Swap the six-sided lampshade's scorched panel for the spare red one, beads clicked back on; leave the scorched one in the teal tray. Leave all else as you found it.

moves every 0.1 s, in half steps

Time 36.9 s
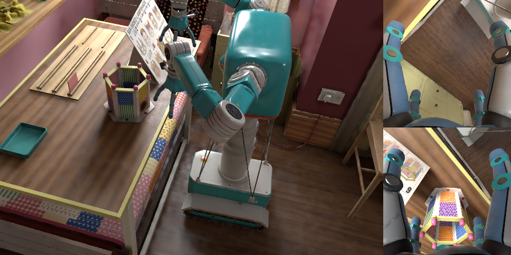C545 R499709583500600500480500402126t500427623i572500623m500572623r428500623e516666652 L499716494500600500518500598126t500573623i573500623m500427623r427500623e535677432

R503498500 L503498500
R503492500 L503492500
R503480500e494504498 L503482500e496492499
R500466500e490500497 L500468500e494482498
R500456500e494488495 L500456500e493474499
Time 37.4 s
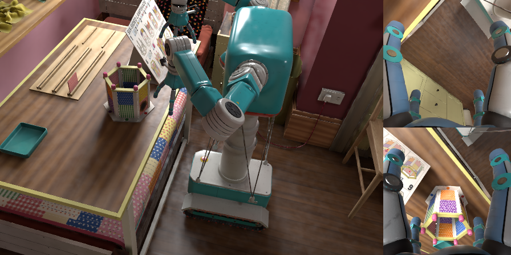C545 R499705583500600500480500402126t500427623i572500623m500572623r428500623e515666652 L499712494500600500518500598126t500573623i573500623m500427623r427500623e534675432

R503450500e497482495 L503448500e489478501
R503454500e497480495 L503452500e489478501
R501456498e498474496 L501456498e492474501
R501458498e498472496 L500458500e494470500
R503460500e500472497 L503460500e494470500
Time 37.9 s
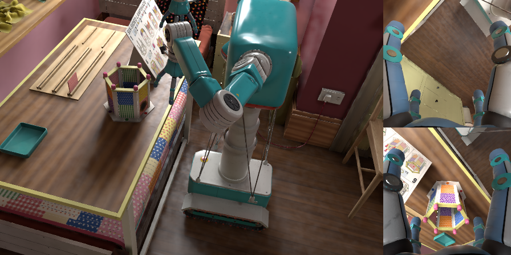C545 R499693583500600500480500402126t500427623i572500623m500572623r428500623e514659650 L499700494500600500518500598126t500573623i573500623m500427623r427500623e532667432

R502458501e500472497 L502458501e494470500
R500460500e500474497 L500462500e496472499
R501462498e498476496 L501462498e496472499
R501458498e498472496 L501456498e494470500
R502462501e497476497 L502460501e494472500
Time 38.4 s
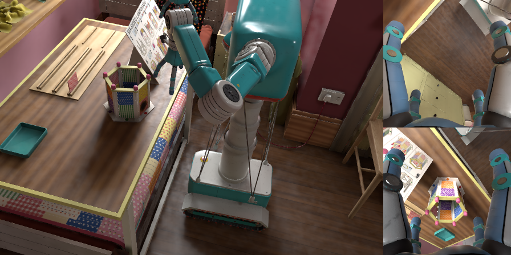C545 R499681583500600500480500402126t500427623i572500623m500572623r428500623e514651649 L499688493500600500518500598126t500573623i573500623m500427623r427500623e530659432

R502472501e496484499 L502472501e497474500
Re497498497 Le497492497
R501496498
hold
hold
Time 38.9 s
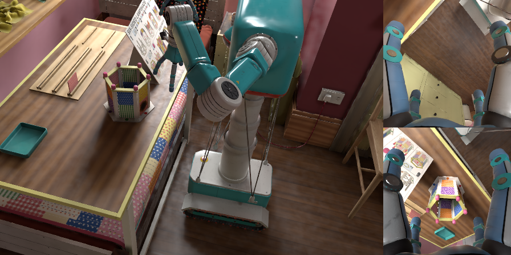C545 R499679583500600500480500402126t500427623i572500623m500572623r428500623e513650649 L499686494500600500518500598126t500573623i573500623m500427623r427500623e529657432

hold
hold
B499500506
B496500518
L504496498 B494500534
B492501547
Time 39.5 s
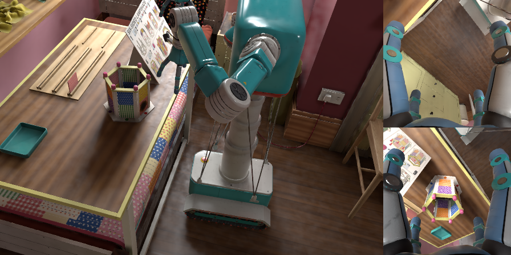C545 R500679579500600500485500401126t500427623i572500623m500572623r428500623e511650646 L505686490500600500513500599126t500573623i573500623m500427623r427500623e538656430

R503496497 B489502557
L500498500 B488503567
R501498498 B488505575
B487507579
L500498500 B486508583
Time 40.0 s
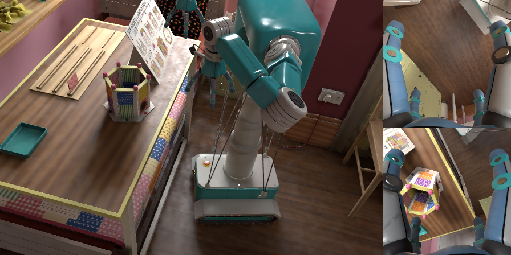C545 R506679562500600500506500400126t500427623i572500623m500572623r428500623e503650629 L530686476500600500492500600126t500573623i573500623m500427623r427500623e575656424

B487510584
B489512579
R498498499 L500498500 B492514572
B495515562
R500498500 L498498499 B498516544
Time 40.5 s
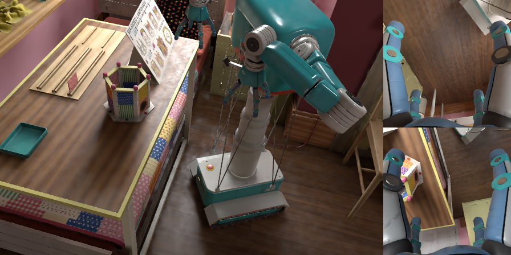C545 R516679546500600500527500404126t500427623i572500623m500572623r428500623e498650611 L558686467500600500471500596126t500573623i573500623m500427623r427500623e612656427

hold
hold
R499498502 L497498500
hold
L503496503
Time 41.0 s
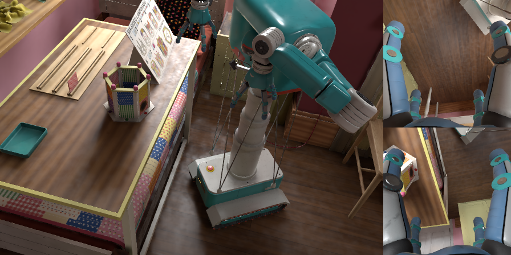C545 R516679543500600500532500405126t500427623i572500623m500572623r428500623e496650607 L561686465500600500467500594126t500573623i573500623m500427623r427500623e618656428

hold
hold
hold
hold
B500500500
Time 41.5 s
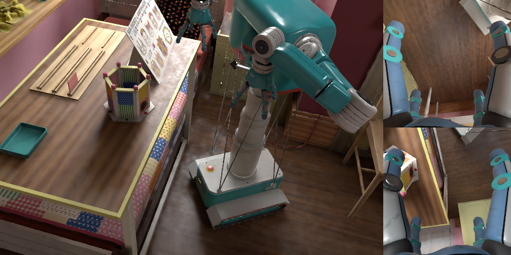C545 R516679543500600500532500405126t500427623i572500623m500572623r428500623e496650607 L561686466500600500467500594126t500573623i573500623m500427623r427500623e618656427

B500500505
B503500515
B504500528
R501498498 B504501538
R501498498 L503498500 B505502548
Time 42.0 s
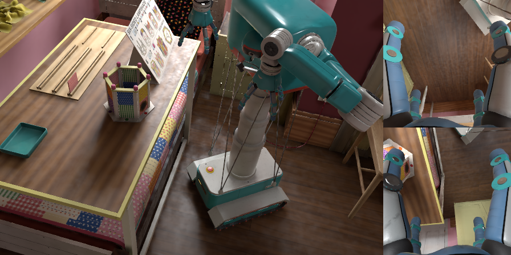C545 R518679539500600500537500407126t500427623i572500623m500572623r428500623e493650600 L567686464500600500462500592126t500573623i573500623m500427623r427500623e628656430

L503498500 B506503556
B506505561
R501498498 B507507564
B508510568
L501498498 B507512567
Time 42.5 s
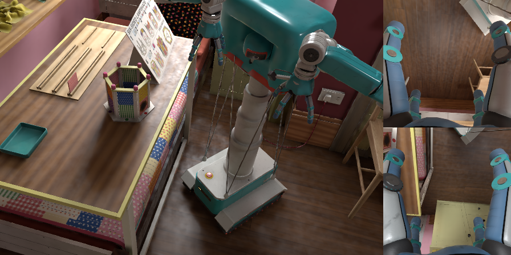C545 R526679518500600500561500421126t500427623i572500623m500572623r428500623e486650572 L594686460500600500438500578126t500573623i573500623m500427623r427500623e660656443

B507514566
B507516562
B506519558
B505521551
B504523543
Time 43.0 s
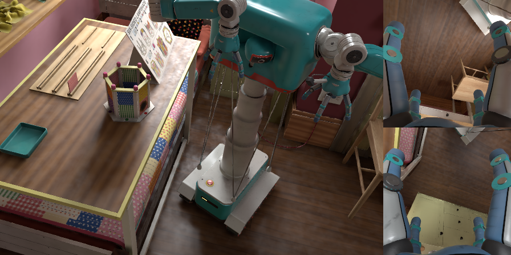C545 R539679499500600501581500441126t500427623i572500623m500572623r428500623e485650540 L621686463500600500418500558126t500573623i573500623m500427623r427500623e689656465

B503525532
L498498499 B502527524
B501528516
B499530505
hold
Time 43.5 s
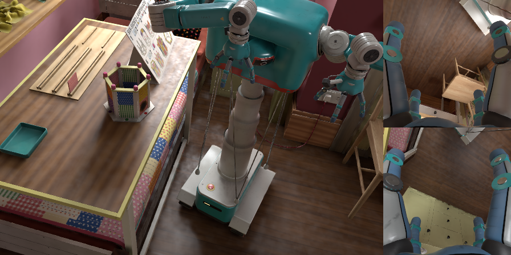C545 R545679492500600501587500450126t500427623i572500623m500572623r428500623e487650527 L630686465500600500412500548126t500573623i573500623m500427623r427500623e698656475

R500496506 L500496506
hold
hold
hold
hold
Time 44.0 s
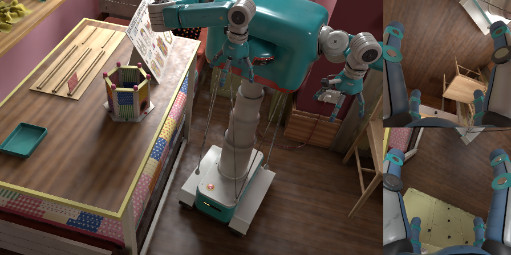C545 R544679493500600500587500450126t500427623i572500623m500572623r428500623e487650527 L629686465500600500413500549126t500573623i573500623m500427623r427500623e697656474

hold
B500500500
hold
R498500493498502499500
R508500494494504498500 L508496506
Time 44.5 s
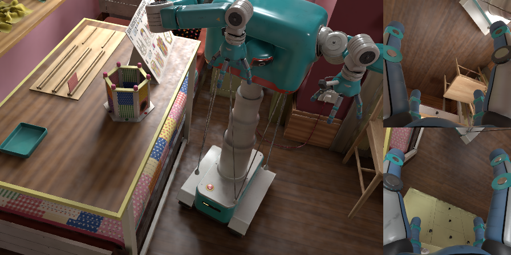C545 R543679491500600500586500449126t500427623i572500623m500572623r428500623e486650528 L627686463501600501413500549126t500573623i573500623m500427623r427500623e696656472

R511500491490504499500e499496502 L512496510
R502504479487508497500e492492506 L503498503
R497508469484512494500e488494508
R498508465481514494500e488496508 L498498499
R500506463478514492500e487492510 L500498503
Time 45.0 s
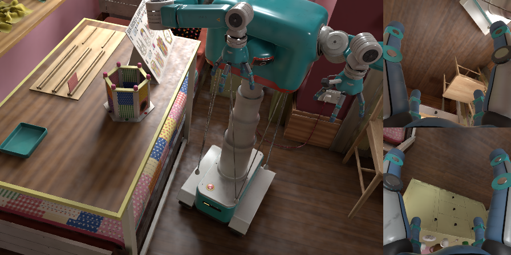C545 R545681486503599489582491443126t500427623i572500623m500572623r428500623e485648529 L630686465500600500413500549126t500573623i573500623m500427623r427500623e697656475

R496504458474516491500e482494511
R491504448471516491500e481492513 L497498500
R490502444468514488500e483486514
R491498443466512487500e480486517
R488494443463512487500e480488517 L502496501
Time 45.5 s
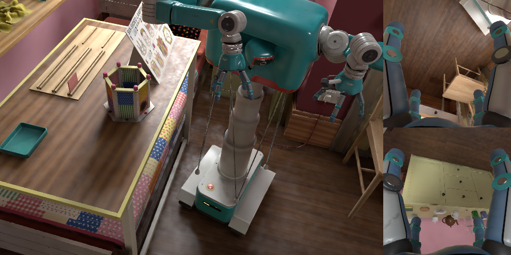C545 R543682469509591459570465438126t500427623i572500623m500572623r428500623e480645532 L629686465500600500413500549126t500573623i573500623m500427623r427500623e697656474

R484490442462510486500e476492519
R484486445460504485500e475492521
R483482449460500485500e475488523
R482476453459496484500e474490525
R482464456453490484500e468496528
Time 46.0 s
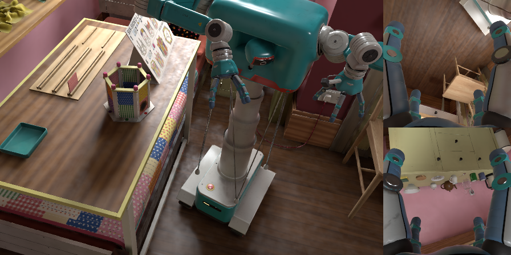C545 R538678453519567429561435455126t500427623i572500623m500572623r428500623e473642538 L629686465500600500413500549126t500573623i573500623m500427623r427500623e697656474

R480448462448484487500e464506530
R481438473445480490500e461518530
R482438487447476494500e461524530
R486440504449470499500e462524533
R490448521452466501500e462524536
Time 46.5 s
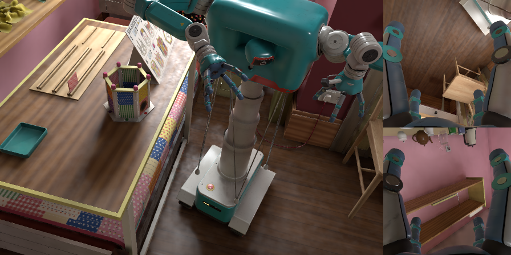C545 R534662447541525412559420505126t500427623i572500623m500572623r428500623e463646547 L629686465500600500413500549126t500573623i573500623m500427623r427500623e697656474

R492452538458464504500e462524539
R495460556465460504500e463520544
R496478567474456509500 L500498503
R494502579481456516500e467512551
R490522583488456524500e470512551
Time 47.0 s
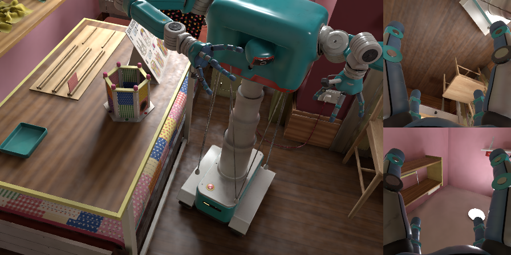C545 R532655463571505430554432549126t500427623i572500623m500572623r428500623e453650559 L629686465500600500413500549126t500573623i573500623m500427623r427500623e697656474

R482544587497458531500e473512550
R471562583507464538500e476510550
R460576581513470543500e479508550
R448586579518476547500e483506548
R435590576522482548500e486504548
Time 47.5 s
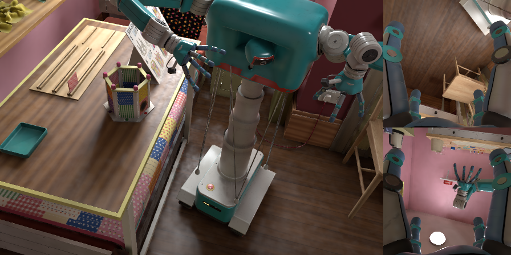C545 R523674486582537457557447563126t500427623i572500623m500572623r428500623e447652574 L629686465500600500413500549126t500573623i573500623m500427623r427500623e697656474

R422588573527488549500e488504545
R412586570530492551500e489502543
R406578567529498553500e492502540
R404568563528504550500e495500537
R401558561528508547500e496498536
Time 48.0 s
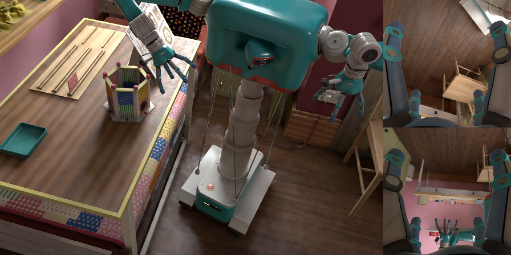C545 R498698505555580476576463553126t500427623i572500623m500572623r428500623e444653586 L629686465500600500413500549126t500573623i573500623m500427623r427500623e697656474

R404546558527510546500e497498531
R409534554523512543500e498496530
R418524551520514538500e499500526
R423518548518514534500e500500521
R434512541517512530500e500498518
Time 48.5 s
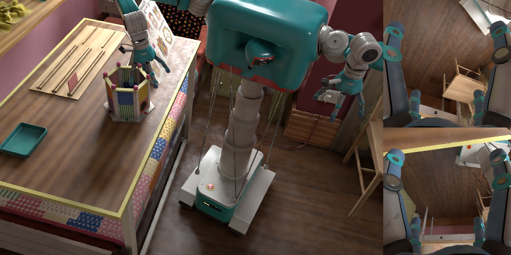C545 R472709520519598491592486537126t500427623i572500623m500572623r428500623e443653595 L629686465500600500413500549126t500573623i573500623m500427623r427500623e697656474

R443506536515512526500e500500516
R457502529510510522500
R468500523507508516500
R479498516505506510500
R491498508
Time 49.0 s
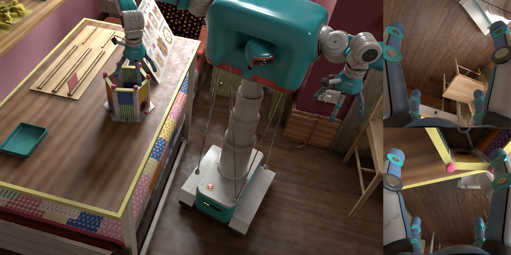C545 R460710528501600500596499528126t500427623i572500623m500572623r428500623e444652598 L629686465500600500413500549126t500573623i573500623m500427623r427500623e697656474

hold
hold
hold
hold
R502496501
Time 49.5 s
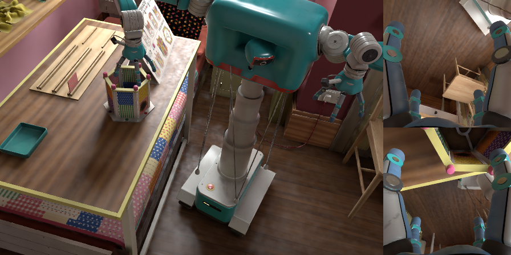C545 R460710528501600500596499528126t500427623i572500623m500572623r428500623e444652598 L629686465500600500413500549126t500573623i573500623m500427623r427500623e697656474

R502494501
hold
hold
hold
R502506501500500503500t500507500i494500500m500494500r506500500
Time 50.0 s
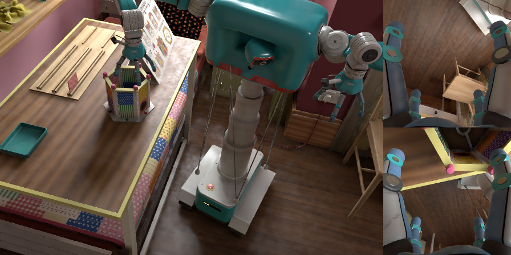C545 R460710528501600500596499528126t500427623i572500623m500572623r428500623e444652598 L629686465500600500413500549126t500573623i573500623m500427623r427500623e697656474

R500518503t500512500i488500500m500488500r512500500
R500534503t500511500
R500544500t500509499i490500499m500490499r510500499
R500536500t500506500i489500500m500489500r511500500
R500522500t500506500i489500500m500489500r511500500
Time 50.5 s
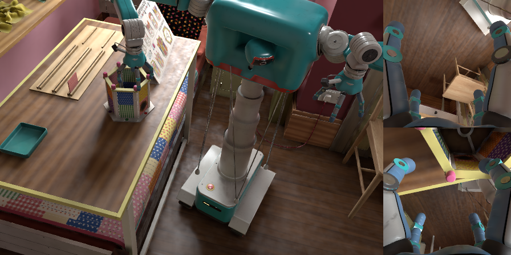C545 R460718528500600500596500528105t500441623i559500623m500559623r441500623e443655597 L629686465500600500413500549126t500573623i573500623m500427623r427500623e697656474

R500508503t500505500i488500500m500488500r512500500
Rt500506500i489500500m500489500r511500500
Rt500507500i489500500m500489500r511500500
Rt500508500i488500500m500488500r512500500
Rt500509500i488500500m500488500r512500500
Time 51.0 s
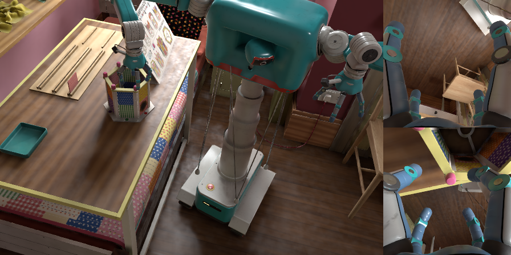C545 R460720528499600500596500528077t500451623i541500623m500541623r459500623e443656598 L629686465500600500413500549126t500573623i573500623m500427623r427500623e697656474

R502498501t500509500i488500500m500488500r512500500
Rt500510500i488500500m500488500r512500500
Rt500512500i487500500m500487500r513500500
Rt500512500i494500500m500494500r506500500
Rt500512500i494500500m500494500r506500500
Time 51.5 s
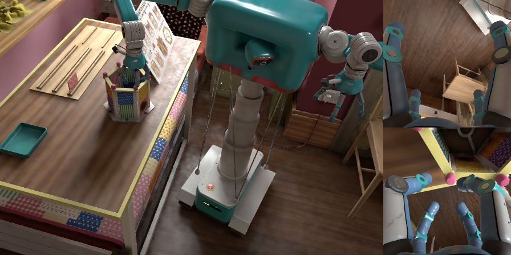C545 R460720528499600500596500528045t500467623i525500624m500525624r475500624e443656598 L629686465500600500413500549126t500573623i573500623m500427623r427500623e697656474

Ri497500499m500497499r503500499
Rt500509496i483500493m500483493r517500493
Rt500503500i498500500m500498500r502500500
R499500502t500506498i493500497m500493497r507500497
R498506506500502500500t500512495i487500493m500487493r513500493
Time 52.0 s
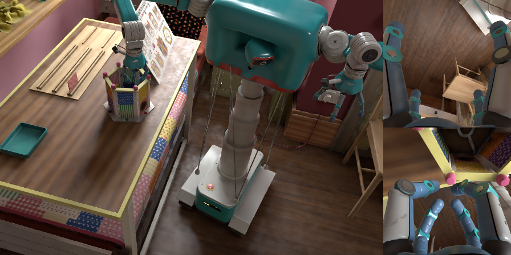C545 R460720528499600500596500528025t500477622i516500621m500516621r484500621e443656598 L629686465500600500413500549126t500573623i573500623m500427623r427500623e697656474

R497510510500504500500t500500501i504500502m500504502r496500502
R495512512t500498502i508500503m500508503r492500503
R497516510500502500500t500494504
R498524506
R499528502
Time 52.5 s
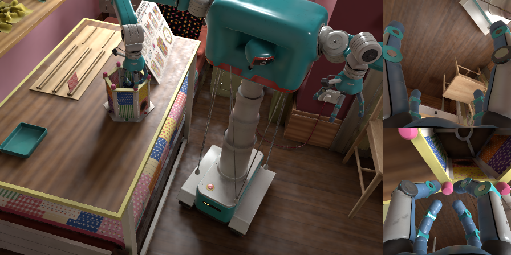C545 R459725531500600500597500526029t500479623i521500622m500521622r479500622e443658599 L629686465500600500413500549126t500573623i573500623m500427623r427500623e697656474

R500530500
R500524500
R502510501
R502500501
hold
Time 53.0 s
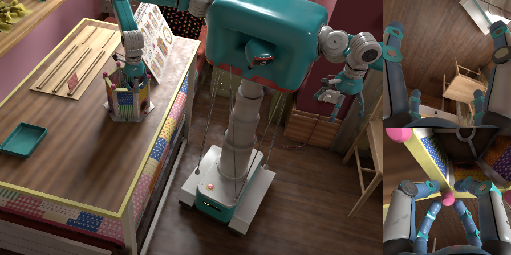C545 R459731530500600500597500526030t500478623i522500623m500522623r478500623e442660598 L629686465500600500413500549126t500573623i573500623m500427623r427500623e697656474

Rt500505500i496500501m500496501r504500501
hold
Rt500505500i496500500m500496500r504500500
Rt500505500i494500500m500494500r506500500
Rt500505500i494500500m500494500r506500500
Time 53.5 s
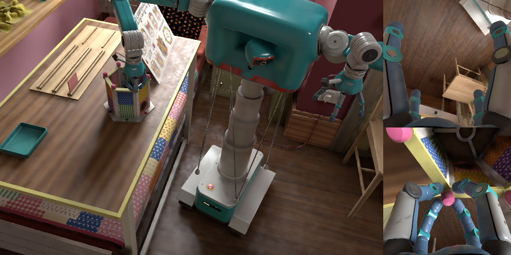C545 R459730530499600500597500526021t500483623i518500623m500518623r482500623e442660598 L629686465500600500413500549126t500573623i573500623m500427623r427500623e697656474

Rt500505500
Rt500505500i494500500m500499500r506500500
Rt500501500i494500499m500500499r501500499
Rt500503498i494500497m500492497r506500497
Rt500506496i490500494m500486494r511500494
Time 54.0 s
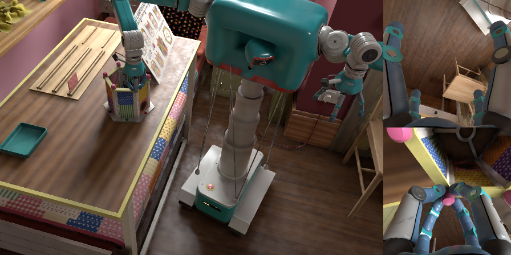C545 R459730530499600500597500526015t500488624i513500624m500517624r485500624e442660598 L629686465500600500413500549126t500573623i573500623m500427623r427500623e697656474

Rt500507496m500486494r512500494
Rr512500494
hold
hold
R502486501
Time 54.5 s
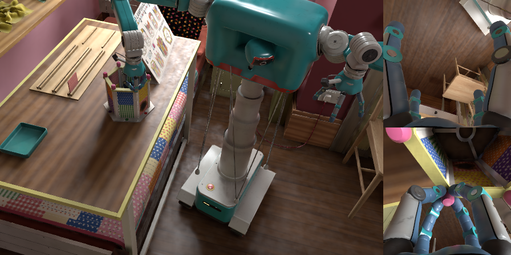C545 R459731531500600500597500526013t500489623i512500623m500515624r486500624e442660599 L629686465500600500413500549126t500573623i573500623m500427623r427500623e697656474

R502474501
R502464501
R500462500
R499476502
hold
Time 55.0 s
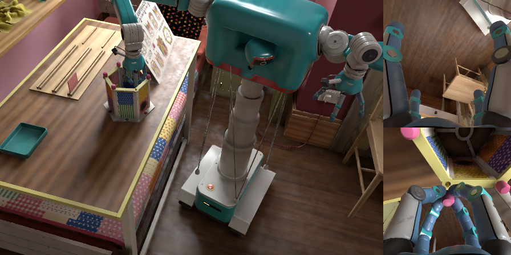C545 R459723531499600500597500526013t500489623i512500623m500515624r486500624e443657600 L629686465500600500413500549126t500573623i573500623m500427623r427500623e697656474

R502496501
hold
R500498497
R499496486
R496496468
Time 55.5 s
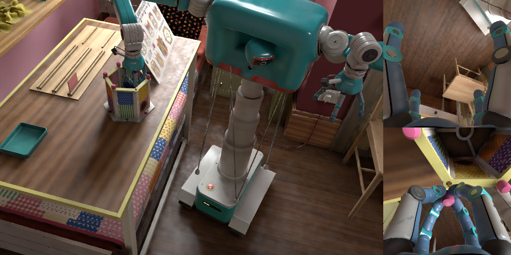C545 R459723529500600500597500526013t500489623i512500623m500515624r486500624e443657598 L629686465500600500413500549126t500573623i573500623m500427623r427500623e697656474

R494510440i492501496m499487494r512501494
R490532416i492501496m499487494r512501495
R488562412i491501495m499486493r512501494
R490584416i491501495m499486493r512501494
R491596424t500507497i490501495m498485493r514501493
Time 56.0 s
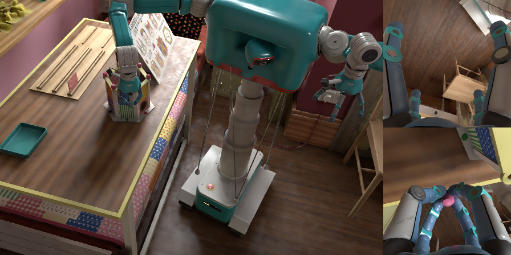C545 R456736508500600501597500526013t500489623i512500623m500515624r486500624e444668578 L629686465500600500413500549126t500573623i573500623m500427623r427500623e697656474

R491604430t500508496i489501494m498484492r515501492
R492606441i488501494m498483491r516501492
R493604452i488501494m498483492r516501492
R496584471i488501494m498484492r516501492
R498564487i489502494m498484492r515502492
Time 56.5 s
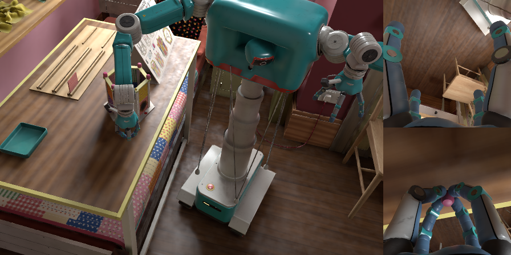C545 R454762494500600501597500526012t500489623i511500623m500515624r486500624e453685561 L629686465500600500413500549126t500573623i573500623m500427623r427500623e697656474

R500544497i489502494m498483491r516502492
R500528500t500505498i493501497m499489495r510501495
R500512503t500502499i498500499m499496498r504500498
R500502503t500499500i501500500m500501500r499500500
Rt500498500i502500500m500502500r498500500
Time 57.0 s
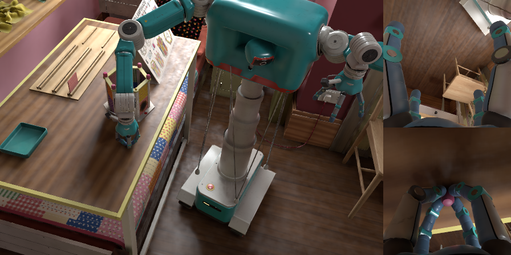C545 R454771493499600500597501526014t500488623i513500623m500516624r485500624e455690559 L629686465500600500413500549126t500573623i573500623m500427623r427500623e697656474

Rt500497500i503500500m500503500r497500500
Rt500496500i504500500m500504500r496500500
hold
Rt500497500m500501500r498500500
Ri502500500m500499499r500500499
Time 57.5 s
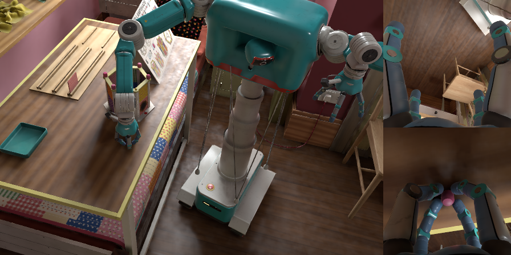C545 R454771493499600500597501526023t500484623i517500623m500520624r481500624e455690559 L629686465500600500413500549126t500573623i573500623m500427623r427500623e697656474

Rm500498499
Rt500499500
hold
hold
R500482500t500496500i504500500m500503500r497500500
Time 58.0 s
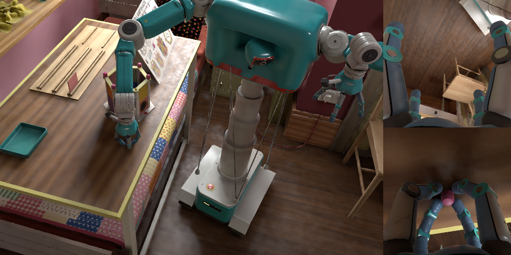C545 R454771493499600500597501526023t500482623i518500623m500519623r482500623e455690559 L629686465500600500413500549126t500573623i573500623m500427623r427500623e697656474

R500464503e490474505
R498436509r497500500
R493412520
R485398537
R477392552
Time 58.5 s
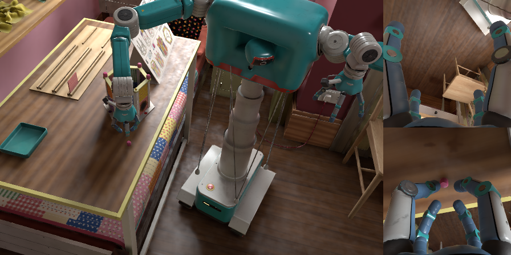C545 R452753497499600500597501526029t500479623i521500623m500522624r479500623e449678566 L629686465500600500413500549126t500573623i573500623m500427623r427500623e697656474

R474394562
R472400568
R468406575
R466418581
R463438587
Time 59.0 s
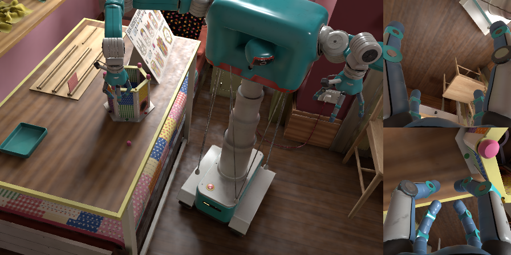C545 R443727516499600500597501526030t500479623i522500623m500522624r478500623e443662588 L629686465500600500413500549126t500573623i573500623m500427623r427500623e697656474

R465462585
R474484562
R483498538
R491500516
R498500506
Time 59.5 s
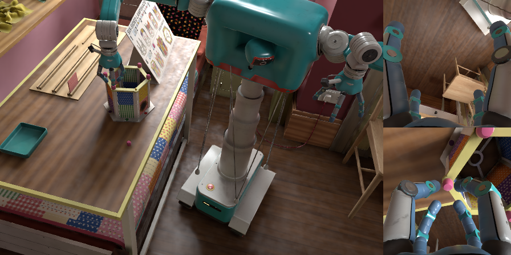C545 R437722530499600500597501526030t500479623i522500623m500522624r478500623e443658602 L629686465500600500413500549126t500573623i573500623m500427623r427500623e697656474

hold
hold
R502506501
R502516501 L502498501
R502526501
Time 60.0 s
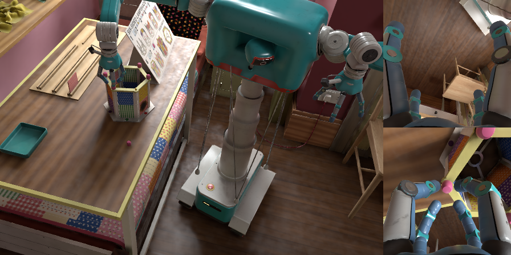C545 R437724531500600500597500526030t500479623i522500623m500522624r478500623e443658601 L629686465500600500413500549126t500573623i573500623m500427623r427500623e697656474

R501530498
R501528498
R502520501
R502508501
hold
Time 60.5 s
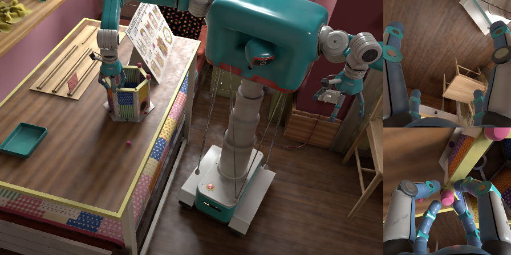C545 R437731530499600500597500526030t500479623i522500623m500522623r478500623e442661601 L629686465500600500413500549126t500573623i573500623m500427623r427500623e697656474

hold
Rt500504500i496500500m500495500r504500500
Rt500505500i495500500m500494500r505500500
Rt500505500i495500500
R499498502t500505500i495500500m500494500r505500500
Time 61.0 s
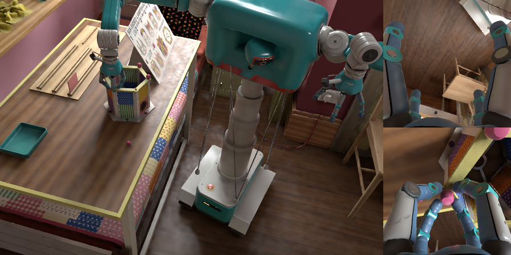C545 R437731530499600500597500526022t500482623i519500623m500518624r481500623e442661601 L629686465500600500413500549126t500573623i573500623m500427623r427500623e697656474

Rt500505500i495500500m500494500r505500500
Rt500505500i495500500m500494500r505500500
Rt500501500i494500500m500499499r505500500
Rt500502499i497500499m500496498r502500499
Rt500506497i493500496m500491495r507500496
Rt500509495i488500493m500485493r512500493
Rt500510495i486500492m500484492r515500492
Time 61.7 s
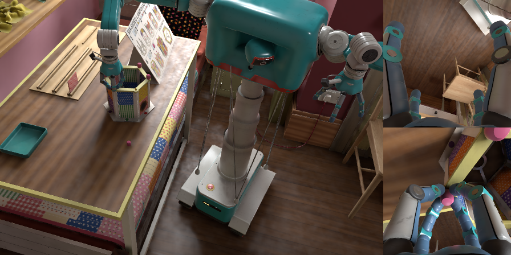C545 R437731530499600500597500526013t500487623i513500623m500514624r486500623e442661601 L629686465500600500413500549126t500573623i573500623m500427623r427500623e697656474

Ri487500493r514500493
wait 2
R500486500
R500474500
R502462501
R502462501
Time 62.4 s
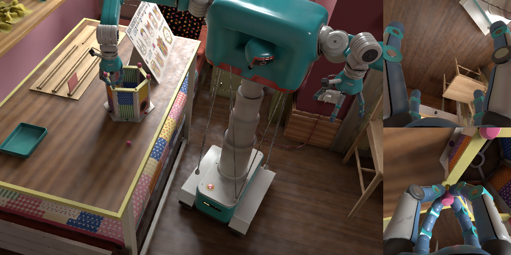C545 R437725530499600500597501526013t500487623i513500623m500513623r486500623e442659601 L629686465500600500413500549126t500573623i573500623m500427623r427500623e697656474

R502476501
hold
hold
R498496487
R497498469e499500467
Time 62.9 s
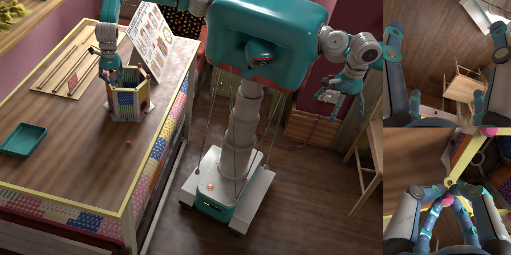C545 R437723528499600500597500526013t500487623i513500623m500513623r486500623e443659600 L629686465500600500413500549126t500573623i573500623m500427623r427500623e697656474

R495514444e498512443
R494532424
R495560420
R494582427
R494600445
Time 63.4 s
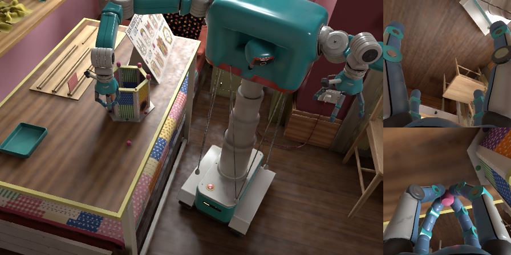C545 R435739509500600501597500526013t500487623i513500623m500513623r486500623e444668580 L629686465500600500413500549126t500573623i573500623m500427623r427500623e697656474

R497610463
R500612479497500500500
R499604489
R500580494
R501558498
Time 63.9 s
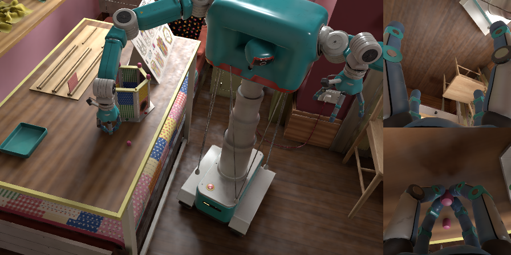C545 R435766504500600500597500526013t500487623i513500623m500513623r486500623e448684570 L629686465500600500413500549126t500573623i573500623m500427623r427500623e697656474

R502538501
R500524503t500507497i491500496m499489495r511500495
R500510500t500502499i497500499m500496499r504500499
Rt500499500i501500500m500501500r499500500
Rt500498500i502500500m500502500r498500500
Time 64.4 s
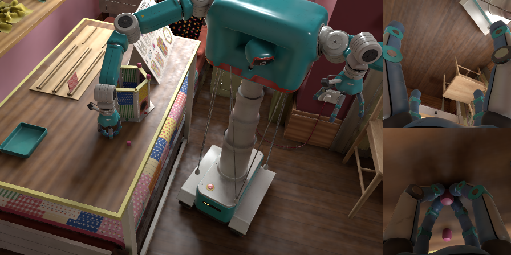C545 R435771504500600500597500526015t500485624i514500624m500514624r485500624e450688568 L629686465500600500413500549126t500573623i573500623m500427623r427500623e697656474

Rt500497500i503500500m500504500r497500500
Rr497500500
R500498503i502500500m500503500
Rm500503500
hold
Rm500501500
Rr500500499
hold
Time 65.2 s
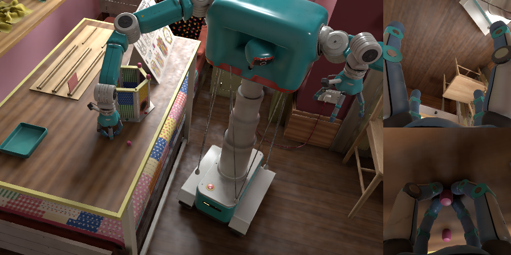C545 R435771504500600500597500526022t500483623i517500623m500518623r482500624e450688569 L629686465500600500413500549126t500573623i573500623m500427623r427500623e697656474

hold
R502480501t500496500i505500500m500505500r496500500
R502458501
R504424501t500496500m500504500
R509394502m500501500
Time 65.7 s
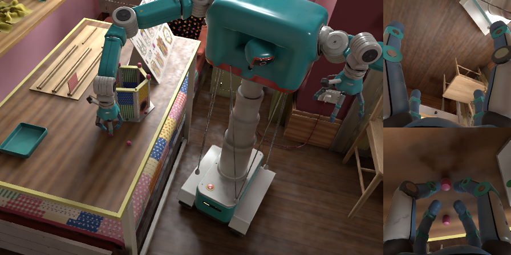C545 R435760504499600499597501526030t500479623i521500623m500522623r479500623e448683571 L629686465500600500413500549126t500573623i573500623m500427623r427500623e697656474

R519376508
R537374515
R565392529
R586414541
R583426565
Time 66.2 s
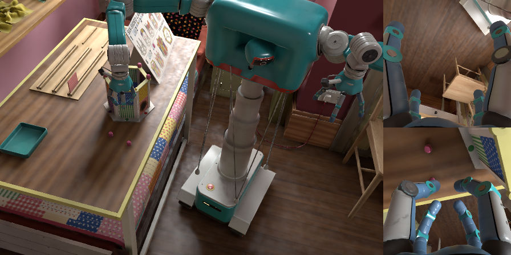C545 R451731512499600499597501526030t500478623i521500623m500522623r478500623e443666581 L629686465500600500413500549126t500573623i573500623m500427623r427500623e697656474

R570434588e494450576
R552448609e499448594
R541462619
R545484614
R549500599
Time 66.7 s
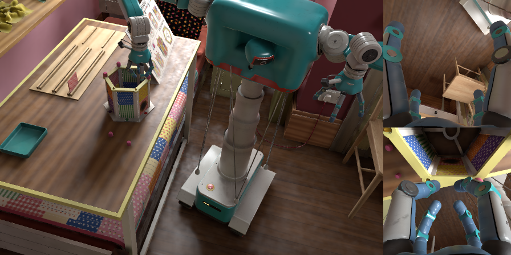C545 R465721541499600499597501526030t500478623i521500623m500522623r478500623e444654607 L629686465500600500413500549126t500573623i573500623m500427623r427500623e697656474

R543508573
R529508543
R513506519
R503500505
hold
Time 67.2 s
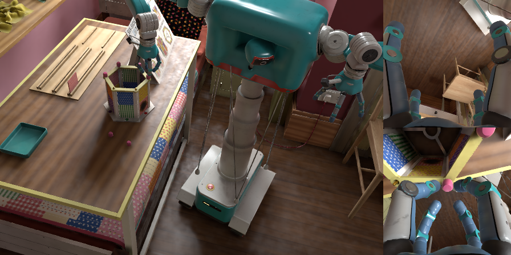C545 R470723549500600499597500526030t500478623i521500623m500522623r478500623e446652615 L629686465500600500413500549126t500573623i573500623m500427623r427500623e697656474

hold
R499514502
R499528502
R499534502
R500530500
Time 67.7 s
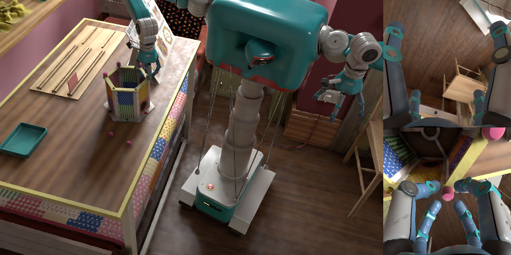C545 R470729550500600500597500526030t500478623i521500623m500522623r478500623e445654614 L629686465500600500413500549126t500573623i573500623m500427623r427500623e697656474

R502516501
hold
hold
Rt500505500i495500500m500495500r504500500
Rt500506500
Rt500506500i495500500m500495500r504500500
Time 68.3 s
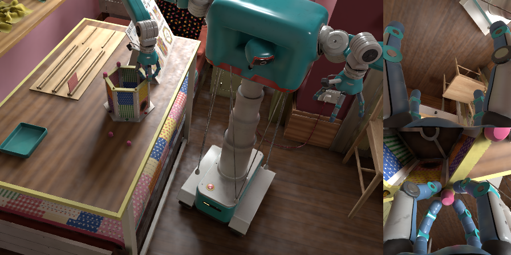C545 R470730550500600500597500526024t500482624i519500623m500519623r480500623e445655614 L629686465500600500413500549126t500573623i573500623m500427623r427500623e697656474

Rt500506500i494500500m500494500r505500500
Rt500506500i494500500m500494500r505500500
Rt500506500i494500500m500494500r505500500
Rt500501499i494500499m500499499r505500500
Rt500504498i496500498m500495498r503500499
Rt500507496i491500495m500489495r508500496
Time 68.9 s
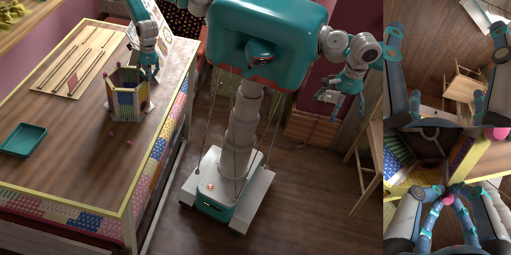C545 R470730550500600500597500526014t500487624i513500624m500515624r485500624e445655614 L629686465500600500413500549126t500573623i573500623m500427623r427500623e697656474

Rt500511494i487500492m500484492r513500492
Rt500511494i486500492r513500492
Rr513500493
Rt500510495
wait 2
R502486501
R502474501
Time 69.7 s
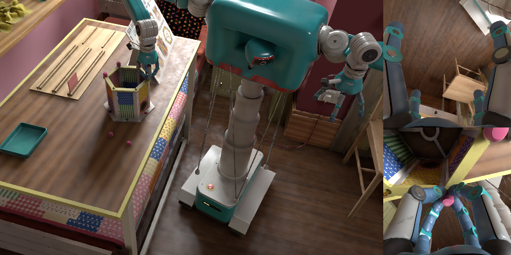C545 R470729550500600500597500526012t500489623i512500623m500514624r486500623e445655614 L629686465500600500413500549126t500573623i573500623m500427623r427500623e697656474

R502464501
R502462501
R500476500
Ri488500494
hold
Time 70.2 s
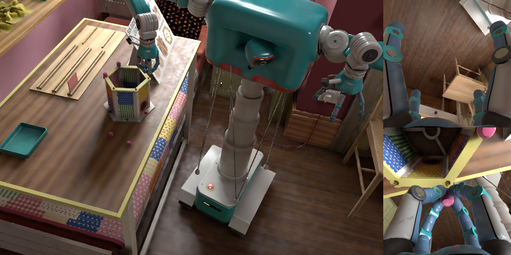C545 R470723549500600499597500526012t500489623i512500623m500514624r486500623e446652615 L629686465500600500413500549126t500573623i573500623m500427623r427500623e697656474

hold
R498490487
R495484469
R496486436
R498494409t500509496i489501494m499484492r513501493e483522409
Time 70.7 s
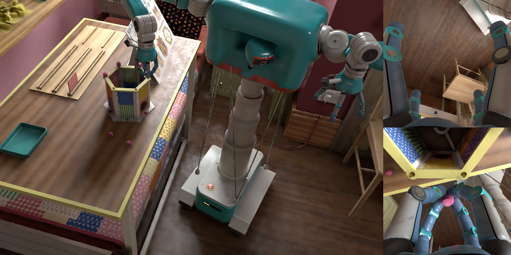C545 R469721539500600499597500526012t500489623i512500623m500514624r486500623e444654608 L629686465500600500413500549126t500573623i573500623m500427623r427500623e697656474

R510524398e488536387
R522556403e495548388
R516580414t500509495i489501494m499484491r514501493
R500592419i489501494m499484491r514501492
R474594428500500500500i489501494m499484491r514501492
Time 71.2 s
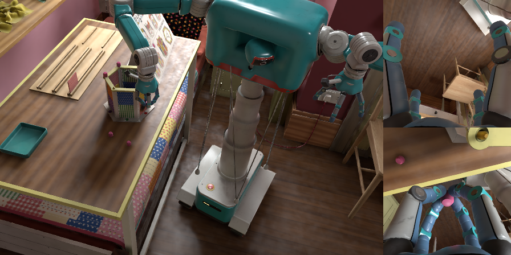C545 R471740514500600500597500526012t500489623i512500623m500514624r486500623e444668580 L629686465500600500413500549126t500573623i573500623m500427623r427500623e697656474

R454594437i489501494m499484491r514501492
R450598447i489501494m499484491r513501493
R456598460i489501494m498484491r513501493
R470582477i489501494m498484491r513501493
R485562493i489501494m498484491r514501493
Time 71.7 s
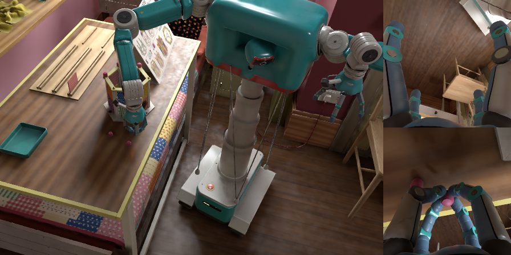C545 R461764503500600501597499526012t500489623i511500623m500514623r486500623e449684568 L629686465500600500413500549126t500573623i573500623m500427623r427500623e697656474

R496542499i489502495m498484492r514502493
R500528500t500506497i492501496m499488494r510501495
R500514503t500502499i497500499m500496499r504500499
Rt500499500i501500500m500501500r499500500
Rt500498500i502500500m500502500r498500500
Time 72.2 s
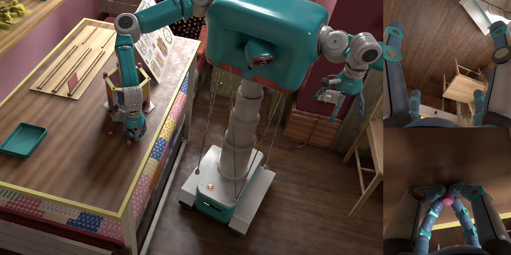C545 R460771503500600500597500526015t500487624i513500623m500516624r484500623e450688567 L629686465500600500413500549126t500573623i573500623m500427623r427500623e697656474

Rt500497499i503500499m500503499r497500499
Rt500497499i503500499m500503499r496500499
Rt500497500r497500500
Rt500497500i503500500m500501500r499500500
Rr501500500
Rr501500500
Ri501500501m500499500r501500501
hold
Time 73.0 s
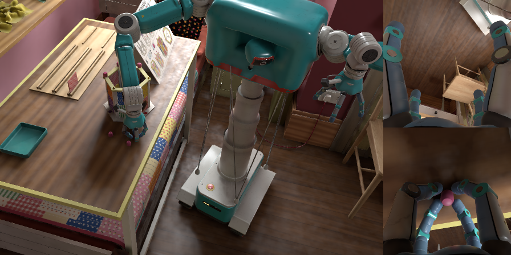C545 R460771503500600500597500526023t500482623i517500623m500519623r482500622e450688568 L629686465500600500413500549126t500573623i573500623m500427623r427500623e697656474

hold
R500480500t500496500i504500500m500504500r497500500
R500458500m500504500
R497424503
R493396505r498500500
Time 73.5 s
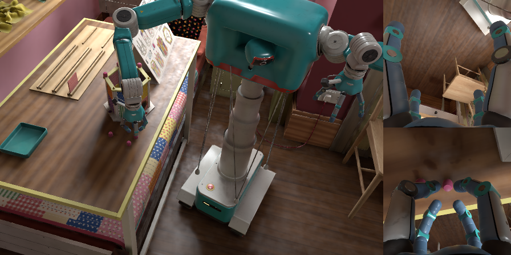C545 R460762503500600500597500526029t500479623i521500623m500521623r479500623e448683569 L629686465500600500413500549126t500573623i573500623m500427623r427500623e697656474

R481378510e482430524
R465376517
R437394531
R417416548
R420430573
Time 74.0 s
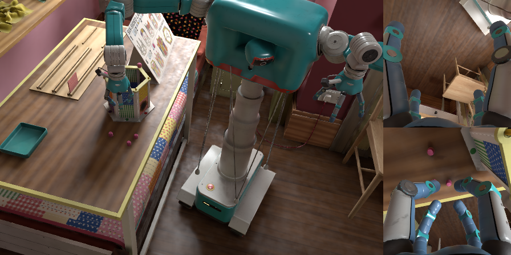C545 R444731511500600500597500526030t500478623i522500623m500522623r478500623e444666580 L629686465500600500413500549126t500573623i573500623m500427623r427500623e697656474

R435440595
R454448613
R466460621
R463478615
R456496602
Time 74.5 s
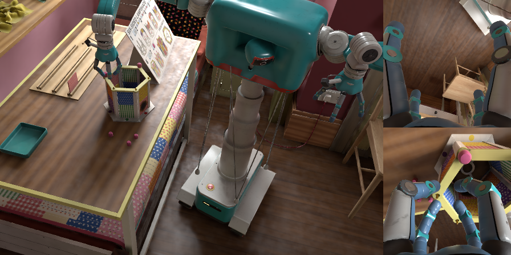C545 R431721542500600500597500526030t500478623i522500623m500522623r478500623e444656609 L629686465500600500413500549126t500573623i573500623m500427623r427500623e697656474

R462502573
R474502543
R486502520
hold
hold
hold
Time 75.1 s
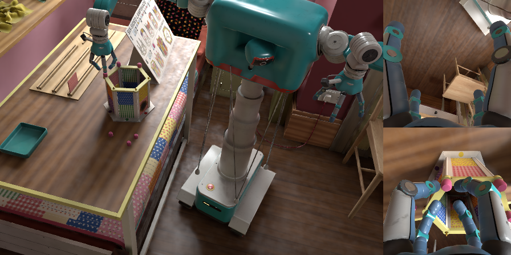C545 R426722550500600500597500526030t500478623i522500623m500522623r478500623e446653617 L629686465500600500413500549126t500573623i573500623m500427623r427500623e697656474

R500506500
R501516498
R501526498
R500532500
R502528501
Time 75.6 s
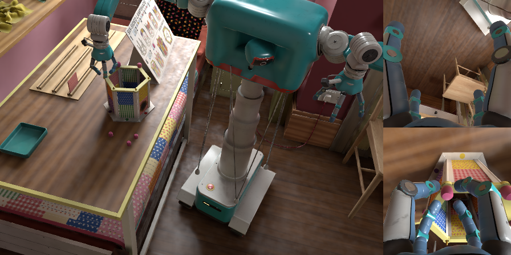C545 R426729550500600500597500526030t500478623i522500623m500522623r478500623e446655616 L629686465500600500413500549126t500573623i573500623m500427623r427500623e697656474

R502518501
R500508500
R500502500
hold
Rt500503500i496500500m500496500r504500500
Rt500504500i495500500m500495500r505500500
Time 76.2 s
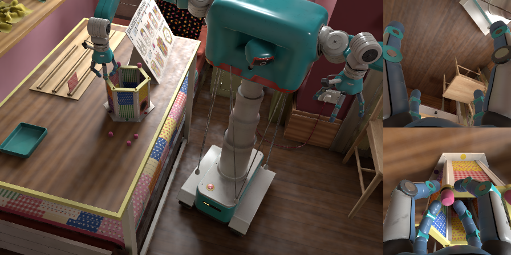C545 R426731549500600500597500526030t500478623i522500623m500522623r479500623e445656616 L629686465500600500413500549126t500573623i573500623m500427623r427500623e697656474

Rt500504500i495500500r505500500
Rt500504500i494500500m500495500r505500500
Rt500504500i495500500m500495500r505500500
Rt500504500i494500500m500495500r505500500
Rt500504501i500500499m500495500r506500500
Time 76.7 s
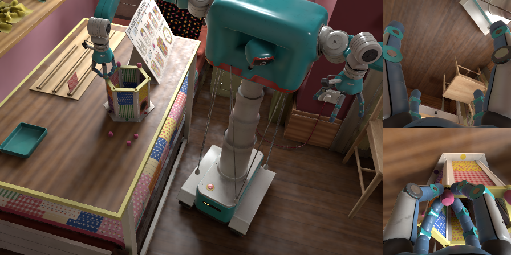C545 R426731550500600500597500526017t500485623i515500624m500515623r485500624e445656616 L629686465500600500413500549126t500573623i573500623m500427623r427500623e697656474

Rt500504500m500499499r501500499
Rt500502498i493500497m500494497r506500497
Rt500506496i487500495m500489494r510500494
Ri488500495r511500494
Ri490500496r510500495
hold
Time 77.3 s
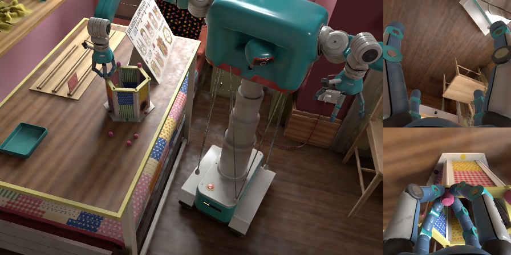C545 R426731550500600500597500526014t500486623i513500623m500514623r486500623e445656616 L629686465500600500413500549126t500573623i573500623m500427623r427500623e697656474

Ri490500495r511500495
Rt500506497
R502496501i489500495m500489495
R502486501
R500474500r512500494
R500462500t500507496i487500493m499488493r513500493
R502462501m499487493
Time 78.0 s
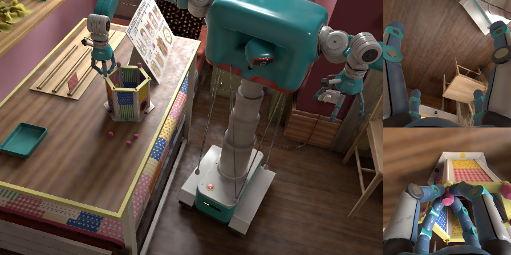C545 R426726549500600500597500526013t500486623i513500623m500513623r486500623e446655617 L629686465500600500413500549126t500573623i573500623m500427623r427500623e697656474

R502476501t500508496m499487493
Rm499487494r514500493
Ri487500493m499487494
Rm499487494
R498496499m499487493
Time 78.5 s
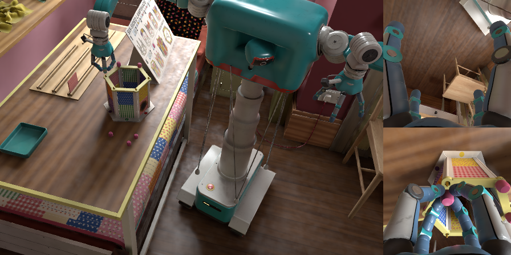C545 R426724550500600500597500526013t500487622i513500623m500513623r487500623e446654617 L629686465500600500413500549126t500573623i573500623m500427623r427500623e697656474

R494494485m499487493e496498483
R489494467m499487493
R479504438m498487493
R470520412m498487493
R468546402m498487493
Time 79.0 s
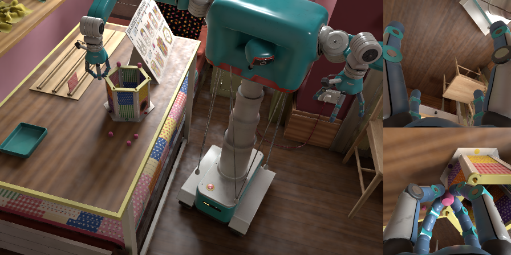C545 R423725539500600500597500526013t500487622i513500623m500513623r487500623e443659604 L630686465500600500413500549126t500573623i573500623m500427623r427500623e697656474

R469572406i486500493m498487493
R475596424m498487493
R481610445m498487493
R486618464m498487493
R491618479m498487493
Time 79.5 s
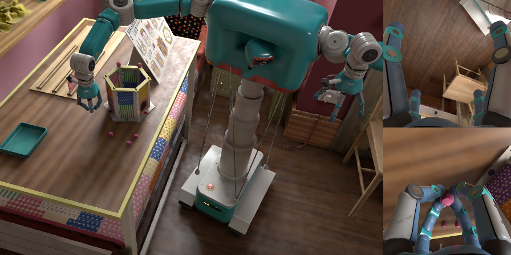C545 R415752517501600501597499526013t500487622i513500623m500513623r487500623e444677579 L629686465500600500413500549126t500573623i573500623m500427623r427500623e697656474

R496598492m498487493
R501572498m498487493
R502546501m497488493
R500528503t500506497i490500495m498491495r510500495
R499514502t500502499i496500498m499497498r504500498
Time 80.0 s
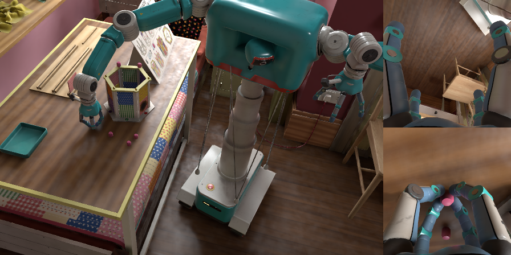C545 R415771516500600500597500526013t500487622i513500623m500513623r487500623e448688573 L629686465500600500413500549126t500573623i573500623m500427623r427500623e697656474

Rt500499500i501500500m500501500r499500500
Rt500498500i502500500m500502500r498500500
Rt500497500i503500500m500502500r497500500
Rm500502500
hold
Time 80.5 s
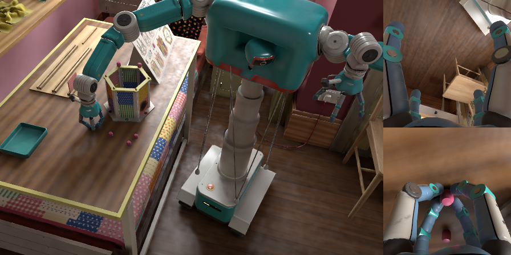C545 R415772516500600500597500526018t500484623i515500623m500515623r484500623e448689573 L629686465500600500413500549126t500573623i573500623m500427623r427500623e697656474

Rt500501500m500502500r498500500
Rt500501500i502500500
hold
hold
R502480501t500495500i506500500m500506500r494500500
R502458501m500507501r493500501
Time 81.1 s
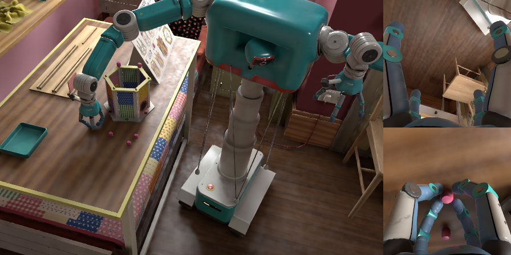C545 R415769516500600500597500526023t500482623i519500623m500519623r481500623e448688573 L629686465500600500413500549126t500573623i573500623m500427623r427500623e697656474

R502426501m500505500r495500500
R503396505t500498501i502500501r498500501
R508378512m500499500
R516370519t500499500m500499500r501500500
R527374530
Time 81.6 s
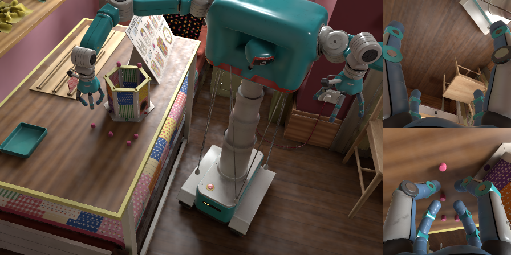C545 R418739519499600500597501526029t500479623i522500623m500522623r478500623e443672583 L629686465500600500413500549126t500573623i573500623m500427623r427500623e697656474

R538384545
R554412566e500434584
R570438585
R580468597
R585490601
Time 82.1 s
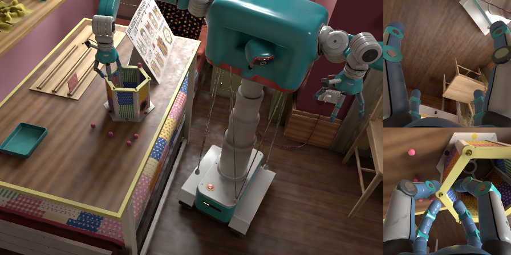C545 R435721540499600500597501526030t500478623i522500623m500521623r478500623e444655607 L629686465500600500413500549126t500573623i573500623m500427623r427500623e697656474

R587502602
R585504601
R580504597
R572502585
R553502561
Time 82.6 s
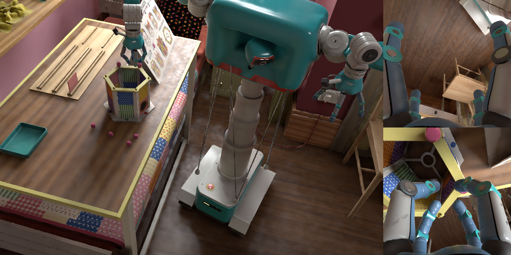C545 R457722565499600500597501526030t500478623i522500623m500521623r478500623e454645632 L629686465500600500413500549126t500573623i573500623m500427623r427500623e697656474

R533502538
R514500517
hold
hold
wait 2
R502514501
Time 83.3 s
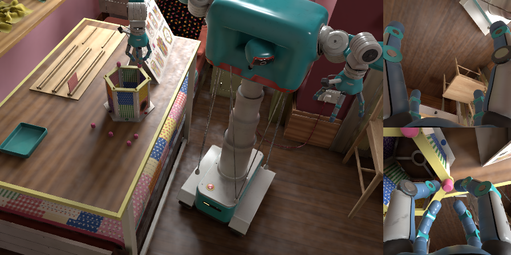C545 R459723568500600500597500526030t500478623i522500623m500521623r478500623e457642635 L629686465500600500413500549126t500573623i573500623m500427623r427500623e697656474

R500530503
R499534502
R500530500
R502518501
hold
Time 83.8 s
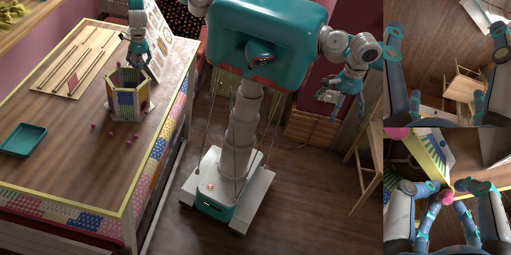C545 R460731569500600500597500526030t500478623i522500623m500521623r478500623e455645633 L629686465500600500413500549126t500573623i573500623m500427623r427500623e697656474

hold
Rt500503500i495500499m500496500r504500500
Rt500504500i494500499r505500500
Ri494500500m500496500r505500500
Rt500504500i495500500m500495500r505500500
Rt500504500i496500500m500495500r505500500
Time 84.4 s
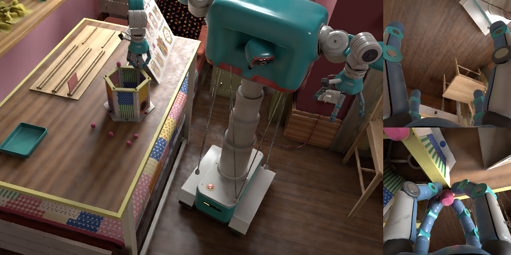C545 R459731569500600500597500526021t500482623i516500623m500517623r483500623e455645633 L629686465500600500413500549126t500573623i573500623m500427623r427500623e697656474

Rt500504500i495500500m500495500r505500500
Rt500504500i495500500m500495500r506500500
Ri499500500m500499500r501500500
Rt500503499i494500497m500494497r506500497
Rt500506497i489500494m500489494r511500494
Rt500508495i486500492m500486492r515500491
hold
Rr514500492
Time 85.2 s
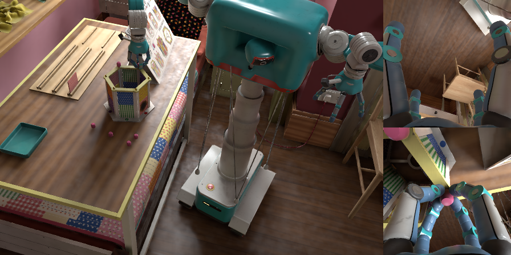C545 R459731569500600500597500526013t500486622i513500623m500513623r486500623e455645633 L629686465500600500413500549126t500573623i573500623m500427623r427500623e697656474

Rr514500493
Rm500488494
hold
hold
hold
R498496499
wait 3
R500484500
R500472500
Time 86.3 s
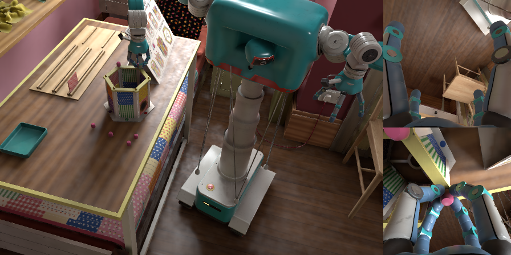C545 R459730569500600500597500526013t500487622i513500623m500513623r486500623e455644633 L629686465500600500413500549126t500573623i573500623m500427623r427500623e697656474

R502464501
R502466501
R500478503
hold
R500496500
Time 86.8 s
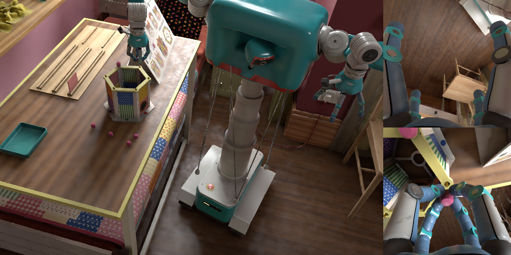C545 R459723569500600500597500526013t500486622i513500623m500513623r486500623e457642636 L629686465500600500413500549126t500573623i573500623m500427623r427500623e697656474

hold
R500498497
R497498485
R494496466
R488492437
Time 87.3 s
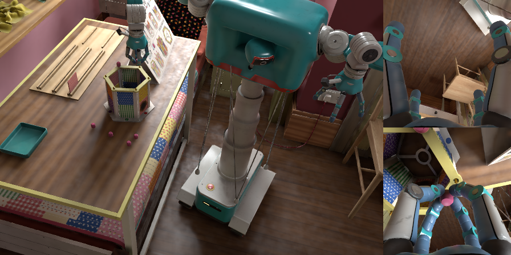C545 R458723563500600500597500526013t500486622i513500623m500513623r486500623e455644632 L629686465500600500413500549126t500573623i573500623m500427623r427500623e697656474

R481490408
R477492388e451542401
R476492380
R474492376
R474496379
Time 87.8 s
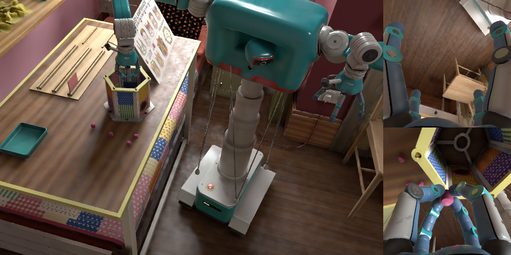C545 R451722531501600500597499526013t500486622i513500623m500513623r486500623e443656605 L629686465500600500413500549126t500573623i573500623m500427623r427500623e697656474

R476508380
R478524384
R480554397
R483582418
R487606442
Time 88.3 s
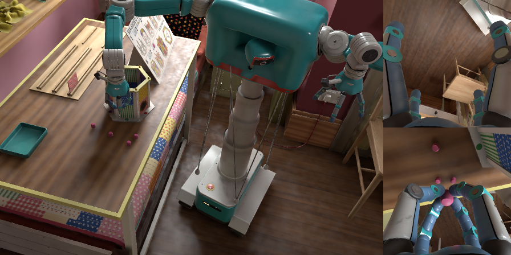C545 R446736503501600501597499526013t500486622i513500623m500513623r486500623e445668575 L629686465500600500413500549126t500573623i573500623m500427623r427500623e697656474

R490616463
R494620479e518560466
R496616489e520558470
R498592496
R499566502
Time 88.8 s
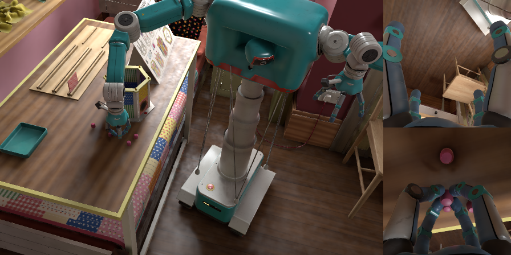C545 R445766498500600501597500526013t500486622i513500623m500513623r486500623e450684565 L629686465500600500413500549126t500573623i573500623m500427623r427500623e697656474

R500544503
R500526503t500505497i491500495m499491495r511500494
R502512501t500502499i497500498m500497498r504500498
Rt500499500i501500500m500501500r499500500
Rt500498500i502500500m500502500r498500500
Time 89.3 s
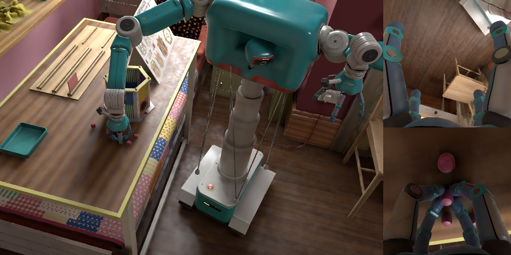C545 R445771498500600500597500526016t500485623i514500623m500514623r485500624e452689564 L629686465500600500413500549126t500573623i573500623m500427623r427500623e697656474

Rt500497500i502500500m500502500r498500500
Rt500498500
Rt500499500r499500500
Ri502500500m500502500r498500500
hold
Ri502500500
Rt500499501
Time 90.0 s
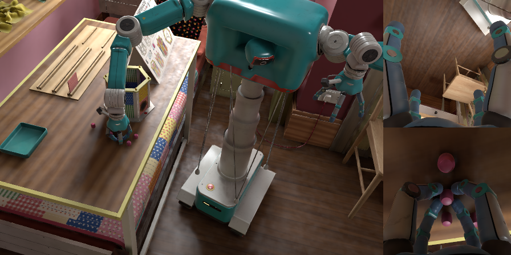C545 R445771498500600500597500526021t500483622i517500623m500517623r482500623e452689564 L629686465500600500413500549126t500573623i573500623m500427623r427500623e697656474

R502494501t500495501i505500501m500505501r496500500
R500480500
R499462502i504500500m500504500
R499430507
R501400514
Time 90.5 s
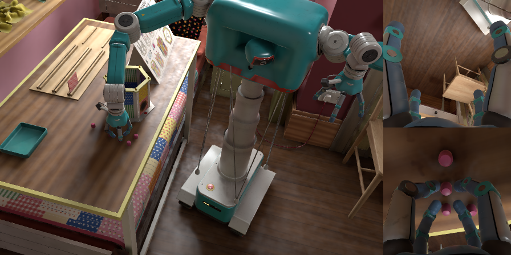C545 R445763499500600500597500526030t500478623i521500623m500521623r479500623e450684566 L629686465500600500413500549126t500573623i573500623m500427623r427500623e697656474

R500382528
R495378546
R493384564
R492396580
R492406593
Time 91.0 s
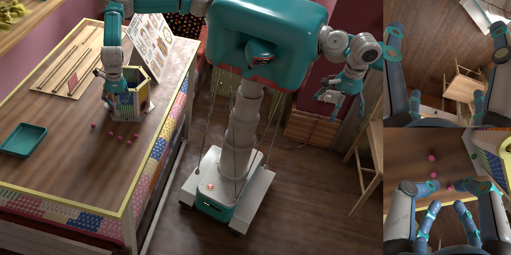C545 R443735510500600500597501526030t500478623i522500623m500522623r478500623e443666584 L629686465500600500413500549126t500573623i573500623m500427623r427500623e697656474

R492420603
R488432613
R487448620
R488470626
R489490624
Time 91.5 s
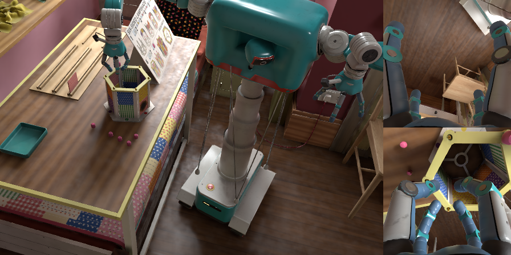C545 R440716544500600500597500526030t500478623i522500623m500522623r478500623e446652616 L629686465500600500413500549126t500573623i573500623m500427623r427500623e697656474

R488512616
R489528603
R493530573
R497522544
R497510519
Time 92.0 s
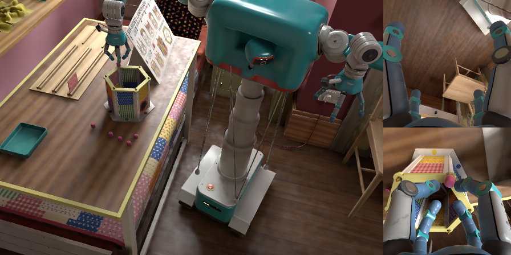C545 R438722568500600500597500526030t500478623i522500623m500522623r478500623e455644633 L629686465500600500413500549126t500573623i573500623m500427623r427500623e697656474

hold
hold
hold
R499514502
R499530502
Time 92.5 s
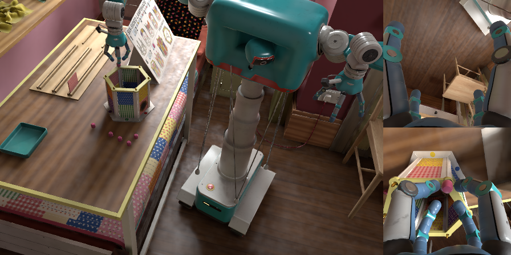C545 R437724569500600500597500526030t500478623i522500623m500522623r478500623e455644633 L629686465500600500413500549126t500573623i573500623m500427623r427500623e697656474

R499536502
R499532502
R500516500
hold
R502498501
Rt500505500i496500500m500496500r505500500
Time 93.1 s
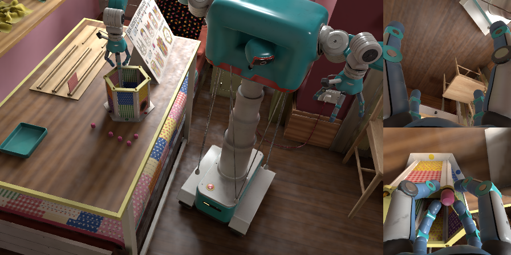C545 R437731569500600500597500526030t500478623i522500623m500522623r478500623e454646632 L629686465500600500413500549126t500573623i573500623m500427623r427500623e697656474

Rt500506500r506500500
Rt500506500i496500500m500495500
Rt500506499i495500500m500495500r506500499
Rt500506499i495500500m500495500r506500499
Rt500505500i495500500m500495500r506500500
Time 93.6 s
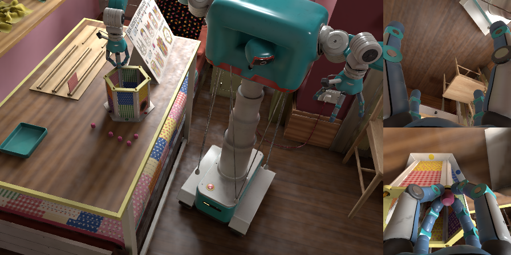C545 R437731569500600500597500526016t500486623i515500623m500516623r485500623e454646632 L629686465500600500413500549126t500573623i573500623m500427623r427500623e697656474

Rt500499500i495500500m500495500r501500500
Rt500499500i495500500m500500499
Rt500504498i495500498m500494497r506500497
Rt500509496i491500494m500490494r512500494
Ri491500494m500489495
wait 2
R500486500
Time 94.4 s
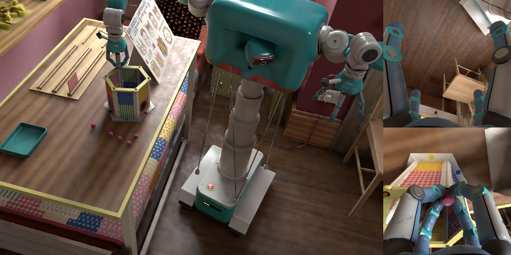C545 R437731569500600500597500526013t500488623i513500623m500515623r486500623e454646632 L629686465500600500413500549126t500573623i573500623m500427623r427500623e697656474

R502474501i492500496
R502464501i491500496m500488495r512500495
R502464501t500506497i492500497m500489495r511500495
R500474500
R500490500
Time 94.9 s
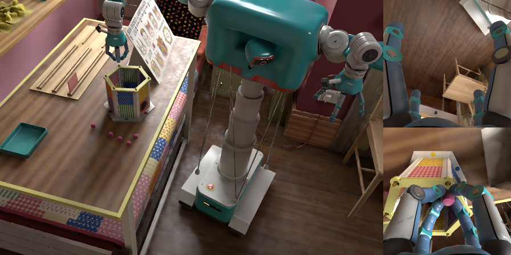C545 R437723568500600500597500526013t500488623i513500623m500515623r487500624e455644633 L629686465500600500413500549126t500573623i573500623m500427623r427500623e697656474

hold
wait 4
R502500501i492501496r511501494
Ri492501496m501488494r511501494
Ri492501496m501488494r511501494
Ri492502496m501488494r511502495
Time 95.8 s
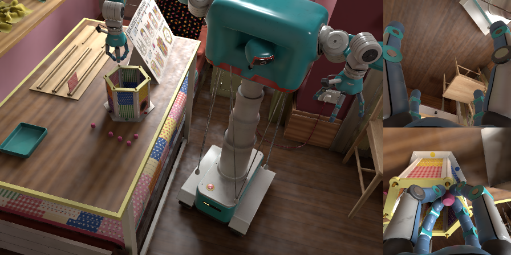C545 R437724569500600500597500526013t500488623i513500623m500515623r487500623e455644633 L629686465500600500413500549126t500573623i573500623m500427623r427500623e697656474

R498496499i492502496m501488494r510502495
R496490486i492502496m501488494r510502495
R493482468i492502496m501488494r511502495
R482472440i492502496m501488494r511502495
R469470413i492502496m501488494r511502495
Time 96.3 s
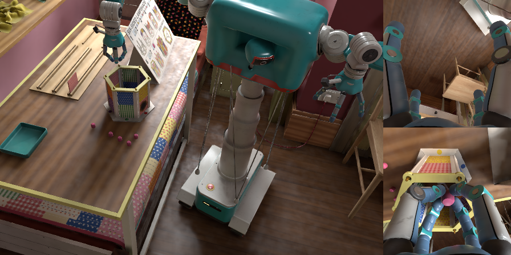C545 R435720561500600500597500526013t500488623i513500623m500515623r486500623e452647628 L629686465500600500413500549126t500573623i573500623m500427623r427500623e697656474

R452488396i493502496m501488494r511502494e456538410
R442512396i493502496m501488494r511502494
R442536396i492502496m501487493r512502494
R452558402t500508497i490502496m501486493r512502494
R479568398t500509496i489502495m501485492r514502493
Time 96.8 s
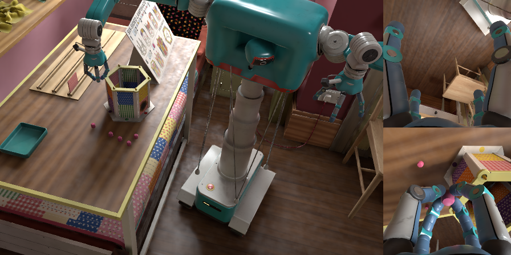C545 R421726533501600500597499526013t500488623i513500623m500514623r487500623e442660600 L629686465500600500413500549126t500573623i573500623m500427623r427500623e697656474

R504572399t500509495i488502494m501484491r514502492
R518586413i489502494m501485492r514502492
R521602432i489502494m501485492r514502492
R516614456i489502495m502485492r514502493
R509614477i489502495m502485492r514502493
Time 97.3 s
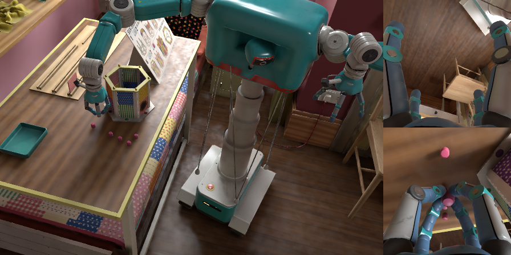C545 R424752511500600501597500526013t500488623i513500623m500514623r487500623e445677576 L629686465500600500413500549126t500573623i573500623m500427623r427500623e697656474

R505594491i489502495m502485492r514502493
R503568497i489503495m502485492r514502493
R502546501t500507497i491502496m502487493r512502494
R502530501t500504498i494502497m501491496r507502497
R502512501t500501499i498501499m500497499r503501499
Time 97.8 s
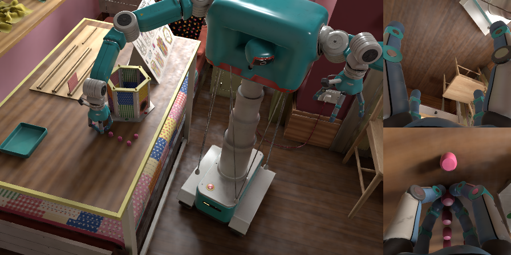C545 R425771509500600500597500526013t500488623i513500623m500515623r487500623e449688571 L629686465500600500413500549126t500573623i573500623m500427623r427500623e697656474

Rt500499500i501500500m500501500r499500500
Rt500498500i502500500m500502500r498500500
Rt500497500i503500500m500503500r497500500
Ri503500500m500503500
hold
Rt500498500m500500499
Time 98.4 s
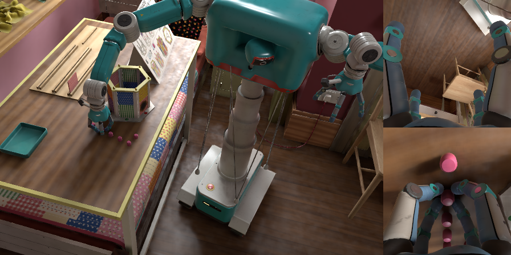C545 R425771510500600500597500526020t500484623i517500623m500518623r483500624e449688571 L629686465500600500413500549126t500573623i573500623m500427623r427500623e697656474

hold
Rm500499500r499500500
Rt500499500
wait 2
R500498500
R500496500t500496500i504500500m500504500r496500499
R500482500t500493500i507500500m500507500r493500499
R502462501i507500500
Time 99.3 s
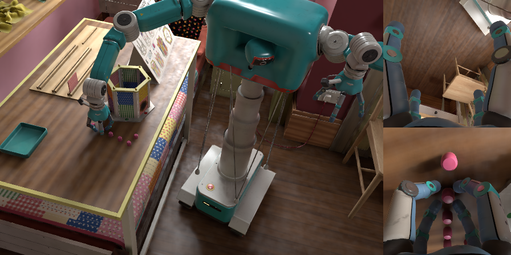C545 R425769509500600500597500526030t500478623i521500623m500521623r479500623e448687571 L629686465500600500413500549126t500573623i573500623m500427623r427500623e697656474

R503432503r495500500
R506404502
R517386501
R533382502
R557392504
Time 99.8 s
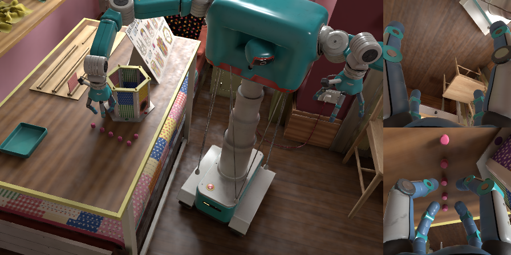C545 R430742510499600500597501526036t500475623i525500623m500525623r475500623e444673578 L629686465500600500413500549126t500573623i573500623m500427623r427500623e697656474

R580408510
R588424532e495450540
R584432558
R571444584
R559458597
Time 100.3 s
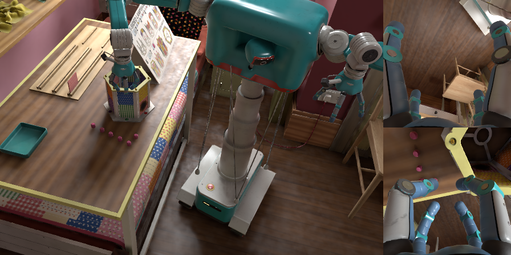C545 R452723524499600500597501526036t500475623i525500623m500525623r475500623e442660592 L629686465500600500413500549126t500573623i573500623m500427623r427500623e697656474

R560482596
R565502578
R551510554
R534508531
R515504513
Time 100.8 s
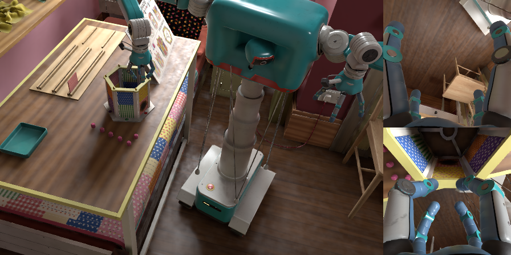C545 R464724540500600500597500526036t500475623i525500623m500525623r475500623e444655607 L629686465500600500413500549126t500573623i573500623m500427623r427500623e697656474

R505500504
hold
hold
R502508501
R502520501
R502530501
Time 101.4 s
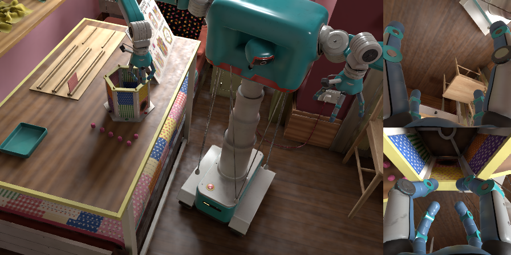C545 R465726540500600500597500526036t500475623i525500623m500525623r475500623e443656607 L629686465500600500413500549126t500573623i573500623m500427623r427500623e697656474

R500534500
R500530500
R500522503
R502510501
hold
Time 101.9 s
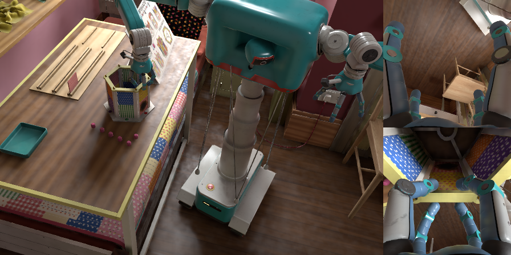C545 R465734540500600500597500526036t500475623i525500623m500525623r475500623e443660606 L629686465500600500413500549126t500573623i573500623m500427623r427500623e697656474

R500498500
Rt500504500i495500500m500495500r504500500
Rt500505500
Rt500505500i495500500m500494500r504500500
Rt500505500i494500500m500494500r505500500
Rt500505500i495500500m500494500
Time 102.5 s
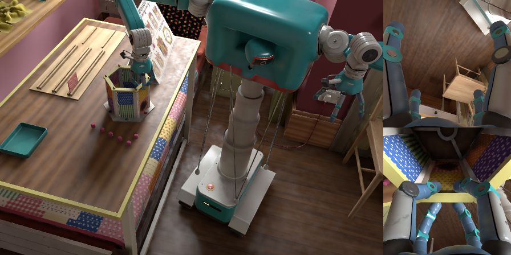C545 R465734540500600500597500526027t500480623i520500623m500520624r479500623e443660605 L629686465500600500413500549126t500573623i573500623m500427623r427500623e697656474

Rt500501500i494500500m500499499r505500500
Rt500503499i495500498m500494498r503500499
Rt500509495i487500493m500485492r512500494
Rt500515492i479500488m500477488r520500489
Rt500516491i477500486m500476486r522500487
Rt500515492i478500487r520500489
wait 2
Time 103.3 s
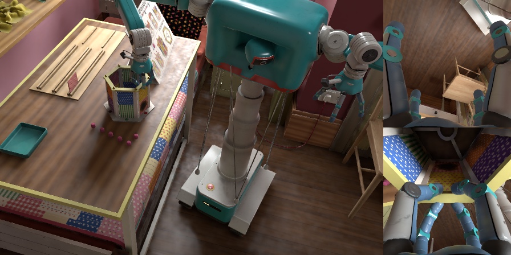C545 R465734540500600500597500526020t500484622i516500623m500517623r483500622e443660606 L629686465500600500413500549126t500573623i573500623m500427623r427500623e697656474

R500488503
R500480503
R500472500
R500470500
R502472501
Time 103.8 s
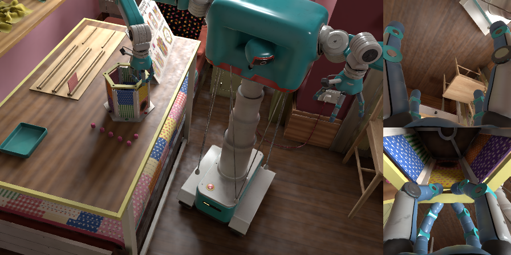C545 R465729540500600500597500526020t500484622i516500623m500517623r483500622e443658607 L629686465500600500413500549126t500573623i573500623m500427623r427500623e697656474

R502476501e503482503
Re503488497
R500494500
hold
hold
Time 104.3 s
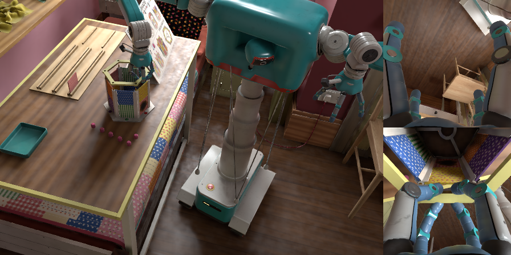C545 R465726540500600500597500526020t500484622i516500623m500517623r483500622e444655607 L629686465500600500413500549126t500573623i573500623m500427623r427500623e697656474

R492496512
R478494526500498500500
R457492548500496500500
R436492566500494500500
R423494576502492501500
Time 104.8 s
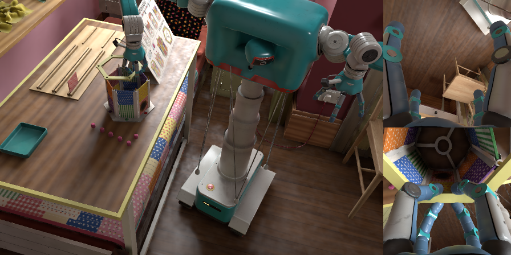C545 R456725550500600500596500528020t500484622i516500623m500517623r483500622e447651618 L629686465500600500413500549126t500573623i573500623m500427623r427500623e697656474

R413496581502490501500
R406502577500490500500
R402508572500492500500
R399518564502494501500
R399528561502494501500
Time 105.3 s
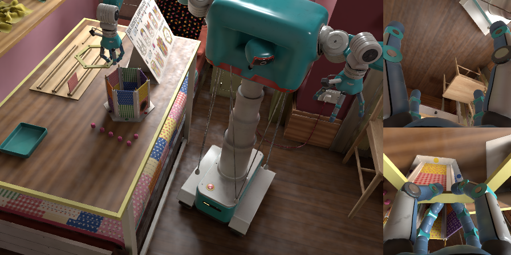C545 R432726568500600501594500535020t500484622i516500623m500517623r483500622e454646631 L629686465500600500413500549126t500573623i573500623m500427623r427500623e697656474

R414534571500492503500
R431538588500490503500
R445540603500492500500
R453546605500494500500
R450552599500492503500
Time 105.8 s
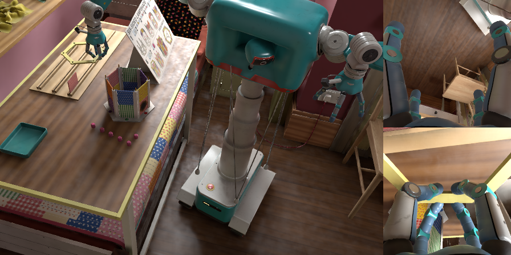C545 R410739594500600501591500542020t500484622i516500623m500517623r483500622e455646634 L629686465500600500413500549126t500573623i573500623m500427623r427500623e697656474

R445556590500492503500
R439560585500492500500
R437562580500490500500
R439560575502490501500
R444554566500492503500e476564469
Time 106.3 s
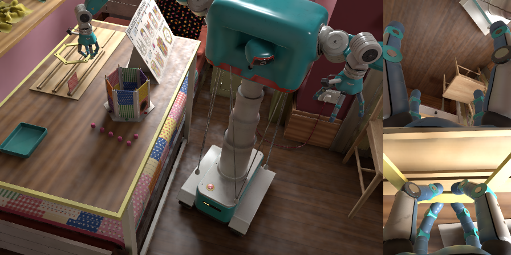C545 R393756617500600501587500549020t500484622i516500623m500517623r483500622e449658629 L629686465500600500413500549126t500573623i573500623m500427623r427500623e697656474

R460538547e484550473
R475520526500496503500
R490508515502498501500
hold
hold
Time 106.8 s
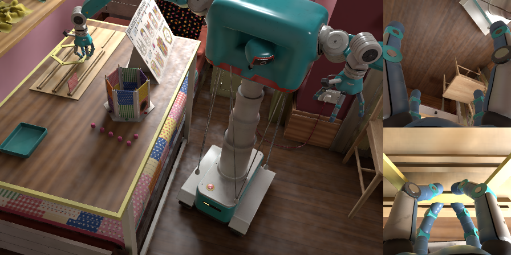C545 R387762625499600501586500552020t500484622i516500623m500517623r483500622e447667625 L629686465500600500413500549126t500573623i573500623m500427623r427500623e697656474

hold
hold
hold
R500508500
R500518500499502502500
R500520500
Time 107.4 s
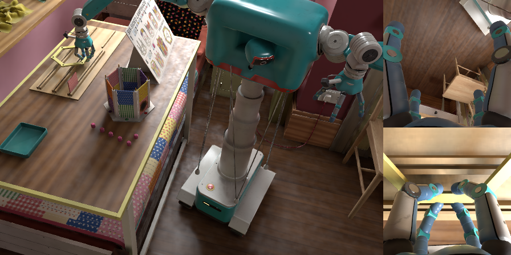C545 R387765624498600501586501551020t500484622i516500623m500517623r483500622e447668625 L629686465500600500413500549126t500573623i573500623m500427623r427500623e697656474

R500514500t500511495i483500491m500483492r515500493
R500508500t500504499i494500498m500494498r505500498
Rt500499500i501500500m500501500r499500500
Rt500498500i502500500m500502500r498500500
Rt500497499i503500499m500503499r497500499
hold
Rr498500500
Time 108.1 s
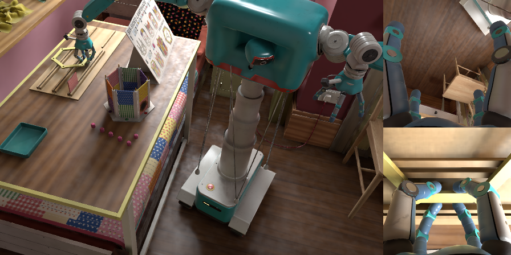C545 R387766624498600501586501551028t500480622i520500622m500521623r479500622e446670624 L629686465500600500413500549126t500573623i573500623m500427623r427500623e697656474

Rt500499500i501500500m500501500
hold
Rr501500500
Ri502500500m500501500r500500501
Rt500499501
Rt500498501m500502501r499500501
R500494500r499500500
R500482500r499500500
R504466495i501500501
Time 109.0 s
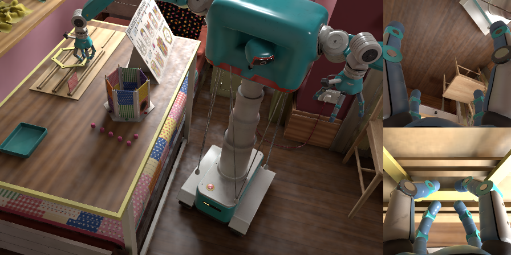C545 R387765624498600501586501551032t500477623i522500623m500523623r478500623e446669624 L629686465500600500413500549126t500573623i573500623m500427623r427500623e697656474

R517448467501502498500
R530436436501506498500
R540434416500508500500
R548436407498508499500
R551438402498508499500
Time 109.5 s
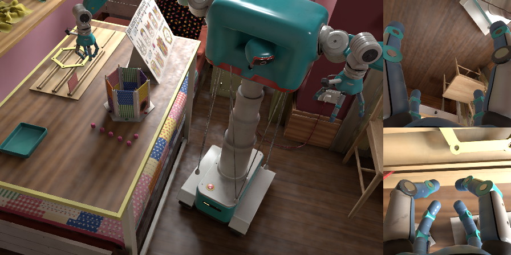C545 R397748604499600501589501546032t500477623i523500623m500523624r478500623e450653629 L629686465500600500413500549126t500573623i573500623m500427623r427500623e697656474

R559438403500508500500
R566438409500508500500
R574438416500508497500
R580438424500508497500
R588440430498508499500
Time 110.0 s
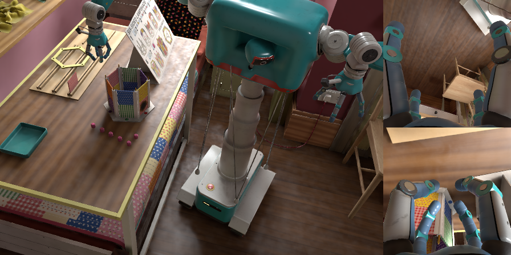C545 R415733582499600501592501540032t500477623i523500623m500523624r478500623e454646633 L629686465500600500413500549126t500573623i573500623m500427623r427500623e697656474

R595444434498508499500
R598452436498508499500
R598466431500508497500
R599478424500508497500
R595490418498508499500
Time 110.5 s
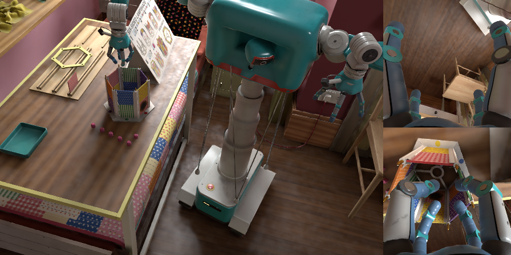C545 R444722560499600500595501533032t500477623i523500623m500523624r478500623e453646630 L629686465500600500413500549126t500573623i573500623m500427623r427500623e697656474

R594498414498510499500
R585506418500510497500e463526416
R575512427501508498500
R554510446
R533506467498502499500
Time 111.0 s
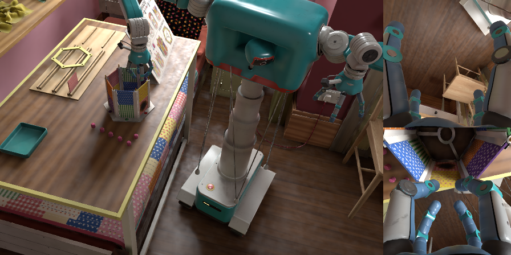C545 R464724541500600501596500527032t500477623i523500623m500523624r478500623e444653609 L629686465500600500413500549126t500573623i573500623m500427623r427500623e697656474

R514502486
hold
hold
hold
R500514503500502500500
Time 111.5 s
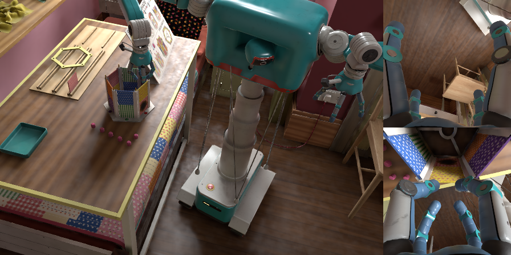C545 R465725540500600500596500526032t500477623i523500623m500523624r478500623e444654607 L629686465500600500413500549126t500573623i573500623m500427623r427500623e697656474

R500532503
R500546500
R501550498
R500544500
R500532503
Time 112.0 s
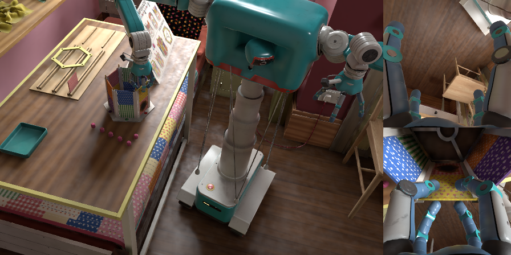C545 R465737540500600500597500526032t500477623i523500623m500523624r478500623e443659604 L629686465500600500413500549126t500573623i573500623m500427623r427500623e697656474

R502516501
hold
hold
Rt500504500i495500500m500495500r504500500
Rt500505500i494500500m500494500r505500500
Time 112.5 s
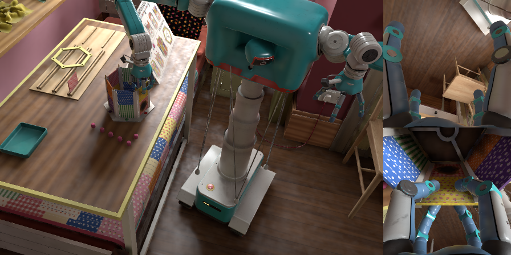C545 R465739540500600500597500526029t500479623i522500624m500521624r479500623e443660604 L629686465500600500413500549126t500573623i573500623m500427623r427500623e697656474

Rt500505500r505500500
Rt500505500i494500500m500494500r505500500
Rt500505500i494500500m500494500r505500500
Rt500505500i494500500m500494500r505500500
Rt500505500i494500499m500493499r505500500
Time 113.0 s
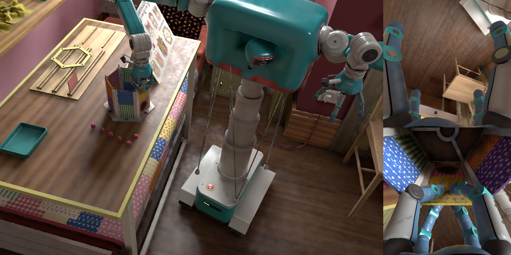C545 R465739540500600500597500526013t500486623i514500624m500513624r486500623e443660604 L629686465500600500413500549126t500573623i573500623m500427623r427500623e697656474

Rt500505500i494500499m500493499r506500500
Rt500505500i494500500m500494500r506500500
Rt500505500i499500500m500499500r506500500
Rt500502499i497500499m500497498r503500499
Rt500506496i490500494m500489493r510500494
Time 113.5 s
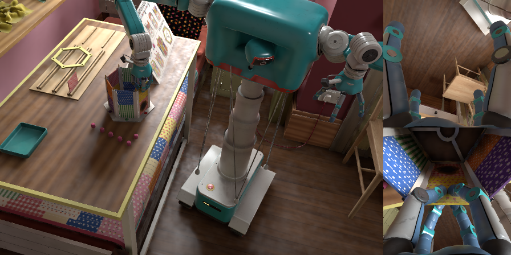C545 R465739540500600500597500526007t500490624i511500624m500510624r490500625e443660604 L629686465500600500413500549126t500573623i573500623m500427623r427500623e697656474

Rt500511492i483500489m500481488r516500489
Rt500514491i479500486m500479486r520500486
Ri481500488m500480488r518500488
Rt500512493
hold
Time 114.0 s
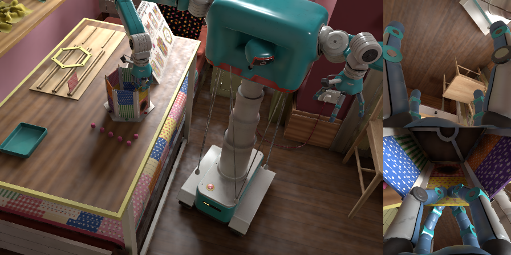C545 R465739540500600500597500526003t500491622i509500622m500508623r492500622e443660604 L629686465500600500413500549126t500573623i573500623m500427623r427500623e697656474

Rm500481488
hold
R499494502
R499482502
R502466501
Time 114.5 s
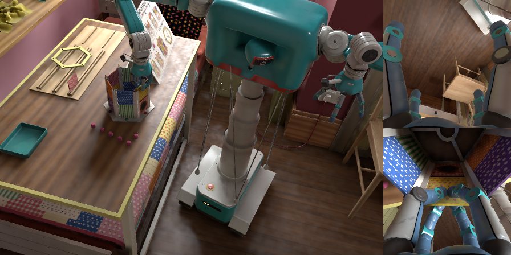C545 R465737540500600500597500526003t500491622i509500622m500508623r492500622e443659604 L629686465500600500413500549126t500573623i573500623m500427623r427500623e697656474

R502444501
R500430503
R502424501
R502424501
R500438500
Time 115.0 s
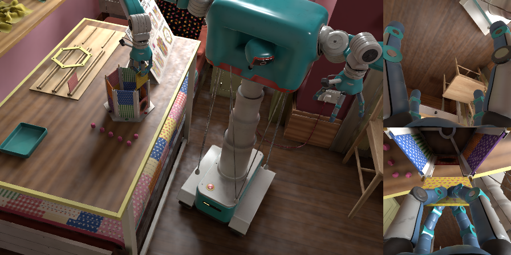C545 R465720540500600500597500525003t500491622i509500622m500508623r492500622e444652608 L629686465500600500413500549126t500573623i573500623m500427623r427500623e697656474

R500458500
R500478500
hold
hold
hold
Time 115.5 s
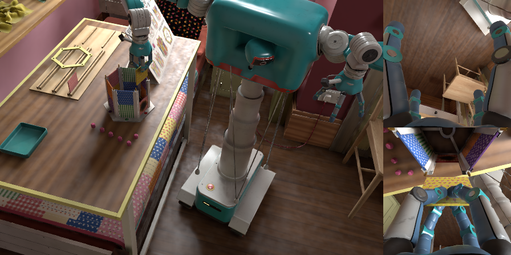C545 R465714540500600500597500526003t500491622i509500622m500508623r492500622e445651609 L629686465500600500413500549126t500573623i573500623m500427623r427500623e697656474

R488496511
R469494524500498500500
R443492546500494500500
R419490562500492500500
R404490573500490500500
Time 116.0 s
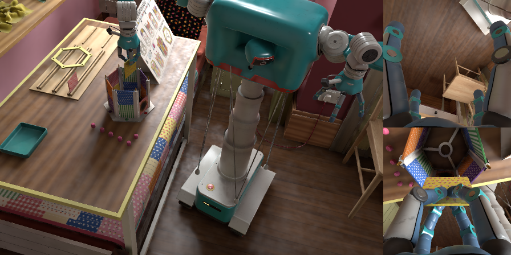C545 R450713551500600500595500530003t500491622i509500622m500508623r492500622e448648620 L629686465500600500413500549126t500573623i573500623m500427623r427500623e697656474

R397492578500490500500
R393496580500490500500
R396502577500490500500
R396518577502492501500
R401534573502492501500
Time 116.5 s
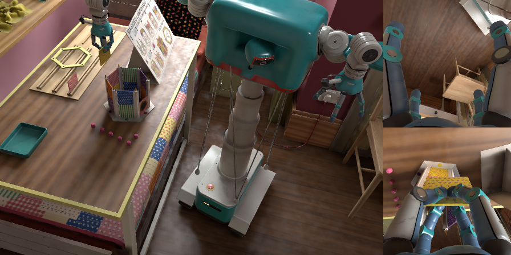C545 R421715572501600500593499538003t500491622i509500622m500508623r492500622e455644633 L629686465500600500413500549126t500573623i573500623m500427623r427500623e697656474

R406552570500490500500
R412570567500490500500
R418580559500490500500m501481488r517500489
R424586556500488500500m501481488
R430588551502488501500m501481488e473540461
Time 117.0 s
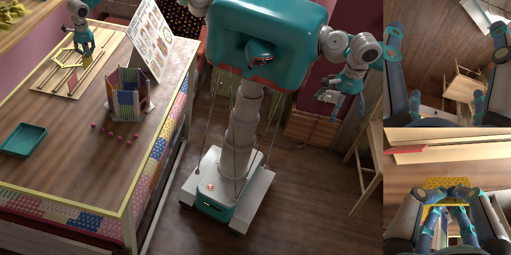C545 R400734588502600500589498546003t500491622i509500622m500508623r492500622e451651628 L629686465500600500413500549126t500573623i573500623m500427623r427500623e697656474

R440580546500492503500m501481488
R456556531500494503500m501481488
R476536522500496500500m501481488
R489516509m502481488
Rm502481488
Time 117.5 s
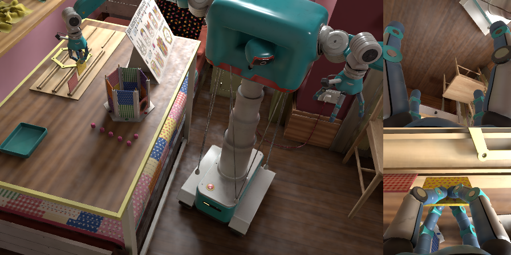C545 R389748596502600501586498550003t500491622i509500622m500508623r492500622e446660621 L629686465500600500413500549126t500573623i573500623m500427623r427500623e697656474

Rm502481487
Rm502481487
Rm502481488
Rm502481488
R500502500m502481488
R498512499m502481488
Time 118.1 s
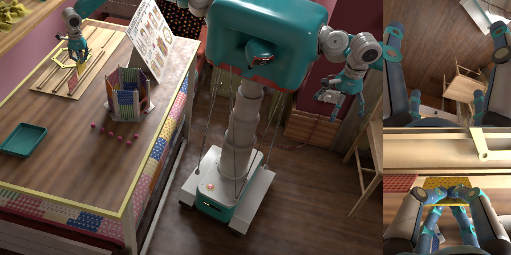C545 R389749595501600501586498550003t500491622i509500622m500508623r492500622e446660621 L629686465500600500413500549126t500573623i573500623m500427623r427500623e697656474

R500518500499500502500m502481488
R499518502m502481488
R500512503m502481488
R500506500m502481488
R502502501m502481488
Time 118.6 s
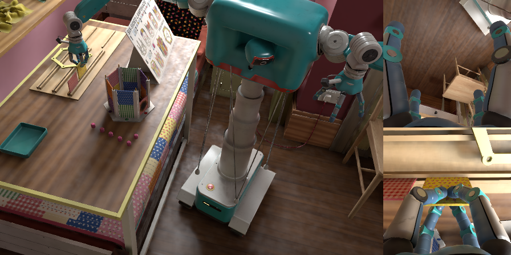C545 R389753595501600500586499550003t500491622i509500622m500508623r492500622e445662620 L629686465500600500413500549126t500573623i573500623m500427623r427500623e697656474

R503500505t501512493m502481488
R505498510t501512493m502481488
R505498510t501512493m502481488
R505498510t501512493m502481488
R505498510t501512493m502481488
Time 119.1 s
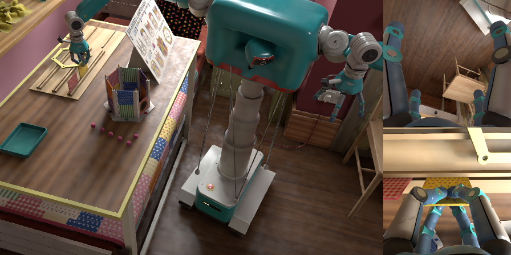C545 R390753597501600500586499550003t500491622i509500622m500508623r492500622e446662621 L629686465500600500413500549126t500573623i573500623m500427623r427500623e697656474

R505498510t501512493m502481488
R505498510t501512493m502481488
R504498508t501512493m502481488
R500502506t501512493m502481488
R499508504t501512493m502481488
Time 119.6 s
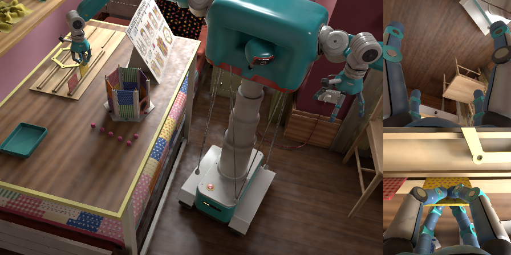C545 R390754599501600500586499550003t500491622i509500622m500508623r492500622e446661622 L629686465500600500413500549126t500573623i573500623m500427623r427500623e697656474

R500514503t501512493m502481488
R500512503t501512493m502481488
Rt501512493m502481488
Rt501512493m503481488
Rt501512493m503481488
Rt501512493m503481488
Rt501512493m503481488
Rt501512493m503481488
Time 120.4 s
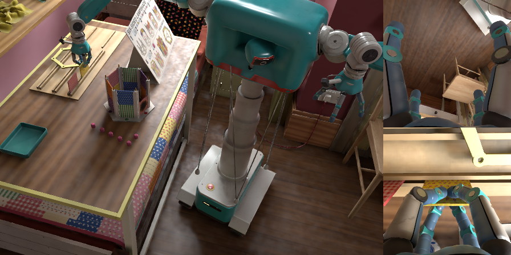C545 R390756600501600500586499550003t500491622i509500622m500508623r492500622e446662622 L629686465500600500413500549126t500573623i573500623m500427623r427500623e697656474

R500496500t501512493m503481488
Rt501512493m503481488
Rt501512493m503481488
Rt501512493m503481488
Rt501512493m503481488
Rt501509495i486500492m502485492r513500493
Rt500503499i495500498m501495498r505500498
Rt500499500i501500500m500501500r499500500
R500498500t500498500i502500500m500502500r498500500
Rt500497499i503500499m500503499r497500499
Rt500496499i504500499m500504499r496500499
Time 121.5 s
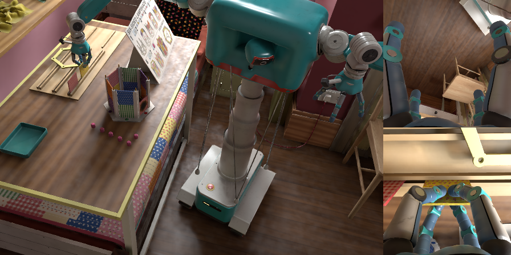C545 R390756600501600500586499550008t500489623i511500623m500511623r489500623e446662621 L629686465500600500413500549126t500573623i573500623m500427623r427500623e697656474

Rt500492500i508500500m500509500r492500500
Ri508500500m500509500r492500500
Ri505500501m500506501r494500501
Rt500499500
hold
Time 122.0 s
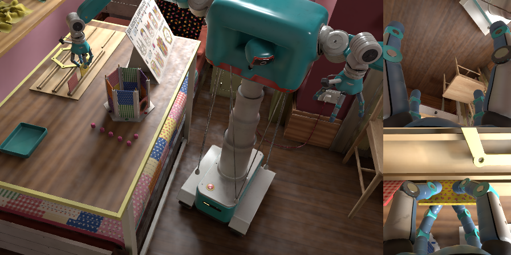C545 R390756599501600500586499550024t500481623i519500623m500519623r481500623e446662621 L629686465500600500413500549126t500573623i573500623m500427623r427500623e697656474

hold
hold
R502480501
R505460497
R528442479500502500500
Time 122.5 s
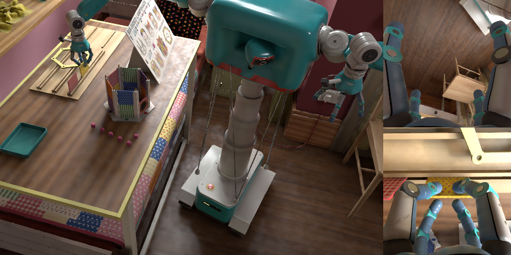C545 R390753599501600500586499550024t500481623i519500623m500519623r481500623e447660623 L629686465500600500413500549126t500573623i573500623m500427623r427500623e697656474

R555432457500504500500
R576428441500508500500
R588430430500512500500
R590434427500512500500
R593438427500512500500
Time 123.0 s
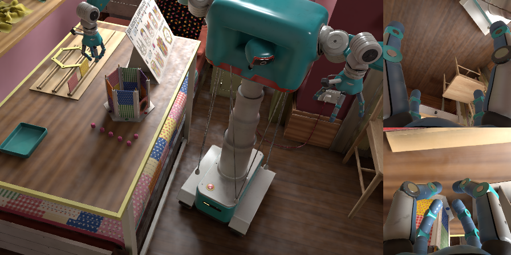C545 R411734583500600500590500543024t500481623i519500623m500519623r481500623e453647631 L629686465500600500413500549126t500573623i573500623m500427623r427500623e697656474

R596444424501510498500
R597450422501510498500
R598458421498512499500
R601468421498512499500
R604480418500510500500
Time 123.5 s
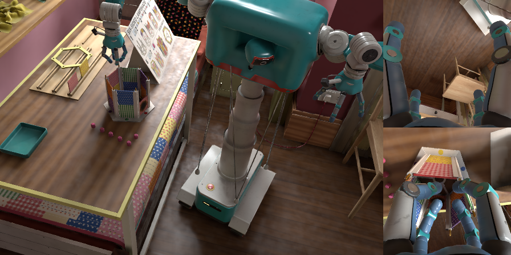C545 R438722561500600500594500534024t500481623i519500623m500519623r481500623e452647629 L629686465500600500413500549126t500573623i573500623m500427623r427500623e697656474

R601492418500510500500e467520433
R596504424498510499500e470518424
R588512430498508499500
R564514452500506500500
R539512470500504500500
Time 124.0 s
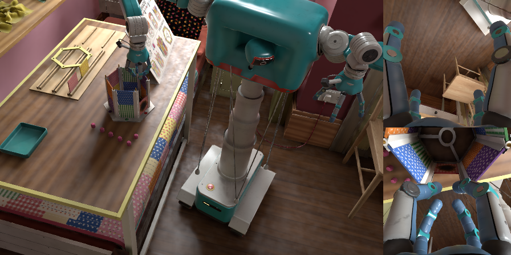C545 R463723542499600500596501527024t500481623i519500623m500519623r481500623e445652609 L629686465500600500413500549126t500573623i573500623m500427623r427500623e697656474

R518506489
R507500498
hold
hold
R499508502
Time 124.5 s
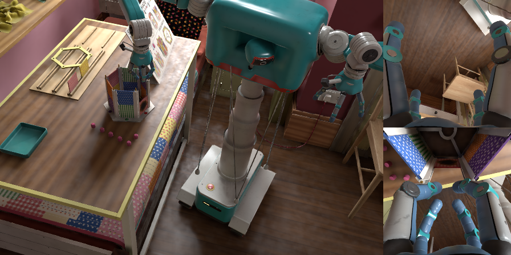C545 R465724540499600500597501526024t500481623i519500623m500519623r481500623e444653607 L629686465500600500413500549126t500573623i573500623m500427623r427500623e697656474

R499520502
R502524501
R502522501
R500524500
R500530500
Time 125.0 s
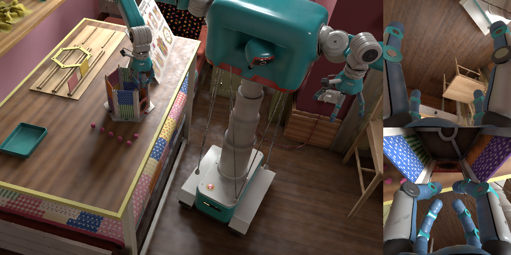C545 R465732540499600500597500526024t500481623i519500623m500519623r481500623e443656605 L629686465500600500413500549126t500573623i573500623m500427623r427500623e697656474

R500540500
R500552500
R499556502500502500500
R502556501
R502552501
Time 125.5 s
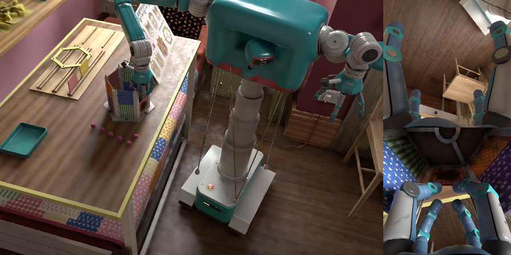C545 R465746540500600500597500525024t500481623i519500623m500519623r481500623e442663602 L629686465500600500413500549126t500573623i573500623m500427623r427500623e697656474

R500546500
R500536500e498516490
R500526503e499510492
R502512501e498502499
R502502501
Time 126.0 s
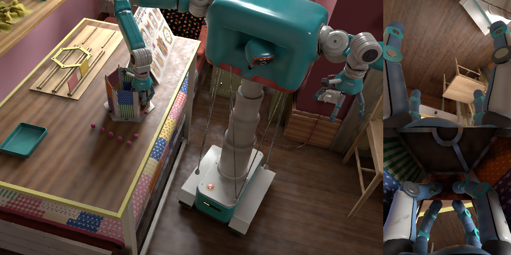C545 R465755540500600500597500525024t500481623i519500623m500519623r481500623e442668600 L629686465500600500413500549126t500573623i573500623m500427623r427500623e697656474

hold
Rt500503501i496500500m500495500r504500500
Rt500504501i495500500m500494500r505500500
Rt500504500i495500500r505500500
Rt500506500i494500500m500494500r506500500
Rt500506500i494500500m500494500r505500500
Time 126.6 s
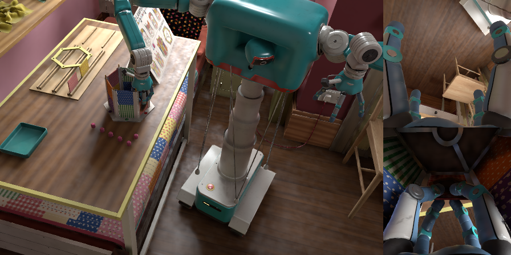C545 R465755540500600500597500525012t500487623i513500624m500513624r486500624e442668599 L629686465500600500413500549126t500573623i573500623m500427623r427500623e697656474

Rt500505500i494500500m500494500r506500500
Rt500506499i494500499m500493499r506500499
Rt500502499i498500499m500497499r503500499
Rt500506496i491500495m500490494r508500495
Rt500511493i484500490m500483489r515500490
Rt500515491i479500487m500479486r520500487
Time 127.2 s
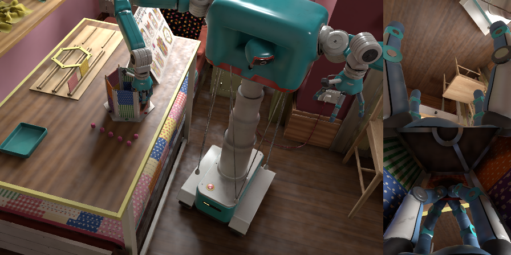C545 R465755540500600500597500525005t500490623i510500623m500509624r490500623e442668599 L629686465500600500413500549126t500573623i573500623m500427623r427500623e697656474

Rt500513492r518500488
Ri481500488r517500489
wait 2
R500482500
R500462500
R502442501
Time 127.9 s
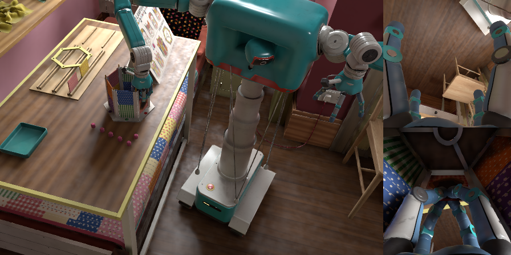C545 R465751540500600500597500525003t500492622i508500623m500508623r491500622e442666600 L629686465500600500413500549126t500573623i573500623m500427623r427500623e697656474

R500426503
R500418503
R502418501
R502420501
R499420502
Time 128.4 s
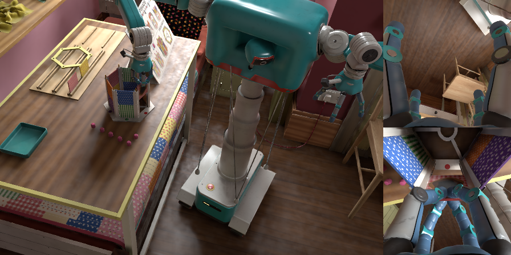C545 R465730540499600500597501525003t500492622i508500623m500508623r491500622e443656606 L629686465500600500413500549126t500573623i573500623m500427623r427500623e697656474

R500420503
R502422501
R502438501
R502456501
R499476502
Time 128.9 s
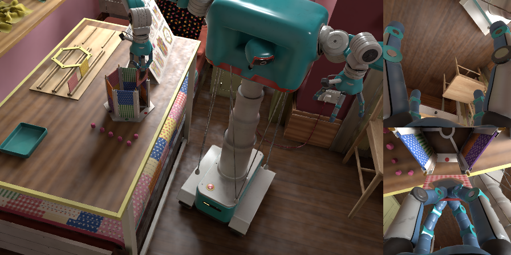C545 R465713540500600500597500525003t500492622i508500623m500508623r491500622e445650609 L629686465500600500413500549126t500573623i573500623m500427623r427500623e697656474

hold
R502498501
hold
R499498502
R485496508
R467492517
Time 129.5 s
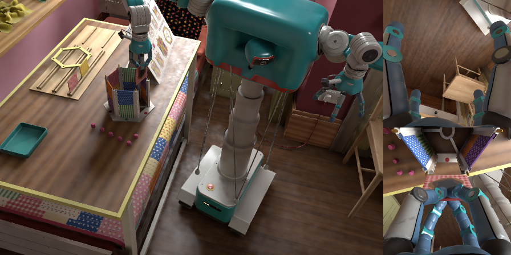C545 R464711541500600500597500525003t500492622i508500623m500508623r491500622e445649610 L629686465500600500413500549126t500573623i573500623m500427623r427500623e697656474

R439488529
R411486540
R393488549
R384490554
R380496555
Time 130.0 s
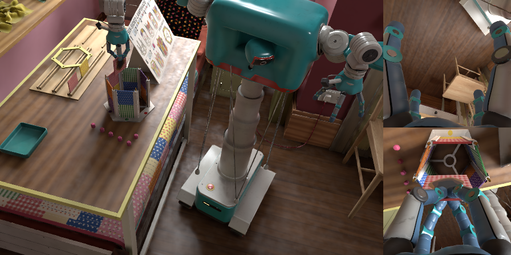C545 R439709552500600500597500525003t500492622i508500623m500508623r491500622e449647623 L629686465500600500413500549126t500573623i573500623m500427623r427500623e697656474

R382504552
R389508550
R400510547
R428508533
R458504519
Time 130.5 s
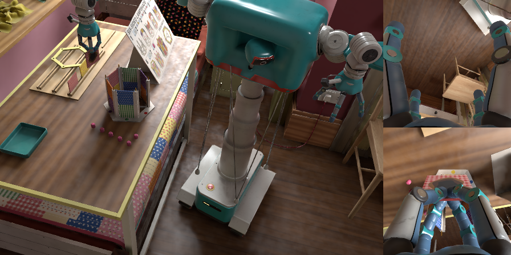C545 R411711564500600500597500525003t500492622i508500623m500508623r491500622e450648624 L629686465500600500413500549126t500573623i573500623m500427623r427500623e697656474

R482502509
hold
hold
hold
R500496500
R499496502 L499498502
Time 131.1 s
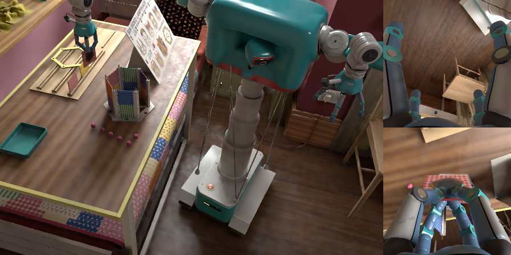C545 R408712565500600500597500525003t500492622i508500623m500508623r491500622e449649624 L629686465500600500413500549126t500573623i573500623m500427623r427500623e697656474

B506501502
B518501506
Rt500512493i481499488r516499490 B529501507
B540500505
B549499508
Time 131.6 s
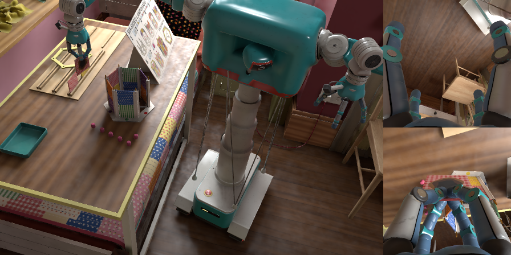C545 R403712548499600500596501529003t500492622i508500623m500508623r491500622e442649608 L628686456500600500411500546126t500573623i573500623m500427623r427500623e695656467

B555500513
B560500517
B563501516
B561501516
B558501514
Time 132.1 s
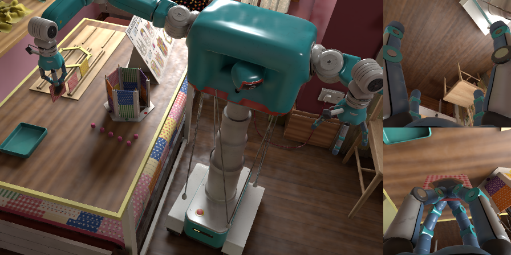C545 R389712505499600500593500536003t500492622i508500623m500508623r491500622e424649568 L620686430500600500408500539126t500573623i573500623m500427623r427500623e687656447

L502496504 B552501510
B544502505
B533502501
B521503494
hold
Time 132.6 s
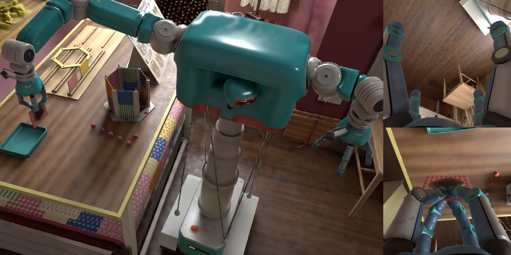C545 R382712476500600501591500541003t500492622i508500623m500508623r491500622e414648541 L617686413500600500406500534126t500573623i573500623m500427623r427500623e682656434

hold
hold
hold
hold
hold
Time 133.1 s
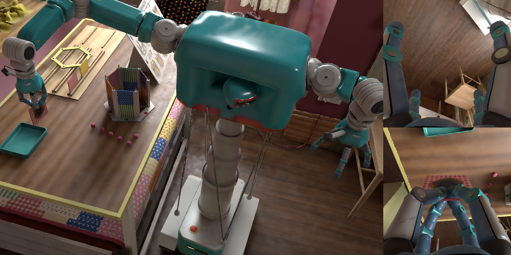C545 R382712479499600500592500539003t500492622i508500623m500508623r491500622e414649543 L615686412500600500407500536126t500573623i573500623m500427623r427500623e681656431

hold
hold
hold
hold
R493512505502498510500 B500500500
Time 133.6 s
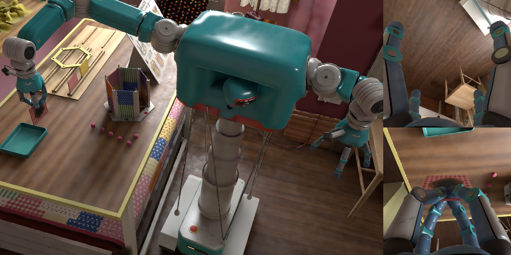C545 R382712480499600500592500539003t500492622i508500623m500508623r491500622e414649544 L615686412500600500407500536126t500573623i573500623m500427623r427500623e681656431

R485530508506498521500
R471558512513496537500
R459582518519492552500
R455592519521492559500
R453598521521492562500
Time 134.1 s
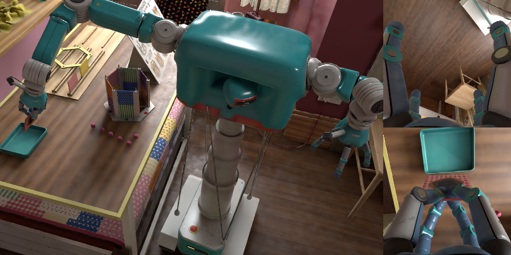C545 R374727483467594511586525545003t500492622i508500623m500508623r491500622e413653541 L615686412500600500407500536126t500573623i573500623m500427623r427500623e681656431

R455596519519490561500
R459590518517490557500i481499487m501480487r516499491
R468566513512494544500
R480542512508496531500
R491518508
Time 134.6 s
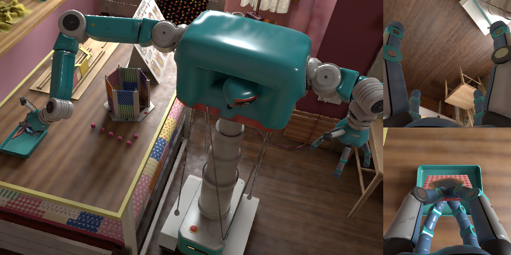C545 R362750488425563519561555557003t500492622i508500622m500508623r491500622e410669532 L615686412500600500407500536126t500573623i573500623m500427623r427500623e681656431

hold
R500498500
hold
R499500502i481499488m501480487r516499490
R492510506
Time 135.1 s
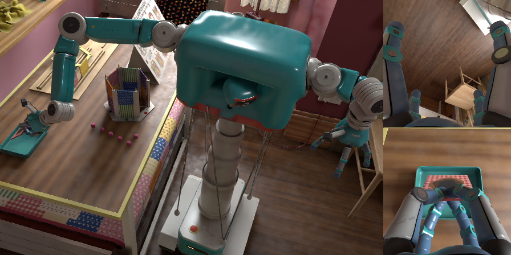C545 R361751488424562519560556558003t500492622i508500622m500508623r491500622e410670531 L615686412500600500407500536126t500573623i573500623m500427623r427500623e681656431

R485524508500502503500
R484534507
R488536505500500500500i481499487m501480487r516499490e500522482
R493532505i481499487m501480487r516499490
R499524502t500509495i485499491m501485491r512499493
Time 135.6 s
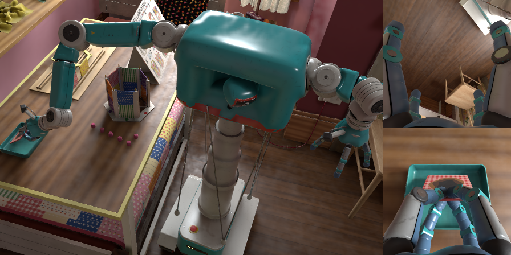C545 R358760489424561520560556557003t500492622i508500622m500508623r491500622e410675528 L615686412500600500407500536126t500573623i573500623m500427623r427500623e681656431

R500514503t500503498i495500497m500494497r504500498
Rt500499500i501500500m500501500r499500500
Rt500498500i502500500m500502500r498500500
Rt500497500i503500500m500503500r497500500
Rt500496500i504500500m500504500r496500500
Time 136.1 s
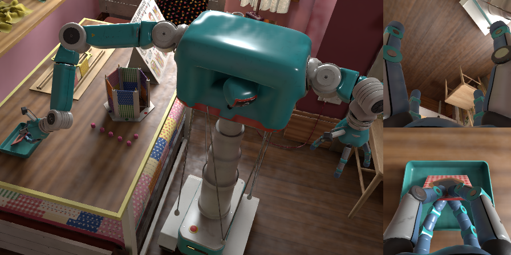C545 R358762490424561520560556557008t500489623i511500623m500511623r489500623e410677528 L615686412500600500407500536126t500573623i573500623m500427623r427500623e681656431

Rt500492500i508500500m500509500r491500500
hold
Rm500506500r495500500
Rm500502500
Ri501500500
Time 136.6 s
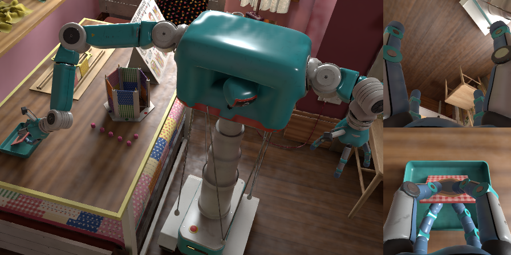C545 R358762490424561520560556557024t500481623i518500623m500519623r481500623e410677528 L615686412500600500407500536126t500573623i573500623m500427623r427500623e681656431

hold
hold
R510488498
R521476497
R533462504498500499500
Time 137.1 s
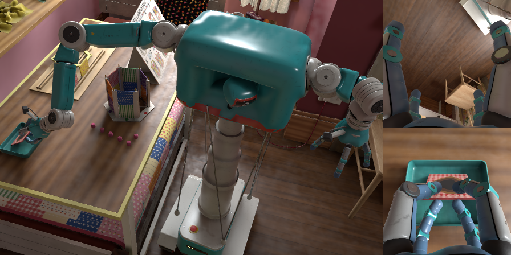C545 R359760489424561520560556557024t500481623i519500623m500519623r481500623e410675529 L615686412500600500407500536126t500573623i573500623m500427623r427500623e681656431

R539454522500500497500
R535460561500500494500
R528470597496500492500
R524476614494500476500
R522480616491500458500
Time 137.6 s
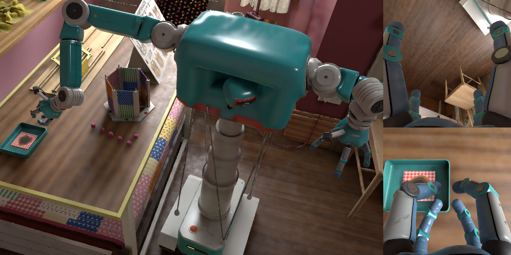C545 R369750508430569518565551556024t500481623i519500623m500519623r481500623e413659546 L615686412500600500407500536126t500573623i573500623m500427623r427500623e681656431

R524480617489500451500
R525482616487500450500
R522484607488500456500
R519484598490500463500e540454539
R517486591492500467500e533470533
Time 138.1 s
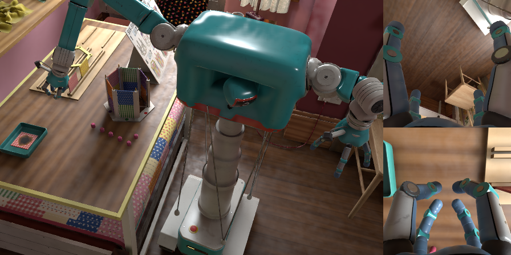C545 R376747538465593510582525552024t500481623i519500623m500519623r481500623e425638562 L615686412500600500407500536126t500573623i573500623m500427623r427500623e681656431

R517488588492498469500e528480529
R519488589492498469500
R519488592492500469500
R519488592492498472500
R516490574492498478500
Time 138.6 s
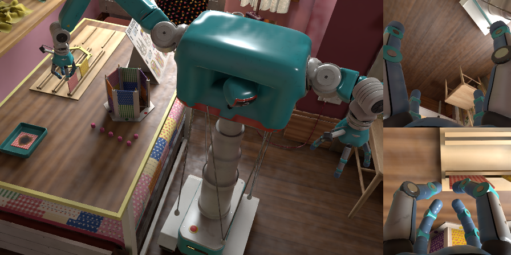C545 R381744564492600503586506551024t500481623i519500623m500519623r481500623e432636571 L615686412500600500407500536126t500573623i573500623m500427623r427500623e681656431

R512492547494498485500
R508496522498498490500
R504498508
R502498501
hold
hold
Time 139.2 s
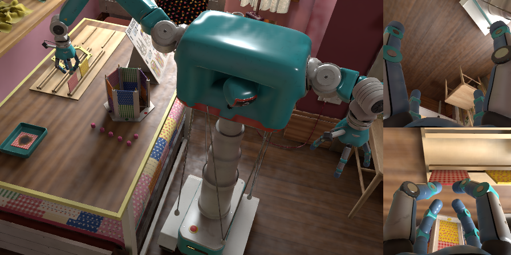C545 R383743570500600500586500551024t500481623i519500623m500519623r481500623e433637573 L615686412500600500407500536126t500573623i573500623m500427623r427500623e681656431

R500508503
R502522504500502500500
R503536503e485520496
R505544504e479524488
R505542504e474520478
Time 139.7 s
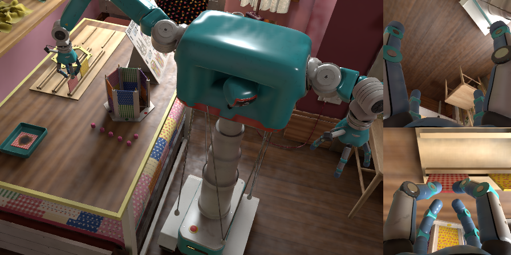C545 R384749571500600500586500551024t500481623i519500623m500519623r481500623e429641571 L615686412500600500407500536126t500573623i573500623m500427623r427500623e681656431

R502532504e475516477
R499518502e483512483
hold
hold
Rt500501500i499500500m500498500r501500500
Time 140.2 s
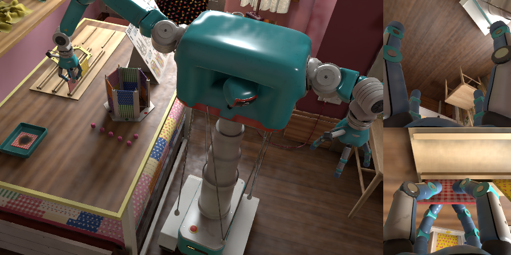C545 R384756572500600500586500551024t500481623i519500623m500519623r481500623e426643567 L615686412500600500407500536126t500573623i573500623m500427623r427500623e681656431

Rt500504500i495500500m500495500r504500500
Rm500495500
Rt500504500i495500500m500494500r504500500
Rt500504500i495500500m500494500r504500500
Rt500504500i495500500m500494500r504500500
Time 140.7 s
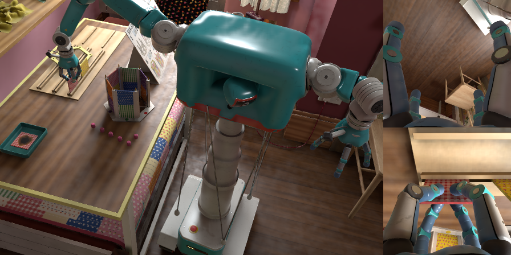C545 R384756572500600500586500551013t500486623i514500623m500513624r485500623e426643567 L615686412500600500407500536126t500573623i573500623m500427623r427500623e681656431

Rt500504500i495500500m500494499r504500500
Rt500505500i495500500m500494499r505500500
Rt500505500i500500499m500499499r505500500
Rt500499500i500500499r505500500
Rt500504498i492500496m500492496r505500497
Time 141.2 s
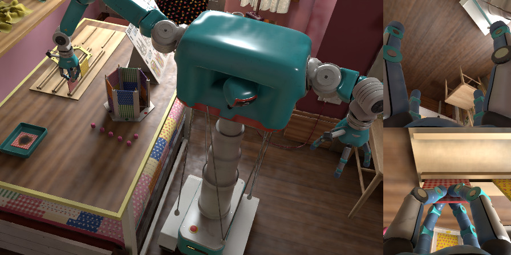C545 R384755571500600500586500551007t500490624i511500623m500510624r490500624e426643567 L615686412500600500407500536126t500573623i573500623m500427623r427500623e681656431

Rt500509494i484500492m500484491r512500492
Rt500514491i478500487m500478486r518500487
Rm500479487
Rt500512493i481500488r517500489
hold
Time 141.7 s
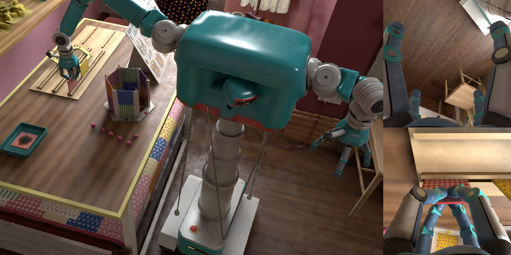C545 R384756572500600500586500551003t500491622i509500623m500508623r492500622e426643567 L615686412500600500407500536126t500573623i573500623m500427623r427500623e681656431

hold
R500482500
R504464495e515476507
R515448470e525460508
R525436440e533448507
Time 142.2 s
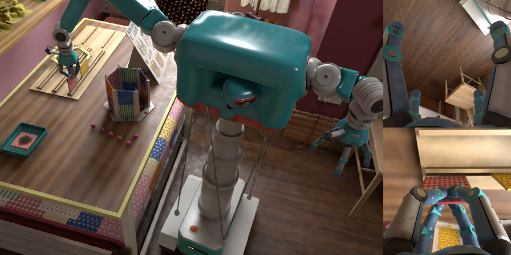C545 R385749569500600500586500551003t500491622i509500623m500508623r492500622e429638569 L615686412500600500407500536126t500573623i573500623m500427623r427500623e681656431

R533432415
R539434402
R541438393
R542440391
R541440393
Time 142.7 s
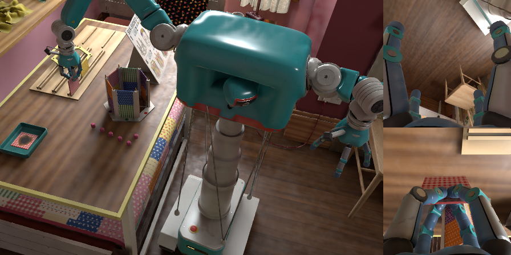C545 R396732542500600500586500551003t500491622i509500623m500508623r492500622e437625567 L615686412500600500407500536126t500573623i573500623m500427623r427500623e681656431

R542440391e510488498
R542440391e503498500
R541442393e492502491
R541444393e482508484
R541444393e470518480
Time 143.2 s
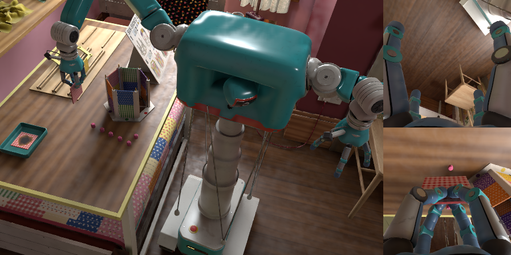C545 R407716512500600500586500551003t500491622i509500623m500508623r492500622e437624565 L615686412500600500407500536126t500573623i573500623m500427623r427500623e681656431

R538446399e461528478
R535452409
R526466435
R515478460
R507488482
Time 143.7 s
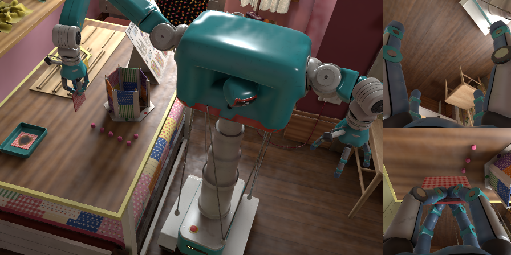C545 R415706491500600500586500551003t500491622i509500623m500508623r492500622e428631559 L615686412500600500407500536126t500573623i573500623m500427623r427500623e681656431

hold
hold
Rm501480488
Rm501480488
Rm501480488 B494500498
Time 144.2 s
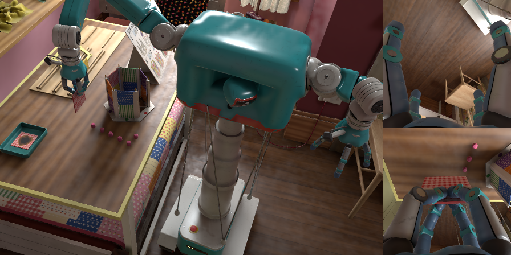C545 R416705490500600500586500551003t500491622i509500623m500508623r492500622e427632559 L615686412500600500407500536126t500573623i573500623m500427623r427500623e681656431

Rm501480487 B482500495
Rm501480487 B471500490
Rm501480487 B461500487
Ri481501489m502480487 B452500483
Rm502480487 B444500480
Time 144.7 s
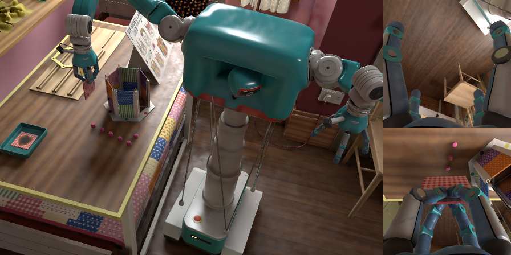C545 R422705510500600500588500548003t500491622i509500623m500508623r492500622e436632579 L619686427500600500408500538126t500573623i573500623m500427623r427500623e686656444

Rm502480487 B439500478
R502496507m502480487 B437499477
Rm502480487 B438499476
Rm502480487 B440500473
Rm502480487 L498498499 B446500473
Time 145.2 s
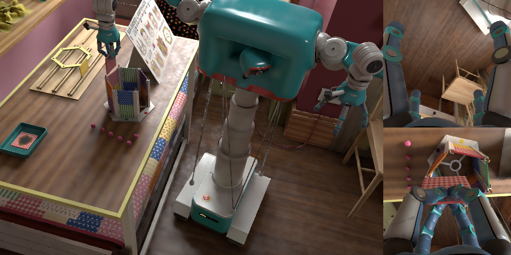C545 R436705550500600500590500543003t500491622i509500623m500508623r492500622e454632617 L628686454500600500410500544126t500573623i573500623m500427623r427500623e695656467

Ri481501488m502480487r516501490 B455499477
Ri481501488m502480487r516501490 B464499479
Ri481501488m502480487r516501490 B475500480
Ri481501488m502480487r516501490 B488500484
R498500493i481501488m502480487r516501490
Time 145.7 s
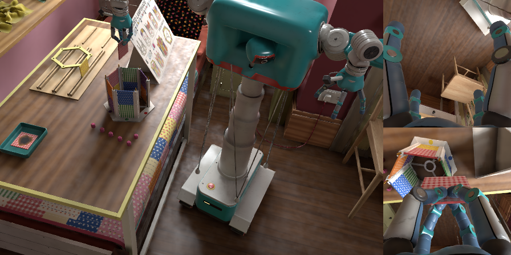C545 R443705571500600500592500539003t500491622i509500623m500508623r492500622e464631637 L631686468500600500412500547126t500573623i573500623m500427623r427500623e698656477

Ri481501488m502480487r516501490
Ri481501488m502480487r516501490
Rt501512493i481501488m502480487r516501490
Rt501512493i481501488m502480486r516501490
Rt501512493i481501488m502480486r516501490
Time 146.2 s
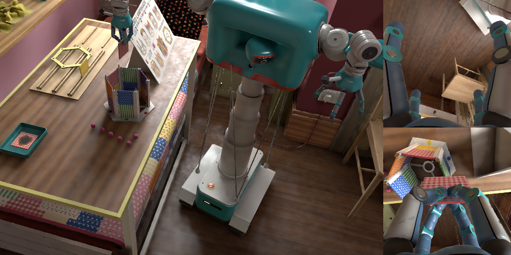C545 R444705572500600500592500538003t500491622i509500623m500508623r492500622e464632638 L630686467500600500412500548126t500573623i573500623m500427623r427500623e698656476

Rt501512493i481501488m502480486r516501490
Rt501512493i481501488m502480487r516501490
R500496503t501512493i481501488m502480487r516501490
R502498501t501512493i481501488m502480487r516501490
R506500492t501512493i481501488m502480487r516501490
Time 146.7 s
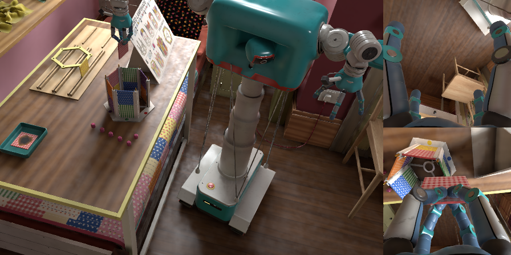C545 R443705572500600500592500538003t500491622i509500623m500508623r492500622e464632638 L630686467500600500412500548126t500573623i573500623m500427623r427500623e697656476

R513502482500502500500t501512493i481501488m502480487r516501490
R525506464500504500500t501512493i481501488m502480487r516501490
R542514444500508500500t501512493i481501488m502480487r516501490
R555518426500510500500t501512493i481501488m502480487r516501490
R560520414500510500500t501512493i481501488m503480487r516501490
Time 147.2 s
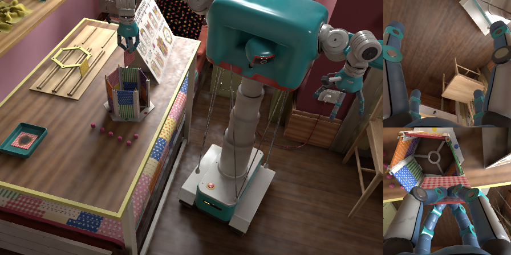C545 R453708559500600500594500533003t500491622i509500623m500508623r492500622e453645631 L630686467500600500412500548126t500573623i573500623m500427623r427500623e698656476

R558518416500510500500t501512493i481501488m503480487r516501490
R556516424500510500500t501512493i481501488m503480487r516501490
R545512444t501512493i481501488m503480487r516501490
R528506464500504500500t501512493i481501488m503480487r516501490
R513502485t501512493i481501488m503480487r516501490
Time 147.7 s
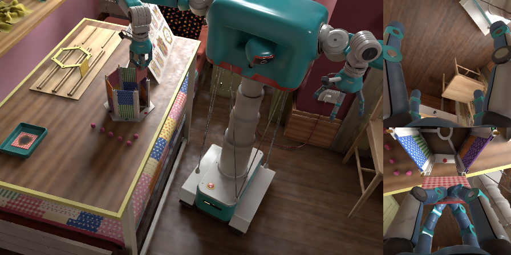C545 R465713541500600501596500526003t500491622i509500623m500508623r492500622e443667609 L630686467500600500412500548126t500573623i573500623m500427623r427500623e698656476

R504500495t501512493i481501488m503480487r516501490
R502498501t501512493i481501488m503480487r516501490
Rt501512493i481501488m503480487r516501490
Rt501512493i481501488m503480487r516501490
Rt501512493i481501488m503480487r516501490
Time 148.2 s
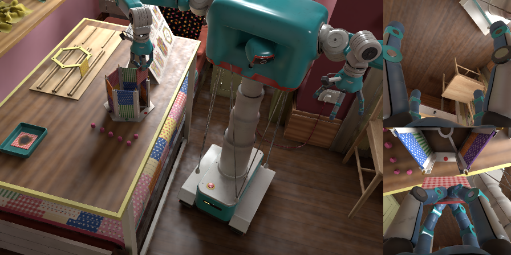C545 R466713541500600500597500526003t500491622i509500623m500508623r492500622e443668608 L630686467500600500412500548126t500573623i573500623m500427623r427500623e697656476

Rt501512493i481501488m503480487r516501490e502490501
Rt501512493i481501488m503480487r516501490e502474504
Rt501512493i481501488m503480487r516501490e502464507
Rt501512493i481501488m503480487r516501490e503466503
Rt501512493i481501488m503480487e503468503
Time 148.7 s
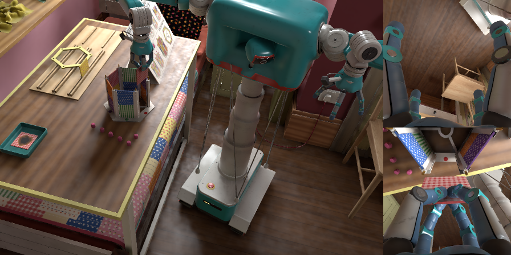C545 R466713541500600500597500526003t500491622i509500623m500508623r492500622e443661609 L630686467500600500412500548126t500573623i573500623m500427623r427500623e697656476

Rt501512493i481501488m503480487e504468501
Rt501512493i481501488m503480487r516501491
Rt501512493i481501488m503480487r515501491
Rt501512493i481501488m503480487
Rt501512493i481501488m503480487r516501490
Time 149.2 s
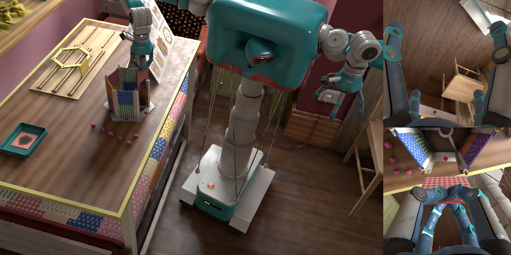C545 R466713541500600500597500526003t500491622i509500623m500508623r491500622e444657609 L630686467500600500412500548126t500573623i573500623m500427623r427500623e697656476

Rt501512493i481501488m503480487r516501490
Rt501512493i481501488m503480487r516501490
R498500499502502501500t501512493i481501488m503480487r516501490
R495504496506504500500t501512493i481501488m503480487r516501490
R495508496t501512493i481501488m503480487r516501490
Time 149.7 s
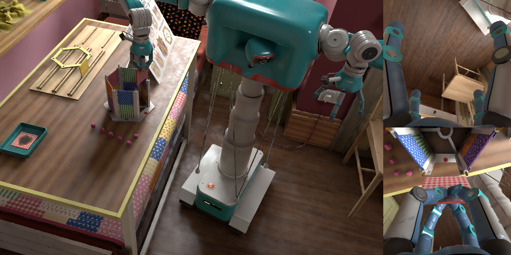C545 R465714540500600502597499525003t500491622i509500623m500508623r491500622e443658608 L630686467500600500412500548126t500573623i573500623m500427623r427500623e697656476

R500514500497502500500t501512493i481501488m503480487r516501490
R502516504493500502500t501512493i481501488m503480487r516501490
R503516505493500505500t501512493i481501488m503480487r516501490
R502514504493500505500t501512493i481501488m503480487r516501490
R502510501t501512493i481501488m503480487r516501490
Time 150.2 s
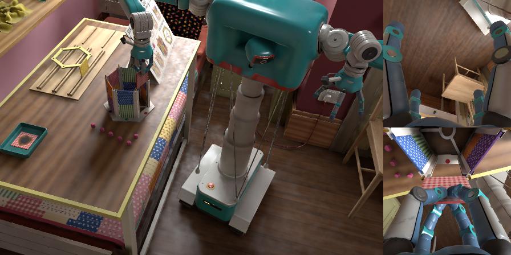C545 R465718541498600499597502524003t500491622i509500623m500508623r491500622e444659610 L630686467500600500412500548126t500573623i573500623m500427623r427500623e697656476

R503506503t501512493i481501488m503480487r515501490
R503504505t501512493i481501488m503480487r515501490
R502502504t501512493i481501488m503480487r515501490
R500504503t501512493i481501488m503480487r515501491
R498508499504500498500t501512493i481501488m503480487r515501491
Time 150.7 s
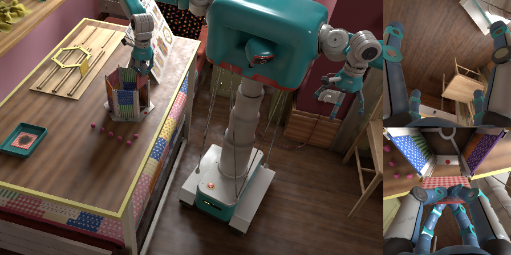C545 R466720541498600498597503524003t500491622i509500623m500508623r491500622e444660611 L630686467500600500412500548126t500573623i573500623m500427623r427500623e697656476

R497512495510500495500t501512493i481501488m503480487r515501491
R496510492508500494500t501512493i481501488m503480487r515501491
Rt501512493i481501488m503480487r515501491
Rt501512493i481501488m503480487r515501491
Rt501512493i481501488m503480487r515501491
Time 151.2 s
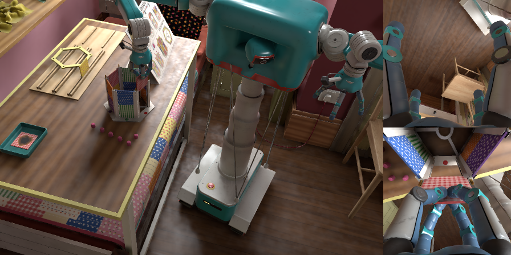C545 R465723540501600503597498524003t500491622i509500623m500508623r491500622e443662607 L630686467500600500412500548126t500573623i573500623m500427623r427500623e697656476

Rt501512493i481501488m503480487r515501491
R500506500t501512493i481501488m503480487r515501491
R500520500t501512493i481501488m503480487r515501491
R500536500t501512493i481501488m503480487r515501491
R499548502t501512493i481501488m503480487r515501491
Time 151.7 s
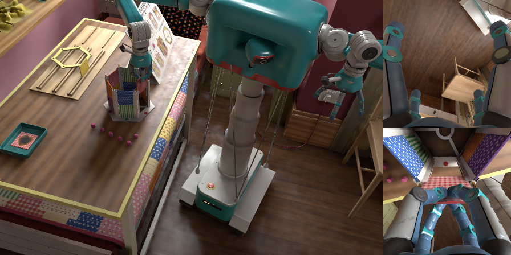C545 R465726540501600502597498524003t500491622i509500623m500508623r491500622e443664607 L630686467500600500412500548126t500573623i573500623m500427623r427500623e697656476

R500556500t501512493i481501488m503480487r515501491e498522493
R500560500t501512493i481501488m503480487r515501491e499522489
R500560500t501512493i481501488m503480487r515501491e499528492
R500560500t501512493i481501488m503480487r515501491
R500556500t501512493i481501488m503480487r515501491
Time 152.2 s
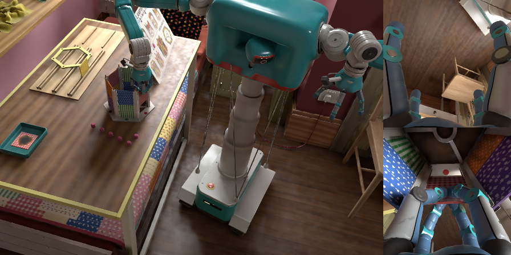C545 R465744540501600503597498524003t500491622i509500623m500508623r491500622e442672605 L630686467500600500412500548126t500573623i573500623m500427623r427500623e698656476

R500550500t501512493i481501488m504480487r515501491
R500540500t501512493i481501488m504480487r515501491
R500528500t501512493i481501488m504480487r515501491
R500516500t501506497i490501494m502489494r508501496
Rt500499500i499500500m500499500r501500500
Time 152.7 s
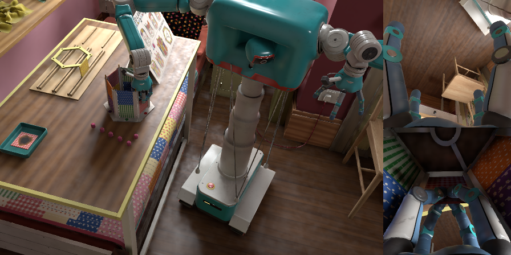C545 R465755540501600502597498524003t500491622i509500623m500508623r491500622e443677603 L630686467500600500412500548126t500573623i573500623m500427623r427500623e698656476

Rt500498500i501500500m500501500r499500500
Rt500497500i502500500m500502500r497500500
Rt500497499i503500499m500503499r496500499
Rt500493500i508500499m500509499r492500500
Rt500492500i509500499m500510499r492500500
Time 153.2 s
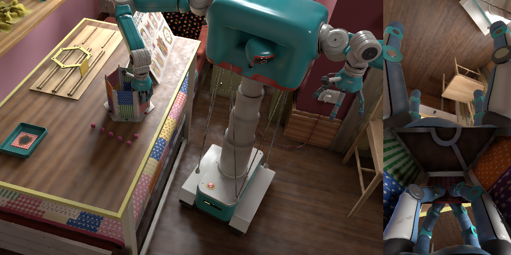C545 R465755540501600502597499524012t500486622i513500623m500512623r487500622e443677603 L630686467500600500412500548126t500573623i573500623m500427623r427500623e698656476

Rt500495501i507500500m500508500r494500501
Ri503500500m500504500
Rm500501500
hold
hold
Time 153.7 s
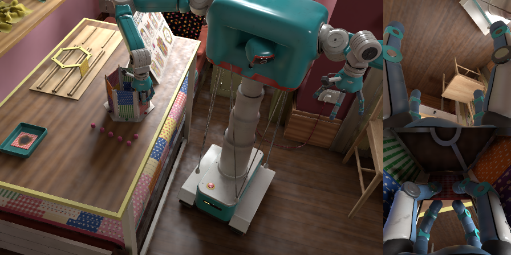C545 R465755540501600502597499524024t500481623i519500623m500519623r481500623e443677603 L630686467500600500412500548126t500573623i573500623m500427623r427500623e698656476

R500482500
R500462503
R500436503
R502418501
R502412501
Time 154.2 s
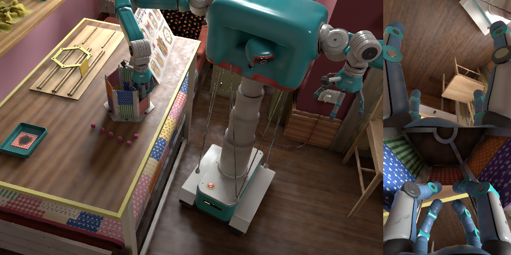C545 R465745540501600502597499524024t500481623i519500623m500519623r481500623e442671605 L630686467500600500412500548126t500573623i573500623m500427623r427500623e698656476

R496412505
R475426521
R451446542501498498500
R426468563500492500500
R406486577499486502500
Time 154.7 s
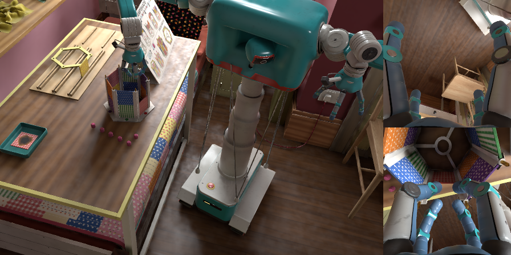C545 R457726546501600502597498525024t500481623i519500623m500519623r481500623e445658617 L630686467500600500412500548126t500573623i573500623m500427623r427500623e698656476

R398494584499486502500
R398498584500488500500
R398504584500488500500
R400510583497488500500
R399518582499488502500
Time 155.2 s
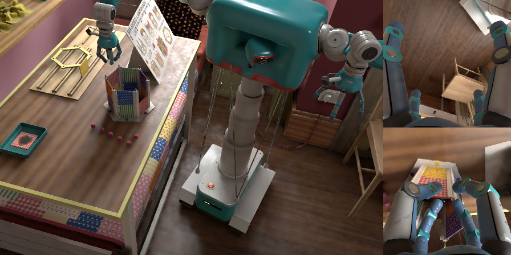C545 R426726571501600501593499538024t500481623i519500623m500519623r481500623e453647632 L630686467500600500412500548126t500573623i573500623m500427623r427500623e698656476

R399526582499488502500
R403534580499488502500
R404542579499488502500
R414548571499488502500
R424546562499490502500
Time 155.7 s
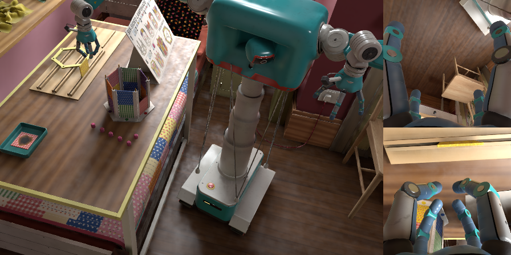C545 R401735591500600500588500547024t500481623i519500623m500519623r481500623e451652631 L630686467500600500412500548126t500573623i573500623m500427623r427500623e698656476

R444536544500494503500
R467522530502496501500
R486508514
hold
hold
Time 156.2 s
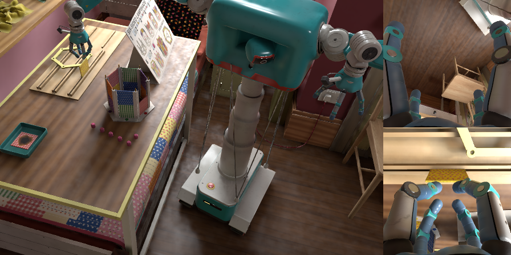C545 R391743600500600500586500551024t500481623i519500623m500519623r481500623e449658629 L630686467500600500412500548126t500573623i573500623m500427623r427500623e698656476

hold
R500514500e496502492
R499530502
R499544502
R500550503
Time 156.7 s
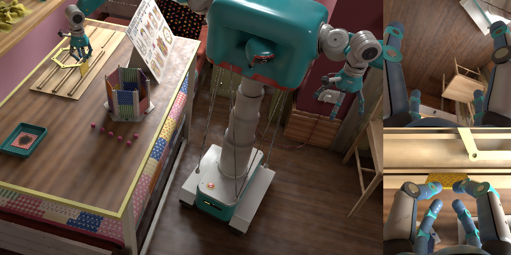C545 R390749600500600500586500551024t500481623i519500623m500519623r481500623e448661627 L630686467500600500412500548126t500573623i573500623m500427623r427500623e698656476

R500544503
R500532500
R500514500
hold
R502498501
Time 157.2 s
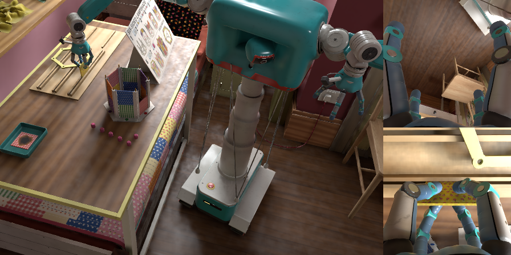C545 R390757600500600500586500551024t500481623i519500623m500519623r481500623e447666625 L630686467500600500412500548126t500573623i573500623m500427623r427500623e698656476

Rt500505500i497500501m500497501r504500500
Ri496500501m500496501r505500500
Rt500506500i496500500m500496500r505500500
Rt500506500i494500500m500494500r505500500
Rt500505500i494500500m500494500r505500500
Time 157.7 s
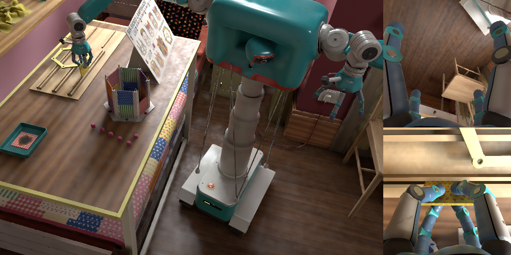C545 R390757600500600500586500551016t500487623i516500623m500516623r485500623e447666625 L630686467500600500412500548126t500573623i573500623m500427623r427500623e698656476

Rt500506500r505500500
Rt500506500i494500500m500494500r506500500
Rt500500499i494500499m500493499r501500499
Ri494500499m500498499r500500499
Rt500506497i495500497m500493496r507500496
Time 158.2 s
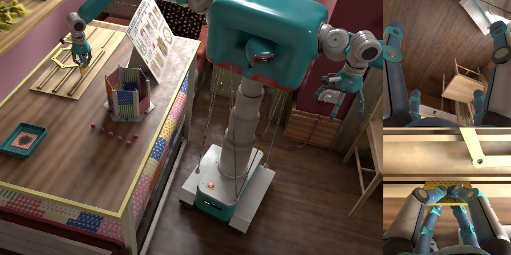C545 R390756600500600500586500551007t500490624i509500624m500511625r488500624e447666625 L630686467500600500412500548126t500573623i573500623m500427623r427500623e698656476

Rt500513495i488500493m500487493r515500493
Rt500517492i482500488m500480488r522500488
Rt500516491i480500487m500478486r522500487
Rm500479487
hold
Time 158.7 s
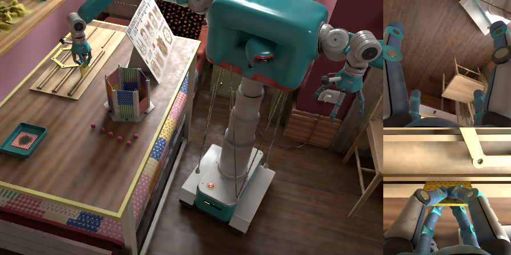C545 R390757600500600500586500551003t500493624i508500623m500509623r491500623e447666625 L630686467500600500412500548126t500573623i573500623m500427623r427500623e698656476

hold
R500482500
R503462500
R515434489499502502500
R531412476500504500500
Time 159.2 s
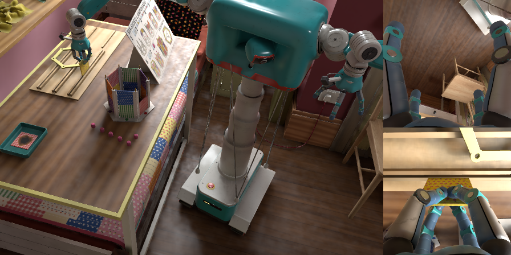C545 R392749599499600500586501550003t500493624i508500623m500509623r491500623e448660628 L630686467500600500412500548126t500573623i573500623m500427623r427500623e698656476

R551406462500506500500
R568410448500508500500
R577416440498510499500
R581420435498510499500
R584424432501510498500
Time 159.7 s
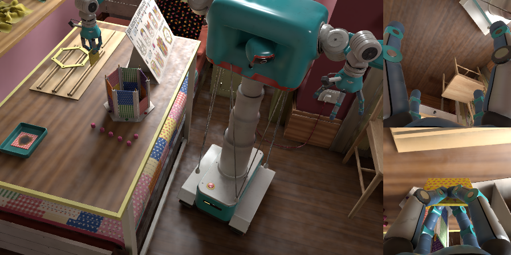C545 R410725584499600499590501543003t500493624i508500623m500509623r491500623e455645634 L630686467500600500412500548126t500573623i573500623m500427623r427500623e698656476

R585430433501510498500
R588438430498510499500
R590446427498510499500
R596456424500510497500
R596470424500510500500i481499487m499480487r520499487
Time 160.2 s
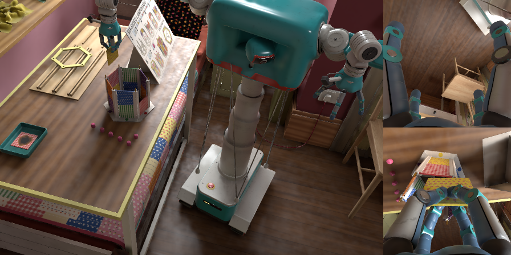C545 R435710564499600499594501535003t500493624i508500623m500509623r491500623e455643633 L630686467500600500412500548126t500573623i573500623m500427623r427500623e698656476

R598486421500510500500i481499487m499480487r520499487
R596500421498510499500i481499487m499480487r520499487
R590514427498508499500i481499487m499480487r520499487e462548424
R580524437500508497500i481499488m499480488r520499488e469544422
R557522454i481499488m499480488r520499488e479534441
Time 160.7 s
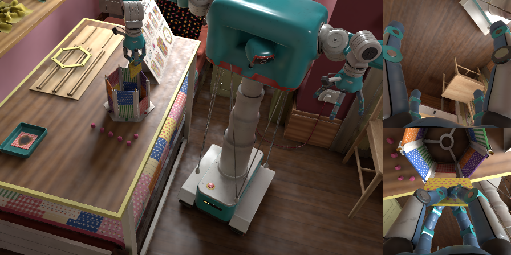C545 R458711546499600499596501528003t500493624i508500623m500509623r491500623e445655615 L630686467500600500412500548126t500573623i573500623m500427623r427500623e698656476

R533516473500504500500i481499487m499480487r520499487
R516508490i481498487m499480487r520498487
Ri481498487m499480487r520498487
R502496501498500499500t500516490i481498487m499480487r520498487
Ri481498487m499480487r520498487
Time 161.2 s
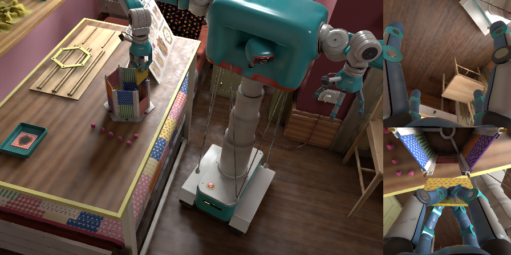C545 R465714540499600500597501525003t500493624i508500623m500509623r491500623e444658610 L630686467500600500412500548126t500573623i573500623m500427623r427500623e698656476

R499500502499500502500i482498487m499480487r520498487
R500510500495502506500i482498488m499480487r520498487
R503520500491504508500i482498488m499480487r520498487
R503520503491502508500i482498488m499480487r520498487
R502516504492502506500i482498488m499480487r520498487
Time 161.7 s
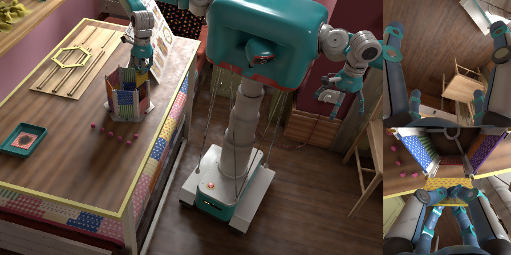C545 R465717540496600495597506524003t500493624i508500623m500509623r491500623e444659611 L630686467500600500412500548126t500573623i573500623m500427623r427500623e698656476

R502512504i482498488m499480487r520498487
R500508503i482498488m499480487r520498487
R502504501i482498488m499480487r520498487
R503502503i482498488m499480487r520498487
R502504504i482498488m498480487r520498487
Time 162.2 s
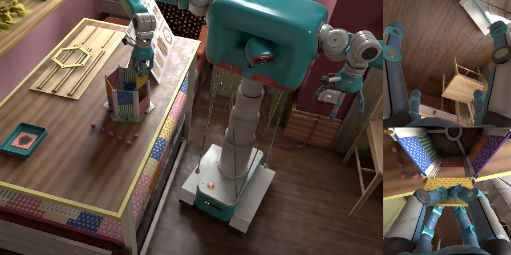C545 R465720540493599492597508523003t500493624i508500623m500509623r491500623e444660612 L630686467500600500412500548126t500573623i573500623m500427623r427500623e698656476

R500506503i482498488m498480487r520498487
R500510497505500497500i482498488m498480487r520498487
R498512493511500493500i482498488m498480487r520498487
R497508495i482498488m498480487r520498487
Ri482498488m498480487r520498487
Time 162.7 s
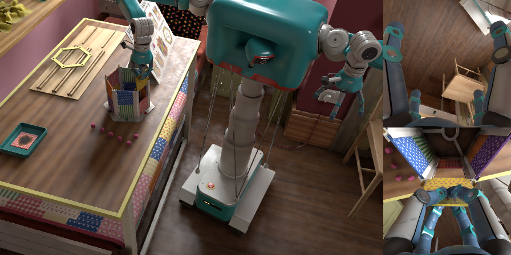C545 R465723540496600497597504523003t500493624i508500623m500509623r491500623e443662609 L630686467500600500412500548126t500573623i573500623m500427623r427500623e698656476

Ri482498488m498480487r520497487
Rt499516490i482497488m498480487r520497487
R500500500t499516490i482497488m498480487r520497487
R500510500501500498500t499516490i482497488m498480487r520497487
R500522500t499516490i482497488m498480487r520497487
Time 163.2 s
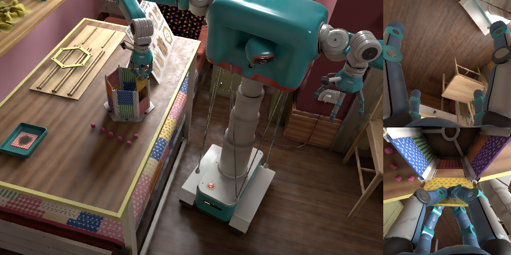C545 R465725540497600497597504523003t500493624i508500623m500509623r491500623e443663609 L630686467500600500412500548126t500573623i573500623m500427623r427500623e698656476

R500536500t499516490i482497488m498480487r520497487
R502548501t499516490i482497488m498480487r520497487
R502546501t499516490i482497488m498481487r520497487
R500538500t499516490i482497489m498481488r520497488
R500528500t499516490i482497489m498481488r520497488
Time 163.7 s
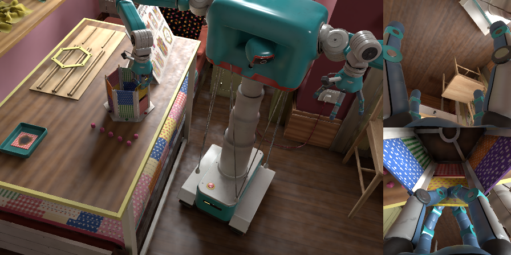C545 R465736540497600498597504523003t500493624i508500623m500509623r491500623e443669608 L630686467500600500412500548126t500573623i573500623m500427623r427500623e698656476

R500516500t500512493i486498492m499485491r516498491
R502506501t500504498i495499498m499495498r506499498
Rt500499500i501500500m500501500r499500500
R502498501t500498500i502500500m500502500r498500500
Rt500497499i503500499m500503499r497500499
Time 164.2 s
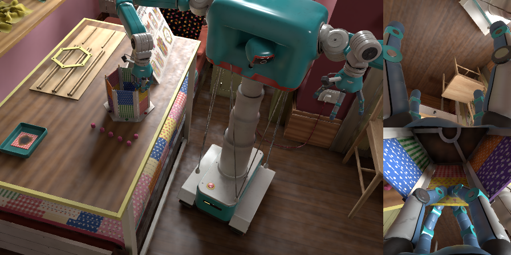C545 R465739540497600498597504523007t500491624i510500624m500511624r489500624e443670607 L630686467500600500412500548126t500573623i573500623m500427623r427500623e698656476

Rt500496499i504500499m500504499r496500499
Rt500489499i511500499m500510499r490500499
Ri510500500
Rt500494500i506500501m500505500r495500500
Rt500499500r499500500
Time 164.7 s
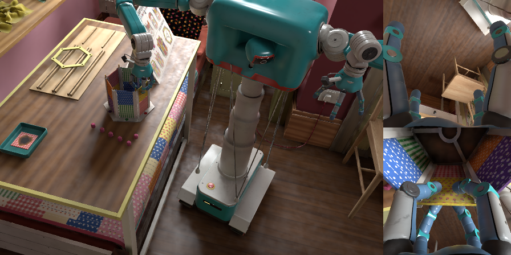C545 R465739540497600498597504523026t500480623i519500623m500520623r480500623e443670608 L630686467500600500412500548126t500573623i573500623m500427623r427500623e698656476

hold
Ri499500500m500499500
hold
hold
R500482500t500494500i506500500m500506500r494500500
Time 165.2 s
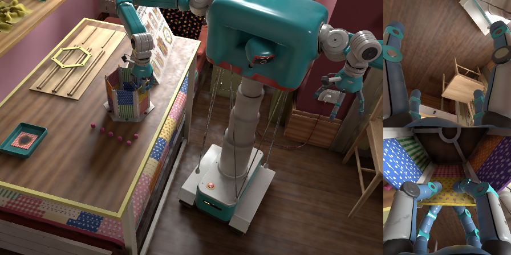C545 R465739540497600498597504523025t500481623i519500623m500519623r481500623e443670608 L630686467500600500412500548126t500573623i573500623m500427623r427500623e698656476

R502462501
R499438504
R491424511500498500500
R459434533501494498500
R422456558501492498500
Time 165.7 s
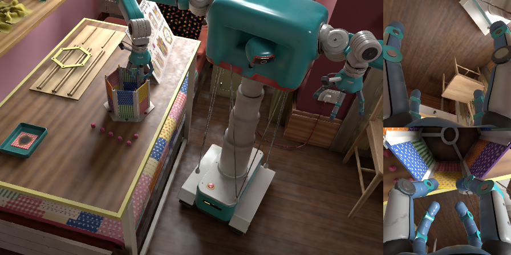C545 R461724543497600498597503525036t500475623i525500623m500525623r475500623e444661613 L630686467500600500412500548126t500573623i573500623m500427623r427500623e698656476

R402482572501492498500
R397502575500490500500
R397514575500490500500
R397518578500492500500
R403520583500492500500
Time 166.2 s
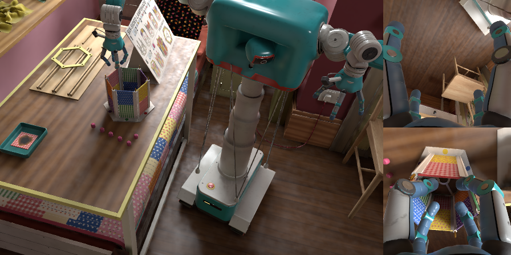C545 R433725563498600498594502533037t500475623i525500623m500525623r475500623e452648630 L630686467500600500412500548126t500573623i573500623m500427623r427500623e698656476

R408518587502492501500
R412518591503492500500
R419520596501492498500
R422522602500492500500
R426520605502492501500
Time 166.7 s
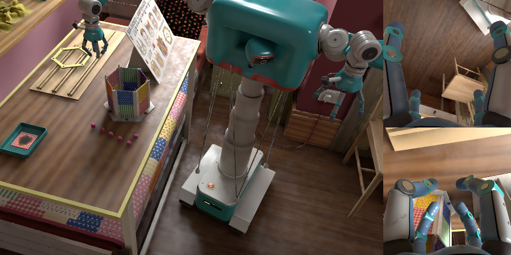C545 R408731589499600499592501540037t500475623i525500623m500525623r475500623e455645635 L630686467500600500412500548126t500573623i573500623m500427623r427500623e698656476

R434522606502490501500
R438528607500490500500
R441542604500490500500
R445558595500490500500
R458576574502490501500
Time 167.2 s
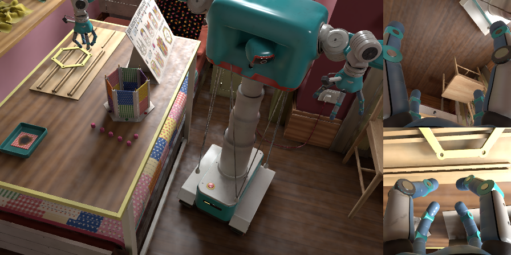C545 R391741617500600499588501547037t500475623i525500623m500525623r475500623e452652634 L630686467500600500412500548126t500573623i573500623m500427623r427500623e698656476

R470584551502492501500e475570477
R484566525e481556479
R494542508502498501500
R500520506
R502504501500498500500
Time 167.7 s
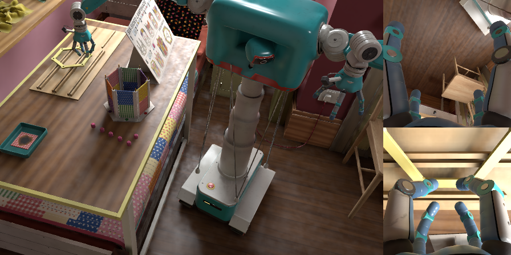C545 R387757624500600500586500551037t500475623i525500623m500525623r475500623e448665630 L630686467500600500412500548126t500573623i573500623m500427623r427500623e698656476

hold
hold
R500508500
R500518500
R500530500
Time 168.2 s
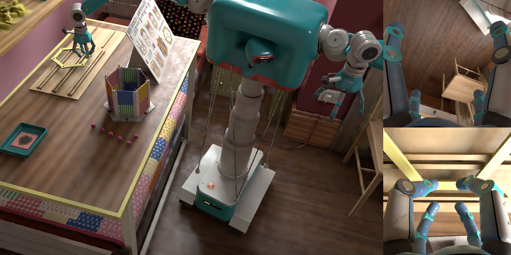C545 R387759624500600500586500552037t500475623i525500623m500525623r475500623e448667629 L630686467500600500412500548126t500573623i573500623m500427623r427500623e698656476

R500534500502500501500
R500530500
R500520500
R502510501
hold
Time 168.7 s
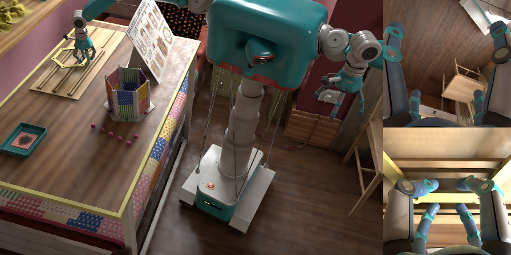C545 R387766624499600500586500552037t500475623i525500623m500525623r475500623e447673628 L630686467500600500412500548126t500573623i573500623m500427623r427500623e698656476

hold
Rt500504500i495500500m500496500r504500500
Rt500505500i494500500
Rt500505500m500496500r504500500
Rt500505500i494500500m500495500r505500500
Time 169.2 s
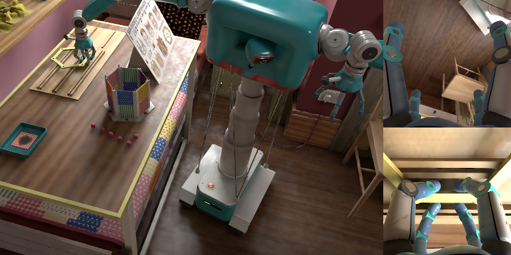C545 R387766624499600500586500552029t500479623i520500624m500522623r478500623e447673628 L630686467500600500412500548126t500573623i573500623m500427623r427500623e698656476

Rt500505500i494500500
Rt500505500i494500500m500495500r505500500
R500498500t500503498i495500497m500496498r504500498
Rt500508496i487500493m500487494r513500494
Rt500514492i479500487m500479488r521500488
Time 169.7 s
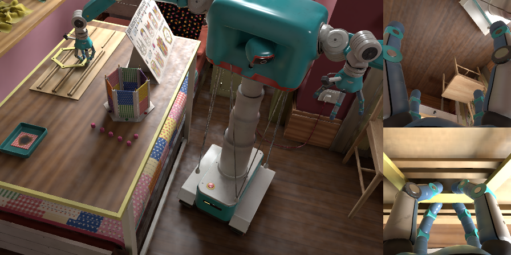C545 R387766624499600500586500552023t500483623i517500623m500519623r481500623e447673628 L630686467500600500412500548126t500573623i573500623m500427623r427500623e698656476

Rt500515492i478500487m500478488r522500488
hold
Rr520500489
Rm500480489
hold
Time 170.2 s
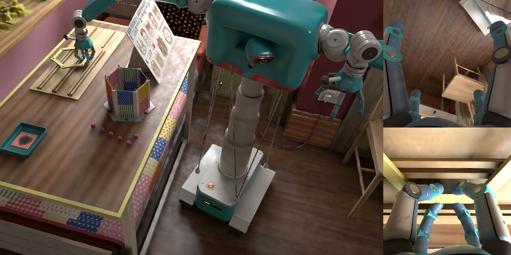C545 R387766624499600500586501552020t500484622i516500622m500518622r482500622e447673628 L630686467500600500412500548126t500573623i573500623m500427623r427500623e698656476

hold
R500482500
R501460498
R502428491500502500500
R507406477500506500500
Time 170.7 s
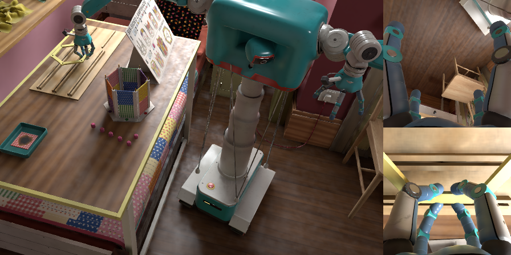C545 R387758623499600500586500551020t500484622i516500622m500518622r482500622e448666629 L630686467500600500412500548126t500573623i573500623m500427623r427500623e697656476

R516400450500508500500
R525406424500508500500
R529424404500508500500
R532442391500508500500
R537460385498508499500
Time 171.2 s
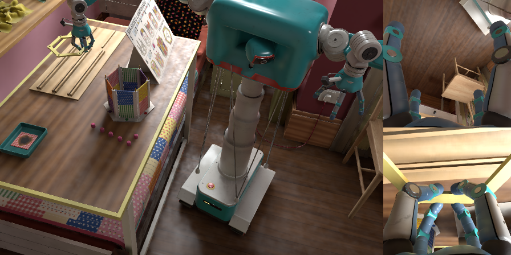C545 R394736602499600500590501544020t500484622i516500622m500518622r482500622e452651632 L630686467500600500412500548126t500573623i573500623m500427623r427500623e697656476

R541468383498508499500
R550472385500506500500
R559474390500506500500
R572472396498508499500
R581472404498508499500
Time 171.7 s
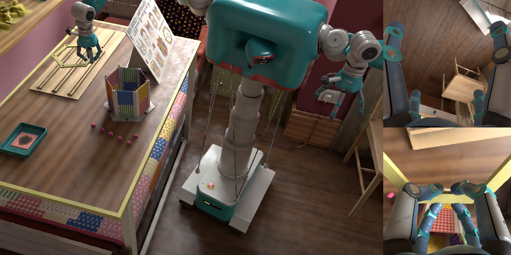C545 R409729570499600500592501538020t500484622i516500622m500518622r483500622e449653627 L630686467500600500412500548126t500573623i573500623m500427623r427500623e698656476

R591472417500508500500
R603474425500508500500
R610474436500508500500
R615476445500506500500
R615480451498508499500e490502471
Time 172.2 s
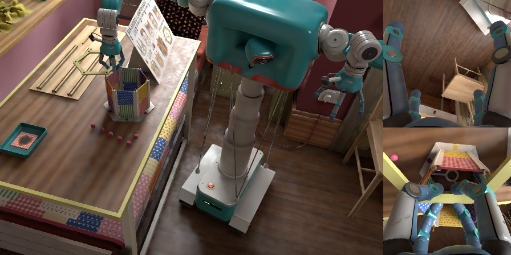C545 R434723552499600500595501532020t500484622i516500622m500518622r483500622e447654621 L630686467500600500412500548126t500573623i573500623m500427623r427500623e698656476

R615486454498508499500
R609500458500508500500
R593516464500508500500
R559526477
R527528489
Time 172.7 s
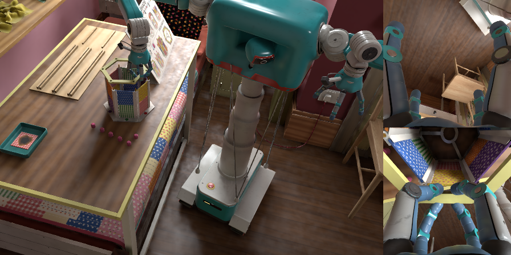C545 R463725540498600499597502526020t500484622i516500622m500518622r483500622e443660609 L630686467500600500412500548126t500573623i573500623m500427623r427500623e698656476

R510516498500502497500
hold
R500498503
hold
hold
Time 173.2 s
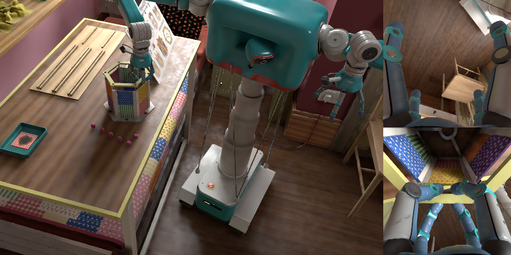C545 R465727540500600499597500525020t500484622i516500622m500518622r483500622e443661608 L630686467500600500412500548126t500573623i573500623m500427623r427500623e698656476

hold
R500504500502500504500
R499512502502500507500
R500514503502500504500
R502512501502500501500
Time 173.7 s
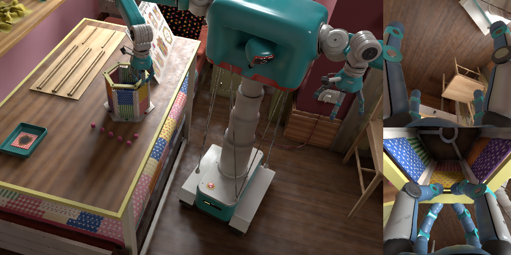C545 R464730540497600501597503525020t500484622i516500622m500518622r483500622e443662607 L630686467500600500412500548126t500573623i573500623m500427623r427500623e698656476

R500510500
R500510500
R502512501
R502514501
hold
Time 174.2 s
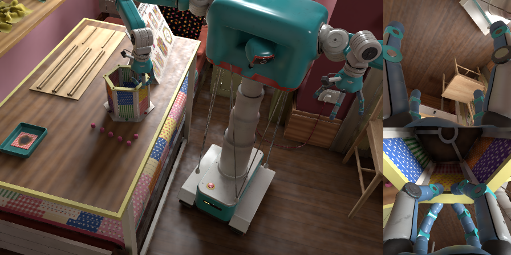C545 R465734540497600501597503525020t500484622i516500622m500518622r483500622e443665606 L630686467500600500412500548126t500573623i573500623m500427623r427500623e698656476

R500500500
hold
hold
Rt500511495i484500492m500485493r515500493
Rt500504498i494500498m500495498r505500498
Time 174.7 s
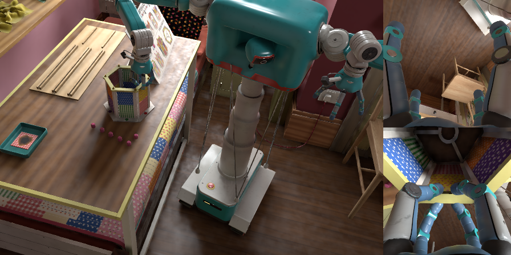C545 R465734540497600501597503525020t500484622i516500623m500518622r482500622e443665606 L630686467500600500412500548126t500573623i573500623m500427623r427500623e698656476

Rt500499500i501500500m500501500r499500500
Rt500498500i502500500m500502500r498500500
Rt500497500i503500500m500503500r497500500
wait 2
Ri501500499
hold
Rt500498500i502500500
Ri503500500
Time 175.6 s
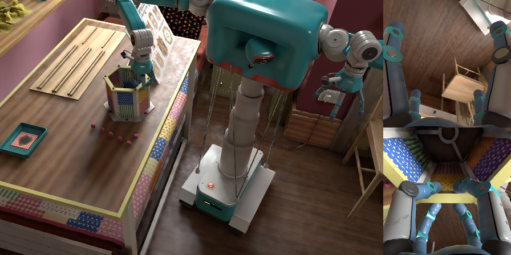C545 R464734540497600501597503525029t500479623i520500623m500522622r478500622e443665606 L630686467500600500412500548126t500573623i573500623m500427623r427500623e698656476

Rt500498500r499500500
hold
R500496503m500501501r499500501
R500484503i501500501
R497470497
R477456483t500499500
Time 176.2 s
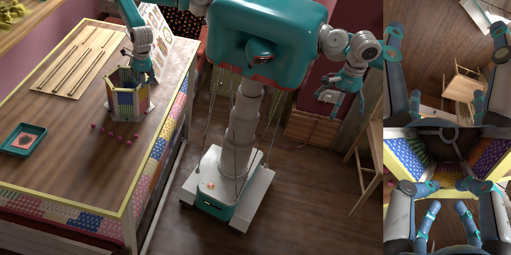C545 R464730539497600501597503525032t500478623i523500623m500523623r477500623e443663606 L630686467500600500412500548126t500573623i573500623m500427623r427500623e698656476

R453452466
R429462445
R412478433500500497500e497508451
R405496430e498514443
R411514432e500524438
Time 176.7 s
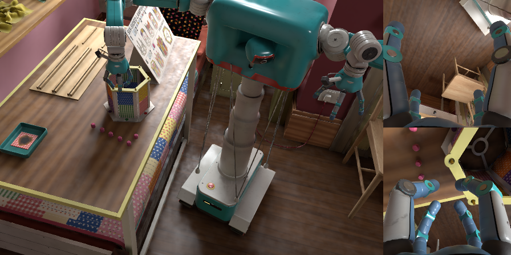C545 R442724522498600501597501525032t500477623i523500624m500523623r477500623e442664596 L630686467500600500412500548126t500573623i573500623m500427623r427500623e698656476

R429552445e504538440
R449588462498500499500
R459608471
R465614476
R471606478
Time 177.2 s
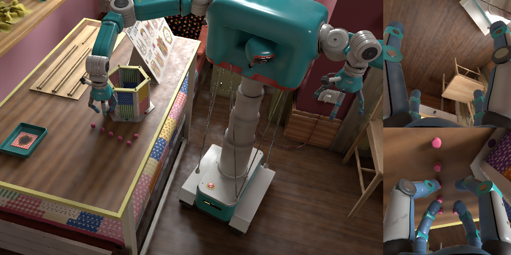C545 R429747513500600501597500525032t500477623i523500624m500523623r477500623e445678581 L630686467500600500412500548126t500573623i573500623m500427623r427500623e698656476

R476592482
R483566489
R490540494497500500500
R494516498
R499502502
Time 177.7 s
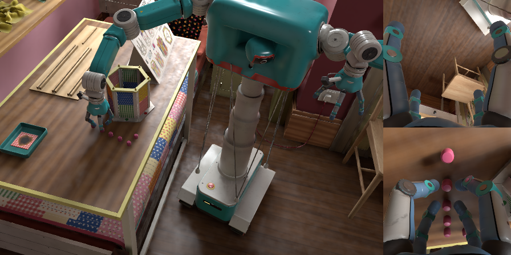C545 R425763510500600500597500525032t500477623i523500624m500523623r477500623e448687575 L630686467500600500412500548126t500573623i573500623m500427623r427500623e698656476

hold
hold
R500506500
R500516500
R500524500
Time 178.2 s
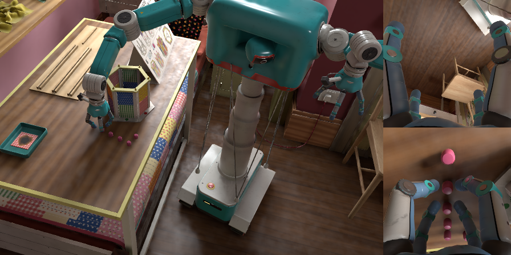C545 R425766510500600499597501525032t500477623i523500624m500523623r477500623e449688574 L630686467500600500412500548126t500573623i573500623m500427623r427500623e698656476

R500528500
R502526501
R502520501
R500508503
hold
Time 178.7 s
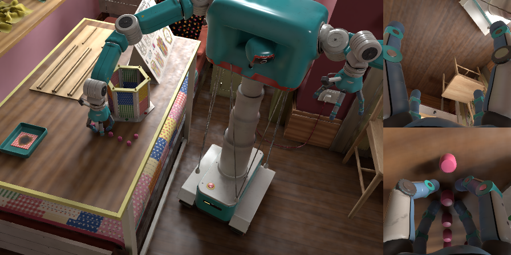C545 R425771510500600500597501525032t500477623i523500624m500523623r477500623e450692572 L630686467500600500412500548126t500573623i573500623m500427623r427500623e698656476

hold
R500498500t500503501i495500500m500495500r505500500
Rt500504501i494500500m500494500r506500500
Rt500505501
Rt500506500i494500500m500494500r506500500
Rt500506500i494500500m500494500r506500500
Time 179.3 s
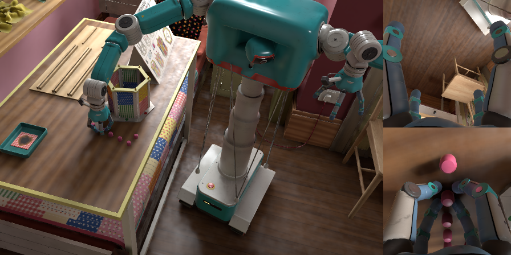C545 R425771510499600500597501525023t500481624i518500624m500518624r482500624e450692572 L630686467500600500412500548126t500573623i573500623m500427623r427500623e698656476

Rt500507499i494500499m500494499r506500499
Rt500506499i494500499m500494499r506500499
Rt500503498i496500498m500496498r503500498
Rt500505497i492500496m500491496r508500496
Rt500508495i487500493m500487493r513500493
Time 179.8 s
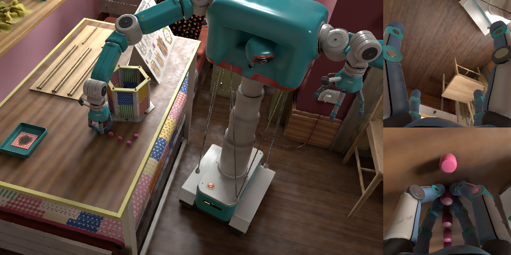C545 R425771510500600500597501525013t500487623i514500623m500513623r487500623e450692572 L630686467500600500412500548126t500573623i573500623m500427623r427500623e698656476

Rt500509495i486500492m500486492r514500493
hold
Ri487500493m500487493r512500494
hold
Rm500488494
R502494501
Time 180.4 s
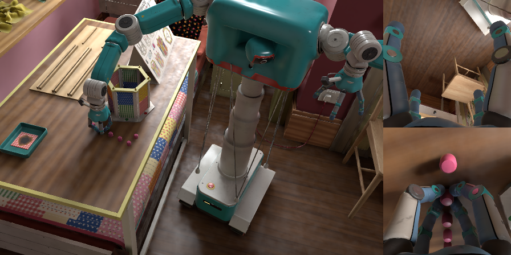C545 R425771510500600500597501525012t500487623i513500623m500512623r488500623e450692572 L630686467500600500412500548126t500573623i573500623m500427623r427500623e698656476

R502482501
R500464500
R500434503
R502406507
R502388513
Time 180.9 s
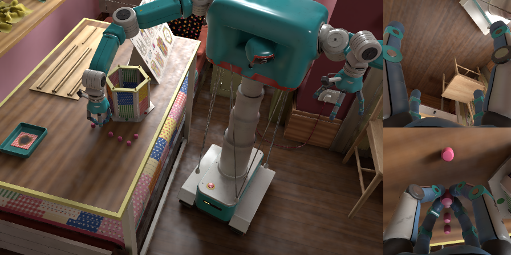C545 R425761510499600499597501525012t500487623i513500623m500512623r488500623e447684576 L630686467500600500412500548126t500573623i573500623m500427623r427500623e698656476

R504380517
R507378529501500498500
R509386545
R514400567
R520424591
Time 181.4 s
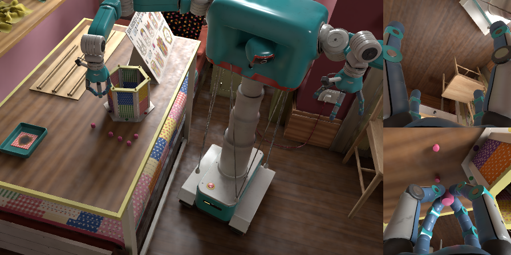C545 R427729518500600499597501525012t500487623i513500623m500512623r488500623e443668591 L630686467500600500412500548126t500573623i573500623m500427623r427500623e698656476

R525460607
R525486619
R526502621
R526506621
R526508611
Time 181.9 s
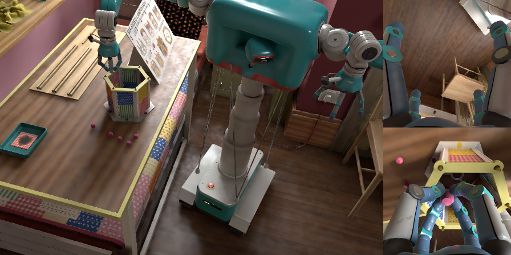C545 R434723552500600500597501525012t500487623i513500623m500512623r488500623e447654621 L630686467500600500412500548126t500573623i573500623m500427623r427500623e698656476

R522508597
R516508568
R509504542
R504502519
Ri488500494r513500493
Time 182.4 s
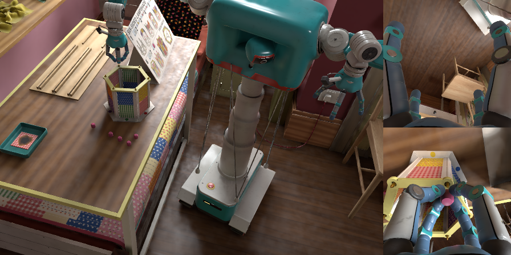C545 R438725568500600500597500525012t500487623i513500623m500512623r488500623e455644633 L630686467500600500412500548126t500573623i573500623m500427623r427500623e698656476

hold
hold
R498508499
R497520497
R497524500
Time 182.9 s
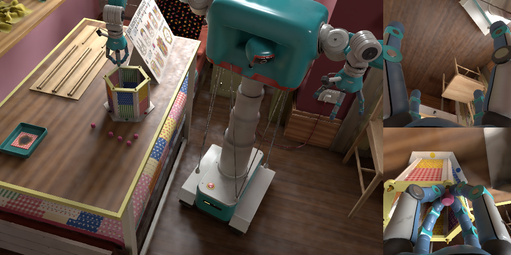C545 R437727568500600500597500525012t500487623i513500623m500512623r488500623e454646633 L630686467500600500412500548126t500573623i573500623m500427623r427500623e698656476

R499520502t500507497i491500496m500490495r510500495
Rt500502499i497500499m500497499r503500499
R500502500t500499500i501500500m500501500r499500500
Rt500498500i502500500m500502500r498500500
Rt500497500i503500500m500503500r497500500
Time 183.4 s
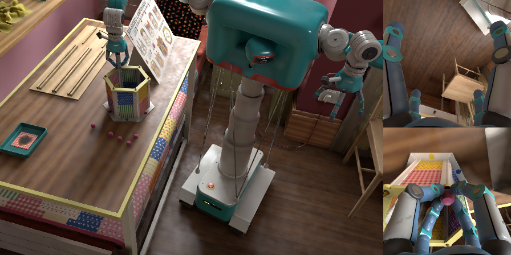C545 R437730568500600500597500525016t500485623i515500623m500515623r486500623e453647632 L630686467500600500412500548126t500573623i573500623m500427623r427500623e698656476

Rt500496500i503500500m500503500r496500500
Rt500497500
Rm500503500r497500500
Rt500499500i502500500r498500500
hold
Rt500499500r499500500
R500494500
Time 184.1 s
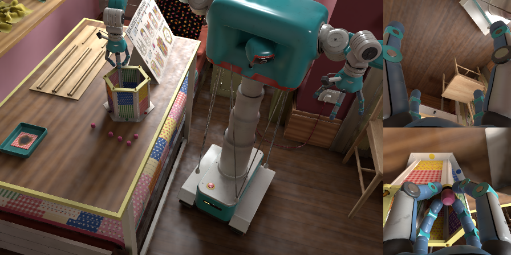C545 R437730568500600500597500525023t500482623i519500623m500518623r482500623e453647632 L630686467500600500412500548126t500573623i573500623m500427623r427500623e698656476

R500490500
hold
hold
hold
Rt500505500i495500500m500495500r505500500
hold
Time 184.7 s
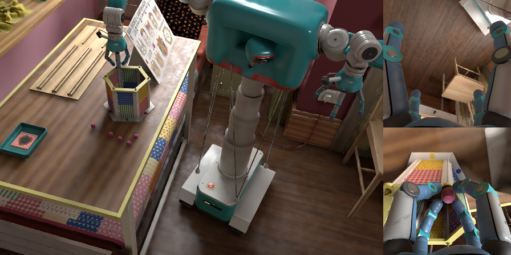C545 R437729568500600500597500525023t500482623i518500623m500518623r482500623e453646632 L630686467500600500412500548126t500573623i573500623m500427623r427500623e698656476

Rt500505500i495500500m500495500r505500500
Rt500505500i494500500m500494500r506500500
Rt500505500i499500500m500499500r506500500
Rt500501500i498500499m500497499r502500499
Rt500511493i481500489m500481488r517500489
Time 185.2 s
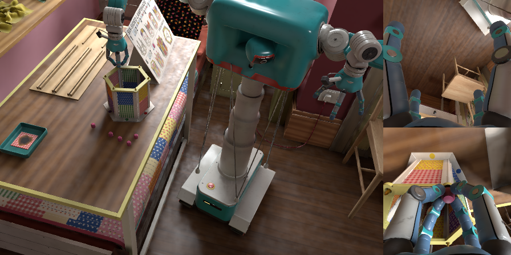C545 R437729568500600500597500525015t500487624i516500624m500515625r487500624e453646632 L630686467500600500412500548126t500573623i573500623m500427623r427500623e698656476

Rt500521485i467500476m500467475r530500476
Rt500521485i468500476m500468476r530500477
Ri469500477m500470478r528500479
hold
R502502501t500519487
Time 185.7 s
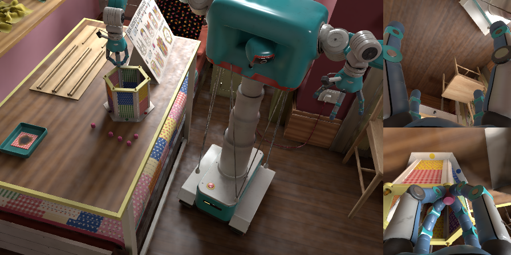C545 R437729568500600500597500525010t500489622i513500623m500513622r489500622e453646632 L630686467500600500412500548126t500573623i573500623m500427623r427500623e698656476

R502508501
R500512500
R500516500t500520486i468500476m500468476r529500478
R500522500t500523483i465500471m500465471r532500473
R500522500t500525481i463500467m500463468r535500470
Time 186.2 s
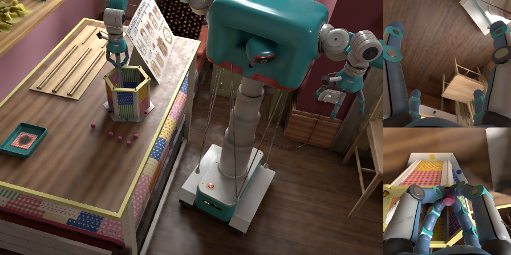C545 R437731568499600500597501525010t500489622i513500622m500513622r490500621e453647632 L630686467500600500412500548126t500573623i573500623m500427623r427500623e698656476

Rt500526479i462500465m500462465r536500466
Rr536500467
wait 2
R502502501
R502488501
R500486500
hold
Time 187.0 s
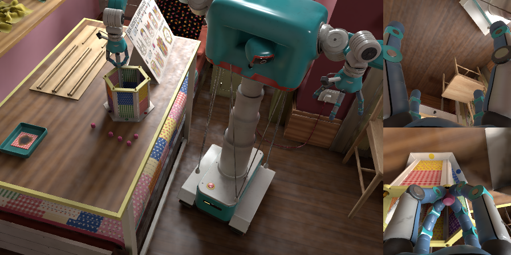C545 R437731568500600500597500525009t500489621i513500622m500512622r489500622e453647632 L630686467500600500412500548126t500573623i573500623m500427623r427500623e698656476

hold
hold
hold
hold
R502490501
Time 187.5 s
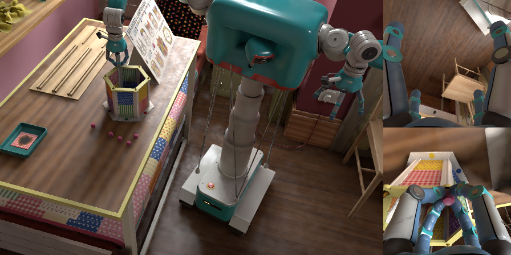C545 R437730568500600500597500525010t500489621i512500622m500512622r489500622e453647632 L630686467500600500412500548126t500573623i573500623m500427623r427500623e698656476

R500490503
hold
Rr537500465
hold
hold
hold
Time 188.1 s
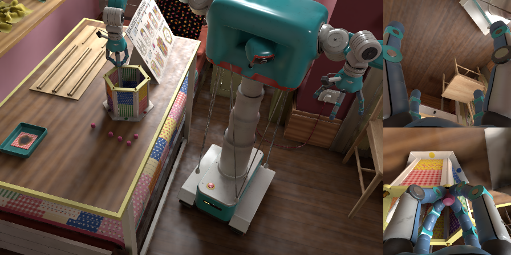C545 R437729568500600500597500525009t500489621i512500622m500512622r489500622e453646632 L630686467500600500412500548126t500573623i573500623m500427623r427500623e698656476

R502498501
R502504501t500521486i469500476m500468476r530500476
Rt500507496i488500494m500488494r512500494
R503498500t500499500i501500500m500501500r499500500
Rt500498500i502500500m500502500r498500500
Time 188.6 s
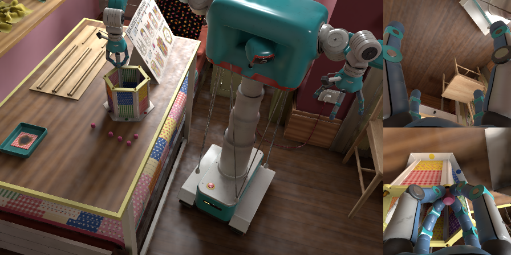C545 R437730568500600500597500525012t500488622i514500623m500513623r489500622e453647632 L630686467500600500412500548126t500573623i573500623m500427623r427500623e698656476

Rt500497499i502500499m500503499r497500499
Rt500497499i502500499m500503499r497500499
Rr497500500
Ri501500499m500502500
R502496501t500497501i503500500m500504501r495500501
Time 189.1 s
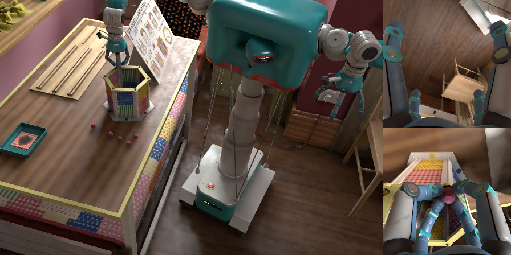C545 R437730568500600500597500525020t500484621i518500622m500517622r485500622e453647632 L630686467500600500412500548126t500573623i573500623m500427623r427500623e698656476

R502482501t500496502i504500501r495500501
R501466496t500496502m500504501r495500501
R504452464t500497501
R507444427t500498500r498500500
R510454398e459546428
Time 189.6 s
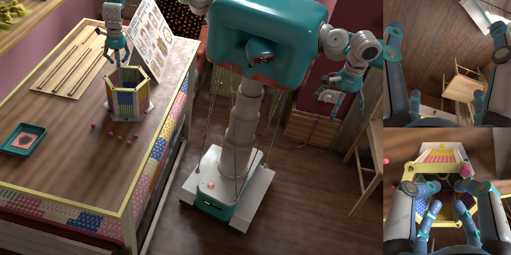C545 R438720557500600500597500525028t500479623i521500623m500521623r479500623e451649629 L630686467500600500412500548126t500573623i573500623m500427623r427500623e698656476

R511464381t500499500r499500500e455552404
R514476373e461552388
R514492375e473546380
R514520381
R513546385
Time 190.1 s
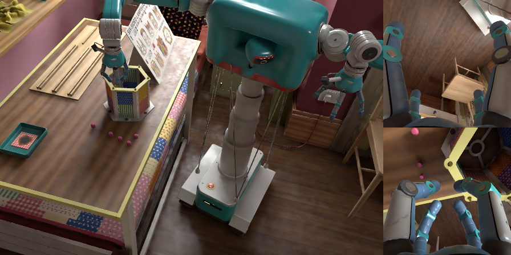C545 R442720523500600500597499525029t500479623i521500623m500521623r479500623e442662598 L630686467500600500412500548126t500573623i573500623m500427623r427500623e698656476

R510576404
R508598426
R506612440
R504616449
R505612457
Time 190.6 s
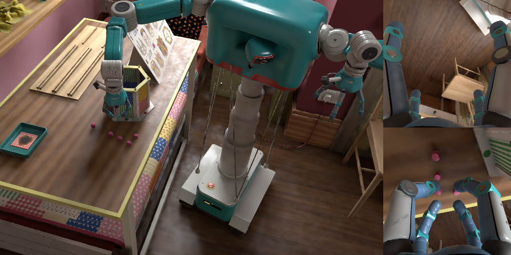C545 R444748504500600501597499525029t500479623i521500623m500521623r479500623e446679576 L630686467500600500412500548126t500573623i573500623m500427623r427500623e698656476

R504600461
R502572473
R502540486
R501518496
R500504500
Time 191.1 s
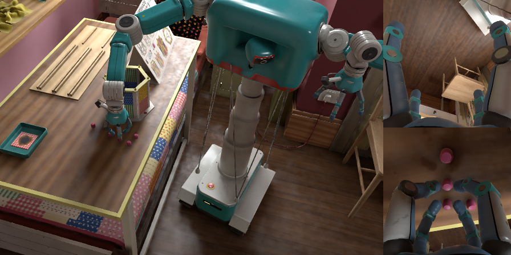C545 R444762498500600500597500525029t500479623i521500623m500521623r479500623e451689567 L630686467500600500412500548126t500573623i573500623m500427623r427500623e698656476

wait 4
R502498501
R502500501
hold
hold
hold
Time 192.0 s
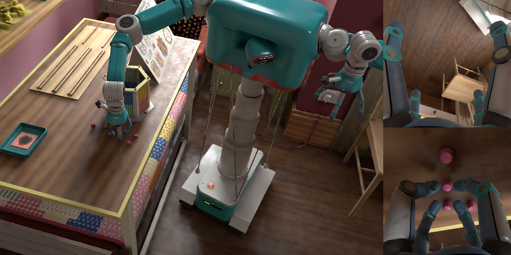C545 R445763498500600500597500525029t500479623i521500623m500521623r479500623e452689567 L630686467500600500412500548126t500573623i573500623m500427623r427500623e698656476

R499506502
R499516502
R502524501
R500528500
R499526502
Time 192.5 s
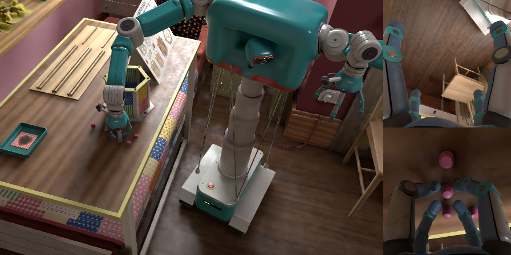C545 R444768498500600500597500525029t500479623i521500623m500521623r479500623e453692566 L630686467500600500412500548126t500573623i573500623m500427623r427500623e698656476

R500520503
hold
hold
R500496500t500504500i496500500m500496500r503500500
Ri495500500m500495500r504500500
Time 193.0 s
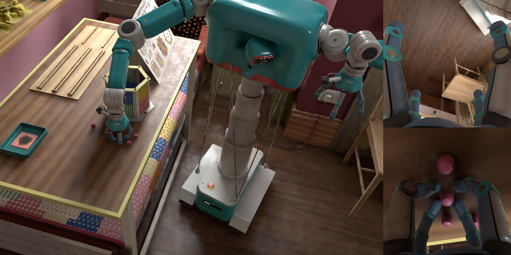C545 R444771498500600500597500525028t500479623i521500623m500521623r479500623e454693566 L630686467500600500412500548126t500573623i573500623m500427623r427500623e698656476

Rt500505500i495500500r504500500
Rt500505500i495500500m500495500r504500500
Rt500505500i495500500m500495500r504500500
Rt500505500i495500500m500495500r504500500
Rt500505500i494500500m500495500r505500500
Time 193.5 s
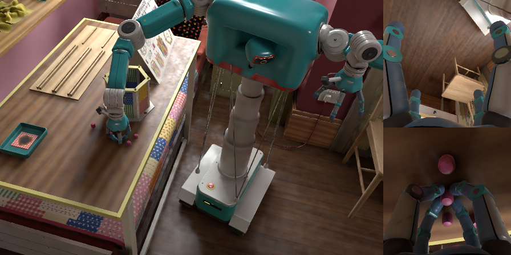C545 R444771498500600500597500525015t500486623i514500624m500515624r484500623e454693566 L630686467500600500412500548126t500573623i573500623m500427623r427500623e698656476

Rt500499500i496500500m500500499r500500499
Rt500504498i494500497m500493497r505500498
Rt500507496i490500494m500488494r510500495
Rt500510495i487500492m500485493r514500493
Rr514500493
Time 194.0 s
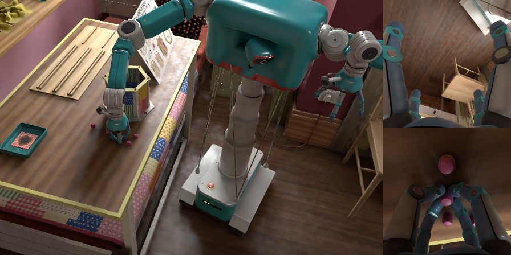C545 R444771498500600500597500525013t500487623i511500623m500513623r485500623e454693566 L630686467500600500412500548126t500573623i573500623m500427623r427500623e698656476

Rt500509495m500487493
Ri489500494
hold
R502494501
R502480501
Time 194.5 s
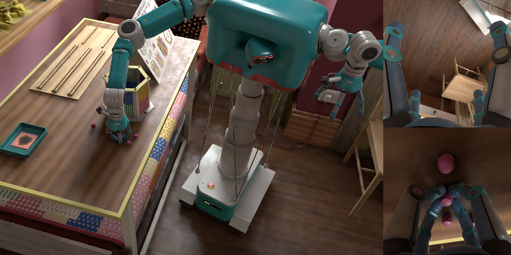C545 R444771498500600500597500525012t500487623i511500623m500513623r485500623e454693566 L630686467500600500412500548126t500573623i573500623m500427623r427500623e698656476

R499460502
R500426503
R504394508
R504374517
R506372526m499487493
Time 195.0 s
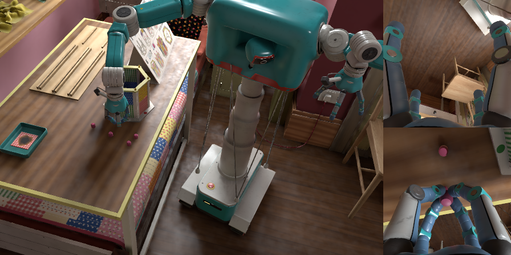C545 R445745501500600500597500525012t500487623i511500623m500513623r485500623e448682571 L630686467500600500412500548126t500573623i573500623m500427623r427500623e697656476

R509376545m499487493
R514386564m499487493
R519412592m498487493
R524442614m498488493
R527474625m498488493e496454617
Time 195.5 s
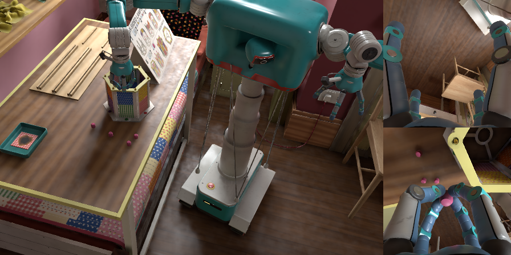C545 R450722524499600499597501525012t500487623i511500623m500513623r485500623e442666593 L630686467500600500412500548126t500573623i573500623m500427623r427500623e697656476

R529494630m498488493e507452619
R529506632m498488494
R528508631m498488494r514499493
R526508627i490499494m498488494r514499493
R525508613i490499494m498487494r514499493
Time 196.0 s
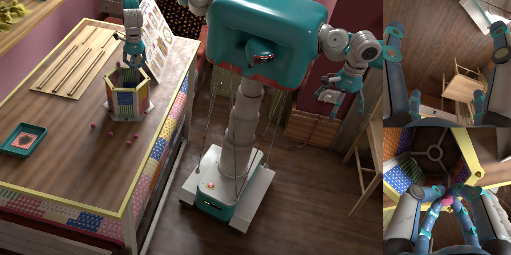C545 R456723556500600500597501525012t500487623i511500623m500513623r485500623e449651626 L630686467500600500412500548126t500573623i573500623m500427623r427500623e698656476

R519508579i490499494m498488494r514499493
R511506549m498487494r514499493
R503502524i490499495m498487494r514499493
Ri490499495m498487494r514499493
Ri490499495m498487494r514499493
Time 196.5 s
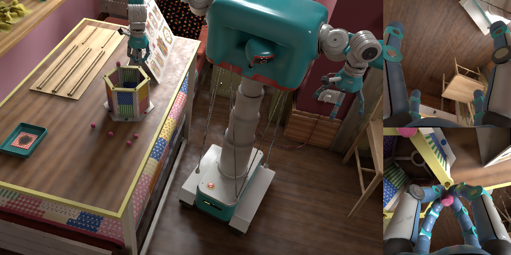C545 R459725568500600500597500525012t500487623i512500623m500513623r486500623e456643635 L630686467500600500412500548126t500573623i573500623m500427623r427500623e698656476

Rm498487493
Rm498487493
Rm498487493
Rm497488493r514499492
R500500500m497488493r514499492
Rm497488493r514499492
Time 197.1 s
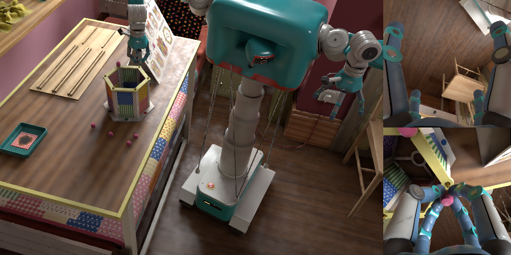C545 R459725568500600500597500525012t500487623i512500623m500513623r486500622e456643635 L630686467500600500412500548126t500573623i573500623m500427623r427500623e698656476

Ri490499495m497488494r513499493
Rt499506497i494499497m498492496r509499496
Rm498492497r509499496
R500502503i494499497m498492496r510499495
R499514504i493499497m498492496r510499495
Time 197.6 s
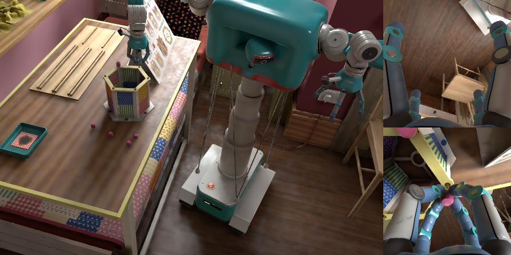C545 R459726568500600500597500525013t500487623i512500623m500514623r486500623e456643635 L630686467500600500412500548126t500573623i573500623m500427623r427500623e698656476

R499520504i493499497m498491496r510499495
R500522503i493499497m498491496r510499495
R502516501t500503498i497500498m499496498r505500497
Rt500499500i500500499m500499500r501500500
Rt500499500i501500500m500502500r498500500
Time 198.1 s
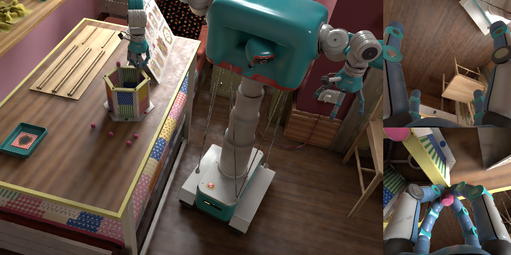C545 R459730569500600500597500525014t500486623i513500623m500514623r485500623e455645634 L630686467500600500412500548126t500573623i573500623m500427623r427500623e698656476

Rt500497500i503500500m500503500r497500500
Rt500497500i504500500m500504500r496500500
Rt500497500
Rt500497500i504500500r499500500
Rm500502500
R499496502r500500501
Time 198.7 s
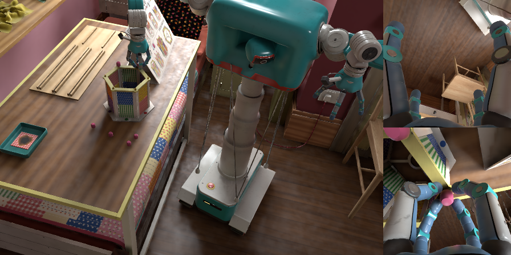C545 R459730569500600500597500525023t500482623i518500623m500518623r481500623e455645634 L630686467500600500412500548126t500573623i573500623m500427623r427500623e698656476

R499492502
R500490500r499500500
hold
hold
hold
Rt500505500i496500500m500495500r505500500
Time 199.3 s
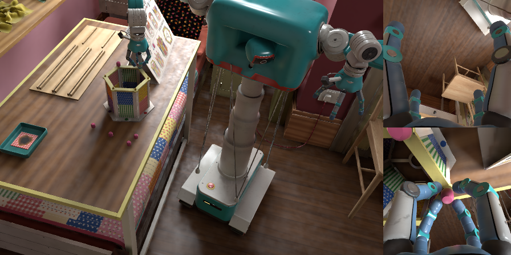C545 R459729569500600500597500525024t500481623i519500623m500519623r481500623e455644634 L630686467500600500412500548126t500573623i573500623m500427623r427500623e698656476

Rr504500500
Ri496500500m500495500r505500500
Rt500505500i495500500m500495500r505500500
Rt500501500i495500500m500499500r505500500
Rt500499500i495500500r500500499
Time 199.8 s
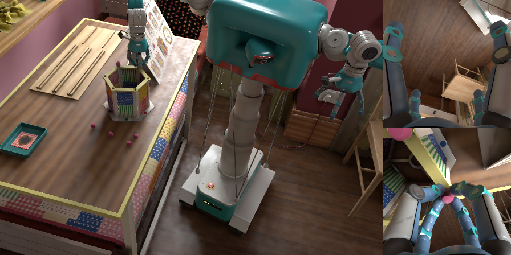C545 R459729569500600500597500525015t500486624i514500624m500515624r485500624e455644634 L630686467500600500412500548126t500573623i573500623m500427623r427500623e698656476

Rt500507496i491500495m500489494r510500495
Rt500519489i475500483m500473482r526500483
Rt500527481i466500470m500463470r536500471
Rt500522486i472500478m500470478r530500478
R502500501i472500479m500471479
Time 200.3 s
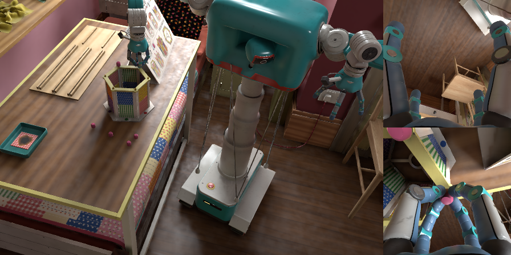C545 R459729569500600500597500525011t500488622i511500622m500512622r487500622e455644634 L630686467500600500412500548126t500573623i573500623m500427623r427500623e698656476

R502502501i473500480
R500506500
R500512500
R502518501t500523484i470500476m500468475r533500474
R499522502t500525481i467500472m500465471r535500470
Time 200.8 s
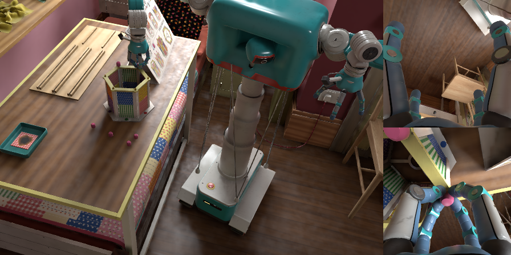C545 R459731569500600500597501525010t500488622i511500622m500512622r488500622e454645633 L630686467500600500412500548126t500573623i573500623m500427623r427500623e698656476

R500520500t500528478i464500467m500462466r537500466
Rr537500467
Rm500463466
Rt500527479
hold
R499510502
R499494502
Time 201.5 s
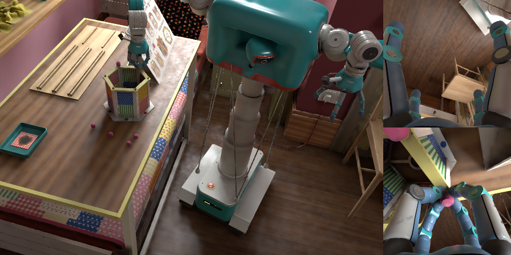C545 R459731569500600500597500525010t500489622i511500621m500512622r488500621e454645633 L630686467500600500412500548126t500573623i573500623m500427623r427500623e698656476

R500488500
hold
R502490501
hold
hold
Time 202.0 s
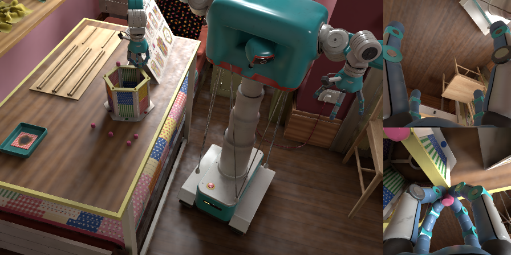C545 R459730569500600500597500525010t500489622i511500621m500512622r488500622e455645634 L630686467500600500412500548126t500573623i573500623m500427623r427500623e698656476

hold
hold
R502490501
hold
hold
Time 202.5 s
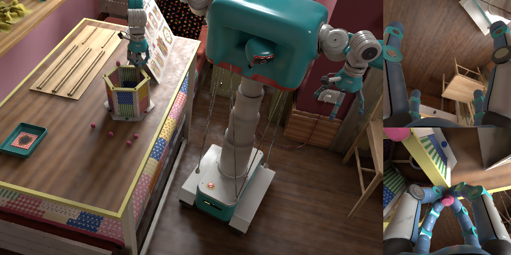C545 R459730569500600500597500525010t500489622i511500621m500512622r488500622e455644634 L630686467500600500412500548126t500573623i573500623m500427623r427500623e698656476

hold
R502498501
R502504501t500521485i471500477m500469476r531500476
Rt500508496i489500494m500488494r512500494
Rt500499500i501500500m500501500r499500500
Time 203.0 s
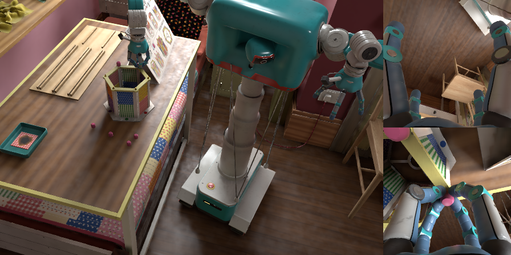C545 R459731569500600500597500525011t500488622i512500622m500513622r487500622e455645634 L630686467500600500412500548126t500573623i573500623m500427623r427500623e698656476

Rt500498500i502500500m500502500r498500500
Rt500497500i502500500m500502500r497500500
Rt500497499i502500499m500502499r497500499
Rt500497500i502500499m500502499r497500500
Rt500498500r498500500
R502496501t500497500i504500500m500503500r497500500
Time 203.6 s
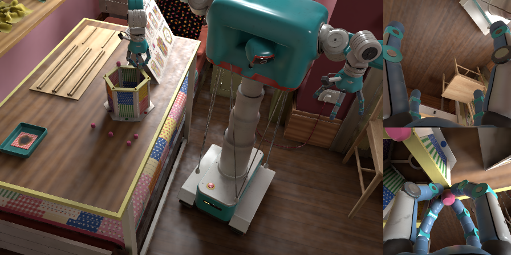C545 R459730569500600500597500525020t500484622i516500621m500517622r483500622e455645634 L630686467500600500412500548126t500573623i573500623m500427623r427500623e698656476

R502484501t500496501i504500501m500504501r496500501
R497468495t500496501i505500501m500504501
R475460471t500497501i503500501r497500501
R451460443i502500501
R432470419
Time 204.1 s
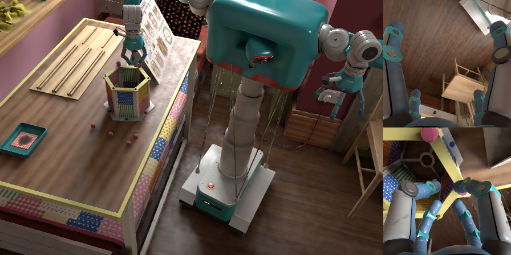C545 R454723562500600500597500525028t500479623i521500623m500521623r479500623e453646631 L630686467500600500412500548126t500573623i573500623m500427623r427500623e698656476

R421484407t500499500e455552423
R421492404i501500500e460552414
R422496403500500503500
R423510406
R423528408
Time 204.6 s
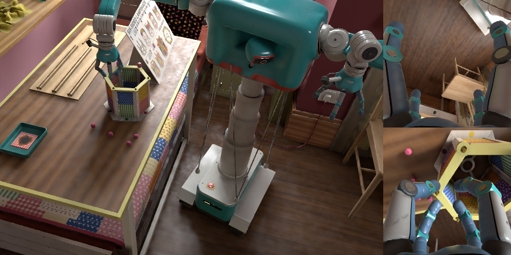C545 R434721538500600500597500525029t500478623i522500623m500521623r479500623e443661606 L630686467500600500412500548126t500573623i573500623m500427623r427500623e698656476

R429552416m500501500
R437576426499500502500
R451596443
R464610462
R477612478
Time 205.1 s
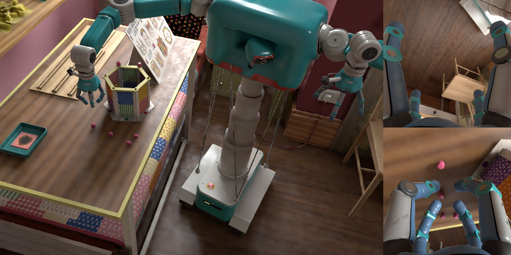C545 R418741518501600501597499525030t500478623i522500623m500522623r479500623e444677582 L630686467500600500412500548126t500573623i573500623m500427623r427500623e698656476

R488604490
R494576498
R499546502
R500520503
R502506501
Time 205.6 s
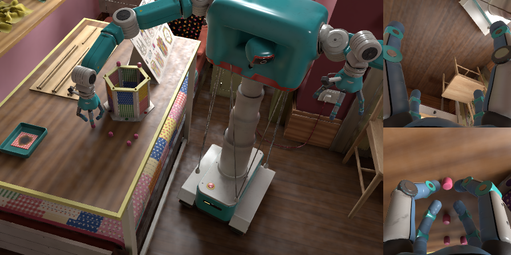C545 R415762516500600500597500525030t500478623i522500623m500522623r479500623e448687577 L630686467500600500412500548126t500573623i573500623m500427623r427500623e698656476

hold
hold
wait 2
R500498503
R500500503
hold
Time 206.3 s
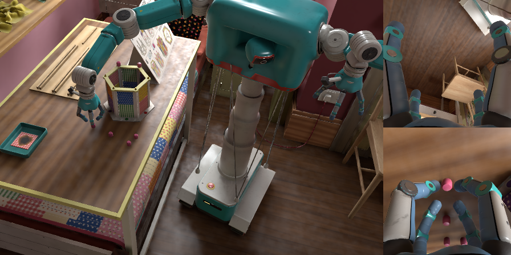C545 R415763516500600500597500525030t500478623i522500623m500522623r479500623e448687577 L630686467500600500412500548126t500573623i573500623m500427623r427500623e698656476

R500498500
hold
hold
R502506501
R499516502
R499524502
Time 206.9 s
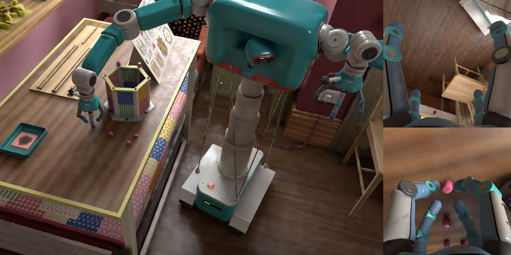C545 R415765516500600500597500525030t500478623i522500623m500522623r479500623e448689576 L630686467500600500412500548126t500573623i573500623m500427623r427500623e698656476

R500528500
R502526501
R500518503
R502510501
hold
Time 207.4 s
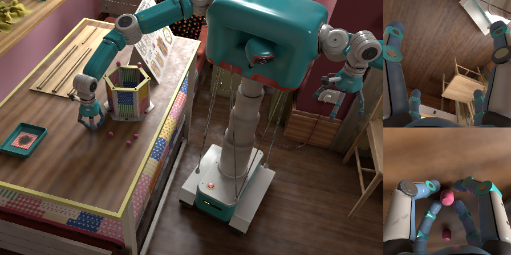C545 R415771516500600500597500525030t500478623i522500623m500522623r479500623e450692574 L630686467500600500412500548126t500573623i573500623m500427623r427500623e698656476

hold
Rt500504500i496500500m500497500r504500500
Rt500505500m500496500
Ri496500500r504500500
Rt500505500i495500500m500496500r505500500
Rt500505500i495500500m500496500r505500500
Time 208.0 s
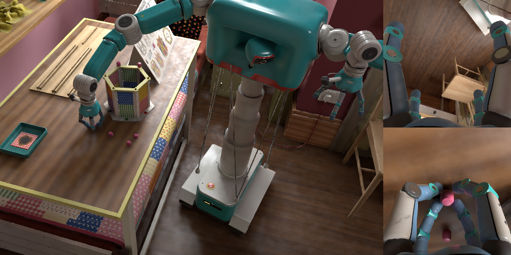C545 R415771516500600500597500525021t500483623i518500623m500518623r483500623e450692574 L630686467500600500412500548126t500573623i573500623m500427623r427500623e698656476

Rt500505500m500496500r505500500
Rt500505500i495500500m500496500r505500500
Rt500505500i495500500m500495500r505500500
Rt500502498i496500498m500496498r504500498
Rt500505496i491500495m500491495r509500495
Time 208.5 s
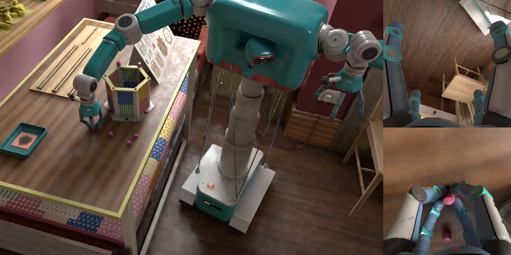C545 R415771516500600500597500525014t500488624i514500624m500515624r487500624e450692574 L630686467500600500412500548126t500573623i573500623m500427623r427500623e698656476

Rt500509494i486500491m500486492r514500491
Rt500509495i487500492m500487493r513500492
Rt500508496i488500493m500488494r512500493
Ri488500494
hold
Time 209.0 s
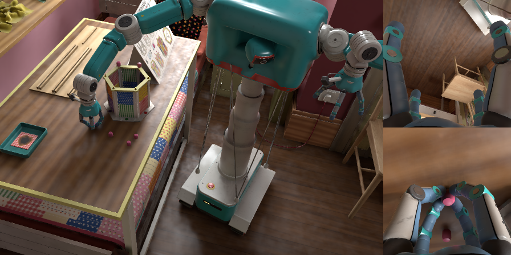C545 R415771516500600500597500525012t500488622i513500622m500514622r488500622e450692574 L630686467500600500412500548126t500573623i573500623m500427623r427500623e698656476

hold
R500482500
R500462503
R500432506
R502408507
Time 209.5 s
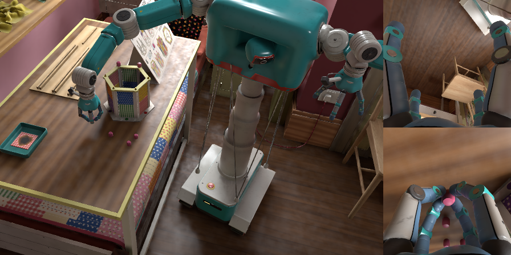C545 R415761516499600500597501525012t500488622i513500622m500514622r488500622e448688577 L630686467500600500412500548126t500573623i573500623m500427623r427500623e698656476

R506388515
R509380526
R513382543
R519392558
R526406574
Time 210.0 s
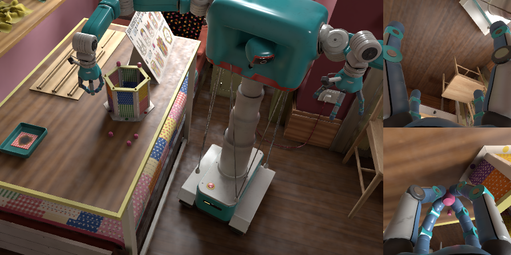C545 R418730527499600500597501525012t500489622i513500622m500514622r488500622e442671593 L630686467500600500412500548126t500573623i573500623m500427623r427500623e697656476

R530424588
R532456595
R530486591
R521506565
R513510537
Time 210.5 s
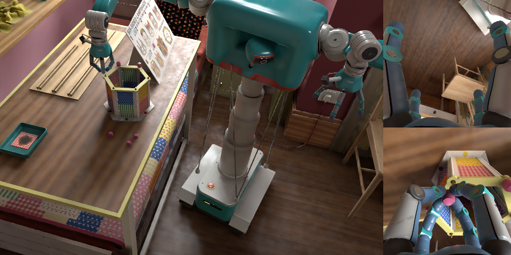C545 R425723548499600500597501525012t500489622i513500622m500514622r488500622e445658616 L630686467500600500412500548126t500573623i573500623m500427623r427500623e697656476

R507508516
hold
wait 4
R500498500
hold
hold
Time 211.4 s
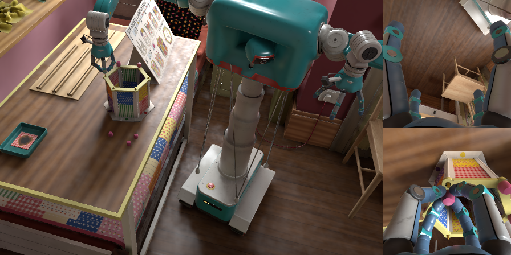C545 R426725550500600500597500525012t500489622i513500622m500514622r488500622e445658618 L630686467500600500412500548126t500573623i573500623m500427623r427500623e698656476

R499510502
R497522500
R499524502
R500520503t500506497i491500495m500491495r509500495
R502510501t500502499i497500499m500497499r503500499
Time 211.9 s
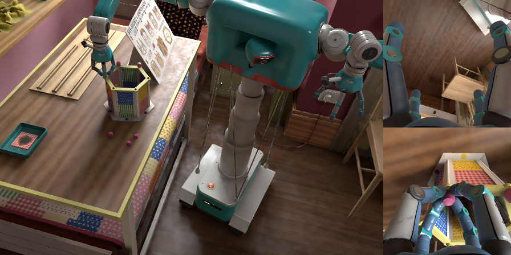C545 R426730550500600500597500525012t500489622i513500622m500514622r488500622e445660617 L630686467500600500412500548126t500573623i573500623m500427623r427500623e698656476

Rt500499500i501500500m500501500r499500500
Rt500498500i502500500m500502500r498500500
Rt500496500i503500500m500503500r497500500
Rt500496500i503500500m500503500r497500500
Rr497500500
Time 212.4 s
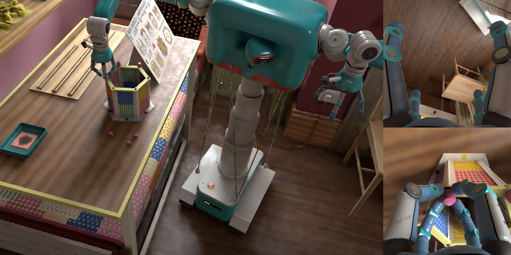C545 R426730550500600500597500525020t500484623i517500623m500518623r484500623e445660617 L630686467500600500412500548126t500573623i573500623m500427623r427500623e698656476

Rt500498500m500501500
Rt500498500i501500500r498500500
R500494500i501500500r498500500
R500492500
R502492501t500499500
hold
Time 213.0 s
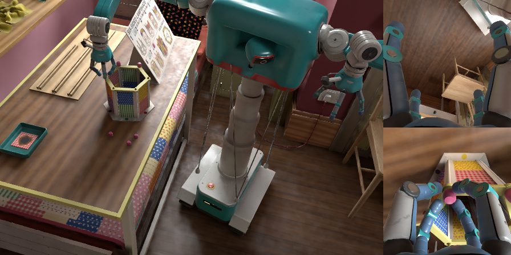C545 R426729550500600500597500525023t500482623i518500623m500519623r482500623e445660617 L630686467500600500412500548126t500573623i573500623m500427623r427500623e698656476

hold
R499498502
Rt500503500i496500500m500496500r503500500
Rr504500500
R502498501t500504500i495500500m500495500
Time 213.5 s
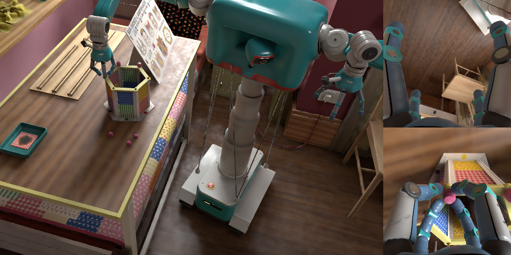C545 R425729550500600500597500525021t500483623i516500623m500517623r483500623e445660617 L630686467500600500412500548126t500573623i573500623m500427623r427500623e698656476

Rt500504501i495500500m500501500r504500500
Rt500504501i499500500r504500500
Rt500504500i500500499r504500500
Rt500505500i501500500r501500500
Rt500506500r499500500
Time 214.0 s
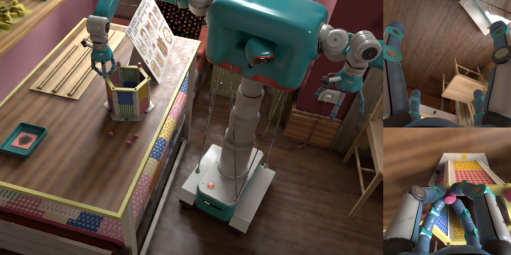C545 R425729550500600500597500525016t500489624i516500623m500519623r487500623e445660617 L630686467500600500412500548126t500573623i573500623m500427623r427500623e698656476

Rt500511494i483500491m500483492r516500491
Rt500520484i468500477m500468478r531500477
Rt500527475i461500464m500459464r539500464
R502500501t500523480i464500469m500462468r534500470
R502504501t500518486i467500475m500464472r529500477
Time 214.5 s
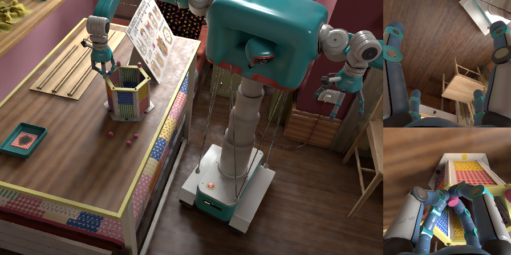C545 R425730550500600500597500525010t500495619i512500621m500518623r492500621e445660617 L630686467500600500412500548126t500573623i573500623m500427623r427500623e698656476

R502510501t500514490i471501479m500466476r526501480
R503516503t500516488i467501474m500462470r529501475
R503520503t500519486i465501470m500458463r532501472
R503524503t500520484i464501468m500457461r533501469
Rt500521483m500459465r533500468
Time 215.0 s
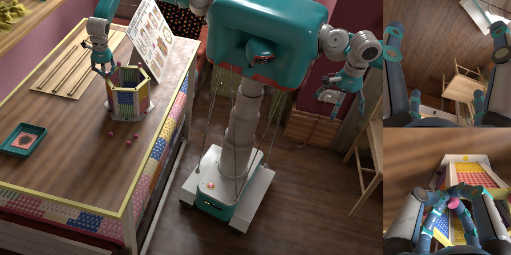C545 R425731550499600499597501525009t500496619i511500621m500519623r492500621e445660617 L630686467500600500412500548126t500573623i573500623m500427623r427500623e698656476

hold
hold
R506520502
R506510502
R506494502
R506486502
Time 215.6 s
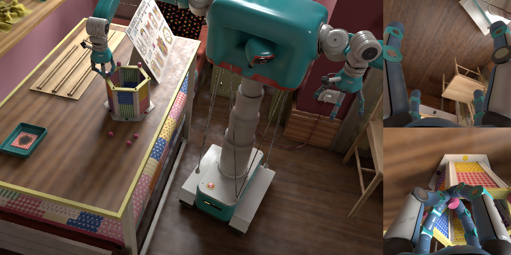C545 R425730550500600500597500525009t500497619i511500621m500519623r492500621e445660617 L630686467500600500412500548126t500573623i573500623m500427623r427500623e698656476

R506488502
Rt500517486i467500472m500460469r531500472
R500496500t500512491i473500480m500466477r525500480
Ri474500481
Rt500506496i486500492m500481491r514500492
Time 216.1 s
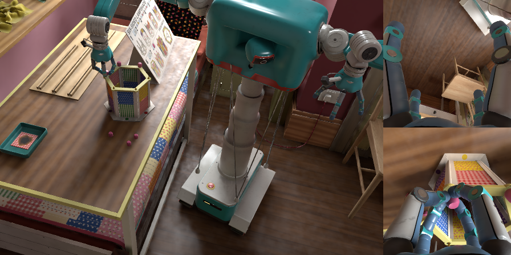C545 R425729550500600500597500525009t500497618i510500621m500520624r492500621e445660617 L630686467500600500412500548126t500573623i573500623m500427623r427500623e698656476

Rt500501500i499500500m500499500r501500500
Rt500499500i501500500m500501500r499500500
R502498501t500497500i503500500m500501499r497500500
Rt500496500i504500500m500502499r496500500
Rt500496500r496500500
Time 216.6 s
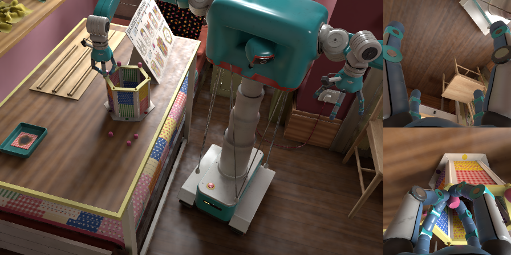C545 R425729550500600500597500525016t500494619i513500621m500523624r490500621e445660617 L630686467500600500412500548126t500573623i573500623m500427623r427500623e698656476

Ri503500500m500502499
Rt500496501m500500499r497500500
Rt500496502m500497500r497500501
Rt500496501m500496500
R500500500t500496502i501500501m500496500r497500501
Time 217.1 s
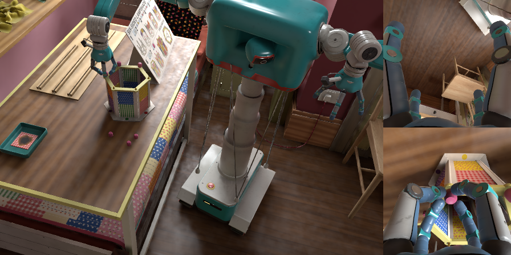C545 R426729550500600500597500525021t500488620i516500622m500522624r485500622e445660617 L630686467500600500412500548126t500573623i573500623m500427623r427500623e698656476

R500504500t500495502i502500501r497500501
R500504503t500500503i498500502m500494500r502500502
R500502503t500501502i497500501m500494500r503500501
Rt500503501m500494500
R500498500t500505500i495500500m500499499r506500500
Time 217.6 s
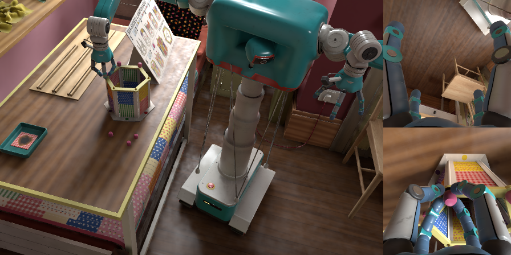C545 R426730550500600500597500525017t500487623i515500624m500518624r486500623e445660617 L630686467500600500412500548126t500573623i573500623m500427623r427500623e698656476

Rt500505500i499500500r505500500
Rt500505500r505500500
Rr501500499
Rt500511493i480500489m500480490r518500489
Rt500519486i468500478m500468480r529500478
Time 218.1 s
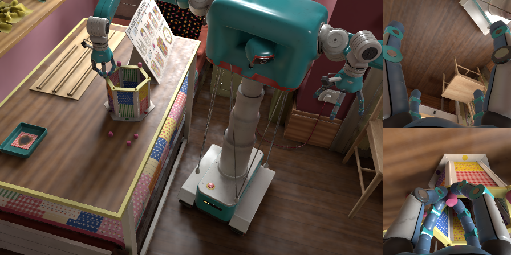C545 R425730550500600500597500525013t500492623i514500623m500518623r489500623e445660617 L630686467500600500412500548126t500573623i573500623m500427623r427500623e698656476

Rt500520484i467500476m500466477r531500476
R502496501t500518486i469500477r529500478
R502490501t500518487i467500475m500464474r528500477
R503488503t500517487i463501468m500460468r529501475
Rt500516489i463501469m500461469r527501477
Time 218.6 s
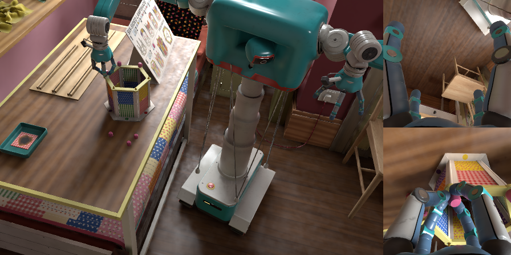C545 R426729550500600500597500525008t500497619i514500623m500518623r494500621e445660617 L630686467500600500412500548126t500573623i573500623m500427623r427500623e698656476

Rt500512492i466501474m501464474r523501482
Ri466502474m501464474r523502483
Ri466502474m501464474r523502483
R499492502i466502473m501464473r523502482
R499484502i466502473m502464473r523503482
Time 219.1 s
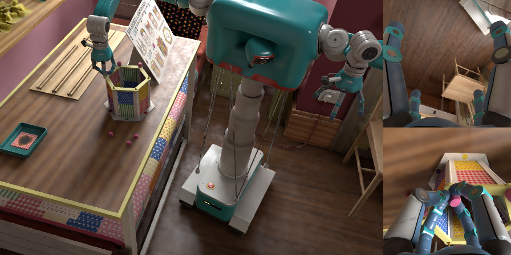C545 R425729550500600500597500525008t500496620i514500623m500518623r494500621e445660617 L630686467500600500412500548126t500573623i573500623m500427623r427500623e698656476

Rt501512491i466503473m502464473r523503482
R502500501t501512492i466503473m502464474r523503483
R502508501t501512492i466503473m502464473r523503483
R502512501t501512492i466503472m502464473r523504483
R500508500t500506496i480502489m502479489r512502493
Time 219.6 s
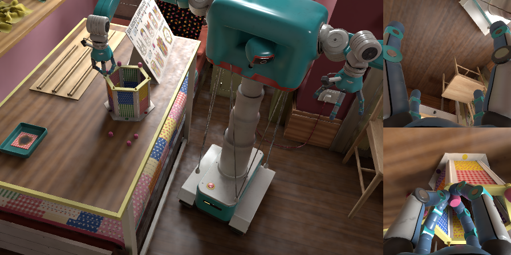C545 R425729550500600500597500525009t500496620i514500623m500518623r494500621e445660618 L630686467500600500412500548126t500573623i573500623m500427623r427500623e698656476

Rt500500499i499500500m500499500r501500500
R502500501t500499500i501500500m500501500r499500500
Rt500498500i502500500m500503500r498500500
Rt500497500i503500499m500503499r497500499
Rt500489501i507500499m500507499r490500500
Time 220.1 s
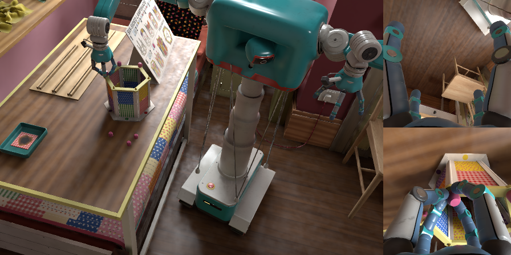C545 R425730550500600500597500525015t500493621i517500624m500521624r491500622e445660617 L630686467500600500412500548126t500573623i573500623m500427623r427500623e698656476

Rt500486502i508500499r487500501
Ri504500500m500504500
Ri501500500m500499500r493500501
Rm500495500r497500501
R500496500t500499501
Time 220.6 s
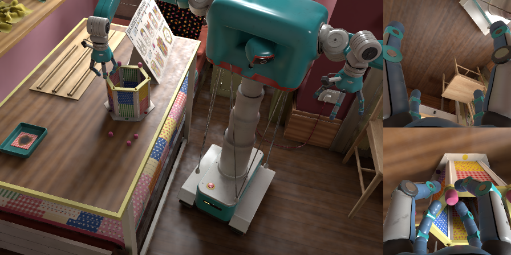C545 R426730550500600500597500525033t500480623i522500623m500526623r479500623e445660617 L630686467500600500412500548126t500573623i573500623m500427623r427500623e698656476

R500494500
R500492500
hold
hold
hold
Rt500506500i494500500m500495500r505500500
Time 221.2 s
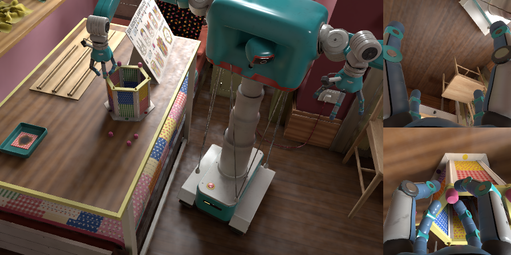C545 R425729550500600500597500525029t500479623i522500623m500522623r478500623e445660617 L630686467500600500412500548126t500573623i573500623m500427623r427500623e698656476

hold
Rt500506500m500495500r505500500
Rt500506500i494500500m500499500r506500500
Rt500506500i498500500r505500500
Rt500506499i499500499m500500499r506500499
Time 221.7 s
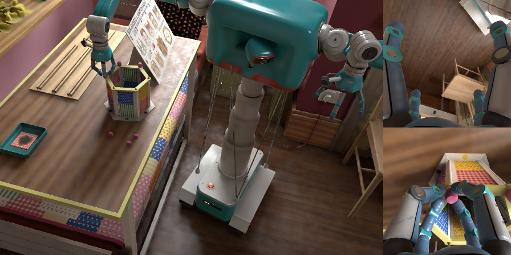C545 R425729550500600500597500525018t500488624i516500624m500519624r485500624e445660617 L630686467500600500412500548126t500573623i573500623m500427623r427500623e698656476

Rt500506500i500500499r506500500
Rt500505500r505500500
Rr505500500
Rt500499500r506500500
Rt500512493i483500491m500482492r517500490
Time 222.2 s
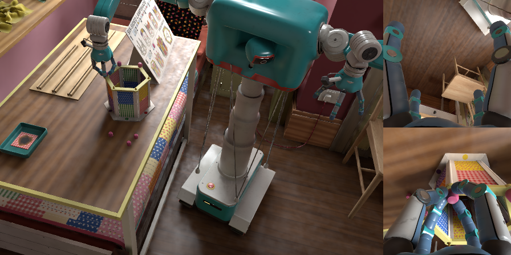C545 R425729550500600500597500525015t500492624i517500624m500520623r491500624e445660617 L630686467500600500412500548126t500573623i573500623m500427623r427500623e698656476

Rt500523483i468500478m500467479r530500475
Rt500530474i460500464m500460466r538500459
Rt500527477i461500466m500460466r535500463
R503500503t500525478i463500467m500459464r533500466
R503502503t500524479m500459465
R503506503m500459466r534500465e500496497
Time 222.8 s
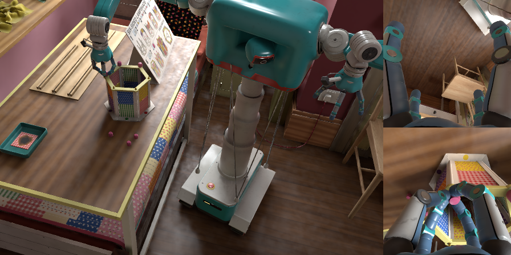C545 R425729550500600500597500525009t500497621i513500622m500519623r495500621e445660617 L630686467500600500412500548126t500573623i573500623m500427623r427500623e698656476

R503514503
R503520503
R503526503i464501468
R503528503
Rt500525478m500460467r534500465
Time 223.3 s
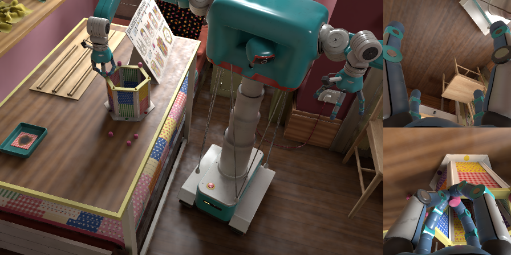C545 R425731549499600500597501525009t500497621i513500621m500519623r495500621e445660617 L630686467500600500412500548126t500573623i573500623m500427623r427500623e698656476

hold
Rr533500466
hold
R505512504
R505494504
R505486504
R503486503
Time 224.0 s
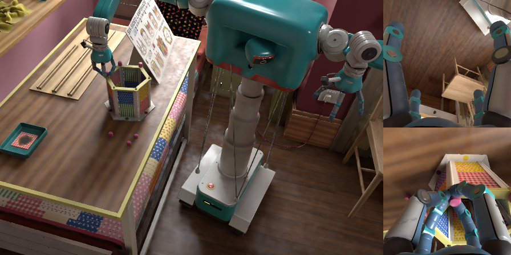C545 R425730550500600501597500525009t500497621i513500621m500519623r495500621e445659617 L630686467500600500412500548126t500573623i573500623m500427623r427500623e698656476

Rt500520483i469500476m500465474r529500474
Rt500518487i472500481m500468479r525500480
Rr526500479
Ri473500481m500467478
Rt500517487
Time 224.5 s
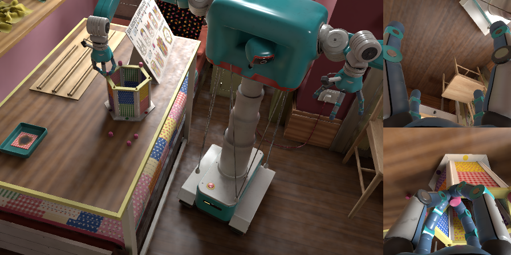C545 R425730550500600500597500525009t500497621i513500621m500520624r494500621e445659617 L630686467500600500412500548126t500573623i573500623m500427623r427500623e698656476

R502490501m500466477
R502488501
hold
hold
Ri473501481m499466477
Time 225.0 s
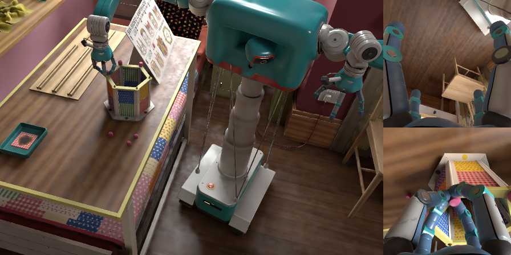C545 R426729550500600500597500525010t500497621i512500621m500520624r494500622e445659618 L630686467500600500412500548126t500573623i573500623m500427623r427500623e698656476

Ri475501482m499468478r526500479
Rt500509495i487500493m500483492r514500492
Rt500499500i500500501m500500501r501500500
Rt500498500i502500500m500501500r497500500
Rt500497500i503500500m500502500r496500500
Rt500497499i503500499m500503499r497500499
Rt500489500i508500500m500506499r492500500
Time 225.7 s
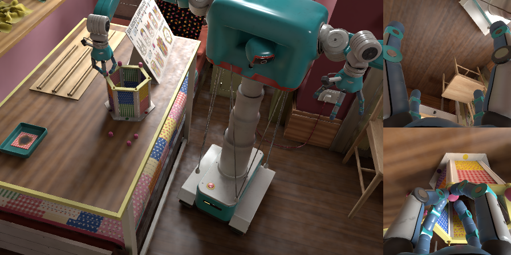C545 R426728550500600500597500525017t500493621i516500622m500524624r489500622e445659618 L630686467500600500412500548126t500573623i573500623m500427623r427500623e698656476

Rt500489501i508500500m500502499
Rt500490502i505500501m500498500r493500501
Ri500500501m500495500
Rt500497501i497500501m500494500
R499500502
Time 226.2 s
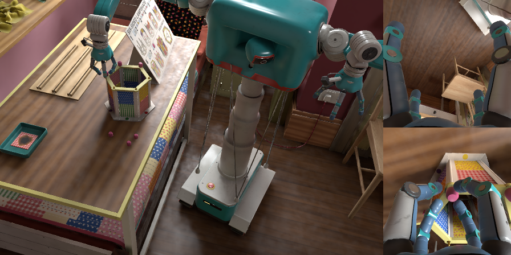C545 R426728550500600500597500525026t500482623i521500623m500522624r482500623e445659618 L630686467500600500412500548126t500573623i573500623m500427623r427500623e698656476

R500504500t500501500i500500501m500498499
R500504500t500505500i495500500m500499500r504500500
Ri495500500
Rt500505500i494500500r505500500
Rt500505500i494500500r505500500
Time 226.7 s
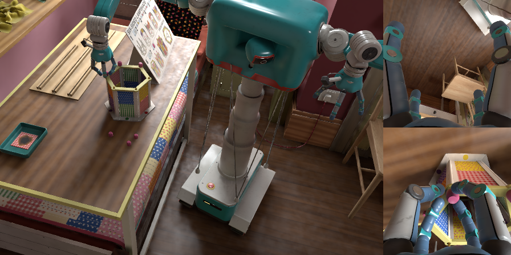C545 R425729550500600500597500525021t500487623i517500624m500521624r486500623e445659617 L630686467500600500412500548126t500573623i573500623m500427623r427500623e698656476

Rt500505500i500500499r505500500
Rt500505500i500500499r505500500
Rt500505500r505500500
R502498501t500505500r505500500
Rt500505500r505500500
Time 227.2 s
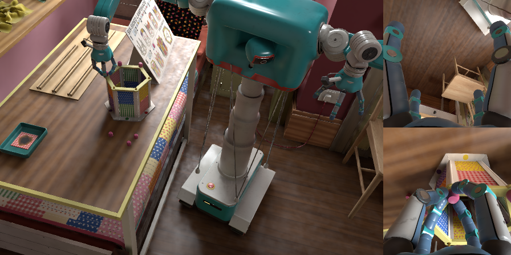C545 R426729550500600500597500525014t500493624i517500624m500521624r491500624e445659617 L630686467500600500412500548126t500573623i573500623m500427623r427500623e698656476

Rt500502499i498500499m500497499r502500499
Rt500513491i480500489m500479490r519500487
Rt500523481i466500476m500465477r533500471
Rt500529474i461500465m500459466r538500460
Rt500526477i463500467m500459465r535500464
R503494500i464500468r534500465
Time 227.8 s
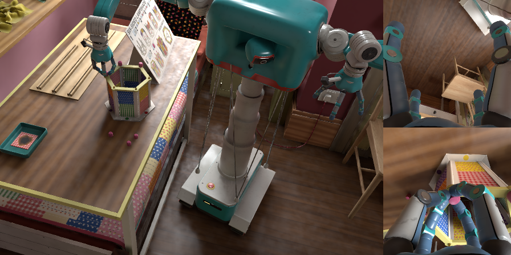C545 R425730550500600500597500525009t500497621i513500622m500520623r495500621e445659617 L630686467500600500412500548126t500573623i573500623m500427623r427500623e698656476

R503488500t500525478r534500466
R502486501m500459466r535500464
Rt500526477i465500469
hold
hold
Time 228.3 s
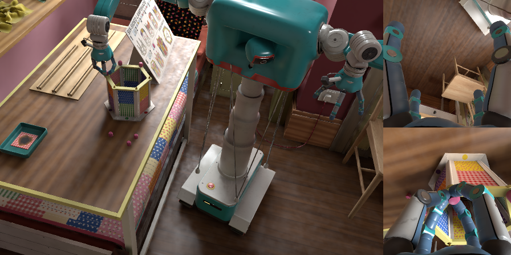C545 R426729550500600500597500525010t500497622i513500622m500520623r494500622e445659618 L630686467500600500412500548126t500573623i573500623m500427623r427500623e698656476

R500496500i465501469
R500500500t500520484i471501479m500466477r530500475
R502500501t500508495i489500494m500487494r512500493
Rt500499500i501500500m500501500r499500500
Rt500498500i502500500m500502500r498500500
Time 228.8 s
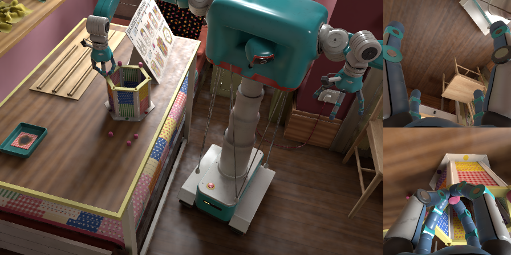C545 R425729550500600500597500525011t500495622i514500622m500520623r493500623e445659617 L630686467500600500412500548126t500573623i573500623m500427623r427500623e698656476

Rt500497500i502500500m500503500r498500499
Rt500497499i503500499m500503500r497500499
R502498501t500489500i508500500m500507500r491500500
Rt500489501i509500500m500504500
Ri507500501m500500499r492500501
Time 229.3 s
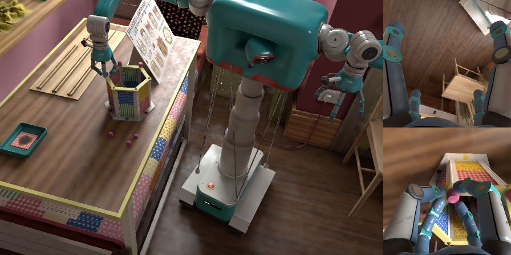C545 R426729550500600500597500525028t500485622i521500622m500526624r485500623e445659617 L630686467500600500412500548126t500573623i573500623m500427623r427500623e698656476

Rt500495501i501500501m500496500
R502496501t500496500r495500500
R502482501i497500500m500496500
R504466495m500498500
R527464465
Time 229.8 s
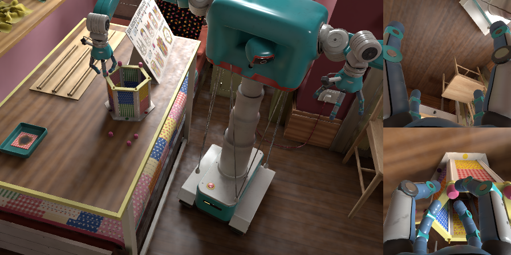C545 R426726549500600500597500525030t500479623i522500623m500522623r479500623e445658618 L630686467500600500412500548126t500573623i573500623m500427623r427500623e698656476

R554470430
R569482406
R574492397
R577502397
R577516400e501530393
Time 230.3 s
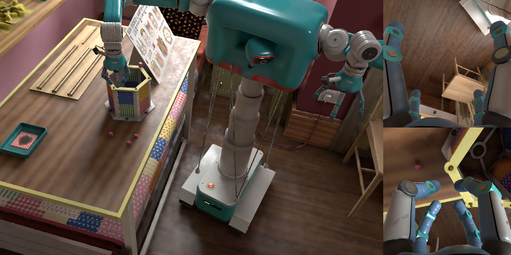C545 R444722525500600500597500525030t500479623i522500623m500522623r478500623e442666597 L630686467500600500412500548126t500573623i573500623m500427623r427500623e698656476

R570542408
R563566417500498500500
R549594436
R535610456
R519612474
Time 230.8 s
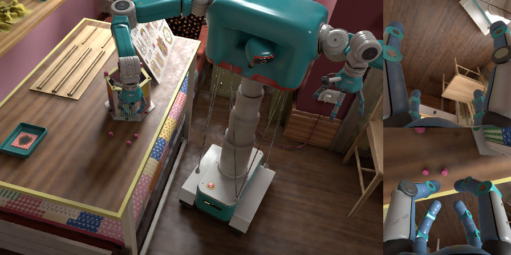C545 R459744504500600501597500526030t500479623i522500623m500522623r478500623e447679574 L630686467500600500412500548126t500573623i573500623m500427623r427500623e698656476

R512604486
R507578495
R503548500
R500518500
hold
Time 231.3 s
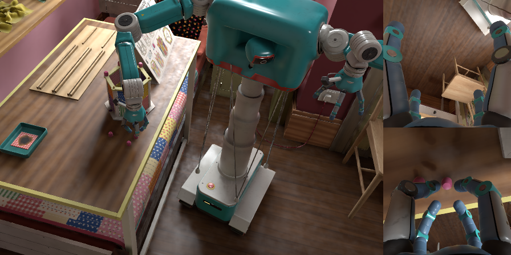C545 R461762502500600501597500526030t500479623i522500623m500522623r478500623e450689571 L630686467500600500412500548126t500573623i573500623m500427623r427500623e698656476

R500498503
hold
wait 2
R500498500
R500500500
hold
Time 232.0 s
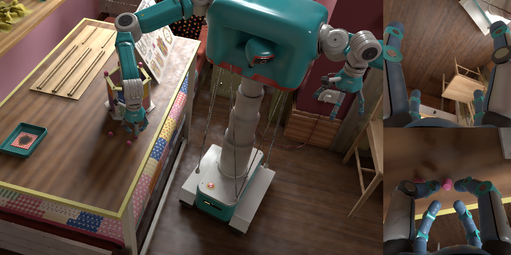C545 R461763502500600500597500526030t500479623i522500623m500522623r478500623e450689571 L630686467500600500412500548126t500573623i573500623m500427623r427500623e698656476

hold
hold
R499506502
R499516502
R502526501
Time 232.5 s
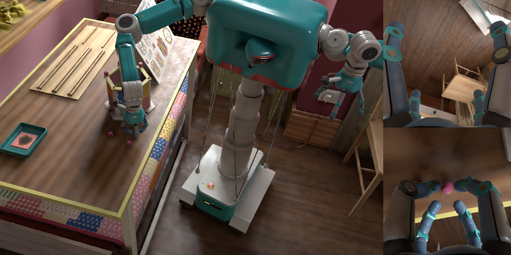C545 R460766503500600500597500526030t500479623i522500623m500522623r478500623e450690571 L630686467500600500412500548126t500573623i573500623m500427623r427500623e698656476

R500528500
R500526500
R502520501
hold
hold
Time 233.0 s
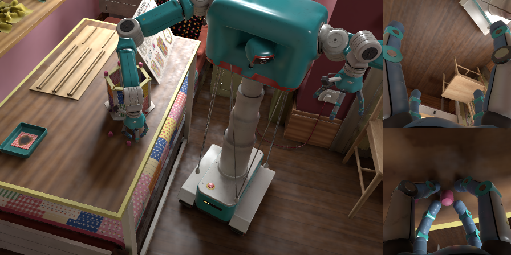C545 R460771503500600501597500526030t500479623i522500623m500522623r478500623e452694570 L630686467500600500412500548126t500573623i573500623m500427623r427500623e698656476

R500496500t500504500i496500500m500495500r504500500
Rt500505500i495500500
Rm500494500r504500500
Rt500505500i495500500m500494500r505500500
Rt500505500i495500500m500494500r505500500
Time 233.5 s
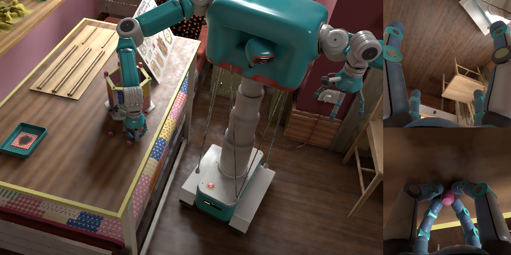C545 R460771502500600500597500526018t500484623i517500623m500516624r483500623e452694570 L630686467500600500412500548126t500573623i573500623m500427623r427500623e698656476

Ri495500500m500494500
Rt500501500i495500500m500498499r505500500
Rt500499500i495500500m500499499r501500500
Rt500504498i496500498m500493497r505500498
Rt500508497i491500495m500488495r509500495
Rt500510495i489500493m500486493r512500493
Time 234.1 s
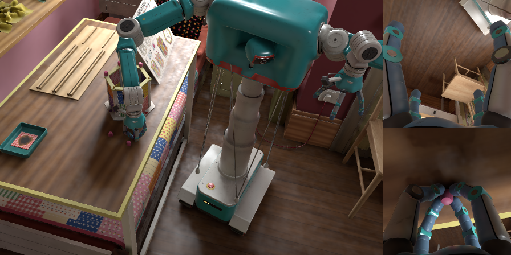C545 R460771502500600500597500526014t500486623i513500624m500514624r485500623e452694570 L630686467500600500412500548126t500573623i573500623m500427623r427500623e698656476

Rt500509496
Rr512500494
Rt500508496
Rt500507497i493500496m500490495r510500495
hold
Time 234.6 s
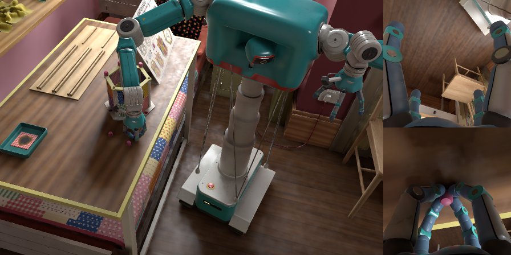C545 R460771502500600500597500526013t500487623i512500623m500513623r485500623e452694570 L630686467500600500412500548126t500573623i573500623m500427623r427500623e698656476

hold
R502484501m499490495
R503466503
R508440509
R516420519
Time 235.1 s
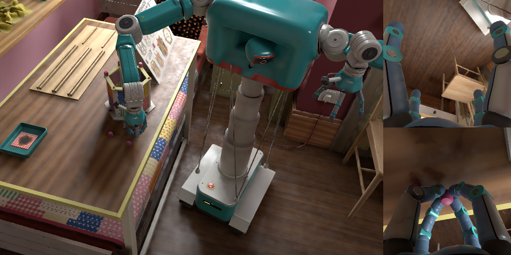C545 R461764503500600500597500526013t500487623i512500622m500513623r485500623e450690571 L630686467500600500412500548126t500573623i573500623m500427623r427500623e698656476

R533408533
R548406546t500507496i492500496m499489495r511500495
R550406558t500508496i491500496m499488495
R539410565t500509495i490499495m499487494r513500494
R517412572t500510495i489499494m499485493r514499493
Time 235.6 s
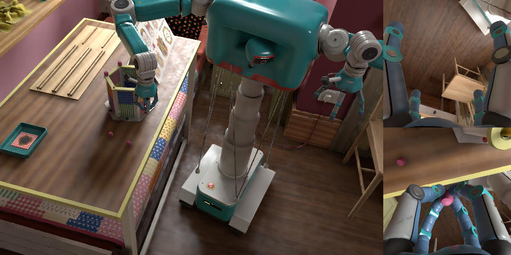C545 R472739516499600500597501526013t500487623i512500623m500513624r485500623e444677582 L630686467500600500412500548126t500573623i573500623m500427623r427500623e698656476

R498412580m499485492e486434572
R486424588m499485492
R480440595t500509495m499486492
R487474596m499486492
R499500588m498486493
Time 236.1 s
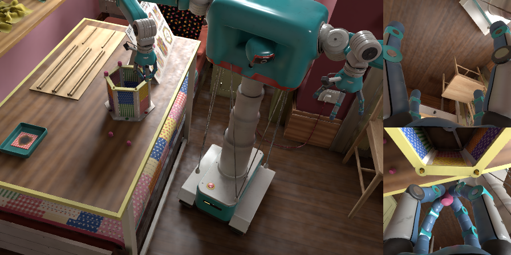C545 R469722538499600500597501526012t500487623i512500622m500513623r485500623e443661607 L630686467500600500412500548126t500573623i573500623m500427623r427500623e698656476

R505512565m498486493r514499493
R506510536500500500500i490499495m498486493
R503506515i490499495m498486493
R500500506i490499495m498486493
Ri490499495m498486493
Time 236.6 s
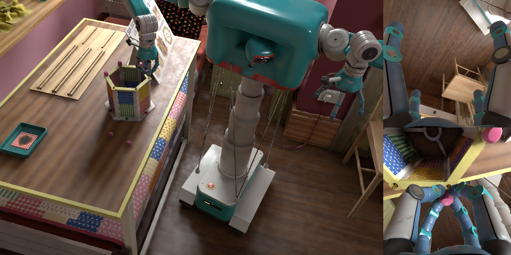C545 R470725550500600500597500526012t500487623i512500622m500513624r486500623e445657616 L630686467500600500412500548126t500573623i573500623m500427623r427500623e698656476

Ri490499495m498486493
R502500501i490499495m498486493
R504510501i490499495m498486493
R506518502i490499495m498486493r514499492
R503520503i490499495m498486493r514499492
R503520503t500507497i492499497m498489495r511499495
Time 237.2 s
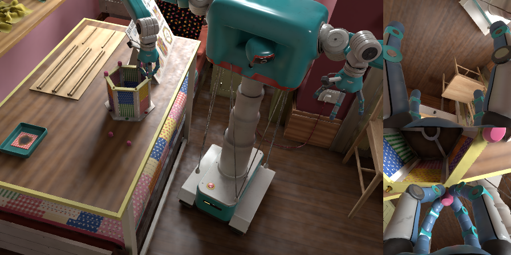C545 R471729550500600500597500526012t500487623i512500622m500513624r486500623e445659616 L630686467500600500412500548126t500573623i573500623m500427623r427500623e698656476

Rt500502499i497500499m499496499r504500499
R499502502t500499500i501500500m500501500r499500500
Rt500498500i502500500m500502500r498500500
Rt500497499i503500499m500503499r497500499
R500498500t500496500i504500500m500503500r496500500
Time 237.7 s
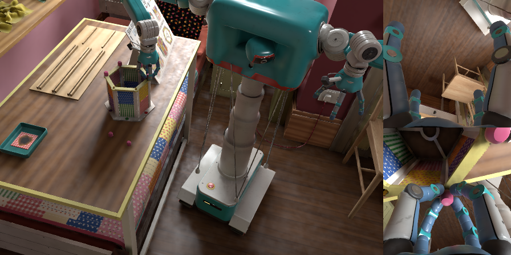C545 R471730550500600500597500526017t500485623i514500623m500515624r483500623e444660616 L630686467500600500412500548126t500573623i573500623m500427623r427500623e698656476

Rt500497500i503500500m500503500
Rm500504500r499500500
Rt500499500i502500500m500503499
R502494501m500501499
R502490501
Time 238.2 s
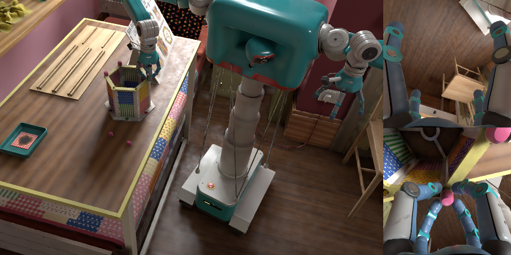C545 R471730550500600500597500526024t500482623i518500623m500519623r481500623e444660615 L630686467500600500412500548126t500573623i573500623m500427623r427500623e698656476

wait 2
Ri501500500
hold
Rt500504500i497500500m500496500r503500500
Ri496500500r504500500
Rt500504500m500495500r504500500
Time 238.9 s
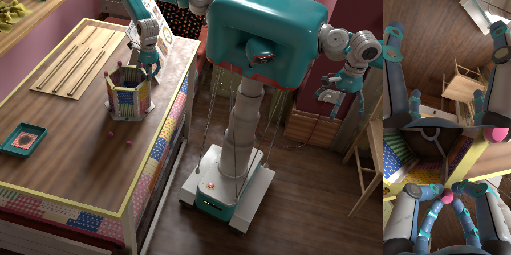C545 R471729550500600500597500526018t500485623i516500623m500516623r483500623e445659616 L630686467500600500412500548126t500573623i573500623m500427623r427500623e698656476

Rt500504500i496500500m500495500r504500500
Rt500504500i496500500m500495500r505500500
Rt500501500i496500500m500500499r499500500
Rt500499499m500500499
R499498502t500512493i484500491m500482490r518500490
Rt500523486i471500479m500468478r532500478
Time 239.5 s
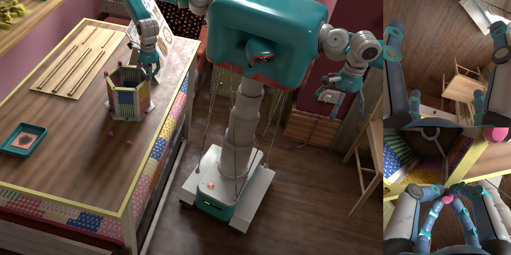C545 R471729550500600500597500526014t500486623i512500623m500514623r485500623e445659616 L630686467500600500412500548126t500573623i573500623m500427623r427500623e698656476

Rt500522486i472500478m500468478r532500477
Rm500470479
R500500500i474500480
R500504500i475500481
R502510501
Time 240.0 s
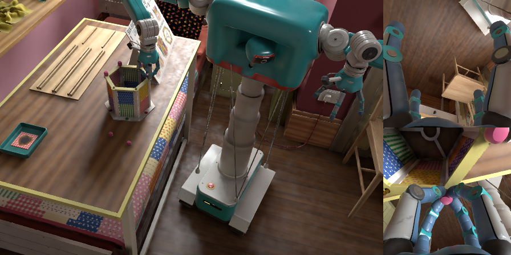C545 R471730550500600500597500526011t500488622i510500621m500512622r486500623e445659616 L630686467500600500412500548126t500573623i573500623m500427623r427500623e698656476

R502516501t500523484i471500477m499468475r535500473
R502520501t500525482i469500474m499465471r537500469
R500524500t500528478i466500469m499463466r540500464
Ri466500468m500463466r539500465
hold
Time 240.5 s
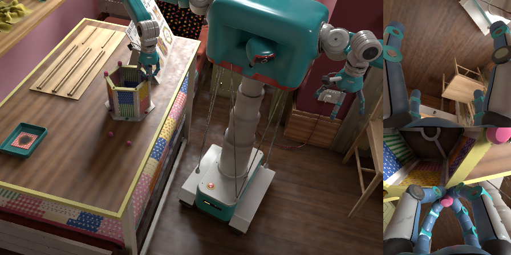C545 R471731550499600499597501526010t500489622i510500621m500512621r486500622e444660615 L630686467500600500412500548126t500573623i573500623m500427623r427500623e698656476

Rm500463467r538500467
hold
R500516500
R500502500
R499490502
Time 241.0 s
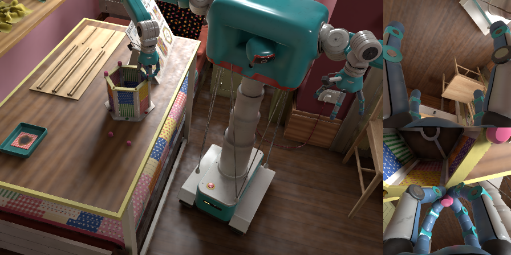C545 R471731550500600500597500526010t500489622i510500621m500512621r487500622e444660615 L630686467500600500412500548126t500573623i573500623m500427623r427500623e698656476

R500488500
hold
Rt500523484i471500476m500468475r533500474
R502492501t500520487i474500481m500471480r530500479
hold
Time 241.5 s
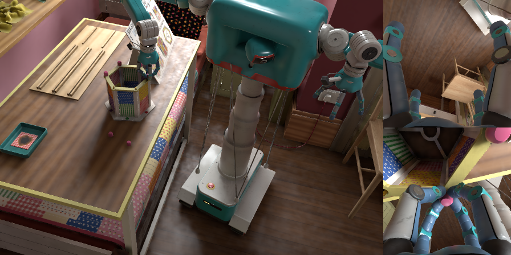C545 R471730550500600500597500526010t500488622i510500621m500512622r486500622e444660616 L630686467500600500412500548126t500573623i573500623m500427623r427500623e698656476

R502490501i474500480m500471479
R502488501
hold
hold
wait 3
R502492501
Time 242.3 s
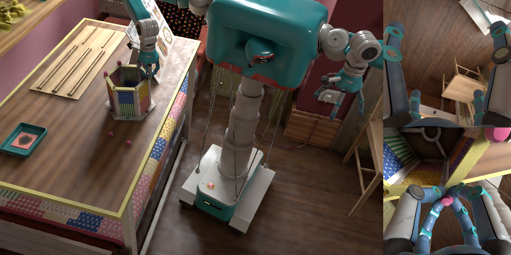C545 R471729550500600500597500526010t500488622i510500622m500512622r486500622e445659616 L630686467500600500412500548126t500573623i573500623m500427623r427500623e698656476

hold
R503492500
hold
hold
hold
hold
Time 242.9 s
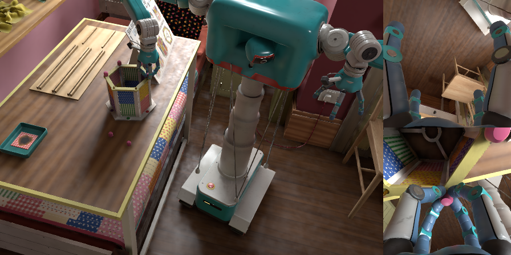C545 R471729550500600500597500526010t500488622i510500622m500512622r486500622e445659616 L630686467500600500412500548126t500573623i573500623m500427623r427500623e698656476

R502500501
R502504501t500516491i479500486m500477485r524500485
R500502503t500505497i492500496m500491496r509500496
Rt500499500i501500500m500501500r499500500
Rt500498500i502500500m500502500r498500500
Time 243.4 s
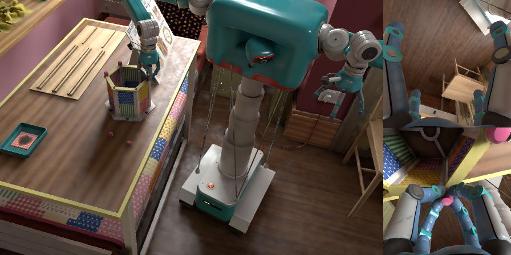C545 R471730550500600500597500526014t500487623i512500622m500514623r485500623e444660615 L630686467500600500412500548126t500573623i573500623m500427623r427500623e698656476

Rt500497500i503500500m500502500r497500500
Rt500496500i503500499m500502499r497500499
R500498500m500502499
hold
Rm500501499
hold
R502496501t500497500i504500501m500503500r498500500
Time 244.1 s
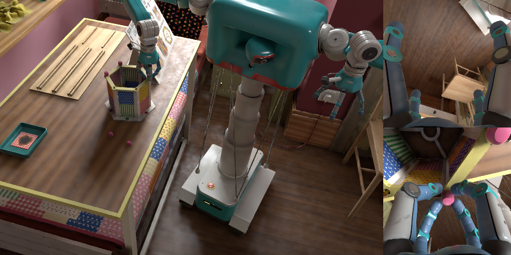C545 R471730550500600500597500526021t500483623i515500622m500518622r481500622e444660615 L630686467500600500412500548126t500573623i573500623m500427623r427500623e698656476

R502482501i505500501m500503501r498500501
R495466496t500497500i505500501m500503501
R475460468t500498501m500502501r498500501
R449462436i502500501r499500500
R433472412e488516437
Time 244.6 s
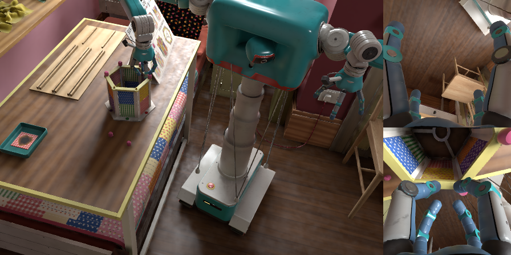C545 R465723543500600500597500526028t500479623i521500623m500521623r479500623e444660611 L630686467500600500412500548126t500573623i573500623m500427623r427500623e698656476

R424482401500502500500m500501500
R423492399
R425508403
R440550423
R454590440499502502500
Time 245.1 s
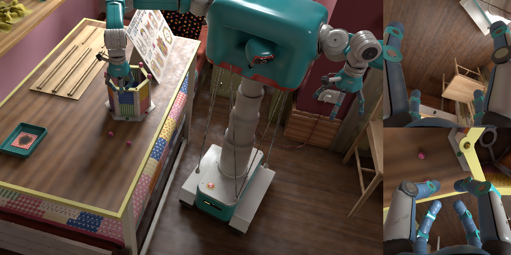C545 R445725517501600501597499525029t500479623i521500623m500522623r479500623e443668589 L630686467500600500412500548126t500573623i573500623m500427623r427500623e698656476

R463614453
R468620460
R472616465
R475602471499502502500
R484576479
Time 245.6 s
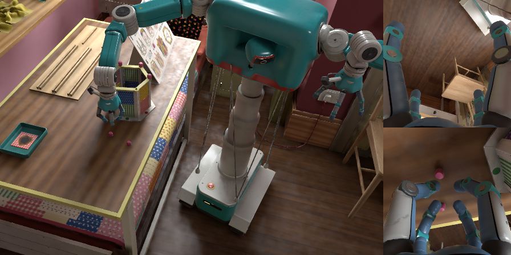C545 R436756506501600501597499524029t500479623i521500623m500522623r479500623e448685575 L630686467500600500412500548126t500573623i573500623m500427623r427500623e698656476

R490546487
R495520496
hold
hold
hold
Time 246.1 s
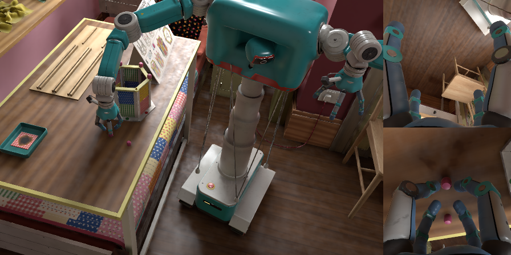C545 R435762504500600500597500523029t500479623i521500623m500522623r479500623e450688572 L630686467500600500412500548126t500573623i573500623m500427623r427500623e698656476

hold
hold
R500500500
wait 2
R500498503
hold
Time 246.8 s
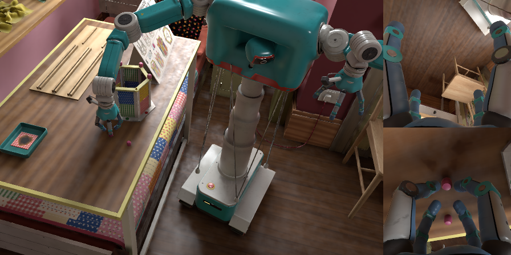C545 R435763504500600500597500523029t500479623i521500623m500522623r479500623e450689571 L630686467500600500412500548126t500573623i573500623m500427623r427500623e698656476

hold
R500506500
R499516502
R499524502
R500528500
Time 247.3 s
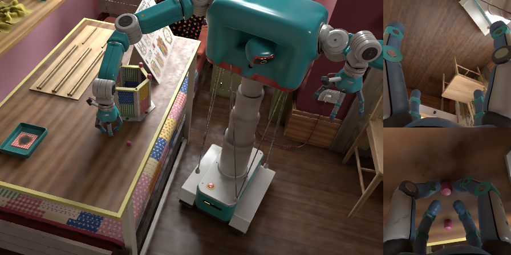C545 R434766504500600500597500523029t500479623i521500623m500522623r479500623e450691571 L630686467500600500412500548126t500573623i573500623m500427623r427500623e698656476

R500526500
R502518501
R500508503
R502502501
hold
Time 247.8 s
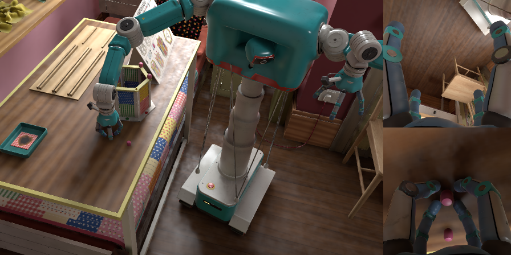C545 R434771504500600500597500523029t500479623i521500623m500522623r479500623e452693570 L630686467500600500412500548126t500573623i573500623m500427623r427500623e698656476

Rt500505500i495500500m500496500r504500500
Rt500506500m500495500r505500500
Rt500506500i494500500
Rt500506500i494500500m500495500r505500500
Rt500506500i494500500m500495500r505500500
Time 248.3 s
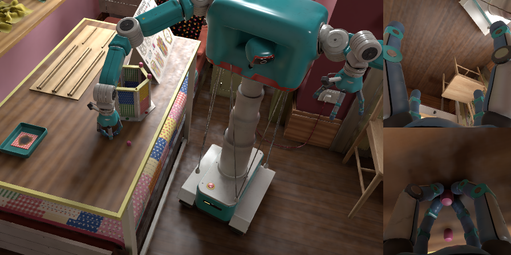C545 R435771504500600500597500523020t500485624i517500623m500518623r483500623e452693570 L630686467500600500412500548126t500573623i573500623m500427623r427500623e698656476

Rt500506500i494500500m500495500r505500500
Rt500501500i494500500m500499500r503500500
Rt500504497i495500497m500495497r505500497
Rt500507495i490500494m500489494r510500494
Rt500511494i486500491m500485492r515500492
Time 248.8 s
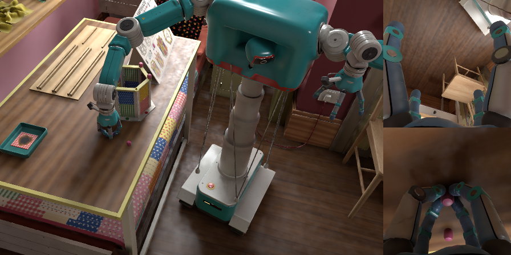C545 R435771504500600500597500523014t500488623i512500624m500515623r485500623e452693570 L630686467500600500412500548126t500573623i573500623m500427623r427500623e698656476

Rr514500493
Rt500509496i488500493
hold
hold
R500480500
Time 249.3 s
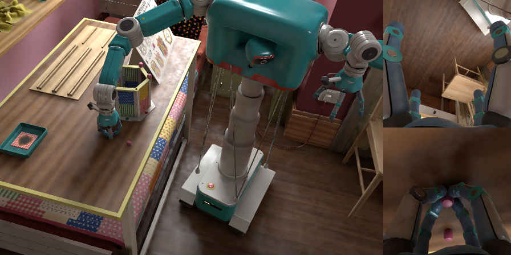C545 R435771504500600500597500523012t500490623i511500622m500515623r486500623e452693570 L630686467500600500412500548126t500573623i573500623m500427623r427500623e698656476

R500458503
R500426506
R501398508
R501380517
R504376532i489501494m499485492r514501492
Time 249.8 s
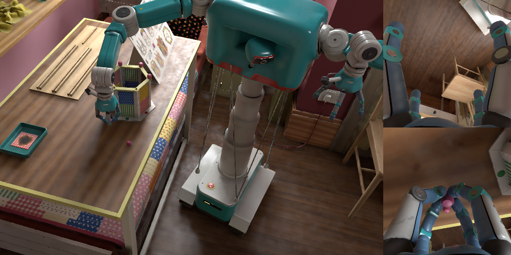C545 R435753505500600500597500523012t500490623i511500622m500515623r486500623e447682576 L630686467500600500412500548126t500573623i573500623m500427623r427500623e697656476

R504380554
R507392572i489501495m499485493r515501493
R509420589i489501494m499486493r514501493
R511448593i489501494m499486493r514501493
R508476575i489501494m498486492r514501492
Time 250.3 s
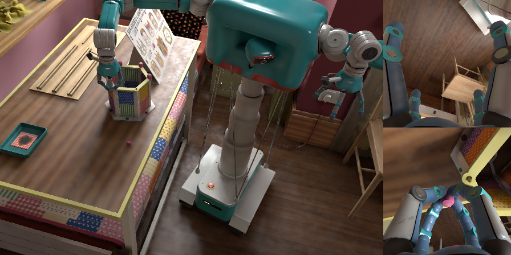C545 R437725526500600500597500523012t500490623i511500623m500515623r486500623e442667597 L630686467500600500412500548126t500573623i573500623m500427623r427500623e697656476

R506494549i489502494m498485492r514501492
R503502521i489502495m498486493r514502493
R500500506i490502494m498486493r514502493
Ri490502494m498486493r514502493
Ri489502494m498486493r514502493
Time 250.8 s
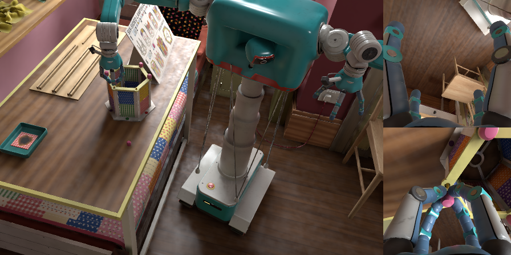C545 R437725532500600500597500523012t500490623i511500623m500515623r486500623e442665604 L630686467500600500412500548126t500573623i573500623m500427623r427500623e697656476

R502500501i490502495m498486493r514502493
R499510502i490502495m498486493r514502493
R496522502i490502495m498486493r514502493
R499524502t499508496i490502495m498486493r515502492
R502520501t500506497i492502496m498489495r511502494
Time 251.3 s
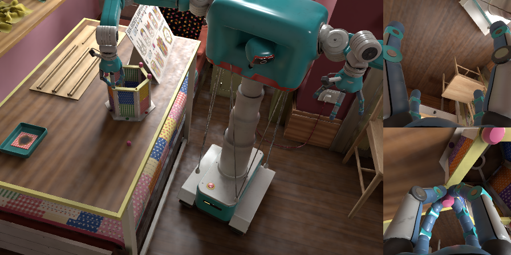C545 R437729532500600500597500523012t500490623i511500623m500515623r486500623e442666603 L630686467500600500412500548126t500573623i573500623m500427623r427500623e698656476

R502510501t500502499i497501499m499496499r504501499
Rt500499500i501500500m500501500r499500500
Rt500498500i502500500m500502500r498500500
Rt500497500i503500500m500503500r497500500
Rt500496500i504500500m500504500r496500500
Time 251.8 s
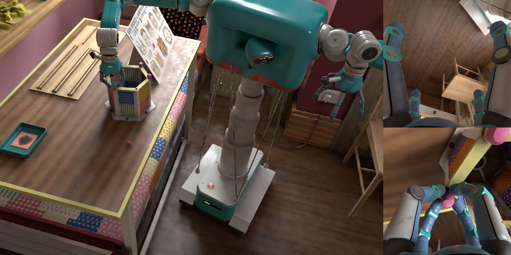C545 R437730532500600500597500523018t500487623i514500623m500518623r483500623e442667603 L630686467500600500412500548126t500573623i573500623m500427623r427500623e698656476

Rt500494500i505500500m500505500r495500500
Rm500503500r498500500
Ri503500500m500499500
Rr501500500
hold
R500494500
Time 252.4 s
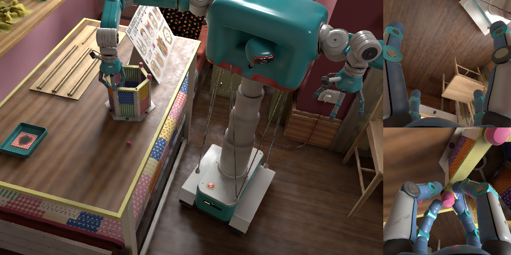C545 R437730532500600500597500523024t500481623i518500623m500519623r481500623e442667603 L630686467500600500412500548126t500573623i573500623m500427623r427500623e698656476

R500492500
hold
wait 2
Rt500505500i495500500m500495500r505500500
hold
Rt500505500m500494500r505500500
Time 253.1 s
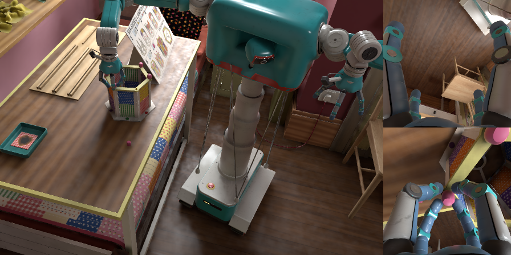C545 R437730532500600500597500523021t500483623i517500623m500518624r482500623e442667603 L630686467500600500412500548126t500573623i573500623m500427623r427500623e698656476

Rt500505500i495500500m500500499r505500500
Rt500505500i495500500m500500499r501500500
Rt500505500i495500500
Rt500501499i498500499m500496499r504500498
Rt500511493i482500489m500479489r521500488
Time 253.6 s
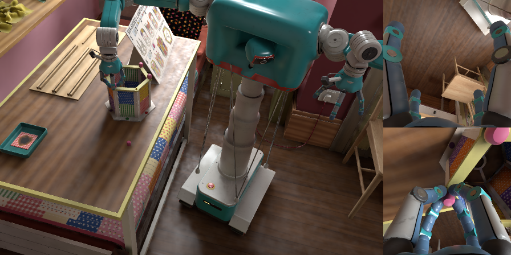C545 R437730532500600500597500523015t500490624i512500624m500518624r484500624e442667603 L630686467500600500412500548126t500573623i573500623m500427623r427500623e698656476

R502496501t500520486i471500478m500467478r533500477
Rt500520485i471500476m500467476r532500476
R502498501t500518487i473500479
R502502501t500517488i475500480m500467476
R502508501t500516489i475501481r532501476
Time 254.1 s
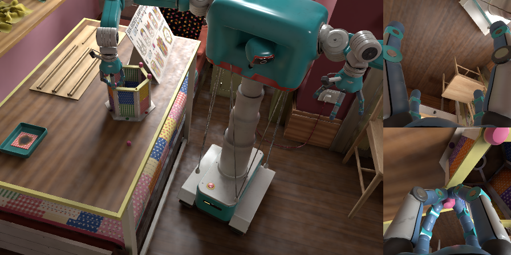C545 R437730532500600500597500523010t500493621i508500621m500517623r487500623e442667603 L630686467500600500412500548126t500573623i573500623m500427623r427500623e698656476

R502512501i475501481r532501476
R502516501t500518487i472501478m499464472r535501472
R502522501t500521484i470501473m499461467r538501467
R503524500t500523482i467501470m499459463r540501463
R503524500t500523480i467500468m500460465r539500464
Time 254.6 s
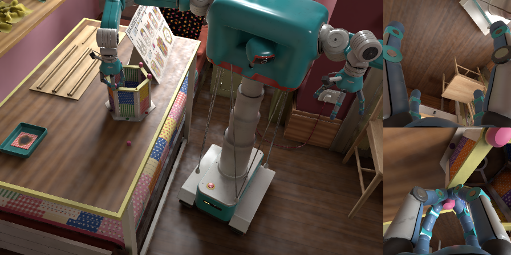C545 R437731532500600499597500523009t500494621i507500620m500516622r487500623e442667603 L630686467500600500412500548126t500573623i573500623m500427623r427500623e698656476

Rm500460466
hold
hold
hold
R503504500
R503490500e502490501
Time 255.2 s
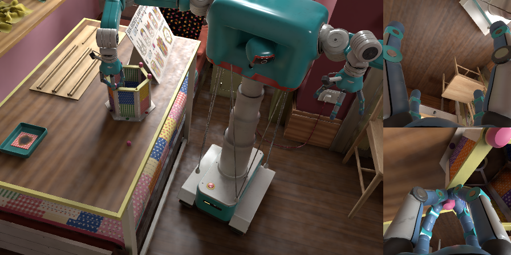C545 R437731532500600499597500523008t500494620i507500620m500516622r487500622e442667603 L630686467500600500412500548126t500573623i573500623m500427623r427500623e698656476

R503488500e500490500
Rt500520484i470500472m500462469r537500468e501490498
Rt500515489i474500479m500466475r533500475
Rt500511493i478500483m500466476r532500477
Rt500513491i475500479m500462470r535500472
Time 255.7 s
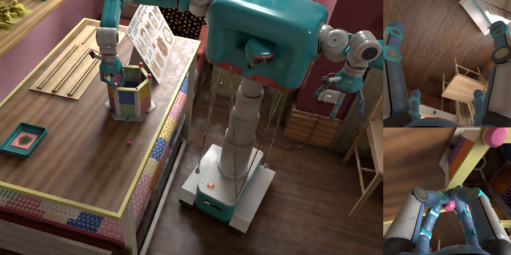C545 R437730532500600500597500523007t500497618i505500619m500518624r486500623e442665603 L630686467500600500412500548126t500573623i573500623m500427623r427500623e697656476

R502496501t500510493i480500485m500469479r529500480
Rt500504498i493500496m500488495r511500495
Rt500499500i501500500m500501500r499500500
Rt500498500i502500500m500502500r498500500
Rt500497499i503500499m500503499r497500499
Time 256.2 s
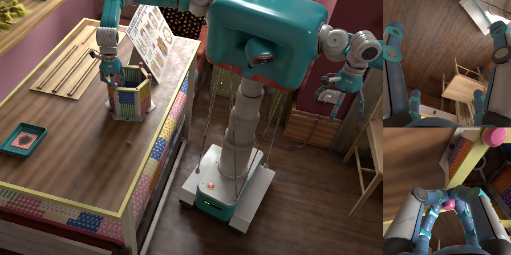C545 R437730532500600500597500523011t500495619i507500620m500520624r483500624e442665603 L630686467500600500412500548126t500573623i573500623m500427623r427500623e697656476

Rt500496499i504500500m500503499r497500499
hold
Rt500497501i503500501
Rt500496502i504500501m500498500
R502500501t500497501
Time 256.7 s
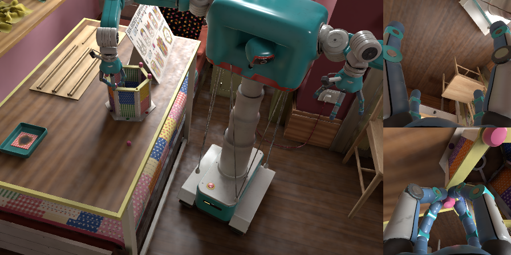C545 R437730532500600500597500523019t500491619i511500620m500523624r481500623e442665603 L630686467500600500412500548126t500573623i573500623m500427623r427500623e697656476

R500502500t500496504i501500503m500495500r504500500
R499502502t500498503m500494499
Rt500499503m500494500r505500500
Rt500503501i496500501m500496500r505500500
Rt500504501i495500500m500499500r500500499
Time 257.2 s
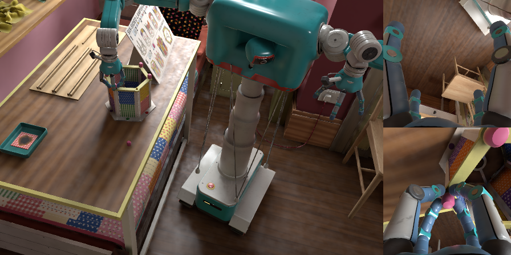C545 R437731532500600500597500523017t500487623i512500623m500518624r484500624e442666603 L630686467500600500412500548126t500573623i573500623m500427623r427500623e697656476

Rt500505500i495500500m500500499r500500499
Rt500505500i494500499
Rt500506500i499500500
Rt500503500i498500499m500498499
Rt500511492i482500488m500481490r517500491
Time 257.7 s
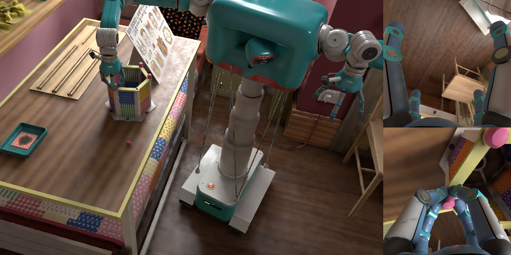C545 R437731532500600500597500523013t500493624i509500624m500520624r483500623e442666603 L630686467500600500412500548126t500573623i573500623m500427623r427500623e697656476

Rt500521482i468500473m500466477r532500478
Rt500528474i461500460m500459465r539500466
R503496500t500525478i465500464
R503492500t500521483i469500471m500462469r537500470
R503488500t500515489i476500482m500468478r530501479
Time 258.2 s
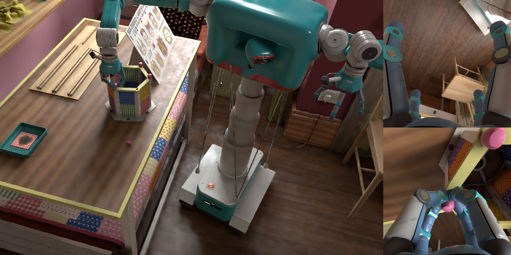C545 R437730532500600500597500523007t500497620i503500620m500517622r484500622e442665603 L630686467500600500412500548126t500573623i573500623m500427623r427500623e697656476

Ri477500482m499468478r531501478
Ri477501482m499468478r531501478
Ri477501482m499468478r532501478
Ri477501482m499468478r532501477
Rt499515489i477501482m498468478r532501477
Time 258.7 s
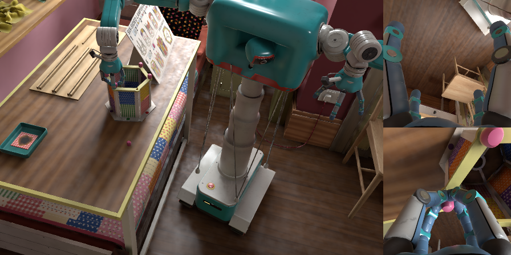C545 R437729532500600500597500523007t500497621i503500620m500517623r484500623e442665603 L630686467500600500412500548126t500573623i573500623m500427623r427500623e697656476

R499502502t499515489i477501482m498468477r532501476
R500504500t499511493i482501488m498474485r526501484
R502504501t500504498i494500497m499490496r510500496
Rt500499500i501500500m500501500r499500500
Rt500498500i502500500m500502500r498500500
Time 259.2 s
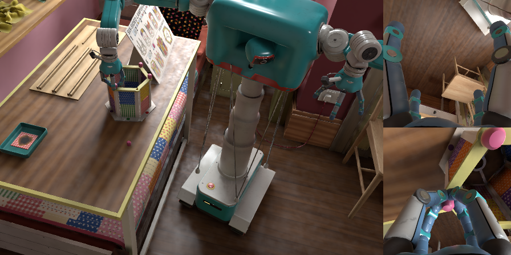C545 R437731532500600500597500523009t500496621i505500622m500519623r483500623e442666603 L630686467500600500412500548126t500573623i573500623m500427623r427500623e697656476

Rt500497499i502500499m500503499r497500499
Rt500496499i503500499m500503499r496500499
Rt500488501i512500501m500506500r493500500
Rt500489502i512500501m500504500r495500501
Rt500491502i510500502m500501501r499500501
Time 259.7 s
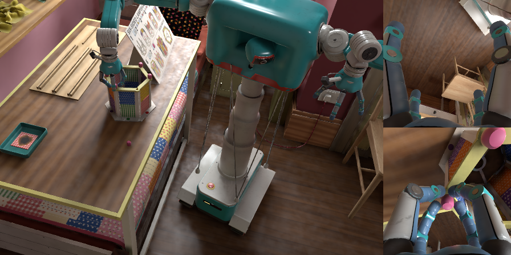C545 R437731532500600500597500523022t500488621i511500621m500523623r477500623e442666603 L630686467500600500412500548126t500573623i573500623m500427623r427500623e697656476

Rm500497500r503500500
R500496500t500498501m500495500r505500500
R505494497
R512490495i501500500r502500500
hold
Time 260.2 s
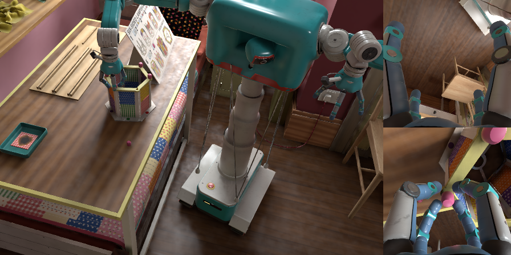C545 R438730531500600500597500523026t500481623i519500623m500520623r480500623e442666603 L630686467500600500412500548126t500573623i573500623m500427623r427500623e697656476

hold
hold
R503498500
R504498498t500505500i496500500m500496500r504500500
Rr505500500
Rt500506500i496500500m500495500
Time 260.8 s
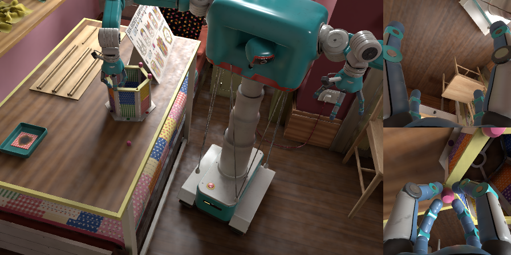C545 R439730531500600500597500523022t500483623i518500623m500518623r482500623e442666602 L630686467500600500412500548126t500573623i573500623m500427623r427500623e697656476

Rt500506500i495500500m500495500r505500500
Rt500506500i495500500m500495500r505500500
Rt500500499i499500500m500499500r505500500
Rt500503498i497500499m500497499r502500499
Rt500515491i481500489m500481489r518500489
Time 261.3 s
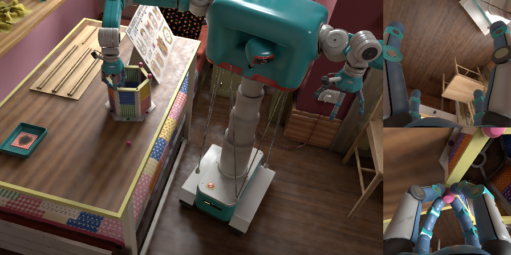C545 R439729531500600500597500523015t500486624i515500624m500515624r486500624e442666602 L630686467500600500412500548126t500573623i573500623m500427623r427500623e697656476

Rt500526483i467500475m500467475r531500475
Rt500531476i460500463m500460463r538500464
Ri462500464r537500465
R502500501i463500466m500462465r536500467
R502504501
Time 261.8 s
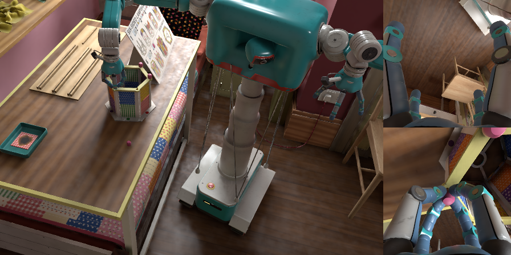C545 R439730531500600500597500523010t500490623i512500622m500513622r489500622e442666602 L630686467500600500412500548126t500573623i573500623m500427623r427500623e697656476

R502510501
R502514501
R502520501
R502526501
R502526501
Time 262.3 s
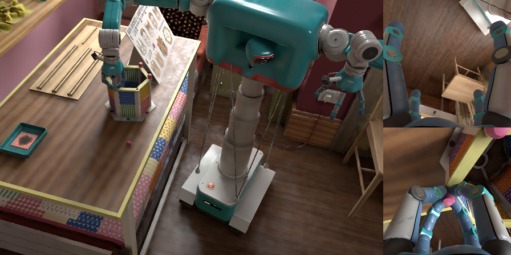C545 R439731531499600499597501523010t500490622i512500622m500513622r489500621e442666602 L630686467500600500412500548126t500573623i573500623m500427623r427500623e697656476

hold
hold
R502504501
R502488501
R502486501
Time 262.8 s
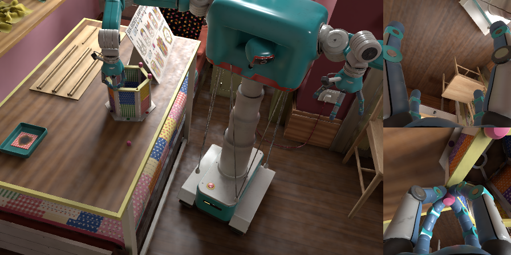C545 R439731531500600500597500523010t500490622i512500622m500513622r489500621e442666602 L630686467500600500412500548126t500573623i573500623m500427623r427500623e697657476

hold
hold
hold
hold
hold
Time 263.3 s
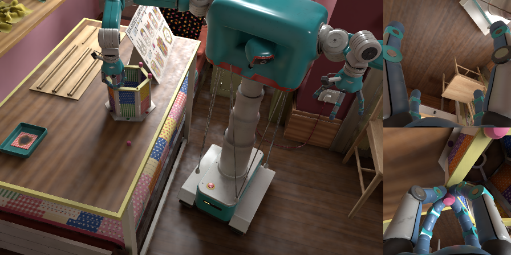C545 R439730531500600500597500523010t500490622i512500622m500513622r489500621e442666602 L630686467500600500412500548126t500573623i573500623m500427623r427500623e697656476

R502490501
R502488501
hold
R501492498
hold
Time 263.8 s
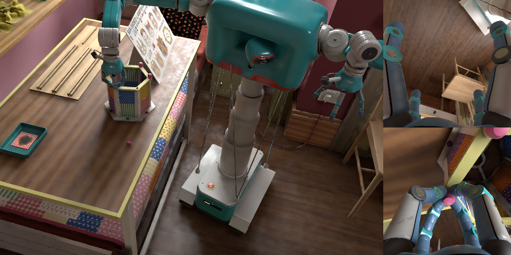C545 R439729531500600500597500523010t500490622i512500622m500513622r489500621e442666602 L630686467500600500412500548126t500573623i573500623m500427623r427500623e697656476

hold
hold
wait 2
R502498501
R502504501t500522484i469500476m500469476r530500477
R502504501500500500500t500508496i488500494m500488494r512500494
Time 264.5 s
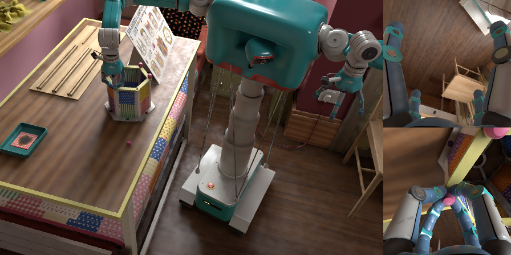C545 R439730531500600500597500523010t500490622i512500622m500513622r489500621e442666602 L630686467500600500412500548126t500573623i573500623m500427623r427500623e697656476

R502500504t500499500i501500500m500501500r499500500
Rt500498500i502500500m500502500r498500500
Rt500497499i503500499m500503499r498500499
Rt500497499i503500499m500503499r497500499
Rt500494500i505500500m500505500r495500500
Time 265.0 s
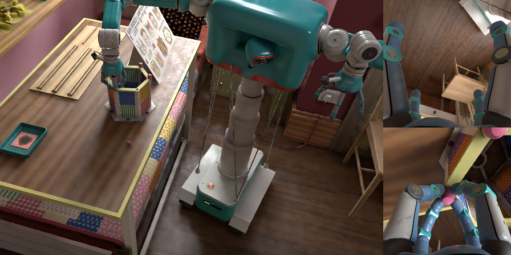C545 R439730531500600500597500523017t500485623i516500622m500516622r485500622e442666602 L630686467500600500412500548126t500573623i573500623m500427623r427500623e697656476

Ri504500501m500504501r494500501
R502494501t500494500i504500501m500504501r494500501
R502482501t500497500i503500501r496500501
R502470494
R513462469
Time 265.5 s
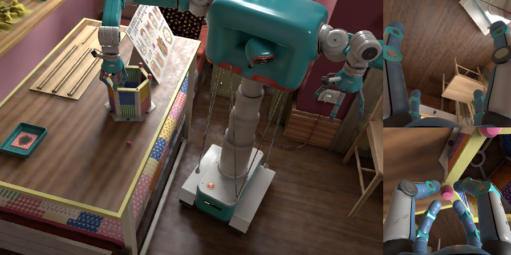C545 R439728531500600500597500523028t500479623i520500623m500521623r479500623e442665602 L630686467500600500412500548126t500573623i573500623m500427623r427500623e697656476

R527464437500498500500
R537488410
R540518400
R538554409500498500500
R533582423
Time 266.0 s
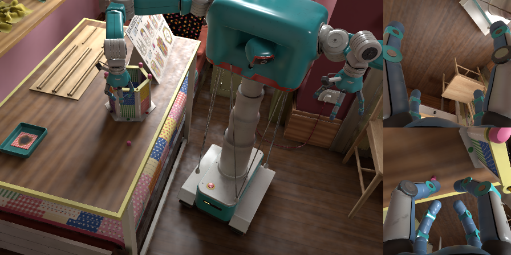C545 R448729507500600500597500525029t500479623i521500623m500521623r478500623e445672579 L630686467500600500412500548126t500573623i573500623m500427623r427500623e697656476

R528598440
R521604450
R518602460499498502500
R514592468
R511564478
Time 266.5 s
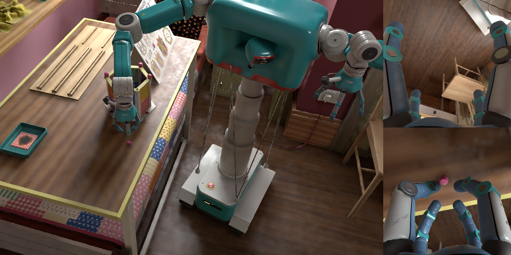C545 R454757494500600500597500526029t500479623i521500623m500521623r478500623e452687564 L630686467500600500412500548126t500573623i573500623m500427623r427500623e697656476

R506538490
R503516497
hold
R500496500
hold
R500498500
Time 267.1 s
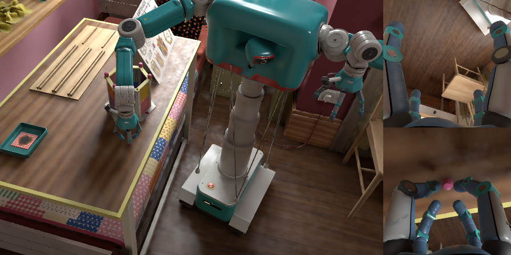C545 R454763492500600500597500526029t500479623i521500623m500521623r478500623e454690562 L630686467500600500412500548126t500573623i573500623m500427623r427500623e697656476

R500506500
R502516501
R500524503
R499528502
R500526503
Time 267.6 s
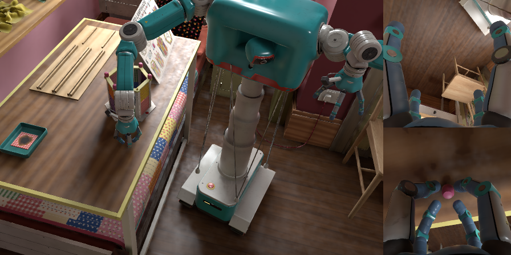C545 R454769492500600500597500526029t500479623i521500623m500521623r478500623e456693561 L630686467500600500412500548126t500573623i573500623m500427623r427500623e697656476

R502520501
R502508501
hold
R499498502t500503500i496500500m500496500r504500500
Rt500504500i495500500r505500500
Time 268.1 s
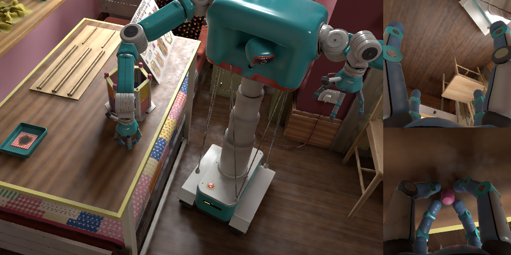C545 R454771492500600500597500526028t500479623i521500623m500521623r479500623e457695561 L630686467500600500412500548126t500573623i573500623m500427623r427500623e697656476

Rt500504500i495500500m500496500
Rt500504500i495500500m500495500r505500500
Rt500504500i495500500m500495500r505500500
Rt500504500i495500500m500495500r505500500
Rt500504500i494500500m500495500r505500500
Rt500501500i497500499m500498499r502500499
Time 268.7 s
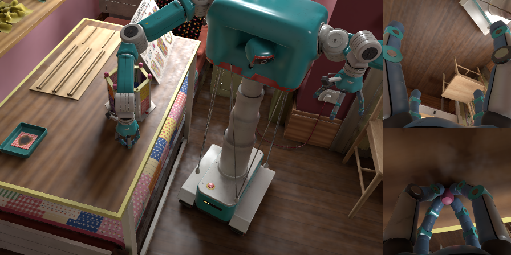C545 R454771492500600500597500526016t500486623i514500624m500515624r485500624e457695561 L630686467500600500412500548126t500573623i573500623m500427623r427500623e697656476

Rt500504498i492500496m500493496r507500496
R502498501t500507496i487500492m500488493r512500493
Rt500509495i486500492m500487493r515500492
Rr514500493
hold
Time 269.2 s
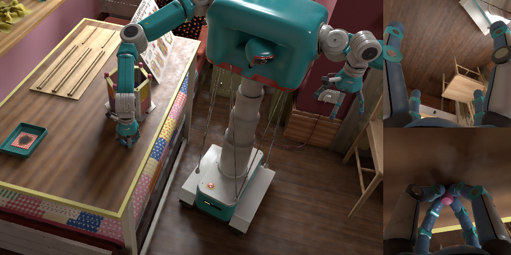C545 R454771492500600500597500526013t500487623i512500623m500513622r486500623e457695561 L630686467500600500412500548126t500573623i573500623m500427623r427500623e697656476

Rt500507496
hold
hold
hold
R500498500
R502502501
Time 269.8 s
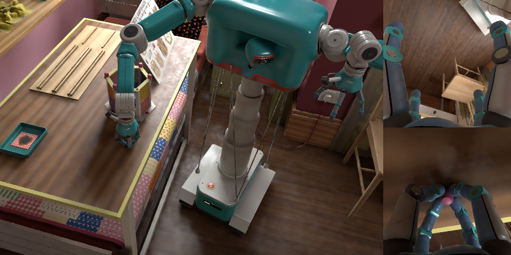C545 R454771492500600500597500526013t500487622i512500623m500513622r486500623e457695561 L630686467500600500412500548126t500573623i573500623m500427623r427500623e697656476

hold
hold
R500484503
R500466503
R500434503
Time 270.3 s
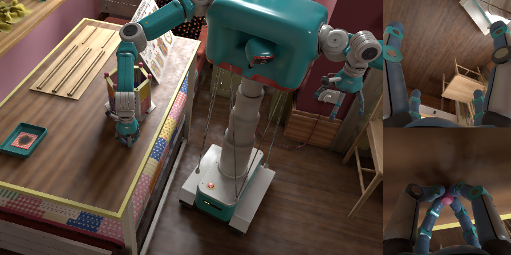C545 R454768493500600500597500526013t500487622i512500623m500513622r487500623e456693562 L630686467500600500412500548126t500573623i573500623m500427623r427500623e697656476

R501408508
R503390521
R506382534
R509388552
R511400570
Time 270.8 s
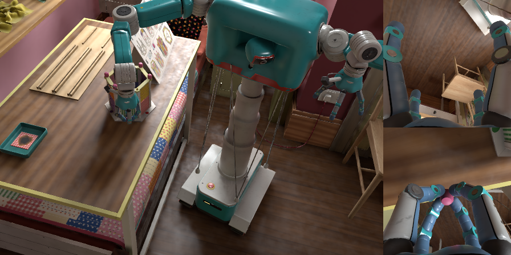C545 R455740500499600500597501526013t500487622i512500623m500513622r487500623e448678571 L630686467500600500412500548126t500573623i573500623m500427623r427500623e697656476

R513416590
R516436602
R517458604
R516478595
R513494571
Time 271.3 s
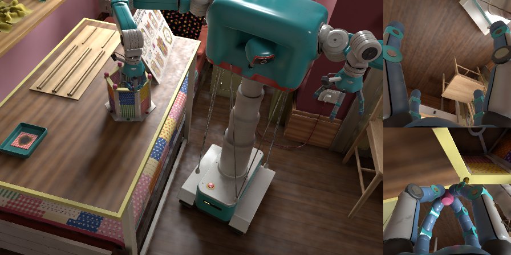C545 R459725526499600499597501526013t500487622i512500623m500513622r487500623e442667596 L630686467500600500412500548126t500573623i573500623m500427623r427500623e697656476

R507500545
R503502521
R502500507501498498500
hold
hold
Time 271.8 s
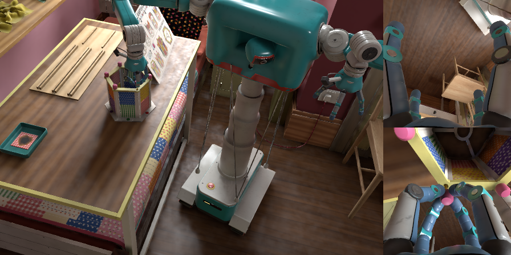C545 R460725532500600500596500527013t500487622i512500623m500513622r487500623e442665601 L630686467500600500412500548126t500573623i573500623m500427623r427500623e697656476

R500508497
R500520494m499489494
R500522497
R502520501t500506497i490500495m499492496r510500495
Rt500502499i497500498m500497499r504500498
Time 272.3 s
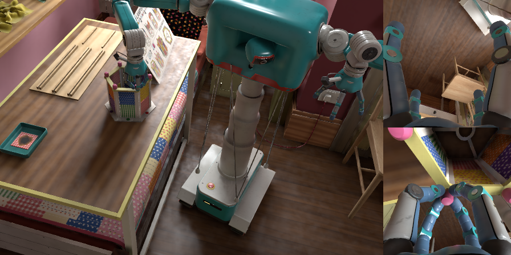C545 R461730531500600500596500527013t500487622i512500623m500513622r486500623e442668600 L630686467500600500412500548126t500573623i573500623m500427623r427500623e697656476

R500502500t500499500i501500500m500501500r499500500
Rt500497500i502500500m500502500r498500500
Rt500496500i503500500m500503500r497500500
Rr497500500
Rt500499500i502500500m500502500
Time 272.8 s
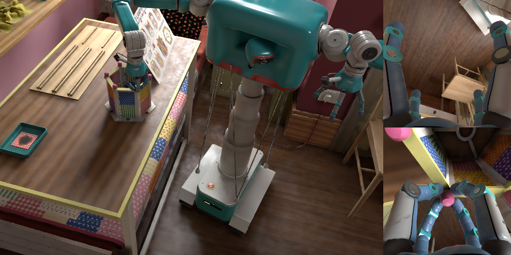C545 R460731531500600500596500527019t500484622i515500623m500516623r484500623e442668600 L630686467500600500412500548126t500573623i573500623m500427623r427500623e697656476

Rt500499500i503500500m500502500r497500500
Rr498500500
R500494500t500499501m500502500
R502490501t500499501
Ri501500500
hold
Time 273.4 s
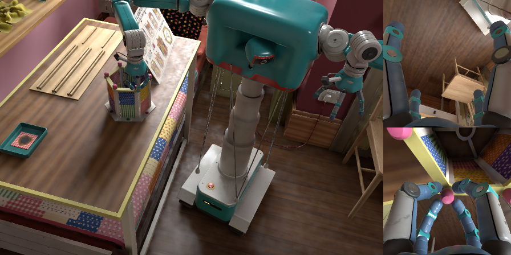C545 R461730531500600500596500527024t500481623i519500623m500519623r481500623e442668600 L630686467500600500412500548126t500573623i573500623m500427623r427500623e697656476

R500498500
hold
Rt500504500i496500500m500497500r504500500
Rt500505500i495500500m500496500r505500500
Rt500505500r505500500
Rt500505500i495500500m500496500r505500500
Rt500505500i495500500m500496500r505500500
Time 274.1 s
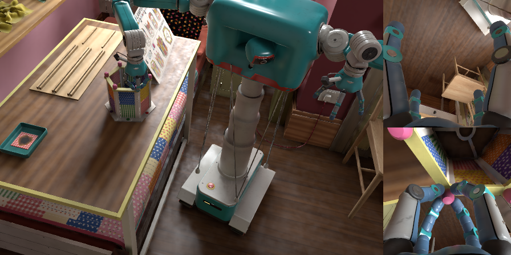C545 R461730531500600500596500527017t500486623i515500623m500516623r485500623e442668600 L630686467500600500412500548126t500573623i573500623m500427623r427500623e697656476

Rt500501499i498500499m500499499r502500499
Rt500512492i482500489m500483490r518500489
Rt500522484i468500475m500469477r532500475
Rt500529477i462500464m500462466r538500464
R502500501t500527479i463500466
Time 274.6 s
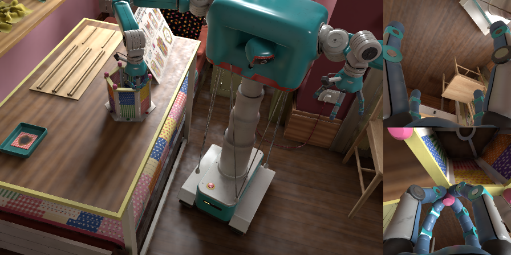C545 R461730531500600500596500527010t500489622i512500622m500513622r488500622e442668600 L630686467500600500412500548126t500573623i573500623m500427623r427500623e697656476

R502504501m500464468r536500466
R502510501r536500467
R502514501
R502518501e500502497
R502524501
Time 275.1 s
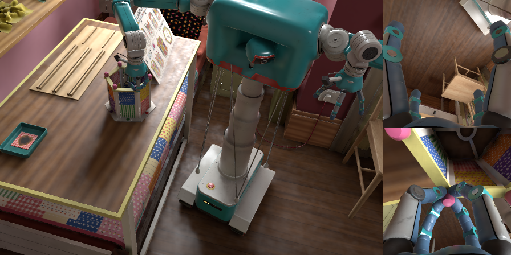C545 R460731531500600500596501527010t500490622i512500622m500513621r489500621e442668600 L630686467500600500412500548126t500573623i573500623m500427623r427500623e698656476

R502522501
R502522501
hold
hold
R502504501
R502490501
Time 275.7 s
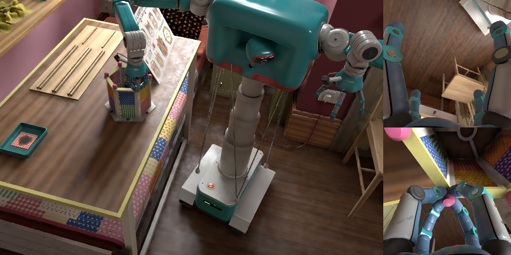C545 R460731531500600500596500527010t500490622i512500622m500513621r489500621e442668600 L630686467500600500412500548126t500573623i573500623m500427623r427500623e698656476

R502490501
R502490501
hold
hold
hold
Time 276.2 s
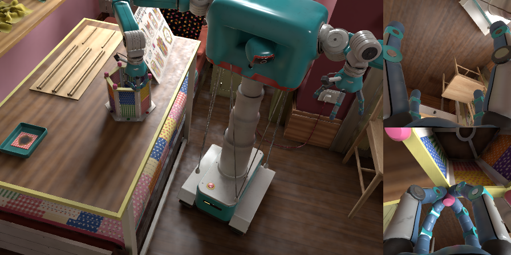C545 R460731531500600500596500527010t500490622i512500622m500513621r489500621e442667600 L630686467500600500412500548126t500573623i573500623m500427623r427500623e698656476

hold
R503490500
R503488500
hold
hold
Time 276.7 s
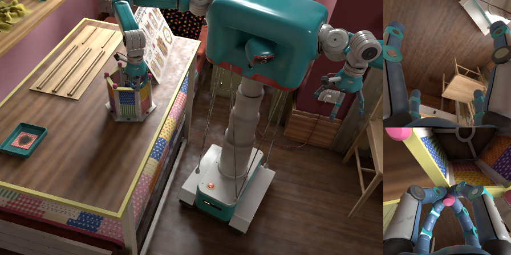C545 R461730531500600500596500527010t500490622i512500622m500513621r489500621e442667600 L630686467500600500412500548126t500573623i573500623m500427623r427500623e698656476

hold
R502498501
R502502501t500521486i470500477m500470478r530500477
Rt500507496i488500494m500488494r512500494
Rt500499500i501500500m500501500r499500500
Rt500498500i502500500m500502500r498500500
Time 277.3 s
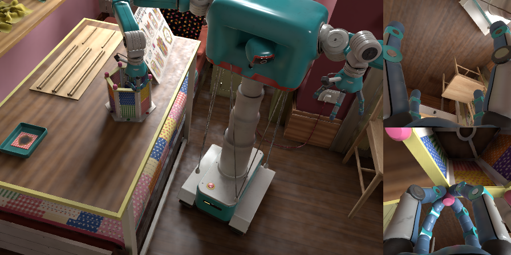C545 R461731530500600500596500527012t500488622i513500622m500514622r487500622e442667600 L630686467500600500412500548126t500573623i573500623m500427623r427500623e698656476

Rt500497499i503500499m500503499r498500499
Rt500497499i503500499m500503499r498500499
hold
Ri502500500r499500499
R502496501t500495501i505500501m500504501r495500500
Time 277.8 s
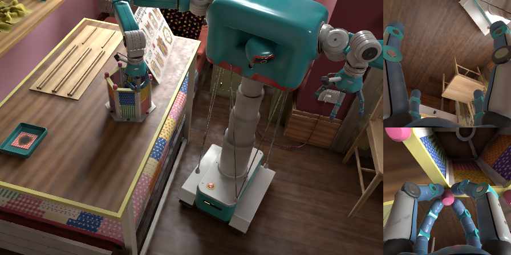C545 R461730531500600500596500527020t500484621i517500622m500518621r484500621e442667600 L630686467500600500412500548126t500573623i573500623m500427623r427500623e698656476

R502482501t500486501i514500501m500513501r486500501
R504462501t500477502i522500502m500521502r478500502
R529438496t500479501i521500501m500520501r479500501
R557420491t500486500r485500500
R574416487i508500500m500508500r492500500
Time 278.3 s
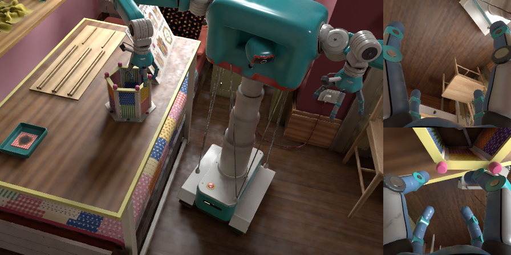C545 R469716529500600500596500527066t500460623i539500623m500539623r461500623e442663597 L630686467500600500412500548126t500573623i573500623m500427623r427500623e698656476

R576424488r496500500
R559444492500500500500t500499500
R538466495
R517484499
hold
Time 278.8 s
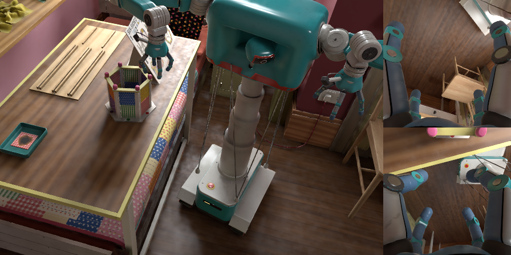C545 R480706527500600500596500527069t500459623i541500623m500542623r459500623e443660589 L630686467500600500412500548126t500573623i573500623m500427623r427500623e698656476

hold
R502498501
hold
hold
hold
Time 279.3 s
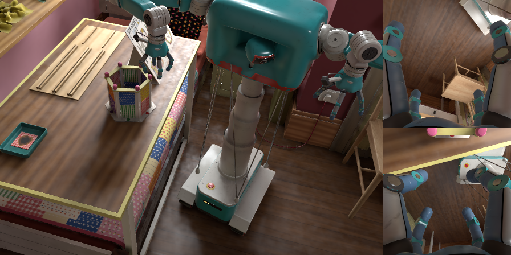C545 R481706527500600500596500527069t500459623i541500623m500542623r459500623e443660589 L630686467500600500412500548126t500573623i573500623m500427623r427500623e698656476

hold
hold
hold
hold
hold
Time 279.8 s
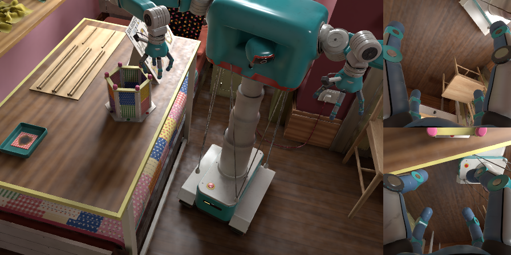C545 R481706527500600500596500527069t500459623i541500623m500542623r459500623e443660589 L630686467500600500412500548126t500573623i573500623m500427623r427500623e698656476

done
